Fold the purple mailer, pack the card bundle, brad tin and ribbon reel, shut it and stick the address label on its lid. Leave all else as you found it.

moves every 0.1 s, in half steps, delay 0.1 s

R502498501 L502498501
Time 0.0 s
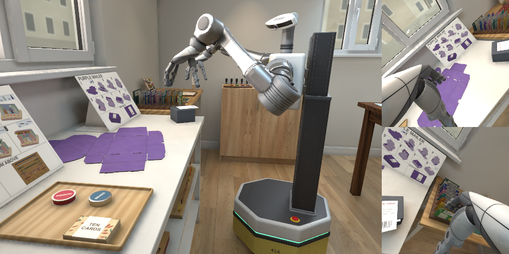C516 R509533643500600500407500538104t509490633i525612635m507613635r489613631e569487712 L493528501500600500593500462104t509510633i525388635m506387635r489387631e572532451

R502492501 L502492501
R502480501e498484499 L502478501e498480501
R502464501e498466499 L504462501e500462500
R504450501e498454499 L504450501e500452500
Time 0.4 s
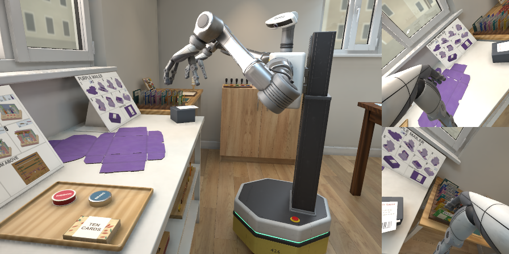C516 R508529643500600500407500538104t509490633i525612635m507613635r489613631e569483712 L493524501500600500593500462104t509510633i525388635m506387635r489387631e571528451

R504446501e499454498 L504446501e496450501
R502448501e499456498 L502446501e496450501
R502460501e498460499 L502458501e500458500
R502474499e496470499 L502472501e504470499
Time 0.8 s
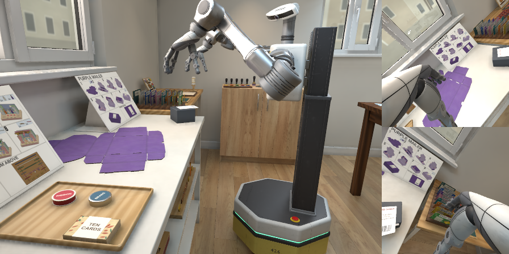C516 R509518643500600500407500538104t509490633i525612635m507613635r489613631e570473712 L493513501500600500593500462104t509510633i525388635m506387635r489387631e571518451

hold
R502498501
hold
L502496501
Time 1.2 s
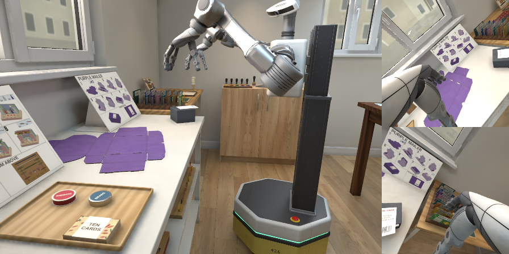C516 R508517643500600500407500538104t509490633i525612635m507613635r489613631e569471712 L493512501500600500593500462104t509510633i525388635m506387635r489387631e572516451

hold
B500501500
B499505502
B499513505
B498521508
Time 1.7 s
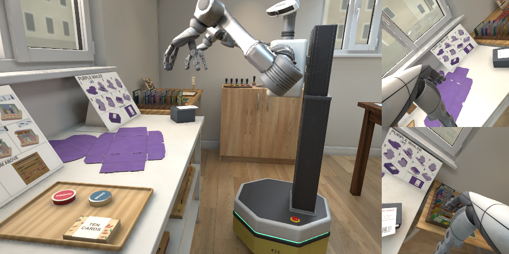C516 R508517641500600500407500537104t509490633i525612635m507613635r489613631e568471709 L493512499500600500593500462104t509510633i525388635m506387635r489387631e572517448

B497528510
B495535513
B495541516
B494547518
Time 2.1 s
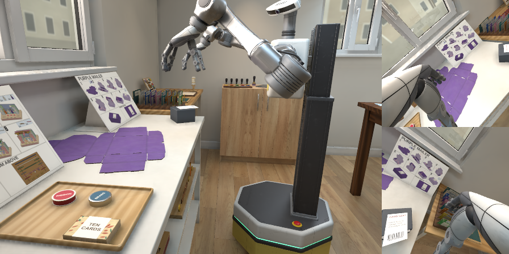C516 R503517624500600500406500534104t509490633i525612635m507613635r489613631e559471692 L492512481500600500594500466104t509510633i525388635m506387635r489387631e574517431

B494552519
B493557521
B492560523
B492563524
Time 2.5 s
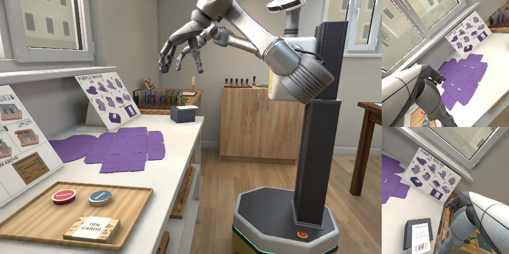C516 R495517593500600500404500528104t509490633i525612635m507613635r489613631e547471663 L493512450500600500596500471104t509510633i525388635m506387635r489387631e578517404

B492564524
B491565525
B491566525
B492565524
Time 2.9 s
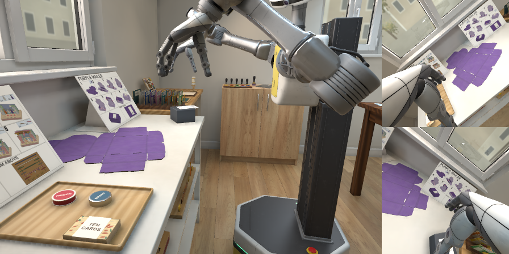C516 R489517554500600500402500521104t509490633i525612635m507613635r489613631e535471629 L498512412500600500598500479104t509510633i525388635m506387635r489387631e585517372

B492563524
B492560523
B493557521
B494553520
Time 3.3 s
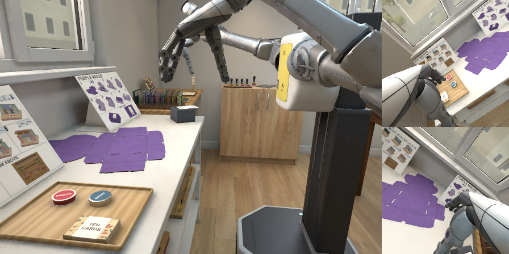C516 R485517517500600501401500514104t509490633i525612635m507613635r489613631e526471596 L504512376500600500599500486104t509510633i525388635m506387635r489387631e593516343

B494548518
B495542516
B496535513
B497529511
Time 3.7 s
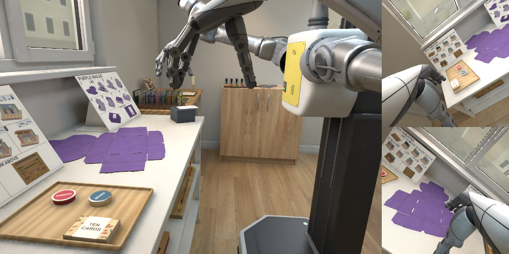C516 R484517490500600501400500509104t509490633i525612635m507613635r489613631e521471573 L510512350500600500600500491104t509510633i525388635m506387635r489387631e601516323

B497522508
B498514506
hold
hold
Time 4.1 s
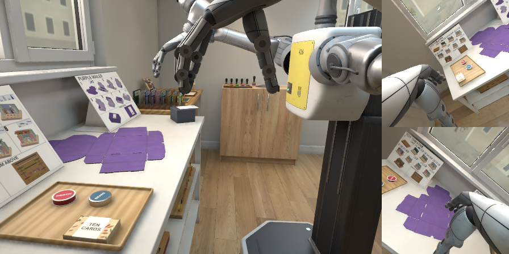C516 R484517478500600501400500507104t509490633i525612635m507613635r489613631e520471564 L513512339500600500600500493104t509510633i525388635m506387635r489387631e604516316

hold
hold
hold
hold
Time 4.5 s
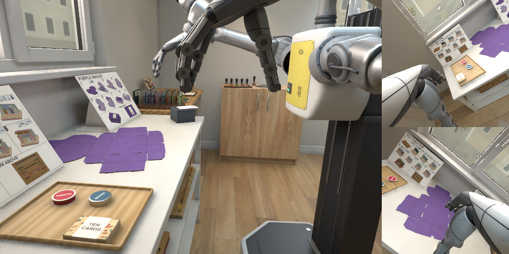C516 R484517479500600500400500507104t509490633i525612635m507613635r489613631e520471564 L513512340500600500600500493104t509510633i525388635m506387635r489387631e604516317

hold
hold
hold
R502498501 L502498501i499500500m500504500
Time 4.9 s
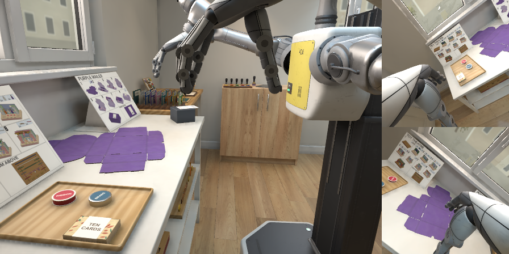C516 R484517479500600500400500507104t509490633i525612635m507613635r489613631e520471564 L513512340500600500600500493104t509510633i525388635m506387635r489387631e604516317

Li497500500m499525496r499517501
Li494500500m499554477r499546491
Li493500500m500555458r500565460
Lm501533455r501548443
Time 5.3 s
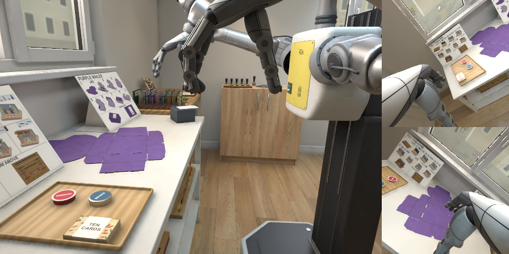C516 R484517479500600500400500507104t509490633i525612635m507613635r489613631e520471564 L513512339500600500600500493084t509510633i520388635m506431621r488423627e604517317

Lm501512473r502519454
hold
Lm500501494r500500494
Lr500500498
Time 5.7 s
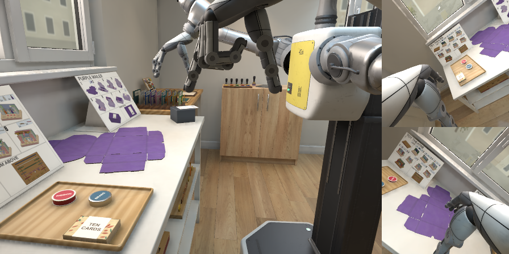C516 R484517479500600500400500507104t509490633i525612635m507613635r489613631e520471564 L513512339500600500600500493073t509510633i517389635m506453585r489456573e604517317

Ri499500500m500496500
Ri497500500m499475496r499483501
Ri494500500m499446477r499454491
Ri493500499m500444458r500435460
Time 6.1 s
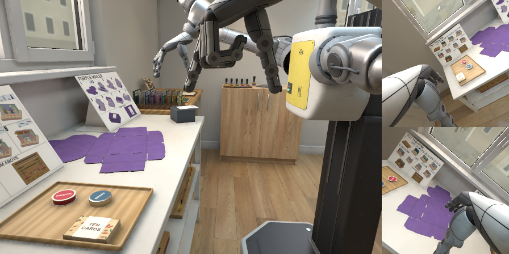C516 R484517479500600500400500507097t509490633i523612635m506594633r488601632e520471564 L513512339500600500600500493073t509510633i517389635m506453580r489456571e604517317

Rm501467455r501453443
Rm501488473r502481454
hold
Rm500499494r500500494
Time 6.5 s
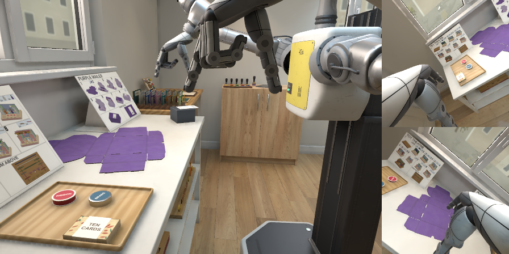C516 R484517479500600500400500507074t509490633i517612634m506548585r489544575e520471564 L513512339500600500600500493073t509510633i517389635m506453580r489456571e604517317

Rr500500498
hold
hold
R504500501498500499500
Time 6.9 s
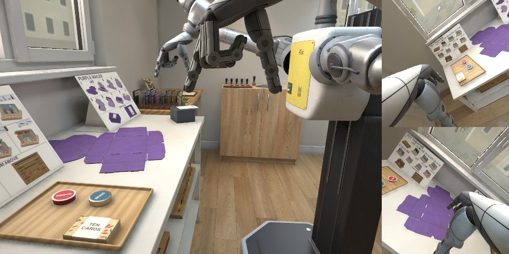C516 R484517479500600500400500507074t509490633i517612634m506547580r489544571e520471564 L513512339500600500600500493073t509510633i517389635m506453580r489456571e604517317

R506506498493504496500
R510512493487508491500e499508502
R515518487482512487500e499506504
R518520482474516480500e500510506
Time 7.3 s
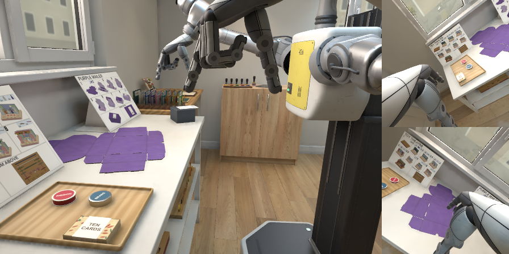C516 R486520477506599491401507512074t509490633i517612634m506547580r489544571e520472565 L513512339500600500600500493073t509510633i517389635m506453580r489456571e604517317

R521524477466524474500e499520511
R524526474460530468500e499524513
R527526471454536463500e501526516
R526522468450546456500e501528518
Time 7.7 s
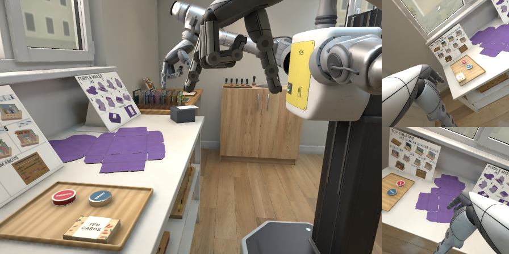C516 R491525469522589461410534527074t509490633i517612634m506547580r489544571e520477568 L513512339500600500600500493073t509510633i517389635m506453580r489456571e604517317

R523516464447554446500e502532520
R517508464445562439500e502538522
R507500467445572432500e503544524
R494496473445580424500e505546526
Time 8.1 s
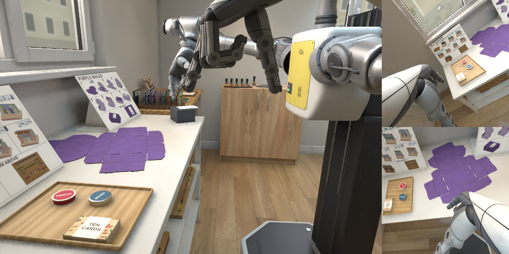C516 R494526459525554419451579538074t509490633i517612634m506547580r489544571e521484573 L513512339500600500600500493073t509510633i517389635m506453580r489456571e604516317

R476492480447588415500e508544529
R455492490448596405500e511542530
R438496503448600398500e513544532
R419504521450604391500e514550534
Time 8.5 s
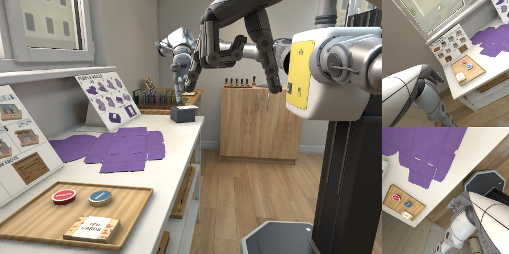C516 R484523455480514403533594507074t509490633i517612634m506547580r489544571e523492579 L513512339500600500600500493073t509510633i517389635m506453580r489456571e604517317

R401514539448608384500e515552531 Le504492499
R375518557441612380500e516552529
R344510574435614388500e512550520 Le496506499
R316478586432608413500e504534505
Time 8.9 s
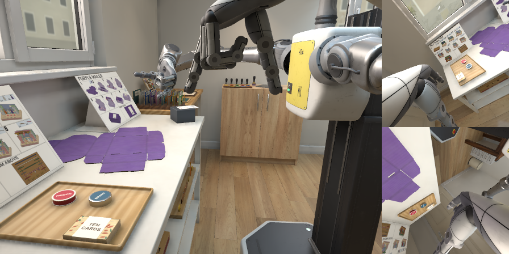C516 R454526468424522439565530430074t509490633i517612634m506547580r489544571e526501584 L513512339500600500600500493073t509510633i517389635m506453580r489456571e604516317

R304456602434602444500e496532493
R306448622443598462500e492524486
R325464644453596466500e488516479
R354498658460592462500e487518477
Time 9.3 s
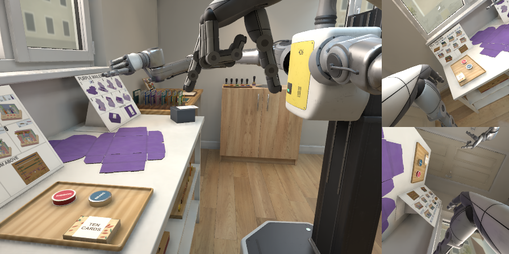C516 R413519495408539489502477403074t509490633i517612634m506547580r489544571e524504582 L513512339500600500600500493073t509510633i517389635m506453580r489456571e604517317

R387522659463586459500e487526475
R423554653467578451500e487526475
R457574635473570448500e486520473
R485586616474562445500e484512473
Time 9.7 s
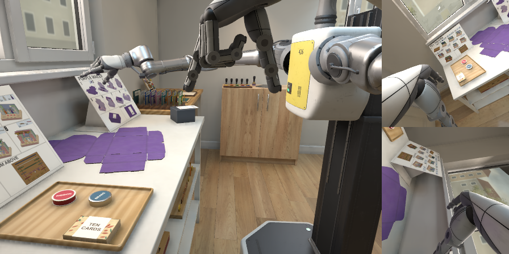C516 R396531529432570523440466427074t509490633i517612634m506547580r489544571e522507577 L513512339500600500600500493073t509510633i517389635m506453580r489456571e604517317

R509588591475554443500e485512471
R530586568478544444500e489508476
R542580546478536446500e489504476
R547568532479528450500e488508474
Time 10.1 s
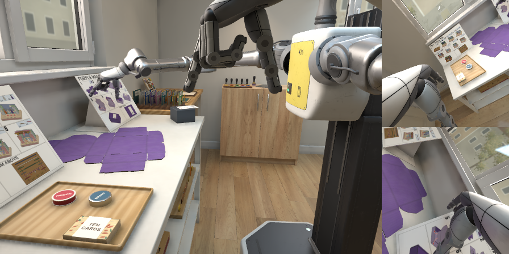C516 R402551544475594523410487457074t509490633i517612634m506547580r489544571e520509574 L513512339500600500600500493073t509510633i517389635m506453580r489456571e604517317

R546556516481520455500e490508474
R541546505483512463500e488504474
R534534501485508471500e489502476
R527524499487504477500
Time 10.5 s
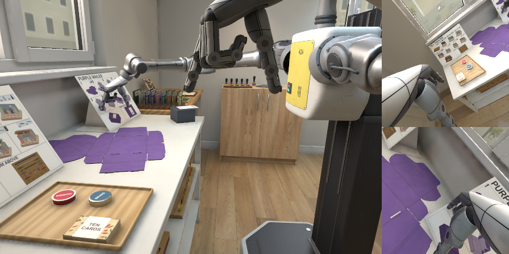C516 R411562546504599511406507468074t509490633i517612634m506547580r489544571e519510570 L513512339500600500600500493073t509510633i517389635m506453580r489456571e604517317

R522516496489502482500
R516508498493502490500
R509502502496502495500
hold
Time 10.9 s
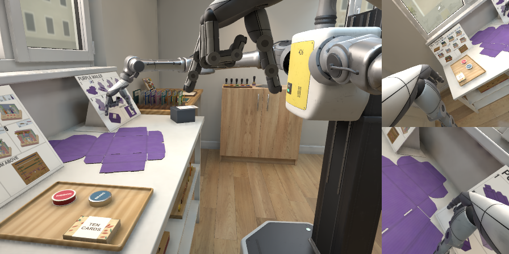C516 R415565545513599505406514469074t509490633i517612634m506547580r489544571e518510569 L513512339500600500600500493073t509510633i517389635m506453580r489456571e604517317

hold
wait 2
R504498501
hold
R505498503
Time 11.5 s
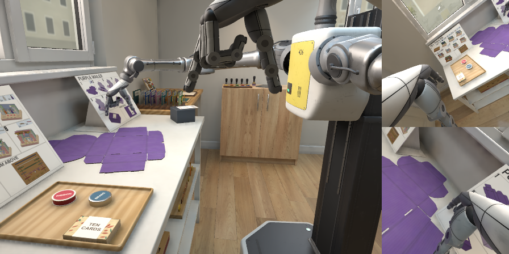C516 R415565545513599505406514469074t509490633i517612634m506547580r489544571e518510569 L513512339500600500600500493073t509510633i517389635m506453580r489456571e604517317

hold
hold
hold
R535514505496500509500t501504501i500493502 L478516531t500496501i499502501
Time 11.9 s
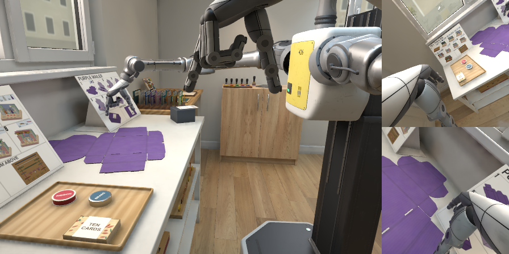C516 R415565545513599505406514469074t509490633i517612634m506547580r489544571e518510569 L513512339500600500600500493073t509510633i517389635m506453580r489456571e604517317

R567532508493500519500t501507501i500489502 L453534561499500498500t501493501i499505501
R585542513490500524500t502509500i500487501 L443540579t502490501i500508501
R586542509490498524500t502510500i500489500 L441542577499498498500t502490500i500510500
R587544504490498524500t502510500i500490496 L440546573t501491500i500510500
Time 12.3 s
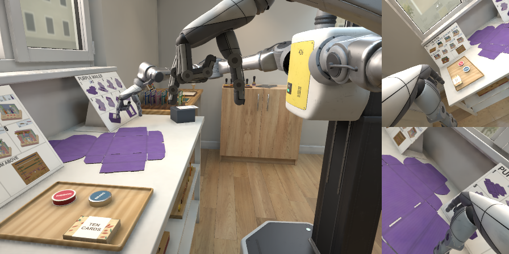C516 R430573546497600500405498468056t510500634i517597636m506547580r489544571e535520593 L502521354503600499600497494057t510499634i516399636m506453580r489456571e598508316

R582542504490500522500t502510497i500490493e582548568 L441544571502500499500t502491497i500509497
R555528503491500513500t502510493i499490490 L456534558t502491494i500509494
R523510502t503510490i500491491 L470522542501500502500t502490491i500509491
Rt503510491i500496495 L476520532t502490491i500509491
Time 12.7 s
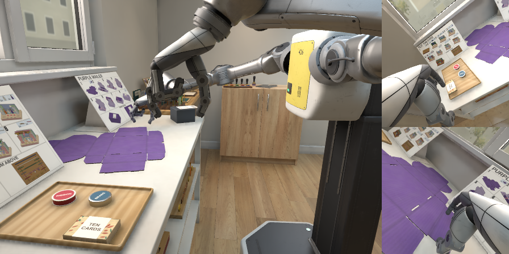C516 R441579546487599495406486469035t513514627i516583625m506547580r489544571e547527602 L492529366505600499600495494038t513486628i516412630m506453580r489456571e590492317

Rt501504496i500497499 L477518527501498502500t501493497i500502500e477432515
Rt500501498 L479516527t500489499i501511499m500500498r500500498e465482508
Rt500500499 L470524542502500499500t499503500i500502497m500501500r500501500e431572499
Rt500502500 L456534556t500502498r500500501
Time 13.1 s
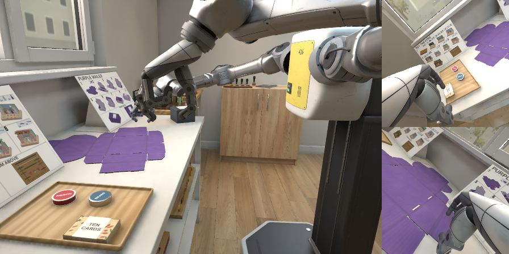C516 R441578546487599495406486469029t514518622i517580624m506547580r489544571e547526602 L486534373505600500600495495024t515477625i517422625m506453579r489457570e582490319

Rt499499502i500499500 L443542568499500498500t500502498i500497498m500500501r500500501
Rt500503501i501496499m500500499r500500499 L442542575t500498500i500502500
Rt500501499i500500499m500499500r500499500 L443542577499498498500t500490500i502513497m500500498r500500498
Rt500501499i500500499r500499500 L444542574t500500499i500501500m501500500r500499500
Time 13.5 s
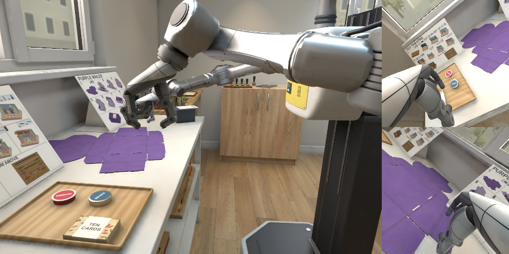C516 R441579546487599495406486469026t515520623i517578623m506547580r489543571e547526602 L474543388507600500600493495023t515478623i517424623m506453580r489457571e558511326

R502498501501500502500t500501499i499502500r500500501 L442544575500500500500t500501499i499496501m500500501r500500501
Rr500501500 L440546575499500498500m500500501r500500501
R502498499m500501500 L440546573
L441546571500498500500
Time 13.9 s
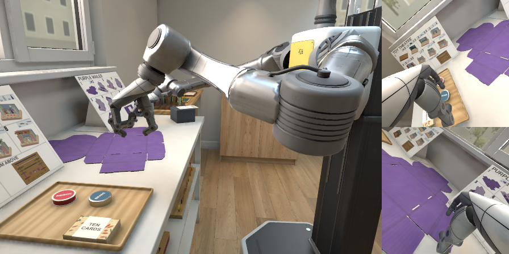C516 R441579546487599496406486469026t515521622i517580623m506547580r489544571e547527602 L461553404510600499599490496026t515479622i517420624m507453580r489456571e540524340

L443544570502498499500
L441544571
L441546571500500500500
L441546571499498498500
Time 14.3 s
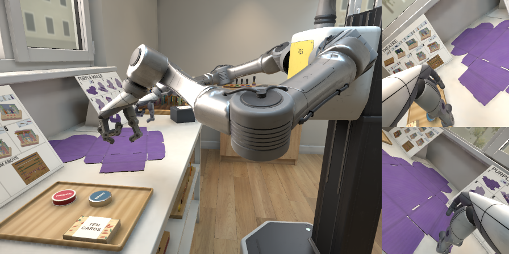C516 R441578546487599496406486469026t515521622i517580623m506547580r489544571e547527602 L448563420511599499599489496026t515479622i517420624m507453580r489456571e527531356

L441546571
L441546569502498499500
L440548567
L441548569500500500500
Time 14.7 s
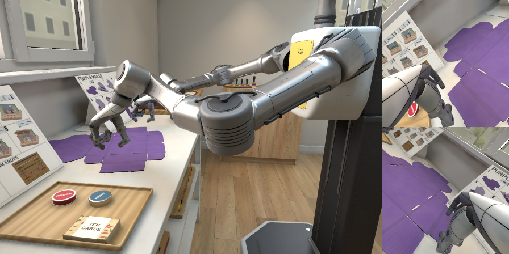C516 R441579546487599496406486469026t515521622i517580623m506547580r489544571e547526602 L435573437514599499599486497026t515479622i517420624m507453580r489456571e517535374

L458534549500500500500
L483514520
hold
hold
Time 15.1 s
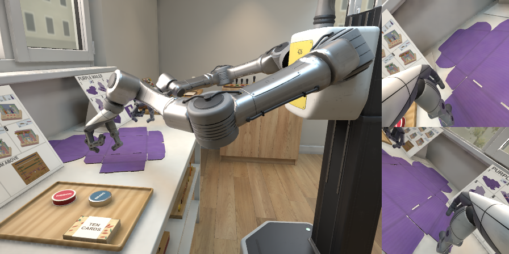C516 R441579546487599495406486469026t515521622i517580623m506547580r489544571e547526603 L430578444514599499599486497026t515479622i517420624m507453580r489456571e513536383

L501500496
hold
hold
R501498498
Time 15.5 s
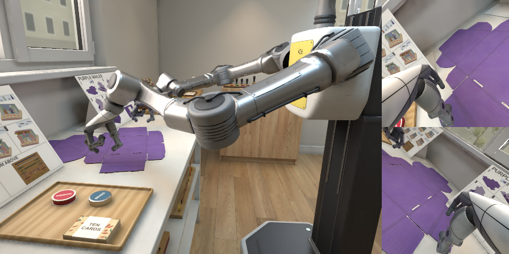C516 R441579546487599495406486469026t515521622i517580623m506547580r489544571e548526603 L429578443514599499599486497026t515479622i517420624m507453580r489456571e513536383

hold
R501498498
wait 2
R509530495 L502532491500498500500
R515560494 L501562487e509526504
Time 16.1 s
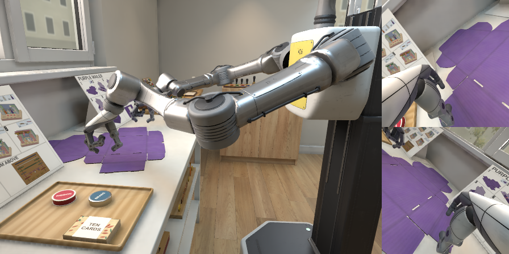C516 R440579546486599495406486469026t515521622i517580623m506547580r489544571e548528602 L429578443514599499599486497026t515479622i517420624m507453580r489456571e514537383

R511564495 L502564491e509526504
R504544499 L501544498e506518507
R502522499 L504522499
hold
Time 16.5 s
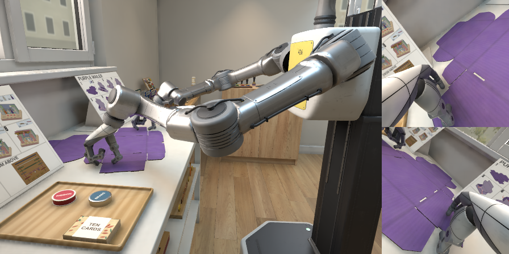C516 R442589545486599496406486468025t515522620i517580623m506547580r489544571e549533601 L429589442513599500599487498025t515479622i517421622m507453580r489456571e515541383

hold
R498508492t499498503 L505508509501500498500
R498500484500500500500t499498504 L509500516
R508500477 L515498515499502498500i499498503
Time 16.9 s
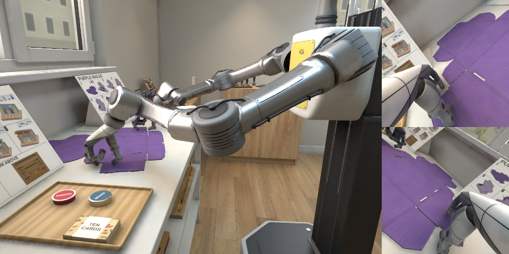C516 R442589545487599496406486468026t515522621i517580623m506547580r489544571e547533600 L429589443513599500599487498025t515479622i517421622m507453580r489456571e515541383

R522502475501504502500 L519500507499504498500
R537504477501506502500 L524502497499506498500
R542504480498506501500t499496502 L529504492499506498500
R548504480498506501500 L529504485501506498500i500501500
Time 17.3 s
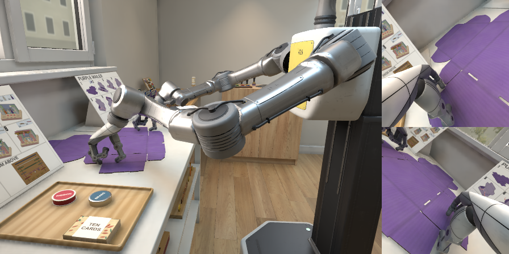C516 R446588540487599496405486471024t515523623i517580623m506547580r489544571e550536601 L432588443512599499599488496027t515479622i516418624m507453580r489456571e517542380

R552506479500506500500 L531504485501508496500
R555506476500508500500t499496501 L532504482499508496500
R559506475500508500500 L534504482499508498500i500502500
R561506474500508500500 L536504481499508498500
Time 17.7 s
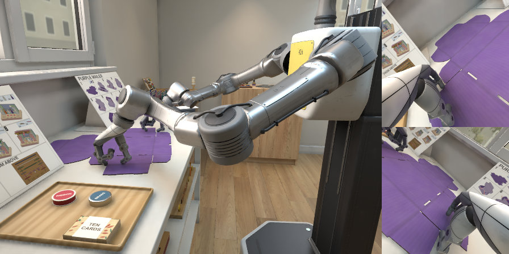C516 R457588536486599497404486476025t515522623i517580623m506547580r489544571e556540603 L438588440513599499599487491026t515479622i516418624m507453580r489456571e520543374

R561506474500508500500t499496501e520518505 L536504481499508498500
R561506474499508498500 L534504482501508498500i500502500
R561506474499508498500 L534504482501508498500
R557506475500508500500t499496500 L533502484499508498500
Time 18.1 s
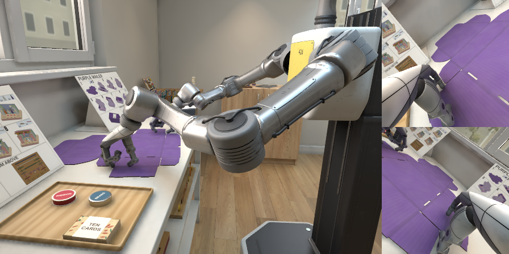C516 R469588531486599497403486481026t515522623i517580623m506547580r489544571e560544604 L445589436512599499598487485026t515479622i517419624m507453580r489456571e525544367

R554506476500506500500 L531502485499508498500
R550506477500506500500 L529502485499508498500i500501500
R546504479500506500500 L527502486499506498500
R541504482499506498500 L524502489499506498500
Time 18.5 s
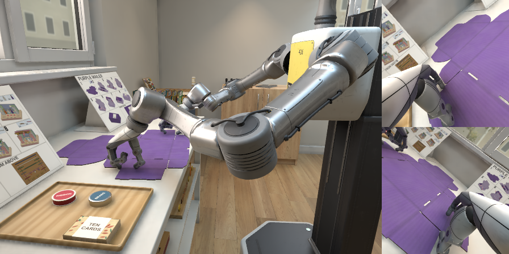C516 R479588526486599498402485486027t515521622i517580623m506547580r489544571e564548604 L451589433512599498597488480026t515479622i517420623m507453580r489456571e529544362

R534504486 L519502493
R521504492500502500500 L513502496
hold
hold
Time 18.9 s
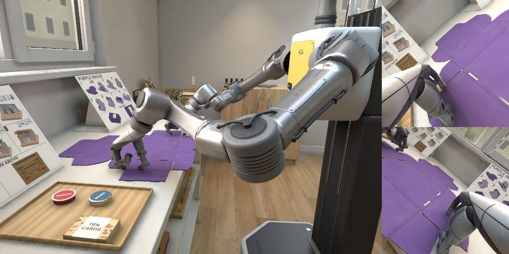C516 R485588524486599498402486488027t515521622i517580623m506547580r489544571e565550603 L454589431512599497597487478026t515479622i517420623m507453580r489456571e530544360

Rt499497502
R504500499t499495502i500502500 L502496499
R508476500502498499500t498491505i500506503 L500472500e491480496
R508452500502496499500t497484507i500509507 L503446503501502502500
R497456488502484499500t497485508i500509509e477460509 L534448526504504513500i500499500
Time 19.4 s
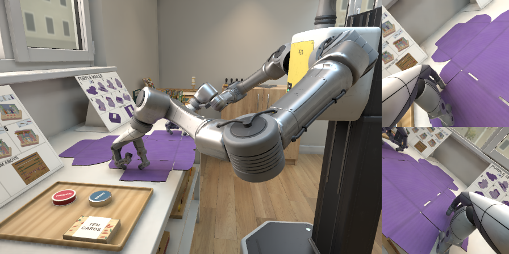C516 R485585524487599498402487487035t513514626i517584625m506547580r489544571e563547604 L453585431513599497597487478025t515479622i517421623m507453580r489456571e529540359

R483478476501470498500t498491506i500509508 L571470551507504523500
R475490470503464495500t499497504i500508505 L586484561508506529500
R473492470503464495500i500506502 L589486564508506529500
R473492470503464497500t500502501 L589488564508506529500
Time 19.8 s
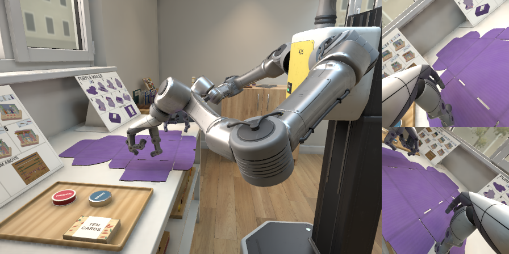C516 R481581519490599498406490466053t511503634i516597635m506547580r489544571e557539604 L467578441495600502596505474026t515479622i517420623m507453580r489456571e535548357

R475492470501464498500t500501500 L589488564508506529500
R475492470501464496500t500499500 L591486563508506527500
R473492470503464495500t500499500 L590488566508504527500e523560537
R473492470503464495500 L580504569508504527500e526564547
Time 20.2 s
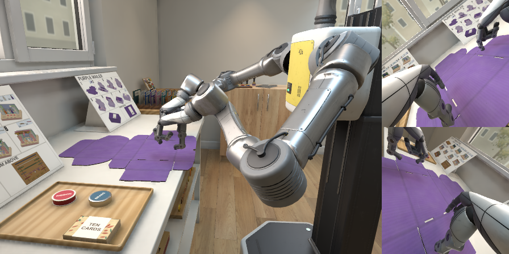C516 R476580513493600498419493442053t511504634i516598635m506547580r489544571e548532601 L485575455475596508592527471026t515479622i517420623m507453580r489456571e541561362

R475492470501464496500 L573522573509502523500e530570556
R475492470501464498500 L568534576508502521500e535570563
R473492470503466497500 L562538572505502519500e536562560
R475492470503466497500 L540524545503500512500e523538537
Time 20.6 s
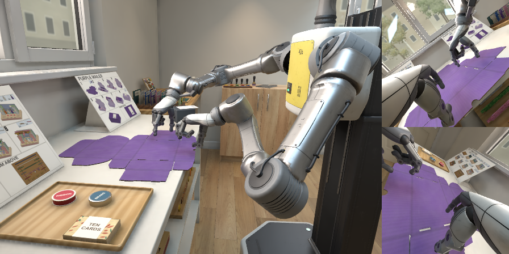C516 R470579506497600498437497422053t511503634i516599635m506547580r489544571e539524596 L499580471458590514585544472026t515479622i517420623m507453580r489456571e549576375

R476492467503464497500 L515508515
R480502466501464498500
R485514463501464498500
R493524462500466500500
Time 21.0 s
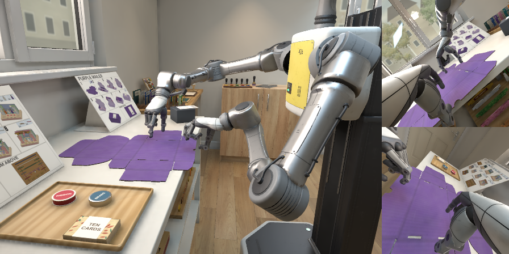C516 R464579499500600500460500408053t511503634i516599635m506547580r489544571e530520587 L502582474455588515584547473026t515479622i517420623m507453580r489456571e550577377

R496532466500470500500
R500538479500480500500 L502498501
R502538491
R502524499
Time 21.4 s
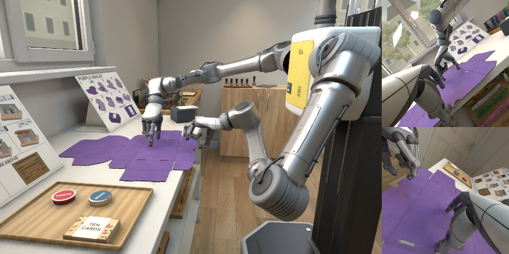C516 R463586493500600500478500403054t511503634i516598635m506547580r489544571e527523581 L502582474456588515584547473026t515479622i517420623m507453580r489456571e550577377

hold
hold
hold
Rt500502500i500502500
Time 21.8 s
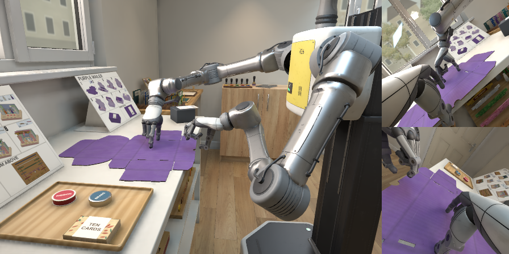C516 R463586493500600499477499403054t511502634i516597635m506547580r489544571e527524580 L503582474456588515584547473026t515479622i517420623m507453580r489456571e550577377

R503520503
R503522503i500503500 L498518499
R503524503t501503500e499504498 L497550497501502502500
R502526501 L496558495
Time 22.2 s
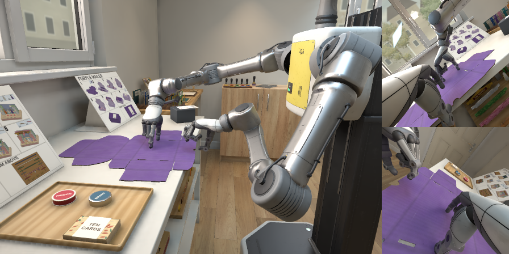C516 R463586493500600499477499403054t511502633i516598635m506547580r489544571e527523580 L502587474455588515584547472026t515479622i517420623m507453580r489456571e552578375

R502528501 L495538497
Rt500503501 L487514499
Ri499503501 L480504502e487490498
R503530503t500504501 L473500499
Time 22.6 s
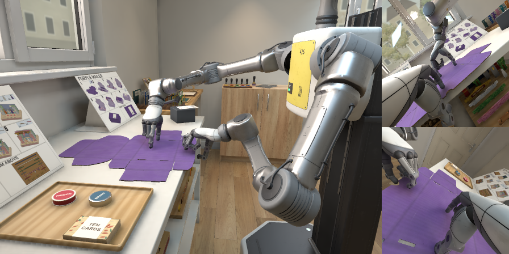C516 R463586493499600499477499403054t511502634i516597636m506547580r489544571e527523580 L500592474455588515583548472026t515479622i517420623m507453580r489456571e553578374

R503530503i499504500 L469496501
L475488501
Rt500510500i500494500m500500498r500500499 L488478501
Rt501518500i501486500m500500496r500500497 L498468501
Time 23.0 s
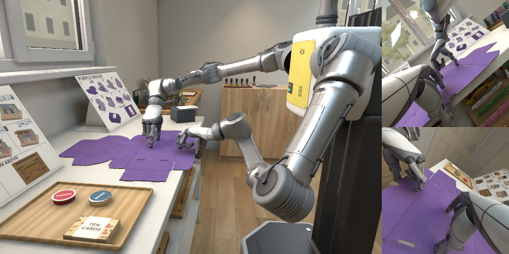C516 R463586493499600499478499403054t511502634i516597636m506547580r489544571e527523580 L495590474455588515583548472026t515479623i517420623m507453580r489456571e550576374

Rt501521500i501483500 L498462501
Rt501517500i501487500m500500497r500500497 L492458500e474484505
Rt500513500i500491500m500500497r500500497 L484456501t500498499e466478505
Rt500510500i500494500m500500497r500500497 L473454499499500498500
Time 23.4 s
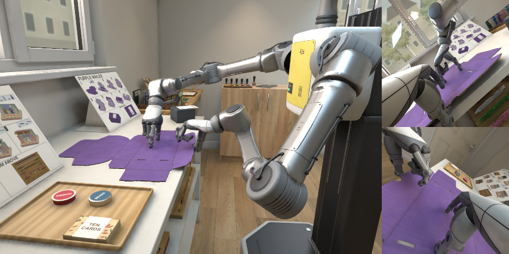C516 R463586493499600499477499403054t511502633i517597635m506548575r489544567e527523580 L493582475455588515583548472029t514482623i517420623m507453580r489456571e545573375

Rt500508501i500495501m500500497r500500497 L463456496499498496500t501495498
Rt500506501i500497501m500500497r500501497 L454460492498496492500t501494498
Rt500505501m500500499r500501499 L443470491497494488500t501493498
Rt500504500i501498500m500500501r500501501 L437484489496492487500t501493498e460466512
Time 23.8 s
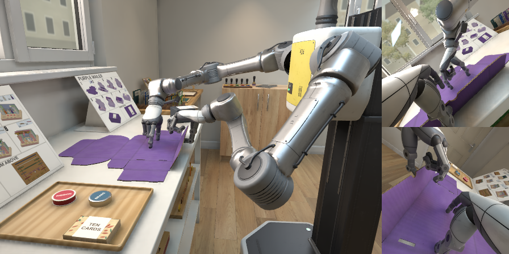C516 R463586493499600499477499403054t511503634i515597636m507548572r489545564e527523580 L484574474459590513586543474029t514482622i517420623m507453580r489456571e538568377

Rt500503500i501499500m500500503r500500503 L434500486494490487500t501493498e465470508
Rm500500503r500499503 L439512484496492487500t501493499e475478507
Rt500502501m500500503r500499503 L451520487496494487500e481486507
L468518490497494490500t501494500e489490505
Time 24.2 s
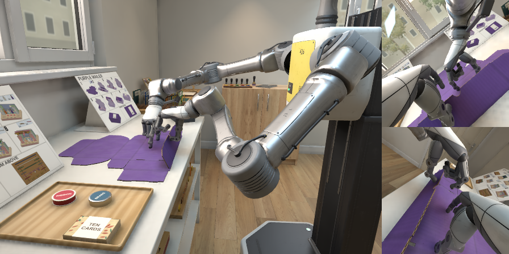C516 R463586493499600499477499403054t511503633i515598635m506547575r489544567e527523580 L472575471468594508592533478025t515478621i517420623m507453580r489456571e532563379

Ri501500501m500500502r500500502
L517502493499500498500
Rt500502500i501500500m500500502 L559496481499500498500t500498501
R503528503t500503500i501498500 L579504465503498497500
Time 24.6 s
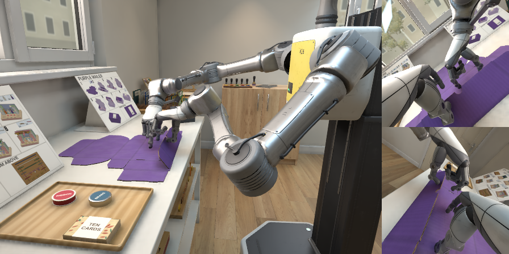C516 R463586493499600499477499403053t511503634i516597636m506547578r489544569e527523580 L477576469470595507593531479021t516474621i517420623m507453580r489456571e534564378

R503526503t500507500i501494500m500500499r500500499 L573526448507496494500t500502501e557524446
R503524503t500506501i501496501m500500497r500500497 L550536427509496493500t500502500e567512423
R503520503t500505501i501497501m500500497 L526534409510496493500t500503500e576496403
Rt500504501i501498501 L508526398513498494500t500503500e582476393
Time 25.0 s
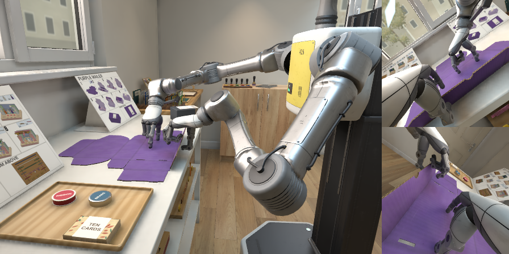C516 R463586493500600499477499403053t511503634i516597635m506547576r489544566e527523580 L488581454473596513594529484024t515476622i517420623m507453580r489456571e548567362

Rt500503500r500500501 L498520392513500496500e583458391
Ri501499500m500500501 L497512416510500497500
Rt500505500i501497500 L499504459
R504520505t500504500i501498500 L500502492502500499500
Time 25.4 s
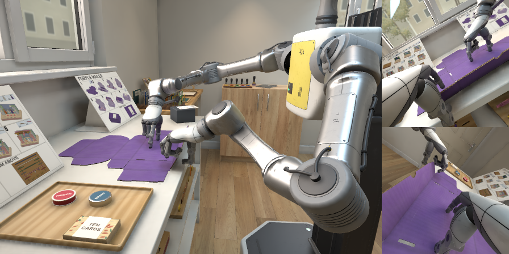C516 R463586493500600499477499403054t511502634i516597635m506547576r489544567e527523581 L487584437476595520595527486025t515478622i517420623m507453580r489456571e560560345

Ri501499500
Rt500503501
Rr500500501
Rt500502501i501499501m500500501 L484498502498504492500
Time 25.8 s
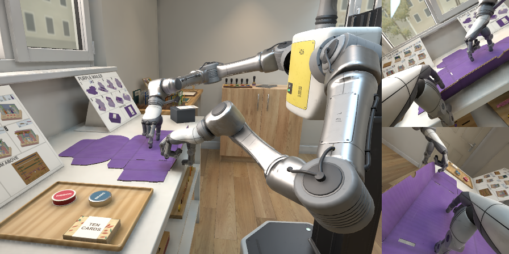C516 R463586493500600500477500403054t511503634i516598635m506547576r489544568e527523580 L487584437476595520595528486025t515478622i517420623m507453580r489456571e561560345

Rt500502500r500500501 L456494500498510478500
Rm500500502r500500501 L441486504497520474500
Ri501500500 L448480513497530482500
Rr500500501 L460478522499534490500
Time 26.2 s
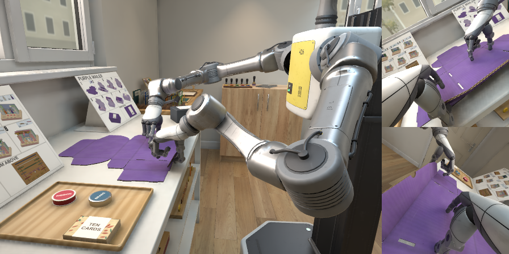C516 R463586493500600499477499403054t511503634i516598635m506547578r489544569e527523581 L478582439493598520595513472027t515479622i517420623m507453580r489456571e548548345

L468480528500536492500
L476482532498538494500t500499500
L481486535496538495500
L484488538496538495500
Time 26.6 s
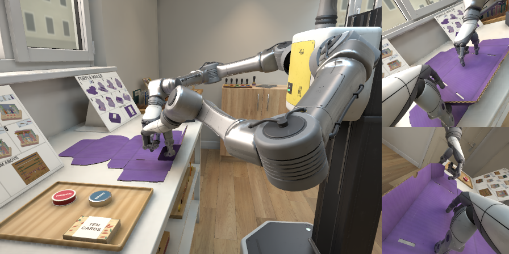C516 R463586493500600499477499403054t511503634i516598635m506547578r489544569e527523581 L473579445503598518584507447027t515480622i517420623m507453580r489456571e538538347

L487490541496536495500
L494494543496536495500t500498500
L499498546496538495500
L505500546497538497500
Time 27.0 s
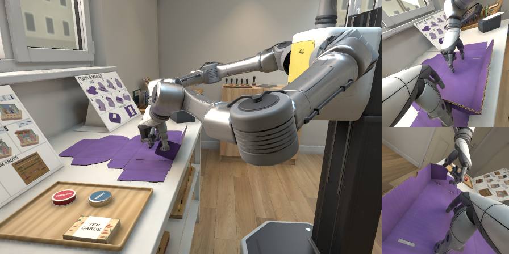C516 R463586493500600499477499403054t511503634i516598635m506547578r489544569e527523581 L471578454512598513566502425027t515479622i517420623m507453580r489456571e528530353

L511502545497536497500
L516506543499536496500
L520508542501538496500
L526510540501538498500t500498499
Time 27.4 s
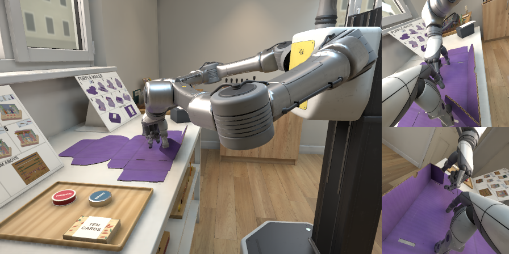C516 R463586493500600499477499403054t511503634i516598635m506547578r489544569e527523581 L475579463517598509543500410026t515479622i517420623m507453580r489456571e522528361

L531512537501538498500
L534514530501536496500
L534512524501536496500
L527510513501530496500
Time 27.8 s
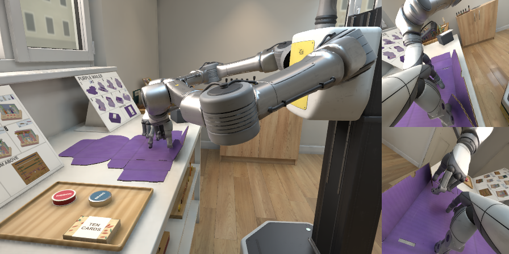C516 R463586493500600500477499403054t511503634i516598635m506547578r489544569e527523581 L482582469521598504516500401025t515478622i517420623m507453580r489456571e518529367

L514504506
L502500501
Lt500500501
hold
L487484498e493484504
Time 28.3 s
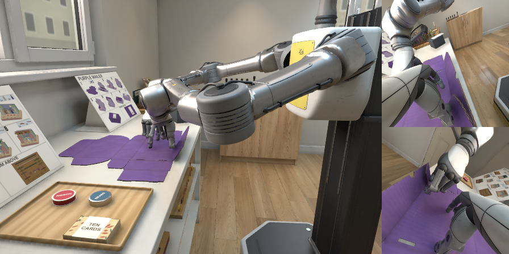C516 R463586493500600500477499403054t511503634i516598635m506547578r489544569e527523581 L484582470523597503510501400025t515478622i517420623m507453580r489456571e517529369

L462454492t500501500
L451428483
L461418474501500502500
L465434458503496512500
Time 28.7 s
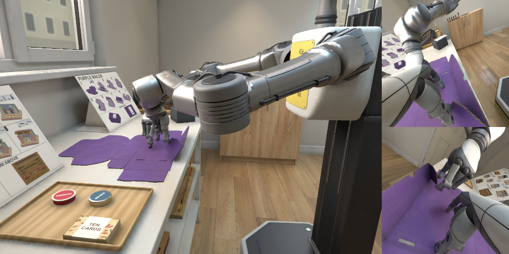C516 R463586493500600500477500403054t511503634i516598635m506547578r489544569e527522580 L476571468522597503510501401026t515479622i517420623m507453580r489456571e515521369

L460470441509490523500
L454498428510488528500
L449508425510488528500
L443520437508490521500e526510468
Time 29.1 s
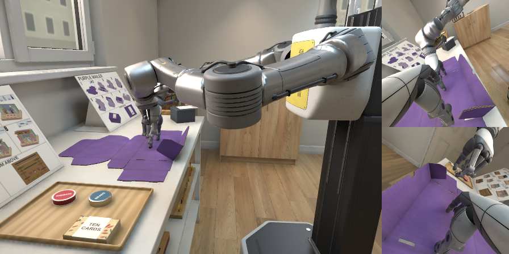C516 R463586493500600500477499403054t511503634i516598635m506547578r489544569e527522581 L467566455506599510516509402026t515479622i517420623m507453580r489456571e522520357

L428536452503494512500
L417548463
L414550468
L414552468
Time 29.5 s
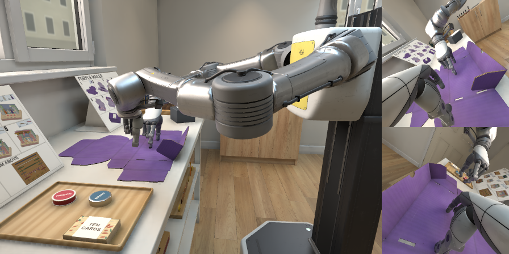C516 R463586493500600500477499403054t511503634i516598635m506547578r489544569e527523581 L450574445498599513519513403026t515479622i517420623m507453580r489456571e520524361

L413552466
L435538475
L470518490
hold
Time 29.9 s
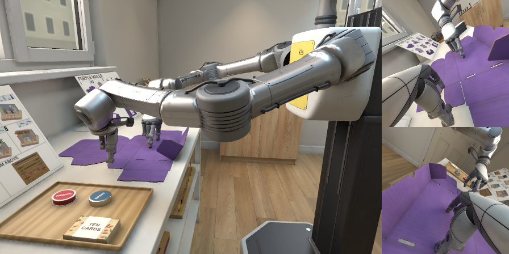C516 R463586493500600499477499403054t511503633i516598635m506547578r489544569e527523581 L434583439498599513519513403026t515479622i517420623m507453580r489456571e515528371

hold
hold
hold
L503520503
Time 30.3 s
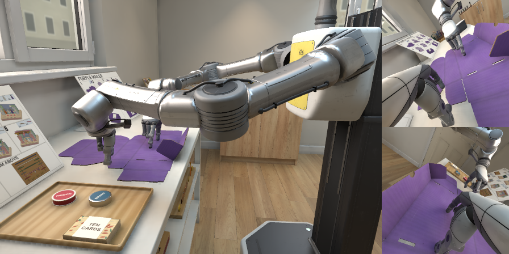C516 R463586493500600500477499403054t511503633i516598635m506547578r489544569e527523581 L434583439498599512519513403026t515479622i517420623m507453580r489456571e515528371

L504538507
L504534513
L503518518
L502506516
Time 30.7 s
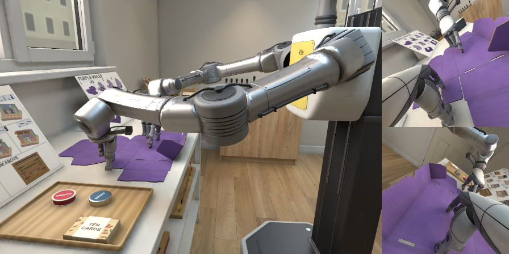C516 R463586493500600499477499403054t511503633i516598635m506547578r489544569e527523581 L435589441498599512519513403026t515479622i517420623m507453580r489456571e515531373

L502504514
L501504510
L502504506
L501502504507502502500e501502502
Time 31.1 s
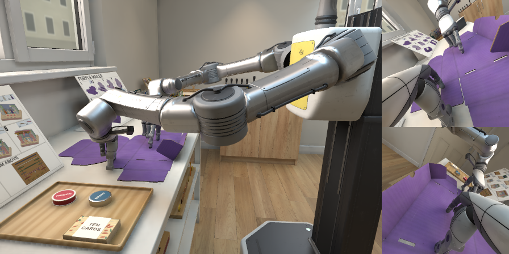C516 R463586493500600500477499403054t511503633i516598635m506547578r489544569e527523581 L435589442498599512519512403028t515481622i517420623m507453580r489456571e515531374

L502500501516502504500t500497501
L502498499526500505500
L503496497535500505500t501496501
L503496495539500505500t501495500
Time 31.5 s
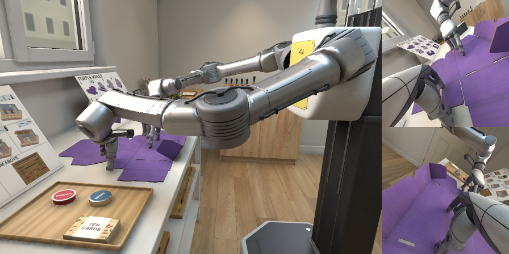C516 R463586493500600500477499403054t511503633i516598635m506547578r489544569e527523581 L435588442495597525518526405029t514482622i517420623m507453580r489456571e518535371

L503494495540500507500t501494500
L503492497540500507500t501494500
L502488499538500508500
L501482504531500506500t501493500
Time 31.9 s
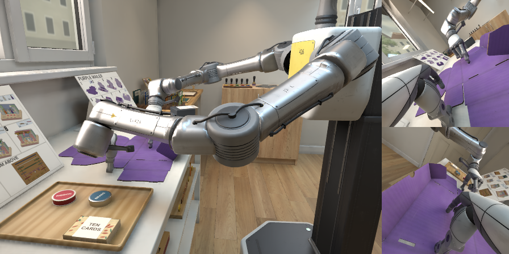C516 R463586493500600499477499403054t511503633i516598635m506547578r489544569e527523581 L435585441491586550516551415029t514482623i517420623m507453580r489456571e523543370

L502476508520500505500
L502474514511500501500t502491499
L503472518
L503472524t502490498e492488502
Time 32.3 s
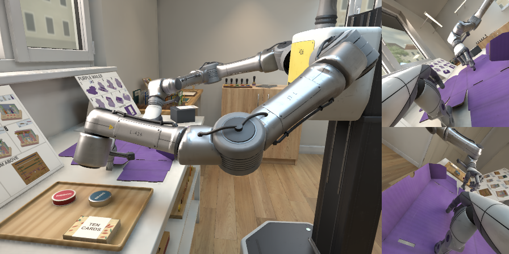C516 R463586493500600499477499403054t511502633i515597635m506547578r489544569e527523581 L435580442489579560515561422027t515480623i517420623m507453580r489456571e524545369

L504478520500502500500
L501492502491500498500
L498510480480500495500
L498528478473500493500t500498501
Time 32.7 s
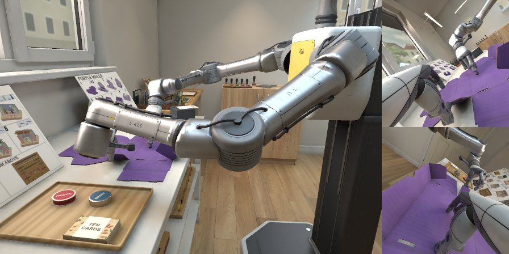C516 R463586493500600499477499403054t511503633i515598635m506547578r489544569e527522581 L435577443489582556515557419021t516474621i517420623m507453580r489456571e523541368

L499540488471500494500t500501501
L499530496480500497500t499505501
L500508500t499506500
hold
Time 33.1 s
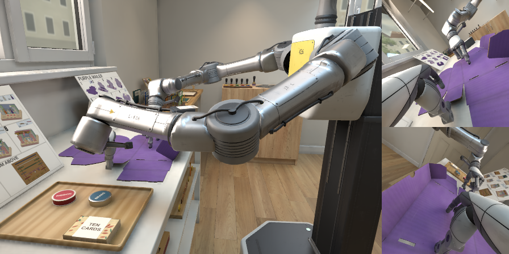C516 R463586493500600500477499403054t511503633i515598635m506547578r489544569e527522581 L435584440492590542517543411023t515476622i517420623m507453580r489456571e521538369

hold
L498514509487500498500
L499524517476500495500
L500516529480500495500
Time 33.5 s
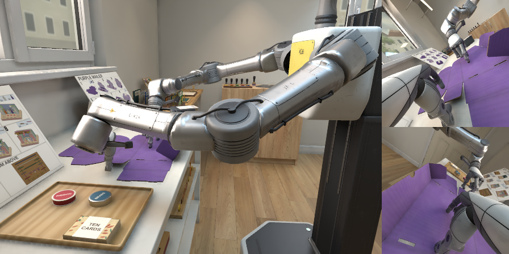C516 R463586493500600499477499403054t511503633i515598635m506547578r489544569e527522581 L435586440493593536517537409026t515479622i517420623m507453580r489456571e519537370

L502500535e484488517
L504486534496500501500
L502472530496500501500
L502462530496500499500
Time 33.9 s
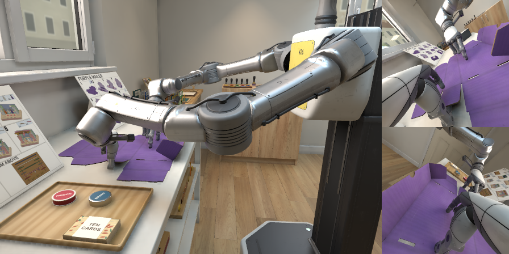C516 R463586493500600499477499403054t511503633i515598635m506547578r489544570e527523581 L435586447494595529517530406026t515479622i517420623m507453580r489456571e517534372

L503458532496500499500
L503462541
L504468549496500499500t500499500
L504480557
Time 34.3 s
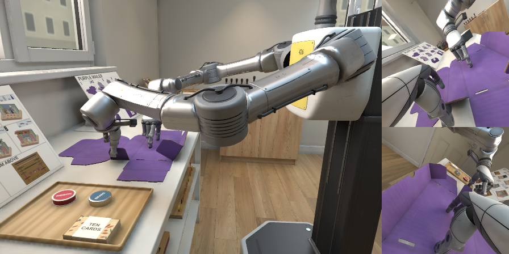C516 R463586493500600499477499403054t511503633i515598635m506547578r489544569e527523581 L436578454495596527518527405027t515480622i517420623m507453580r489456571e514529374

L504494559496500499500t500498500
L504508559e482496538
L503518555496500499500
L504528549t500498500
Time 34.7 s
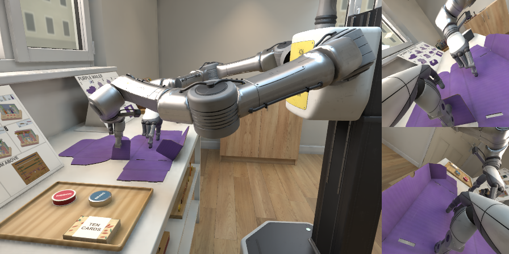C516 R463586493500600499477499403054t511503633i515598635m506547578r489544570e527522581 L437577467496597524518524405027t515480622i517420623m507453580r489456571e511528382

L505538540496500501500
L503536526t500498500
L502530516498500501500
L500516506
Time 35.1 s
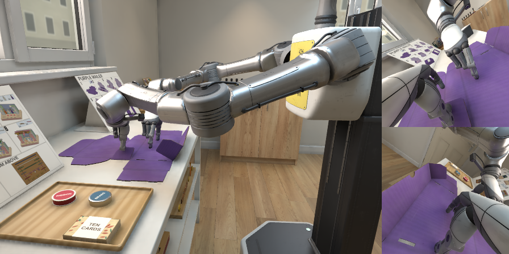C516 R463586493500600500477499403054t511503633i515598635m506547578r489544569e527522581 L437584474496598521517522404025t515478622i517420623m507453580r489456571e510532387

L501506502
L500502500500500500500
Lt500500501
Lt500501501
hold
L502498499
L508468491498500499500
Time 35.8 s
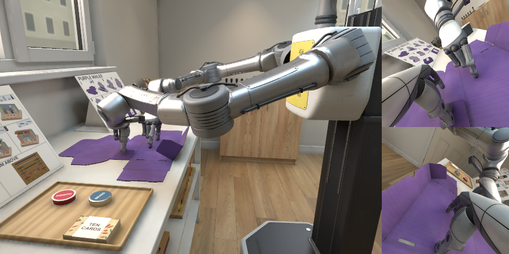C516 R463586493500600500477499403054t511503633i515598635m506547578r489544570e527522581 L437585475496598521517521404025t515478622i517420623m507453580r489456571e510532388

R503512503501502498500 L517436480496500499500t500501500
R505480509499514498500 L533422470491500498500
R505442511499528496500 L546428464489500497500e509448443
R504408513499534496500t500499500i500501500m500500502r500499502 L554428462487500498500e509442445
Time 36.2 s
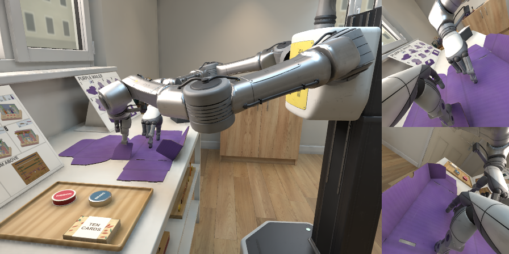C516 R463583494501600499470500405052t511504634i516598635m506547578r489544570e528520584 L442573470497599516518516403026t515479622i517420623m507453580r489456571e511523377

R505408511499534496500 L552432462487500498500
R504444507499522498500 L533458476
R501482502 L512486492
hold
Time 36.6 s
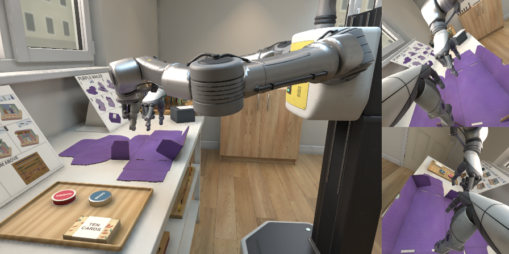C516 R464568496503600498452500412053t511504634i516599635m506547580r489543571e529513587 L450562463497600509518509402026t515479622i517420623m507453580r489456571e513516370

hold
hold
hold
R504498501 L504496499
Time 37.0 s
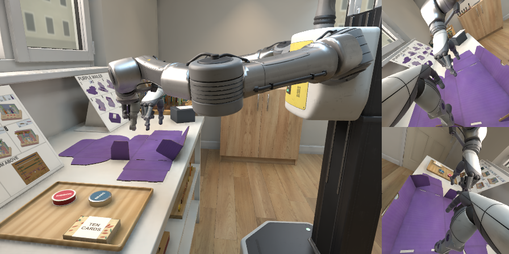C516 R463568496503600498452500412054t511504634i516599635m506547580r489543571e529513587 L450562463498600509518509402026t515479622i517420623m507453580r489456571e513515370

R504498501 L506496498
hold
hold
hold
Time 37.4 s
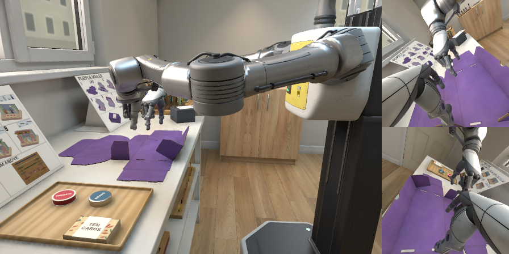C516 R464568496503600498452500412054t511504634i516599635m506547580r489543571e529513587 L450562463498600509518509402026t515479622i517420623m507453580r489456571e513515370

R518494512499514498500t501503500i500496500 L523512508493504498500t500502500i500498500
R536490523499528498500t501506498i500493498 L542528517487508498500t499506503i500494503
R544488531498534499500t502509494i500490494 L547544520487510498500t498508506i499491507
R546488529497536497500t503510491i500490491 L538558516491508498500t497513510i500490510
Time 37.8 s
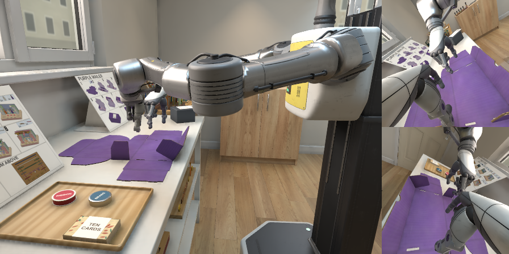C516 R468567499504600497441500419046t512508633i516593634m506547580r489543571e535514594 L456566465500600503514503401032t514483624i517415626m507453580r489456571e513516371

R543490527497534497500t502510491i500491491 L526580509496506499500t497513508i500492508
R541488526498534499500t501508497i500498500 L516590504498506499500t498510504i500492504
R541490528497534497500t500512499i501489498m500500498r500501498 L511578501t499503501
R543490527497534497500t500498500i500498498m500499500r500501500 L506552500
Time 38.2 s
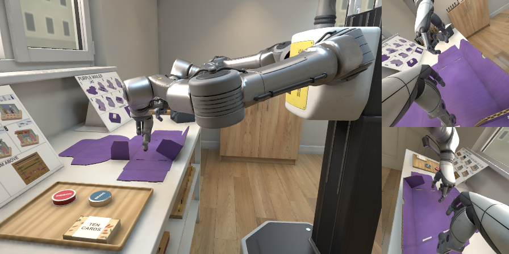C516 R477564505504600494422499437029t515520624i516584627m506547580r489543571e543516601 L461584467501600499509499400053t511497634i516403635m507453580r489456571e514526373

R543498525496534501500t500497498m500500501 L504526499501500502500
R540512522495532505500t500497498i500503499m500500501r500500501
R535520521494530508500t499500501i500497499
R535522521493530510500t500510500i502487496m500500497r500500497
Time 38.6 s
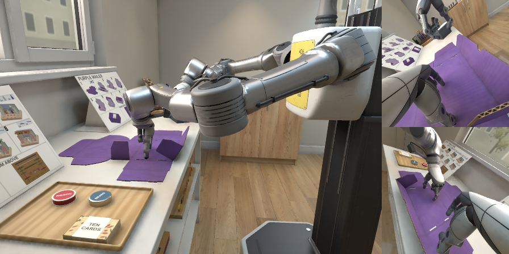C516 R486565510500599489409495459028t515520623i517580624m506547580r489544571e551522607 L461586467500600500509500400052t511497633i516403635m507453580r489456571e514527373

R537522521493532512500t500501499i500501500m501500500r500499500 Li501498501
R535522519493532512500m500500501r500500501e538550508 Li501497501
R526526518493532510500
R516532518493530510500 Lt500500501
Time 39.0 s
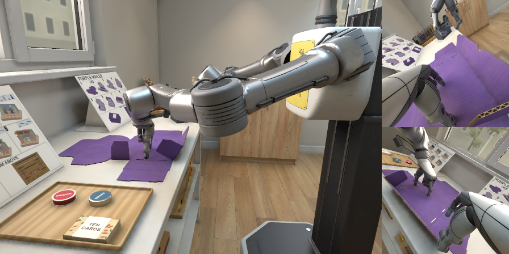C516 R493569515487598485403485482025t515522622i517579623m507547580r489543571e560533609 L461586467500600501509501400052t511497633i516403636m507453580r489456571e514527373

R511538516495524510500 Li501496500
R505542511498518507500
R490552507 Lt500499500
R478556502500502500500 Lt500493500i500504500m500500499r500500499
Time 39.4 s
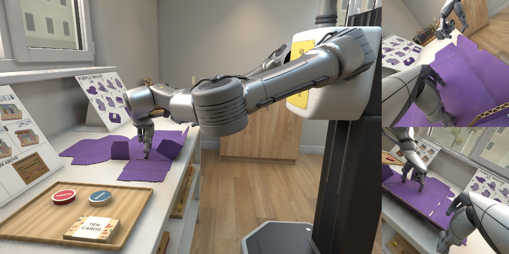C516 R495578518479596484402478499026t515521622i517580624m506547580r489544572e566544607 L461586467500600501510501400052t511496634i516403636m507453580r489456571e514527373

R482536501e503514495 Lt501484500i501514500m500500496r500500497
Re498500501 Lt501476499i501522499r500500497
R500500500 Lt501480500i501518500m500500496r500500497
Lt500488500i501512500m500500497r500500497
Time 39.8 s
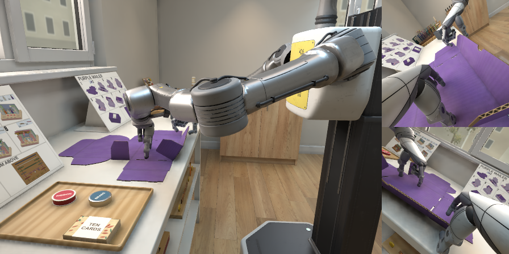C516 R492584518479596484402479499026t515521622i517580624m506547580r489544572e566546606 L461586467500600500509501400043t512490634i516408636m507453577r489456569e514527373

Lt499497500i501503500m500500497r500500497
Lt499501500i501501500m500500497r500500497
R498500499 Lt499503500i501499500m500500497r500499497
R497500497 Lt499505500i501497500m500499498
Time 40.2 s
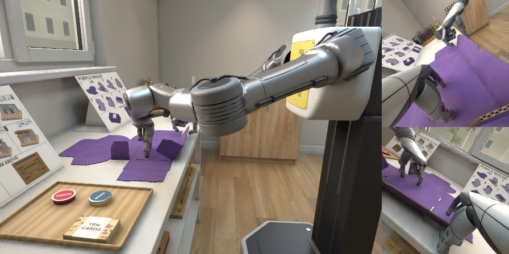C516 R492584518479596484402479499026t515521622i517580624m506547580r489544572e566546606 L461586467500600500509500400040t512487634i516409636m507453573r489456565e514527373

R497500497 Lt499506500i501496500m500499500r500499500
Li500495500m500500502r500500502
Lt498507500m500501504r500500503
Li500495500r500501503
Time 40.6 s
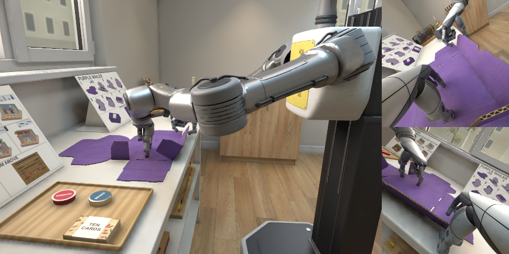C516 R491584518479596484402479499026t515521622i517580624m506547580r489544572e566546606 L461586467500600500509500400040t512487634i516409636m507453573r489455565e514527373

R492496500499496498500 Lt498508500i500494500m500500503r500501503
R469486501498486492500 Lm500500502
R451478497498476486500 Lm500500502r500500502
R453476488501470487500 Lm500500502
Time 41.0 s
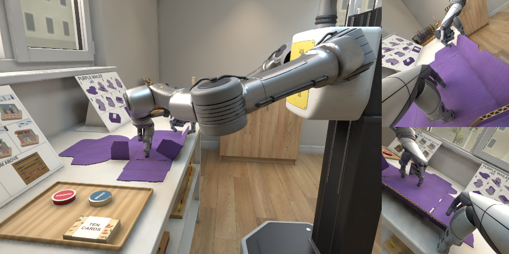C516 R487583518484597482402482492027t515521622i517580624m506547580r489544572e562539607 L461586467500600500509500400040t512487634i516409636m507453577r489456568e514527373

R462478482502466491500
R470482475502464491500 Lr500500501
R473484472502464491500t500502500e458446491
R478486467502464493500e454446484
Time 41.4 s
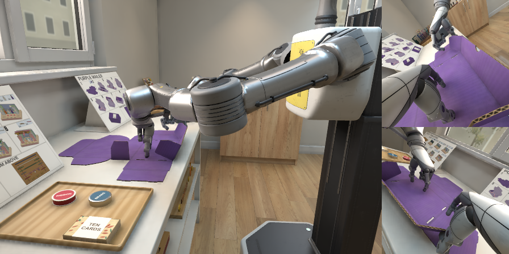C516 R480579514496598481406490467028t515520622i517580624m506547580r489544572e553528606 L461586467500600500509500400040t512488634i516409636m507453578r489456570e514527373

R483490463503464495500
R487492460502466493500
R489494462504466493500 Lm500500501
R492496459505464495500t501502500
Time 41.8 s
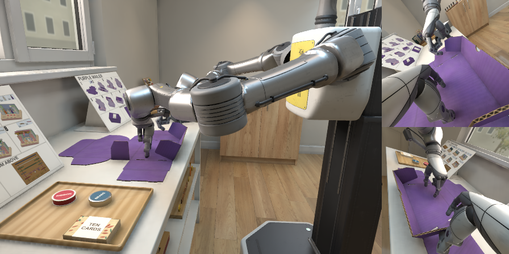C516 R476577506506598483417495444027t515521622i517580624m506547580r489544572e543518601 L461586467500600500509500400040t512488634i516409636m507453578r489456570e514527373

R498500457503464495500
R506502455501466496500
R510504455501466496500
R515508456499464498500
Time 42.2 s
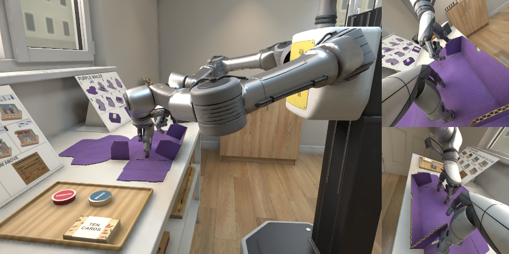C516 R477578497513598488435499424026t515521622i517580624m506547580r489544572e535513594 L461586467500600500509500400040t512487634i516409636m507453579r489456570e514527373

R518510460499464498500
R526514461499464496500e471498463
R527514465499464496500t500502499e476500465 Le497504505
R530514473499464496500
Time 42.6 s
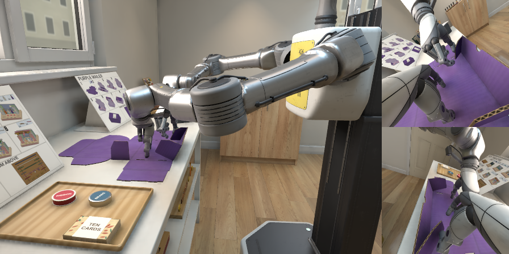C516 R481580489518598492458500409026t515522622i517580624m506547580r489544572e529512587 L461586467500600500509500400040t512487634i516409636m507453579r489456570e514526373

R526510480499470496500
R514506490499484496500
Rt500499500
R500500500500500500500
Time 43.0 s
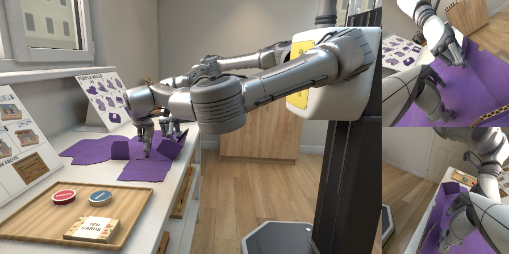C516 R486582486522597494475500403025t515523622i517580624m506547580r489544572e527514584 L461586467500600500509500400040t512487634i516409636m507453579r489456570e514526373

hold
R491488505
R468458513t500499501
R454432521
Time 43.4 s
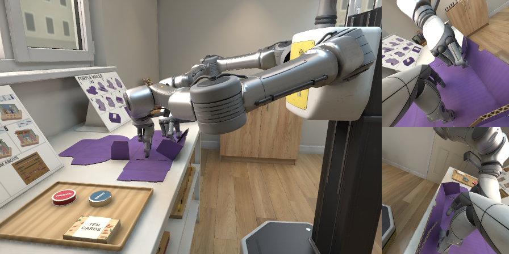C516 R484580486522597494475500403026t515522622i517580624m506547580r489544572e527512584 L461586467500600500509500400040t512487634i516409636m507453579r489456570e514526373

R460420528499500502500e500458506
R470430540498504509500
R470462561497508520500
R464494577494512529500
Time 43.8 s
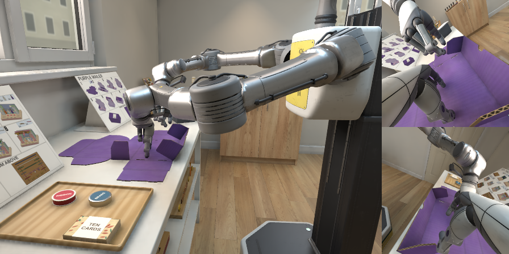C516 R476565494516598493473497404026t515521622i517580624m506547580r489544572e530505589 L461586467500600500509500400040t512487634i516408636m507453579r489456570e514525373

R459508580492512531500
R452516572495510524500
R435534558498506513500e502522501
R422548547
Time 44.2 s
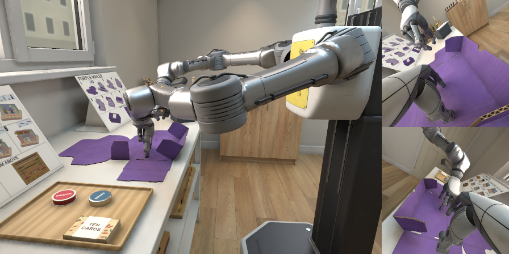C516 R465567510497599488467487406026t515521622i517580624m506547580r489544572e537508597 L461586467499600500509500400040t512488634i516409636m507453579r489456570e514526373

R419552544
R421550543
R421550543
R433544536
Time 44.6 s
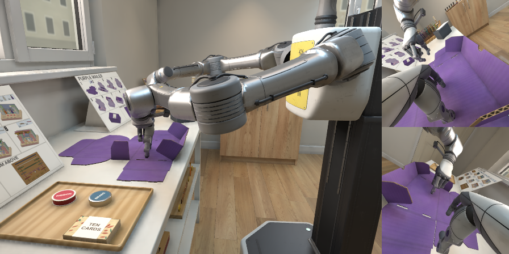C516 R448578520496599487467487407026t515521622i517580624m506547580r489544572e531517588 L461586467500600500509500400041t512488634i516409636m507453579r489456570e514526373

R466524518
R491504505
hold
hold
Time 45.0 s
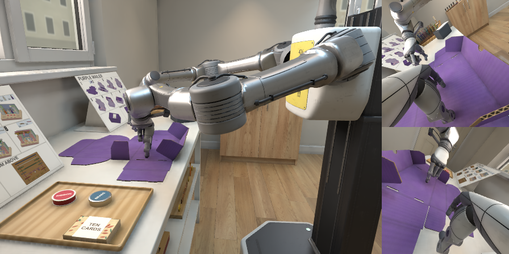C516 R441583525496599488467487407026t515521622i517580624m506547580r489544572e529520585 L461586467500600500509500400041t512488634i516409636m507453579r489456570e514526373

R500520494
R501538489502500501500e491514484
R501534487
R500516485
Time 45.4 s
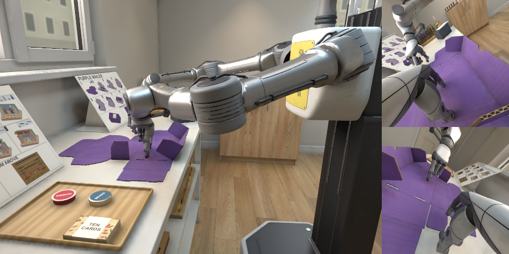C516 R441588523496599489467488406026t515521622i517580624m506547580r489544572e528521583 L461586467500600500509500400041t512488634i516409636m507453579r489456570e514526373

R499506484
R499504484
R501504489
hold
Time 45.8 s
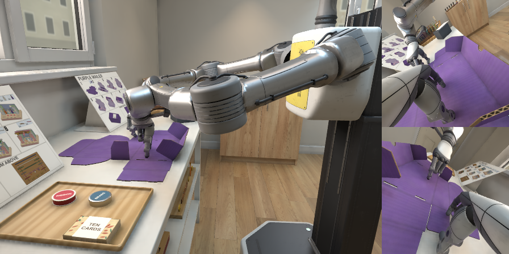C516 R441589521495599489467488406028t515519622i517580624m506547580r489544572e527521582 L461586467499600500509500400041t512488634i516409636m507453579r489456570e514526373

R503504495492500502500
R503502497483500505500t501503501
R502500501473500508500
R503498503467500509500t501505500
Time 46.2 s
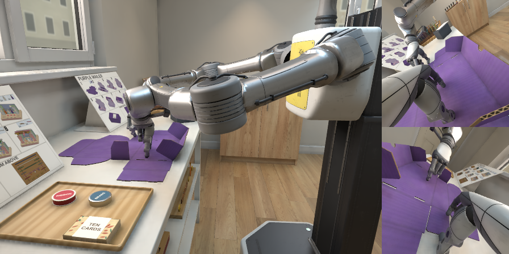C516 R441588521493598482467480408029t514518622i517580624m506547580r489544572e530525584 L461586467499600500509500400041t512488634i516409636m507453579r489456570e514526373

R503496503463500510500t501505500
R503494503462500513500t501505500
R502492501462500513500t501506500
R504488499464498512500
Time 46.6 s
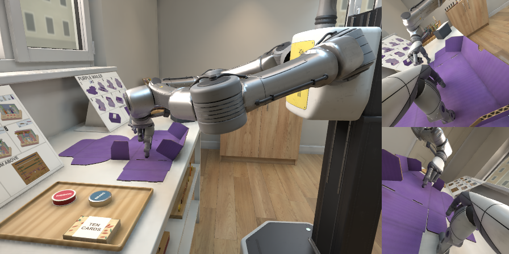C516 R441586522484590458470456416029t514519622i517580624m506547580r489544572e536536587 L461586467499600500509500400041t512488634i516409636m507453579r489456570e514526373

R503482495471500508500t501507500e510532493
R502476493479500506500e505514496
R501472487t502509499
R501474481t502510499
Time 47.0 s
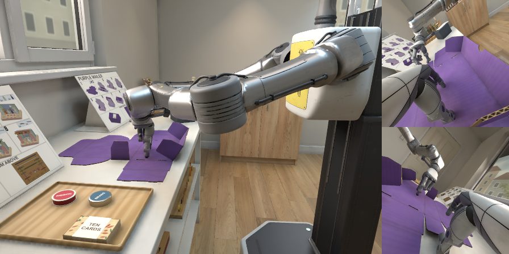C516 R441581522479580444473440425029t514518623i517580624m506547580r489544572e538539587 L461586467500600500509500400041t512489634i516409636m507453579r489456570e514526373

R500474477
R500478479
R501492498509500495500
R501512518521500492500
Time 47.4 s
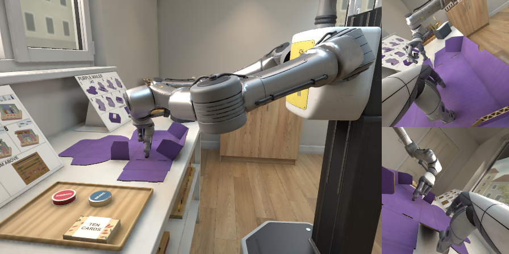C516 R441576519479580444473440424024t515524622i517580624m506547580r489544572e537536588 L461586467499600500509500400041t512489634i515409636m507453579r489456570e514526373

R500530521526500490500
R499538513527500492500t500500499
R501528504519500495500t499496500
Rt499494500
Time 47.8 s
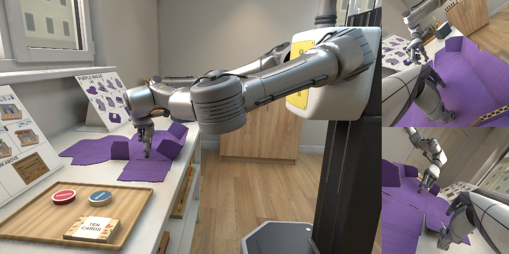C516 R441583523485590459470457415021t516527622i517580624m506547580r489544572e535532588 L461586467500600500509500400041t512488634i516409636m507453579r489456570e514526373

hold
hold
hold
hold
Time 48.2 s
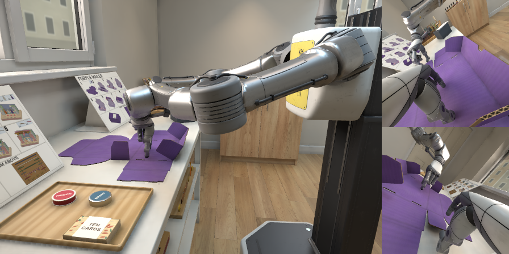C516 R441584524485591461470458414026t515522622i517580624m506547580r489544572e535532588 L461586467500600500509500400041t512488634i516409636m507453579r489456570e514526373

hold
R500500500
hold
R502500499
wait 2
R499514490513500494500
R496526480523498491500
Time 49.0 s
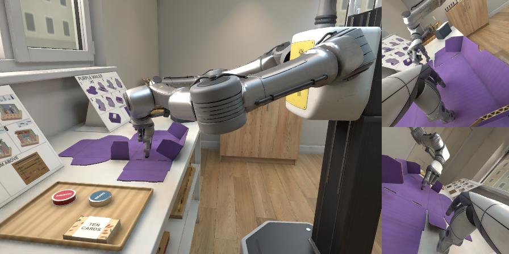C516 R441584524486591462469459414026t515522622i517580624m506547580r489544572e534531588 L461586467500600500509500400041t512488634i516409636m507453579r489456570e514526373

R496516470517498495500e474478474
R497502468508500498500
R499486467504500499500
R499472467504500499500
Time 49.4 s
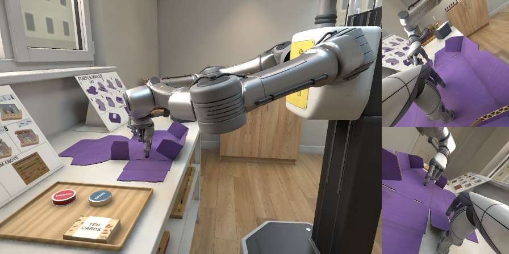C516 R441587518490595471469470410026t515521622i517580624m506547580r489544572e530527584 L461586467500600500509500400041t512489634i516409636m507453579r489456570e514526373

R498462470504500499500
R499458467504500499500
R499462459504500501500t500501501
R498468449504500499500
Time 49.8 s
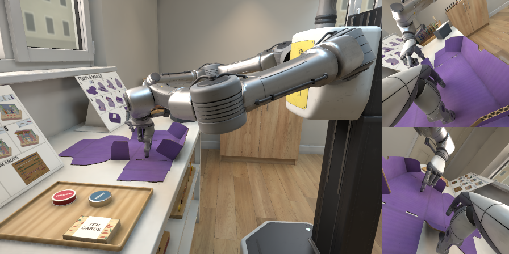C516 R440579511491596474468473409027t515520622i517580624m506547580r489544572e528522583 L461586467500600500509500400041t512489634i516409636m507453579r489456570e514526373

R496480443504500499500t500501500e477482469
R496492441504500499500e475488463
R496508443504500499500e476498459
R497520445504500499500t501502500e480504458
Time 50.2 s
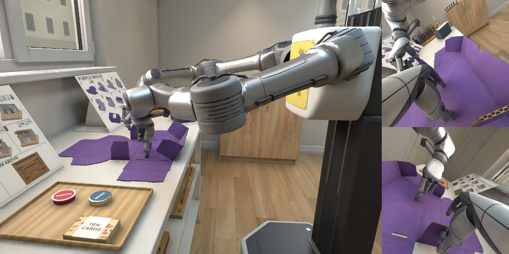C516 R439576499492597477468475408028t515520623i517580624m506547580r489544572e523519576 L461586467500600500509500400041t512489634i516409636m507453579r489456570e514526373

R498530451504500499500
R499536459504500499500
R499536473
R499530484t500502499
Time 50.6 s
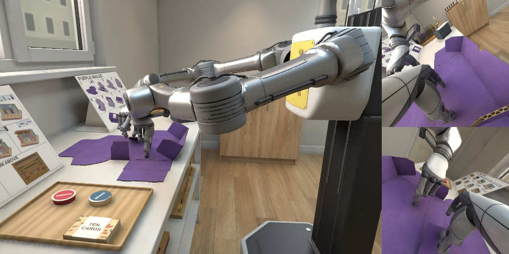C516 R438583490493598480468479408026t515521623i517580624m506547580r489544572e520522568 L461586467500600500509500400041t512488634i516409636m507453579r489456570e514526373

R500516494502502501500t500501499
hold
R501504498500500500500
Rt500500501
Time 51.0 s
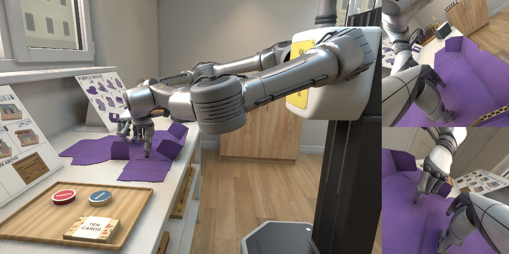C516 R438585489493598481468480408026t515522621i517580624m506547580r489544572e520522567 L461586467499600500509500400041t512488634i516409636m507453579r489456570e514526373

hold
hold
R502462514
R505424532
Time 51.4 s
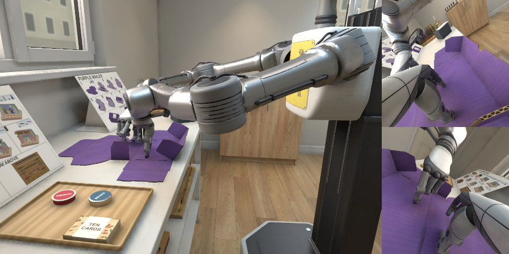C516 R438583489493598481468480408026t515522622i517580624m506547580r489544572e520521569 L461586467500600500509500400041t512488634i516409636m507453579r489456570e514526373

R515412554e516450556
R529428566t500499500e525452566
R542456573502494499500
R555486576506490498500
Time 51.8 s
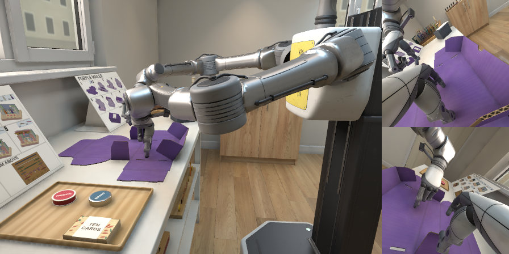C516 R444568503492598481469480407026t515521622i517580624m506547580r489544572e526511583 L461586467500600500509500400041t512488634i516409636m507453579r489456570e514526373

R564506579507486496500
R566510579507484496500
R566514579507484496500e549494557
R564516577507486496500e545494549
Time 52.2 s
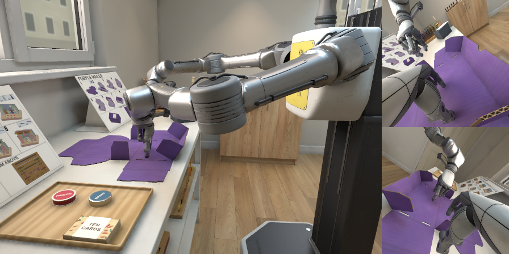C516 R458570519495599486478485403026t515521622i517580624m506547580r489544572e537510596 L461586467500600500509500400041t512488634i516409636m507453579r489456570e514526373

R555528578505488496500e546502545
R543542579503492497500e541516536
R531556579e535524527
R520560571e528528519
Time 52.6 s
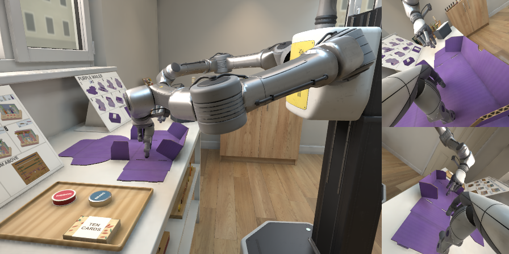C516 R468578536497599488484488402026t515521622i517580624m506547580r489544572e546512605 L461586467500600500509500400041t512489634i516409636m507453579r489456570e514526373

R512540542e515520508
R502514516e500504500
Re495498497
hold
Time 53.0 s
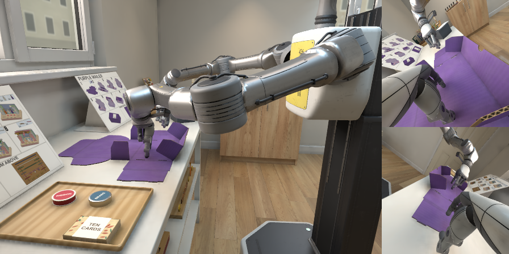C516 R470583542498599488484488402026t515521622i517580624m506547580r489544572e549514607 L461586467499600500509500400041t512489634i516409636m507453579r489456570e514526373

R499500498
R501518496498500501500
R500534492
R499528488498500499500
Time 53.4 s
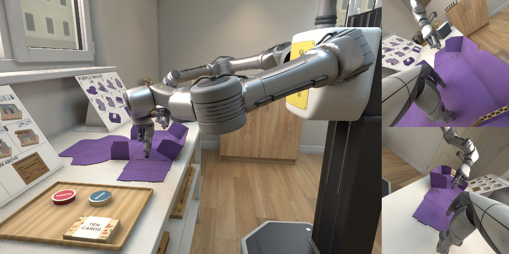C516 R470587541498599487484487402026t515521622i517580624m506547580r489544572e548516606 L461586467499600500509500400041t512489634i516409636m507453579r489456570e514526373

R498514484
R499504482
R499502482
hold
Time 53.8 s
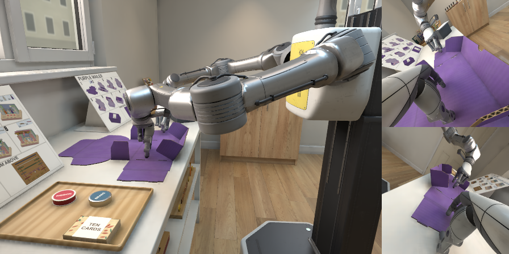C516 R469589538498599487484487402028t515520622i517580624m506547580r489544572e547518605 L461586467499600500509500400041t512489634i516409636m507453579r489456570e514526373

Rt500502501
R501502496492500502500
R499500498484500502500t501504501
R500498500472498504500
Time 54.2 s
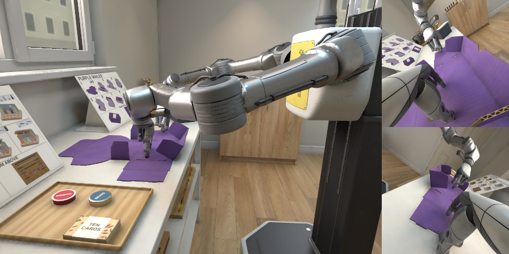C516 R469588538497598482484482403029t514519622i517580624m506547580r489544572e548519605 L461586467499600500509500400041t512489634i515409636m507453579r489456570e514526373

R501496502464498506500
R501496502462500507500t501506500
R501494502462500505500
R501492502460500505500t501507500e512550490
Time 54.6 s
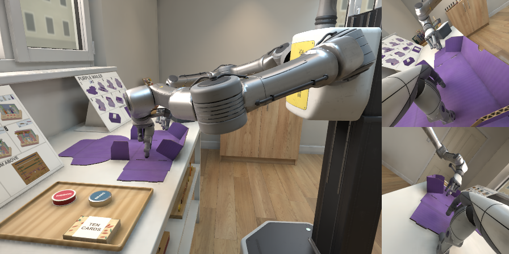C516 R469586539493590458485457411029t514518623i517580624m506547580r489544572e553529606 L461586467499600500509500400041t512489634i515409636m507453579r489456570e514526373

R501488502462500505500
R500484500472498504500t502508500
R499482498482498503500t502509499e504528491
R500478494e505520495
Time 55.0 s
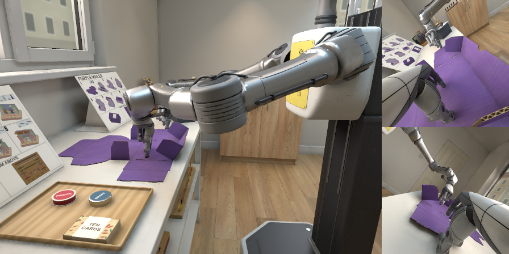C516 R469582540490580441487440421029t514519623i517580624m506547580r489544572e556535605 L461586467500600500510500400042t512489634i515409636m507453579r489456570e514526373

R499478490t502509499e503510497
R500474485
R499472484t502509499
R500468479
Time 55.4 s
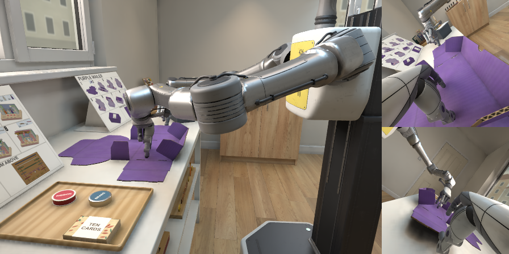C516 R469577539490580440487439421027t515521622i517580624m506547580r489544572e556535606 L461586467500600500510500400042t512489634i515409636m507453579r489456570e514526373

R499464475
R500460471
R498456465t501504500
R497450459t499496500
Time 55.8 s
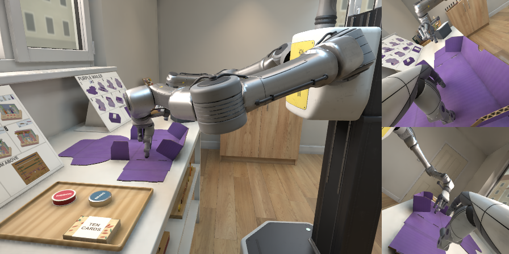C516 R469569533491579440488439422019t516528622i517580624m506547580r489544572e555532607 L461586467500600500509500400041t512489634i515409636m507453579r489456570e514526373

R499448452t499494501e485476498
R499450444t499494501e482476495
R497452438e476478490
R496460437
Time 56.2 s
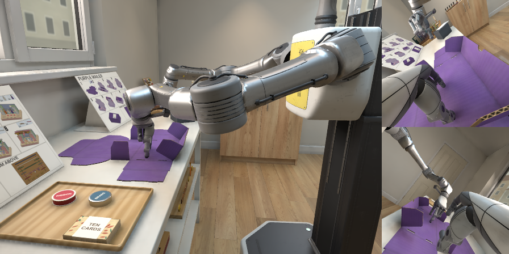C516 R468558522491579440488439422026t515522622i517580624m506547580r489544572e552526606 L461586467500600500509500400041t512489634i515409636m507453579r489456570e514526373

R496468435
R496476437
R498482442
R498490465
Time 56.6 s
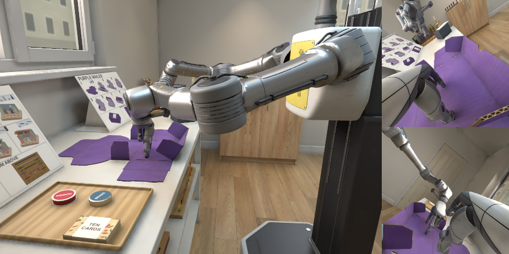C516 R467553509491579440487439422026t515522623i517580624m506547580r489544572e547525603 L461586467500600500509500400041t512489634i515409636m507453579r489456570e514526373

R498496486
hold
R500500500
R501502502502500499500
R499516517514500498500e497474505
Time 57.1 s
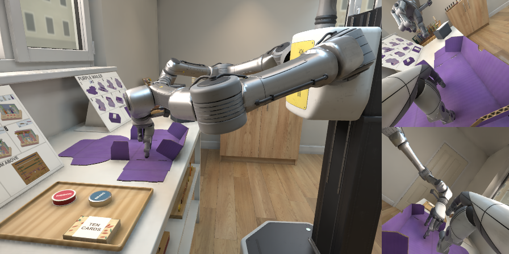C516 R467552507490579440488439422026t515522623i517580624m506547580r489544572e546524602 L461586467500600500509500400041t512489634i515409636m507453579r489456570e514526373

R497530532526500497500
R497536540532500495500
R498538542536500494500
R497538540536500496500
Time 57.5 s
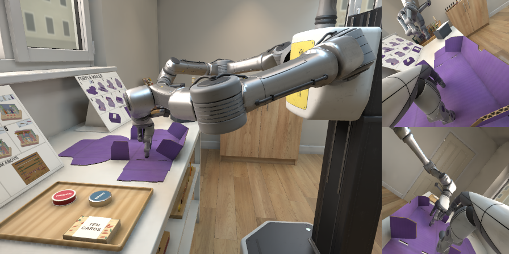C516 R467559515493589455486455412026t515522623i517580624m506547580r489544572e545516603 L461586467500600500509500400041t512489634i515409636m507453579r489456570e514526373

R495536541534500496500
R497538540534500495500
R497540540532500495500
R501546548524500497500e498490499
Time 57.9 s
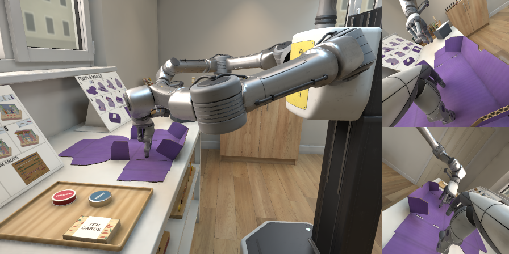C516 R466568525497598479485479403026t515522623i517580624m506547580r489544572e543511603 L461586467500600500509500400041t512489634i515409636m507453579r489456570e514526373

R510552557514500498500e511502509
R515558566508500500500
R517558566
R510536541
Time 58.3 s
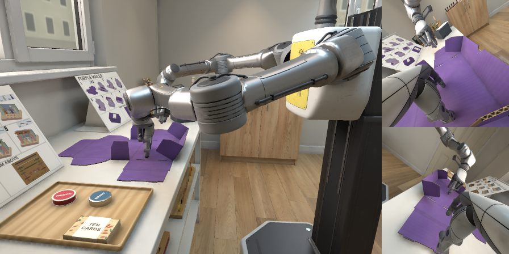C516 R469580539498599489484488402026t515522623i517580624m506547580r489544572e548514606 L461586467500600500509500400042t512489634i515409636m507453579r489456570e514526373

hold
hold
hold
hold
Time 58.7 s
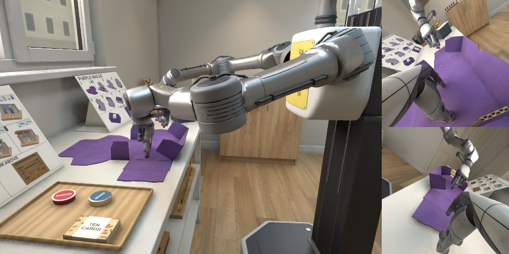C516 R469583542498599489484489402026t515522623i517580624m506547580r489544572e548514606 L461586467500600500509500400042t512489634i515409636m507453579r489456570e514526373

hold
R501520496498500501500
R500538492496500501500
R499532488
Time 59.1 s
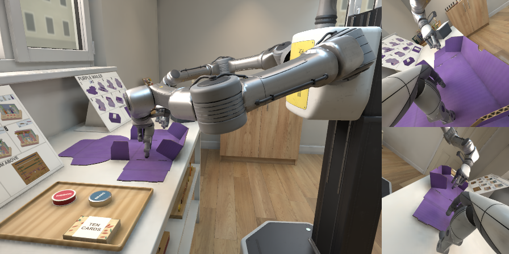C516 R469587541498599487484487402026t515522623i517580624m506547580r489544572e548517606 L461586467499600500509500400042t512489634i515409636m507453579r489456570e514526373

R499514484
R499504482
R500504479
hold
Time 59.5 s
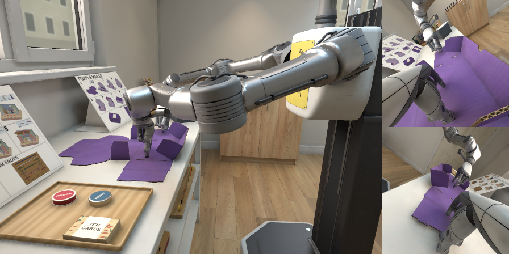C516 R469588538498599487484487402029t514519622i517580624m506547580r489544572e547518605 L461586467499600500509500400042t512489634i515409636m507453579r489456570e514526373

R501504489498500499500
R500502494492500500500t501505500
R501502496482500503500e507516502
R502498499472500504500t501507500
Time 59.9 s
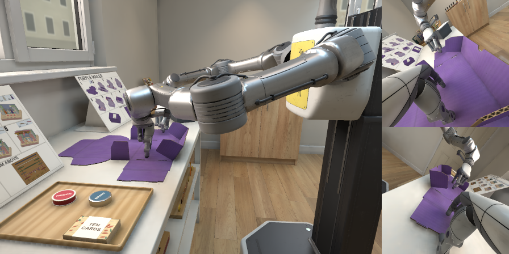C516 R469588538497598482484482403031t514517622i517580624m506547580r489544572e548519605 L461586467499600500509500400042t512489634i515409636m507453579r489456570e514526373

R502496499466500504500t501508500
R502496501462500505500
R502494501460500505500t502508500
R502492501460500505500t502509500
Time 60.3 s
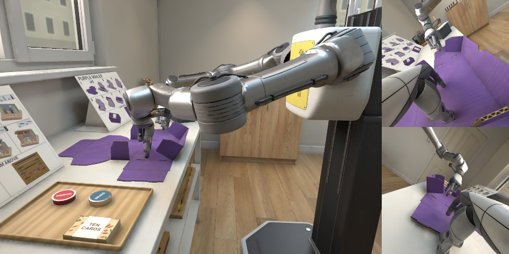C516 R469586538493590458485457411029t515519622i517580624m506547580r489544572e553528606 L461586467499600500509500400042t512489634i515409636m507453579r489456570e514526373

R502488499462500505500
R502484499472500504500
R500482500484500502500
R501478496492498500500t501507500e503514495
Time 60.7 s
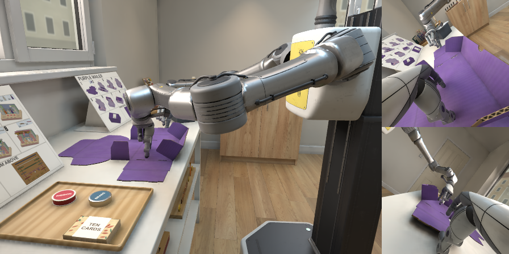C516 R469582539490580441487440421026t515522622i517580624m506547580r489544572e556535605 L461586467500600500509500400042t512489634i515409636m507453579r489456570e514526373

R502476491t501506500e501510496
R501476487498500501500
R500472485t501504500
R499468482t501503500
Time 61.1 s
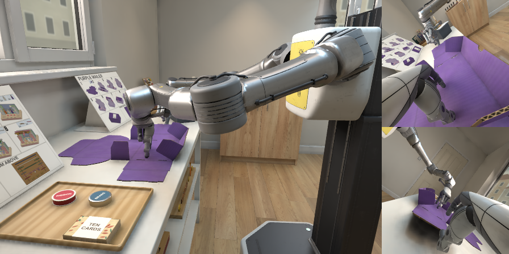C516 R469577538490579440487439422023t515524622i517580624m506547580r489544572e556535606 L461586467500600500509500400042t512489634i515409636m507453579r489456570e514526373

R500464477t500502500
R501458473t500501500
R499454467
R498450457t500500499
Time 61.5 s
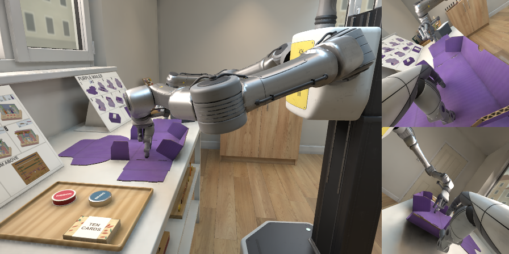C516 R469569534490579440487439422024t515524622i517580624m506547580r489544572e556532607 L461586467500600500509500400042t512489634i515409636m507453579r489456570e514526373

R498448449t500499500e482474497
R498448440
R498452436
R498460434
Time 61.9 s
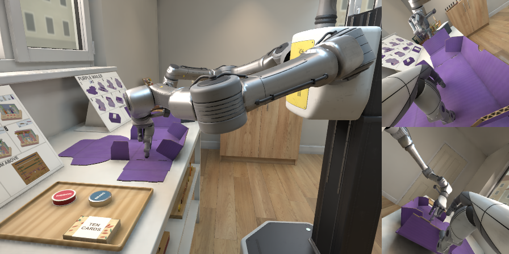C516 R468558522490579440487439422026t515522622i517580624m506547580r489544572e552527606 L461586467500600500509500400042t512489634i515409636m507453579r489456570e514526373

R495468433
R496476435e469488480
R496482441t500500501
R498490463
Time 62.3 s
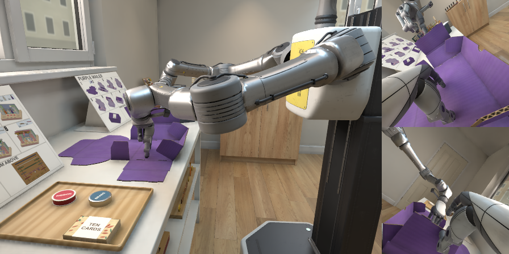C516 R467553509490579440487439422026t515522622i517580624m506547580r489544572e547524603 L461586467500600500509500400042t512489634i515409636m507453579r489456570e514526373

R500496485
Rt500500499
hold
Rt500500499
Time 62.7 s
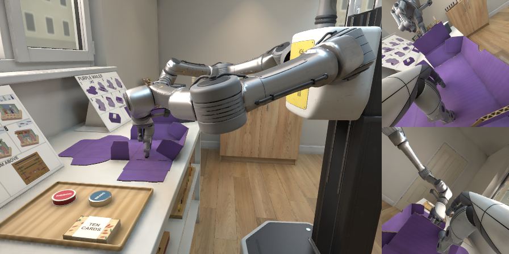C516 R467552507490579440487439422027t515521622i517580624m506547580r489544572e546524602 L461586467500600500509500400042t512489634i515409636m507453579r489456570e514526373

hold
R490496507506498498500
R471488521514498498500
R447494519522496498500
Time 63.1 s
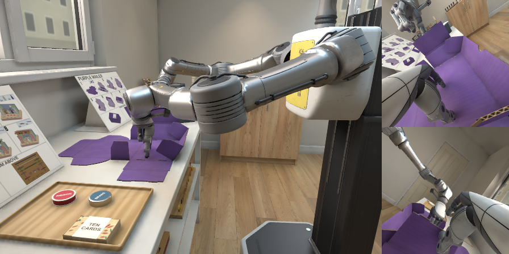C516 R464551509491582443488443419027t515521622i517580624m506547580r489544572e544522601 L461586467500600500509500400042t512489634i515409636m507453579r489456570e514526373

R429512508530494498500
R420528496536494496500e422462423
R415530493541494497500e420456409
R415532493541494497500e424464393
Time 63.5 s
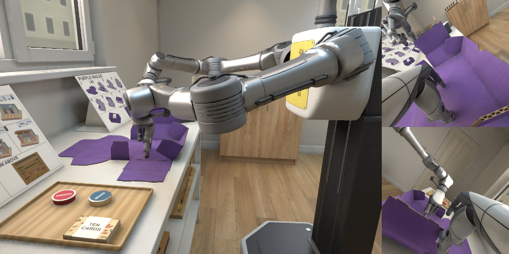C516 R448556511496593464491464407027t515521622i517580624m506547580r489544572e529514586 L461586467500600500509500400042t512489634i515409636m507453579r489456570e514526373

R419534494539496497500e427468382
R443546489539496499500
R474566482541498499500
R493576483534500501500
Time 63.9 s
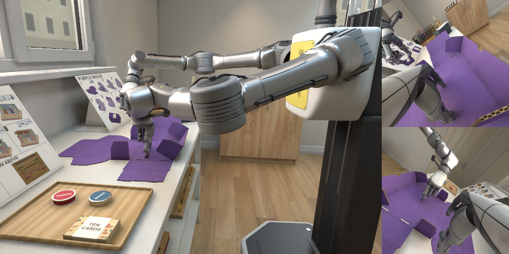C516 R436567510500600491493491401026t515521622i517580624m506547580r489544572e517510566 L461586467500600500509500400042t512489634i515409636m507453579r489456570e514526373

R499574490519502501500
R501568496509500502500
R501566498
R502548499
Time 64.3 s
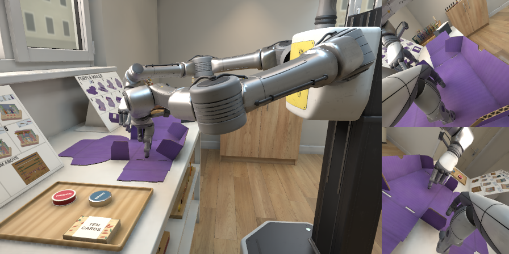C516 R436582509500600500493500400026t515521622i517580624m506547580r489544572e516516560 L461586467500600500509500400042t512489634i515409636m507453579r489456570e514526373

R502522499
hold
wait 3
Rt500502500i500498500
Rt501504500i501495500
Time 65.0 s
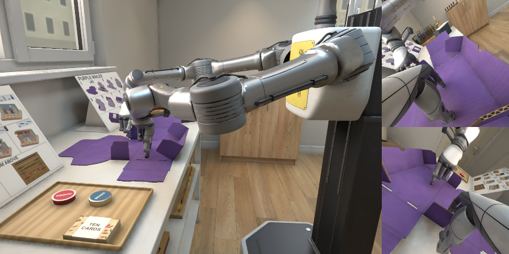C516 R436585509500600500493500400026t515522622i517580624m506547580r489544572e516518560 L461586467500600500509500400042t512489634i515409636m507453579r489456570e514526373

Rt501504500
Rt501504500i501495500
Rt501504500i500495500
Rt501504500i500495500
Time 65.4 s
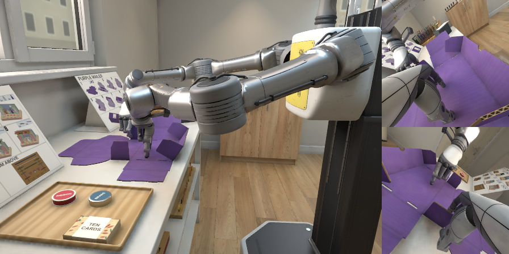C516 R436585509500600500493500400017t516527622i518573624m506547580r489544572e516518560 L461586467500600500509500400042t512489634i515409636m507453579r489456570e514526373

Rt500504500i500495500
Rt501504500i501495500
Rt501504500i501495500
Rt500504501i500495500
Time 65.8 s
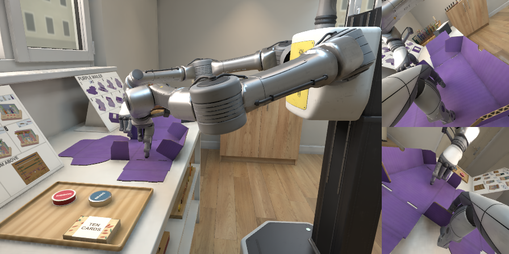C516 R436585509500600500493500400009t517532622i519568624m507547580r489544572e516518560 L461586467500600500509500400042t512489634i515409636m507453579r489456570e514526373

Rt500504501i500495500
Rt500504500i500495500
Rt501505500i501495500
Rt501505500i501495500
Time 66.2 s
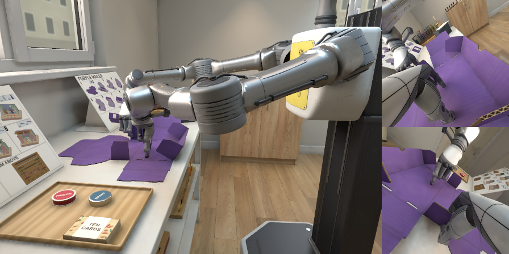C516 R436585509500600500493500400002t517537622i519562624m507547580r489544572e516518560 L461586467500600500509500400042t512489634i515409636m507453579r489456570e514526373

Rt501505500i501494500
Rt501505500i500494500
Rt501505500
Rt500505498i500496497m500500499r500500499 L503524495
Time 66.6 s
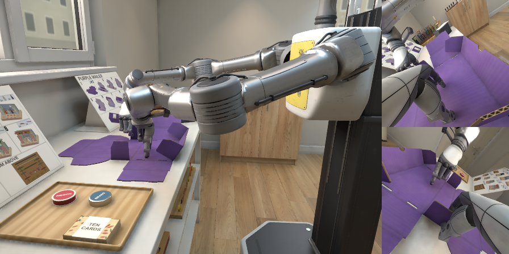C516 R436585509500600500493500400000t518541623i519557625m507547580r489544572e516518560 L461586467500600500509500400042t512489634i515409636m507453579r489456570e514526373

R502498499t501511495i502490493m500500497r500500497
R508488500t502516492i504484489m500500496r500500497 L503526495
R512478499t501516492r500500497e502484516
R518476497t502517492i504484490m500500497r500500497
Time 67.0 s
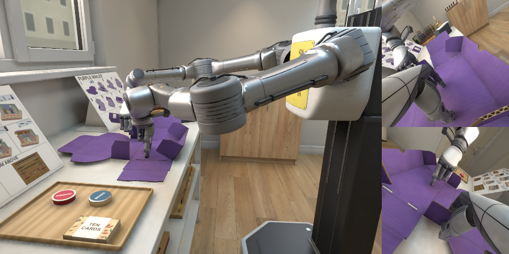C516 R437583509500600501493501400000t518542622i520556623m507547576r489544568e516516562 L461586467500600500510500400042t512489634i516409636m507453579r489456570e514526373

R520476498501500502500t501517492m500500497r500500497
R522476498500500506500t501517492m500500497r500500497
R526476497501500512500t501517492m500500497r500501497
R530478496501500516500t501517492m500500497r500501497
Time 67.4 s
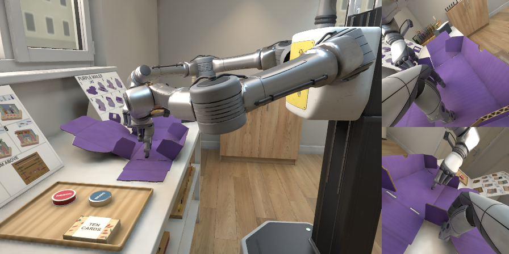C516 R441578509494600502492501400000t518542622i520556623m507547573r489544564e520514571 L461586467500600500510500400042t512489634i516409636m507453579r489456570e514526373

R532482497500500521500t501517492m500500497r500501497 L503526495499500502500
R534486496500500523500t501517492m500500497 L505526495498500513500
R536492496502500520500t501517492m500501497r500501498e526484547 L507524494495500524500
R536496496502500520500t501517492 L509524493494500531500
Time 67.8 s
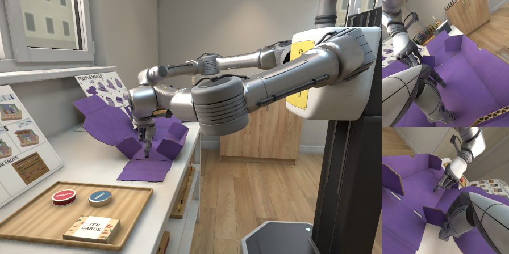C516 R447575509478598503492501400000t518542622i520556623m507548569r489545561e526510583 L461586467490599499510500400046t511493634i517408636m507453579r489456570e515526370

R536502496500498523500t501517492r500501499 L507522496496498528500
R536506496500498523500t501517492 L503522497494498516500t500503500i500493500m500500501r500500502
R536510496500498521500t501517492 Li500492500
R536516496500500521500t501517493 Lt500504499i500492499r500500501
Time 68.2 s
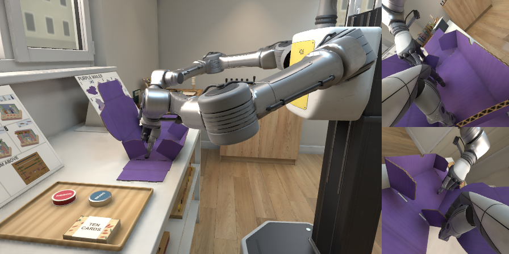C516 R453575508462592504492501400000t518542622i520556623m507548568r489546560e532510592 L462586467476597499509501400049t511495634i516406636m507453580r489456571e518529367

R532518497502500520500t501517493 Li500491499
R520514496501498512500t501517493 L499520498i500491499
R508510498t501517493 Lt499504500i500490500
Rt501517493 Li501490500
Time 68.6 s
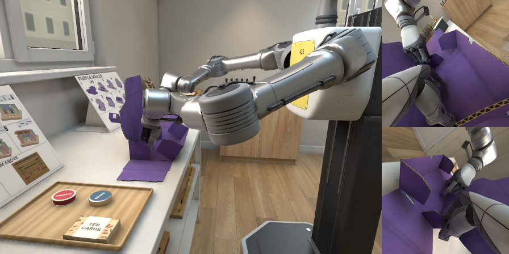C516 R457576508453588504492501400000t518542622i520556623m507548568r489546560e536514596 L462586467476597499510501400054t511497633i515401635m507453580r489456571e518529368

Rt501517493i503485491 Lt500502500
Rt501517493 L499510498t500499500
Rt501517493 L503476497i502498500
Rt501517493 L510436497i502500500
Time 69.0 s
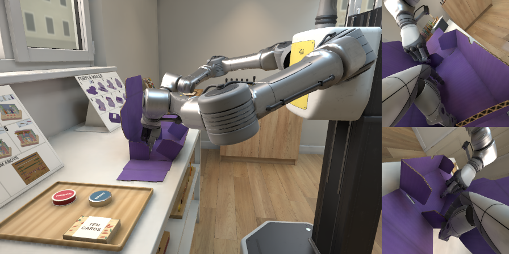C516 R456576508453588504493501400000t518542622i520556623m507548568r489546560e537514596 L462585466477597498510500400057t511498634i516395635m507453580r489456571e518528367

Rt501517493 L512406499t500499500i500504500
R504508499500500500500t501517493 L515406496502500499500i499505500
Rt501517493 L517430480509502495500i499504500
Rt501517493 L522456460518504491500
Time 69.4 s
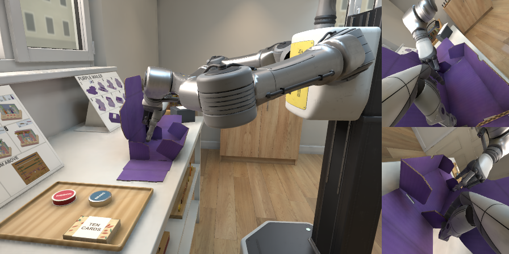C516 R457576508453588504492500400000t518542622i520556623m507548568r489546560e537514596 L465567465477597500509503400054t511497634i516400635m507453580r489456571e518519363

Rt501517493 L524474447525506487500
Rt501517493 L525482443527506484500
Rt501517493 L527484440529506484500
Rt501517493 L527486442529506485500
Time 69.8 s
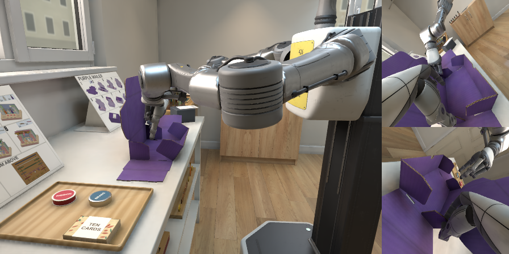C516 R457576508453588504492500400000t518542622i520556623m507548568r489546560e537514596 L470562454488597520506520402054t511497634i516401635m507453580r489456571e528517349

Rt501517493 L527488442529506485500
Rt501517493 L524488447527506484500e542514465
Rt501517493 L514492469516504489500
Rt501517493
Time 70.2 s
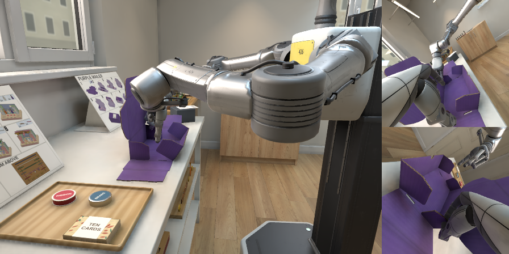C516 R457576508453588504492501400000t518542622i520556623m507548568r489546560e537514596 L475560444497593537506537407054t511497634i516401635m507453580r489456571e536519341

Rt501517492 L500500500502500499500
Rt501517492
Rt501517493
Rt501517493
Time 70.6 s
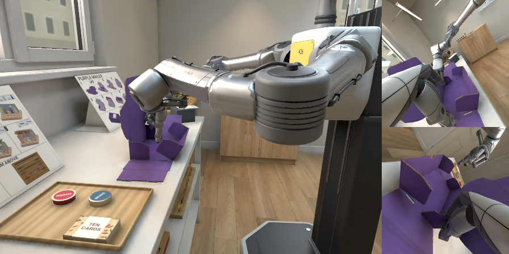C516 R457576508453588504492500400000t518542622i520556623m507548568r489546560e537514596 L475560444498593537506537407054t511497634i516401635m507453580r489456571e537519341

Rt501518493
Rt501518492 L501502502
Rt501517492
Rt501517492 L500502500
Rt501518492
Rt501518493
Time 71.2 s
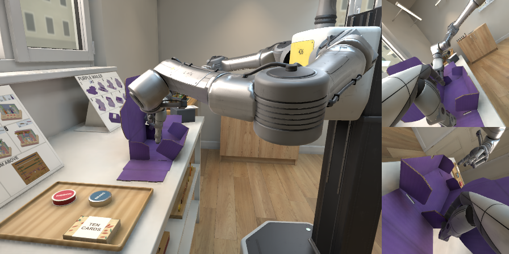C516 R457576508453588504492500400000t518542622i520556623m507548568r489546560e537514596 L475560444498593537506537407054t511497634i516401635m507453580r489456571e537520341

Rt501518493
Rt501518492 Lt501495501i501496499m500500502
Rt501518492 Lt504475503i503480495m499499519r500501509
Rt501518492 Lt509444497i507467488m497464551r498490537
Rt501518492 Lt515422480i510454474m497407544r494444557
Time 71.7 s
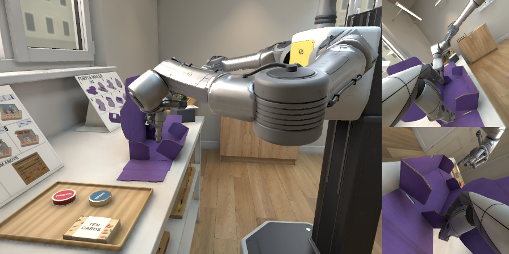C516 R457576508453588504492500400000t518542622i520556623m507548568r489546560e537514596 L475560444498593537506537407040t515471637i519381630m505449607r489457586e537520341

Rt501518492 Lt515425465i509468479m499388506r492399531
Rt501518492 Lt510454472m501421477r494402493
Rt501518492 Lt504481485i502493492
Rt501518492 Lt501494495i501495495m501492492r500483486
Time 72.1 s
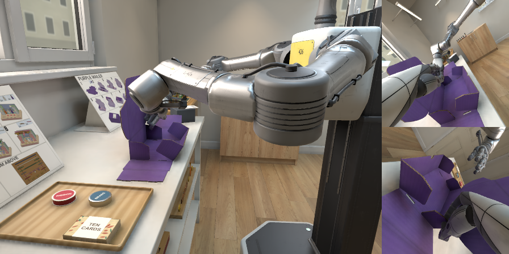C516 R457576508453588504492500400000t518542622i520556623m507548568r489546560e537514596 L475560444498593537506537407040t529399606i528348608m505337613r481349611e537520341

Rt501518492 Lt501496496r500495494
Rt501518493 L501524489504504505500m500499499
Rt501518493 L501562473508512514500r500498498
R501506498t501518492 L500588463512518521500i500500499
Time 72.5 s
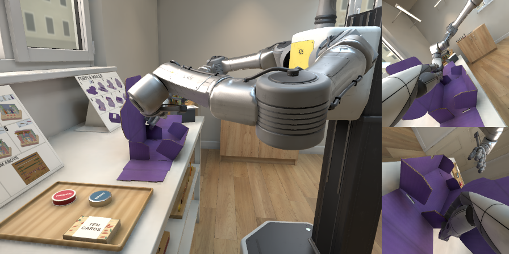C516 R457576508453588504492500400000t518542622i520556623m507548568r489546560e537514596 L475566442495591540500540408040t530396602i529345605m505334610r481344605e539525341

Rt501518492 L499596459513520523500
Rt501518492 L500586471509516518500i500500499e518564513
Rt501518492 L499566488e506540515
Rt501518492 L494544500501502502500i500500501e494526516
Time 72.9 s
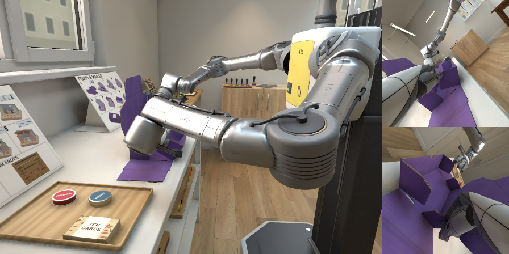C516 R456576508453588504492501400000t518542622i520556623m507548568r489546560e537514596 L474584436489587548485546413040t530396602i529345604m505334610r481343605e544539343

Rt501518492 L486528502
Rt501518492 L478518502
Rt501518492 L471514502i501501501
Rt501518492 L470516502
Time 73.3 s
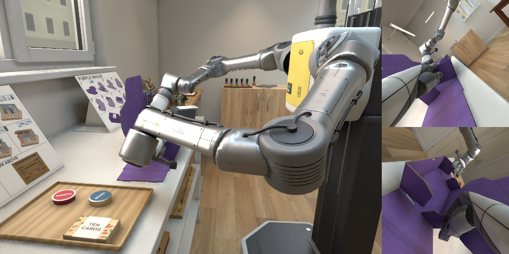C516 R457576508453588504492501400000t518542622i520556623m507548568r489546560e537515596 L469589436489587549485547413041t530396602i528342601m505334610r481343605e541542347

Rt501518493 L471516502
Rt501518493 L473518506i502504504
Rt501518492 L474518510i502505505
Rt501518492 L482520509i502505506
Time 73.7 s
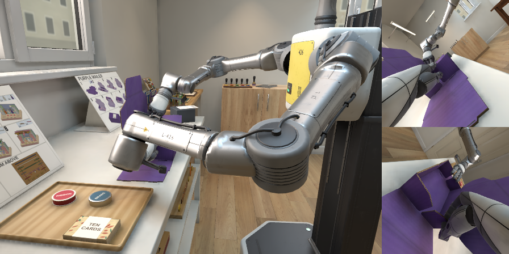C516 R457576508453588504492501400000t518542622i520556623m507548568r489546560e537514596 L463592438489587549485547413040t530396601i529344603m505334610r481343605e537545352

Rt501518492 L491518505
Rt501518492 L498516501i501503504
Rt501518492 Li501505506r499502503
Rt501518492
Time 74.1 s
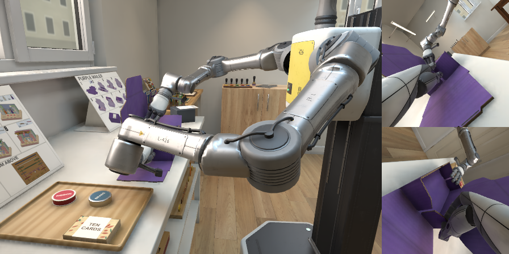C516 R457576508453588504492500400000t518542622i520556623m507548568r489546560e537515596 L462594438489586550485548414041t530396601i528343602m505334610r482341601e536546354

Rt501518492 Li503506507r498504505
Rt500515494i502488493 Lr498506507
Rt500515495i501489495 Li503507508
Rt498504504i498504507m500500502r500500501 Li504507508r498506506
Rt494480514i496531515r500499504 Li504507508r498506506
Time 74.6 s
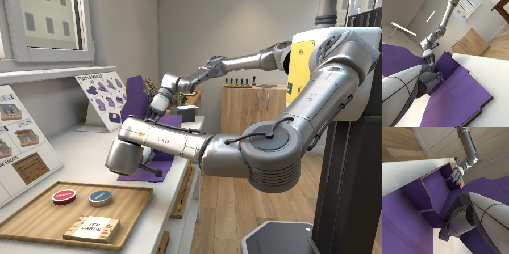C516 R457576508453588504492500400000t518542622i519556624m507548568r489546560e537515596 L462594438489586550485548414040t530396601i528344603m505334610r482342603e536546354

Rt491458513i496547511m500500506r500497507 Li504507508r498505506
Rt491451505i497544502m500499509r500497508 Lr499505506
Rt495472499i501525496m500500507r500499507 Li503508508r499505506
R502498499t498484496m500500506r500500504 Lr499506507
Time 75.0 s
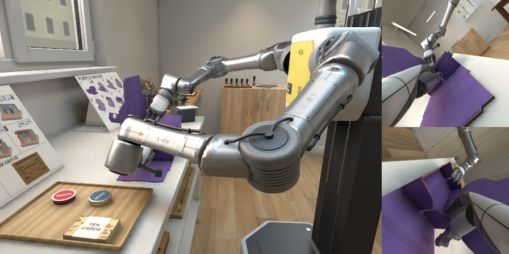C516 R457577508453588504493501400061t510500636i515606636m507547576r489543568e537515596 L461593439489586550485548414040t530396601i529345604m505334610r480342603e536546354

Rm500500503 Li504507508r500506507
Ri500499501
R500478500t500502500i500493501
R500444500t501507501i500489501 Lr500506507
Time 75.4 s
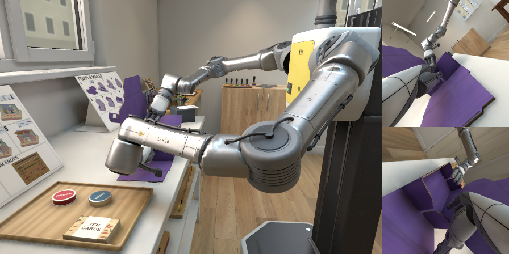C516 R457577508453588504493501400073t509490633i516611635m507547580r489543571e537514596 L461593439489586550485548414040t530396601i529345604m505334610r480343604e536546354

R507434502496504493500t501509501i500491500 Li504507507
R515448510489510482500t501510500i500495498
R520462513483512476500t502510500i500495499 Lr500507507
R523466516480514473500t502510500i500496500 Lr500507508
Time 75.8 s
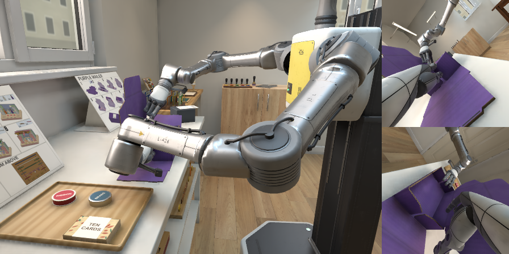C516 R459565509460592501488496401055t511502634i516598635m507547580r489543571e538506599 L461593439489586550485549414039t530396601i529346605m505334610r481343604e536546354

R523470516479514471500t501505500i500494500
R524470518481514470500t501504500i500495500e515478515 Le497500505
R523470516481514470500t500501500i500499500e515482515
R523470516480514473500t500509500i500492500m500500499r500500499e517488516 Li504505505
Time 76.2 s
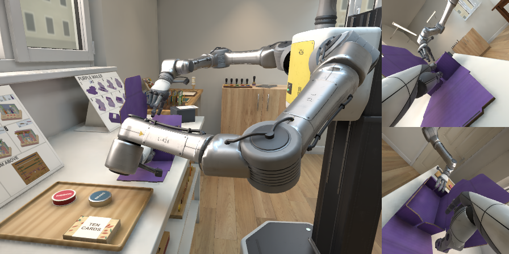C516 R465559512480597490475485404044t512509634i516591635m507547580r489543571e542502603 L461593439489586550485549414039t530396601i529346606m505334610r481343605e536546354

R524476520480516473500t500501500i500498500m500499500r500500501 Li504504505
R522482527480518474500t500501500i500497500r500500501
R522494540479520479500i500502500m500500501 Lr499507507
R519506553479524483500i500502500 Li504505505
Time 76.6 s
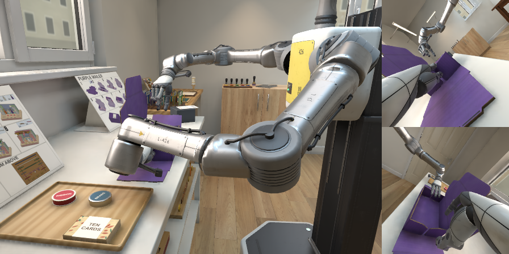C516 R471554517496597476460476412039t512512634i516588635m507547580r489543572e549501608 L461593438489586550485549414040t530396601i529344604m505334610r481343605e536546354

R518514562477528486500 Li504504505r499507507
R518518563478528488500 Li504505505
R518518562478528490500
R518518562478528488500e557502532 Li504505506
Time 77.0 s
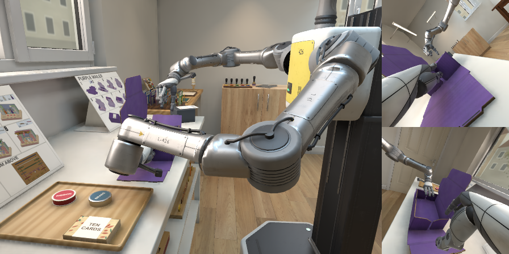C516 R475557529499592460440467427040t512512634i516590635m507547581r489543572e563503616 L461593439489586550485549414040t530396601i529344604m505334610r481345606e536546354

R518518563478528488500e555506526 Li503506506r499505506
R518516562480528487500e555510524
R520518561480528487500e554508522 Li503508508
R520518561480528487500
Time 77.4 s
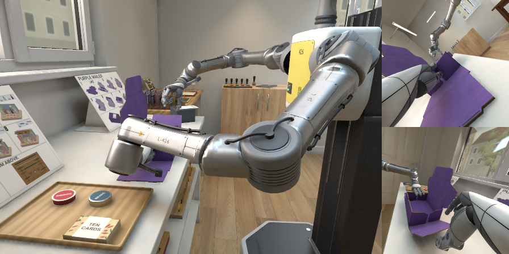C516 R479560542496584446423463447040t512512634i516590635m507547581r489543572e575504622 L461593439489586550485549414039t530396601i529346605m505334610r481343605e536546354

R514526542480526487500 Lr499506507
R509536510482522487500
R505542490484520486500 Lr499506506
R504544484483518484500 Lr499507507
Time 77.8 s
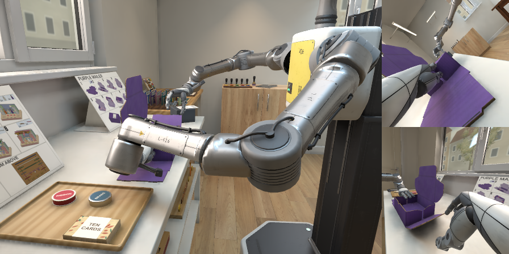C516 R481567549493576435412465468040t512512634i516590635m507547581r489543572e580508623 L462593439489586550485548414039t530396601i529346606m505334610r481342604e536546354

R503532489487514489500
R503514495
R501502498 Li504504505
hold
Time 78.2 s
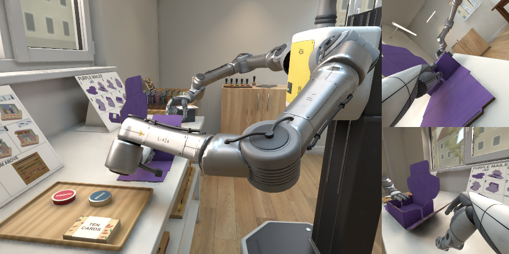C516 R482572547492571430408468478040t512512634i516590635m507547581r489543572e580510623 L461593439489586550485548414039t530396601i529346605m505334610r481344606e536546354

Li504504505
hold
R500498494501498502500 Li504505505
R497498474500492508500 Li504505505
R494494456499484517500 Li504505506r499504505
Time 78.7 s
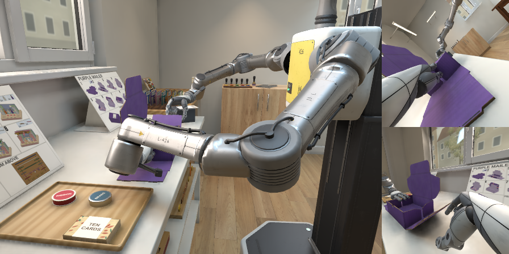C516 R482572546492571430409467477040t512512634i516590635m507547581r489543572e580512622 L462593439489586550485548414040t530396601i529345604m505334610r481344606e536546355

R493484454498478521500e488556489 Li504506506
R493476462499476525500e490560486 Li504506507
R492472465499474527500e489564482 Li504505506
R491476463498474528500e483564478 Li504506506
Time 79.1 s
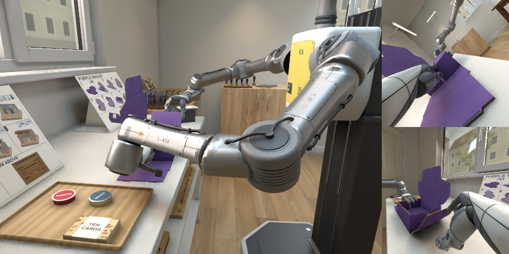C516 R480568537492569428420452463040t512512634i516590635m507547581r489543572e577524620 L461593439489586550485549414040t530396601i529344604m505334610r480343604e536546354

R491478461498476528500e478562473 Li504505506
R490482459498476528500e475560470 Li504505505
R490486457498474528500 Li504506506
R491490453498474528500
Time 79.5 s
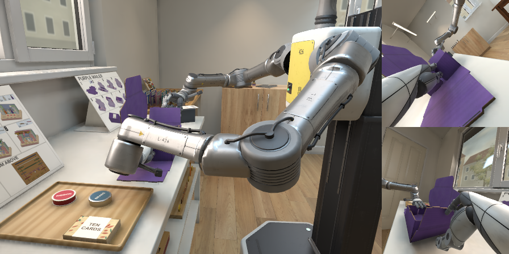C516 R478564529491567426440437450040t512512634i516590635m507547581r489543572e572537614 L461593439489586550485549414041t530396601i529343602m505334610r480343605e536546354

R488494451499476527500 Li504508508r500505505
R488498449499476527500 Li504507506
R487500448499476527500 Li504508507
R486504450502476529500 Li505506505r501503504
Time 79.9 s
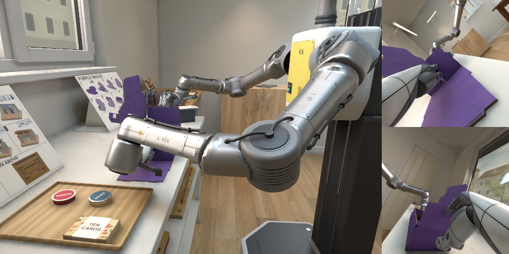C516 R475563518491564424465427442040t512512634i516590635m507547581r489543572e564547604 L461593439489586550486549414040t530396601i528345605m505334610r480345607e536546355

R485506454504476528500e451520454 Li505506505r501503503
R488508458503478526500 Li505505504
R489510455502486516500 Li506503502
R491512455504494507500 Li506502501
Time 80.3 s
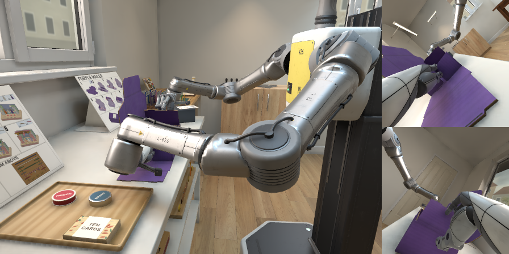C516 R472565509491564424490423437040t512512634i516589635m507547581r489543572e555551595 L461593439489586550486549414040t530396601i528345605m505334610r481345606e536546354

R495510466517498501500 Li506503501r500502503
R498506480529500498500 Li506501499
R499500490520500498500 Li506502499
R501500496508500500500 Li507500498
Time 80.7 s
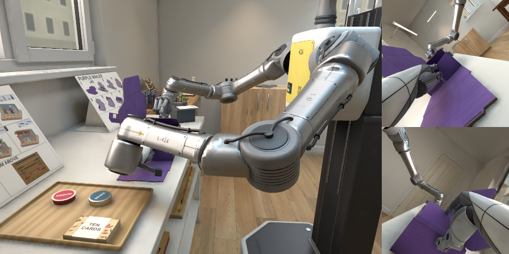C516 R470567503492573433492432427041t512511634i516589635m507547581r489543572e550546595 L461593439489586550486549414040t530396601i529343603m505334610r481342604e536546354

Rt500501500i500498500r500500499 Li506500497
Rt500506500i500493500m500500498r500500498 Li504501498r500507508
Rt500507500i501492500m500500496r500500497 Li503502500
R499502498502500499500t500507500r500500497 Li502502502r499508509
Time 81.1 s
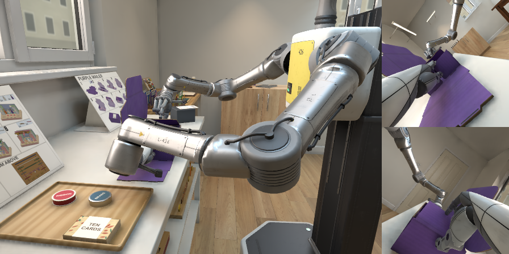C516 R470567503492574434492433426040t512511634i516587635m507547579r489543570e550546595 L462594438489586550485548414041t530396601i532343599m505334610r481342603e536546354

R501504496512502499500t500507500m500500497e487474506 Li501502503
R500506492524502497500t500507500i500496500m500500499 Li500502504
R499506490528500496500t500508499i500495499 Li500503505r499508509
R499508490528500496500t500507499i500495499 Li500503505
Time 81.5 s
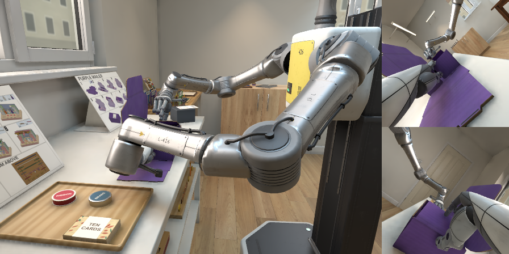C516 R470568503493582443491442419036t512513634i517583635m507547576r489543568e547538597 L462594438488586550485548414041t530396601i531343599m505334610r481342604e536546354

R501510489529500498500t500507500 Li500503505r500508509
R502510491530500498500t500506500 Li500503505
R502512491530500496500t500506500 Li500504505
R502512491530500496500t500505500 Li501504505r500508508
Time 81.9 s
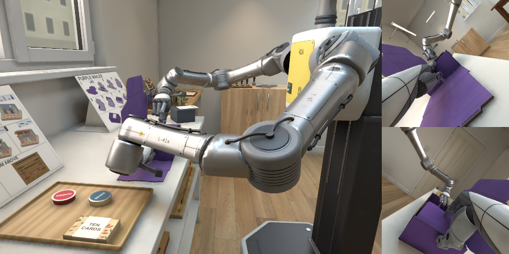C516 R470570502495592461490461408032t513516634i516581635m507547576r489543568e541529596 L462593439488586550485548414040t530396601i529343601m505334610r481343605e536546354

R500512492530500498500t500505500 Li502504505
R500512494530502498500t500508500i500494500 Li502504506
R501514496530502498500t500509499i500493500e469462478
R503514495530500496500t501510499i501492499 Li503505506r499507507
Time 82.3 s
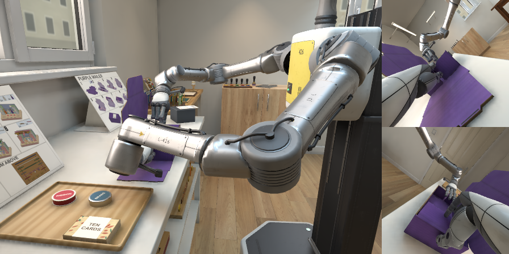C516 R470572502498599483489483402030t513518634i516579635m507547576r489543568e535521593 L461594438488586550485548414040t530396601i527344603m505334610r482345607e536546354

R503512495530500496500t501512499i501491499r500501499 Li504505506
R501514496532500497500t501513498i501491498m500500499 Lr499505506
R501514496532500497500t501513498i501491498 Li505504505r499504505
R501514498530502498500t501514498i501490498r500500499 Li505504505r499505506
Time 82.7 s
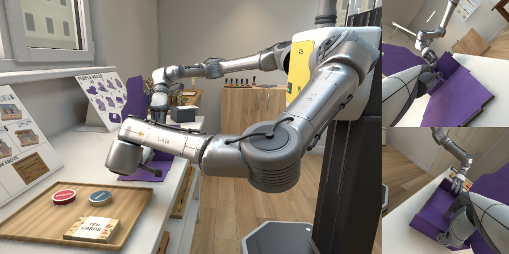C516 R470575502501600506489506401023t514521634i517573634m507547575r489544567e529515586 L461593438489586550485548414040t530396601i527344604m505334610r481345607e536546354

R501516498530502498500t501515497i501490498m500500499 Li506503504r499505506
R501516498530500498500t501516497i501490498r500500499 Li506505505
R501514498530500496500t501518497i501491498m500500499r500500499 Li506506507r499505505
R503512497528500496500t501519496i501491498m500500499r500500499 Lr499507507
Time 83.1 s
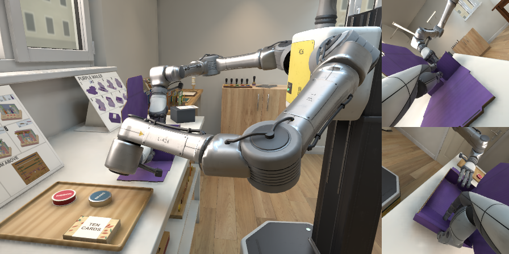C516 R470577503503596528489528405017t514524633i517567633m507547574r489544566e523511579 L461593438489586550485549414040t530396601i527344603m505334610r481344606e536546354

Rt501519496i501490498m500501498r500501498 Li506505505
Rt501518496i501492498m500500497r500501497 Li506506505r498504504
R503504497502500499500t500513498i500498500m500500497 Lr498503503
Rt500508499i500503501m500500497r500501497 Li507506505
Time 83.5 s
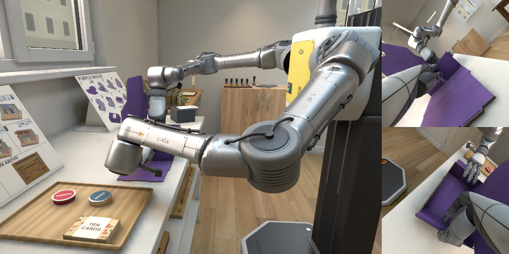C516 R470578504504593537489537408012t515527633i518563633m507547571r489545563e522510576 L461593439489586551485549414040t530396601i528344604m505334610r481346608e536546354

Rt499506499i499506501m500501498 Li507507506r499501501
Rt499504499i499506501r500500499 Li507506504
R502504499t501516496i501495498m500500502r500499502 Li507507506r500501501
R502504501t502528492i503481493 Li507504503r500501501
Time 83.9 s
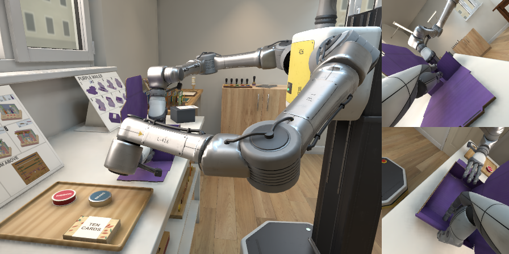C516 R470578503504592538490538408018t514524634i517568634m507548569r489546561e521510576 L461593438490586550486549414039t530396601i529346605m505334610r480344606e536546354

R503504503496502499500t502529492i503480493 Li506503501
R503504503490500501500t502529491i503483494 Lr500503504
R504506507486500502500t502529490i503482493 Li505503502
R505508509482502501500t502530490i503481492r500500499 Li504499500
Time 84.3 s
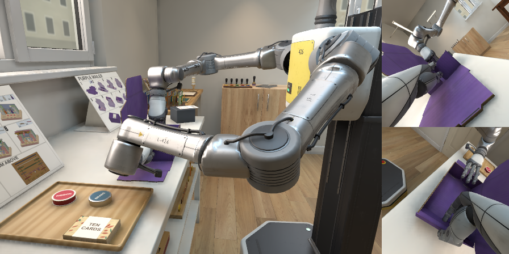C516 R470578504503594533489534406010t515529633i518563633m507548571r489545563e524512579 L461594438489586550486548414038t530395601i531347605m505334610r480342603e536546354

R505508509479502500500t502529490i503479491m500500499 Li504499499r500506507
R505508509479500500500t502531489i504476490r500501499 Li503500501
R505506509477500500500t502532488i504474489 Lr501506507
R505504509471500502500t502533487i505474488e526522532 Li502502503r501506507
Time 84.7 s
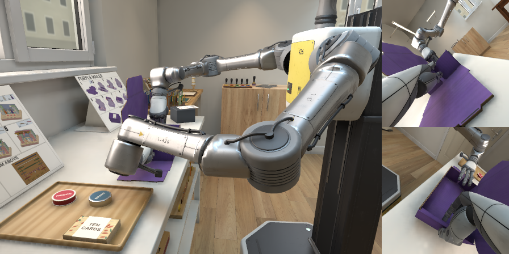C516 R470578505502598519489519402007t516532633i517563633m507548570r489546562e528515585 L461594438489586550485548414040t530395601i531343601m505334610r480342604e536546354

R505504509468500503500t502534487i505473487m500501499e531526535 Li502504505
R505504509463502502500t502533486i505471485r500500499e535534536 Li501506506r500506507
R504504507463502502500t502533486i505470484 Li501506507r500506507
R504504507463500502500t502533486i505470484
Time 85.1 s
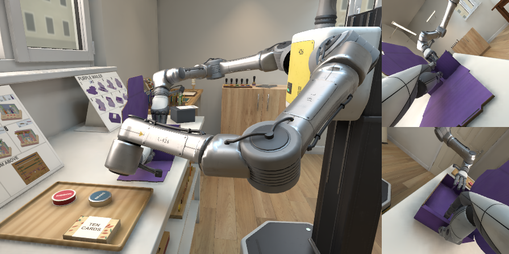C516 R470578506499600495488495401003t516536632i518561633m507548569r489546562e536520593 L461594438489586550485548414039t530395601i529345604m505334610r481343604e536546354

R503504503471500502500t502531486m500500499
Rt501529486i505472484 Li503505506
Rt501528487r500501499 Lr499506507
Rt500528487
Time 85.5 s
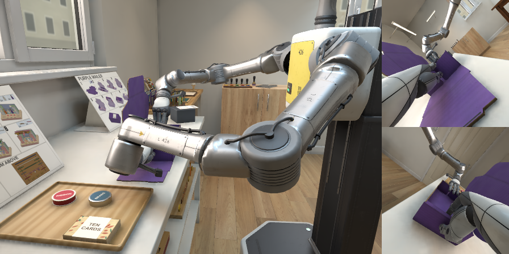C516 R470578506498598480489480403000t517540631i519559633m507549568r489546561e539525595 L461594439489586550485548414039t530396601i528346605m505334610r482343605e536546354

Rt501528487 Lr499506506
R503504497t499523491i504477488 Li504503504
R503508497502500499500t498519493i503481491 Lr499505505
R503514497t498516494i503483492
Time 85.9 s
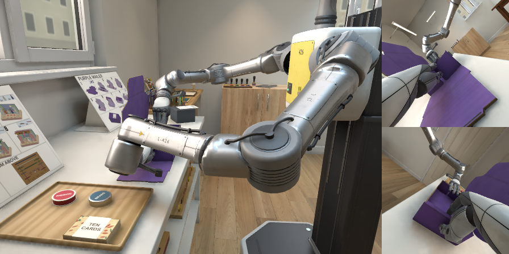C516 R471578506498598481489481402000t517540631i519559633m507549568r489547560e539524595 L461593438489586550485548414040t530396601i528344604m505334610r481345607e536546354

R503518497504500499500t498513495i502485493
R503520497504500499500t497512496i500486493 Lr499503503
R503524497504500499500t497510497i500486494 Li504506506
R504526499505500496500t497510497i501488495
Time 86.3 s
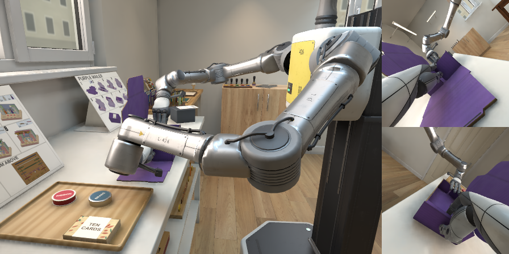C516 R470579506497599484489483402000t517539631i518559632m507549567r489547560e538524595 L462593438489586550485548414040t530396601i528344604m505334610r481346607e536546354

R504528499505500496500t500512496i501490496
R504530501t500512496 Li505504504
Rt500512496 Lr500503503
R504528501501502498500t500512497
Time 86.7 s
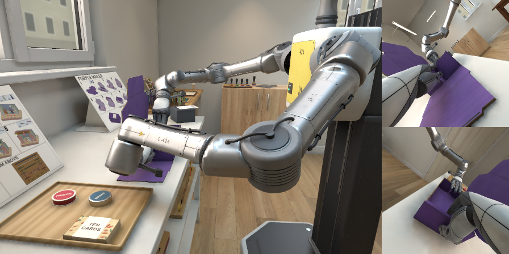C516 R470579506497599486489486402000t517538631i518558632m507549566r489547560e537524594 L462594438489586550486548414039t530395601i528346605m505334610r481345606e536546355

Rt500512497
Rt500512497i501491497 Lr500503504
Rt500512496 Li505503504
Rt500512496 Lr500502503
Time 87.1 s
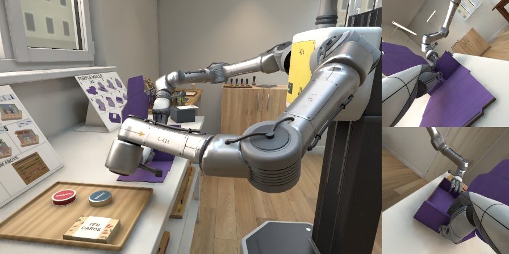C516 R470580506497599486489486402000t517538632i518558633m507549565r489547560e537524594 L462594438489586550486548414040t530396601i528344604m505334610r481344606e536546355

Rt500509497i501493497m500500502 Li505504504r500502503
Rt500503499i500498499m500500501 Li506503504
R505528503t500499500i500501500 Li506504504
Li505505505r500503503
Ri500501500 Li505505505
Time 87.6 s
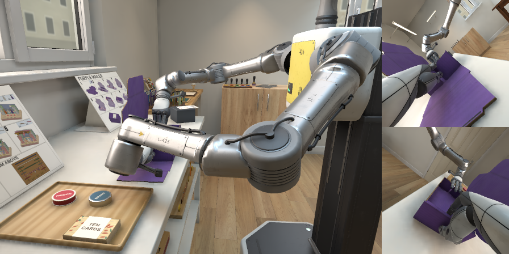C516 R470580506497599486489486402003t516535632i518559633m507550564r489547560e537524594 L461594438489586550486548414040t530396601i529344604m505334610r481342603e536546355

Rt500501500i500502500m500500502 Li505505505r499504504
Rt500500499i500503500r500500501 Lr499504505
Rt500501500m500499503 Lr499504505
Rt500501500
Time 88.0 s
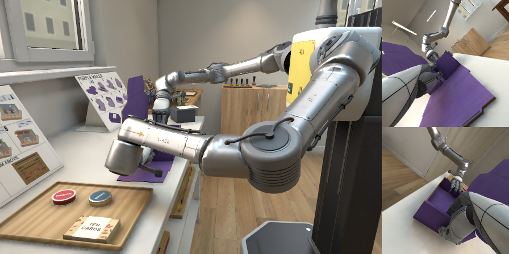C516 R470580505497599487489486402005t516534632i518561633m508549564r489547561e537524594 L461594438489586550486548414039t530396601i529345604m505334610r481343604e536546355

Rm500499504 Lr500505506
R504524505 Li504504504
R505510505
R505494505m500499505 Li504504504
R505472503501500498500m500500505 Li504504504
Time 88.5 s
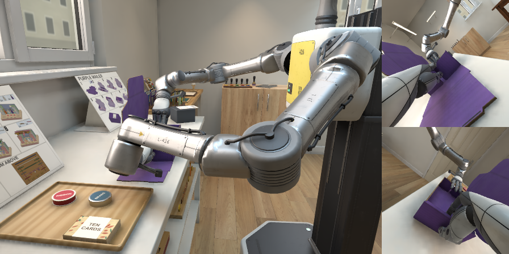C516 R471579506498599487489487402005t516535633i518562633m508548567r489547561e537523594 L461594438489586550485548414039t530396601i529346605m505334610r481342604e536546354

R502448501504500499500 Li504503504
R502426499508500498500t500499501i499503502m499500503r500498504e484450496 Lr499505506
R501422498510500497500t500497501i499506502m499501504r500497507e484442496
R501448498508500498500t499497501i498506502m499499507r500497507e488466493
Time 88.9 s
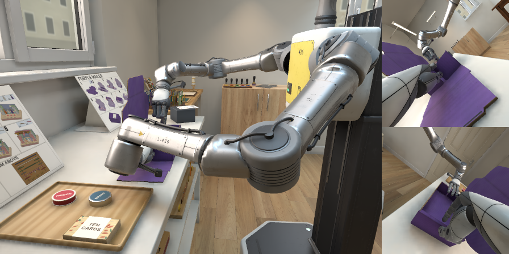C516 R471566506499600492489492401007t516534633i517566634m507549571r489545565e535514595 L461593438489586550485548414040t530396601i529345604m505334610r481342604e536546354

Ri499504501m500500505r500499505e495492495 Li503504504r498504505
Rt500498501r500500503
Ri500501500m500500502r500500502 Lr499505505
Rm500500502 Lr499507507
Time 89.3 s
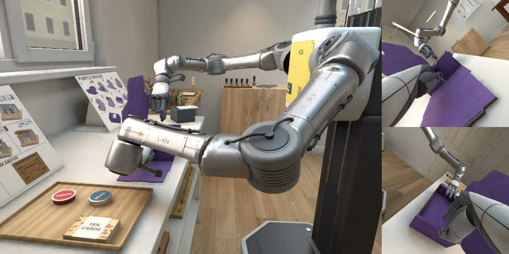C516 R471563506500600493489493401012t515531634i516570635m507548576r489544570e535512594 L461593438489586550485548414039t530396601i529346605m505334610r481341602e536546354

Rm500500502 Lr499508508
R500500500m500500502 Lr499508508
Li503501502r499507506
Lr500508507
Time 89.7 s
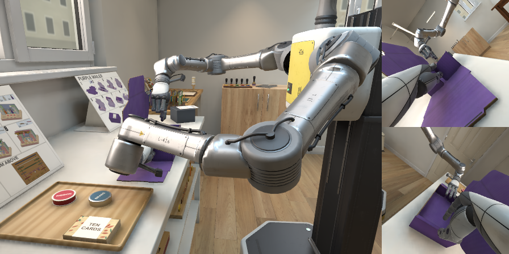C516 R471563506500600493489493401013t515531634i517571635m507548579r489543571e535512594 L461593438488586550485549414039t530396601i529346606m505334610r481343605e536546354

Rm500499501 Li503502502r499506505
Rt499495501i499507502 Li503503503r499506505
Rt497482502i499521502 Lr499503502
Rt495469500i500533500 Li504502502r499502501
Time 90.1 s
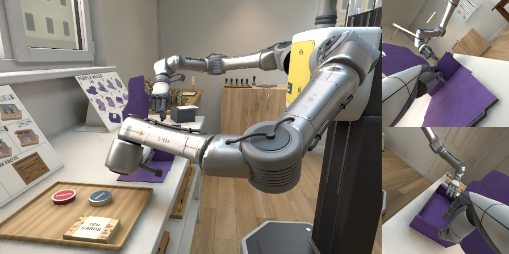C516 R471563506500600493489493401023t514524636i516580637m507547580r489543571e535512594 L461593438488585551485549414040t530396602i528345605m505334610r481344606e536546354

Rt495467498i501532497 Li504503503r499501499
Rt497477497 Li504502502r499500498
Ri500508498 Lt500499499i504503503r499501499
Li505502501r499500498
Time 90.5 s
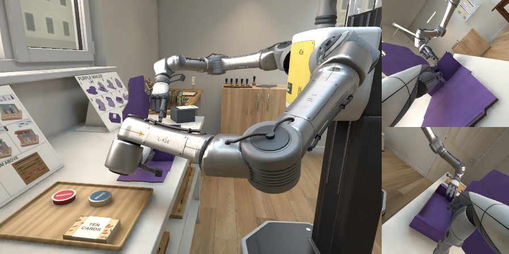C516 R471563506500600493489493401072t509491633i516612634m507547580r489543571e535512594 L461593438489585551485549414040t530395601i528344604m505334610r481342604e536546354

Li504504503r499499496
R499498498500502500500t500502501i500498501 Lt500501501i505503501
R500490485500512500500t501506500i500495501 Lt500501500r498498495
R502482477500522500500t501509501i500492501 Lr499499496
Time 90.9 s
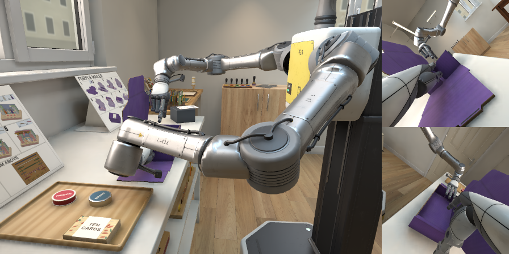C516 R470563505500600493485493401070t509492634i516609635m507547580r489543571e535512594 L461595438490586550486548413040t530395601i529344602m505334610r480341600e536546354

R502486479502530499500t501509500i500491500 Li504504504r500501501
R502496485502534499500i500490500 Li503504504r502505508
R503500489502534499500i500490498 Lt500499500r501503506
R503502489502534499500t501502499i500491497 Li503503504r501502504
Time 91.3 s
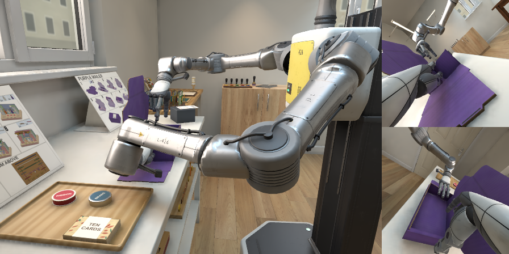C516 R470561501499600495462495408053t511502634i516596635m507547580r489543571e535510595 L461594438489587549486547413039t530396601i530346603m505334610r480342602e536546354

R501502489500536500500t501506499i500495497 Li503498499r501502504
R501504487500536500500t502509496i500497497 Li502502504r501503505
R501502487502536499500t500505499i500497499 Li502501502r501504505
R502502487502536499500t500508501i501491498m500500498r500500498 Li502503504r501504505
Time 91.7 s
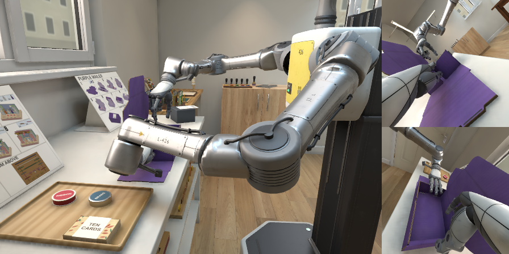C516 R470562499499600496439496421042t512510632i516589631m507547580r489543571e535513594 L461594438489586549485548413040t531395601i530344603m505334610r481340601e536546354

R501502489502536499500t501502497i500501499m500500501r500500501 Li501504505r501504505
R501502489502534499500t500506498i500498500m499500500r500500501 Lr501505506
R501500489500534500500t500510497i500493499m500500497r500501498 Li501505506r501506507
R501502487500536500500t500499500i500501500m500500501r500500501e485514477 Li502505506
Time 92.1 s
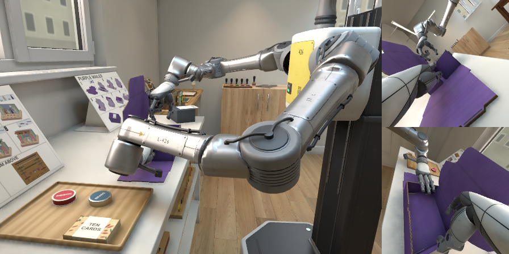C516 R470562496499600497420497440032t513517630i517584630m506547579r489544570e533518591 L461594438489586549485548413039t531395601i529344603m505334610r481342604e536546354

R501502487502536499500t499495499i499506500m500500502r500500501e482510474 Li502505506r501506506
R501502489504536499500t499493499e481514470 Lt500501501i502505506
R501502489502536499500i500503500 Lr500504505
R501502489502534499500 Li502506506
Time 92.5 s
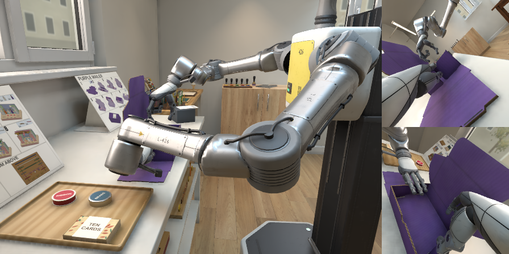C516 R470563494499600499407499464040t513512629i516589630m506547580r489544571e530521586 L461594438489586550485548413040t530396601i529344604m505334610r481345606e536546354

R501508489502532499500
R501524487502528499500
R501558489501516498500 Lt500499499i502505505
R500586492 L504506499i502503504
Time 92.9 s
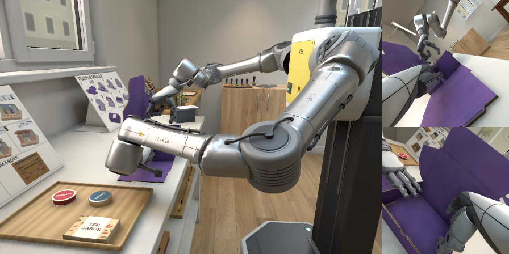C516 R470569491500600500402500482040t513512629i516589630m506547580r489544571e527526580 L461594438489586550485548414039t530396602i529347606m505334610r481343605e536546354

R500592494e511552488 L510488493e501484487
R501580496e512544490 L517466487494500500500e505470474
R504562499501500502500e510536493 L518442484491498496500t500501500i502502502r501503503e504456470
R504542501 L515422485490494493500t500501500i500498498r500498497e498442470
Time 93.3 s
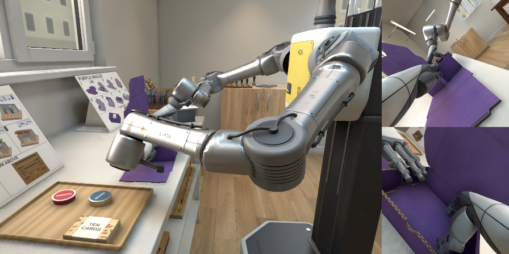C516 R470586490500600500402501482040t513512629i516589630m506547580r489544571e530536577 L464587436490588546487545412037t531395601i531350610m505334610r481348610e537540349

R502522501 L511410488486492487500t500500501i499496496r500496495
L510408491483490484500i498496496
L506408492480490483500r500498498
L505416490483492484500i499499499
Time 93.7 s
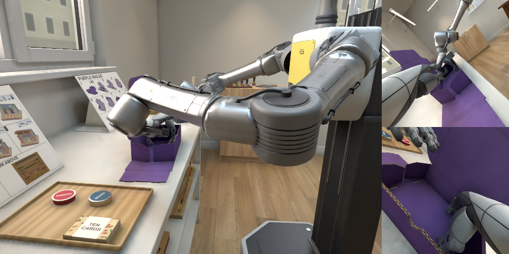C516 R470587490500600500402500482040t513512629i516590630m506547581r489544571e530536577 L466568433496594535497535406040t530396601i529345605m505334610r481344605e536525344

L505448495491496490500
Ri500500501
L501498502499500498500
hold
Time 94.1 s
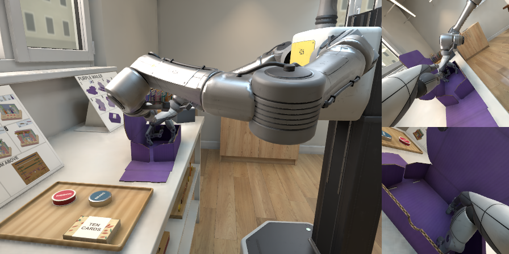C516 R470587490500600500402500482040t513512629i516589630m506547581r489544571e530536577 L467562431500595530501530405040t530396601i529345605m505334610r481344605e535520343

L501500502
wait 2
L498500501
hold
Ri500501501 L499498502
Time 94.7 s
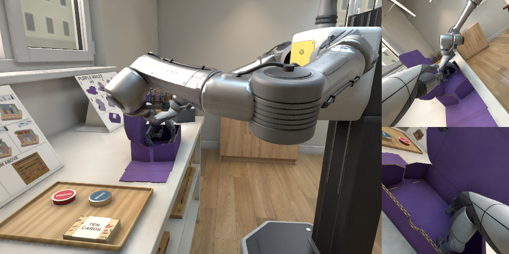C516 R470587490500600500402500482040t513512629i516589630m506547581r489544571e530536577 L467562431500595530501530405040t530396601i529345605m505334610r481344605e535520343

Rt500501501
hold
Li500499498
Ri501502501 Lt499503504i499501501m500502502
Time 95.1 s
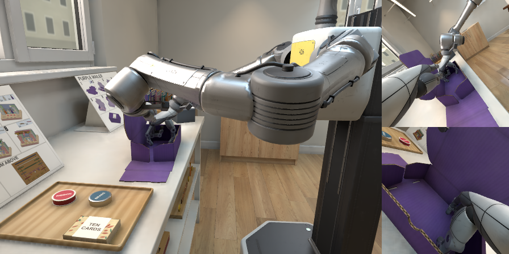C516 R470587490500600500402500482040t513512629i516589630m506547581r489544571e530536577 L467562432500595530501530405040t530396601i529345605m505334610r481344605e535520343

Lt494525521i495511511m499523517r500512511
Lt487561534i491523519m499580522r503557525
Lt482595528i490533522m501609484r506600501
Rt500501500 Lt485583511i493525514m503584451r507593456
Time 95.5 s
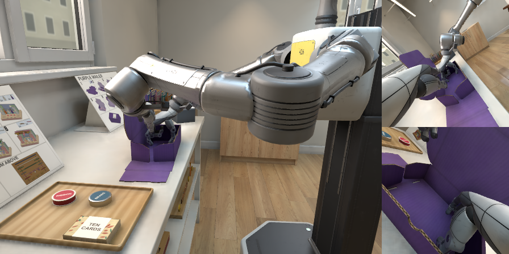C516 R470587490500600500402500482040t513512629i516589630m506547581r489544571e530536577 L467562432500595530501530405042t518454636i519372627m504418630r483407629e535520343

Li497516507m502535454r506550446
Lt496526495
Lm500501493
Lt499504499r500500495
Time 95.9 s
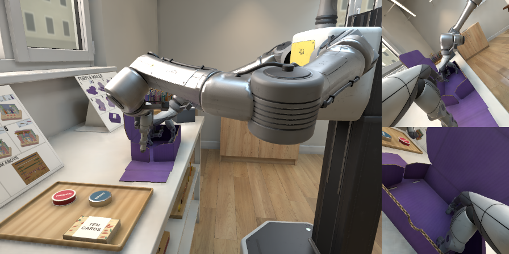C516 R470587490500600500402500482040t513512629i516589630m506547581r489544571e530536577 L467562432500595530501530405072t509509633i516388634m506453583r489457575e535520343

L485516500492500500500t501495500i500504501e485494513
Ri500502501 L465542495477500500500t502491500i500507501
R502522501 L462560484471500500500t502489500i500509501
L471564465477500500500t502490500i500509500
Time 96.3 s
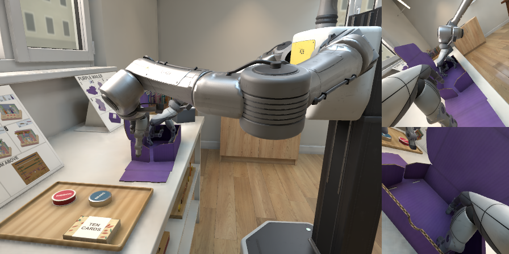C516 R470587490500600500402500482040t513512629i516589631m506547581r489544571e530536577 L461569430500598518500518402059t510500634i516395636m506453580r489457572e530519348

L488566443487500499500t502490497i500510500
L502568429t502490494i499510497
L507550444t503490491i500510493
L503522474t502490491i500510490
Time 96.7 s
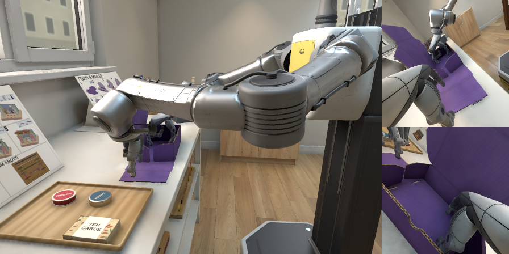C516 R470587490500600500402500482040t513512629i516589631m506547581r489544571e530536577 L460583417500599513500513401038t513486628i516410632m506453580r489457572e533524346

Lt501496495i500509491
Lt501498497i500504495
Lt500500499i500503498
Lt500499500
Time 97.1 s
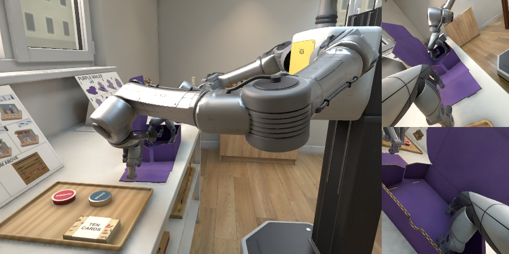C516 R470587490500600500402500482040t513512629i516589631m506547581r489544571e530536577 L460583416500599513500513401030t514481622i516418623m506453580r489457572e533524346

Lt500498500
Ri501503501 Lt499500502i500502500
L502490506498500501500t499500502
L504466515496500501500t499502503i500498503e495476497
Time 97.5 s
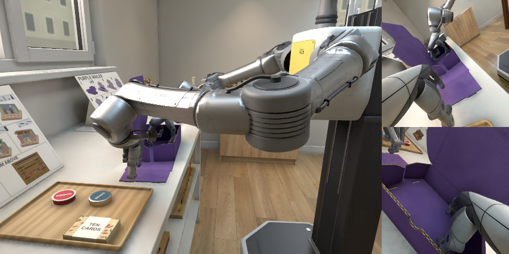C516 R470587490500600500402500482040t513512629i516589631m506547581r489544571e530536577 L461583416500599512500512401028t514481624i517421623m506453580r489457572e533523346

L508450529494498500500t499505505i500492506e491466498
Rt500500499 L514454548490498501500t499506504i500491506e483468507
Rt500500499 L519462559487498499500t499506503
Rt500499500i500503500 L521466565485498500500t499504501
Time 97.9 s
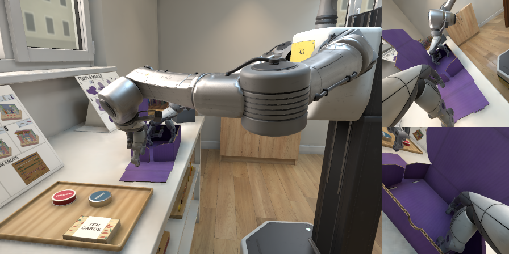C516 R470587490499600500402499482040t513512628i516589630m506547581r489544571e530537577 L463573425500600505502505400039t513487628i517411630m506453580r489457572e530516346

Rt500501501 L518470555487482499500t500501500
L509484531494446500500
L502496508498414501500
L502502499502402499500
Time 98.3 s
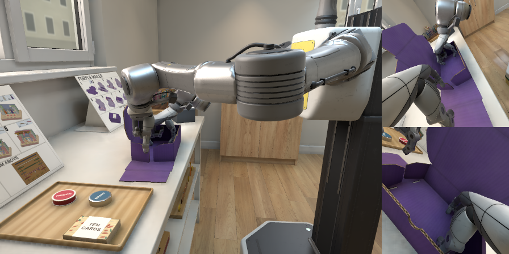C516 R470587490500600500402500482040t513512629i516590630m506547581r489544571e530537577 L466569432500600498537498407040t513488629i517411630m506453580r489457572e532512344

L501502502502400501500
L501502502501400502500
L498500501501400502500
Ri501502502 L498500501501400502500
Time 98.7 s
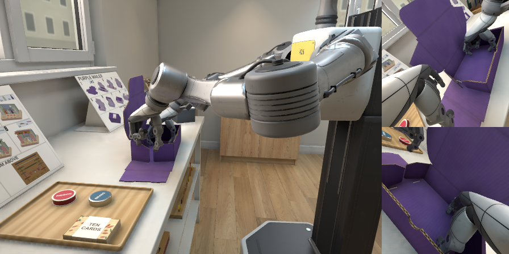C516 R470587490500600500402500482040t513512629i516590630m506547581r489544571e530536577 L466569432501600499590499456040t513488628i517411630m506453580r489457572e533521345

Rt500499501 L500512506504416501500
L501542525512452499500
Ri500503501 L502562543518484497500
L502558560516498499500
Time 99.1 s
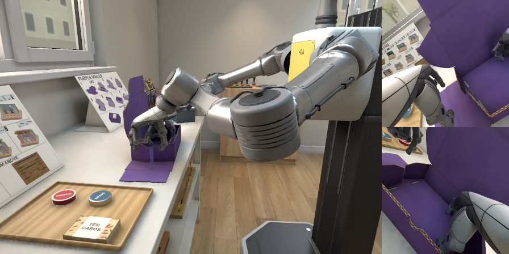C516 R470587490499600500402499482040t513512629i516589631m506547581r489544571e530537577 L466576438501600509600499494040t513488628i517411630m506453580r489457572e531533352

L502542566511500501500
L503522562
L504506557
L503500555
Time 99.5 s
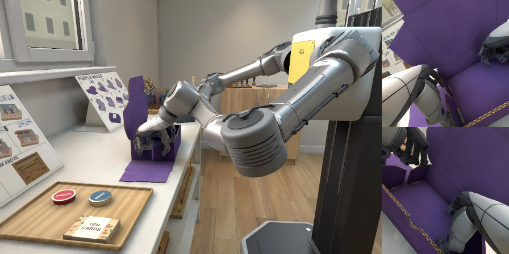C516 R470587490500600500402500482040t513512629i516589631m506547581r489544571e530537577 L467582451501599513600500494040t513488628i516411630m506453580r489457572e527541361

L503500553t500500501e473506543
L503500553i500499501
Ri501504500 L503500547
L501500525i500499500
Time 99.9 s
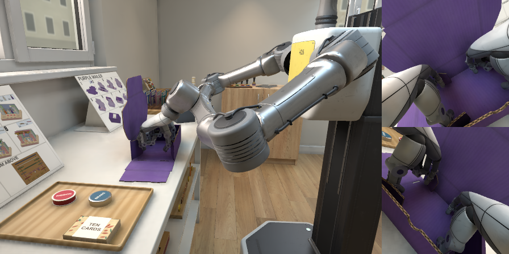C516 R470587490500600500402500482040t513512629i516589631m506547581r489544571e530537577 L468582462501599513600500494040t513488629i516410631m506453580r489457572e523543370

L499500496
Rt500499500 L498500463
L497500438
Ri500503501 L496500428
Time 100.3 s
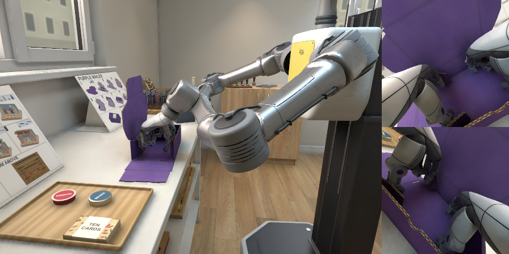C516 R470587490500600500402500482040t513512629i516590630m506547581r489544571e530537577 L467582456501599513600500494039t513487629i516410631m506453580r489457572e525542365

L497494430498500499500e526474447
L497478430492500500500e518460453
L497464430485500500500e509452460
L497454430481500499500e505446465
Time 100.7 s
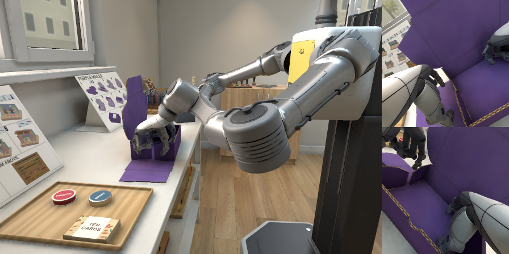C516 R470587490500600500402500482040t513512629i516590630m506547581r489544571e530537577 L466577440501600508600500494040t513488629i516410630m506453580r489457572e530535354

L496458441482516501500
L498474470490554501500
Rt500500501 L500494492496584499500
L499498498500596500500
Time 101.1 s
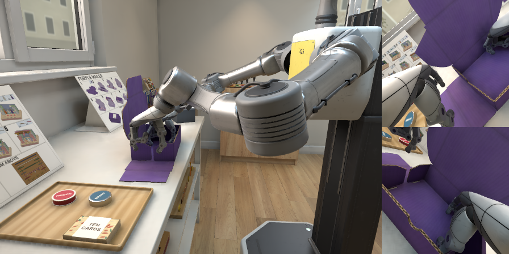C516 R470587490500600500402500482040t513512629i516590630m506547581r489544571e530536577 L466572432501600498592499460040t513488629i516410630m506453580r489457572e533524345

L498498501502600499500
L498500501502598499500
L498500501502596499500
L498498501502596499500
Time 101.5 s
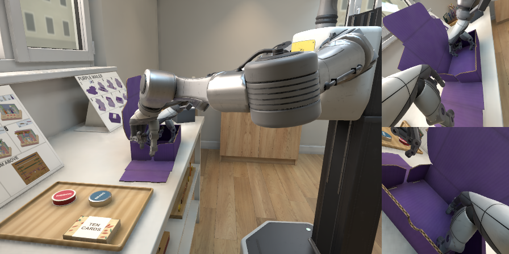C516 R470587490500600500402500482040t513512629i516590630m506547581r489544571e530536577 L466572431499600498542498409040t513488629i516410630m506453580r489457572e532512344

Rt500499501 L500496506502588499500
L500498508501552498500
L501500504501518498500
L501500502
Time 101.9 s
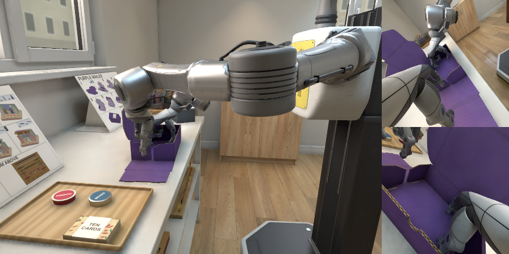C516 R470587490500600500402500482040t513512629i516589630m506547581r489544571e530536577 L466572432499600500502500400040t513488629i516410630m506453580r489457572e527512349

hold
L494498500504500499500t501498498i500503498
L476498490514502498500t501496495i500505495
L466504476520502498500t501496495i500505495
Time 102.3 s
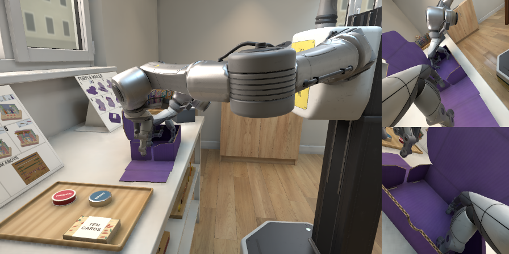C516 R470587490500600500402500482040t513512629i516590630m506547581r489544571e530536577 L464571431500600504501504400036t513486627i516413628m506453580r489457572e527513349

L480526458516502499500t501496496i500504496
L494544443t501497497i501505497
L505554436
L506550442t500498499
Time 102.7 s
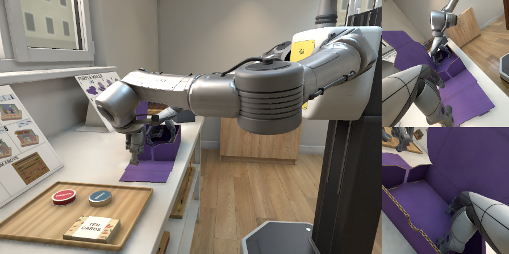C516 R470587490500600500402500482040t513512629i516589630m506547581r489544571e530536577 L461579420500599512501512401029t514482622i517419623m506453580r489457572e531519346

L503530468t500498500
Ri500504501 L501510489t500500502i500502500
L501500502t500496501i500506499m500500498r500500498
Lt500499500i499499501m501500500r500500499
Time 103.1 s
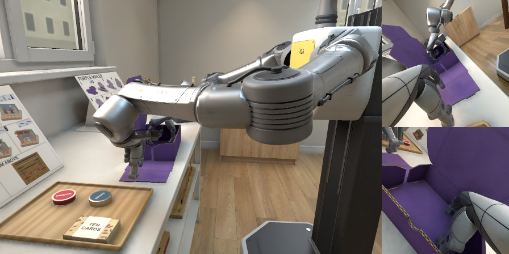C516 R470587490500600500402500482040t513512629i516590630m506547581r489544571e530536577 L462583416500599512501512401026t515480623i517422623m506453580r489457571e533521345

hold
Lt500500499m500500501r500500501
L502512501502498499500i500499500
Rt500499500 L505532503504496501500e501516502
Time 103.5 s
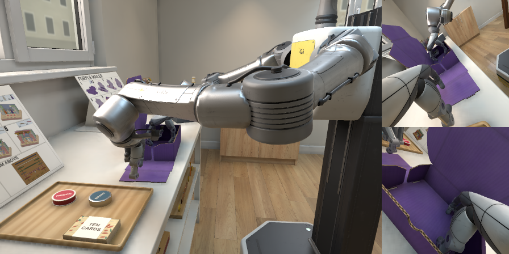C516 R470587490500600500402500482040t513512629i516590630m506547581r489544571e530536577 L462584416500599512501512401026t515479622i517420624m507453580r489457571e533521345

L504534507504496501500e502514501
L501520512
L501506518
L502502520
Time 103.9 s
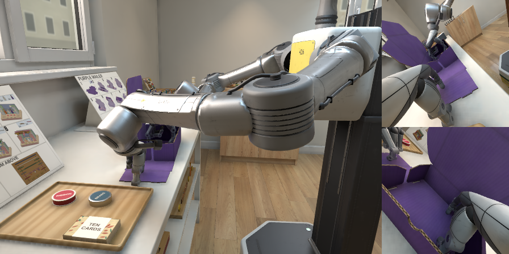C516 R470587490499600500402499482040t513512629i516589630m506547581r489544571e530537577 L462589418500599514503514401026t515479622i517420624m507453580r489457571e533523345

L500502515
L500502508
Rt500499501 L501502504506500500500
L501500502515500500500t501496501
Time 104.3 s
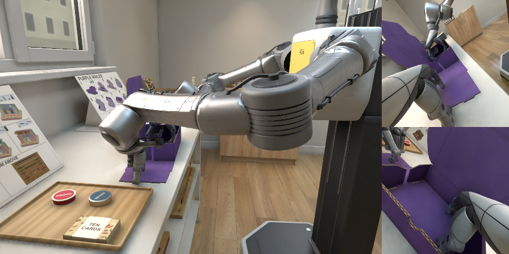C516 R470587490499600500402499482040t513512629i516589630m506547581r489544571e530537577 L463588420499599515503515401029t514482622i517420624m507453580r489457571e533523345

L500498500525500499500
L500498500534502501500t501494500
L501496498538502502500
L501496498538500502500t501493500
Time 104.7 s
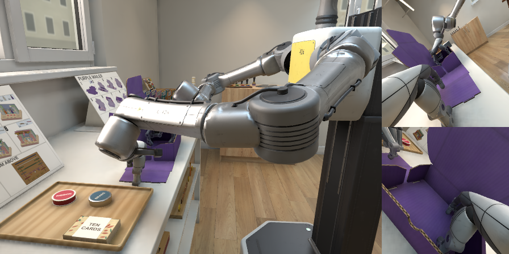C516 R470587490500600500402500482040t513512629i516589630m506547581r489544571e530536577 L463587419499593536502536407029t514482622i517420624m507453580r489457571e537530344

L499492498540500501500t501492500
L499490498540500501500e510544512
L499486498532500501500t502491499
Ri501505501 L500482500521502500500
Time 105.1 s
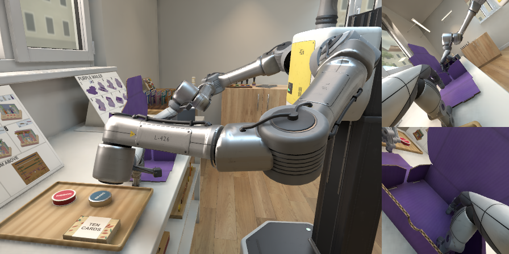C516 R470587490500600500402500482040t513512629i516589630m506547581r489544571e530537577 L462584418498582558503558418029t514481623i517420624m507453580r489457571e540538345

L501480504t502491499
L500478508t502491499
L501474512502500499500
L502474516
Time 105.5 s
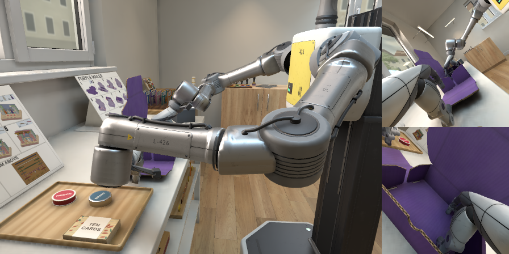C516 R470587490500600500402500482040t513512629i516589630m506547581r489544571e530537577 L462579418498579561502561421026t515479622i517420624m507453580r489457571e541537344

L501472518
L502466522
L504462528
L503456532e493480498
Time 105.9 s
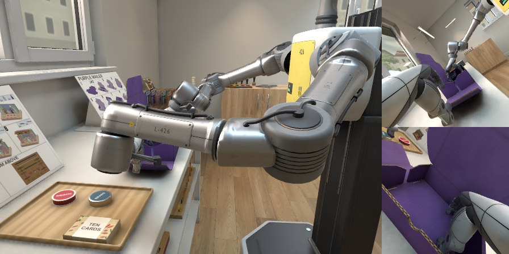C516 R470587490500600500402500482040t513512629i516589630m506547581r489544571e530537577 L463572422498579561502561421023t515475622i517420624m507453580r489457571e540534343

L501452541t500497500e488480501
L502450549t500499500e487482504
L503450555e487480504
Rt500499501 L504450559t500501501e481480507
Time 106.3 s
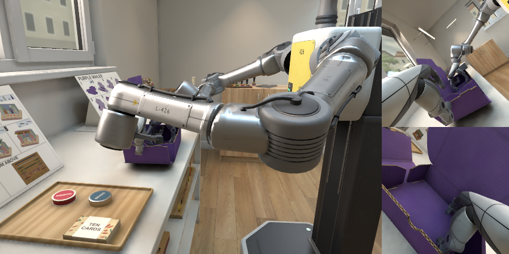C516 R470587490500600500402500482040t513512629i516590630m506547581r489544571e530537577 L463562431499579561502561421022t516474622i517420624m507453580r489457571e538529343

L504458565t500501501e480486512
L503466568t500502501e478490517
L502472566t500502500e476492519
L503480562t500502500e475494522
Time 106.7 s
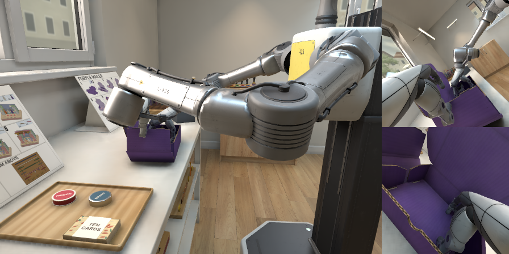C516 R470587490500600500402500482040t513512629i516590631m506547581r489544571e530536577 L464554445499579561502561421024t515477622i517420624m507453580r489457571e533526346

L502490543
L502496520t500501500
Ri500505501
Lt500501500
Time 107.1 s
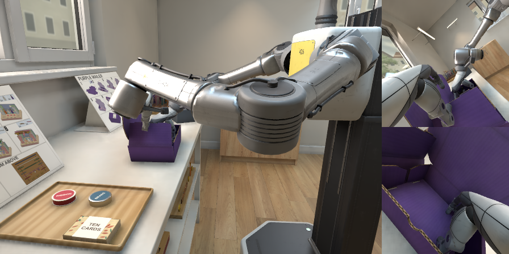C516 R470587490500600500402500482040t513512629i516590631m506547581r489544571e530536577 L465552451499579561502561421026t515479622i517420624m507453580r489457571e531526348

hold
L499488496
L499464488
L499450475t500499500
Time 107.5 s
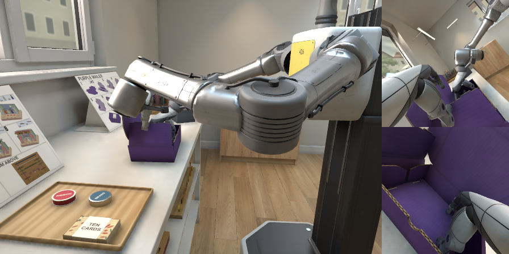C516 R470587490500600500402500482040t513512629i516590631m506547581r489544571e530536577 L464549449498579562502562421027t515480622i517420624m507453580r489457571e532524347

L499456459
Rt500498500 L498472457e512484484
L497488476e506490492
L498496494e498496501
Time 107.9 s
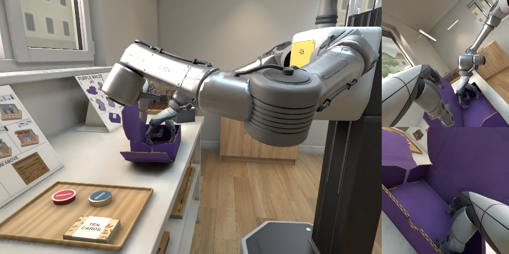C516 R470587490499600500402499482040t513512629i516589631m506547581r489544571e530537577 L464542442498579562502562421026t515479622i517420624m507453580r489457571e534520344

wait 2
Li500499501
Rt500499501 Lt499504505i499493506
Ri501506500 Lt497515511i499481511
Lt495525510i500474509
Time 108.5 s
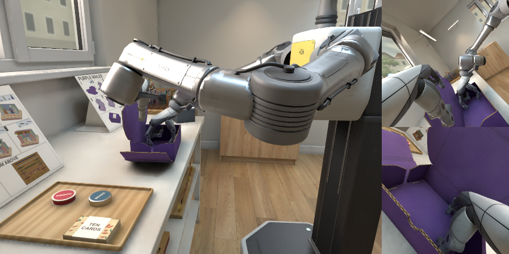C516 R470587490499600500402499482040t513512629i516589631m506547581r489544571e530537577 L464542442499579562502562421032t514482626i516414628m507453580r489457571e534520344

Lt496525505i501481504
hold
Ri500504501 Li500496499
Lt500502499
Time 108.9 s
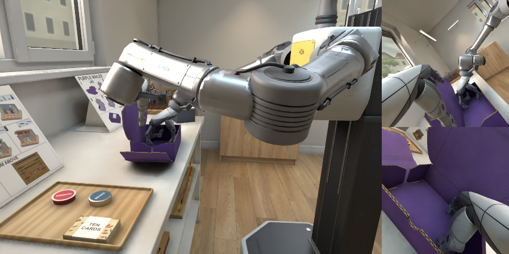C516 R470587490500600500402500482041t513512629i517591630m506547581r489544571e530536577 L464542442499579562502562421071t509509633i516390635m507453580r489457571e534520344

hold
Rt500499501i500504501 L504504491499496496500t501496500i500504501
Rt500499502 L508512469499486488500t501492501i500508501
Ri500503501 L513518452499478482500t501490501i500510501
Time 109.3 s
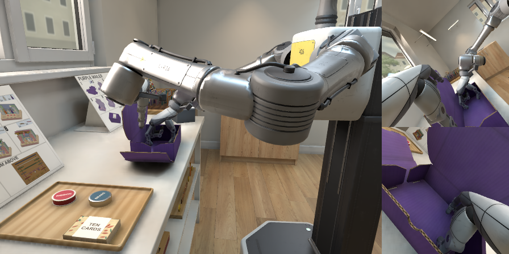C516 R470587490500600500402500482041t513512629i516591630m506547581r489544571e530536577 L464543440499579561506561421068t509507633i516391635m507453580r489457571e537519341

L518520445498474478500t502490501i500510500
L518520445498474478500t502490500i500510500e545472462
Rt500499501 L516520448498476478500t502489500i500510500
L513522451498476478500t500496500i500504500
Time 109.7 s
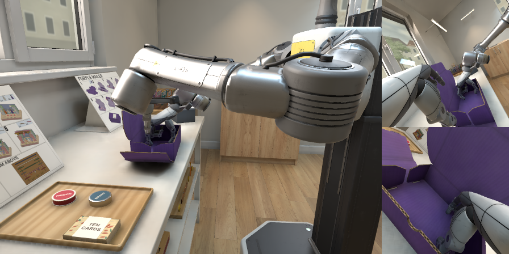C516 R470587490500600500402500482040t513512629i516590630m506547581r489544571e530536577 L468547428500580560530557424048t511494634i516405636m507453580r489457571e547514332

L512528453498476480500t500501500i500499500
Ri500503501 L510532455500474479500t500499500i500501500
L507534459502474479500t500496500i500504500
L505536459501474481500t501486499i501515499m500500497r500499498
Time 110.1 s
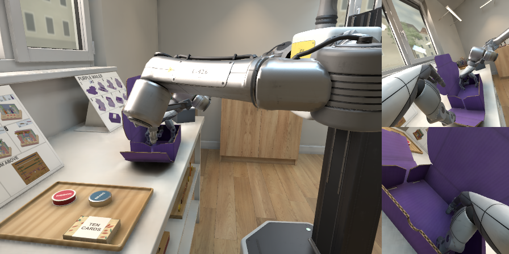C516 R470587490500600500402500482040t513512630i516590631m506547581r489544571e530536577 L470553417502580560552550431044t512491634i516408636m507453580r489457571e555510327

L505538461501474481500t500501500i500500499m501500500r500499500
Rt500498500 L507538460501474481500t500501500i500499500m500500501r500500501
L507538460503474480500t499505500i499494500
L506538471505476480500t500501500i500498500
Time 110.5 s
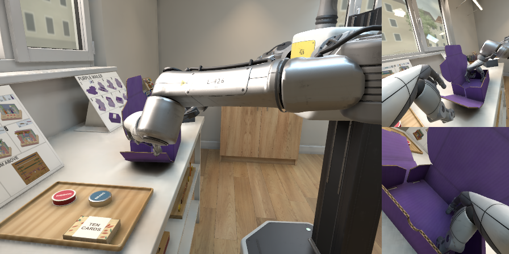C516 R469587490500600500402500482041t513512629i516590631m506547581r489544571e530536577 L471562408501579561571542444038t512487634i516412635m507453580r489456571e561507324

Ri500503501 L504542493509478481500
L505544509512480482500
L506546515514480484500e506538500
Rt500499501 L503536512513484488500
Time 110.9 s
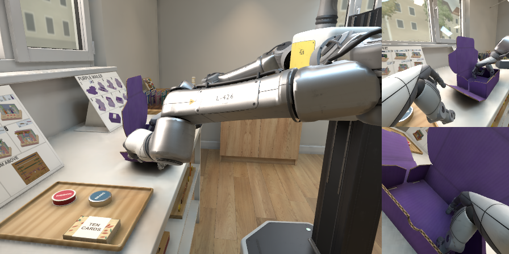C516 R469587490499600500402499482041t513512629i516590631m506547581r489544571e530537577 L472570407502574567585534460040t512488634i516410635m507453580r489456572e562511324

L502518506507492494500
hold
L501498504500500500500
Ri500502500 L501500502
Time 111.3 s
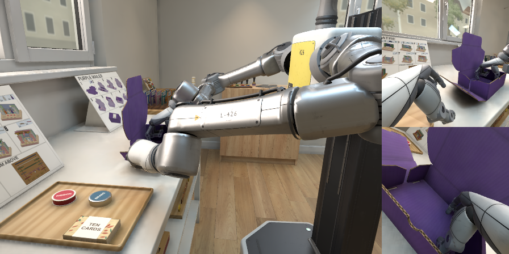C516 R470587490499600500402500482041t513512629i516590631m506547581r489544571e530537577 L473574408501571571588532466040t512488634i516410635m507453580r489456572e563514324

hold
L499498513501504504500
L499492534501512510500
L499486546501520518500
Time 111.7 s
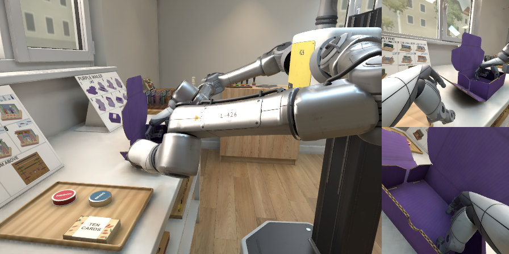C516 R470587490500600500402500482041t513512629i516590630m506547581r489544571e530537577 L473574410502570571587534464040t512488634i516410635m507453580r489456572e562517325

L498476544503524524500
L496472537503524526500
L496472537505524526500
L495474539506526527500
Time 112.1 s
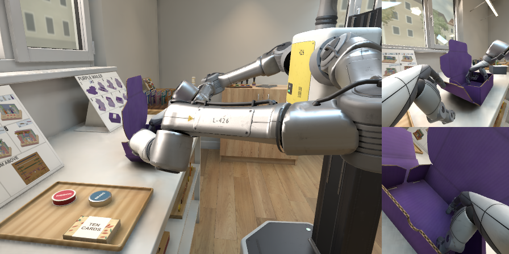C516 R470587490500600500402500482041t513512629i516590630m506547581r489544571e530537577 L472569419502569572572549451040t512488634i516410635m507453580r489456572e560528328

L495478541506526527500
Rt500499500 L494482545505524526500e470546534
Ri500501501 L495486547503524526500i500500501e467542537
L493488550504524528500e464544541
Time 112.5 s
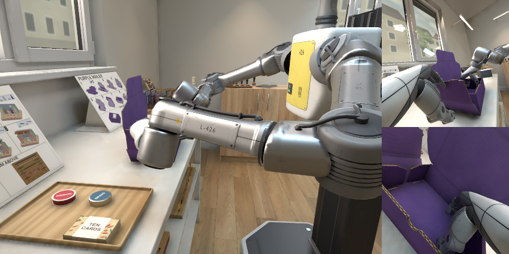C516 R469587490500600500402500482041t513512629i516590630m506547581r489544571e530536577 L471564428502567574551564442040t512488634i516411635m507453580r489456572e555538335

Rt500500501 L494494552506524527500e463546546
L493498554504524528500e460542549
L493502554502524529500e457536552
L491504550501524527500e457528552
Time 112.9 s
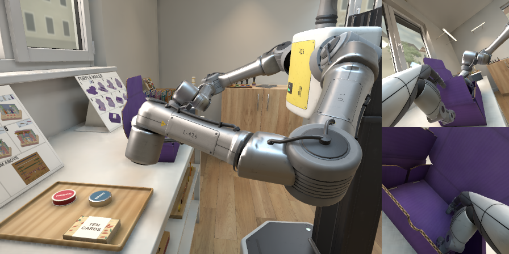C516 R470587490500600500402500482040t513512629i516590630m506547581r489544571e530536577 L470563439502565576524574437040t512488634i516411636m507453580r489456572e547547345

L490506545501524527500i500499499
L492510544500520523500
L494514545498512515500
L496512543491506507500
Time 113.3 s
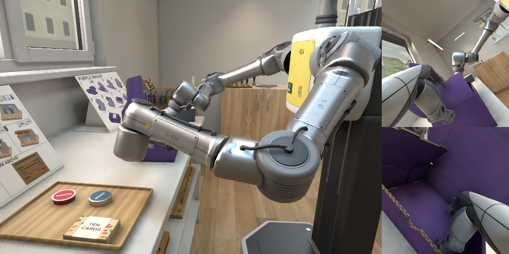C516 R470587490500600500402500482040t513512629i516590630m506547581r489544571e530536577 L468565449502564577501577436040t512488634i516411635m507453580r489456572e539551355

L499508532478502502500i500498500
Ri501500501 L501504518473500501500
L500502508484498501500
Li501504500r500500499
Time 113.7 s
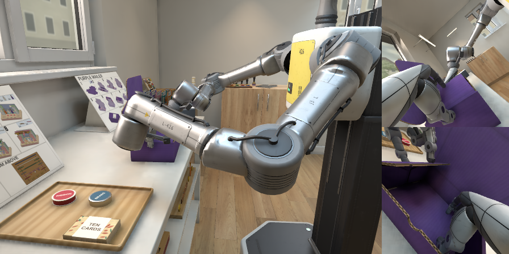C516 R470587490500600500402500482040t513512629i516590631m506547581r489544571e530536577 L468567454502574567497567426041t512489634i516410635m507453580r489456572e536546355

Lt500494500i500509500m500500498r500500498
Lt500494500m500500496r500500497
L501504504494500500500t500494500i500507500r500500497
L500506506484500501500t500493500i500506500e484470494
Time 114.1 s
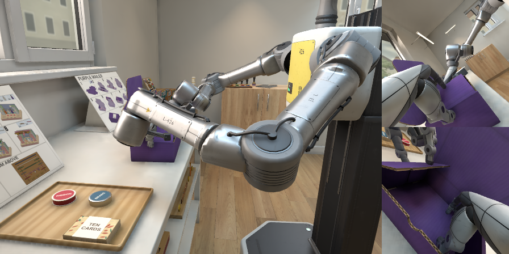C516 R470587490500600500402500482040t513512629i516590631m506547581r489544571e530536577 L468567453502575566498566425037t512488634i516416635m507453578r489456569e535545355

L501506510475500501500t500493500i501505500
L501508510473500499500t500494500
L501508510471500500500t500494500
L501510510469500501500t500495499
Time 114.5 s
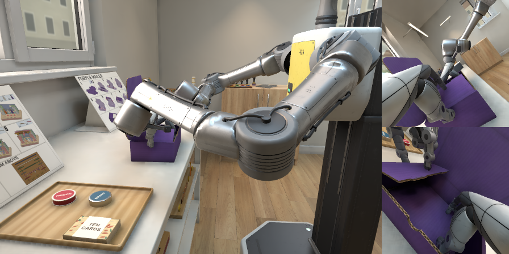C516 R470587490500600500402500482040t513512629i516590631m506547581r489544571e530537577 L468568454501585552497552415034t513486634i517418635m507453577r489456568e531536354

L501512510469500501500t500496499
L501512510471498500500t500496500
L502514508469498501500t500496500
Rt500500499 L502514506469500501500t500492500i500507499
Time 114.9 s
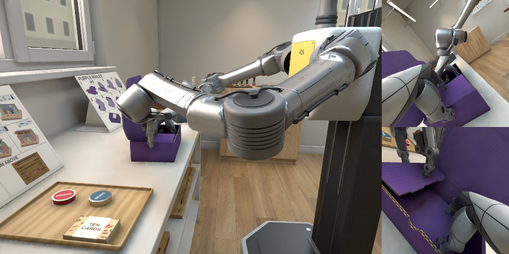C516 R470587490500600500402500482040t513512629i516590631m506547581r489544571e530537577 L468571455501595532497532405032t513485634i517419635m507453577r489456568e525528355

Ri500499500 L500514506468500499500t500492499e471464523
L500512506468500499500t500491499i500508499e472464525
Rt500501501 L502512506469500501500t501490499i501508499m500500499e472468527
L501514504469498501500t501489499i501509499r500499499
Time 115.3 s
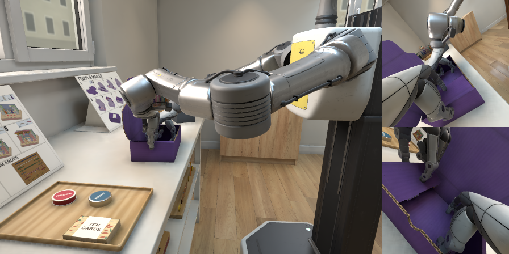C516 R470587490499600500402499482041t513511628i516590630m506547581r489544571e530537577 L468573455501600510497510401026t513481634i517424635m507453576r489456568e520520360

L501514504469500501500t501488499i501509499
L501516504469500501500t501487498i501510498m500500499
L501516504469500501500t501486498i501510498r500500499
L501514504469500501500t501485497i501511497
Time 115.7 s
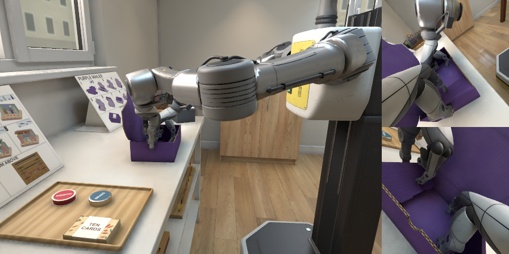C516 R470587490500600500402500482040t513512629i516590630m506547581r489544571e530536577 L468576454500599487497487401020t514477634i517429634m507453575r489455567e514515367

L501514504469500501500t501483497i501510497m500500499r500500499
Ri500498501 L501514504471500500500t501482496i501510497m500499498r500500498
L503512503475500501500t501482497i501509498m500499498r500499498
L503508503t501483496m500500497r500499497
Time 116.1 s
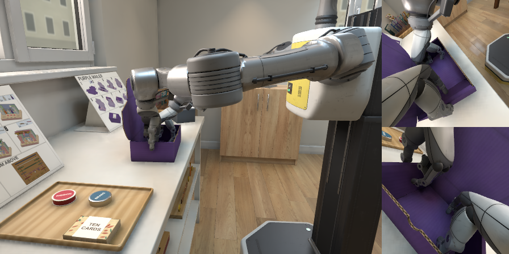C516 R470587490500600500402500482040t513512629i516590630m506547581r489544571e530536577 L468578454499594466497466406014t515474633i517435633m507453573r489455565e510512375

Lt500489498i500501500m500500497r500499497
Lt500492499i500497501m500500497
Lt499495499i499495501m500499498r500499498
Ri501498501 Lt500491498i500498500m500499500r499500500
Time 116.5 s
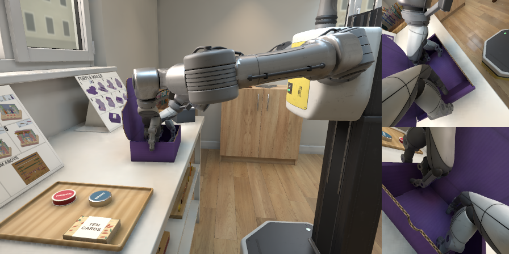C516 R470587490500600500402500482040t513512629i516590631m506547581r489544571e530536577 L468578454498593463498463407015t514474634i518435633m507452569r489454562e510512376

L502506499t502477494i502513496m500500502r500501501
L501508498t502473492i503518494r500501502
L503506497506500498500t502473492i503518494
L503506495512500499500t502472491i502517494
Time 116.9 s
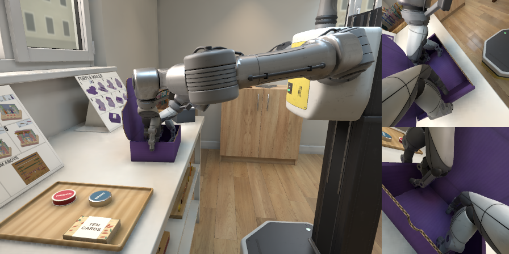C516 R470587490499600500402499482040t513512629i516590631m506547581r489544571e530537577 L468578453498593463498463407011t515472633i518437633m507452571r489455563e510512375

L502508493516500498500t502472491i502518493
Ri500497500 L502508491520500498500t502471490i503519492
L502510491522498498500t502469490i504522491r500500499
L502508491520498498500t502469489i504524490m500500499
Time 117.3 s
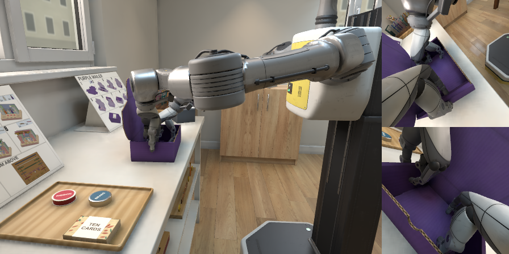C516 R470587490500600500402500482040t513512629i516590631m506547581r489544571e530537577 L468578452499597476497476403008t515469633i518437633m507452571r489455563e514515368

L504506491524500497500t502469489i504525489
L504506491530500498500t502469488i504526488
L504504493535500498500t502469488i505527487r500499499e531526462
L502504493537500500500t502469487i506528486m500499499
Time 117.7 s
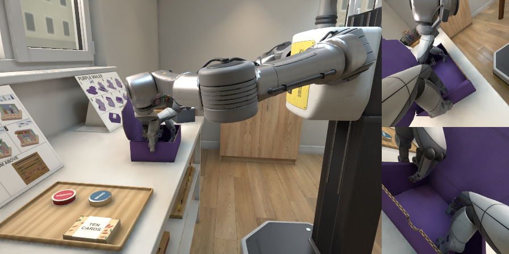C516 R470587490500600500402500482040t513512629i516590630m506547581r489544571e530536577 L468578452500600495497495400005t516466633i518437634m507452570r489455562e519519361

L502504493537500498500t502469487i506530485
Ri501497500 L502504493533500499500t502468486i506530484
L503506497520498498500t502468486i507531483
L502504501t502469486i507532482r500500499
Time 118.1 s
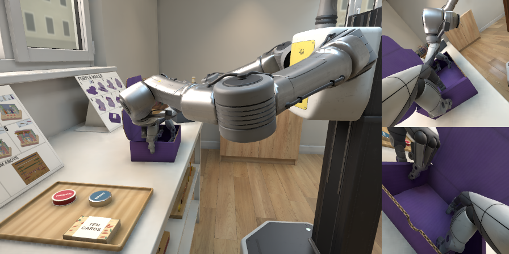C516 R470587490500600500402500482040t513512629i516590630m506547581r489544571e530536577 L468578451500598518497518402003t516464632i517437634m507451569r489454561e525525355

L503504503504500499500t502469486i507532482m500500499
Lt501469486i506530483
Rt500501500 Lt501470486i506526485
L504504505t500473488i505523487
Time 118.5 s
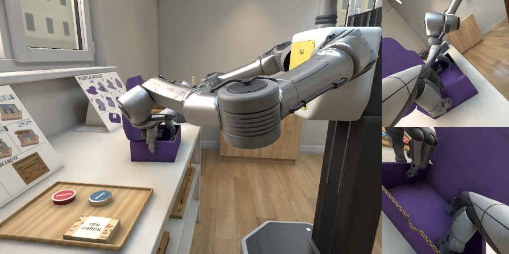C516 R469587490500600500402500482041t513512629i516590630m506547581r489544571e530536577 L467578450500598520497520402000t517461631i518442632m507451568r489454560e525526355

L504508505499500498500t499478491i504519490
L504512505498500499500t498481493i503516492r500499500
Ri500496501 L504516505496500499500t498484495i503514494
L505520505496500499500t497486496i502512495
L505522505496500499500t497487496
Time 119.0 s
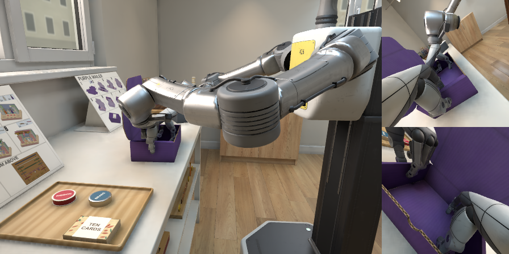C516 R470587490500600500402500482040t513512629i516590630m506547581r489544571e530536577 L467579450500598518497518402000t517462631i519442632m507451568r489453560e524525356

Ri501496501 L503524503496500499500t497487496i501510496
Rt500501500 L503526503495500497500t497487496i502509496
L503528503t500488496
L502528501t500488496
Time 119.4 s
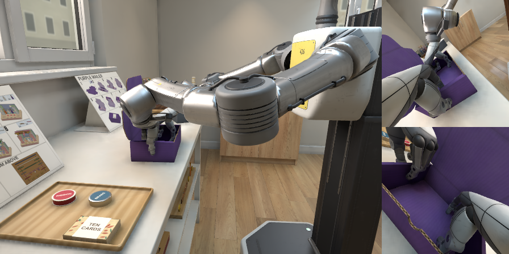C516 R470587490499600500402499482040t513512629i516590631m506547581r489544571e530537577 L467580451500599514497514401000t517463632i519443632m507451566r489453560e524525357

L504526501499500498500t500488496i501508497
Lt501488496
Rt500501500i500495500 Lt500488497
Lt500488497
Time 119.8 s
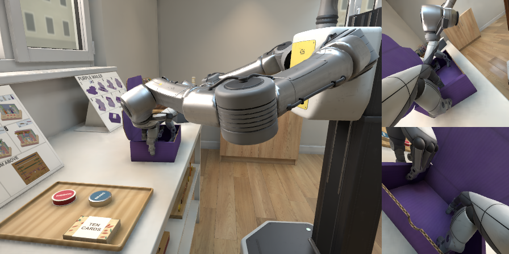C516 R470587490499600500402499482040t513512629i516590631m506547581r489544571e530537577 L467580451499599514497514401001t516464632i518443632m507451565r489453560e524525357

Lt500488497
Ri501495500 Lt500491498i501505498m500500502
L504526499t500497499i500502499m500500501
Ri501494500 Lt500500499i500499500
Lt500500499
Lt500500499i500499500
Lt500499500i500499500m500500502
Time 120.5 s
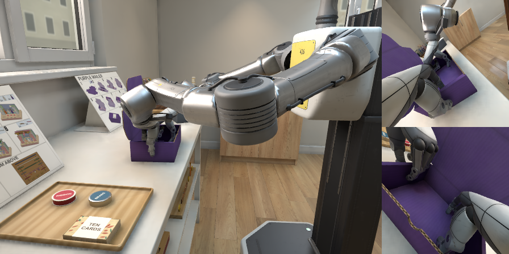C516 R470587490500600500402500482040t513512629i516590630m506547581r489544571e530537577 L467580451499599514497514401005t516467632i518442632m507451564r489453560e524525357

Lt500499500i499498500
Lm500501503
hold
Lt500498500m500501504
Ri500493500 L503522497
L503508497t500497500
L503492497m500501505
L504470499497500497500m500500505
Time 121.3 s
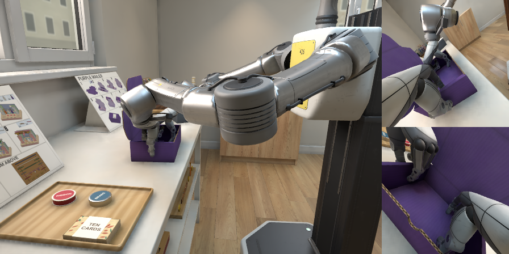C516 R470587490500600500402500482040t513512629i516589630m506547581r489544571e530536577 L468580451500599514497514401004t516466633i518440632m507451565r489453560e524525357

Ri501495500 L502446501496500499500t500498499e491464498
L502426501492500500500m500499499e487448499
Rt500502500 L501424502489500499500e483448507
Rt500502500 L501450502t500499500i500499501r500501501
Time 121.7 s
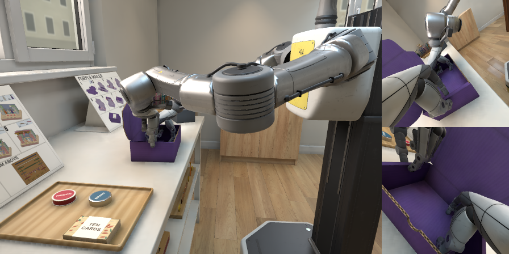C516 R469587490500600500402500482040t513512629i516589630m506547581r489544571e530536577 L468568450500600509497509400003t516465632i518440632m507451568r489453560e521515356

Rt500502500i501496500 L501482502t499502501i499495502m499499503r500502505
L500498500500500500500t499504502i499493503m499502507r500503507
Lt499504502i499493502m500502509r500502507
Li499495501m500500502
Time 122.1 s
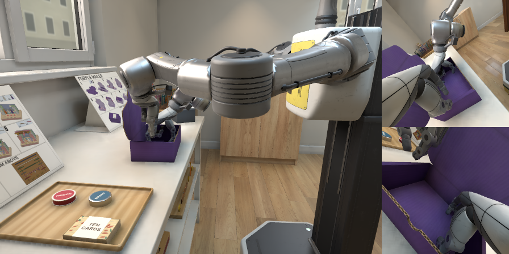C516 R470587490500600500402500482040t513512629i516589630m506547581r489544571e530536577 L468563451500600507497507400008t516467633i517433635m507452572r489456566e521514357

Lt499505501i499492501m500499501
Ri501497501 Lt497517503i499480503m500500501r500500501
Lt495530501i500470501m500500502r500500501
Lt495534498i501466498m500500502r500500502
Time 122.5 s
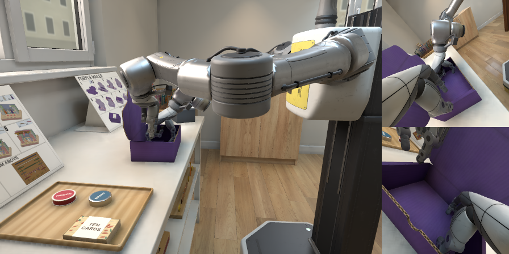C516 R470587490500600500402500482040t513512629i516589630m506547581r489544571e530536577 L468563451500600507497507400029t513480636i516416638m507452575r489456569e521514357

Lt496525496m500501505
Li500488497
Ri501498501
hold
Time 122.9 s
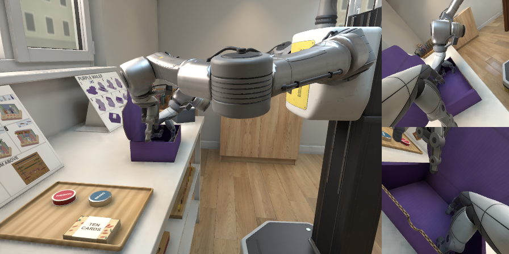C516 R470587490500600500402500482040t513512629i516589630m506547581r489544571e530537577 L468563451500600507497507400073t509510633i517388634m507453580r489456571e521514357

hold
L498492486t501494501i500509502
L498484471t501491501i500512502
Ri500499501 L498482465502498499500t502489501i500513501
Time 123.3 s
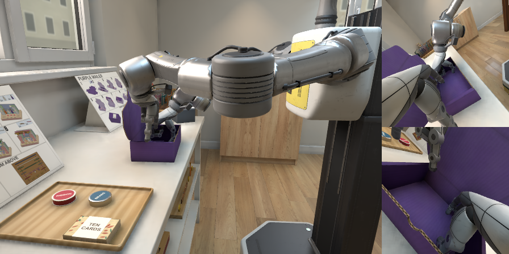C516 R470587490500600500402500482040t513512629i516589631m506547581r489544571e530537577 L468562448500600507497507400064t510505634i516396636m507453580r489456571e522513355

R502518501 L498486465504496501500t502490500i500511499
R502498501t500502500 L497496468508496500500t502490498i500510495
R504476499 L495502468511496501500t502490495i500510492
R510466485500498500500t500500501i501499500 L498502470513494501500t502490492i500510490
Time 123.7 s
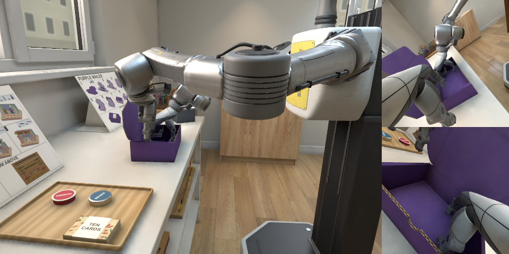C516 R470585490500600500402500482038t513514629i516588631m506547581r489544571e529536577 L466561441500599513500513401042t512491632i516411631m507453580r489456571e527513349

R518468470500488500500t500499500i500501499 L502498470513492501500t503491490i500505494
R516482475500452500500t500498500i500502499 L502500470513494501500t502493494i500504496
R506492492500414500500e506448542 L498502470513494502500t501497497i500503499
R501498504499396498500e502424545 L498506471513494502500t500499499
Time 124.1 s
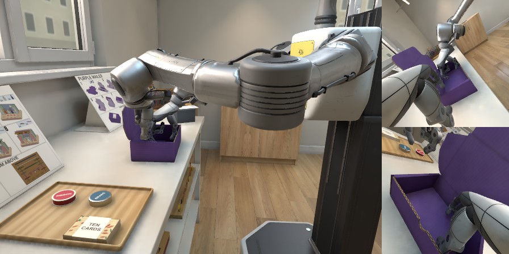C516 R472581485500600501413501450040t513512629i517589630m506547581r489544571e529529580 L466561434498597522505523403029t514481623i516418624m507453580r489456571e533515344

R501498504498394499500 L498504471513494501500t500499499
R501496502496402499500e477404498 L499502473513494501500t500498500
R497496503498412499500 L499502475511494501500t500499501i501503499
R499496498500432506500e476450474 L499502475511494501500t500501500i500500499e516506489
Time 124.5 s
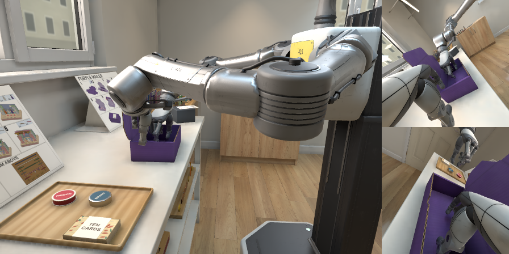C516 R472582486500600502468501405040t513512629i517590630m506547581r489544571e525511581 L465561428496595531509531405027t515480623i517420624m507453580r489456571e538518340

R505500482501464516500 L499504473511494501500t500501500i500501500
R509506474503488526500 L499502473513494501500t500496499i500504499m500500498r500500499
R513508471504496530500 L500502471513494501500t500492498i501508498m500500496r500500497
R511512474503498526500 L484502480515500500500t500499500i500498501m500500501r500500501
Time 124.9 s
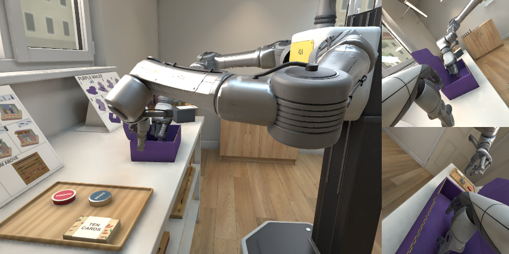C516 R472582481483598503485501401040t513512629i517590630m506547581r489544571e524511579 L464562423494592540513540409022t515477622i517425622m507453578r489456570e543520337

R507520481501500518500 L452504501516510498500i499495501m500500502
R504532493499500511500 L426508519518518497500r500500502
R500536500 L416508526518520497500t500501500
R502530501 L427506529516520498500
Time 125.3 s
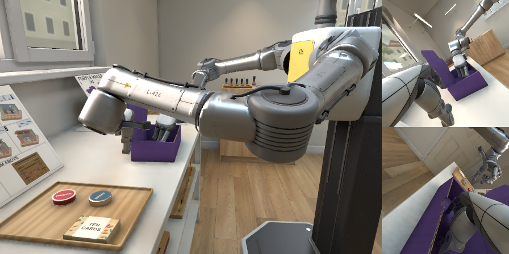C516 R473587478474596503485499401040t513512629i516589630m506547581r489544571e525518579 L450563425501585552505552415026t515479622i517420623m507453580r489456572e530529351

L443504533512516499500
R503526503i500501501 L460506541506510498500e443494579
L481506549502504499500e468496547
L496502543
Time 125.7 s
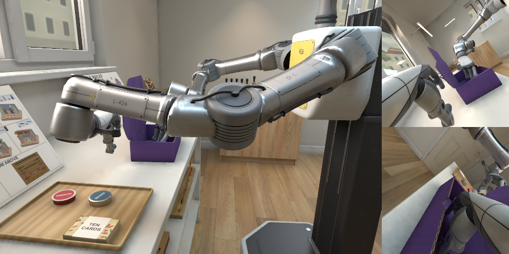C516 R473587477473596504486500401040t513512629i516589630m506547581r489544571e524519578 L442564434507582557498558418026t515479622i517420623m507453580r489456572e518530367

L500500523
Ri500502501
Rt500501500
Ri501502502
hold
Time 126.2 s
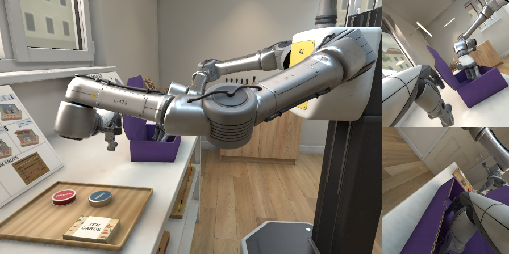C516 R473587477473596503486500401040t513512629i516589630m506547581r489544571e524519578 L442564436506582557498557418026t515479622i517420623m507453580r489456572e518530368

Ri501503502 L502500499
L517504495
L535510492
Rt500501501 L546512501498498501500
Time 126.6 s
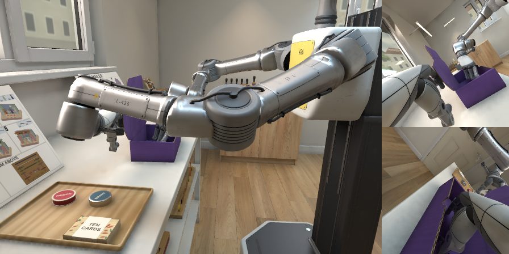C516 R473587478473596503486499401040t513512629i516589630m506547581r489544571e525519579 L446565436506582557498557418026t515479622i517420623m507453580r489456572e521532364

L546512514499494502500
L540508524495486505500
Ri501504501 L536506531493478510500i500499501e543494446
L530498533489474513500
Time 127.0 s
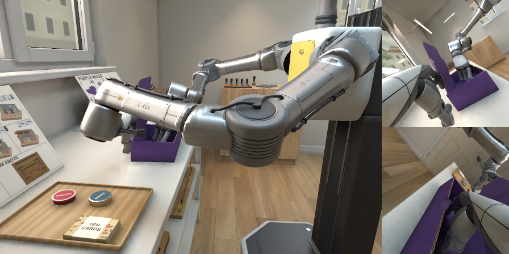C516 R473587477473596503486499401040t513511629i516588630m506547581r489544571e524519579 L454567439497584554504554416025t515479622i517422623m507453580r489456572e530533352

Ri501505501 L525494530487472512500
L519490530487470512500i500496501
L515488531485470513500i499496501
Ri501506501 L510488528487474512500i499495501e496418480
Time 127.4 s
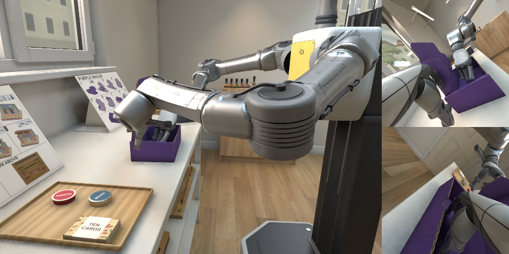C516 R473587477473596503486499401040t513512629i516588630m506547581r489544571e524519578 L457566444479588542519546413025t515479622i517422624m507453580r489456572e535523343

Ri502506501 L509486524489480512500
Rt500501500 L509486523491482511500
Rt500501500 L508486529487482512500i500496500e502544508
L501488533483478513500e500580521
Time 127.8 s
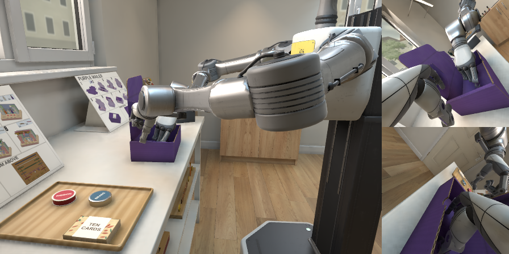C516 R473587478473596503485499401039t513513629i516589630m506547581r489544571e525519579 L459563448467589531528540413026t515479622i517420624m507453580r489456572e535519342

L491488534482472516500e490584536
L483490536482472516500e478572548
L472490533481474514500
L460494528480476512500i499498500
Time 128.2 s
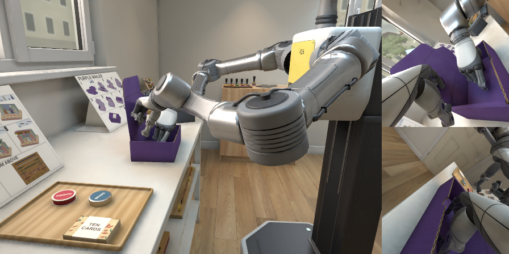C516 R473587478473596503485499401039t513513629i516590630m506547581r489544571e525519579 L456561455454588512541532415026t515479622i517419624m507453580r489456572e531533351

Ri501505502 L468496520488484508500
Rt500499500 L486498508495492504500
hold
L498500499i500499500
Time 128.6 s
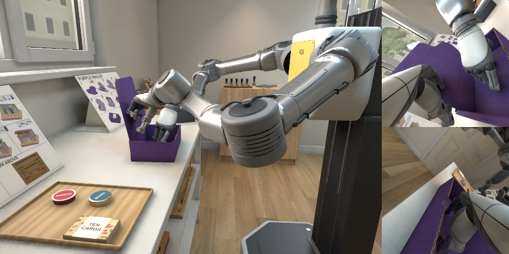C516 R473587478473596502486498401040t513512629i516589631m506547581r489544571e525519579 L452561457451587503546529416026t515479622i516418624m507453580r489456572e528535357

Ri501506501
hold
Rt500501499i501504500 L499500498t500502500i500498499
Rt501505496i500497496 L528494488500502492500t499505503i499494503
Rt501505495i500495495 L563488474501504483500t498508506i499490506
Rt501506495i500493495 L584482466500504479500i499490507
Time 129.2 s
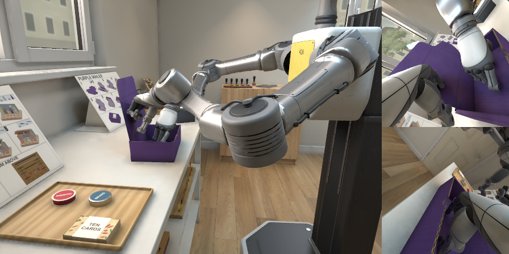C516 R472587478473596503486499401039t513514626i516590628m506547581r489544571e525519578 L456560455454589504546527415032t514482624i516415625m507453580r489456572e530532352

R504518501i501491497 L586482467499506475500t499505503i500492505
R504484513501502496500t500503499i501491499 L566486485496512478500i500496503
R505440526500502492500e499434519 L540492507492520486500t500501500i501501501
R502410537495502491500t500502500 L522496525487528489500t500500501i500505499
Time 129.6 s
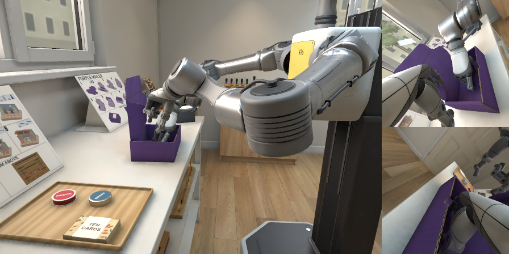C516 R473585479475597504485500401030t514518622i516581624m506547581r489544571e525514580 L472558450467594505543519412043t513488629i516405632m507453580r489456572e533522345

R507410546493502490500t500502500 L515496529485530492500
R512424563485504490500t499499502i500498499 L510496522490520495500i500503499
R517438580476506490500t500505501i501493498m500500498r500500498
R518448591472508489500t500501499i500501500m500500499r500499500
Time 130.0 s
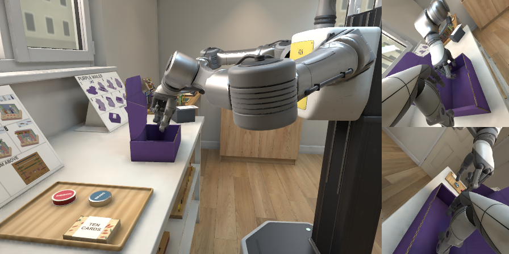C516 R475568490482598496482492402028t514519624i517579623m506547580r489544571e533501593 L474557454472596502528510405040t513488630i516410631m507453580r489456572e528516348

R513456596472508489500m501500500
R501474598475506493500t500499499m500500501r500500501
R487492601476502495500 L501502502500502500500
R480502604478500496500 L499520527496512499500
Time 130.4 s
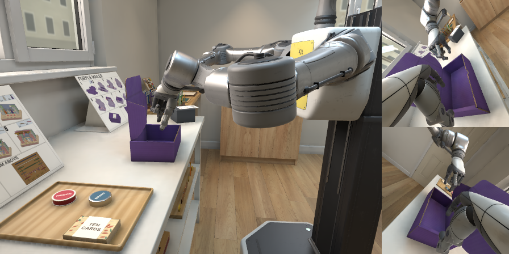C516 R476561510486596477477474406027t515521622i517580624m507547580r489543571e549501608 L475557454472596502528510405040t513488630i516410631m507453580r489456572e528516348

R477502602478500496500 L498540559491524498500
R469504594478498496500 L499550575487530499500
R458506579478496496500e500558494 L499552575487532499500
R437506541478488496500e455558461 L495564564491524498500
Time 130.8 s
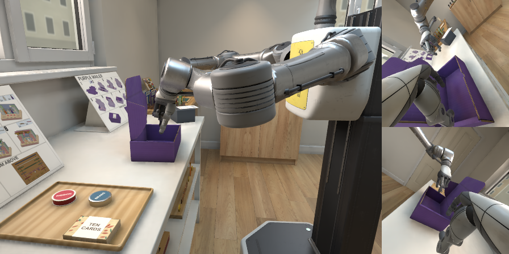C516 R470562530489591461477460412027t515521622i517580624m506547580r489543571e555512611 L474566467473596500511503401040t513488630i516410631m507453580r489456572e518519362

R414506504477480498500e413564421 L493578548496512499500
R407506479479476498500e392556391 L492580529
R414506468483478499500e390536376 L493570519
R446506455489486499500e421518400 L500558508
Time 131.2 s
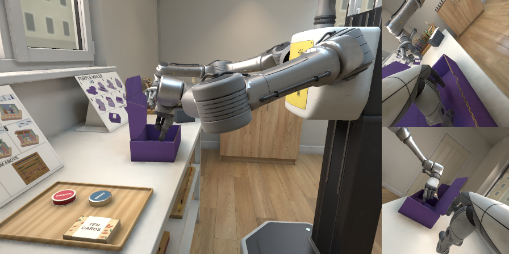C516 R452563531497583445488445417027t515521622i517580624m506547580r489543571e535523592 L472582476475597499502499400040t513488630i516410631m507453580r489456572e516528371

R477504442 L503544503
R496500457 L503528497
R499502482
hold
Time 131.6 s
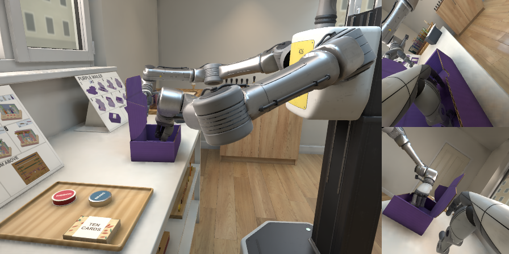C516 R448564523499582442492442419027t515521622i517580624m506547580r489543571e530524585 L472587478473596500502500400040t513488629i516411630m507453580r489456572e516531372

Li501499501
hold
Lt500500499
hold
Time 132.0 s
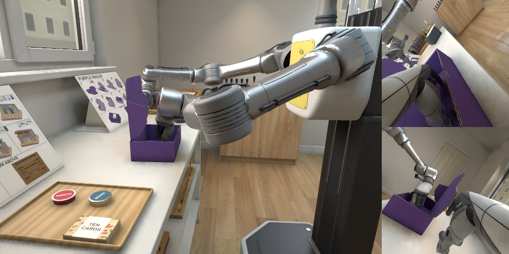C516 R447564522499582442492442419027t515521622i517580624m506547580r489543571e530524585 L472587478473596500502500400040t513488629i516411630m507453580r489456572e516531372

Re500516494
Re504530491 Li501498502
R502500499e501534487 Lt500499501
Re501522489
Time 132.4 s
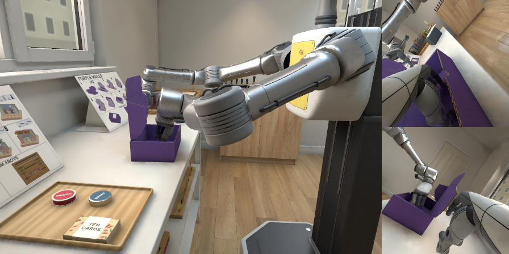C516 R447564522499582442492442419027t515521622i517580624m506547580r489543571e531529584 L472587478473596501502501400040t513489628i516411630m507453580r489456572e516531372

Li502498502
Lt500499501
Li502497502
Lt500499501
hold
R511502503
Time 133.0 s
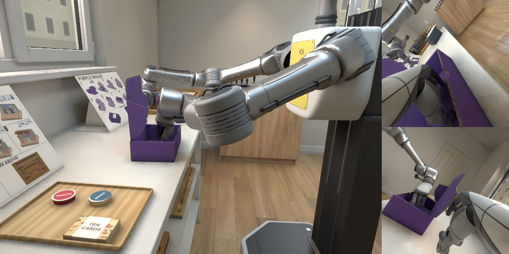C516 R447564522499582442492442419027t515521622i517580624m506547580r489543571e531530583 L472587478473596500502501400040t513488629i516411631m507453580r489456572e516531372

R531508508500498500500
R544512502501500502500
R545512489501504502500 Lt500499500i502496501
R541510476505510505500
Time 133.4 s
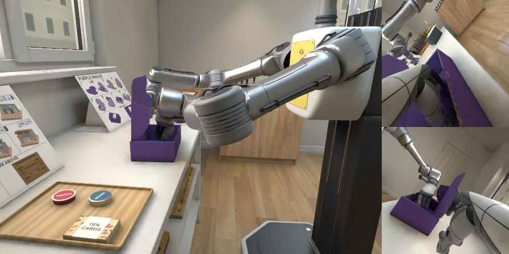C516 R455566522498582443491443418027t515521622i517580624m506547580r489543571e539534591 L472587478473596500502501400040t513488629i516411631m507453580r489456572e516531372

R534506467509518508500
R527502465511526509500
R524496466513530511500e536472546
R518492468514530513500e524452541
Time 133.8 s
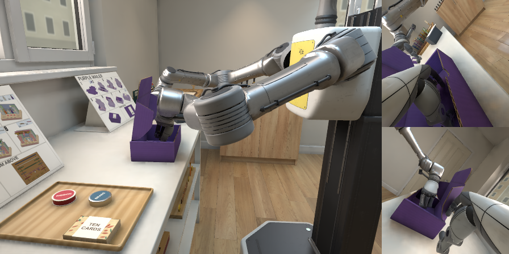C516 R460567517483586452480449416025t515521622i517578623m506547580r489543571e548532601 L472587478473596500502501400040t513488629i516411630m507453580r489456572e516531372

R513490467516530512500i499504500
R508488471516528512500 Li501496501
R508486471513524511500
R508484469513520511500i499504501
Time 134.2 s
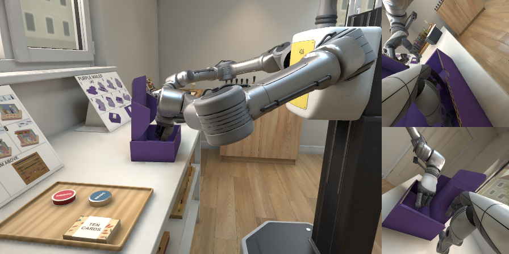C516 R462565512468589466466456417026t515521622i517578623m506547580r489543571e550518607 L472587478473596500502501400039t513488629i516411630m507453580r489456572e516531372

R505484465516520512500i499505501
R497486468518524513500 Li502496502
R486488466521528515500
R478490467521528515500
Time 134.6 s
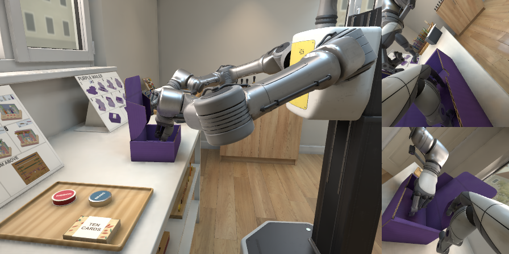C516 R462562506457589484455464418027t515521622i516581624m506547580r489543571e549531602 L472587478473596500502501400039t513488629i516411630m507453580r489456572e516531372

R465492471520526513500
R458494477519524509500
R469498486
R488498495505506503500i500501500
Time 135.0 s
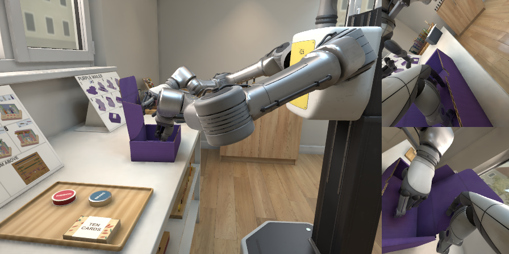C516 R455560501451587502445470422027t515521622i516581624m506547580r489543571e542538592 L472587478473596501502501400039t513487629i516410631m507453580r489456572e516531372

hold
Li501495501
hold
Ri499500500
R505500503499500498500 Lt500501500
R539494514499498490500
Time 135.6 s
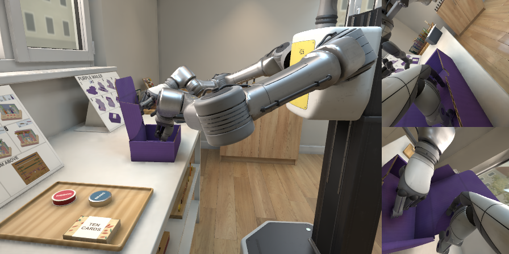C516 R455560501450587503445471422027t515521622i517581624m506547580r489543571e542538592 L472587477473596500502501400039t513487629i516410630m507453580r489456572e516531372

R576486524498496480500
R596480529497494474500 Lt500501501
R595480527496496472500i500499500 L504520499
R571480521498504470500 L503480497496498495500
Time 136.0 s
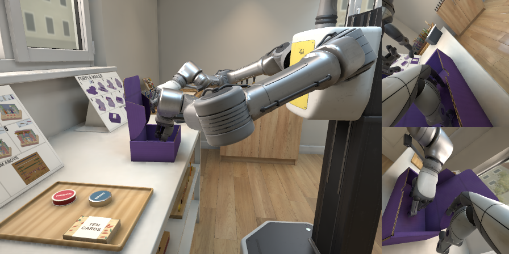C516 R471557506462593500444477421027t515521622i516581624m506547580r489543571e549529602 L472587478473596500502501400040t513488629i516410630m507453580r489456572e516531372

R541478521498512470500 L503436495497498490500
R514478550492520473500e519448530 L504400491500494492500i501500500
R498480586488526479500 L513394480502488491500i499504499e493430481
R487484606485528484500 L523414458501480489500i499504499
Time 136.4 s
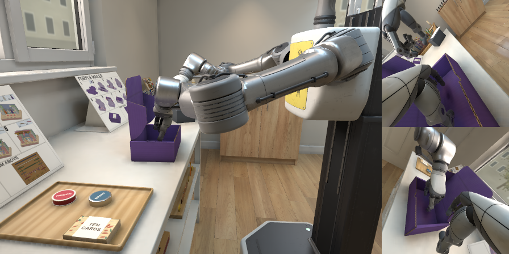C516 R479554515481598498432485428026t515521622i517580624m506547580r489543571e554519610 L473573476478598499506500400042t513489630i517407631m507453580r489456572e514519369

R485488600485526485500 L529438434501470489500
R488492560491516492500 L530470416501466489500
R495496520 L530490415503464489500
R500500500502500499500 L525502441507464490500
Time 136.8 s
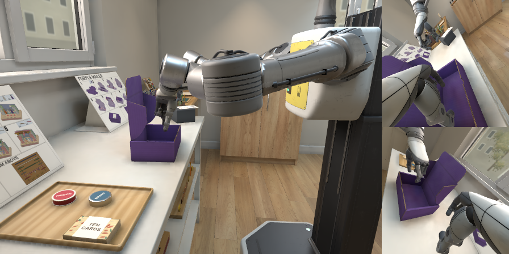C516 R477552532488599491421485441026t515521622i517580624m506547580r489543571e563514615 L478562462486599496527500404041t513489630i516410630m507453580r489456572e523514355

L521504471510464493500
L520504488510464493500
L518504491509464493500
L518504489509464495500
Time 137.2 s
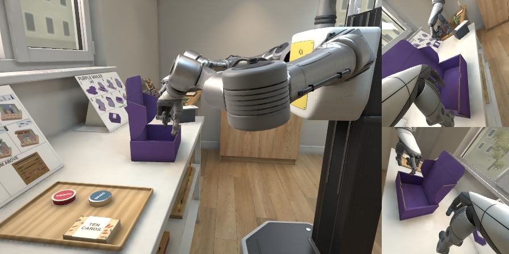C516 R476552532489599492421486441026t515521622i517580624m506547580r489543571e563514615 L483563456493600501552504415041t513489630i516410630m507453580r489456572e528520350

L518504484509464495500
L512502470508464498500
L506500455504464499500
L502498448501464502500
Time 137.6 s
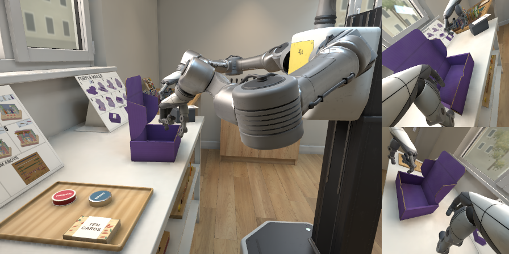C516 R476552531489599492421486441026t515521622i517580624m506547580r489543571e562514615 L485563451495600505573508432041t513489630i516410630m507453580r489456572e534525345

L499498446499464502500
L498500442498466501500
L492502436498470501500
L480504423496478501500e534476467
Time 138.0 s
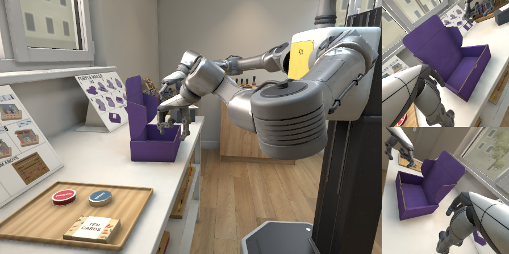C516 R476552531489599492421486441026t515521622i517580624m506547580r489543571e562514615 L485563438493600504588508454041t513489630i516410630m507453580r489456572e540525340

L467506407492484500500
L461508401491488498500
R502498499 L459508399491490498500
L459506399492490500500
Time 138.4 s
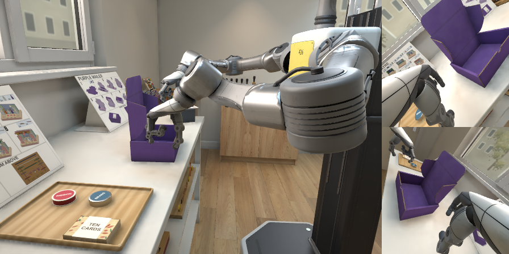C516 R476552531489599492421486441026t515521622i517580624m506547580r489543571e562514615 L477565419493600498593505464041t513489630i516410630m507453580r489456572e549517332

L459506401492490500500
L461508401490490501500
L461508401490490501500e518474489
L459506401492490500500
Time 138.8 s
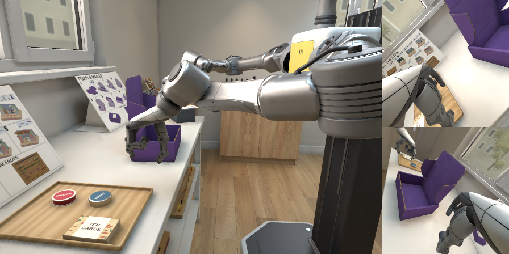C516 R476552531489599492421486441026t515521622i517580624m506547580r489543571e562514615 L468567397494599491596503471041t513489630i516410630m507453580r489456572e555511327

L459506401492490500500
L461506401492490500500
L462506403492490500500
L462508403492490500500
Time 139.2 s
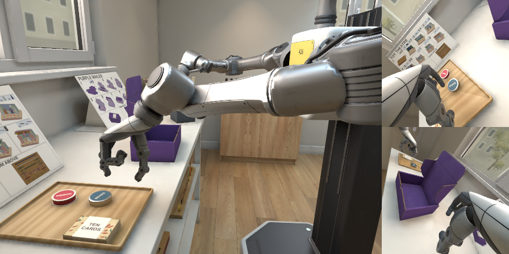C516 R476552531489599492421486441026t515521622i517580624m506547580r489543571e562514615 L458569375496599485597501477041t513489630i516410630m507453580r489456572e558508326

L462512409492490500500
L473538433492492500500
L485560463
L496546487
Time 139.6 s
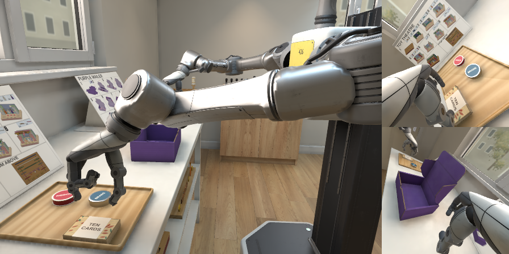C516 R476552531489599492421486441026t515521622i517580624m506547580r489543571e562514615 L451575358497598480599499484041t513489630i516410630m507453580r489456572e557512327

L501516498
hold
hold
hold
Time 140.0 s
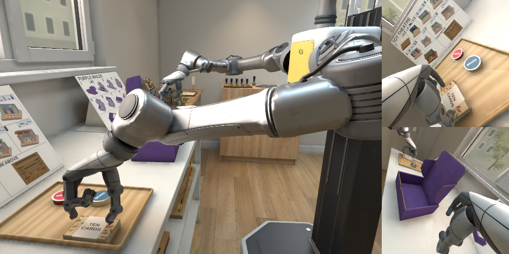C516 R477552531489599492421486441026t515521622i517580624m506547580r489543571e562514615 L451579357497598480599500484041t513489630i516410630m507453580r489456572e557513327

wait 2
R502498501 L502496501
hold
L502496501
hold
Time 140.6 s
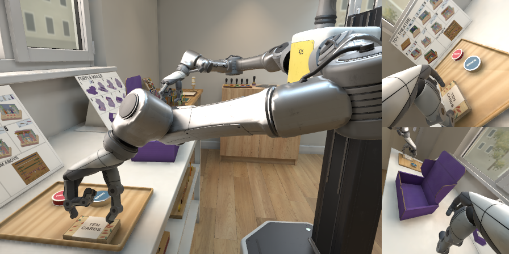C516 R476552531489599492421486441026t515521622i517580624m506547580r489543571e563514615 L451579357497598480599500484041t513489630i516410631m507453580r489456572e557513327

hold
Li500499501
Lt499504502i499494503
Lt498512505i500487505
Lt497516504i500483503
Lt498514501i501486500
Lt499509499
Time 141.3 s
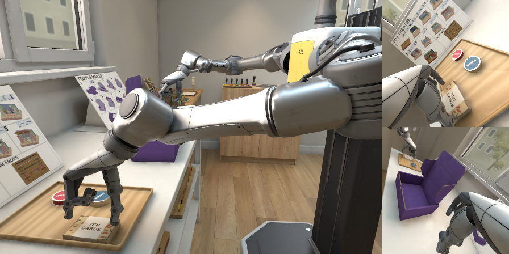C516 R476552531489599492421486441026t515521622i517580624m506547580r489543571e563514615 L451579357497598480599500484064t510503634i516392635m507453580r489456572e557513327

Lt499505499
hold
hold
L502522499t500499501i500501501
L500540500e493520506
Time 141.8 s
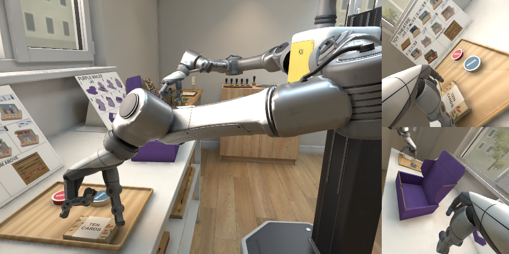C516 R477552531489599492421486441026t515521622i517580624m506547580r489543571e563514615 L451579357497598480599500484073t509510633i516388634m507453580r489456572e557514327

L500532500
R502498501 L500508500498498501500
hold
hold
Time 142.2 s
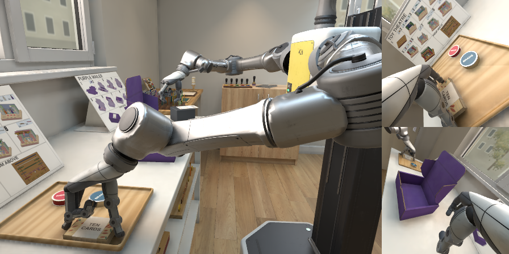C516 R477552531489599492421486441026t515521622i517580624m506547580r489543571e563514615 L450585357497598479599500484070t509509633i517391635m507453580r489456572e556516327

hold
hold
L504500505
L502502508
L502502506
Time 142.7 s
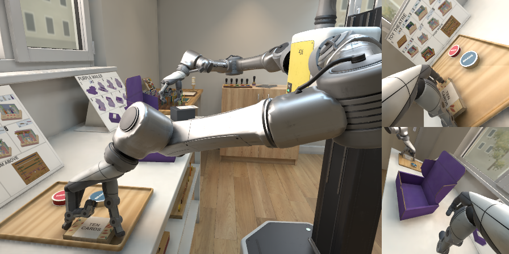C516 R477552531489599492421486441026t515521622i517580624m506547580r489543571e563514615 L451585357497598479599500484070t509509633i517391635m507453580r489456572e556516328

hold
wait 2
Lt500498501i499501500
Lt501497501i500503500
hold
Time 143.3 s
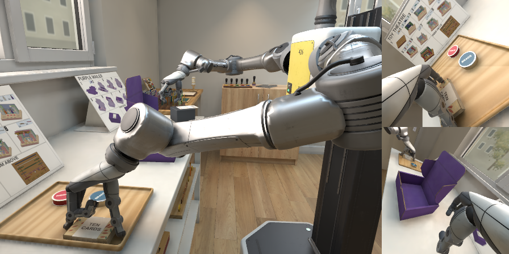C516 R477552531489599492421486441026t515521622i517580624m506547580r489543571e563514615 L450586358497598479599500484068t509507634i516393636m507453580r489456572e556516328

Lt500499499i500500499
Lt500497500
Lt501496500
Lt500499500i500494498
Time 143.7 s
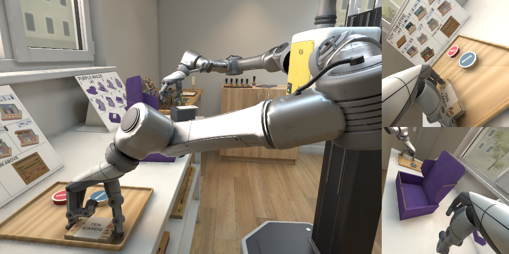C516 R477552531489599492421486441026t515521622i517580624m506547580r489543571e563514615 L450585358497598479599500484063t510504634i516397637m507453580r489456572e556516328

Lt500495501i501499500m500500499r500500499
Lt500490502i501505501m500500496r500500497
Lt500488502i501509502r500500497
L502486501t499490501m500500496r500500497
L502464501t499490501i500508501m500500497r500500497
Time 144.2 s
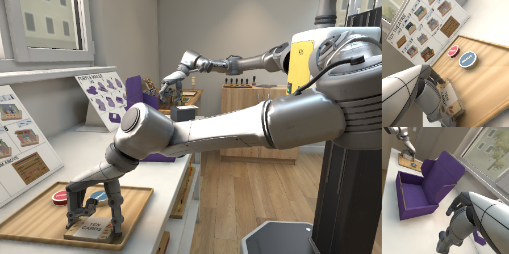C516 R477552531489599492421486441026t515521622i517580624m506547580r489543571e563514615 L451585358497598479599500484059t510501635i517398637m507453577r489456569e556516328

L504438507t499490501m500500497r500500497
L510420520t499490501m500500497r500500497
L513412532t500489500i500508501m500500497r500499497
L514410535t500489500m500500497r500499497
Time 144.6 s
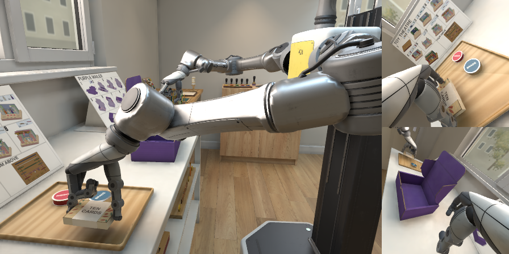C516 R477552531489599492421486441026t515521622i517580624m506547580r489543571e563514615 L452572360497598479599500484058t510501635i517399637m507453573r489456565e557508326

L511428530t500490500m500500497r500499497
L506462515t500489501i500510501m500499497
Lt500488501i500511501r500499498
L502498499t500488501m500499499
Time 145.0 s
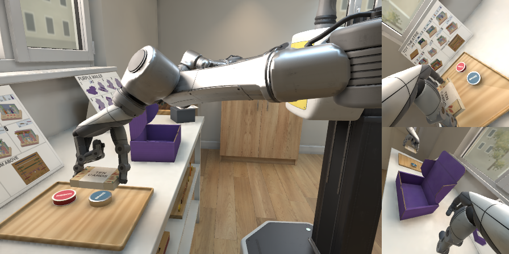C516 R477552532489599492421486441026t515521622i517580624m506547580r489543571e563514615 L453560365497598479599500484058t510500634i517399637m507452569r489455561e557504326

Lt500488501i500510501r500499499
L513498523502504501500t500488501
L529500565507508502500t500488501
L541500592509510502500t500488501e491510505
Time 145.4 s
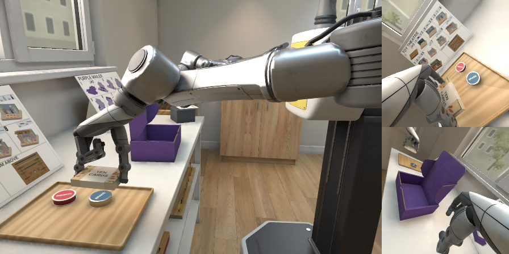C516 R477552531489599492421486441026t515521622i517580624m506547580r489543571e563514615 L455561368496598480598500483058t510500634i517399637m507452568r489454560e557505326

L545500599508510500500t500488501e491512505
L545500599508512500500t500488501e484518509
L545502599510512499500t500488501e482520509
L545502599511512501500t500489500
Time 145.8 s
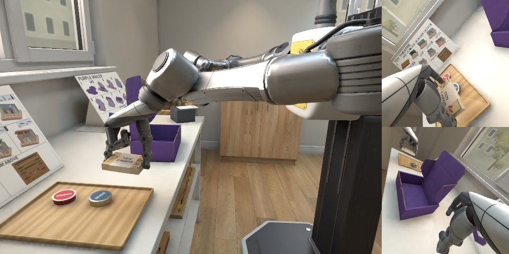C516 R477552531489599492421486441026t515521622i517580624m506547580r489543571e563514615 L464561390494599487597502475058t510500634i517399637m507452568r489454560e555507327

L545502599509512502500t499489500
L545500599510512499500t499489501
L545502599510510499500t499488501
L545502599511510501500t499488501
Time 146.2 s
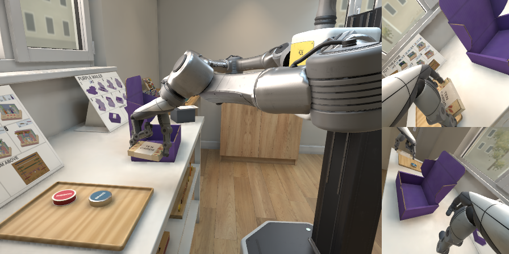C516 R477552531489599492421486441026t515521622i517580624m506547580r489543571e563514615 L474562412493600494594505467058t510500634i517399637m507452568r489454560e549515331

L545502599509512502500t499488501
L543502592507512502500t499488501
L535500579503510503500t499488501e458534541
L524500554492506509500t499488501e459524539
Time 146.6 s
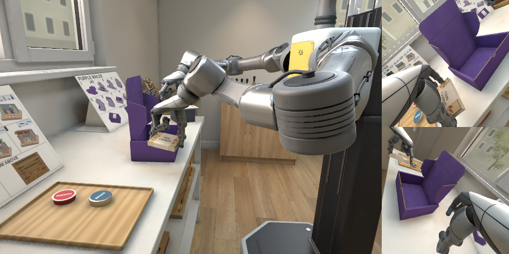C516 R477552532489599492421486441026t515521622i517580624m506547580r489543571e563514615 L483563432491600500591508460058t510500634i517399637m507452568r489454560e540524339

L510500522479500514500t499488501e462516536
L504500513477506515500t499488500
L502498529486518510500t499488500
L502500545493528506500t499489500
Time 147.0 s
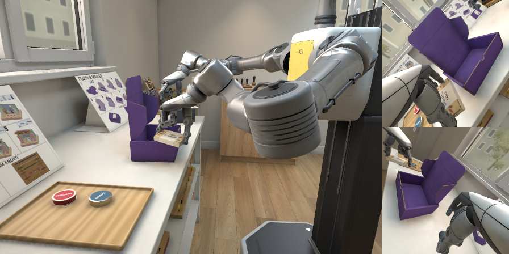C516 R477552532489599492421486441026t515521622i517580624m506547580r489543571e563514615 L485563438481598489588512454058t510500634i517399637m507452568r489454560e534527346

L506500557499534502500t499489501
L505498561500538500500t499488501
L505498563500538500500t499488501
L505500561502538499500t499488501
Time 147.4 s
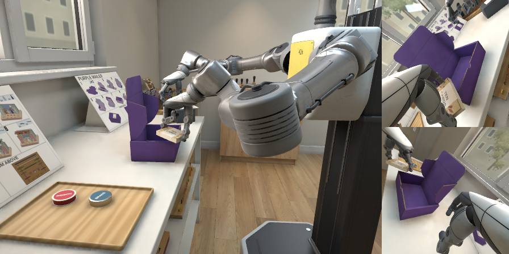C516 R477552532489599492421486441026t515521622i517580624m506547580r489543571e563514615 L485563451477597492573512433058t510500634i517399637m507452568r489454560e529527351

L505500561502538499500t499489501
L498500552500538500500t499489501e476482524
L487500543498538499500t499488501
L480504533498538499500t499488501
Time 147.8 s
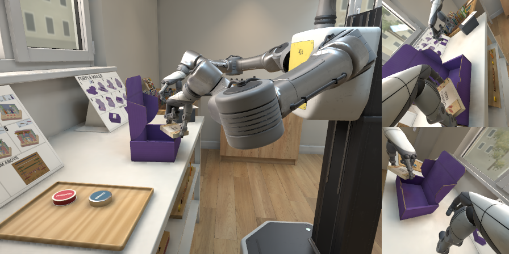C516 R477552532489599492421486441026t515521622i517580624m506547580r489543571e563514615 L485564463476597498552511415058t510500634i517399637m507452568r489454560e523523356

L480504531498538499500t499488501
L480504531498538499500t499489500
R502498499 L478502531498538499500t499489500
L478502531496536499500t499489500
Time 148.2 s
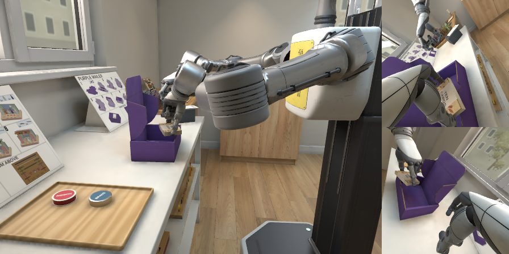C516 R477552532489599492421486441026t515521622i517580624m506547580r489543571e563514615 L481565471477597502526508404058t510500634i517399637m507452568r489454560e518517361

L478502531496536499500t499488501
L474512534495532497500t499488501
L467528538493520498500t499488501
L467552537494508500500t499489501
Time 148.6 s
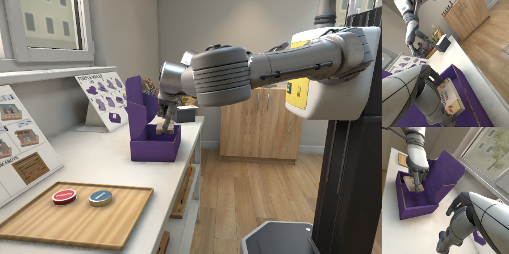C516 R477552532489599492421486441026t515521622i517580624m506547580r489543571e563514615 L475568479479598503501503400058t510500634i517399637m507452568r489454560e512511371

L473574529496498501500t499489501
L484578515498496501500t499489501
L493558504t499488501
L502534499t499488501
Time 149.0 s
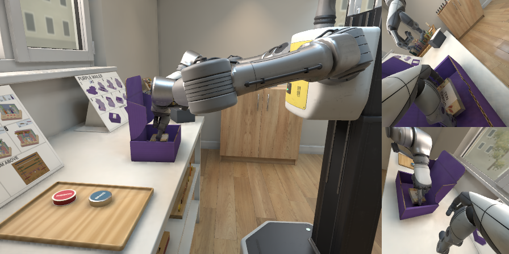C516 R476552532489599492421486441026t515521622i517580624m506547580r489543571e563514615 L469583484480598500501500400058t510500634i517399637m507452568r489454560e510520379

L503512497t499489501
Lt499489500
Lt499489500
Lt499489500
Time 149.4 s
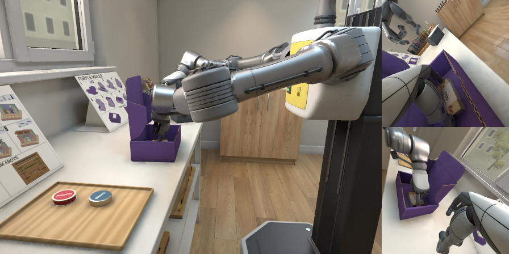C516 R477552532489599492421486441026t515521622i517580624m506547580r489543571e563514615 L469586484479598500501500400058t510500634i517399637m507452568r489454560e510522379

Lt499488501
Lt499488501
L501496498t499488501
Lt499489501
Lt499489501
L501498498t499489501
Lt499488501
Lt499491501i500508501
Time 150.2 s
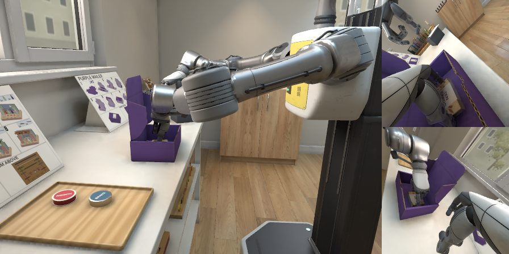C516 R477552532489599492421486441026t515521622i517580624m506547580r489543571e563514615 L469585484479598500501500400058t510500634i517399637m507452568r489454560e510521378

Lt500497500i500503500
Lt500501500i500499500
hold
Lt500501500i500499500
hold
Lt499503500i500497500
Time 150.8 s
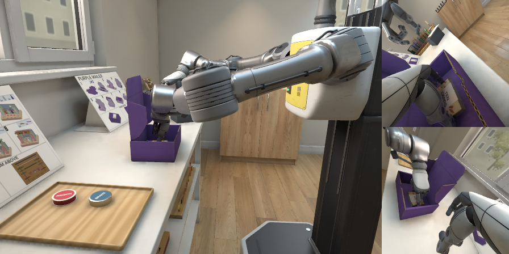C516 R477552532489599492421486441026t515521622i517580624m506547580r489543571e563514615 L469585484479598500501500400061t510502634i517397636m507452568r489454560e510521378

hold
Lt499504500i500497500m500501503r500501503
Li500498499m500501506r500501506
L504494499t500502500m500500506r500501506
L504470499i500497499m500500507r500501506
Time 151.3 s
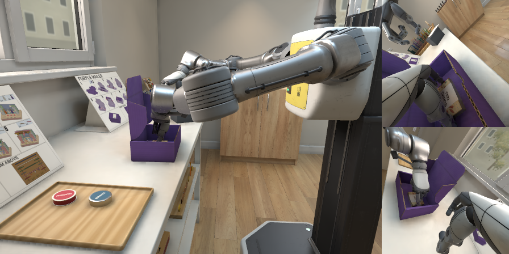C516 R477552532489599492421486441026t515521622i517580624m506547580r489543571e563514615 L469585484479598500501500400066t509507634i517395636m507453572r489455565e510521378

L503440497m500500505r500502504e493458496
L508416498i500494499m500500504r500501503e492442494
L510408499m500500502r500501502
L508438498m500500502
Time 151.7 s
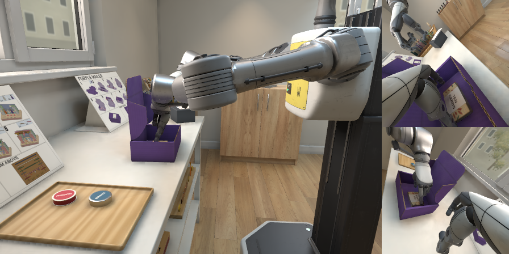C516 R477552532489599492421486441026t515521622i517580624m506547580r489543571e563514615 L470572484479598500501500400068t509507634i517393636m507453579r489456570e509511376

Lr500500501
hold
hold
L502498499
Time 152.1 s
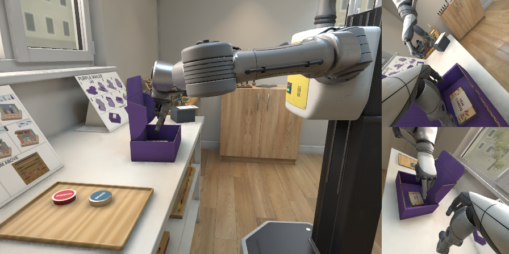C516 R477552532489599492421486441026t515521622i517580624m506547580r489543571e563514615 L471567483479598500501500400069t509507634i517391635m507453580r489457571e509509376

hold
L507496494500492500500t500497500i499505500
L514494484504478499500t501494500i499509500
L518492476508468498500t502491500i500510500
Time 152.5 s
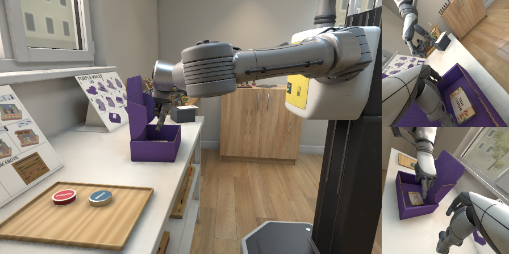C516 R477552532489599492421486441026t515521622i517580624m506547580r489543571e563514615 L472566482480598499509501400063t510504634i516396635m507453580r489457571e510510374

L521492473509464495500t501491500i500505500
L521492473507464496500t500497500i500503500
L520492474507464496500
L520492476508466498500t500497500i500506500m500500499
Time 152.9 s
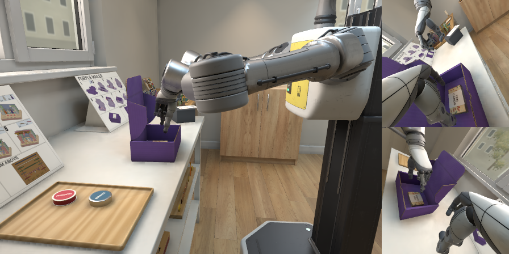C516 R477552532489599492421486441026t515521622i517580624m506547580r489543571e563514615 L476565477483599500535506407054t511498634i516402635m507453580r489457571e515516367

L520494476507466496500t500500499i500501500m499500500
L520492476507464496500t500501500
L520494476507464496500t500499500
L520492476507466496500m501500500
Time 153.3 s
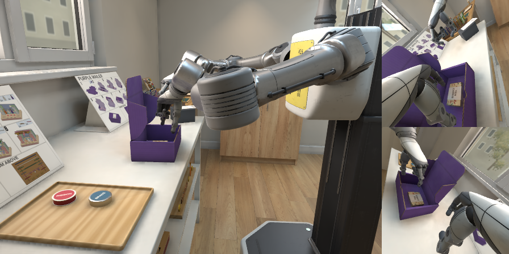C516 R477552532489599492421486441026t515521622i517580624m506547580r489543571e563514615 L480563472486599502559510420052t511497634i516404635m506453580r489457571e519523363

L522492475507466496500m501500500
L522494475507464496500
L520494476507464496500e509514493
L520494476505466496500
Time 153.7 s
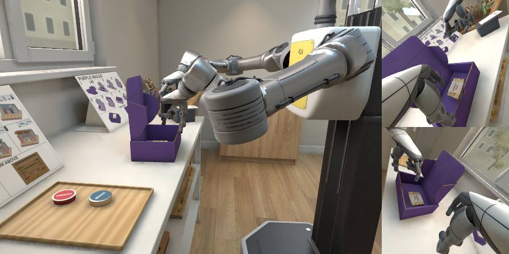C516 R477552532489599492421486441026t515521622i517580624m506547580r489543571e563514615 L484562466488599504578512439050t511495634i516404635m507453580r489457571e521527361

L520494476505466495500
L517490466502472493500
L512482449498482494500
L511474428496490495500
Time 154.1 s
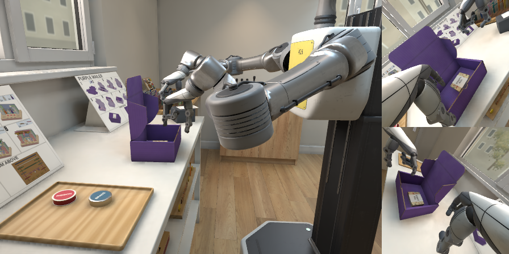C516 R477552532489599492421486441026t515521622i517580624m506547580r489543571e563514615 L487560459491600504589510456050t511495634i516404635m507453580r489457571e524527357

L510468412496496495500
L509466414
L508472433
L507478450e538482464
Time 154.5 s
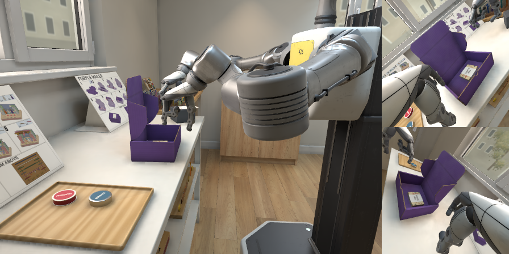C516 R477552532489599492421486441026t515521622i517580624m506547580r489543571e563514615 L489554442493600503590507457050t511495634i516404635m507453580r489457571e534518343

L503480460498502499500e533554484
L496484449e537614506
L480498431499500496500e549582488
L461510422
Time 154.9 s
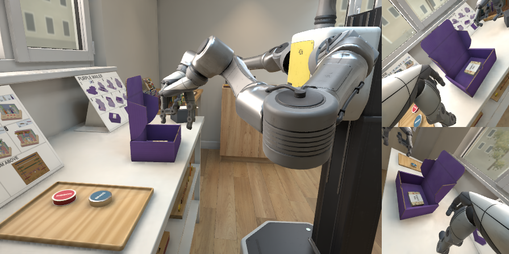C516 R477552532489599492421486441026t515521622i517580624m506547580r489543571e563514615 L487551430495600503590506456050t511495634i516404635m507453580r489457571e544531339

L443520425498498499500
L434528427498498499500
L430532429498500499500
L430530429498500499500
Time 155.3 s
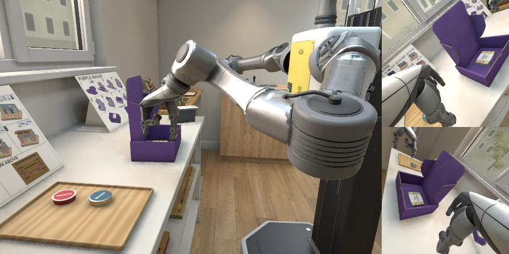C516 R477552532489599492421486441026t515521622i517580624m506547580r489543571e563514615 L473557414497600501590503457050t511495634i516404635m507453580r489457571e550529334

L432530430
L432530430500500500500
L432532428499500498500
L430532429498500499500
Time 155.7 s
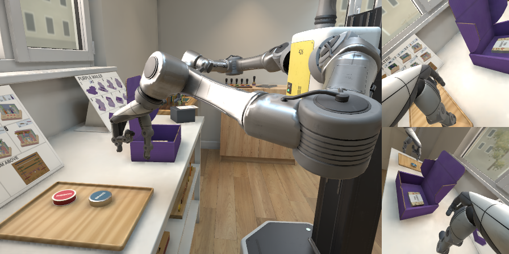C516 R477552531489599492421486441026t515521622i517580624m506547580r489543571e563514615 L458564399499600501590501456050t511495634i516404635m507453580r489457571e550528334

L430532430
L439540440498500501500
L462560461
L482566480498500501500
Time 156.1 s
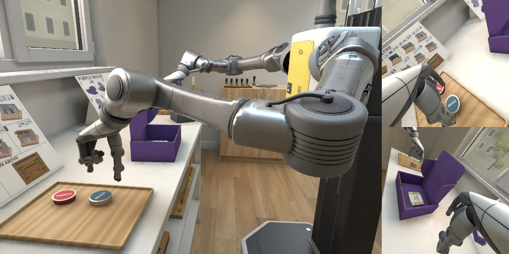C516 R476552532489599492421486441026t515521622i517580624m506547580r489543571e563514615 L445573386500600500590500456050t511495634i516404635m507453580r489457571e547531337

L495540495
hold
L503498503
hold
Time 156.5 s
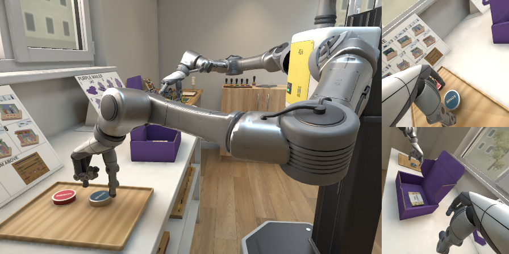C516 R477552532489599492421486441026t515521622i517580624m506547580r489543571e563514615 L444578385500600500590500456050t511495634i516404635m507453580r489457571e547533338

hold
hold
L503500503
hold
hold
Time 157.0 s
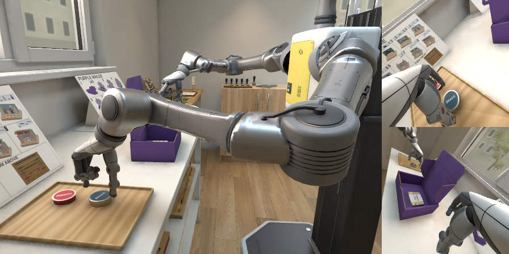C516 R477552532489599492421486441026t515521622i517580624m506547580r489543571e563514615 L444579386500600499590500456050t511495634i516404635m507453580r489457571e547533338

hold
L502520499
L501540498
L501532498
L502510499
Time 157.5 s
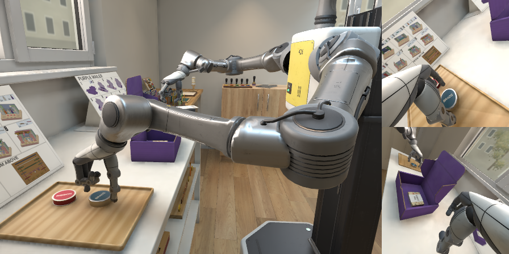C516 R477552532489599492421486441026t515521622i517580624m506547580r489543571e563514615 L444584385500600499590500456050t511495634i516404635m507453580r489457571e547536339

hold
hold
Lt500499500i500502500
Lt501496500i500506500
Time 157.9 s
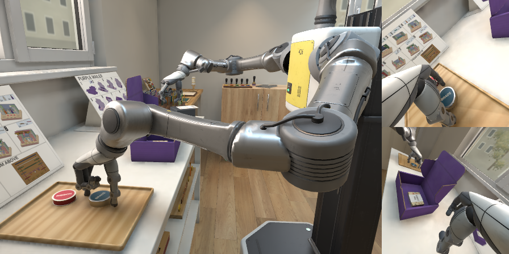C516 R477552532489599492421486441026t515521622i517580624m506547580r489543571e563514615 L444585386500600499590500456050t511495634i516404635m507453580r489457571e547536339

hold
Lt501496500i500506500
Lt501496500i500506500
Lt501496500i500505500
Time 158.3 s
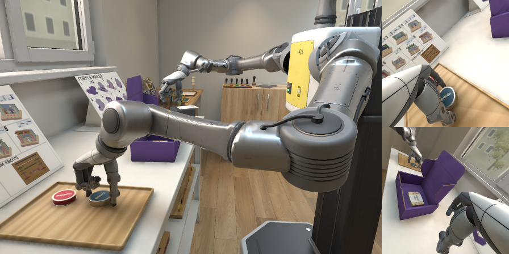C516 R477552532489599492421486441026t515521622i517580624m506547580r489543571e563514615 L444585386500600499590500456041t512490634i516412635m507453580r489457571e547536339

Li500505500
Lt500497500i500505500
Lt500497500i500505500
Li500505500
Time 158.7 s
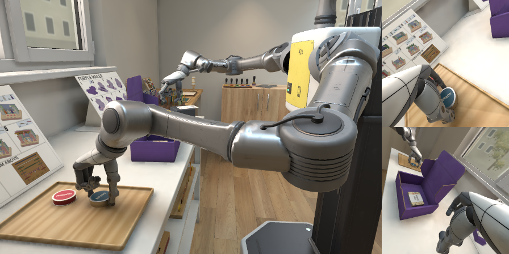C516 R477552532489599492421486441026t515521622i517580624m506547580r489543571e563514615 L444585386500600499590500456034t513486634i516418635m507453580r489457571e547536339

Lt500498500i500505500
Li501503500
Lt500493500i501507499m500500497r500500498
Lt500487499i501511498r500500497
L502494499t501488499i501511498m500500496r500500497
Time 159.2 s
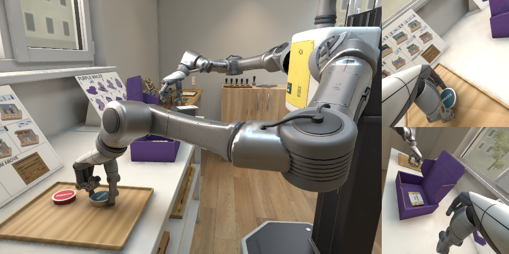C516 R477552532489599492421486441026t515521622i517580624m506547580r489543571e563514615 L444585386500600499590500456033t513486634i517420635m507453578r489457570e547536339

L502474499t501486498i501514497m500500497r500500497
L503450503t501486498m500500497r500500497
L506430513t501486498m500500497r500500497
L511418524t501486499m500500497r500499497
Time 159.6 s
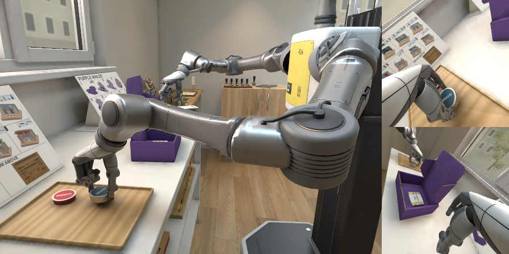C516 R477552531489599492421486441026t515521622i517580624m506547580r489543571e563514615 L444578386500600499590500456032t513485634i516421635m507453574r489457566e547532338

L514410534502500499500t501486499m500500497r500499497
L516414535t501486499m500500497r500499497
L511446524t501486498i502513498m500500497
L505480509t501486498m500499497r500499498
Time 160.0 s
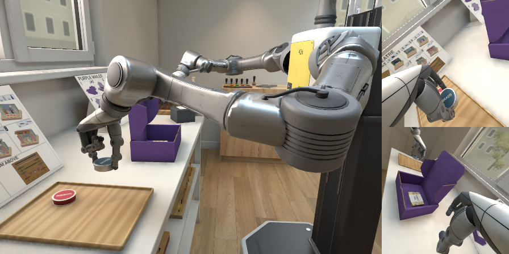C516 R477552532489599492421486441026t515521622i517580624m506547580r489543571e563514615 L447560393500600500590500456032t513485634i516421635m507453570r489455562e544526337

Lt501486498
Lt500487498i501514497r500498499
Lt500487498
L502496499t500487498
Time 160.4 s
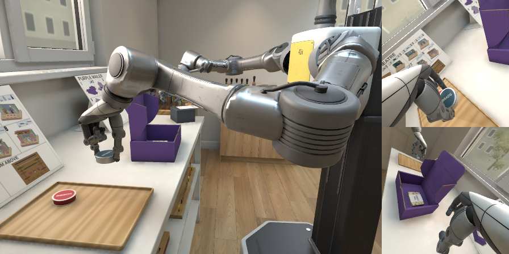C516 R477552531489599492421486441026t515521622i517580624m506547580r489543571e563514615 L447560393500600500590500456032t513485634i516421635m507452568r489454560e544526337

L519492515t501486499
L550486544501498502500t501486499i502513498
L575480566t501486499
L581476573501500504500t501486498
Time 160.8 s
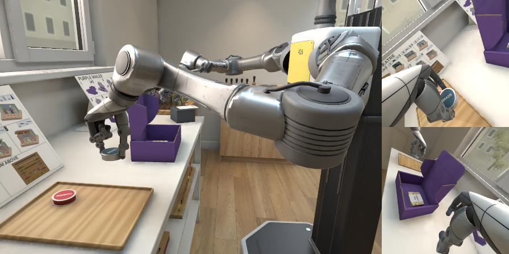C516 R476552531489599492421486441026t515521622i517580624m506547580r489543571e563514615 L454558399499600501590501457032t513485634i516421635m507452568r489453560e547526335

L581478573t501486498
L579480571502500501500t501486498
L579482573502500501500t501486498
L581480573502500501500t501487498
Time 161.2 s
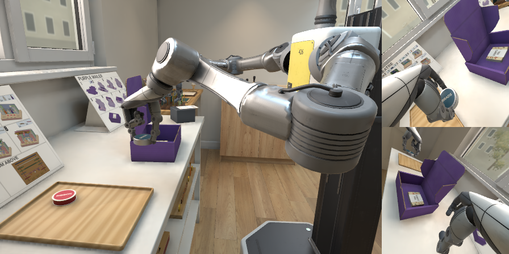C516 R477552532489599492421486441026t515521622i517580624m506547580r489543571e563514615 L471554414496600501590504457032t513484634i517421636m507452568r489453560e548528335

L579480573502500501500t501487498i501514497
L574480570t501487498
L558490573501502502500t501486498e458564558
L528512584t501486499e446584582
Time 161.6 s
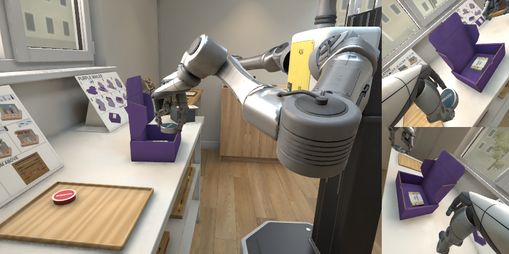C516 R477552532489599492421486441026t515521622i517580624m506547580r489543571e563514615 L487550429494600502590506458032t513485634i516421635m507452568r489453560e543535342

L502532595502500499500t501486499
L494538602t501486499
L495538599501500502500t501486499
L496536595501502504500t501486498
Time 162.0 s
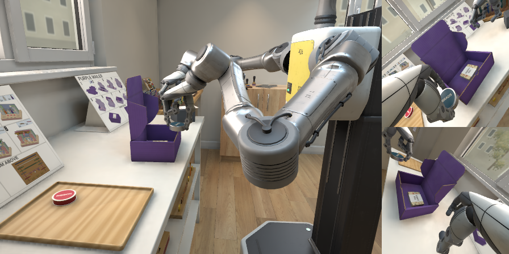C516 R476552532489599492421486441026t515521622i517580624m506547580r489543571e563514615 L488557449494600503590506458032t513485634i516421635m507452568r489453560e531547361

L495532576504508505500t501486498
L493522540504520507500t501486498
L483516521504526505500t501486499
L463514544499520498500t501486499
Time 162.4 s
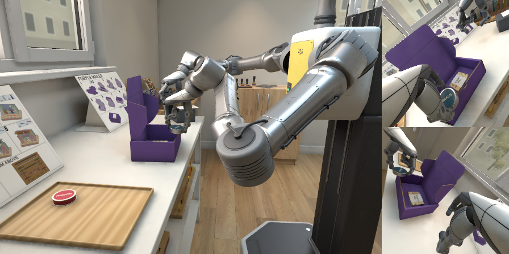C516 R477552532489599492421486441026t515521622i517580624m506547580r489543571e563514615 L486563463491599505585510449032t513485634i516421635m507452568r489453560e529551368

L446516572495512491500t501486499
L438524582493506490500t501485498
L441536569495500491500t501485498
L450556550496494495500t501486498
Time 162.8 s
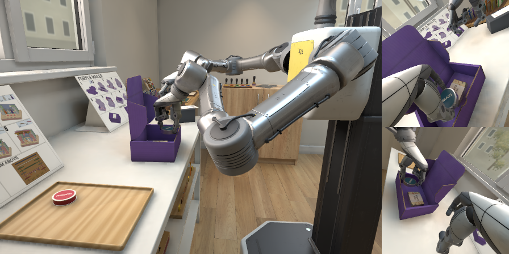C516 R476552532489599492421486441026t515521622i517580624m506547580r489543571e563514615 L475568478498600501582502442032t513485634i516421635m507452568r489453560e519549384

L463566529499494496500t501486498
L480556512500496500500t501486498
L496536499t501486498
Lt501486498
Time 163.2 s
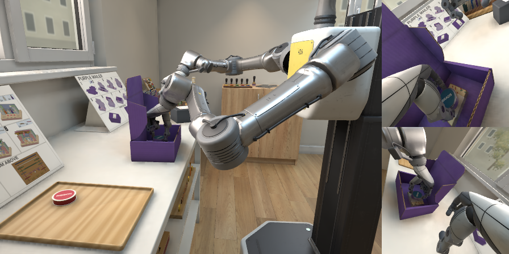C516 R477552532489599492421486441026t515521622i517580624m506547580r489543571e563514615 L468580484501600499583499445032t513485634i516421635m507452568r489453560e520553390

L501502496t501486499
Lt501486499
Lt501486499i501513498
L501500498t501491499i501508499
Lt500499500i500501500
Lt500501500i500499500
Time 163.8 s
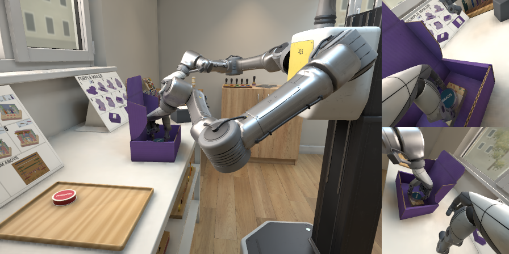C516 R477552532489599492421486441026t515521622i517580624m506547580r489543571e563514615 L468582484500600500584500445034t513486634i516420635m507452568r489453560e521554390

hold
Lt500501500i500499500
hold
Lt499504500i500496500
Lt499506500i500490500m500501505r500502504
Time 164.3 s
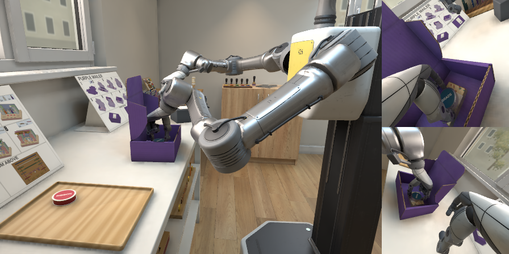C516 R477552532489599492421486441026t515521622i517580624m506547580r489543571e563514615 L468582484500600500584500445037t512488634i516418635m507452568r489453560e521554390

Li500490500m500501506r500501505
Lt500502500m500500506r500501506
L501488498t500499500m500500507r500501506
L501468498t500498500
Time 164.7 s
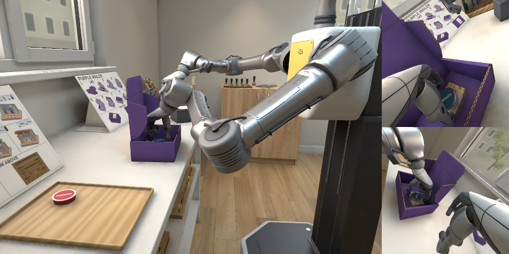C516 R477552532489599492421486441026t515521622i517580624m506547580r489543571e563514615 L468581484500600500584500445046t512493634i516408635m507453576r489455567e520553390

L504446499t500498500m500500504r500501504e481470499
L510428499r500501502e475460501
L510430497
L508460498
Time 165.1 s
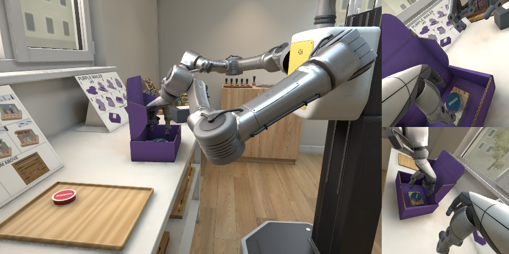C516 R477552532489599492421486441026t515521622i517580624m506547580r489543571e563514615 L469568484500600500584500445044t512491634i516408635m507453580r489456571e516547390

L504488499
hold
hold
hold
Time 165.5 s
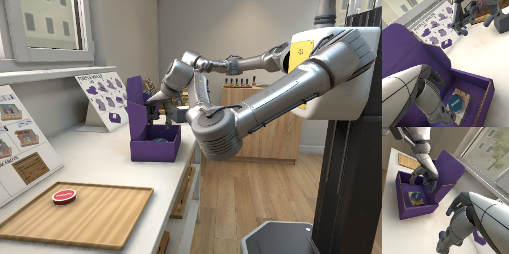C516 R477552532489599492421486441026t515521622i517580624m506547580r489543571e563514615 L469567484500600500584500445044t512491634i516408635m507453580r489456571e516546390

hold
L501498496
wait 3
L533494463504494505500t499504500i500495500
L563490428507486510500
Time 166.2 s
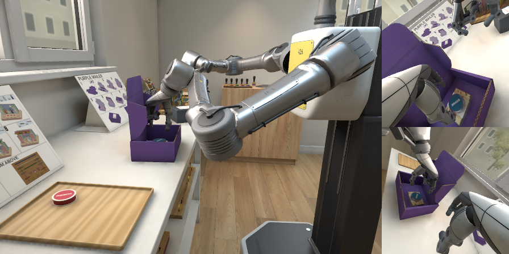C516 R477552532489599492421486441026t515521622i517580624m506547580r489543571e563514615 L470567483500600500584500445044t512491634i516408635m507453580r489456571e517547387

L577490412508484512500
L571488415505484511500
L553472423501488504500
L531454427498494499500
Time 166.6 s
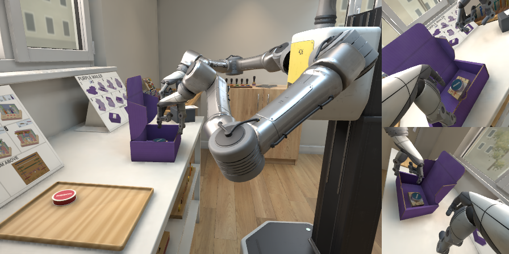C516 R477552532489599492421486441026t515521622i517580624m506547580r489543571e563514615 L484564465491599505589511456050t511495634i516403636m507453580r489456571e528552371

L508440425495500497500
L493434419493502498500
L488430416e510430435
L488430414496502499500
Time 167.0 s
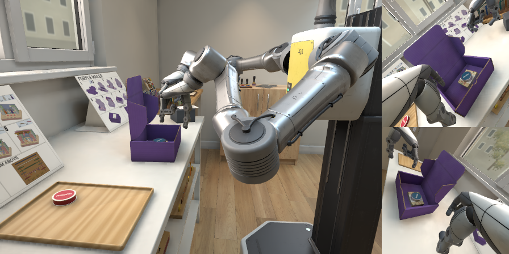C516 R477552532489599492421486441026t515521622i517580624m506547580r489543571e563514615 L485551449492600502589508456051t511495634i516403635m507453580r489456571e530541357

L486430415494504500500
L485436417494504500500
L470460425494502500500
L453492430494502500500
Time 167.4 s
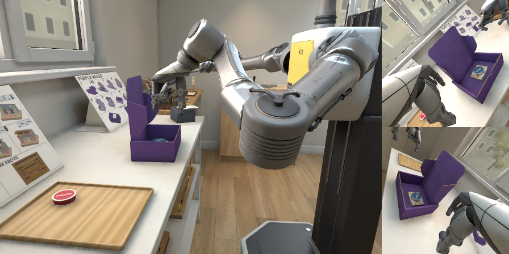C516 R477552532489599492421486441026t515521622i517580624m506547580r489543571e563514615 L481538431491600498588507454051t511495634i516403635m507453580r489456571e536528345

L437520439494502502500
L427538442494502502500
L424548445494504502500
L424548445494504502500
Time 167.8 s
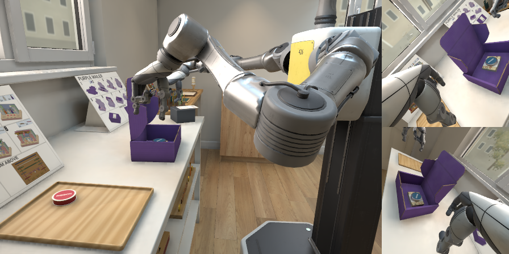C516 R477552532489599492421486441026t515521622i517580624m506547580r489543571e563514615 L466543417492599494587504451051t511495634i516403635m507453580r489456571e540529341

L424548445492504502500
L422548445
L423548447495502504500
L424548447493504504500
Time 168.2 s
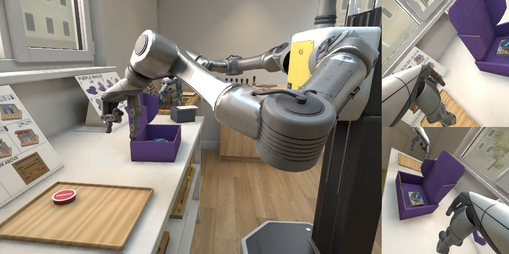C516 R477552532489599492421486441026t515521622i517580624m506547580r489543571e563514615 L449553405491599491586503449051t511495634i516403635m507453580r489456571e538531343

L424548447492504502500
L424550447492502502500
L422548445493502504500
L427552450493504504500
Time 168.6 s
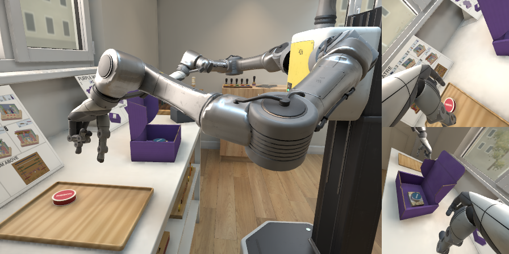C516 R477552532489599492421486441026t515521622i517580624m506547580r489543571e563514615 L432564393491599486585501447051t511495634i516403635m507453580r489456571e533532349

L448566465
L472578481
L490554493496500501500
hold
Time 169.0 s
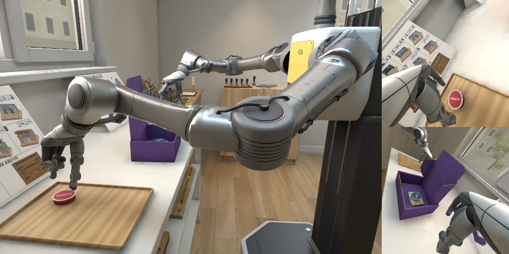C516 R477552532489599492421486441026t515521622i517580624m506547580r489543571e563514615 L422578386490598484584500446051t511495634i516403635m507453580r489456571e530536354

hold
L503500503
hold
hold
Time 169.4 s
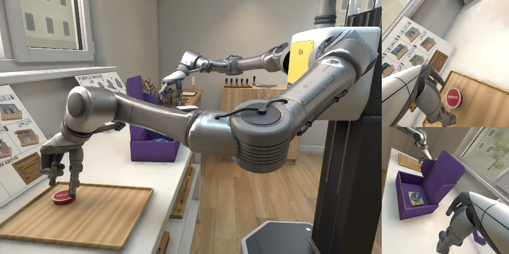C516 R477552532489599492421486441026t515521622i517580624m506547580r489543571e563514615 L422579386489598483584500445051t511495634i516403635m507453580r489456571e530536354

L501498502
L501498504
hold
hold
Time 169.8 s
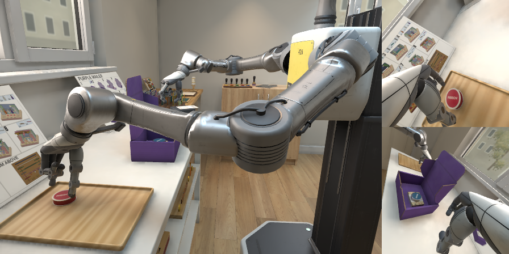C516 R477552532489599492421486441026t515521622i517580624m506547580r489543571e563514615 L421579387489598483584500445051t511495634i516403635m507453580r489456571e530536354

hold
L502522499501500502500
L501542502
L501534502
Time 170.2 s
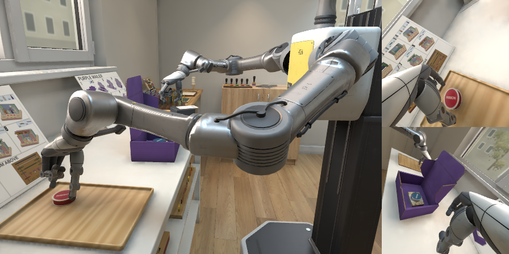C516 R477552532489599492421486441026t515521622i517580624m506547580r489543571e563514615 L421584387489598483584500445051t511495634i516403635m507453580r489456571e531539355

hold
hold
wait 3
L502496499
hold
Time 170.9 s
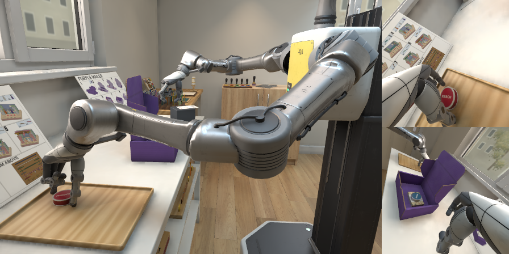C516 R477552532489599492421486441026t515521622i517580624m506547580r489543571e563514615 L421585387489598483584500445051t511495634i516403635m507453580r489456571e531539355

hold
L502498499
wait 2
Lt500499500i500503500
Lt500497500i500505500
hold
Lt500497500i500505500
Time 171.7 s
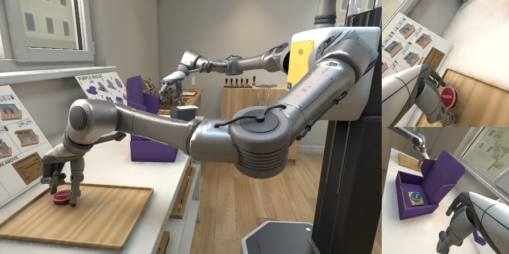C516 R477552532489599492421486441026t515521622i517580624m506547580r489543571e563514615 L421585387489598483584500445047t511493634i516407635m507453580r489456571e531539355

Lt500497500i500505500
Li500505500
Lt500498500i500505500
Lt500498500i500505500
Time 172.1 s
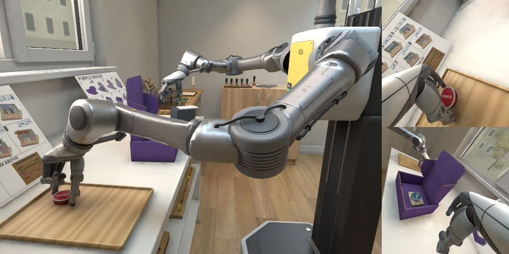C516 R477552532489599492421486441026t515521622i517580624m506547580r489543571e563514615 L421585387489598483584500445041t512490634i516413636m507453580r489456571e531539355

Li500505500
Li500505500
Lt500498500i500505500
Li500505500
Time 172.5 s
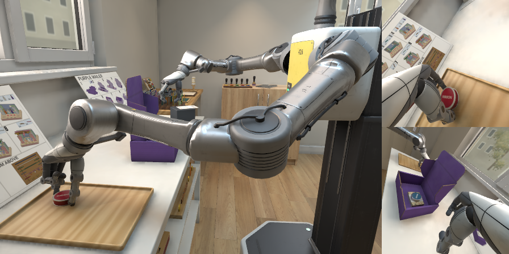C516 R477552532489599492421486441026t515521622i517580624m506547580r489543571e563514615 L421585387489598483584500445036t512489634i516419636m507453580r489456571e531539355

Lt500497500i500505500
Lt501497500i500506500
Li500504499
Lt500492499i501508498m500500497r500500497
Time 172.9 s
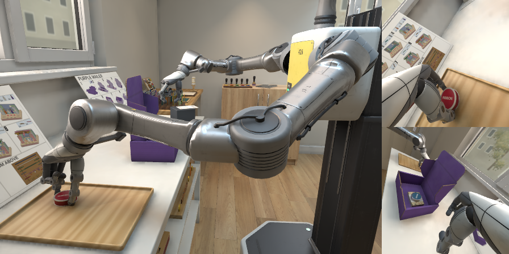C516 R477552532489599492421486441026t515521622i517580624m506547580r489543571e563514615 L421585387489598483584500445034t512488634i516423636m507453580r489456571e531539355

Lt501487499i502512497
Lt500487499m500500497r500500497
L502484499t500486498i501513497m500500497r500500497
L502462499t501486498m500500497r500500497
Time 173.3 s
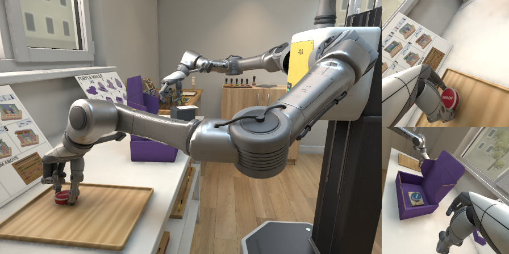C516 R477552532489599492421486441026t515521622i517580624m506547580r489543571e563514615 L421585387489598483584500445031t513486634i517425635m507452576r489456568e531539355

L504438507t500487498m500500497r500500497
L510422520t501487499m500500497r500499497
L513414530t500487499m500500497r500499497
L514410535t500487499m500500497r500499497
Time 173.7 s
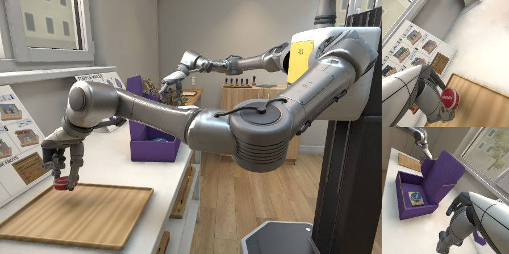C516 R477552532489599492421486441026t515521622i517580624m506547580r489543571e563514615 L422571389488598483584500445031t513486634i516425635m507452572r489456564e530533353

L513428530t500487499m500500497r500499498
L508464514t500487499m500499497r500499498
Lt500487499r500499499
Lt500487499r500499499
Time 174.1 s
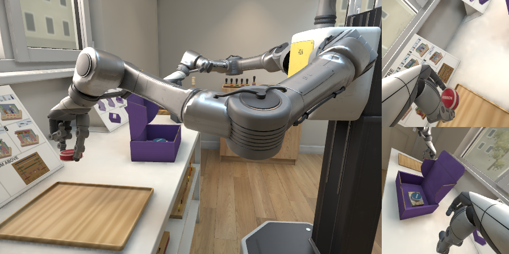C516 R477552532489599492421486441026t515521622i517580624m506547580r489543571e563514615 L424560394488598483584500445031t513486634i516425635m507452568r489454561e528529353

L502498499t500486499
L522488512t500486499
L557472534504498501500t500487498
L582462547506496500500t500487498i502514497
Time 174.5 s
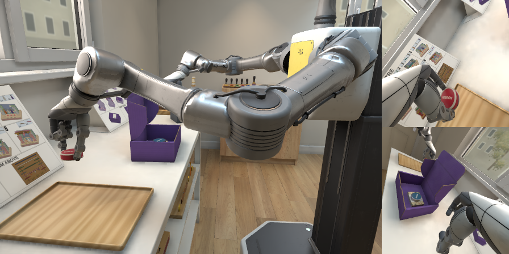C516 R476552532489599492421486441026t515521622i517580624m506547580r489543571e563514615 L427558396489598483584501446031t513486634i516425635m507451568r489454560e531530351

L590456551508496500500t500487498
L590458551508496498500t500487499
L590460551508496498500t500486499e517492480
L590460553508496498500t500486499
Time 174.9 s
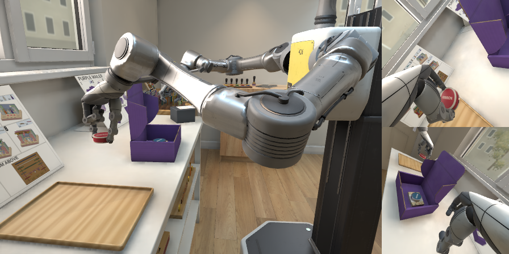C516 R477552532489599492421486441026t515521622i517580624m506547580r489543571e563514615 L446550407488599488586504448031t513486634i516425635m507451568r489454560e536530345

L590458553507496496500t500486499i502513498
L590458553507496496500t500486499
L590458553508496498500t500486498i502513497
L588458552508498498500t499486499
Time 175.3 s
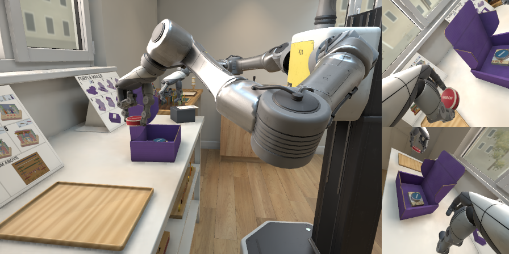C516 R477552532489599492421486441026t515521622i517580624m506547580r489543571e563514615 L465541418489599493587506452031t513486634i517425636m507451568r489454560e538528343

L586460552508498498500t499486499
L571486561508496498500t499487499
L544530575507496496500t500486498
L522558583505498496500t500486498
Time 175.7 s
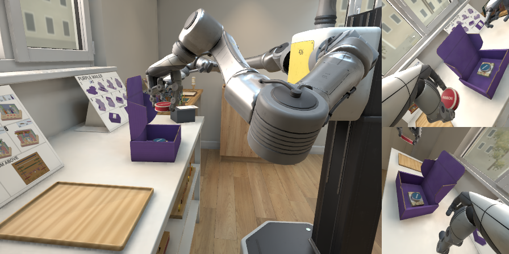C516 R477552532489599492421486441026t515521622i517580624m506547580r489543571e563514615 L481537431490599498589508454032t513486634i517425635m507451568r489454560e534531347

L514566585506498498500t500486498
L516566585506498498500t500486498
L520568584504498501500t500486499
L518562578t500487499
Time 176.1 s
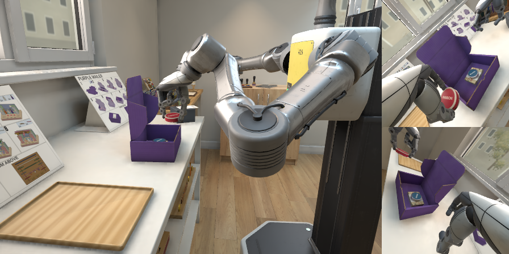C516 R477552532489599492421486441026t515521622i517580624m506547580r489543571e563514615 L485552449492600501590508456031t513486634i517425635m507451568r489454560e529544361

L515554566499498504500t500487499
L507540548490496509500t500486498
L502524522478496517500t500486498
L483514513475492513500t500486498
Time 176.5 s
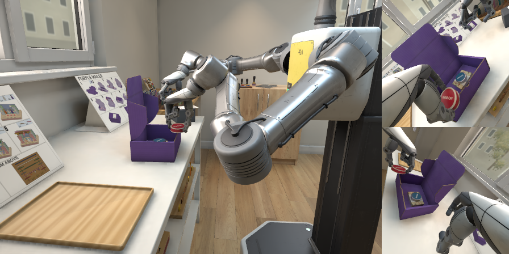C516 R477552532489599492421486441026t515521622i517580624m506547580r489543571e563514615 L487562462487599496590511458031t513486634i517425635m507451568r489454560e525550373

L454514520482482501500t500487499
L431524522489476491500t500487499
L424538509494476487500t500486499
L434556494497482490500t500485499
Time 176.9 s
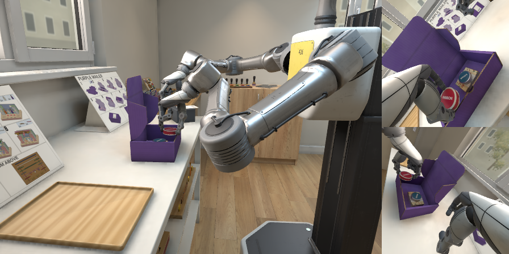C516 R477552532489599492421486441026t515521622i517580624m506547580r489543571e563514615 L476567465489598482595505469032t513486634i517426635m507451568r489454560e519549385

L454576484498488494500t500486499e511516501
L475578484t500486499e516520491
L491558490t500486498
L500536494t500486498
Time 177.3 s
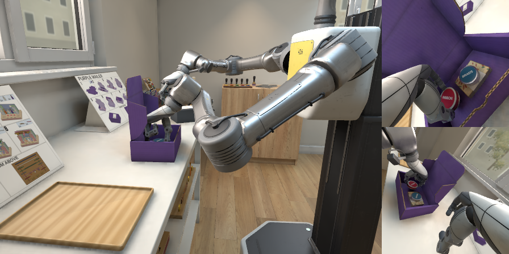C516 R477552532489599492421486441026t515521622i517580624m506547580r489543571e563514615 L467582463495598479597500476031t513486634i517425635m507451568r489454560e521553385

Lt500486498
L501502498t500486499
Lt500486499
Lt500486499
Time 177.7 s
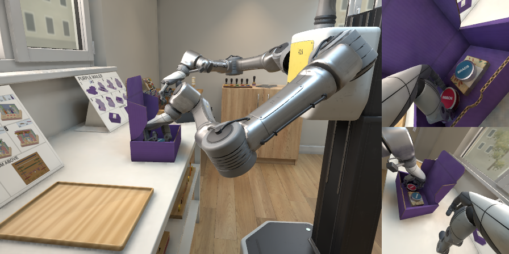C516 R477552532489599492421486441026t515521622i517580624m506547580r489543571e563514615 L467586463494598479597501476031t513486634i517425635m507451568r489454560e522554385

Lt500486499
Lt500486498
Lt501486498
L501498498t501486498
Lt500486499
Lt501487499
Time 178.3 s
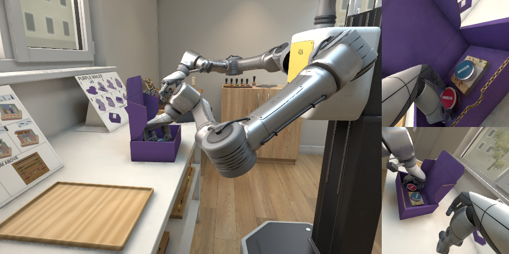C516 R477552532489599492421486441026t515521622i517580624m506547580r489543571e563514615 L467586463494598480597501476031t513486634i517425635m507451568r489454560e522554384

Lt501487499
Lt501489499i501509498
Lt500496500i500503500
Lt500501500i500499500
hold
Lt500501500
Li500499500
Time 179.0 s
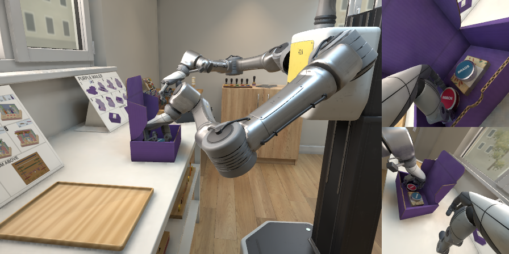C516 R477552532489599492421486441026t515521622i517580624m506547580r489543571e563514615 L467586463494598480597501476034t512488634i517423635m507451568r489454560e522554384

Lt499503500i500497500
Lt499506500i500490500m500501504r500501503
Lt499507500i500485500m500501506r500501506
Lt500504500m500500506r500501507
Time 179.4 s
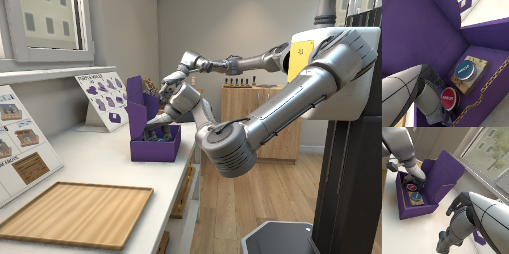C516 R477552532489599492421486441026t515521622i517580624m506547580r489543571e563514615 L467586463494598480597501476042t512492634i517417636m507452570r489454562e522554384

Lt500501500i500494500m500500507r500501506
Lt500498500m499500506r500501505
L501494498t501497500m499501504r500501503
L501474498t501497500m500500502r500501502
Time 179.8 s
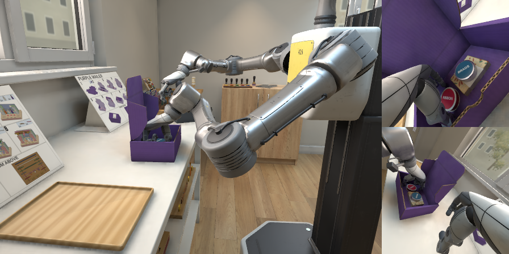C516 R477552532489599492421486441026t515521622i517580624m506547580r489543571e563514615 L467585463494598480597501476048t511494634i517408636m507453579r489456570e522554384

L504448499t501497500m500500501
L510424499
L520412496
L542428488e488476493
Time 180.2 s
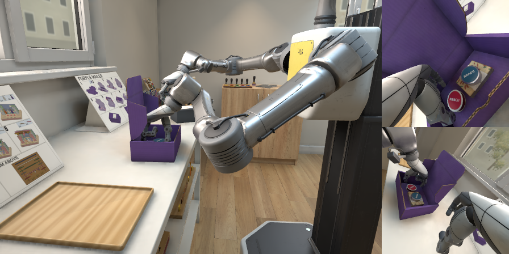C516 R477552532489599492421486441026t515521622i517580624m506547580r489543571e563514615 L468573463494598480597501476044t512491634i517408636m506453580r489457571e519549385

L559450479e498486484
L543474482
L516490491
hold
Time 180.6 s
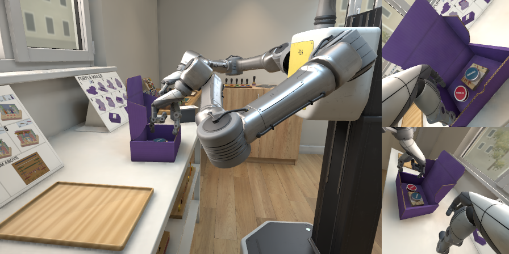C516 R477552532489599492421486441026t515521622i517580624m506547580r489543571e563514615 L477564460494598480597501476044t512491634i517408636m506453580r489457571e519547382

hold
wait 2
Li500499500
Lt499504501i499494501
Lt498512501i499487500
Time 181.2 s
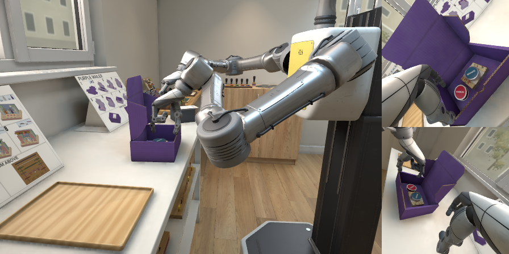C516 R477552532489599492421486441026t515521622i517580624m506547580r489543571e563514615 L477564460494598480597501476045t512491634i517407636m506453580r489457571e519547383

Lt497516500i500484499
Lt498514498i501488498
hold
hold
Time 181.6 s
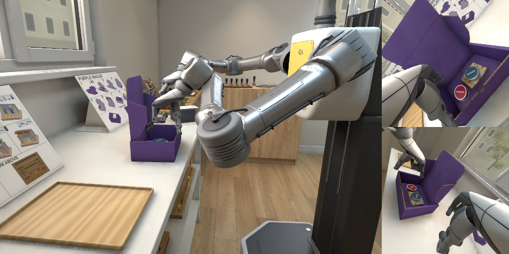C516 R477552532489599492421486441026t515521622i517580624m506547580r489543571e563514615 L477564460494598480597501476070t509508634i517390635m506453580r489457571e519547383

Li500497499
hold
R501482483499504502500 L511498501506504500500t501494501i499502500
R498452455496508507500 L526498503517514501500t501490501i499506500
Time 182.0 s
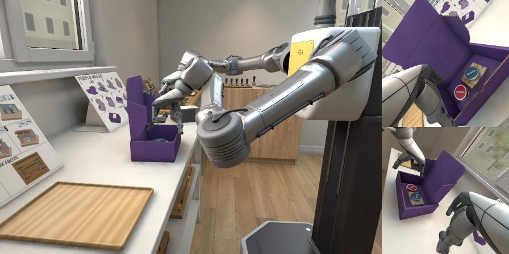C516 R476551531488599491420485442026t515521622i517580624m506547580r489543571e562515615 L477564460494598481597501475070t509508633i517391635m506453580r489457571e519547382

R496430435493512510500 L538498504524522504500t502488501i500509500
R498424426491512513500 L542498502526524505500t502489500i500505499
R496426428491512513500 L537500490524522504500t502490497i500504498
R495426431493514512500 L525500464518516503500t502490493i500504499
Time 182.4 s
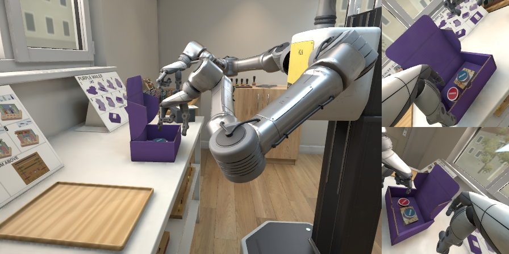C516 R475536516479597487417475450026t515521622i517580624m506547580r489543571e552516609 L485564461490599500591509460049t512493633i516402636m506453580r489457571e528553371

R494428429493514512500 L513500436511508501500t503490490i500507496
R490432430495514510500 L504500412506504500500t502490491i500509493
R479444433497520505500 L496498407502504499500t501496495i500510490
R461458436501528498500 L488498420502508499500t500498498i500509492e551462423
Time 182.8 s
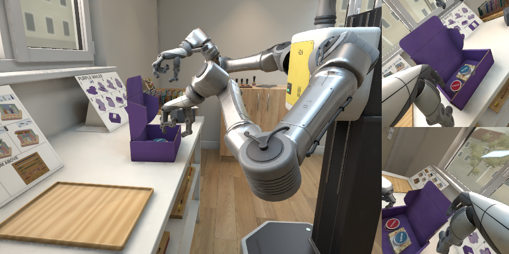C516 R471521502471595487413468461026t515521622i517580624m506547580r489543571e537514596 L486564445489599506589512456031t515481623i516414628m506453580r489457571e541551353

R448470440502532491500 L474498445502518499500i500504495e534458443
R444474443503532489500 L459498474502528499500i500503498
R447474445503532489500 L452496493504534499500t500499500
R447474445504532491500 L449494498504536501500t500498500
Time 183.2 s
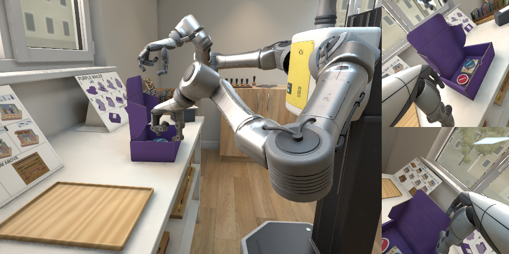C516 R459516489477597495404476483026t515521622i517580624m506547580r489543571e521507575 L478564437492599509579512440029t515481622i517419623m506453580r489457571e544542344

R450482448504534491500 L449492498504536501500t499499501i500502500
R454496455502534491500 L449494498504534501500t500497500i501506499m500500498r500500498
R466504470501526496500 L452494499504534501500t500499500i500500501m500500501r500500501
R485504490501514498500e491488469 L450494500504536499500t500498499i500501500m500501500r500499500
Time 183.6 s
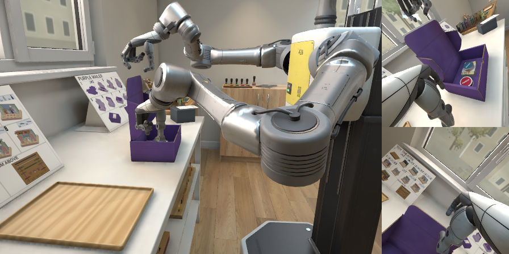C516 R449514479483598501402483505026t515521622i517580624m506547580r489543571e513501556 L467564437495599514561514422024t515479622i517423623m506453579r489457570e540535344

R499500502500504500500 L450492500504536499500t500500499i499497501m500500501r500500501
L450492500504536501500t500501500i500498500
R503500503 L452496499504536501500t500501500
L451496497504536501500
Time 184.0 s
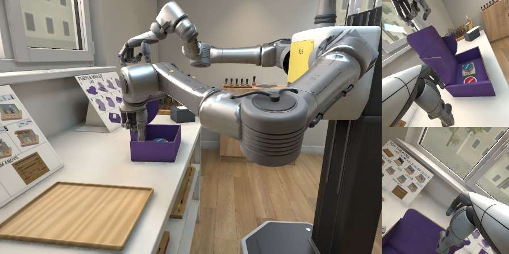C516 R449514480483598501402483507026t515521622i517580624m506547580r489543571e513500556 L456563436500598518538517409026t515479622i517420624m506453580r489457571e531530350

L449494498502536501500
L450492500502534501500
L451492502502534501500
L452494499502536501500
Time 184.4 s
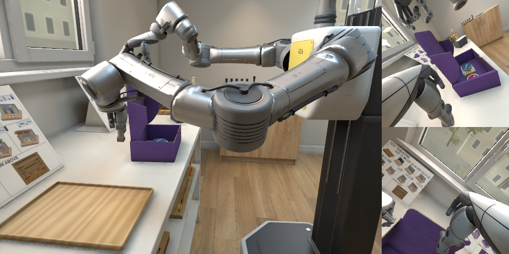C516 R449514479483598501402483507026t515521622i517580624m506547580r489543571e513500556 L444562436504598520513520403026t515479622i517420624m506453580r489457571e520527363

L465496500502528499500
L484496502500514500500
L498496501
hold
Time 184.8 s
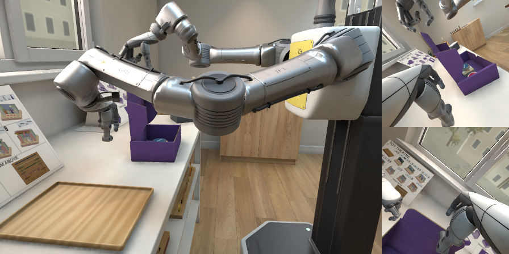C516 R449514479483598501402483507026t515521622i517580624m506547580r489543571e513500556 L439562436508598521500521402026t515479622i517420624m506453580r489457571e514524372

hold
hold
hold
R501498504 L504498505
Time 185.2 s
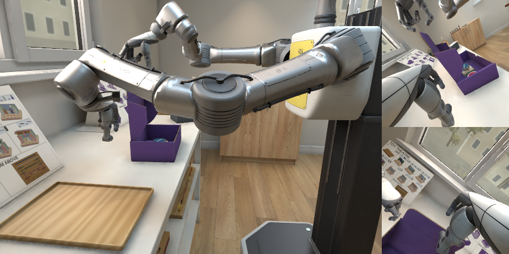C516 R449514479483598501402483507026t515521622i517580624m506547580r489543571e513500556 L439562436507598521500521402026t515479622i517420624m506453580r489457571e514524372

L504498505
R503498503
hold
hold
R502512501499504498500t500503500i500496500 L506510544503502495500
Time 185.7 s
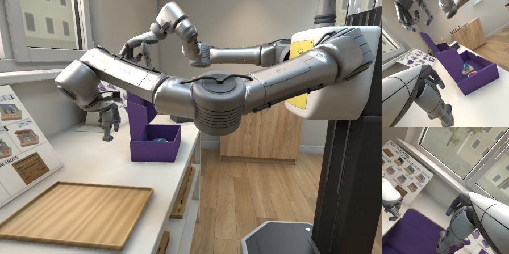C516 R449514480483598501402483507026t515521622i517580624m506547580r489543571e513500556 L439562436507598520500521402026t515479622i517420624m506453580r489457571e514524372

R502528499501506496500t501505500i501495500 L509522589504506493500
R502536501500506494500i501495500 L509528610504508491500
R502534501498508494500t501505500i501495500 L510526607505508490500
R504532499498508494500t501504500i501495500 L511526605505506490500e474506584
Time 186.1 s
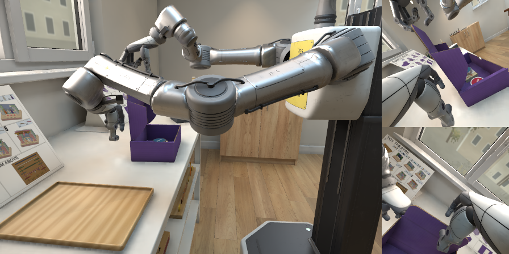C516 R449520480486599502402486511019t516526622i518575624m506547580r489543571e513504555 L441567454514596523497523403026t515479622i517420624m506453580r489457571e509528387

R503530497498506494500t501505500i500495500 L512526599505506490500e479502587
R504518499501504496500t501505500i500495500 L515526583504506493500e487506577
R502506501t501505500i500495500 L520528563503504497500
R502502499500500500500t501505500i501495500 L524530539
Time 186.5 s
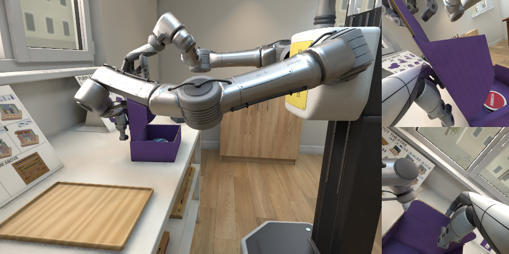C516 R449526479490599502402490515010t517532622i518569624m507547579r489543571e512506553 L444573474522594525495527404026t515479622i517420624m506453580r489457571e507530401

R502500499t501505500i501495500 L526528520
Rt501505500i501495500 L519518509
Rt501505500i500495500
Rt501505500i500495500
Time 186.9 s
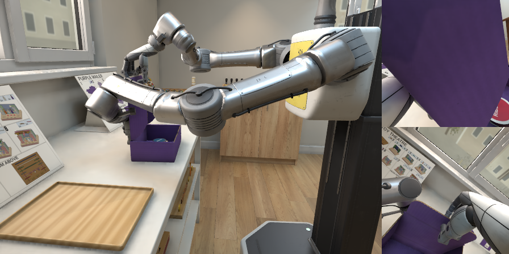C516 R449526479490599502402490515001t518538622i519563624m507547579r489543571e512506553 L448578478522594526494527404026t515479622i517420624m506453580r489457571e508534400

Rt501505500i500495500
Rt501505500i501494499 L502498499500500500500
Rt500501500i500498499 Lt500499501
Rt500507497i501492496m500501500r500500499
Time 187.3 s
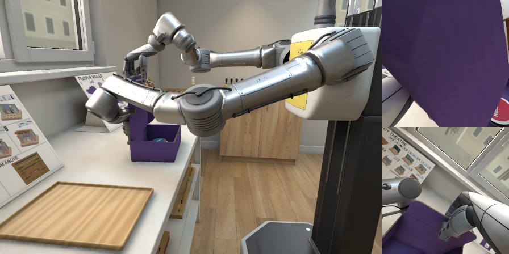C516 R449526479490599502402490515000t518543623i519559624m507547579r489543571e512506553 L448578478522594526494528404026t515479622i517420624m506453580r489457571e508534400

Rt502515493i503485491m500500497r500500497
Rt502520490i504480487m500500497r500500497
Rt502520490m500500497r500500497 L504498501
R508500500500500508500t502521490m500500497r500500497 Lt500501499
R519500501503500524500t502521490m500500497r500500497
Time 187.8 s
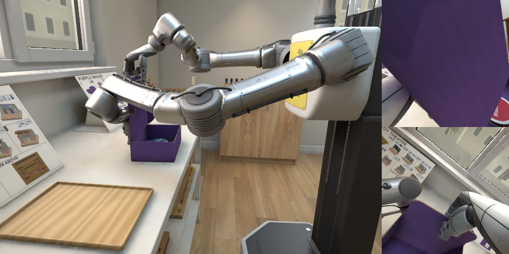C516 R449526479489599502402489515000t519543622i520557623m507547575r489544568e513507554 L448578478522594526494528404026t515478623i517420624m506453580r489457571e508534400

R529500500505500534500t502520491m500500497r500500497
R531502499505500538500t502520491m500500497r500501497
R530504498505498538500t502520490m500500497r500501497e506520515
R529506498505498538500t502520490m500500497r500501497e507516517
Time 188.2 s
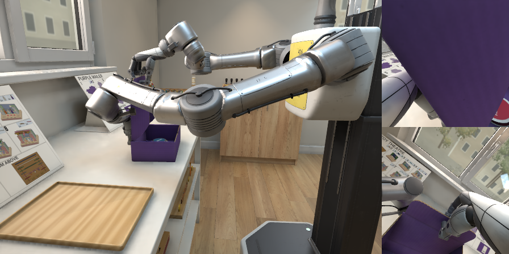C516 R454526479465594505407465514000t519544622i520557624m507547571r489544564e514511557 L448578478522594526494528404027t515479622i517420624m506453580r489457571e508534400

R527506501502496537500t502520490m500501497
R527508501498494538500t502520490r500501498
R525510501498492538500t503520490m500501499
R525512501498492536500t503520491r500502499
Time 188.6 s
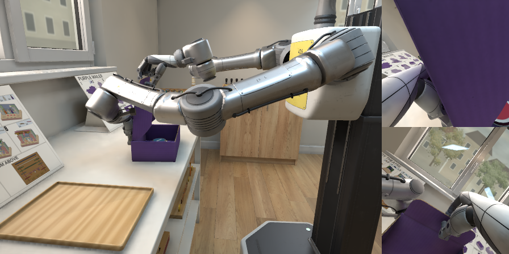C516 R458527478441581504420441512000t519544622i520558624m507548568r489545561e516516561 L448578478522594526494528404027t515479622i517420624m506453580r489457571e508534400

R523514500496490537500t502520491i504479486e513526523
R521518500496488537500t502520491
R521522500495486535500t502519491
R519524501495484535500t502519492
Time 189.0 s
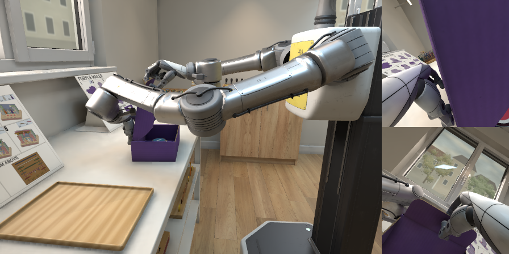C516 R463528478422562497438422508000t519544621i519560625m507548568r489547560e519522566 L448578478522594526494528404026t515479622i517420623m506453580r489457571e508534400

R517528501497484534500t502519493e519526530
R513530501497482534500t502518493e518520526
R506532500497482534500t502518492 L502486499
R504532501497482534500t502518492 L502460499
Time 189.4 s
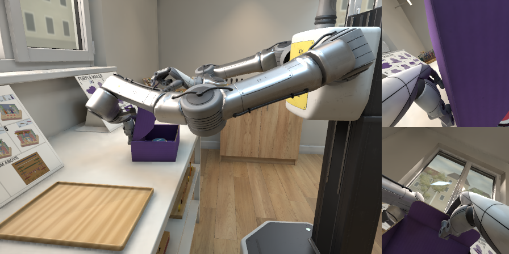C516 R466531478410540486459409505000t519545621i519560624m507548568r489547560e523527572 L448578478522594526494528404026t515479622i517420623m506453580r489457571e508534400

R504530501497482534500t502518491i505478486 L505442496
R501532502499480532500t502518492e510508514 L508436491
R492536502500478529500t502518492e505500509 L510438491
R480542502499478527500t502517491 L508440491
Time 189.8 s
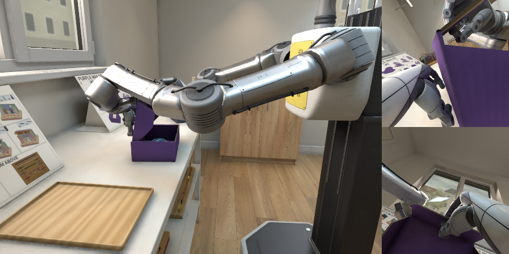C516 R467536478405517472482402502000t519546622i519559624m507548568r489547560e525529575 L449566477522594526494527404026t515479622i517420623m506453580r489457571e508529395

R480538502501484518500t502518491 L508440491e492470488
R487524499502492508500t502518490 L508438491
R496512499t502519489 L509452493
Rt502520489 L505478496
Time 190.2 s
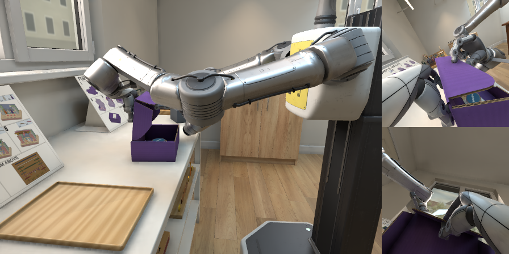C516 R464540478407505463495400501000t518544623i519561624m507548568r489547560e525530574 L450554475522594526494527404027t515479622i517420624m506453580r489457571e507524391

Rt502520489
Rt502520489
Rt502520489
Rt502520488
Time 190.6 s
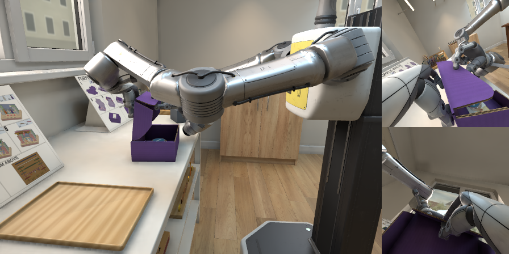C516 R464541478407505463495400501000t518544623i519561624m507548568r489547560e525530574 L451552475522594526494528404027t515479622i517420623m506453580r489457571e507524392

Rt502520488
Rt502520488 L501500498
Rt502520488
Rt502520488
Rt502520488 Li500501500
Rt502520488i505477486
Rt502515492i504482491
R500508500t500505498i501493498
R504510501501500496500t500499500i500500501
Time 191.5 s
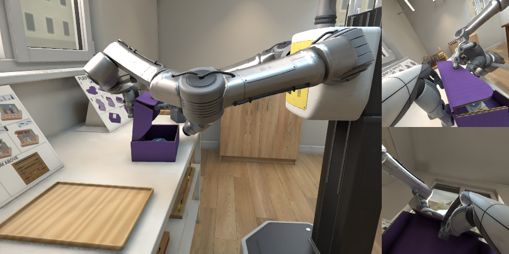C516 R464541478407505463495400501000t518543624i519561625m507548568r489547560e525530574 L450552475522594526494528404026t515479622i517420624m506453580r489457571e507524391

R504508499500500492500i500501500
R502506499501500487500t500499500
R500508500499500484500t500498500
R498512501499500484500t499497500i500499498
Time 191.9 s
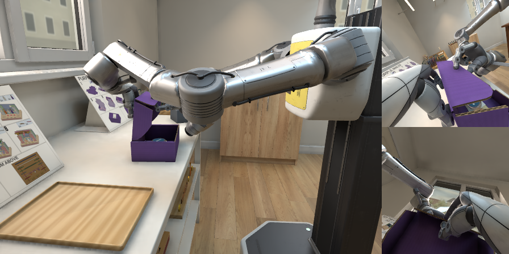C516 R465543477408512463487401501000t518542624i518567626m507548568r489547560e526531575 L450552475522594526494528404026t515479622i517420624m506453580r489457571e507524391

R496516501500500485500t499492499i500501497m500499504r500499503 L502498499
R494520502500500485500t499491499i500504496m500499506r500497506
R492522502500502485500t498490499i499506496m500500506r500497507 Li500499500
R490522503500502485500t498490500i499507497m500500507r500498507e499500498
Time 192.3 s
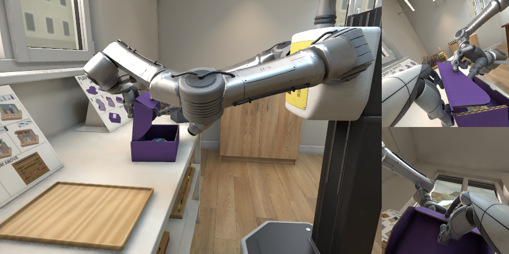C516 R464547477409521463477403501013t517533622i517576623m507547573r489544566e527532576 L450552475522594526494528404026t515479622i517420624m506453580r489457571e507524391

R488522501499500484500t498489500i498508498m500500506
R486520502498500484500i499507499r500500503
R486518502498500486500m500500502
R486514502500500485500i499502501r500500501 Li500501500
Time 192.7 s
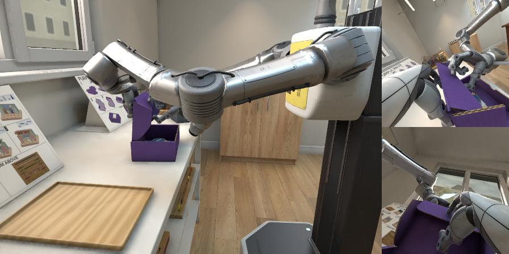C516 R462551477412530462467406502029t515522623i516586621m507547579r489543571e527532576 L450552475522594526495528404027t515479622i516419624m506453580r489457571e507524391

R488510503499502484500i499500501
R492508502499502484500i499498502
R496506501500500485500i500497502
R504500501499502484500i500496502e497488503
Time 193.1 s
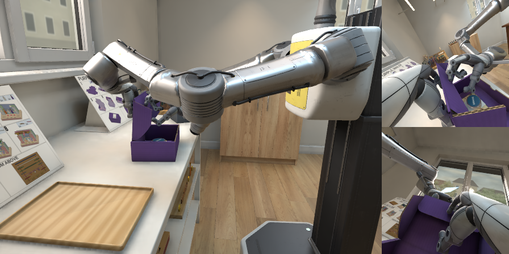C516 R461554478416539463457410503029t515522623i516586622m507547580r489543571e528531578 L450552475522594526495528404027t515479622i517419624m506453580r489457571e507524391

R525482499504506476500i500496501
R545464498510510470500 Li500501500
R551448496513512467500e485456498
R543440496516512468500e478444488
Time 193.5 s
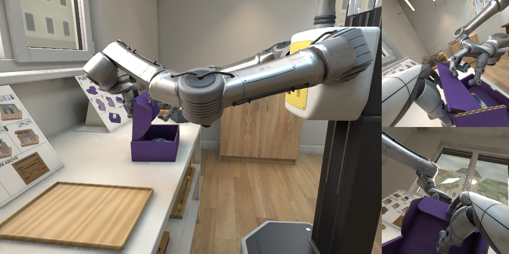C516 R469548478424557470440420502027t515522623i516582623m507547580r489543571e526525578 L450552475522594526495528404026t515479622i517420624m506453580r489457571e507524391

R524442497518512468500e475434484
R509446495517510466500 L500502500
R494452493517508466500i500499500 L493518506
R486456494517506466500 L487536512
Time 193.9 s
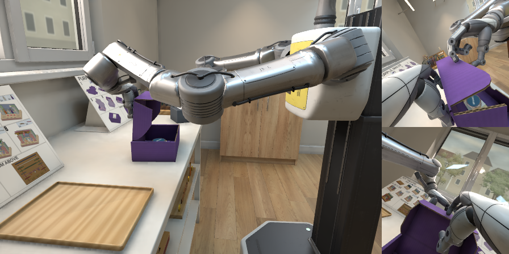C516 R471538477439577483422438498027t515522623i516581623m507547580r489543571e521511575 L450554475522594526494528404026t515479622i517420624m506453580r489457571e507524393

R484460496515504465500i500499500e484424482 L483548513
R485462498510504464500e492426486 L487550512e498506528
R487464499510504464500 L495550505i500499500e499514525
R487466499510504464500 L500548500
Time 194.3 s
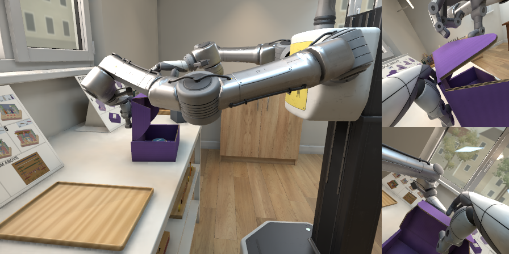C516 R468531477461592492408461496026t515521623i517581623m507547580r489543571e519495571 L446565478523594526494528404026t515479622i517420624m506453580r489457571e506527398

R481474499509502464500 L504550499
R475488501508502462500 L506552500
R471494502506502463500 L509542502
R471496500504500463500 L510532499
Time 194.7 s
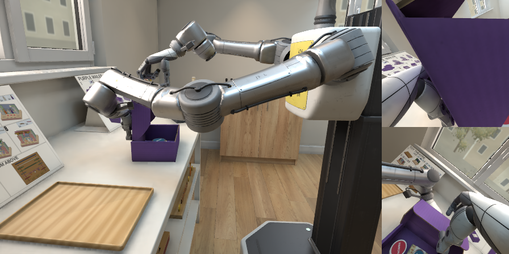C516 R464528477488599498401488496026t515521623i517580623m507547580r489543571e518486567 L447576478522594526494528404027t515479622i517420624m506453580r489457571e508532400

R471498500504500463500 L508518500
R471498500504500463500
R470502502504500463500
R467502501504500463500
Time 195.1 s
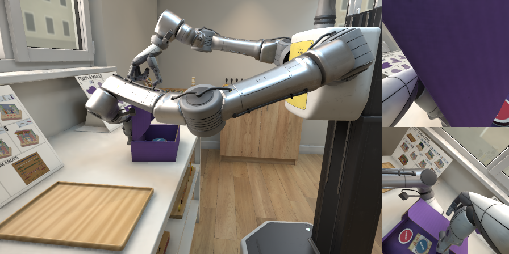C516 R458528478517599501401517495026t515521623i517580623m507547580r489543571e515482559 L448578478522594526494528404027t515479622i517420624m506453580r489457571e508534400

R467504501502500464500
R469504501501500466500
R484500501501500481500
R496498501
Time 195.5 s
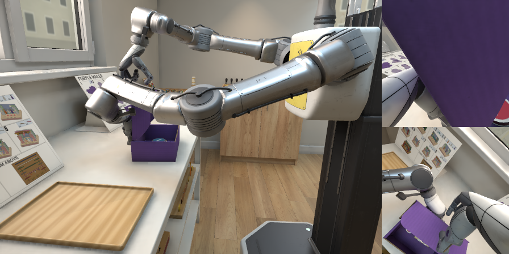C516 R453529478539592502408539495026t515521623i517580623m507547580r489543571e513482549 L448578477522594526494528404027t515479622i517420624m506453580r489457571e508534400

hold
hold
R502500501500502500500
hold
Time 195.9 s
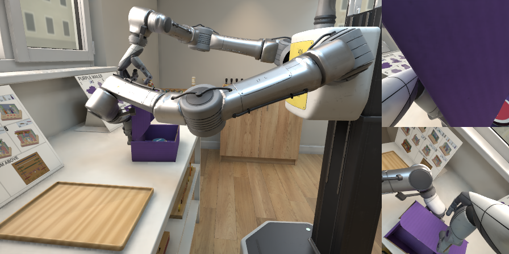C516 R453529478539592502408539496026t515521623i517580623m507547580r489543571e513482549 L448578478522594526494528404027t515479622i517420624m506453580r489457571e508534400

R508508500501498502500
R521526500500494506500
R534538501499494513500
R544540500500496521500e509520545
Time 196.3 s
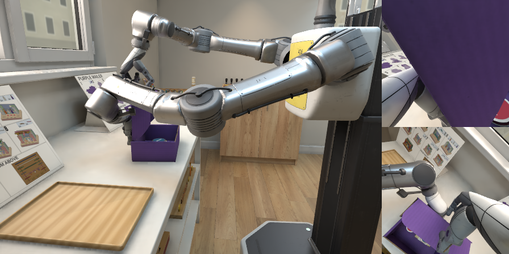C516 R456534478534594503406535493026t515521623i517580623m507547580r489543571e513485553 L448578477522594526494528404027t515479622i517420624m506453580r489457571e508534400

R550536500498498528500
R552532500497500532500
R548532501495500535500
R546534501496500537500i500499500
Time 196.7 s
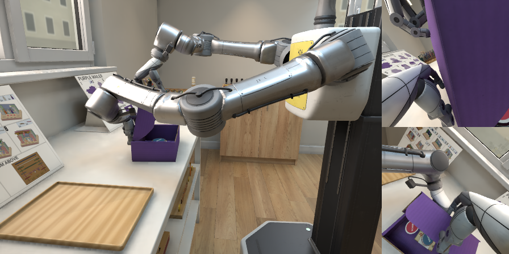C516 R465541477511599501401511492027t515521622i517581623m507547580r489543571e516489564 L448578478522594526494528404027t515479622i517420624m506453580r489457571e508534400

R542538501496500537500
R537540500496500537500
R534542501498500536500t500500499m500500502
R530544502498500536500i500499500e502556508 Le500498508
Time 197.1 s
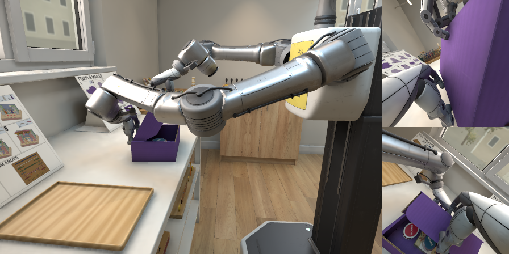C516 R472548477483598499402482492027t515520622i517580623m507547577r489543571e517499569 L448578478522594526494528404027t515479622i517420624m506453580r489457571e508534400

R525546501497500534500i500499500e503556503
R521550502497500534500t500501500m499501504e504564499
R519550501495502535500m499501505e505572496 Li500501500
R515550502496502537500t500502500i500501500e506570492
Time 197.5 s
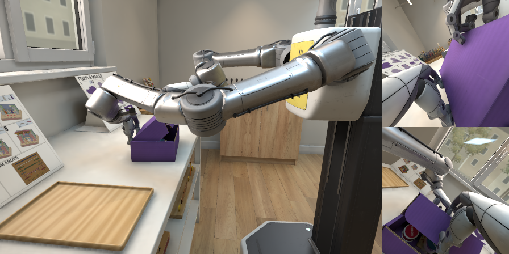C516 R477556477457590496410457493027t515520622i517579623m506546577r489543571e518511569 L448578477522594526495528404027t515479622i516419624m506453580r489457571e508534400

R511550503498502536500m500501506
R509548504498500536500t500503500
R509542504498500528500m500502507
R510532505
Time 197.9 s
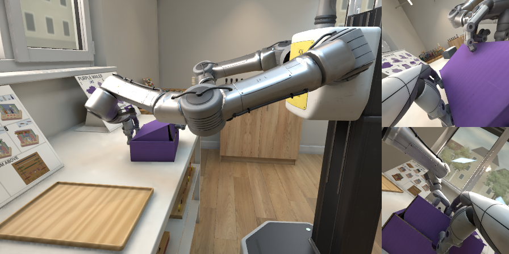C516 R480564477436577495424436494026t515521622i517580623m507546579r489543571e520524566 L447578478522594526495528404027t515479622i516419624m506453580r489457571e508534400

R506518507500500494500m500502506
R505504509504500476500m500502505e500478515 Li500502499
R507500509505502465500t500499500e496466516
R512506505504502462500e498472513
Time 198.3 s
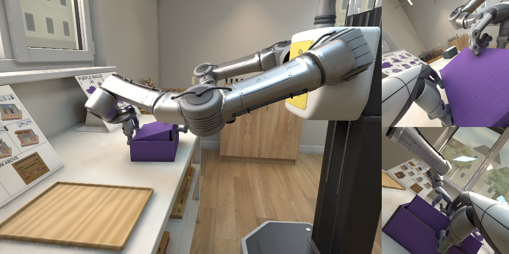C516 R482566478447585496416447494026t515522622i517580623m507548583r489543571e520522568 L447578478522594526495528404027t515479622i517420623m506453580r489457571e508534400

R517514501504500463500
R521520500503500466500i500499500m500499498 L504498499i500501500
R521524500504500470500i500498500m500499496
R519528501503500474500i500497500m500499496 Li500500501
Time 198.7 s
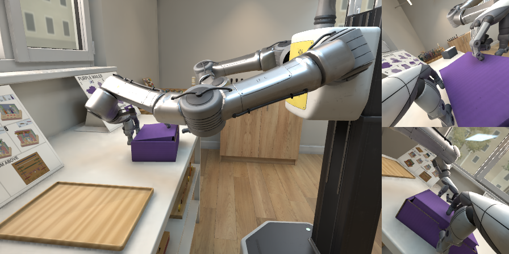C516 R487571478470595498405470493027t515521622i516582624m507548583r489543571e520520569 L448578478522594526494528404026t515479622i517421623m506453580r489457571e508534400

R515528500501500481500e501500504 Li500499501
R506524500i500497500
R504530501
R502538501i500495501
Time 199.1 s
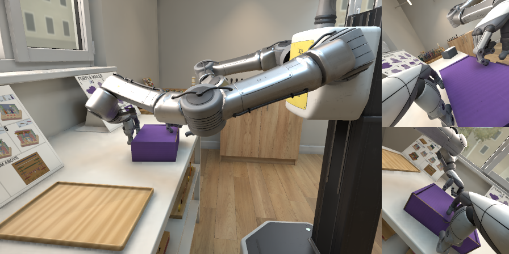C516 R489574478476597497403476493028t515521622i516583622m507547581r489543571e520521570 L448578477522594526494528404026t515479622i517420624m506453580r489457571e508534400

R502540501
Ri500493504
Ri500492505
hold
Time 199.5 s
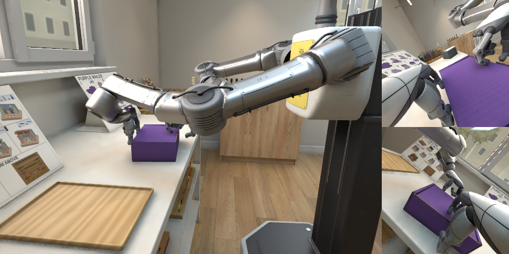C516 R489575478473596496404473494028t515521622i517584620m507547581r489543571e521522570 L448578478522594526494528404026t515479622i517420624m506453580r489457571e508534400

Ri500491506
Ri500490506 Li500499499
Ri500490506
R500524500504498493500i500490506
R492502500504498499500i501490506 Li500499500
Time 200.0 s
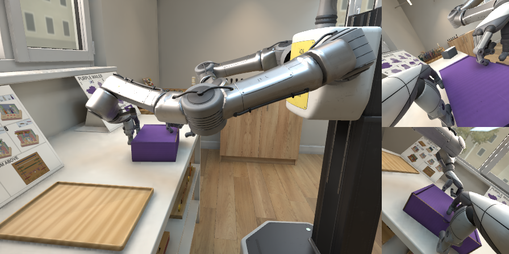C516 R489574478473596496404472493027t515521622i516582623m507547581r489543571e521522570 L448578478522594526495527404027t515479622i517420623m506453580r489457571e508534401

R485480500504500505500i501490504e495484495
R484460501503500510500i500494502e493474498 Li500499501
R487456499500500508500i500501499e494472502
R498472501499500504500i499506497 Li500501500
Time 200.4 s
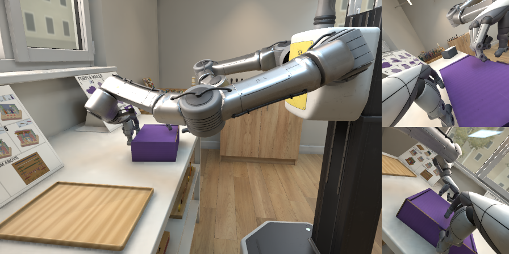C516 R485568478467594497406467493023t515521622i517573627m507547580r489543571e520518570 L448578477522594526494528404027t515479622i517419624m506453580r489457571e508534400

R502490499i500507497 Li500501500
hold
hold
hold
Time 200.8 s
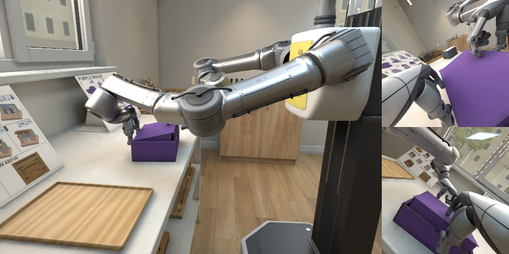C516 R485566478466594497406466493026t515521622i517580624m507547580r489543571e519517570 L448578478522594526494528404027t515479622i517420624m506453580r489457571e508534400

hold
R503500497
hold
hold
hold
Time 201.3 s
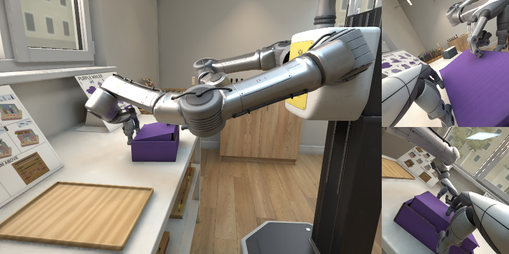C516 R485567478466594497406466493026t515521622i517580624m507547580r489543571e519518569 L448578477522594526494528404027t515479622i517420624m506453580r489457571e508534400

R511514501500500494500
R517528501502500487500
R519534501502498485500
R515532502502498487500
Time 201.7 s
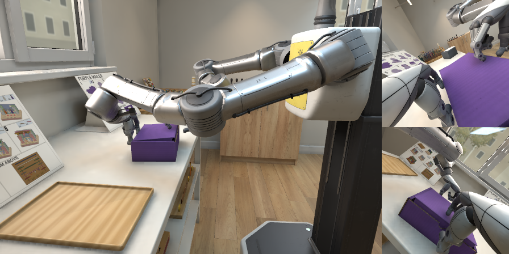C516 R488571478474596498404473492027t515521622i517581624m507547580r489543571e520520569 L448578477522594526494528404027t515479622i517420624m506453580r489457571e508534400

R511526501502500491500i499499499e502508499
R506520500e502508499
R502524501i500497500e502510501
R502530501
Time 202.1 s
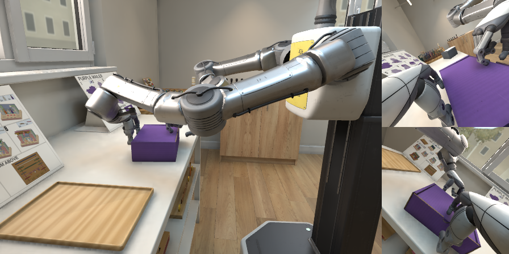C516 R489574478475597498403475492028t515521622i516584621m507547580r489543571e520521569 L448578477522594526494528404027t515479622i517420624m506453580r489457571e508534400

R502534501501500496500i500495502
R502538501i500494504
R502538501i500493505
Ri500492506
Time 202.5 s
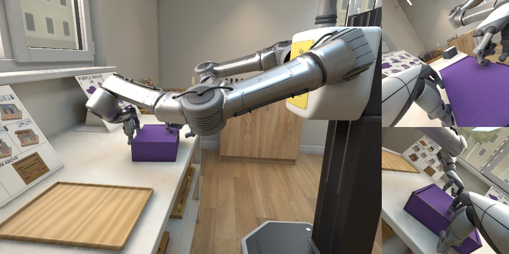C516 R489575478473596497404473493028t515521622i517584620m507547580r489543571e521522569 L448578478522594526494527404026t515479622i517420624m506453580r489457571e508534400

hold
Ri500491506
Ri500491506
Ri500490507
hold
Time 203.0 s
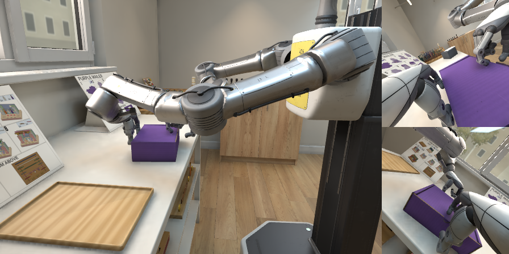C516 R489574478472596497404472493027t515521622i517583622m507547580r489543571e521522569 L448578478522594526494528404026t515479622i517420624m506453580r489457571e508534401

Ri500490506
R502540501
R499526502504500491500i500490505
R494510502503500495500
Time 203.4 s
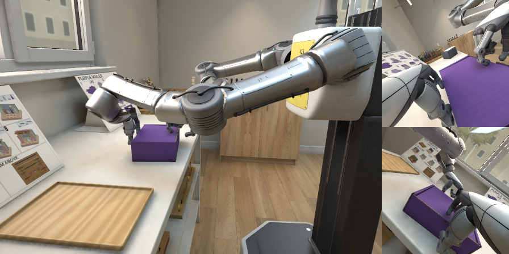C516 R488573478471596497404471493026t515521622i516580625m507547580r489543571e521522569 L448578478522594526494528404026t515479622i517420624m506453580r489457571e508534401

R490496503504500499500e496484499
R490482503503500503500
R490468501502500506500i500499500
R492460500500500508500i500504497
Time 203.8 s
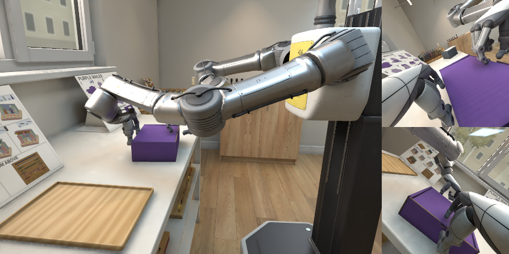C516 R486570478468595498406468492023t515521622i517573628m507547580r489543571e520519569 L447578477522594526494528404026t515479622i517420624m506453580r489457571e508534400

R496472501500500506500i500506496
Ri500506497
hold
hold
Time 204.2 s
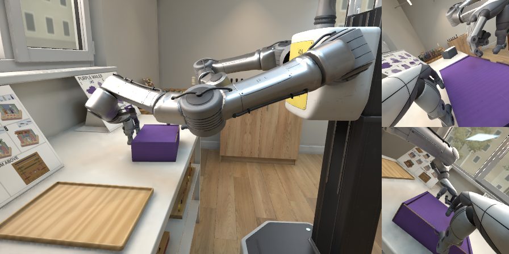C516 R485566478466594498406466492026t515521622i517580624m507547580r489543571e520518570 L448578477522594526494528404026t515479622i517420624m506453580r489457571e508534400

hold
Re511540503
R501498498e523578506
Re530596504
Re537602498
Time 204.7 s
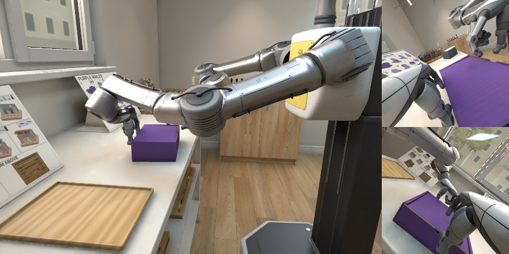C516 R485566478466594498406466492026t515521622i517580624m507547580r489543571e523531570 L448578477522594526494528404026t515479622i517420624m506453580r489457571e508534400

Re540600493
R502500501e544596485
Re546596479
R502498506t500502500i500498500e546586480 L502494499t500499500i500502500
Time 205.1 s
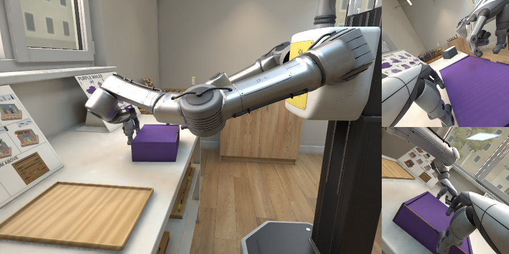C516 R485566478466594497406466492026t515521622i517580624m507547580r489543571e532551566 L448578477522594526494528404026t515479622i517420624m506453580r489457571e508534400

R496486538499498504500t501505500i501495500e541542521 L489466499i500501500
R490472576500496506500e537498573 L479438498498498501500t500494499i501506498m500500499r500500499
R485476602498496509500t501504500i500496500e547476605 L487434489490494503500t500499500i500501500m501500500r500500501
R483488607496496509500t500504500i500495499m500500499e562472615 L504448478480490504500t500499500i500502500m501500500r500500501
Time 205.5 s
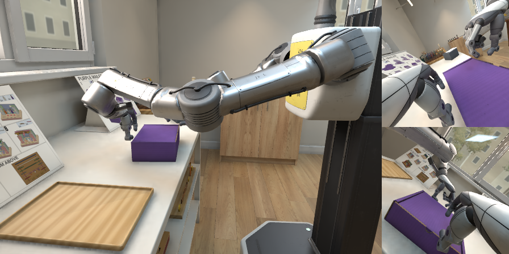C516 R483562489464593496407463491020t516526622i518575624m507547580r489543571e542555578 L444570477522594525495526404021t515476621i517424623m506453580r489457571e506528400

R480492605497494511500t500500501i500499500m500500499e572468613 L513456467474488505500t500500501i500499501m500500501
R478494606497494511500t500502500i500497499e580466606 L515456466475488507500
R478494606497494511500t500500501i500501500m500500501e584462597 L515458466477488507500
R483494607497494511500t500501500e587458587 L514460469476488505500
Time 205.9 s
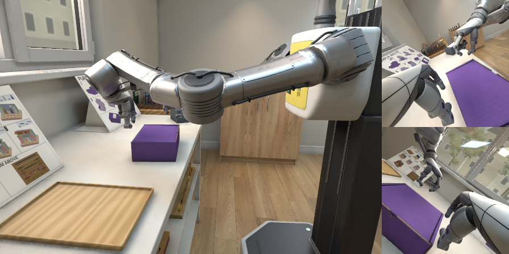C516 R478561512457590493411456488016t516528622i518572623m507547579r489543571e559547601 L446561470516598509503509400022t515476622i517423623m507453580r489457572e507521389

R503494605497494511500e598458580 L509476481486492502500
R525494603497494511500e611456576 L504490493
R539494601498494513500e619454566
R541494601498494513500
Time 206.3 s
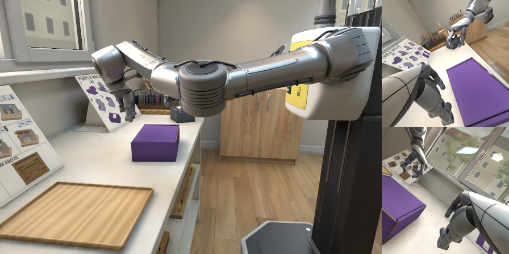C516 R480560535450586489415449484016t516528622i518574623m507547580r489543571e583536618 L447557466514599501508500400021t515476622i517423623m507453581r489457572e507519386

R543496600497494511500
R543496600497494511500
R543496598497492511500
R541496601497492511500
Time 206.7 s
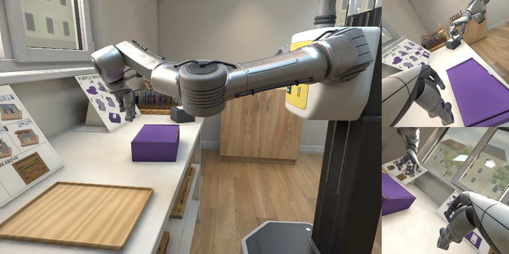C516 R489558557444581485421442481016t516528622i518574623m507547580r489543571e609527624 L447557466514599501508500400021t515476622i517423623m507453581r489457572e507519386

R541496601497494511500
R542496602497496511500
R542496604495496512500
R542496604495496512500
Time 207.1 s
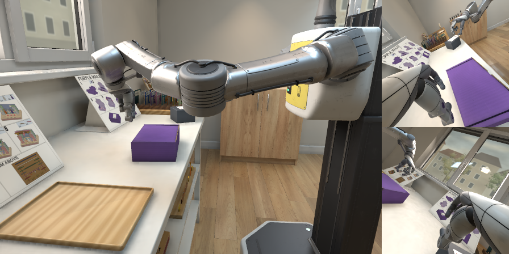C516 R498557578439576480427435478016t516528622i518574623m507547580r489543571e632531621 L447557466514599502508500400021t515476622i517423623m507453581r489457572e507519387

R542496604498496513500
R542494602498494513500
R542496604495494512500
R538496597496496509500e520522484
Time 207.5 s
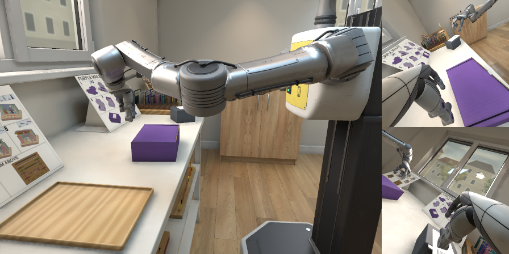C516 R508556600433570475434429475016t516528622i518574623m507547580r489543571e643536616 L447557466514599502508500400021t515476622i517423623m507453581r489457572e507519387

R524498562498498507500e507518490
hold
R501500502
hold
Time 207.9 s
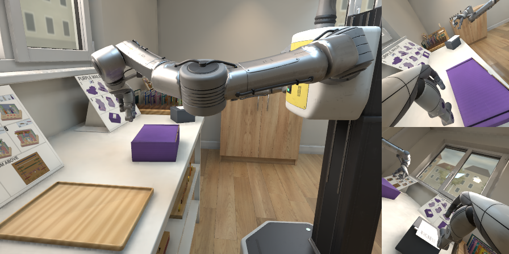C516 R512555610431567472438426475016t516528622i518574623m507547580r489543571e645538615 L447557466514599501508500400021t515476622i517423623m507453581r489457572e507519387

hold
hold
R501498498 L503496497
hold
hold
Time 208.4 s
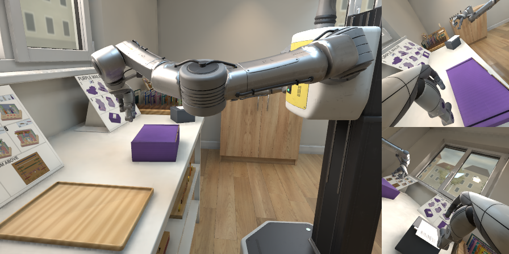C516 R512556610431567473438426475016t516528622i518574623m507547580r489543571e645538615 L448556466514599501508500400021t515476622i517423623m507453581r489457572e507519386

hold
R508520498495502512500
R516544498490504524500
R516556498488504530500
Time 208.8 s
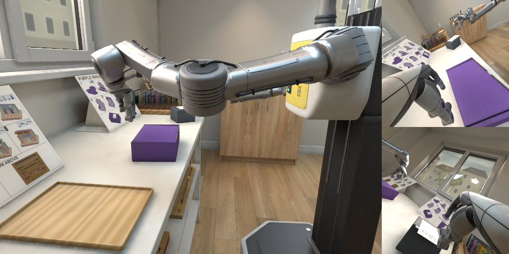C516 R513560610425560471444420479016t516528622i518574623m507547580r489543571e646549609 L448556466514599501508500400021t515476622i517423623m507453581r489457572e507519386

R509558495489502528500
R488552489491502521500
R470544484494502514500
R462524482498500507500
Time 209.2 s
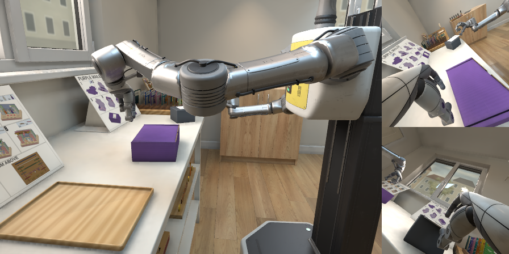C516 R510571608416544469458410485016t516528622i518574623m507547580r489543571e640568597 L448556466514599501508500400021t515476622i517423623m507453581r489457572e507519386

R464506483
R478498490
hold
hold
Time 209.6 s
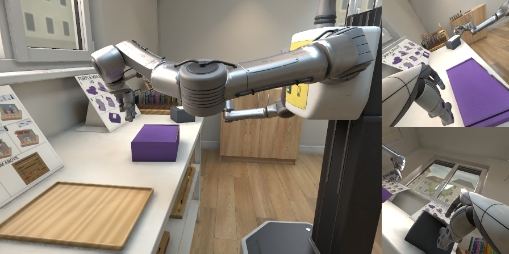C516 R505572606416544469459410485016t516528622i518574623m507547580r489543571e636570597 L448556466514599501508500400021t515476622i517423623m507453581r489457572e507519386

hold
Rt501502500i500499501
Rt501505500i500496501
R501496498t501505500i500495500
Rt501505500i501494500
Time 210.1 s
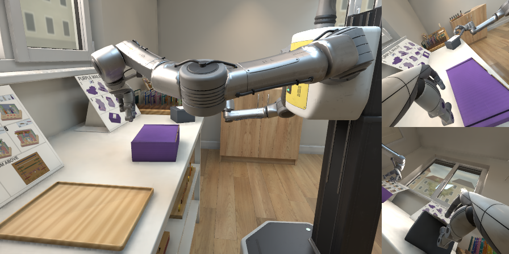C516 R505572606416544469459410485011t517532622i518571624m507547580r489543571e636569597 L448556466514599501508500400021t515476622i517423623m507453581r489457572e507519386

Rt501505500i501494500
Rt501505500i501495500
Rt501505500i500494500
Rt501505500i500494500
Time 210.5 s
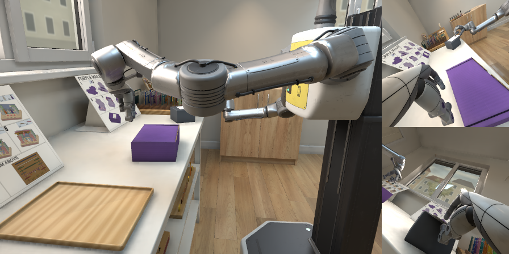C516 R505572606416544469459410485001t518538622i519564624m507547580r489543571e636569597 L448556466514599501508500400021t515476622i517423623m507453581r489457572e507519386

Rt501505500i501494500
Rt501505500i501494499
Rt501505500i501495499
Rt500503499i500497498m500500499
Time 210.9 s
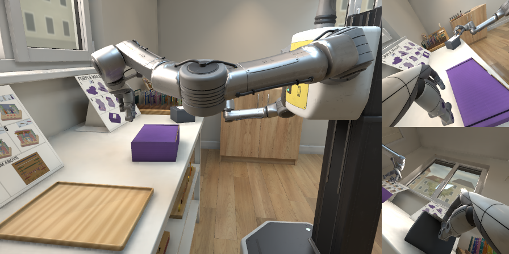C516 R505572606416544469459410485000t518543623i519559625m507547580r489543571e636569597 L448556466514599501508500400021t515476622i517423623m507453581r489457572e507519386

R501496498t500505497i501494496m500500497r500500497
R501486498499500502500t500507496i501491495m500500496
R502472499499500504500t500506497r500500497
R499460498t500506498m500500497r500500497
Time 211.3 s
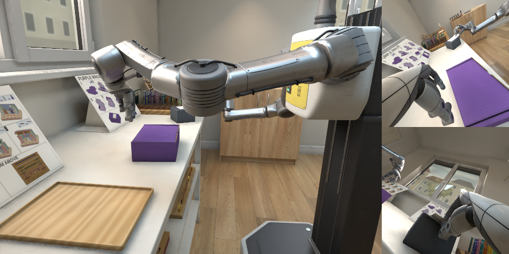C516 R504569606415543469460410486000t519544622i520557623m507547577r489543568e636569597 L447557466514599501508500400021t515476622i517423623m507453581r489457572e507519386

R497450497t500507498m500500497r500500497
R490444493t500506498i501494497m500500497r500500497
R481438491t500506498m500500497r500501497
R478428490t500506498m500500497r500501497
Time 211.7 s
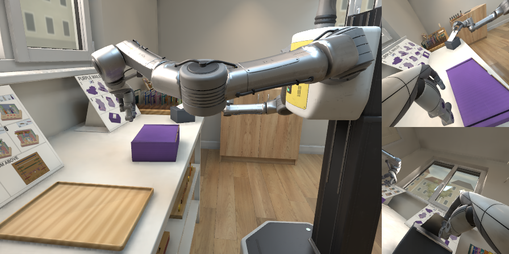C516 R502558605415542469460409485000t519545622i520557623m507547573r489544564e635565601 L448556466514599501508500400021t515476622i517423623m507453581r489457572e507519386

R482426488
R491450492t500506498m500500497r500501498
hold
hold
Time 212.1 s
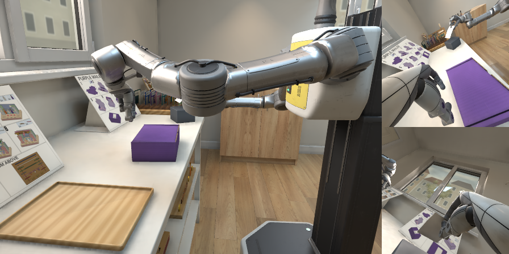C516 R499548604415543469460410485000t519545622i520557623m507547569r489545561e633561605 L448556466514599501508500400021t515476622i517423623m507453581r489457572e507519386

R501498498t500506498m500501498r499501499
Rt500506498
Rt500506498m500501499r500501499
Rt500506498
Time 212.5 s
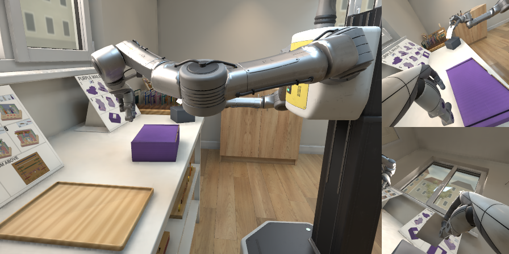C516 R499548604415542469460409485000t519545622i520557623m507548567r489546560e633561605 L448556466514599501508500400021t515476622i517423623m507453581r489457572e507519386

R501496498t500506498
Rt500506498
Rt500506498
Rt500506498
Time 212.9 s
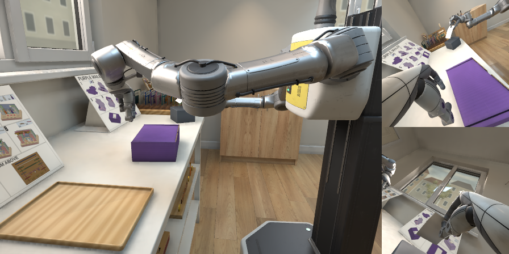C516 R499548604415542469460409486000t519545622i520557623m507548567r489547560e633561605 L448556466514599501508500400021t515476622i517423623m507453581r489457572e507519386

Rt500506498
R497498476500502500500t500506497
R489498439500506500500t499506497
R482496409501510502500t499506498
R480494402501510502500t499506498
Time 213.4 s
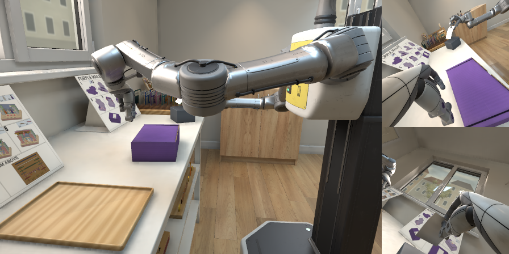C516 R497548596414542471460409487000t519545621i520557623m507548567r489547560e632566601 L448556466514599501508500400021t515476622i517423623m507453581r489457572e507519386

R480496402500510500500t499506498
R481496404500510500500t499506498
R481496404501510502500t499506498
R480496402501510502500t499506497
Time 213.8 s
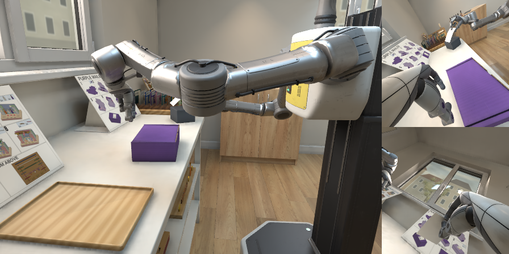C516 R492547575412542478459409490000t519545622i520557623m507548567r489547560e627575593 L448556466514599501508500400021t515476622i517423623m507453581r489457572e507519386

R480496402500510500500t499506497
R481496404500508500500t499506498e452536462
R481496404500508500500t499506498e447536459
R481496404501510502500t499506498e444538449
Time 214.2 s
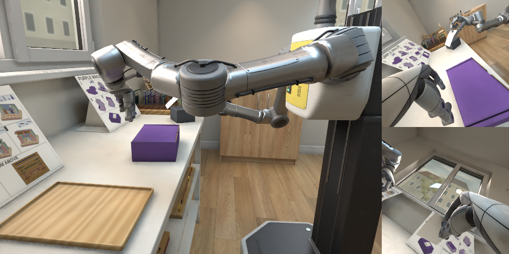C516 R487547555410542485459409493000t519545622i520557623m507548567r489547560e617584584 L448556466514599501508500400021t515476622i517423623m507453581r489457572e507519386

R481496404501510502500t499506497e441538440
R481496404500508500500t499506497e440536430
R479498404500508500500t499506498e442534421
R478498402500508500500t499506498e444530412
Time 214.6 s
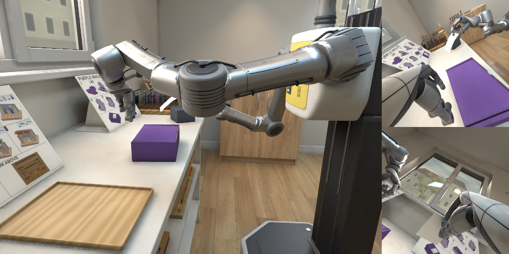C516 R482547535409541492459409496000t519545621i520557623m507548567r489547560e605593568 L448556466514599501508500400021t515476622i517423623m507453581r489457572e507519386

R480498402500508500500t499506498e448526405
R481496404500510500500t499506497e452520404
R481498405500508500500t499506497e446508434
R484502407502506499500t499506497e438494472
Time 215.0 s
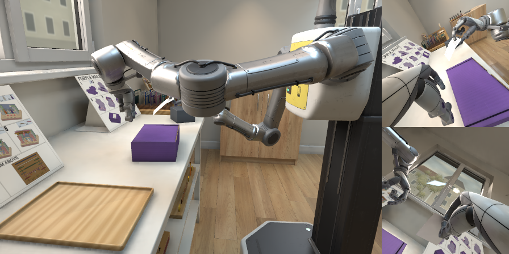C516 R476546514409541499459409499000t519545621i520557623m507548567r489547560e594597549 L448556466514599502508500400021t515476622i517423623m507453581r489457572e507519386

R491506411500504500500t499506498e437488491
R498510413t499506498e442488494
R502512414t499506498e447488488
R502512414t499506497e441482490
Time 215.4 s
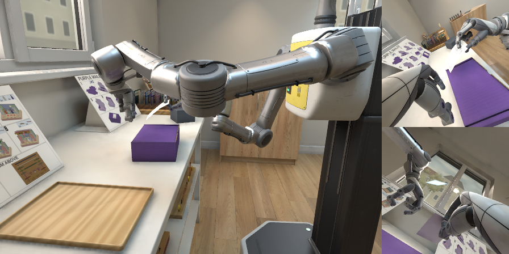C516 R474548494409541502459409501000t519545621i520557623m507548567r489547560e582595547 L448557466514599502508500400021t515476622i517423623m507453581r489457572e507519386

R504510432t499506497e447482496
R502504470t499506497e470488502
R503500495t499506498
Rt499507498 L502496501498500501500
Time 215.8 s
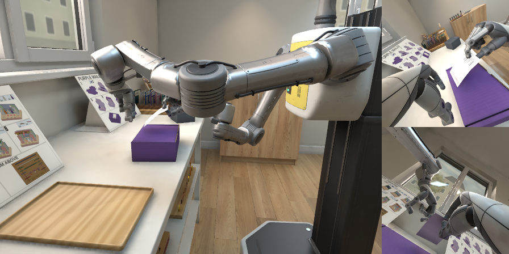C516 R474550483409541502459409500000t519545621i520557623m507548567r489547560e575592546 L447556466514599502508501400021t515476622i517423623m507453581r489457572e507519386

R502498501t499507498
Rt499506497
Rt499506497
Rt499506497 L502498501
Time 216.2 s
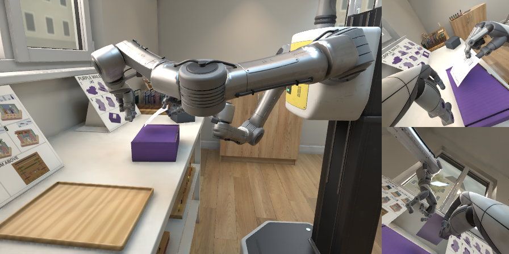C516 R474550483409541501459409500000t519545621i520557623m507548567r489547560e575592546 L447556466514599501508500400021t515476622i517423623m507453581r489457572e507518386

R501500504t499506498
Rt499506498
Rt499506498
R502498501t499507497
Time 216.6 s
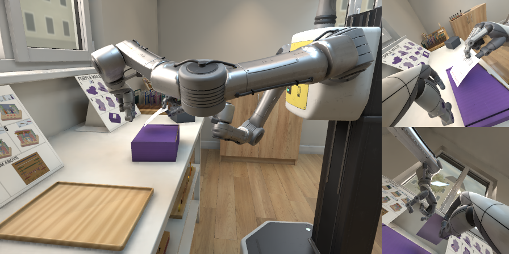C516 R474550484409541501459409500000t519545621i520557623m507548567r489547560e576592547 L448556466514599501508500400021t515476622i517423623m507453581r489457572e507518386

Rt499507497
R501500502t499506497 L505498505
R494514500496504501500t499506497 L515500525500502506500
R487530498494506500500t499506498e493498496 L528502546501504510500
R497534497494504500500t499507498e497498505 L533502557499506513500
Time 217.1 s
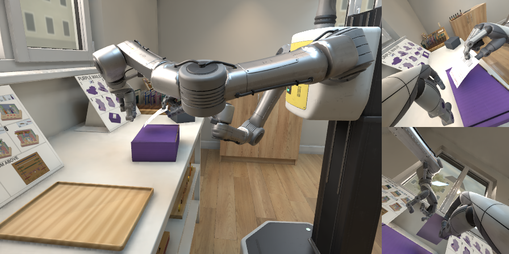C516 R473553484409541502459409503000t519545621i520557623m507548567r489547560e576593546 L449557469511599501507500400021t515476622i517423623m507453581r489457572e507520387

R513532501t499507498e511502509 L534502559499506513500
R521530500t499506497e519506507 L535506557499506513500e498506513
R521528500t498506497e519506507 L536512546501504510500
R517526501t498506497e515504508 L534530526500502506500
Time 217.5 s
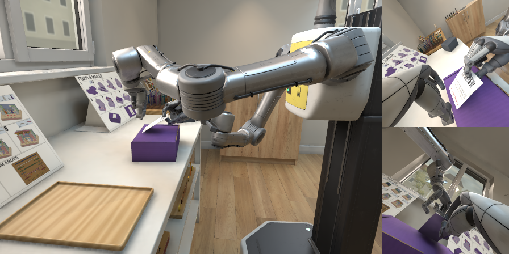C516 R475560483409541503459409505000t519545621i520557623m507548567r489547560e579594548 L456558481502600500503500400021t515476622i517423623m507453581r489457572e507521389

R513524501t498506498e512502507 L532546510
R508514500t498507497e505500503 L519546501
R504504499t498507497 L508534498
Rt498507497 L504526499
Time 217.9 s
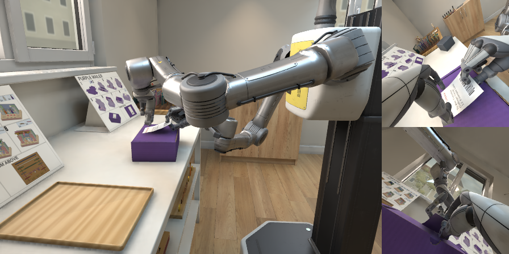C516 R477564483409541503459409505000t519545621i520557623m507548567r489547560e581594549 L461567483500600500502500400021t515476622i517423623m507453581r489457572e509527388

Rt498506497 L502516501
Rt498506497 L502508501
Rt498506497
Rt498507498
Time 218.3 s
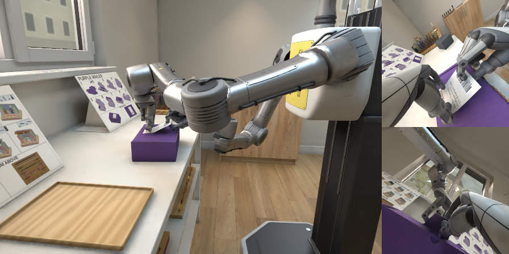C516 R477564483409541502459409505000t519545621i520557623m507548567r489547560e581594549 L461570483500600500502500400021t515476622i517423623m507453581r489457572e509528388

Rt498507498
Rt498507498
Rt498507497
Rt498506497 L501498502
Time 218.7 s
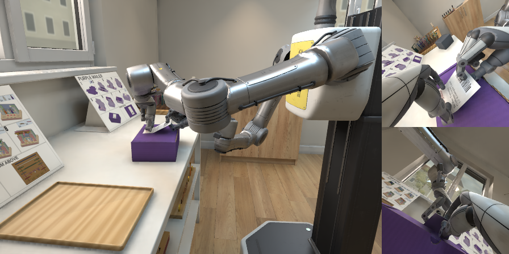C516 R477564483409541502459409505000t519545622i520557623m507548567r489547560e581594549 L461570483500600500502500400021t515476622i517423623m507453581r489457572e509528388

Rt498506497
Rt498506497
Rt498507497
Rt498507497
Rt498507498
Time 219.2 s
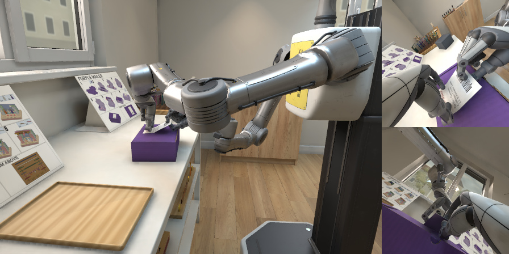C516 R477564483409541502459409505000t519545621i520557623m507548567r489547560e581594549 L461570484500600500502500400021t515476622i517423623m507453581r489457572e509528388

Rt498507498 L502502499
Rt498507497 L500506500
Rt498506497 L500510500
Rt498506497 L500510500500498500500
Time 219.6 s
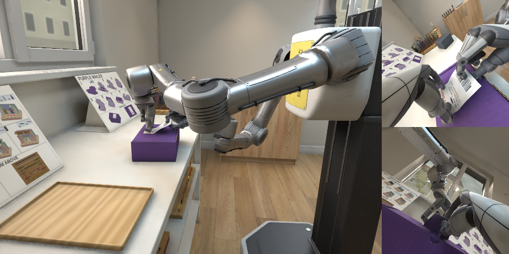C516 R477564483409541503459409505000t519545622i520557623m507548567r489547560e581594549 L461571484500600500502500400021t515476622i517424623m507453581r489457572e509529388

Rt498507497 L500510500
Rt498507497 L499510498i499499501
Rt498507497 Li499498501
Rt498507497i501494497
Rt498507497 Li499498502
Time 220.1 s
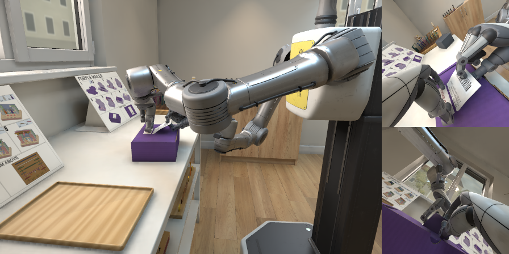C516 R477564483409541503459409505000t519544622i520557623m507548567r489547560e581594549 L461571484500600500503500400021t515476622i517424622m507453581r489457572e509529388

Rt498507497
Rt498507497
R500496500t499503499i501497499 Li499497502
R498492501t500500499i500499500 Lt500500501
R496490501500502500500t500499500i500501500
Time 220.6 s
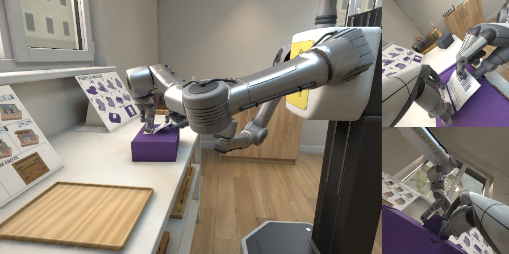C516 R477564483409541502459409505000t519544622i520557624m507548567r489547560e581594549 L461571484500600501503501400021t515476622i517424623m507453581r489457572e509529388

R498490501
R502492499t500499500i500502500 Li499496503
R506492500
R513494501t499496499i499505500m500500501r500500501 Li498496503
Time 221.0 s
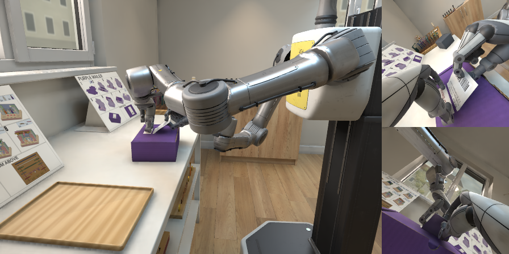C516 R477562483409541503459409505000t518540623i520559624m507548567r489547560e580594548 L461571484500600501503501400021t515476622i517424623m507453581r489457572e509529388

R521496502t499494499i499507500m500499506r500498505 Lt500500501
R530496502t499495498m500498508r500497507
R534496501m500498508r500497507 Li498495502
R537494500t500500498m500500505r500499506 Lt500501501
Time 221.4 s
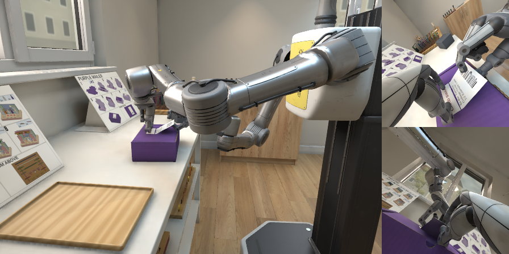C516 R481562483409541503459409505008t517532623i519566624m507546575r489543567e584595548 L460571484500600501503501400020t515475622i517424623m507453581r489457572e509529388

R546490499m500501504
R544490500t501503498m500500502 Li499495502
Rt501503499m500500502r500500501
R504500501 Li499496502
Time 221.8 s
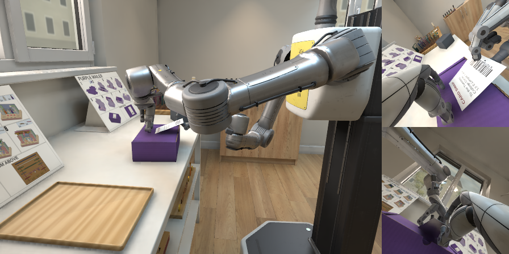C516 R489560483409541503459409505006t517534621i519566624m507546579r489543571e589596548 L460571483500600501503501400021t515475622i517422623m507453581r489457572e509529388

Rt501502500
Lt500502500
hold
Rt500498501i500499500 L502510499
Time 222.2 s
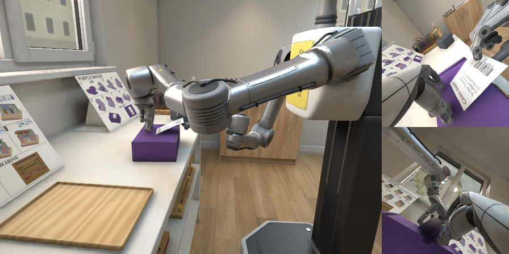C516 R489561483409541503459409505005t517535621i519566624m507547580r489543571e589596548 L460571484500600501503501400022t515475622i517422623m507453581r489457572e509529388

Ri500495500 L500494500
L496474499498500501500i499497503
Ri501495500 L488454501i499499501
Rt500499500i501495500 L484444501t500499500i500503499
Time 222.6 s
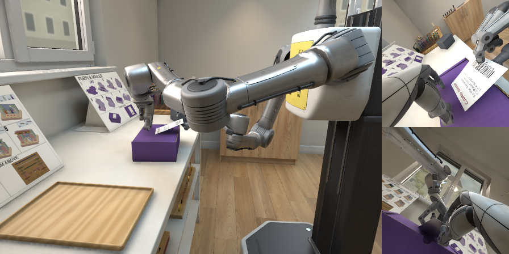C516 R488561483409541503459409505004t517534622i519561624m507546580r489543571e589596548 L459567483500600500503500400024t515477622i516419626m507453581r489457572e508526389

Ri501495500 L480444502500502500500i501503498
Rt500501500i500499499 L478446502i501503498
Rt500504499i500498498m500500499r500500499 L486462502500502500500
Rt501507498i501496497m500500497r500500497
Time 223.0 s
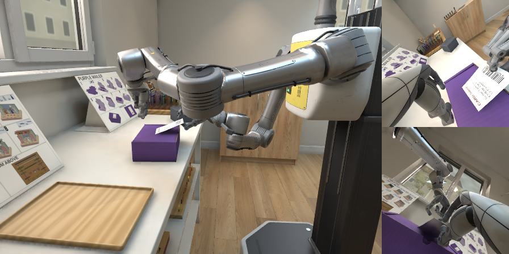C516 R488561483409541503459409505002t517534622i520557623m507547580r489543571e589596548 L454556484500600500502500400022t515476622i517423624m507453581r489457572e506520392

R500488500t500507498i501494497m500500496r500500497e488496503
R496474499t500506499i501495498m500500496r500500497
R487472499t500504499m500500497r500500497
R480474502t500504499i500496499m500500497r500500497
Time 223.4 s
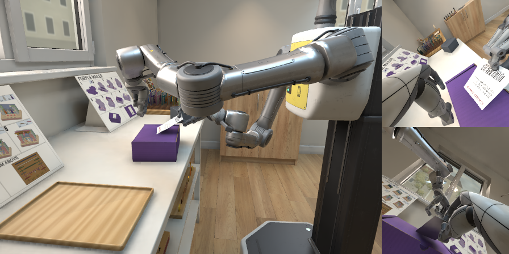C516 R487557483409541503459409505000t518540621i521553621m507547575r489543567e586596547 L454556484500600500501500400022t515476622i517423624m507453581r489457572e506520392

R471482502t500504499m500500497r500501497
R463490502t500505499m500500497r500501497
R457492502t500505499i501496498m500500497r500501497
R459494501t500505499i501495498m500500497r500501497
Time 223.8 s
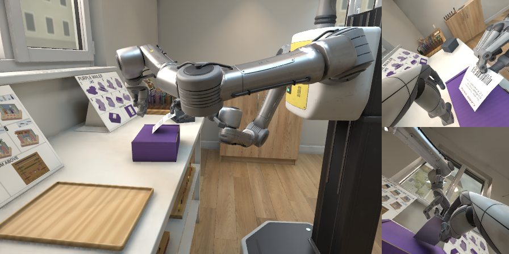C516 R479554484409541503459409505000t518540621i520553622m507547571r489544563e580594546 L454556484500600500502500400022t515476622i517423624m507453581r489457572e506520392

R473496501t500506499m500501497
Rt500506498i501494497r500501499
Rt500507498m500502499r500502499
Rt500507498i501493497
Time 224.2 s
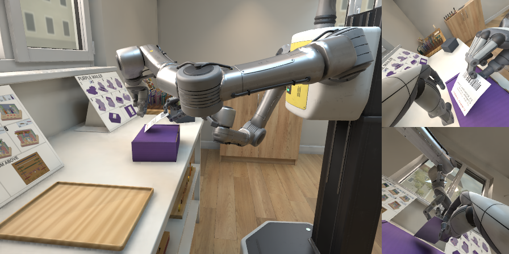C516 R475554484409541503459409505000t518540622i520553622m507548568r489546561e578593546 L454556484500600500502500400022t515476622i517423624m507453581r489457572e506520392

Rt500507498
Rt500507498i501493496
R498500499498504501500t500507498e485496500 L504502501
R491504496492514500500e473492485 L511508501
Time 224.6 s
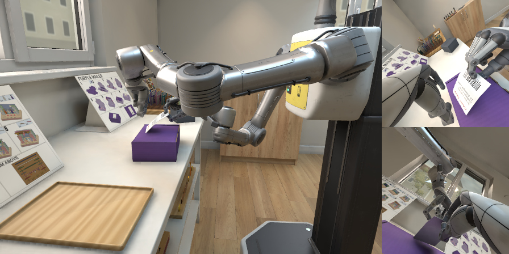C516 R475554484409541504459409506000t518540622i520552623m507549568r489547560e577593546 L454557484500600500501500400022t515476622i517423624m507453581r489457572e506520392

R490510495487520499500e473494472 L516514499
R500516494490516501500 L518516499
R509520495494508502500t500507497 L520516498
R515524500496504501500 L521516500
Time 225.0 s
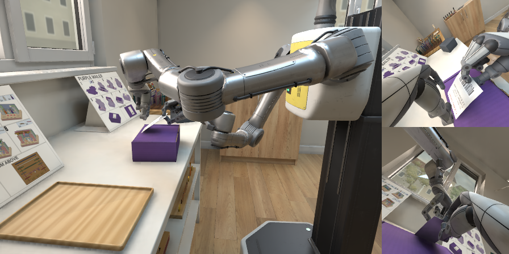C516 R474558483409541511461409517000t518541622i520552623m507549568r489547560e575593541 L458560483500600500502500400022t515476622i517423624m507453581r489457572e507523389

R517526501t500507497 L519518501
R515524502t500507497 L519518501
R511520501t500507498 L516520499
Rt500507498 L510524499
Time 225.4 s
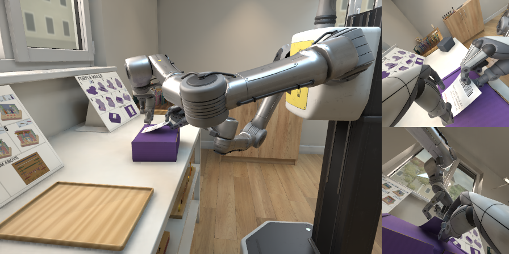C516 R477563483409541511462409518000t518540622i520552622m507549568r489547560e578594542 L461565483500600500502500400022t515476622i517423624m507453581r489457572e508526387

Rt500507498 L504526501
Rt500507497 L501522502
Rt500507497 L501514502
Rt500507498 L502504501
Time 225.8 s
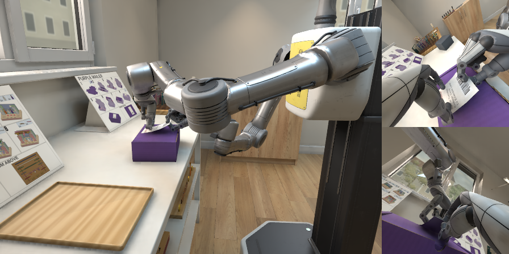C516 R477563483409541511461410518000t518540622i520552622m507549568r489547560e578594542 L461569483500600500502500400022t515476622i517423624m507453581r489457572e509529388

Rt500507498
Rt500507498
Rt500507497
Rt500507497 L502502499
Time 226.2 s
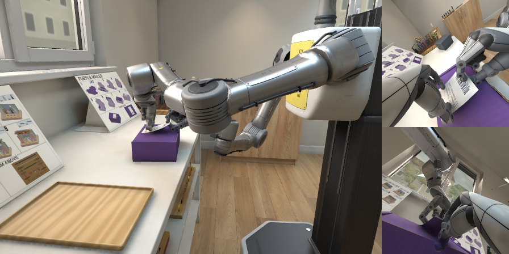C516 R477563483409541511461410518000t518540622i520552622m507549568r489547560e578594542 L462569483500600500502500400022t515476622i517423624m507453581r489457572e509529388

Rt500507498 L502508499
Rt500507498 L502514501
Rt500507498 L502514501
Rt500507497 L502516499
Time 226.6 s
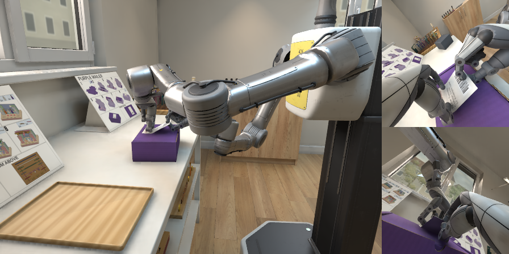C516 R477563483409541511461410518000t518540622i520552622m507549568r489547560e578594542 L461571483500600501502501400022t515476622i517423623m507453581r489457572e510530388

Rt500507497 L502514499498500501500
Rt500507497 Li499499501
Rt500507497
Rt500507497
Rt499507497 Li499498502
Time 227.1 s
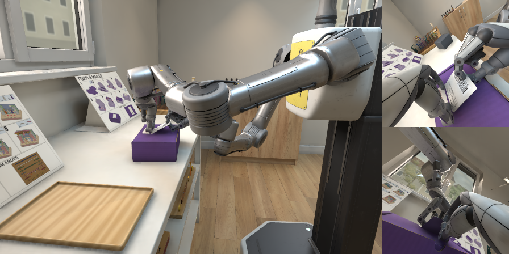C516 R477563483409541511461409518000t518540622i520552622m507549568r489547560e578594542 L462571484500600500501500400022t515476622i517424623m507453581r489457572e510530388

Rt499507497 Lt500499501
Rt499507497
Rt499507497
Rt500504499i501496498 Li499498503
R500494500t500501500i500499500 Li499497503
R498492501t500499500i500501500
R496490501 Lt500498501
R496492501t500499500i500501500
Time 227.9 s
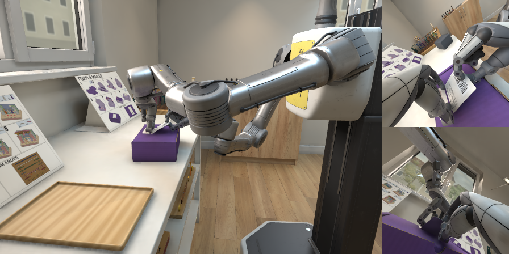C516 R476562483409541511461410518000t518539622i520553623m507549568r489547560e578594542 L462571484499600501501501400022t515476622i517424623m507453581r489457572e510530388

R498494501t500499499
Rt499496500i499504501 L502514499i499496502
Rt498491500i498510501m500500503r500498504
Rt498490500i498512501m499498507r500499505
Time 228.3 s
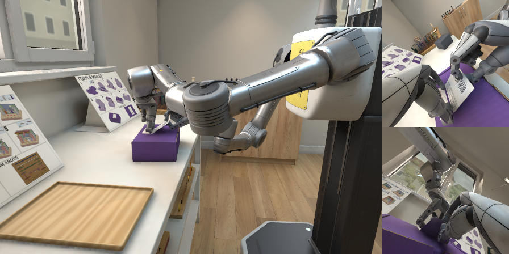C516 R476561483409541511461409518000t517536622i520556623m507549568r489547560e577594541 L462571483499600501501501400021t515476622i517424623m507453581r489457572e510530388

Rt499491500i499509500m500496507r500499506
Rt499494500m500499506r500499506 Li499495503
Rm500501504r500499505
Rt500498500m499501504r500498504
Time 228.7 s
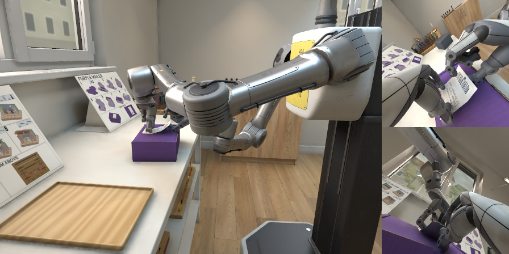C516 R476561483409541511461409518013t516527622i518567624m507546576r489545568e577594541 L462571483499600501501501400021t515476622i517424623m507453581r489457572e510530388

Rr500499502 Li499495502
Rt500499500m500500502
hold
Li498494502
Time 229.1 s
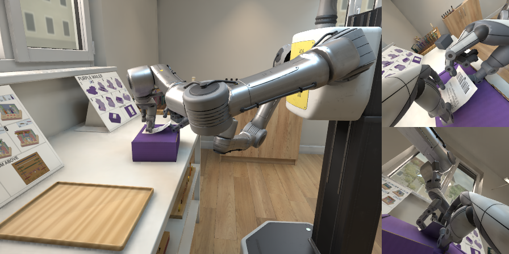C516 R476561483409541511461410518014t516527622i518567624m507547580r489543571e577594541 L462571483499600501501501400021t515476622i517423623m507453581r489457572e510530388

Rt500500501
R504498501
R511498501t500501500
R517498501
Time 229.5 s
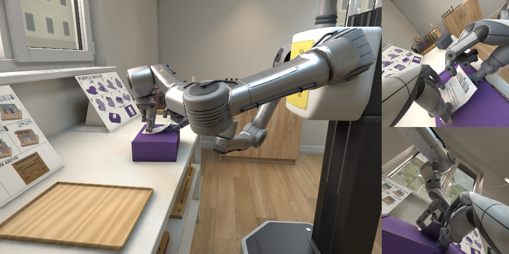C516 R476561483409541511461410518014t516527623i518567624m507547580r489543571e578594541 L462571483499600500501500400021t515476622i517423623m507453581r489457572e510530388

R519496501500500500500
R521494500t501502498
hold
Rt501502498
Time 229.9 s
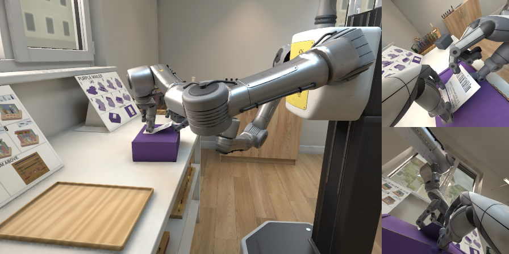C516 R479561483409541511461410518012t516529623i518567624m507547580r489543571e580595541 L462571484500600501501501400020t516474622i517422623m507453581r489457572e510530388

Lt500501501i499496503
Lt500502500
R502500499500500494500 L501516498
R502500499499500484500e500502485 L501518498t500503500
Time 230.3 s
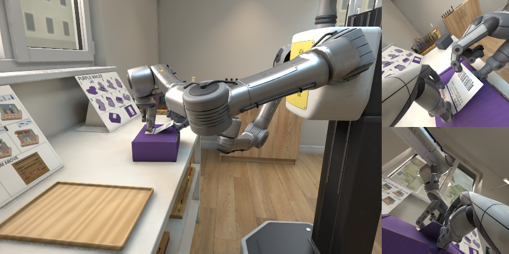C516 R479561483410541511461410518012t516530622i518567624m507547580r489543571e580595541 L462571484499600501501501400021t516474622i517422623m507453581r489457572e510530388

R500502500499500475500t500501499e491498484 L501520498i499496503
R498502499501500473500e478494488
R498502499501500473500e467490495 Li499496503
R500504500500500471500e460486499 Lt500502501
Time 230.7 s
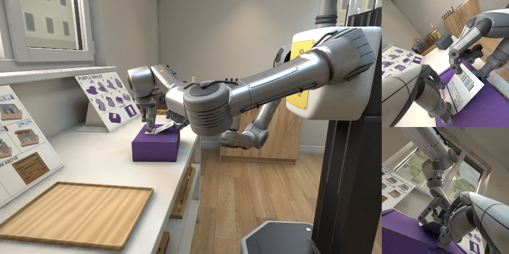C516 R479562483418556511446418518011t516530621i518567624m507547580r489543571e576594539 L462571484499600502501502400021t515475622i517422623m507453581r489457572e510530388

R500504500500500471500e456482500
R498504501501500473500t500500501e456482500
R498504501499500473500e454480501
R498506499498500471500t500499501e454478499
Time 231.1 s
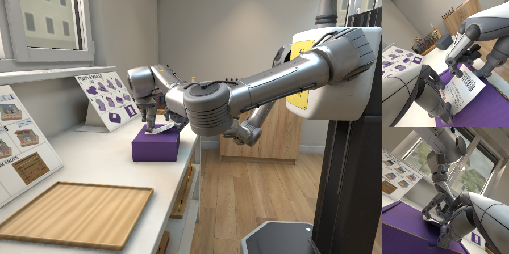C516 R479564483431572511431430518011t516530622i518567624m507547580r489543571e567590539 L462571484499600502501502400021t515476622i517423623m507453581r489457572e510530388

R499506498500500471500e460480493
R500504500501500473500
R498504501501500473500 Lt500502501
R498506501501500473500
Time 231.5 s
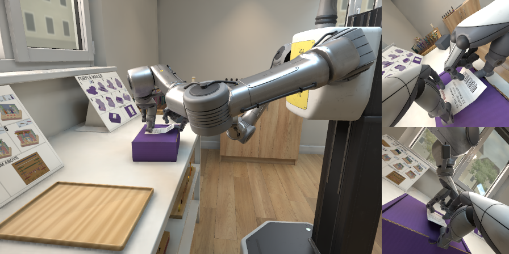C516 R480566483447584510418446519011t516530622i518567624m507547580r489543571e561587536 L462571484499600501501501400022t515476622i517423623m507453581r489457572e510530388

R498506501501500473500
R498506501499500473500
R498506499498500480500
Lt500503502
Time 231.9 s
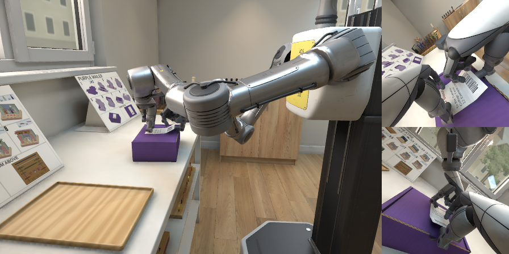C516 R480568483465593510409463519012t516529622i518567624m507547580r489543571e558585530 L462571484499600501501501400021t515476622i517423623m507453581r489457572e510530388

R500500500
hold
hold
hold
hold
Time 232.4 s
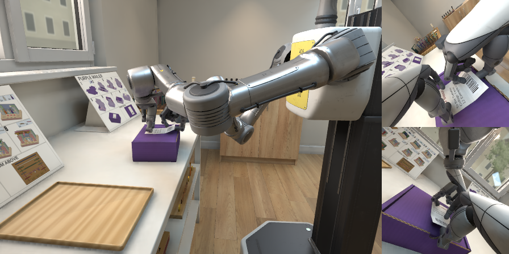C516 R480569483466594510408465519012t516529622i518567624m507547580r489543571e558585530 L462571484499600501501501400021t515475622i517423623m507453581r489457572e510530388

R498500501
R496502501
Rt500501500
hold
Rt500502500 Lt499504501
Li499496503
Rt501503500
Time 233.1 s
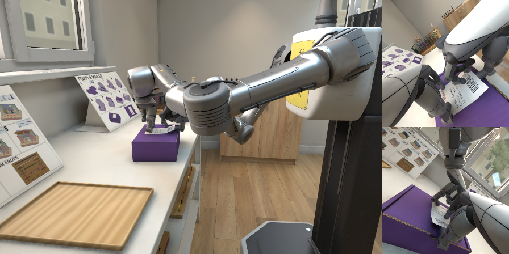C516 R480569483466594510408465519013t516528622i518567624m507547580r489543571e558585530 L462571484499600501501501400021t515475622i517423623m507453581r489457572e510530388

hold
hold
R504500501501502496500
R506502500502500491500 Lt499504502
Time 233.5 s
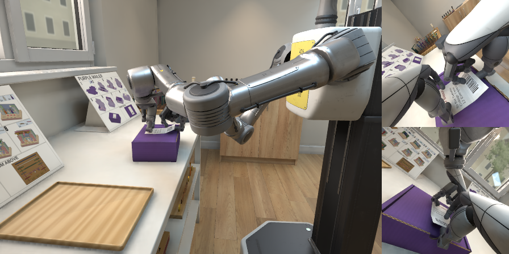C516 R480569483468594510408466519010t516531622i518567624m507547580r489543571e558585529 L462571484499600501501501400022t515476622i517423623m507453581r489457572e510530388

R508502500499500490500e492496494
R510500499499500490500
R508498500t500498500
Rt500497500
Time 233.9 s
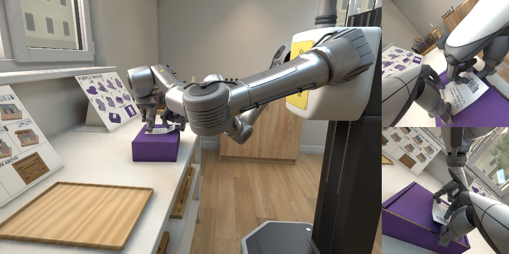C516 R482569483473596510406472519009t517532622i518567624m507547580r489543571e556584528 L462571484499600501501501400021t515476622i517423624m507453581r489457572e510530388

Rt500499500
Li499495503
Rt499497500i499503500
R506498498t499494500i499507500
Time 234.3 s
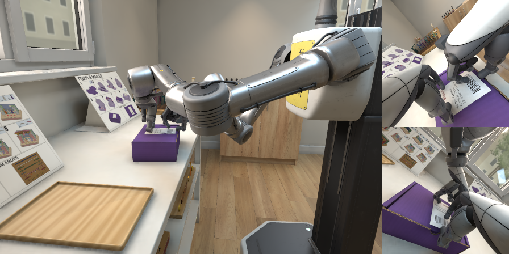C516 R482569483474596510406472519011t516530622i518568624m507547580r489543571e556584528 L462571484499600501501501400021t515475622i517423624m507453581r489457572e510530388

R512496497t499491500i499510500
R515496494t499491500i499510500
R515496494 Lt499505501
Rt500498500
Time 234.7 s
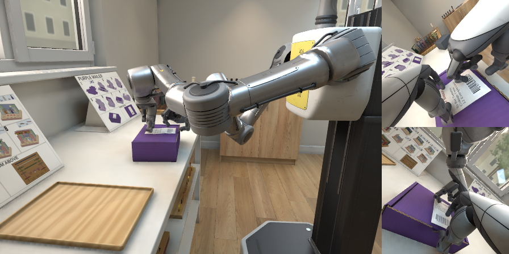C516 R485568482473596510406472519027t515520622i517580624m507547580r489543571e557585527 L462571484499600501501501400021t515476622i517423624m507453581r489457572e510530388

Rt500501500
hold
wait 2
R500502500
R502512501 Lt499504501
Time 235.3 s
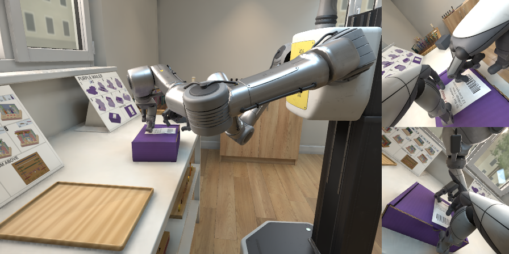C516 R485568481474596510406472519027t515521622i517580624m507547580r489543571e557585527 L462571484499600501501501400022t515476622i517423624m507453581r489457572e510530388

R504522501
R502524501
R502522499
R502518499
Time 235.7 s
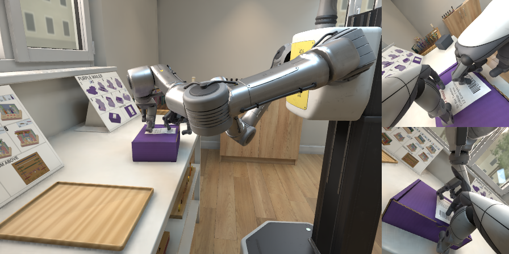C516 R486573482473596510406472519027t515521622i517581623m507547580r489543571e560587528 L462571484499600501501501400022t515477622i517423624m507453581r489457572e510530388

R500518500i500499500 Lt500503502
hold
Ri500498501
hold
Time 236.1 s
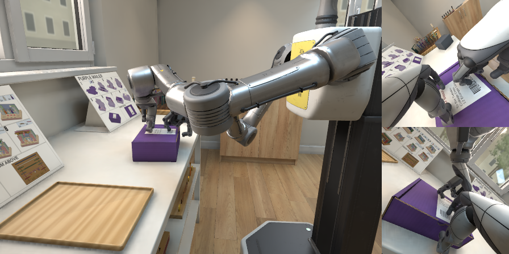C516 R486574481472595510406471519027t515521622i517582623m507547580r489543571e561587529 L462571484499600501501501400022t515477622i517423624m507453581r489457572e510530388

Ri500497502 Lt500502501
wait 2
Ri500496502 L501514496i499495502
L499510496
L493508498
R502510501 L489508497
R507494502 L485508498t500501500
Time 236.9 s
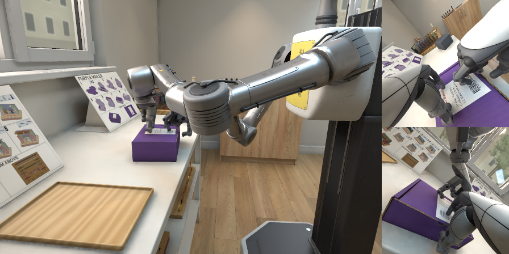C516 R486573481472595510406470519027t515521622i516581624m507547580r489543571e561587528 L461571484500600501501501400023t515477623i517421624m507453581r489457572e509530389

R513480502500496500500 L485508498i499497502
R524482504499486511500e511506530
R535496507497478520500i500501499e533516563 Li499498502
R538506510496474524500i500502499 Lt500499500i499500501r500500499
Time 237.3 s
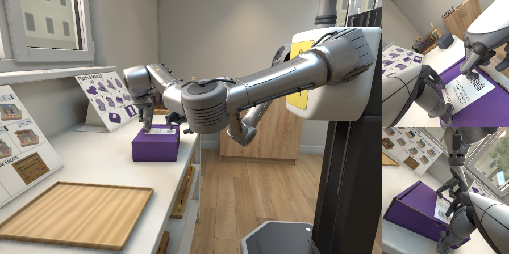C516 R489571482466594508407466513025t515521622i517578625m507547580r489543571e564589535 L459571484500600501501501400024t515477623i517421624m507453581r489457572e509529390

R538510510496472524500i500502499 Lt500495499i500504499m500500498r500500498
R538510508496472524500 Lt501492498i501508498m500500496r500500497
R535512507497474526500 Lt500493498r500500497
R523526506496482530500 Lt500497500i501504500m500500497r500500497
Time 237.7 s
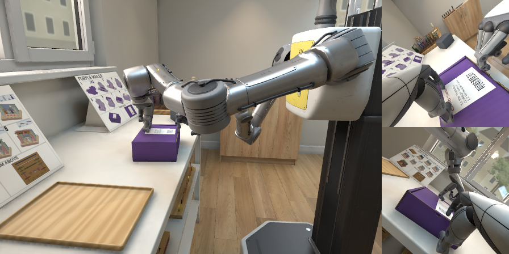C516 R496572483449586498414449495026t515521622i517580623m507547580r489543571e577592552 L458572484500600501501501400016t516472621i518426622m507453578r489457569e509529390

R507542504494490531500e562502565 Lt499501501i500500501m500500497r500500497
R492546500496494522500e540498545 Lt499506501i499494502m500500504r500500503
R481540499498498513500e517496522 L503504497t499507501i499493502
R484522501e505498509 L514504498t499507501i499492502r500500504
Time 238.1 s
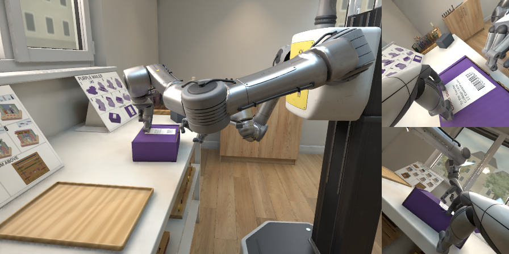C516 R496580483435575492425434491026t515521622i517580623m507547580r489543571e586592562 L458571484500600500501500400016t516472621i518427622m507453578r489457569e509529390

R494508500 L527506499t499505501i499493502e504502486
R496506501500500500500 L535506498t499503501i499495502
L535506498
L535508500
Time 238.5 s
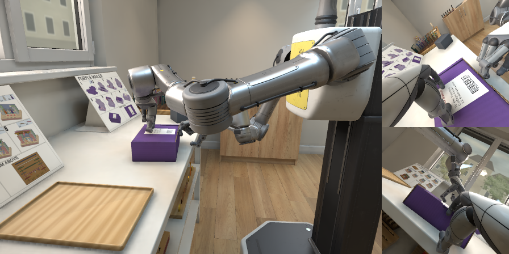C516 R495581483433573491427432491027t515521622i517581623m507547580r489543571e587592562 L464571483499600500502500400025t515478622i517421623m507453580r489457571e510530386

L535508498
L537508498t500499500i500500501
L537508498
L535508498i500501501
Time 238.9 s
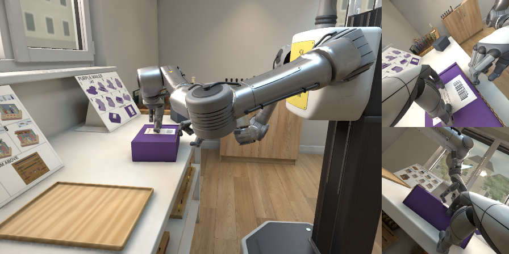C516 R495581483432573491427432491027t515521622i517581623m507547580r489543571e587592562 L471571483499600500502500400025t515478623i517420624m507453580r489457571e512531383

Ri500499501 L535508498t500499500
L535508498t500499500i500501501
L535508498t500498500
Ri500498500 L535508500
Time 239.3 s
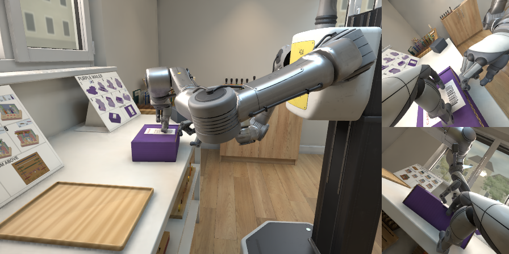C516 R495581483432573491428432491026t515521622i516581624m507547580r489543571e587592562 L477572483499600501502501400023t515477622i517422624m507453580r489457571e513533380

L533508499
L522508498
hold
hold
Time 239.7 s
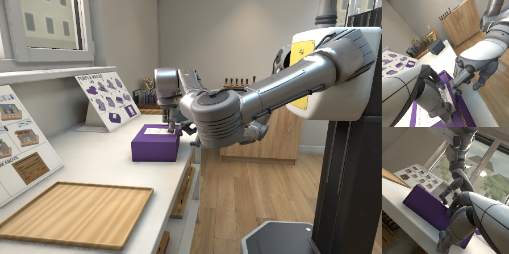C516 R495581483432573491428432491026t515521622i517581624m507547580r489543571e587592562 L482572483499600501502501400021t515475622i517423624m507453580r489457571e514534378

L504506499
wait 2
R527476513t500498500i500499500 L500474485500496500500t500502499i500498501
R547448526t499495503i500504503 L498446470500492500500t499506499i499493501
R522442533t498493505i499509506 L495444439502486501500t498509503i499491503
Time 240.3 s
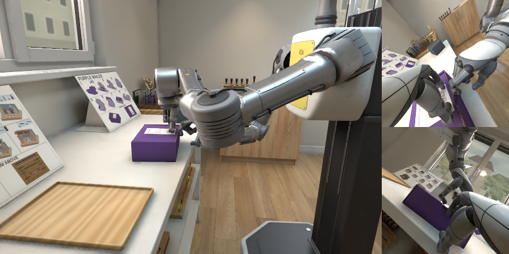C516 R498578485433574491427432491027t515520622i517580624m507547580r489544571e589592564 L482569481500600501504501400023t515476622i517421624m507453580r489457571e514531375

R479454537501500498500t497488509i500510508e464478527 L490462413502480501500t498509506i499490506
R457468539503498495500t497489509i500510508e453468538 L484476401504476499500t497511509i500494507
R456478544502496491500t498490505i501508505e459466545 L485478402504476499500t498510509i501492508
R462482548502494491500t499493502i500507503 L487476402502476501500t498510505i501491505
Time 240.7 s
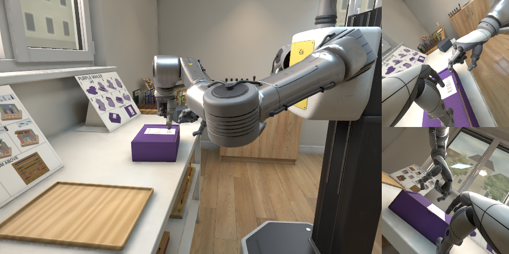C516 R494570493435576491425435489048t511507633i516594634m507547580r489543571e581586571 L479561463499600503519503402042t512489630i516410632m507453580r489457571e523527358

R464480550504494491500t500497500 L488474401502476501500t499505502i500493502
R470476548504494491500i500501500 L487474404504474501500t500502500
R474474549502494491500t500501500 L485476402504474501500t500501500
R479472550502494491500e478448560 L487476402502476501500
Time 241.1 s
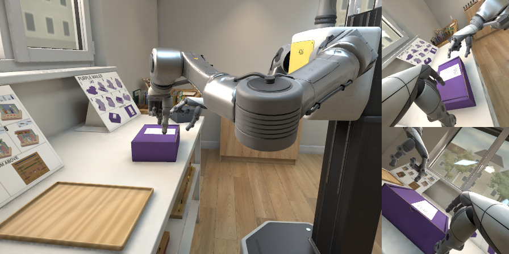C516 R487566503442580489421441484054t511503634i516598636m507547580r489543571e576578583 L476555442497600506537507407052t511496634i516401635m507453580r489457571e536522343

R480470554504492491500 L489478410502478501500
R484460567504490486500 L493486446502486499500
R486450581503488482500 L497494482
R473452587505488482500 L500498500
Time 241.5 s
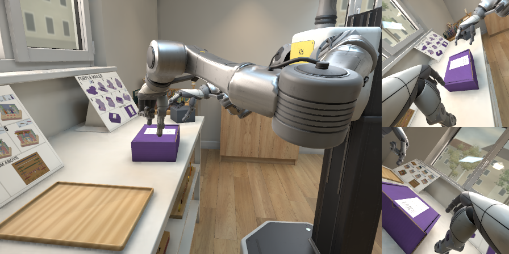C516 R483559516450586487417448478053t511503634i516598635m507547580r489543571e573561600 L473552427496600508548509413053t511497634i516401635m507453580r489457571e543518336

R461462582505488482500
R473476549501492489500e496424545
R490490517
R501498502500500500500
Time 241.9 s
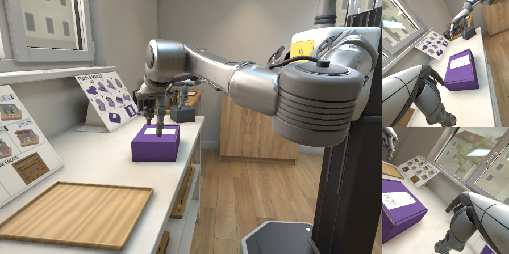C516 R477552530460590486414457471053t511503634i516598635m507547580r489544571e572544610 L473552427496600508548509413053t511497634i516401635m507453580r489457571e543518336

hold
hold
hold
hold
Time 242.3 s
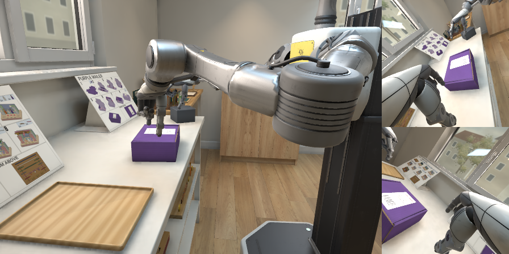C516 R477552530460591486414457471053t511503634i516598635m507547580r489544571e572544610 L473552427496600508548509413053t511497634i516401635m507453580r489457571e543518336

hold
hold
hold
hold
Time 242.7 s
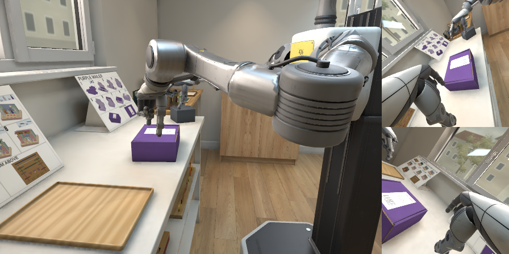C516 R477552530460591486414457471053t511503634i516598635m507547580r489544571e572544610 L473552427496600508548509413053t511497634i516401635m507453580r489457571e543518336

done
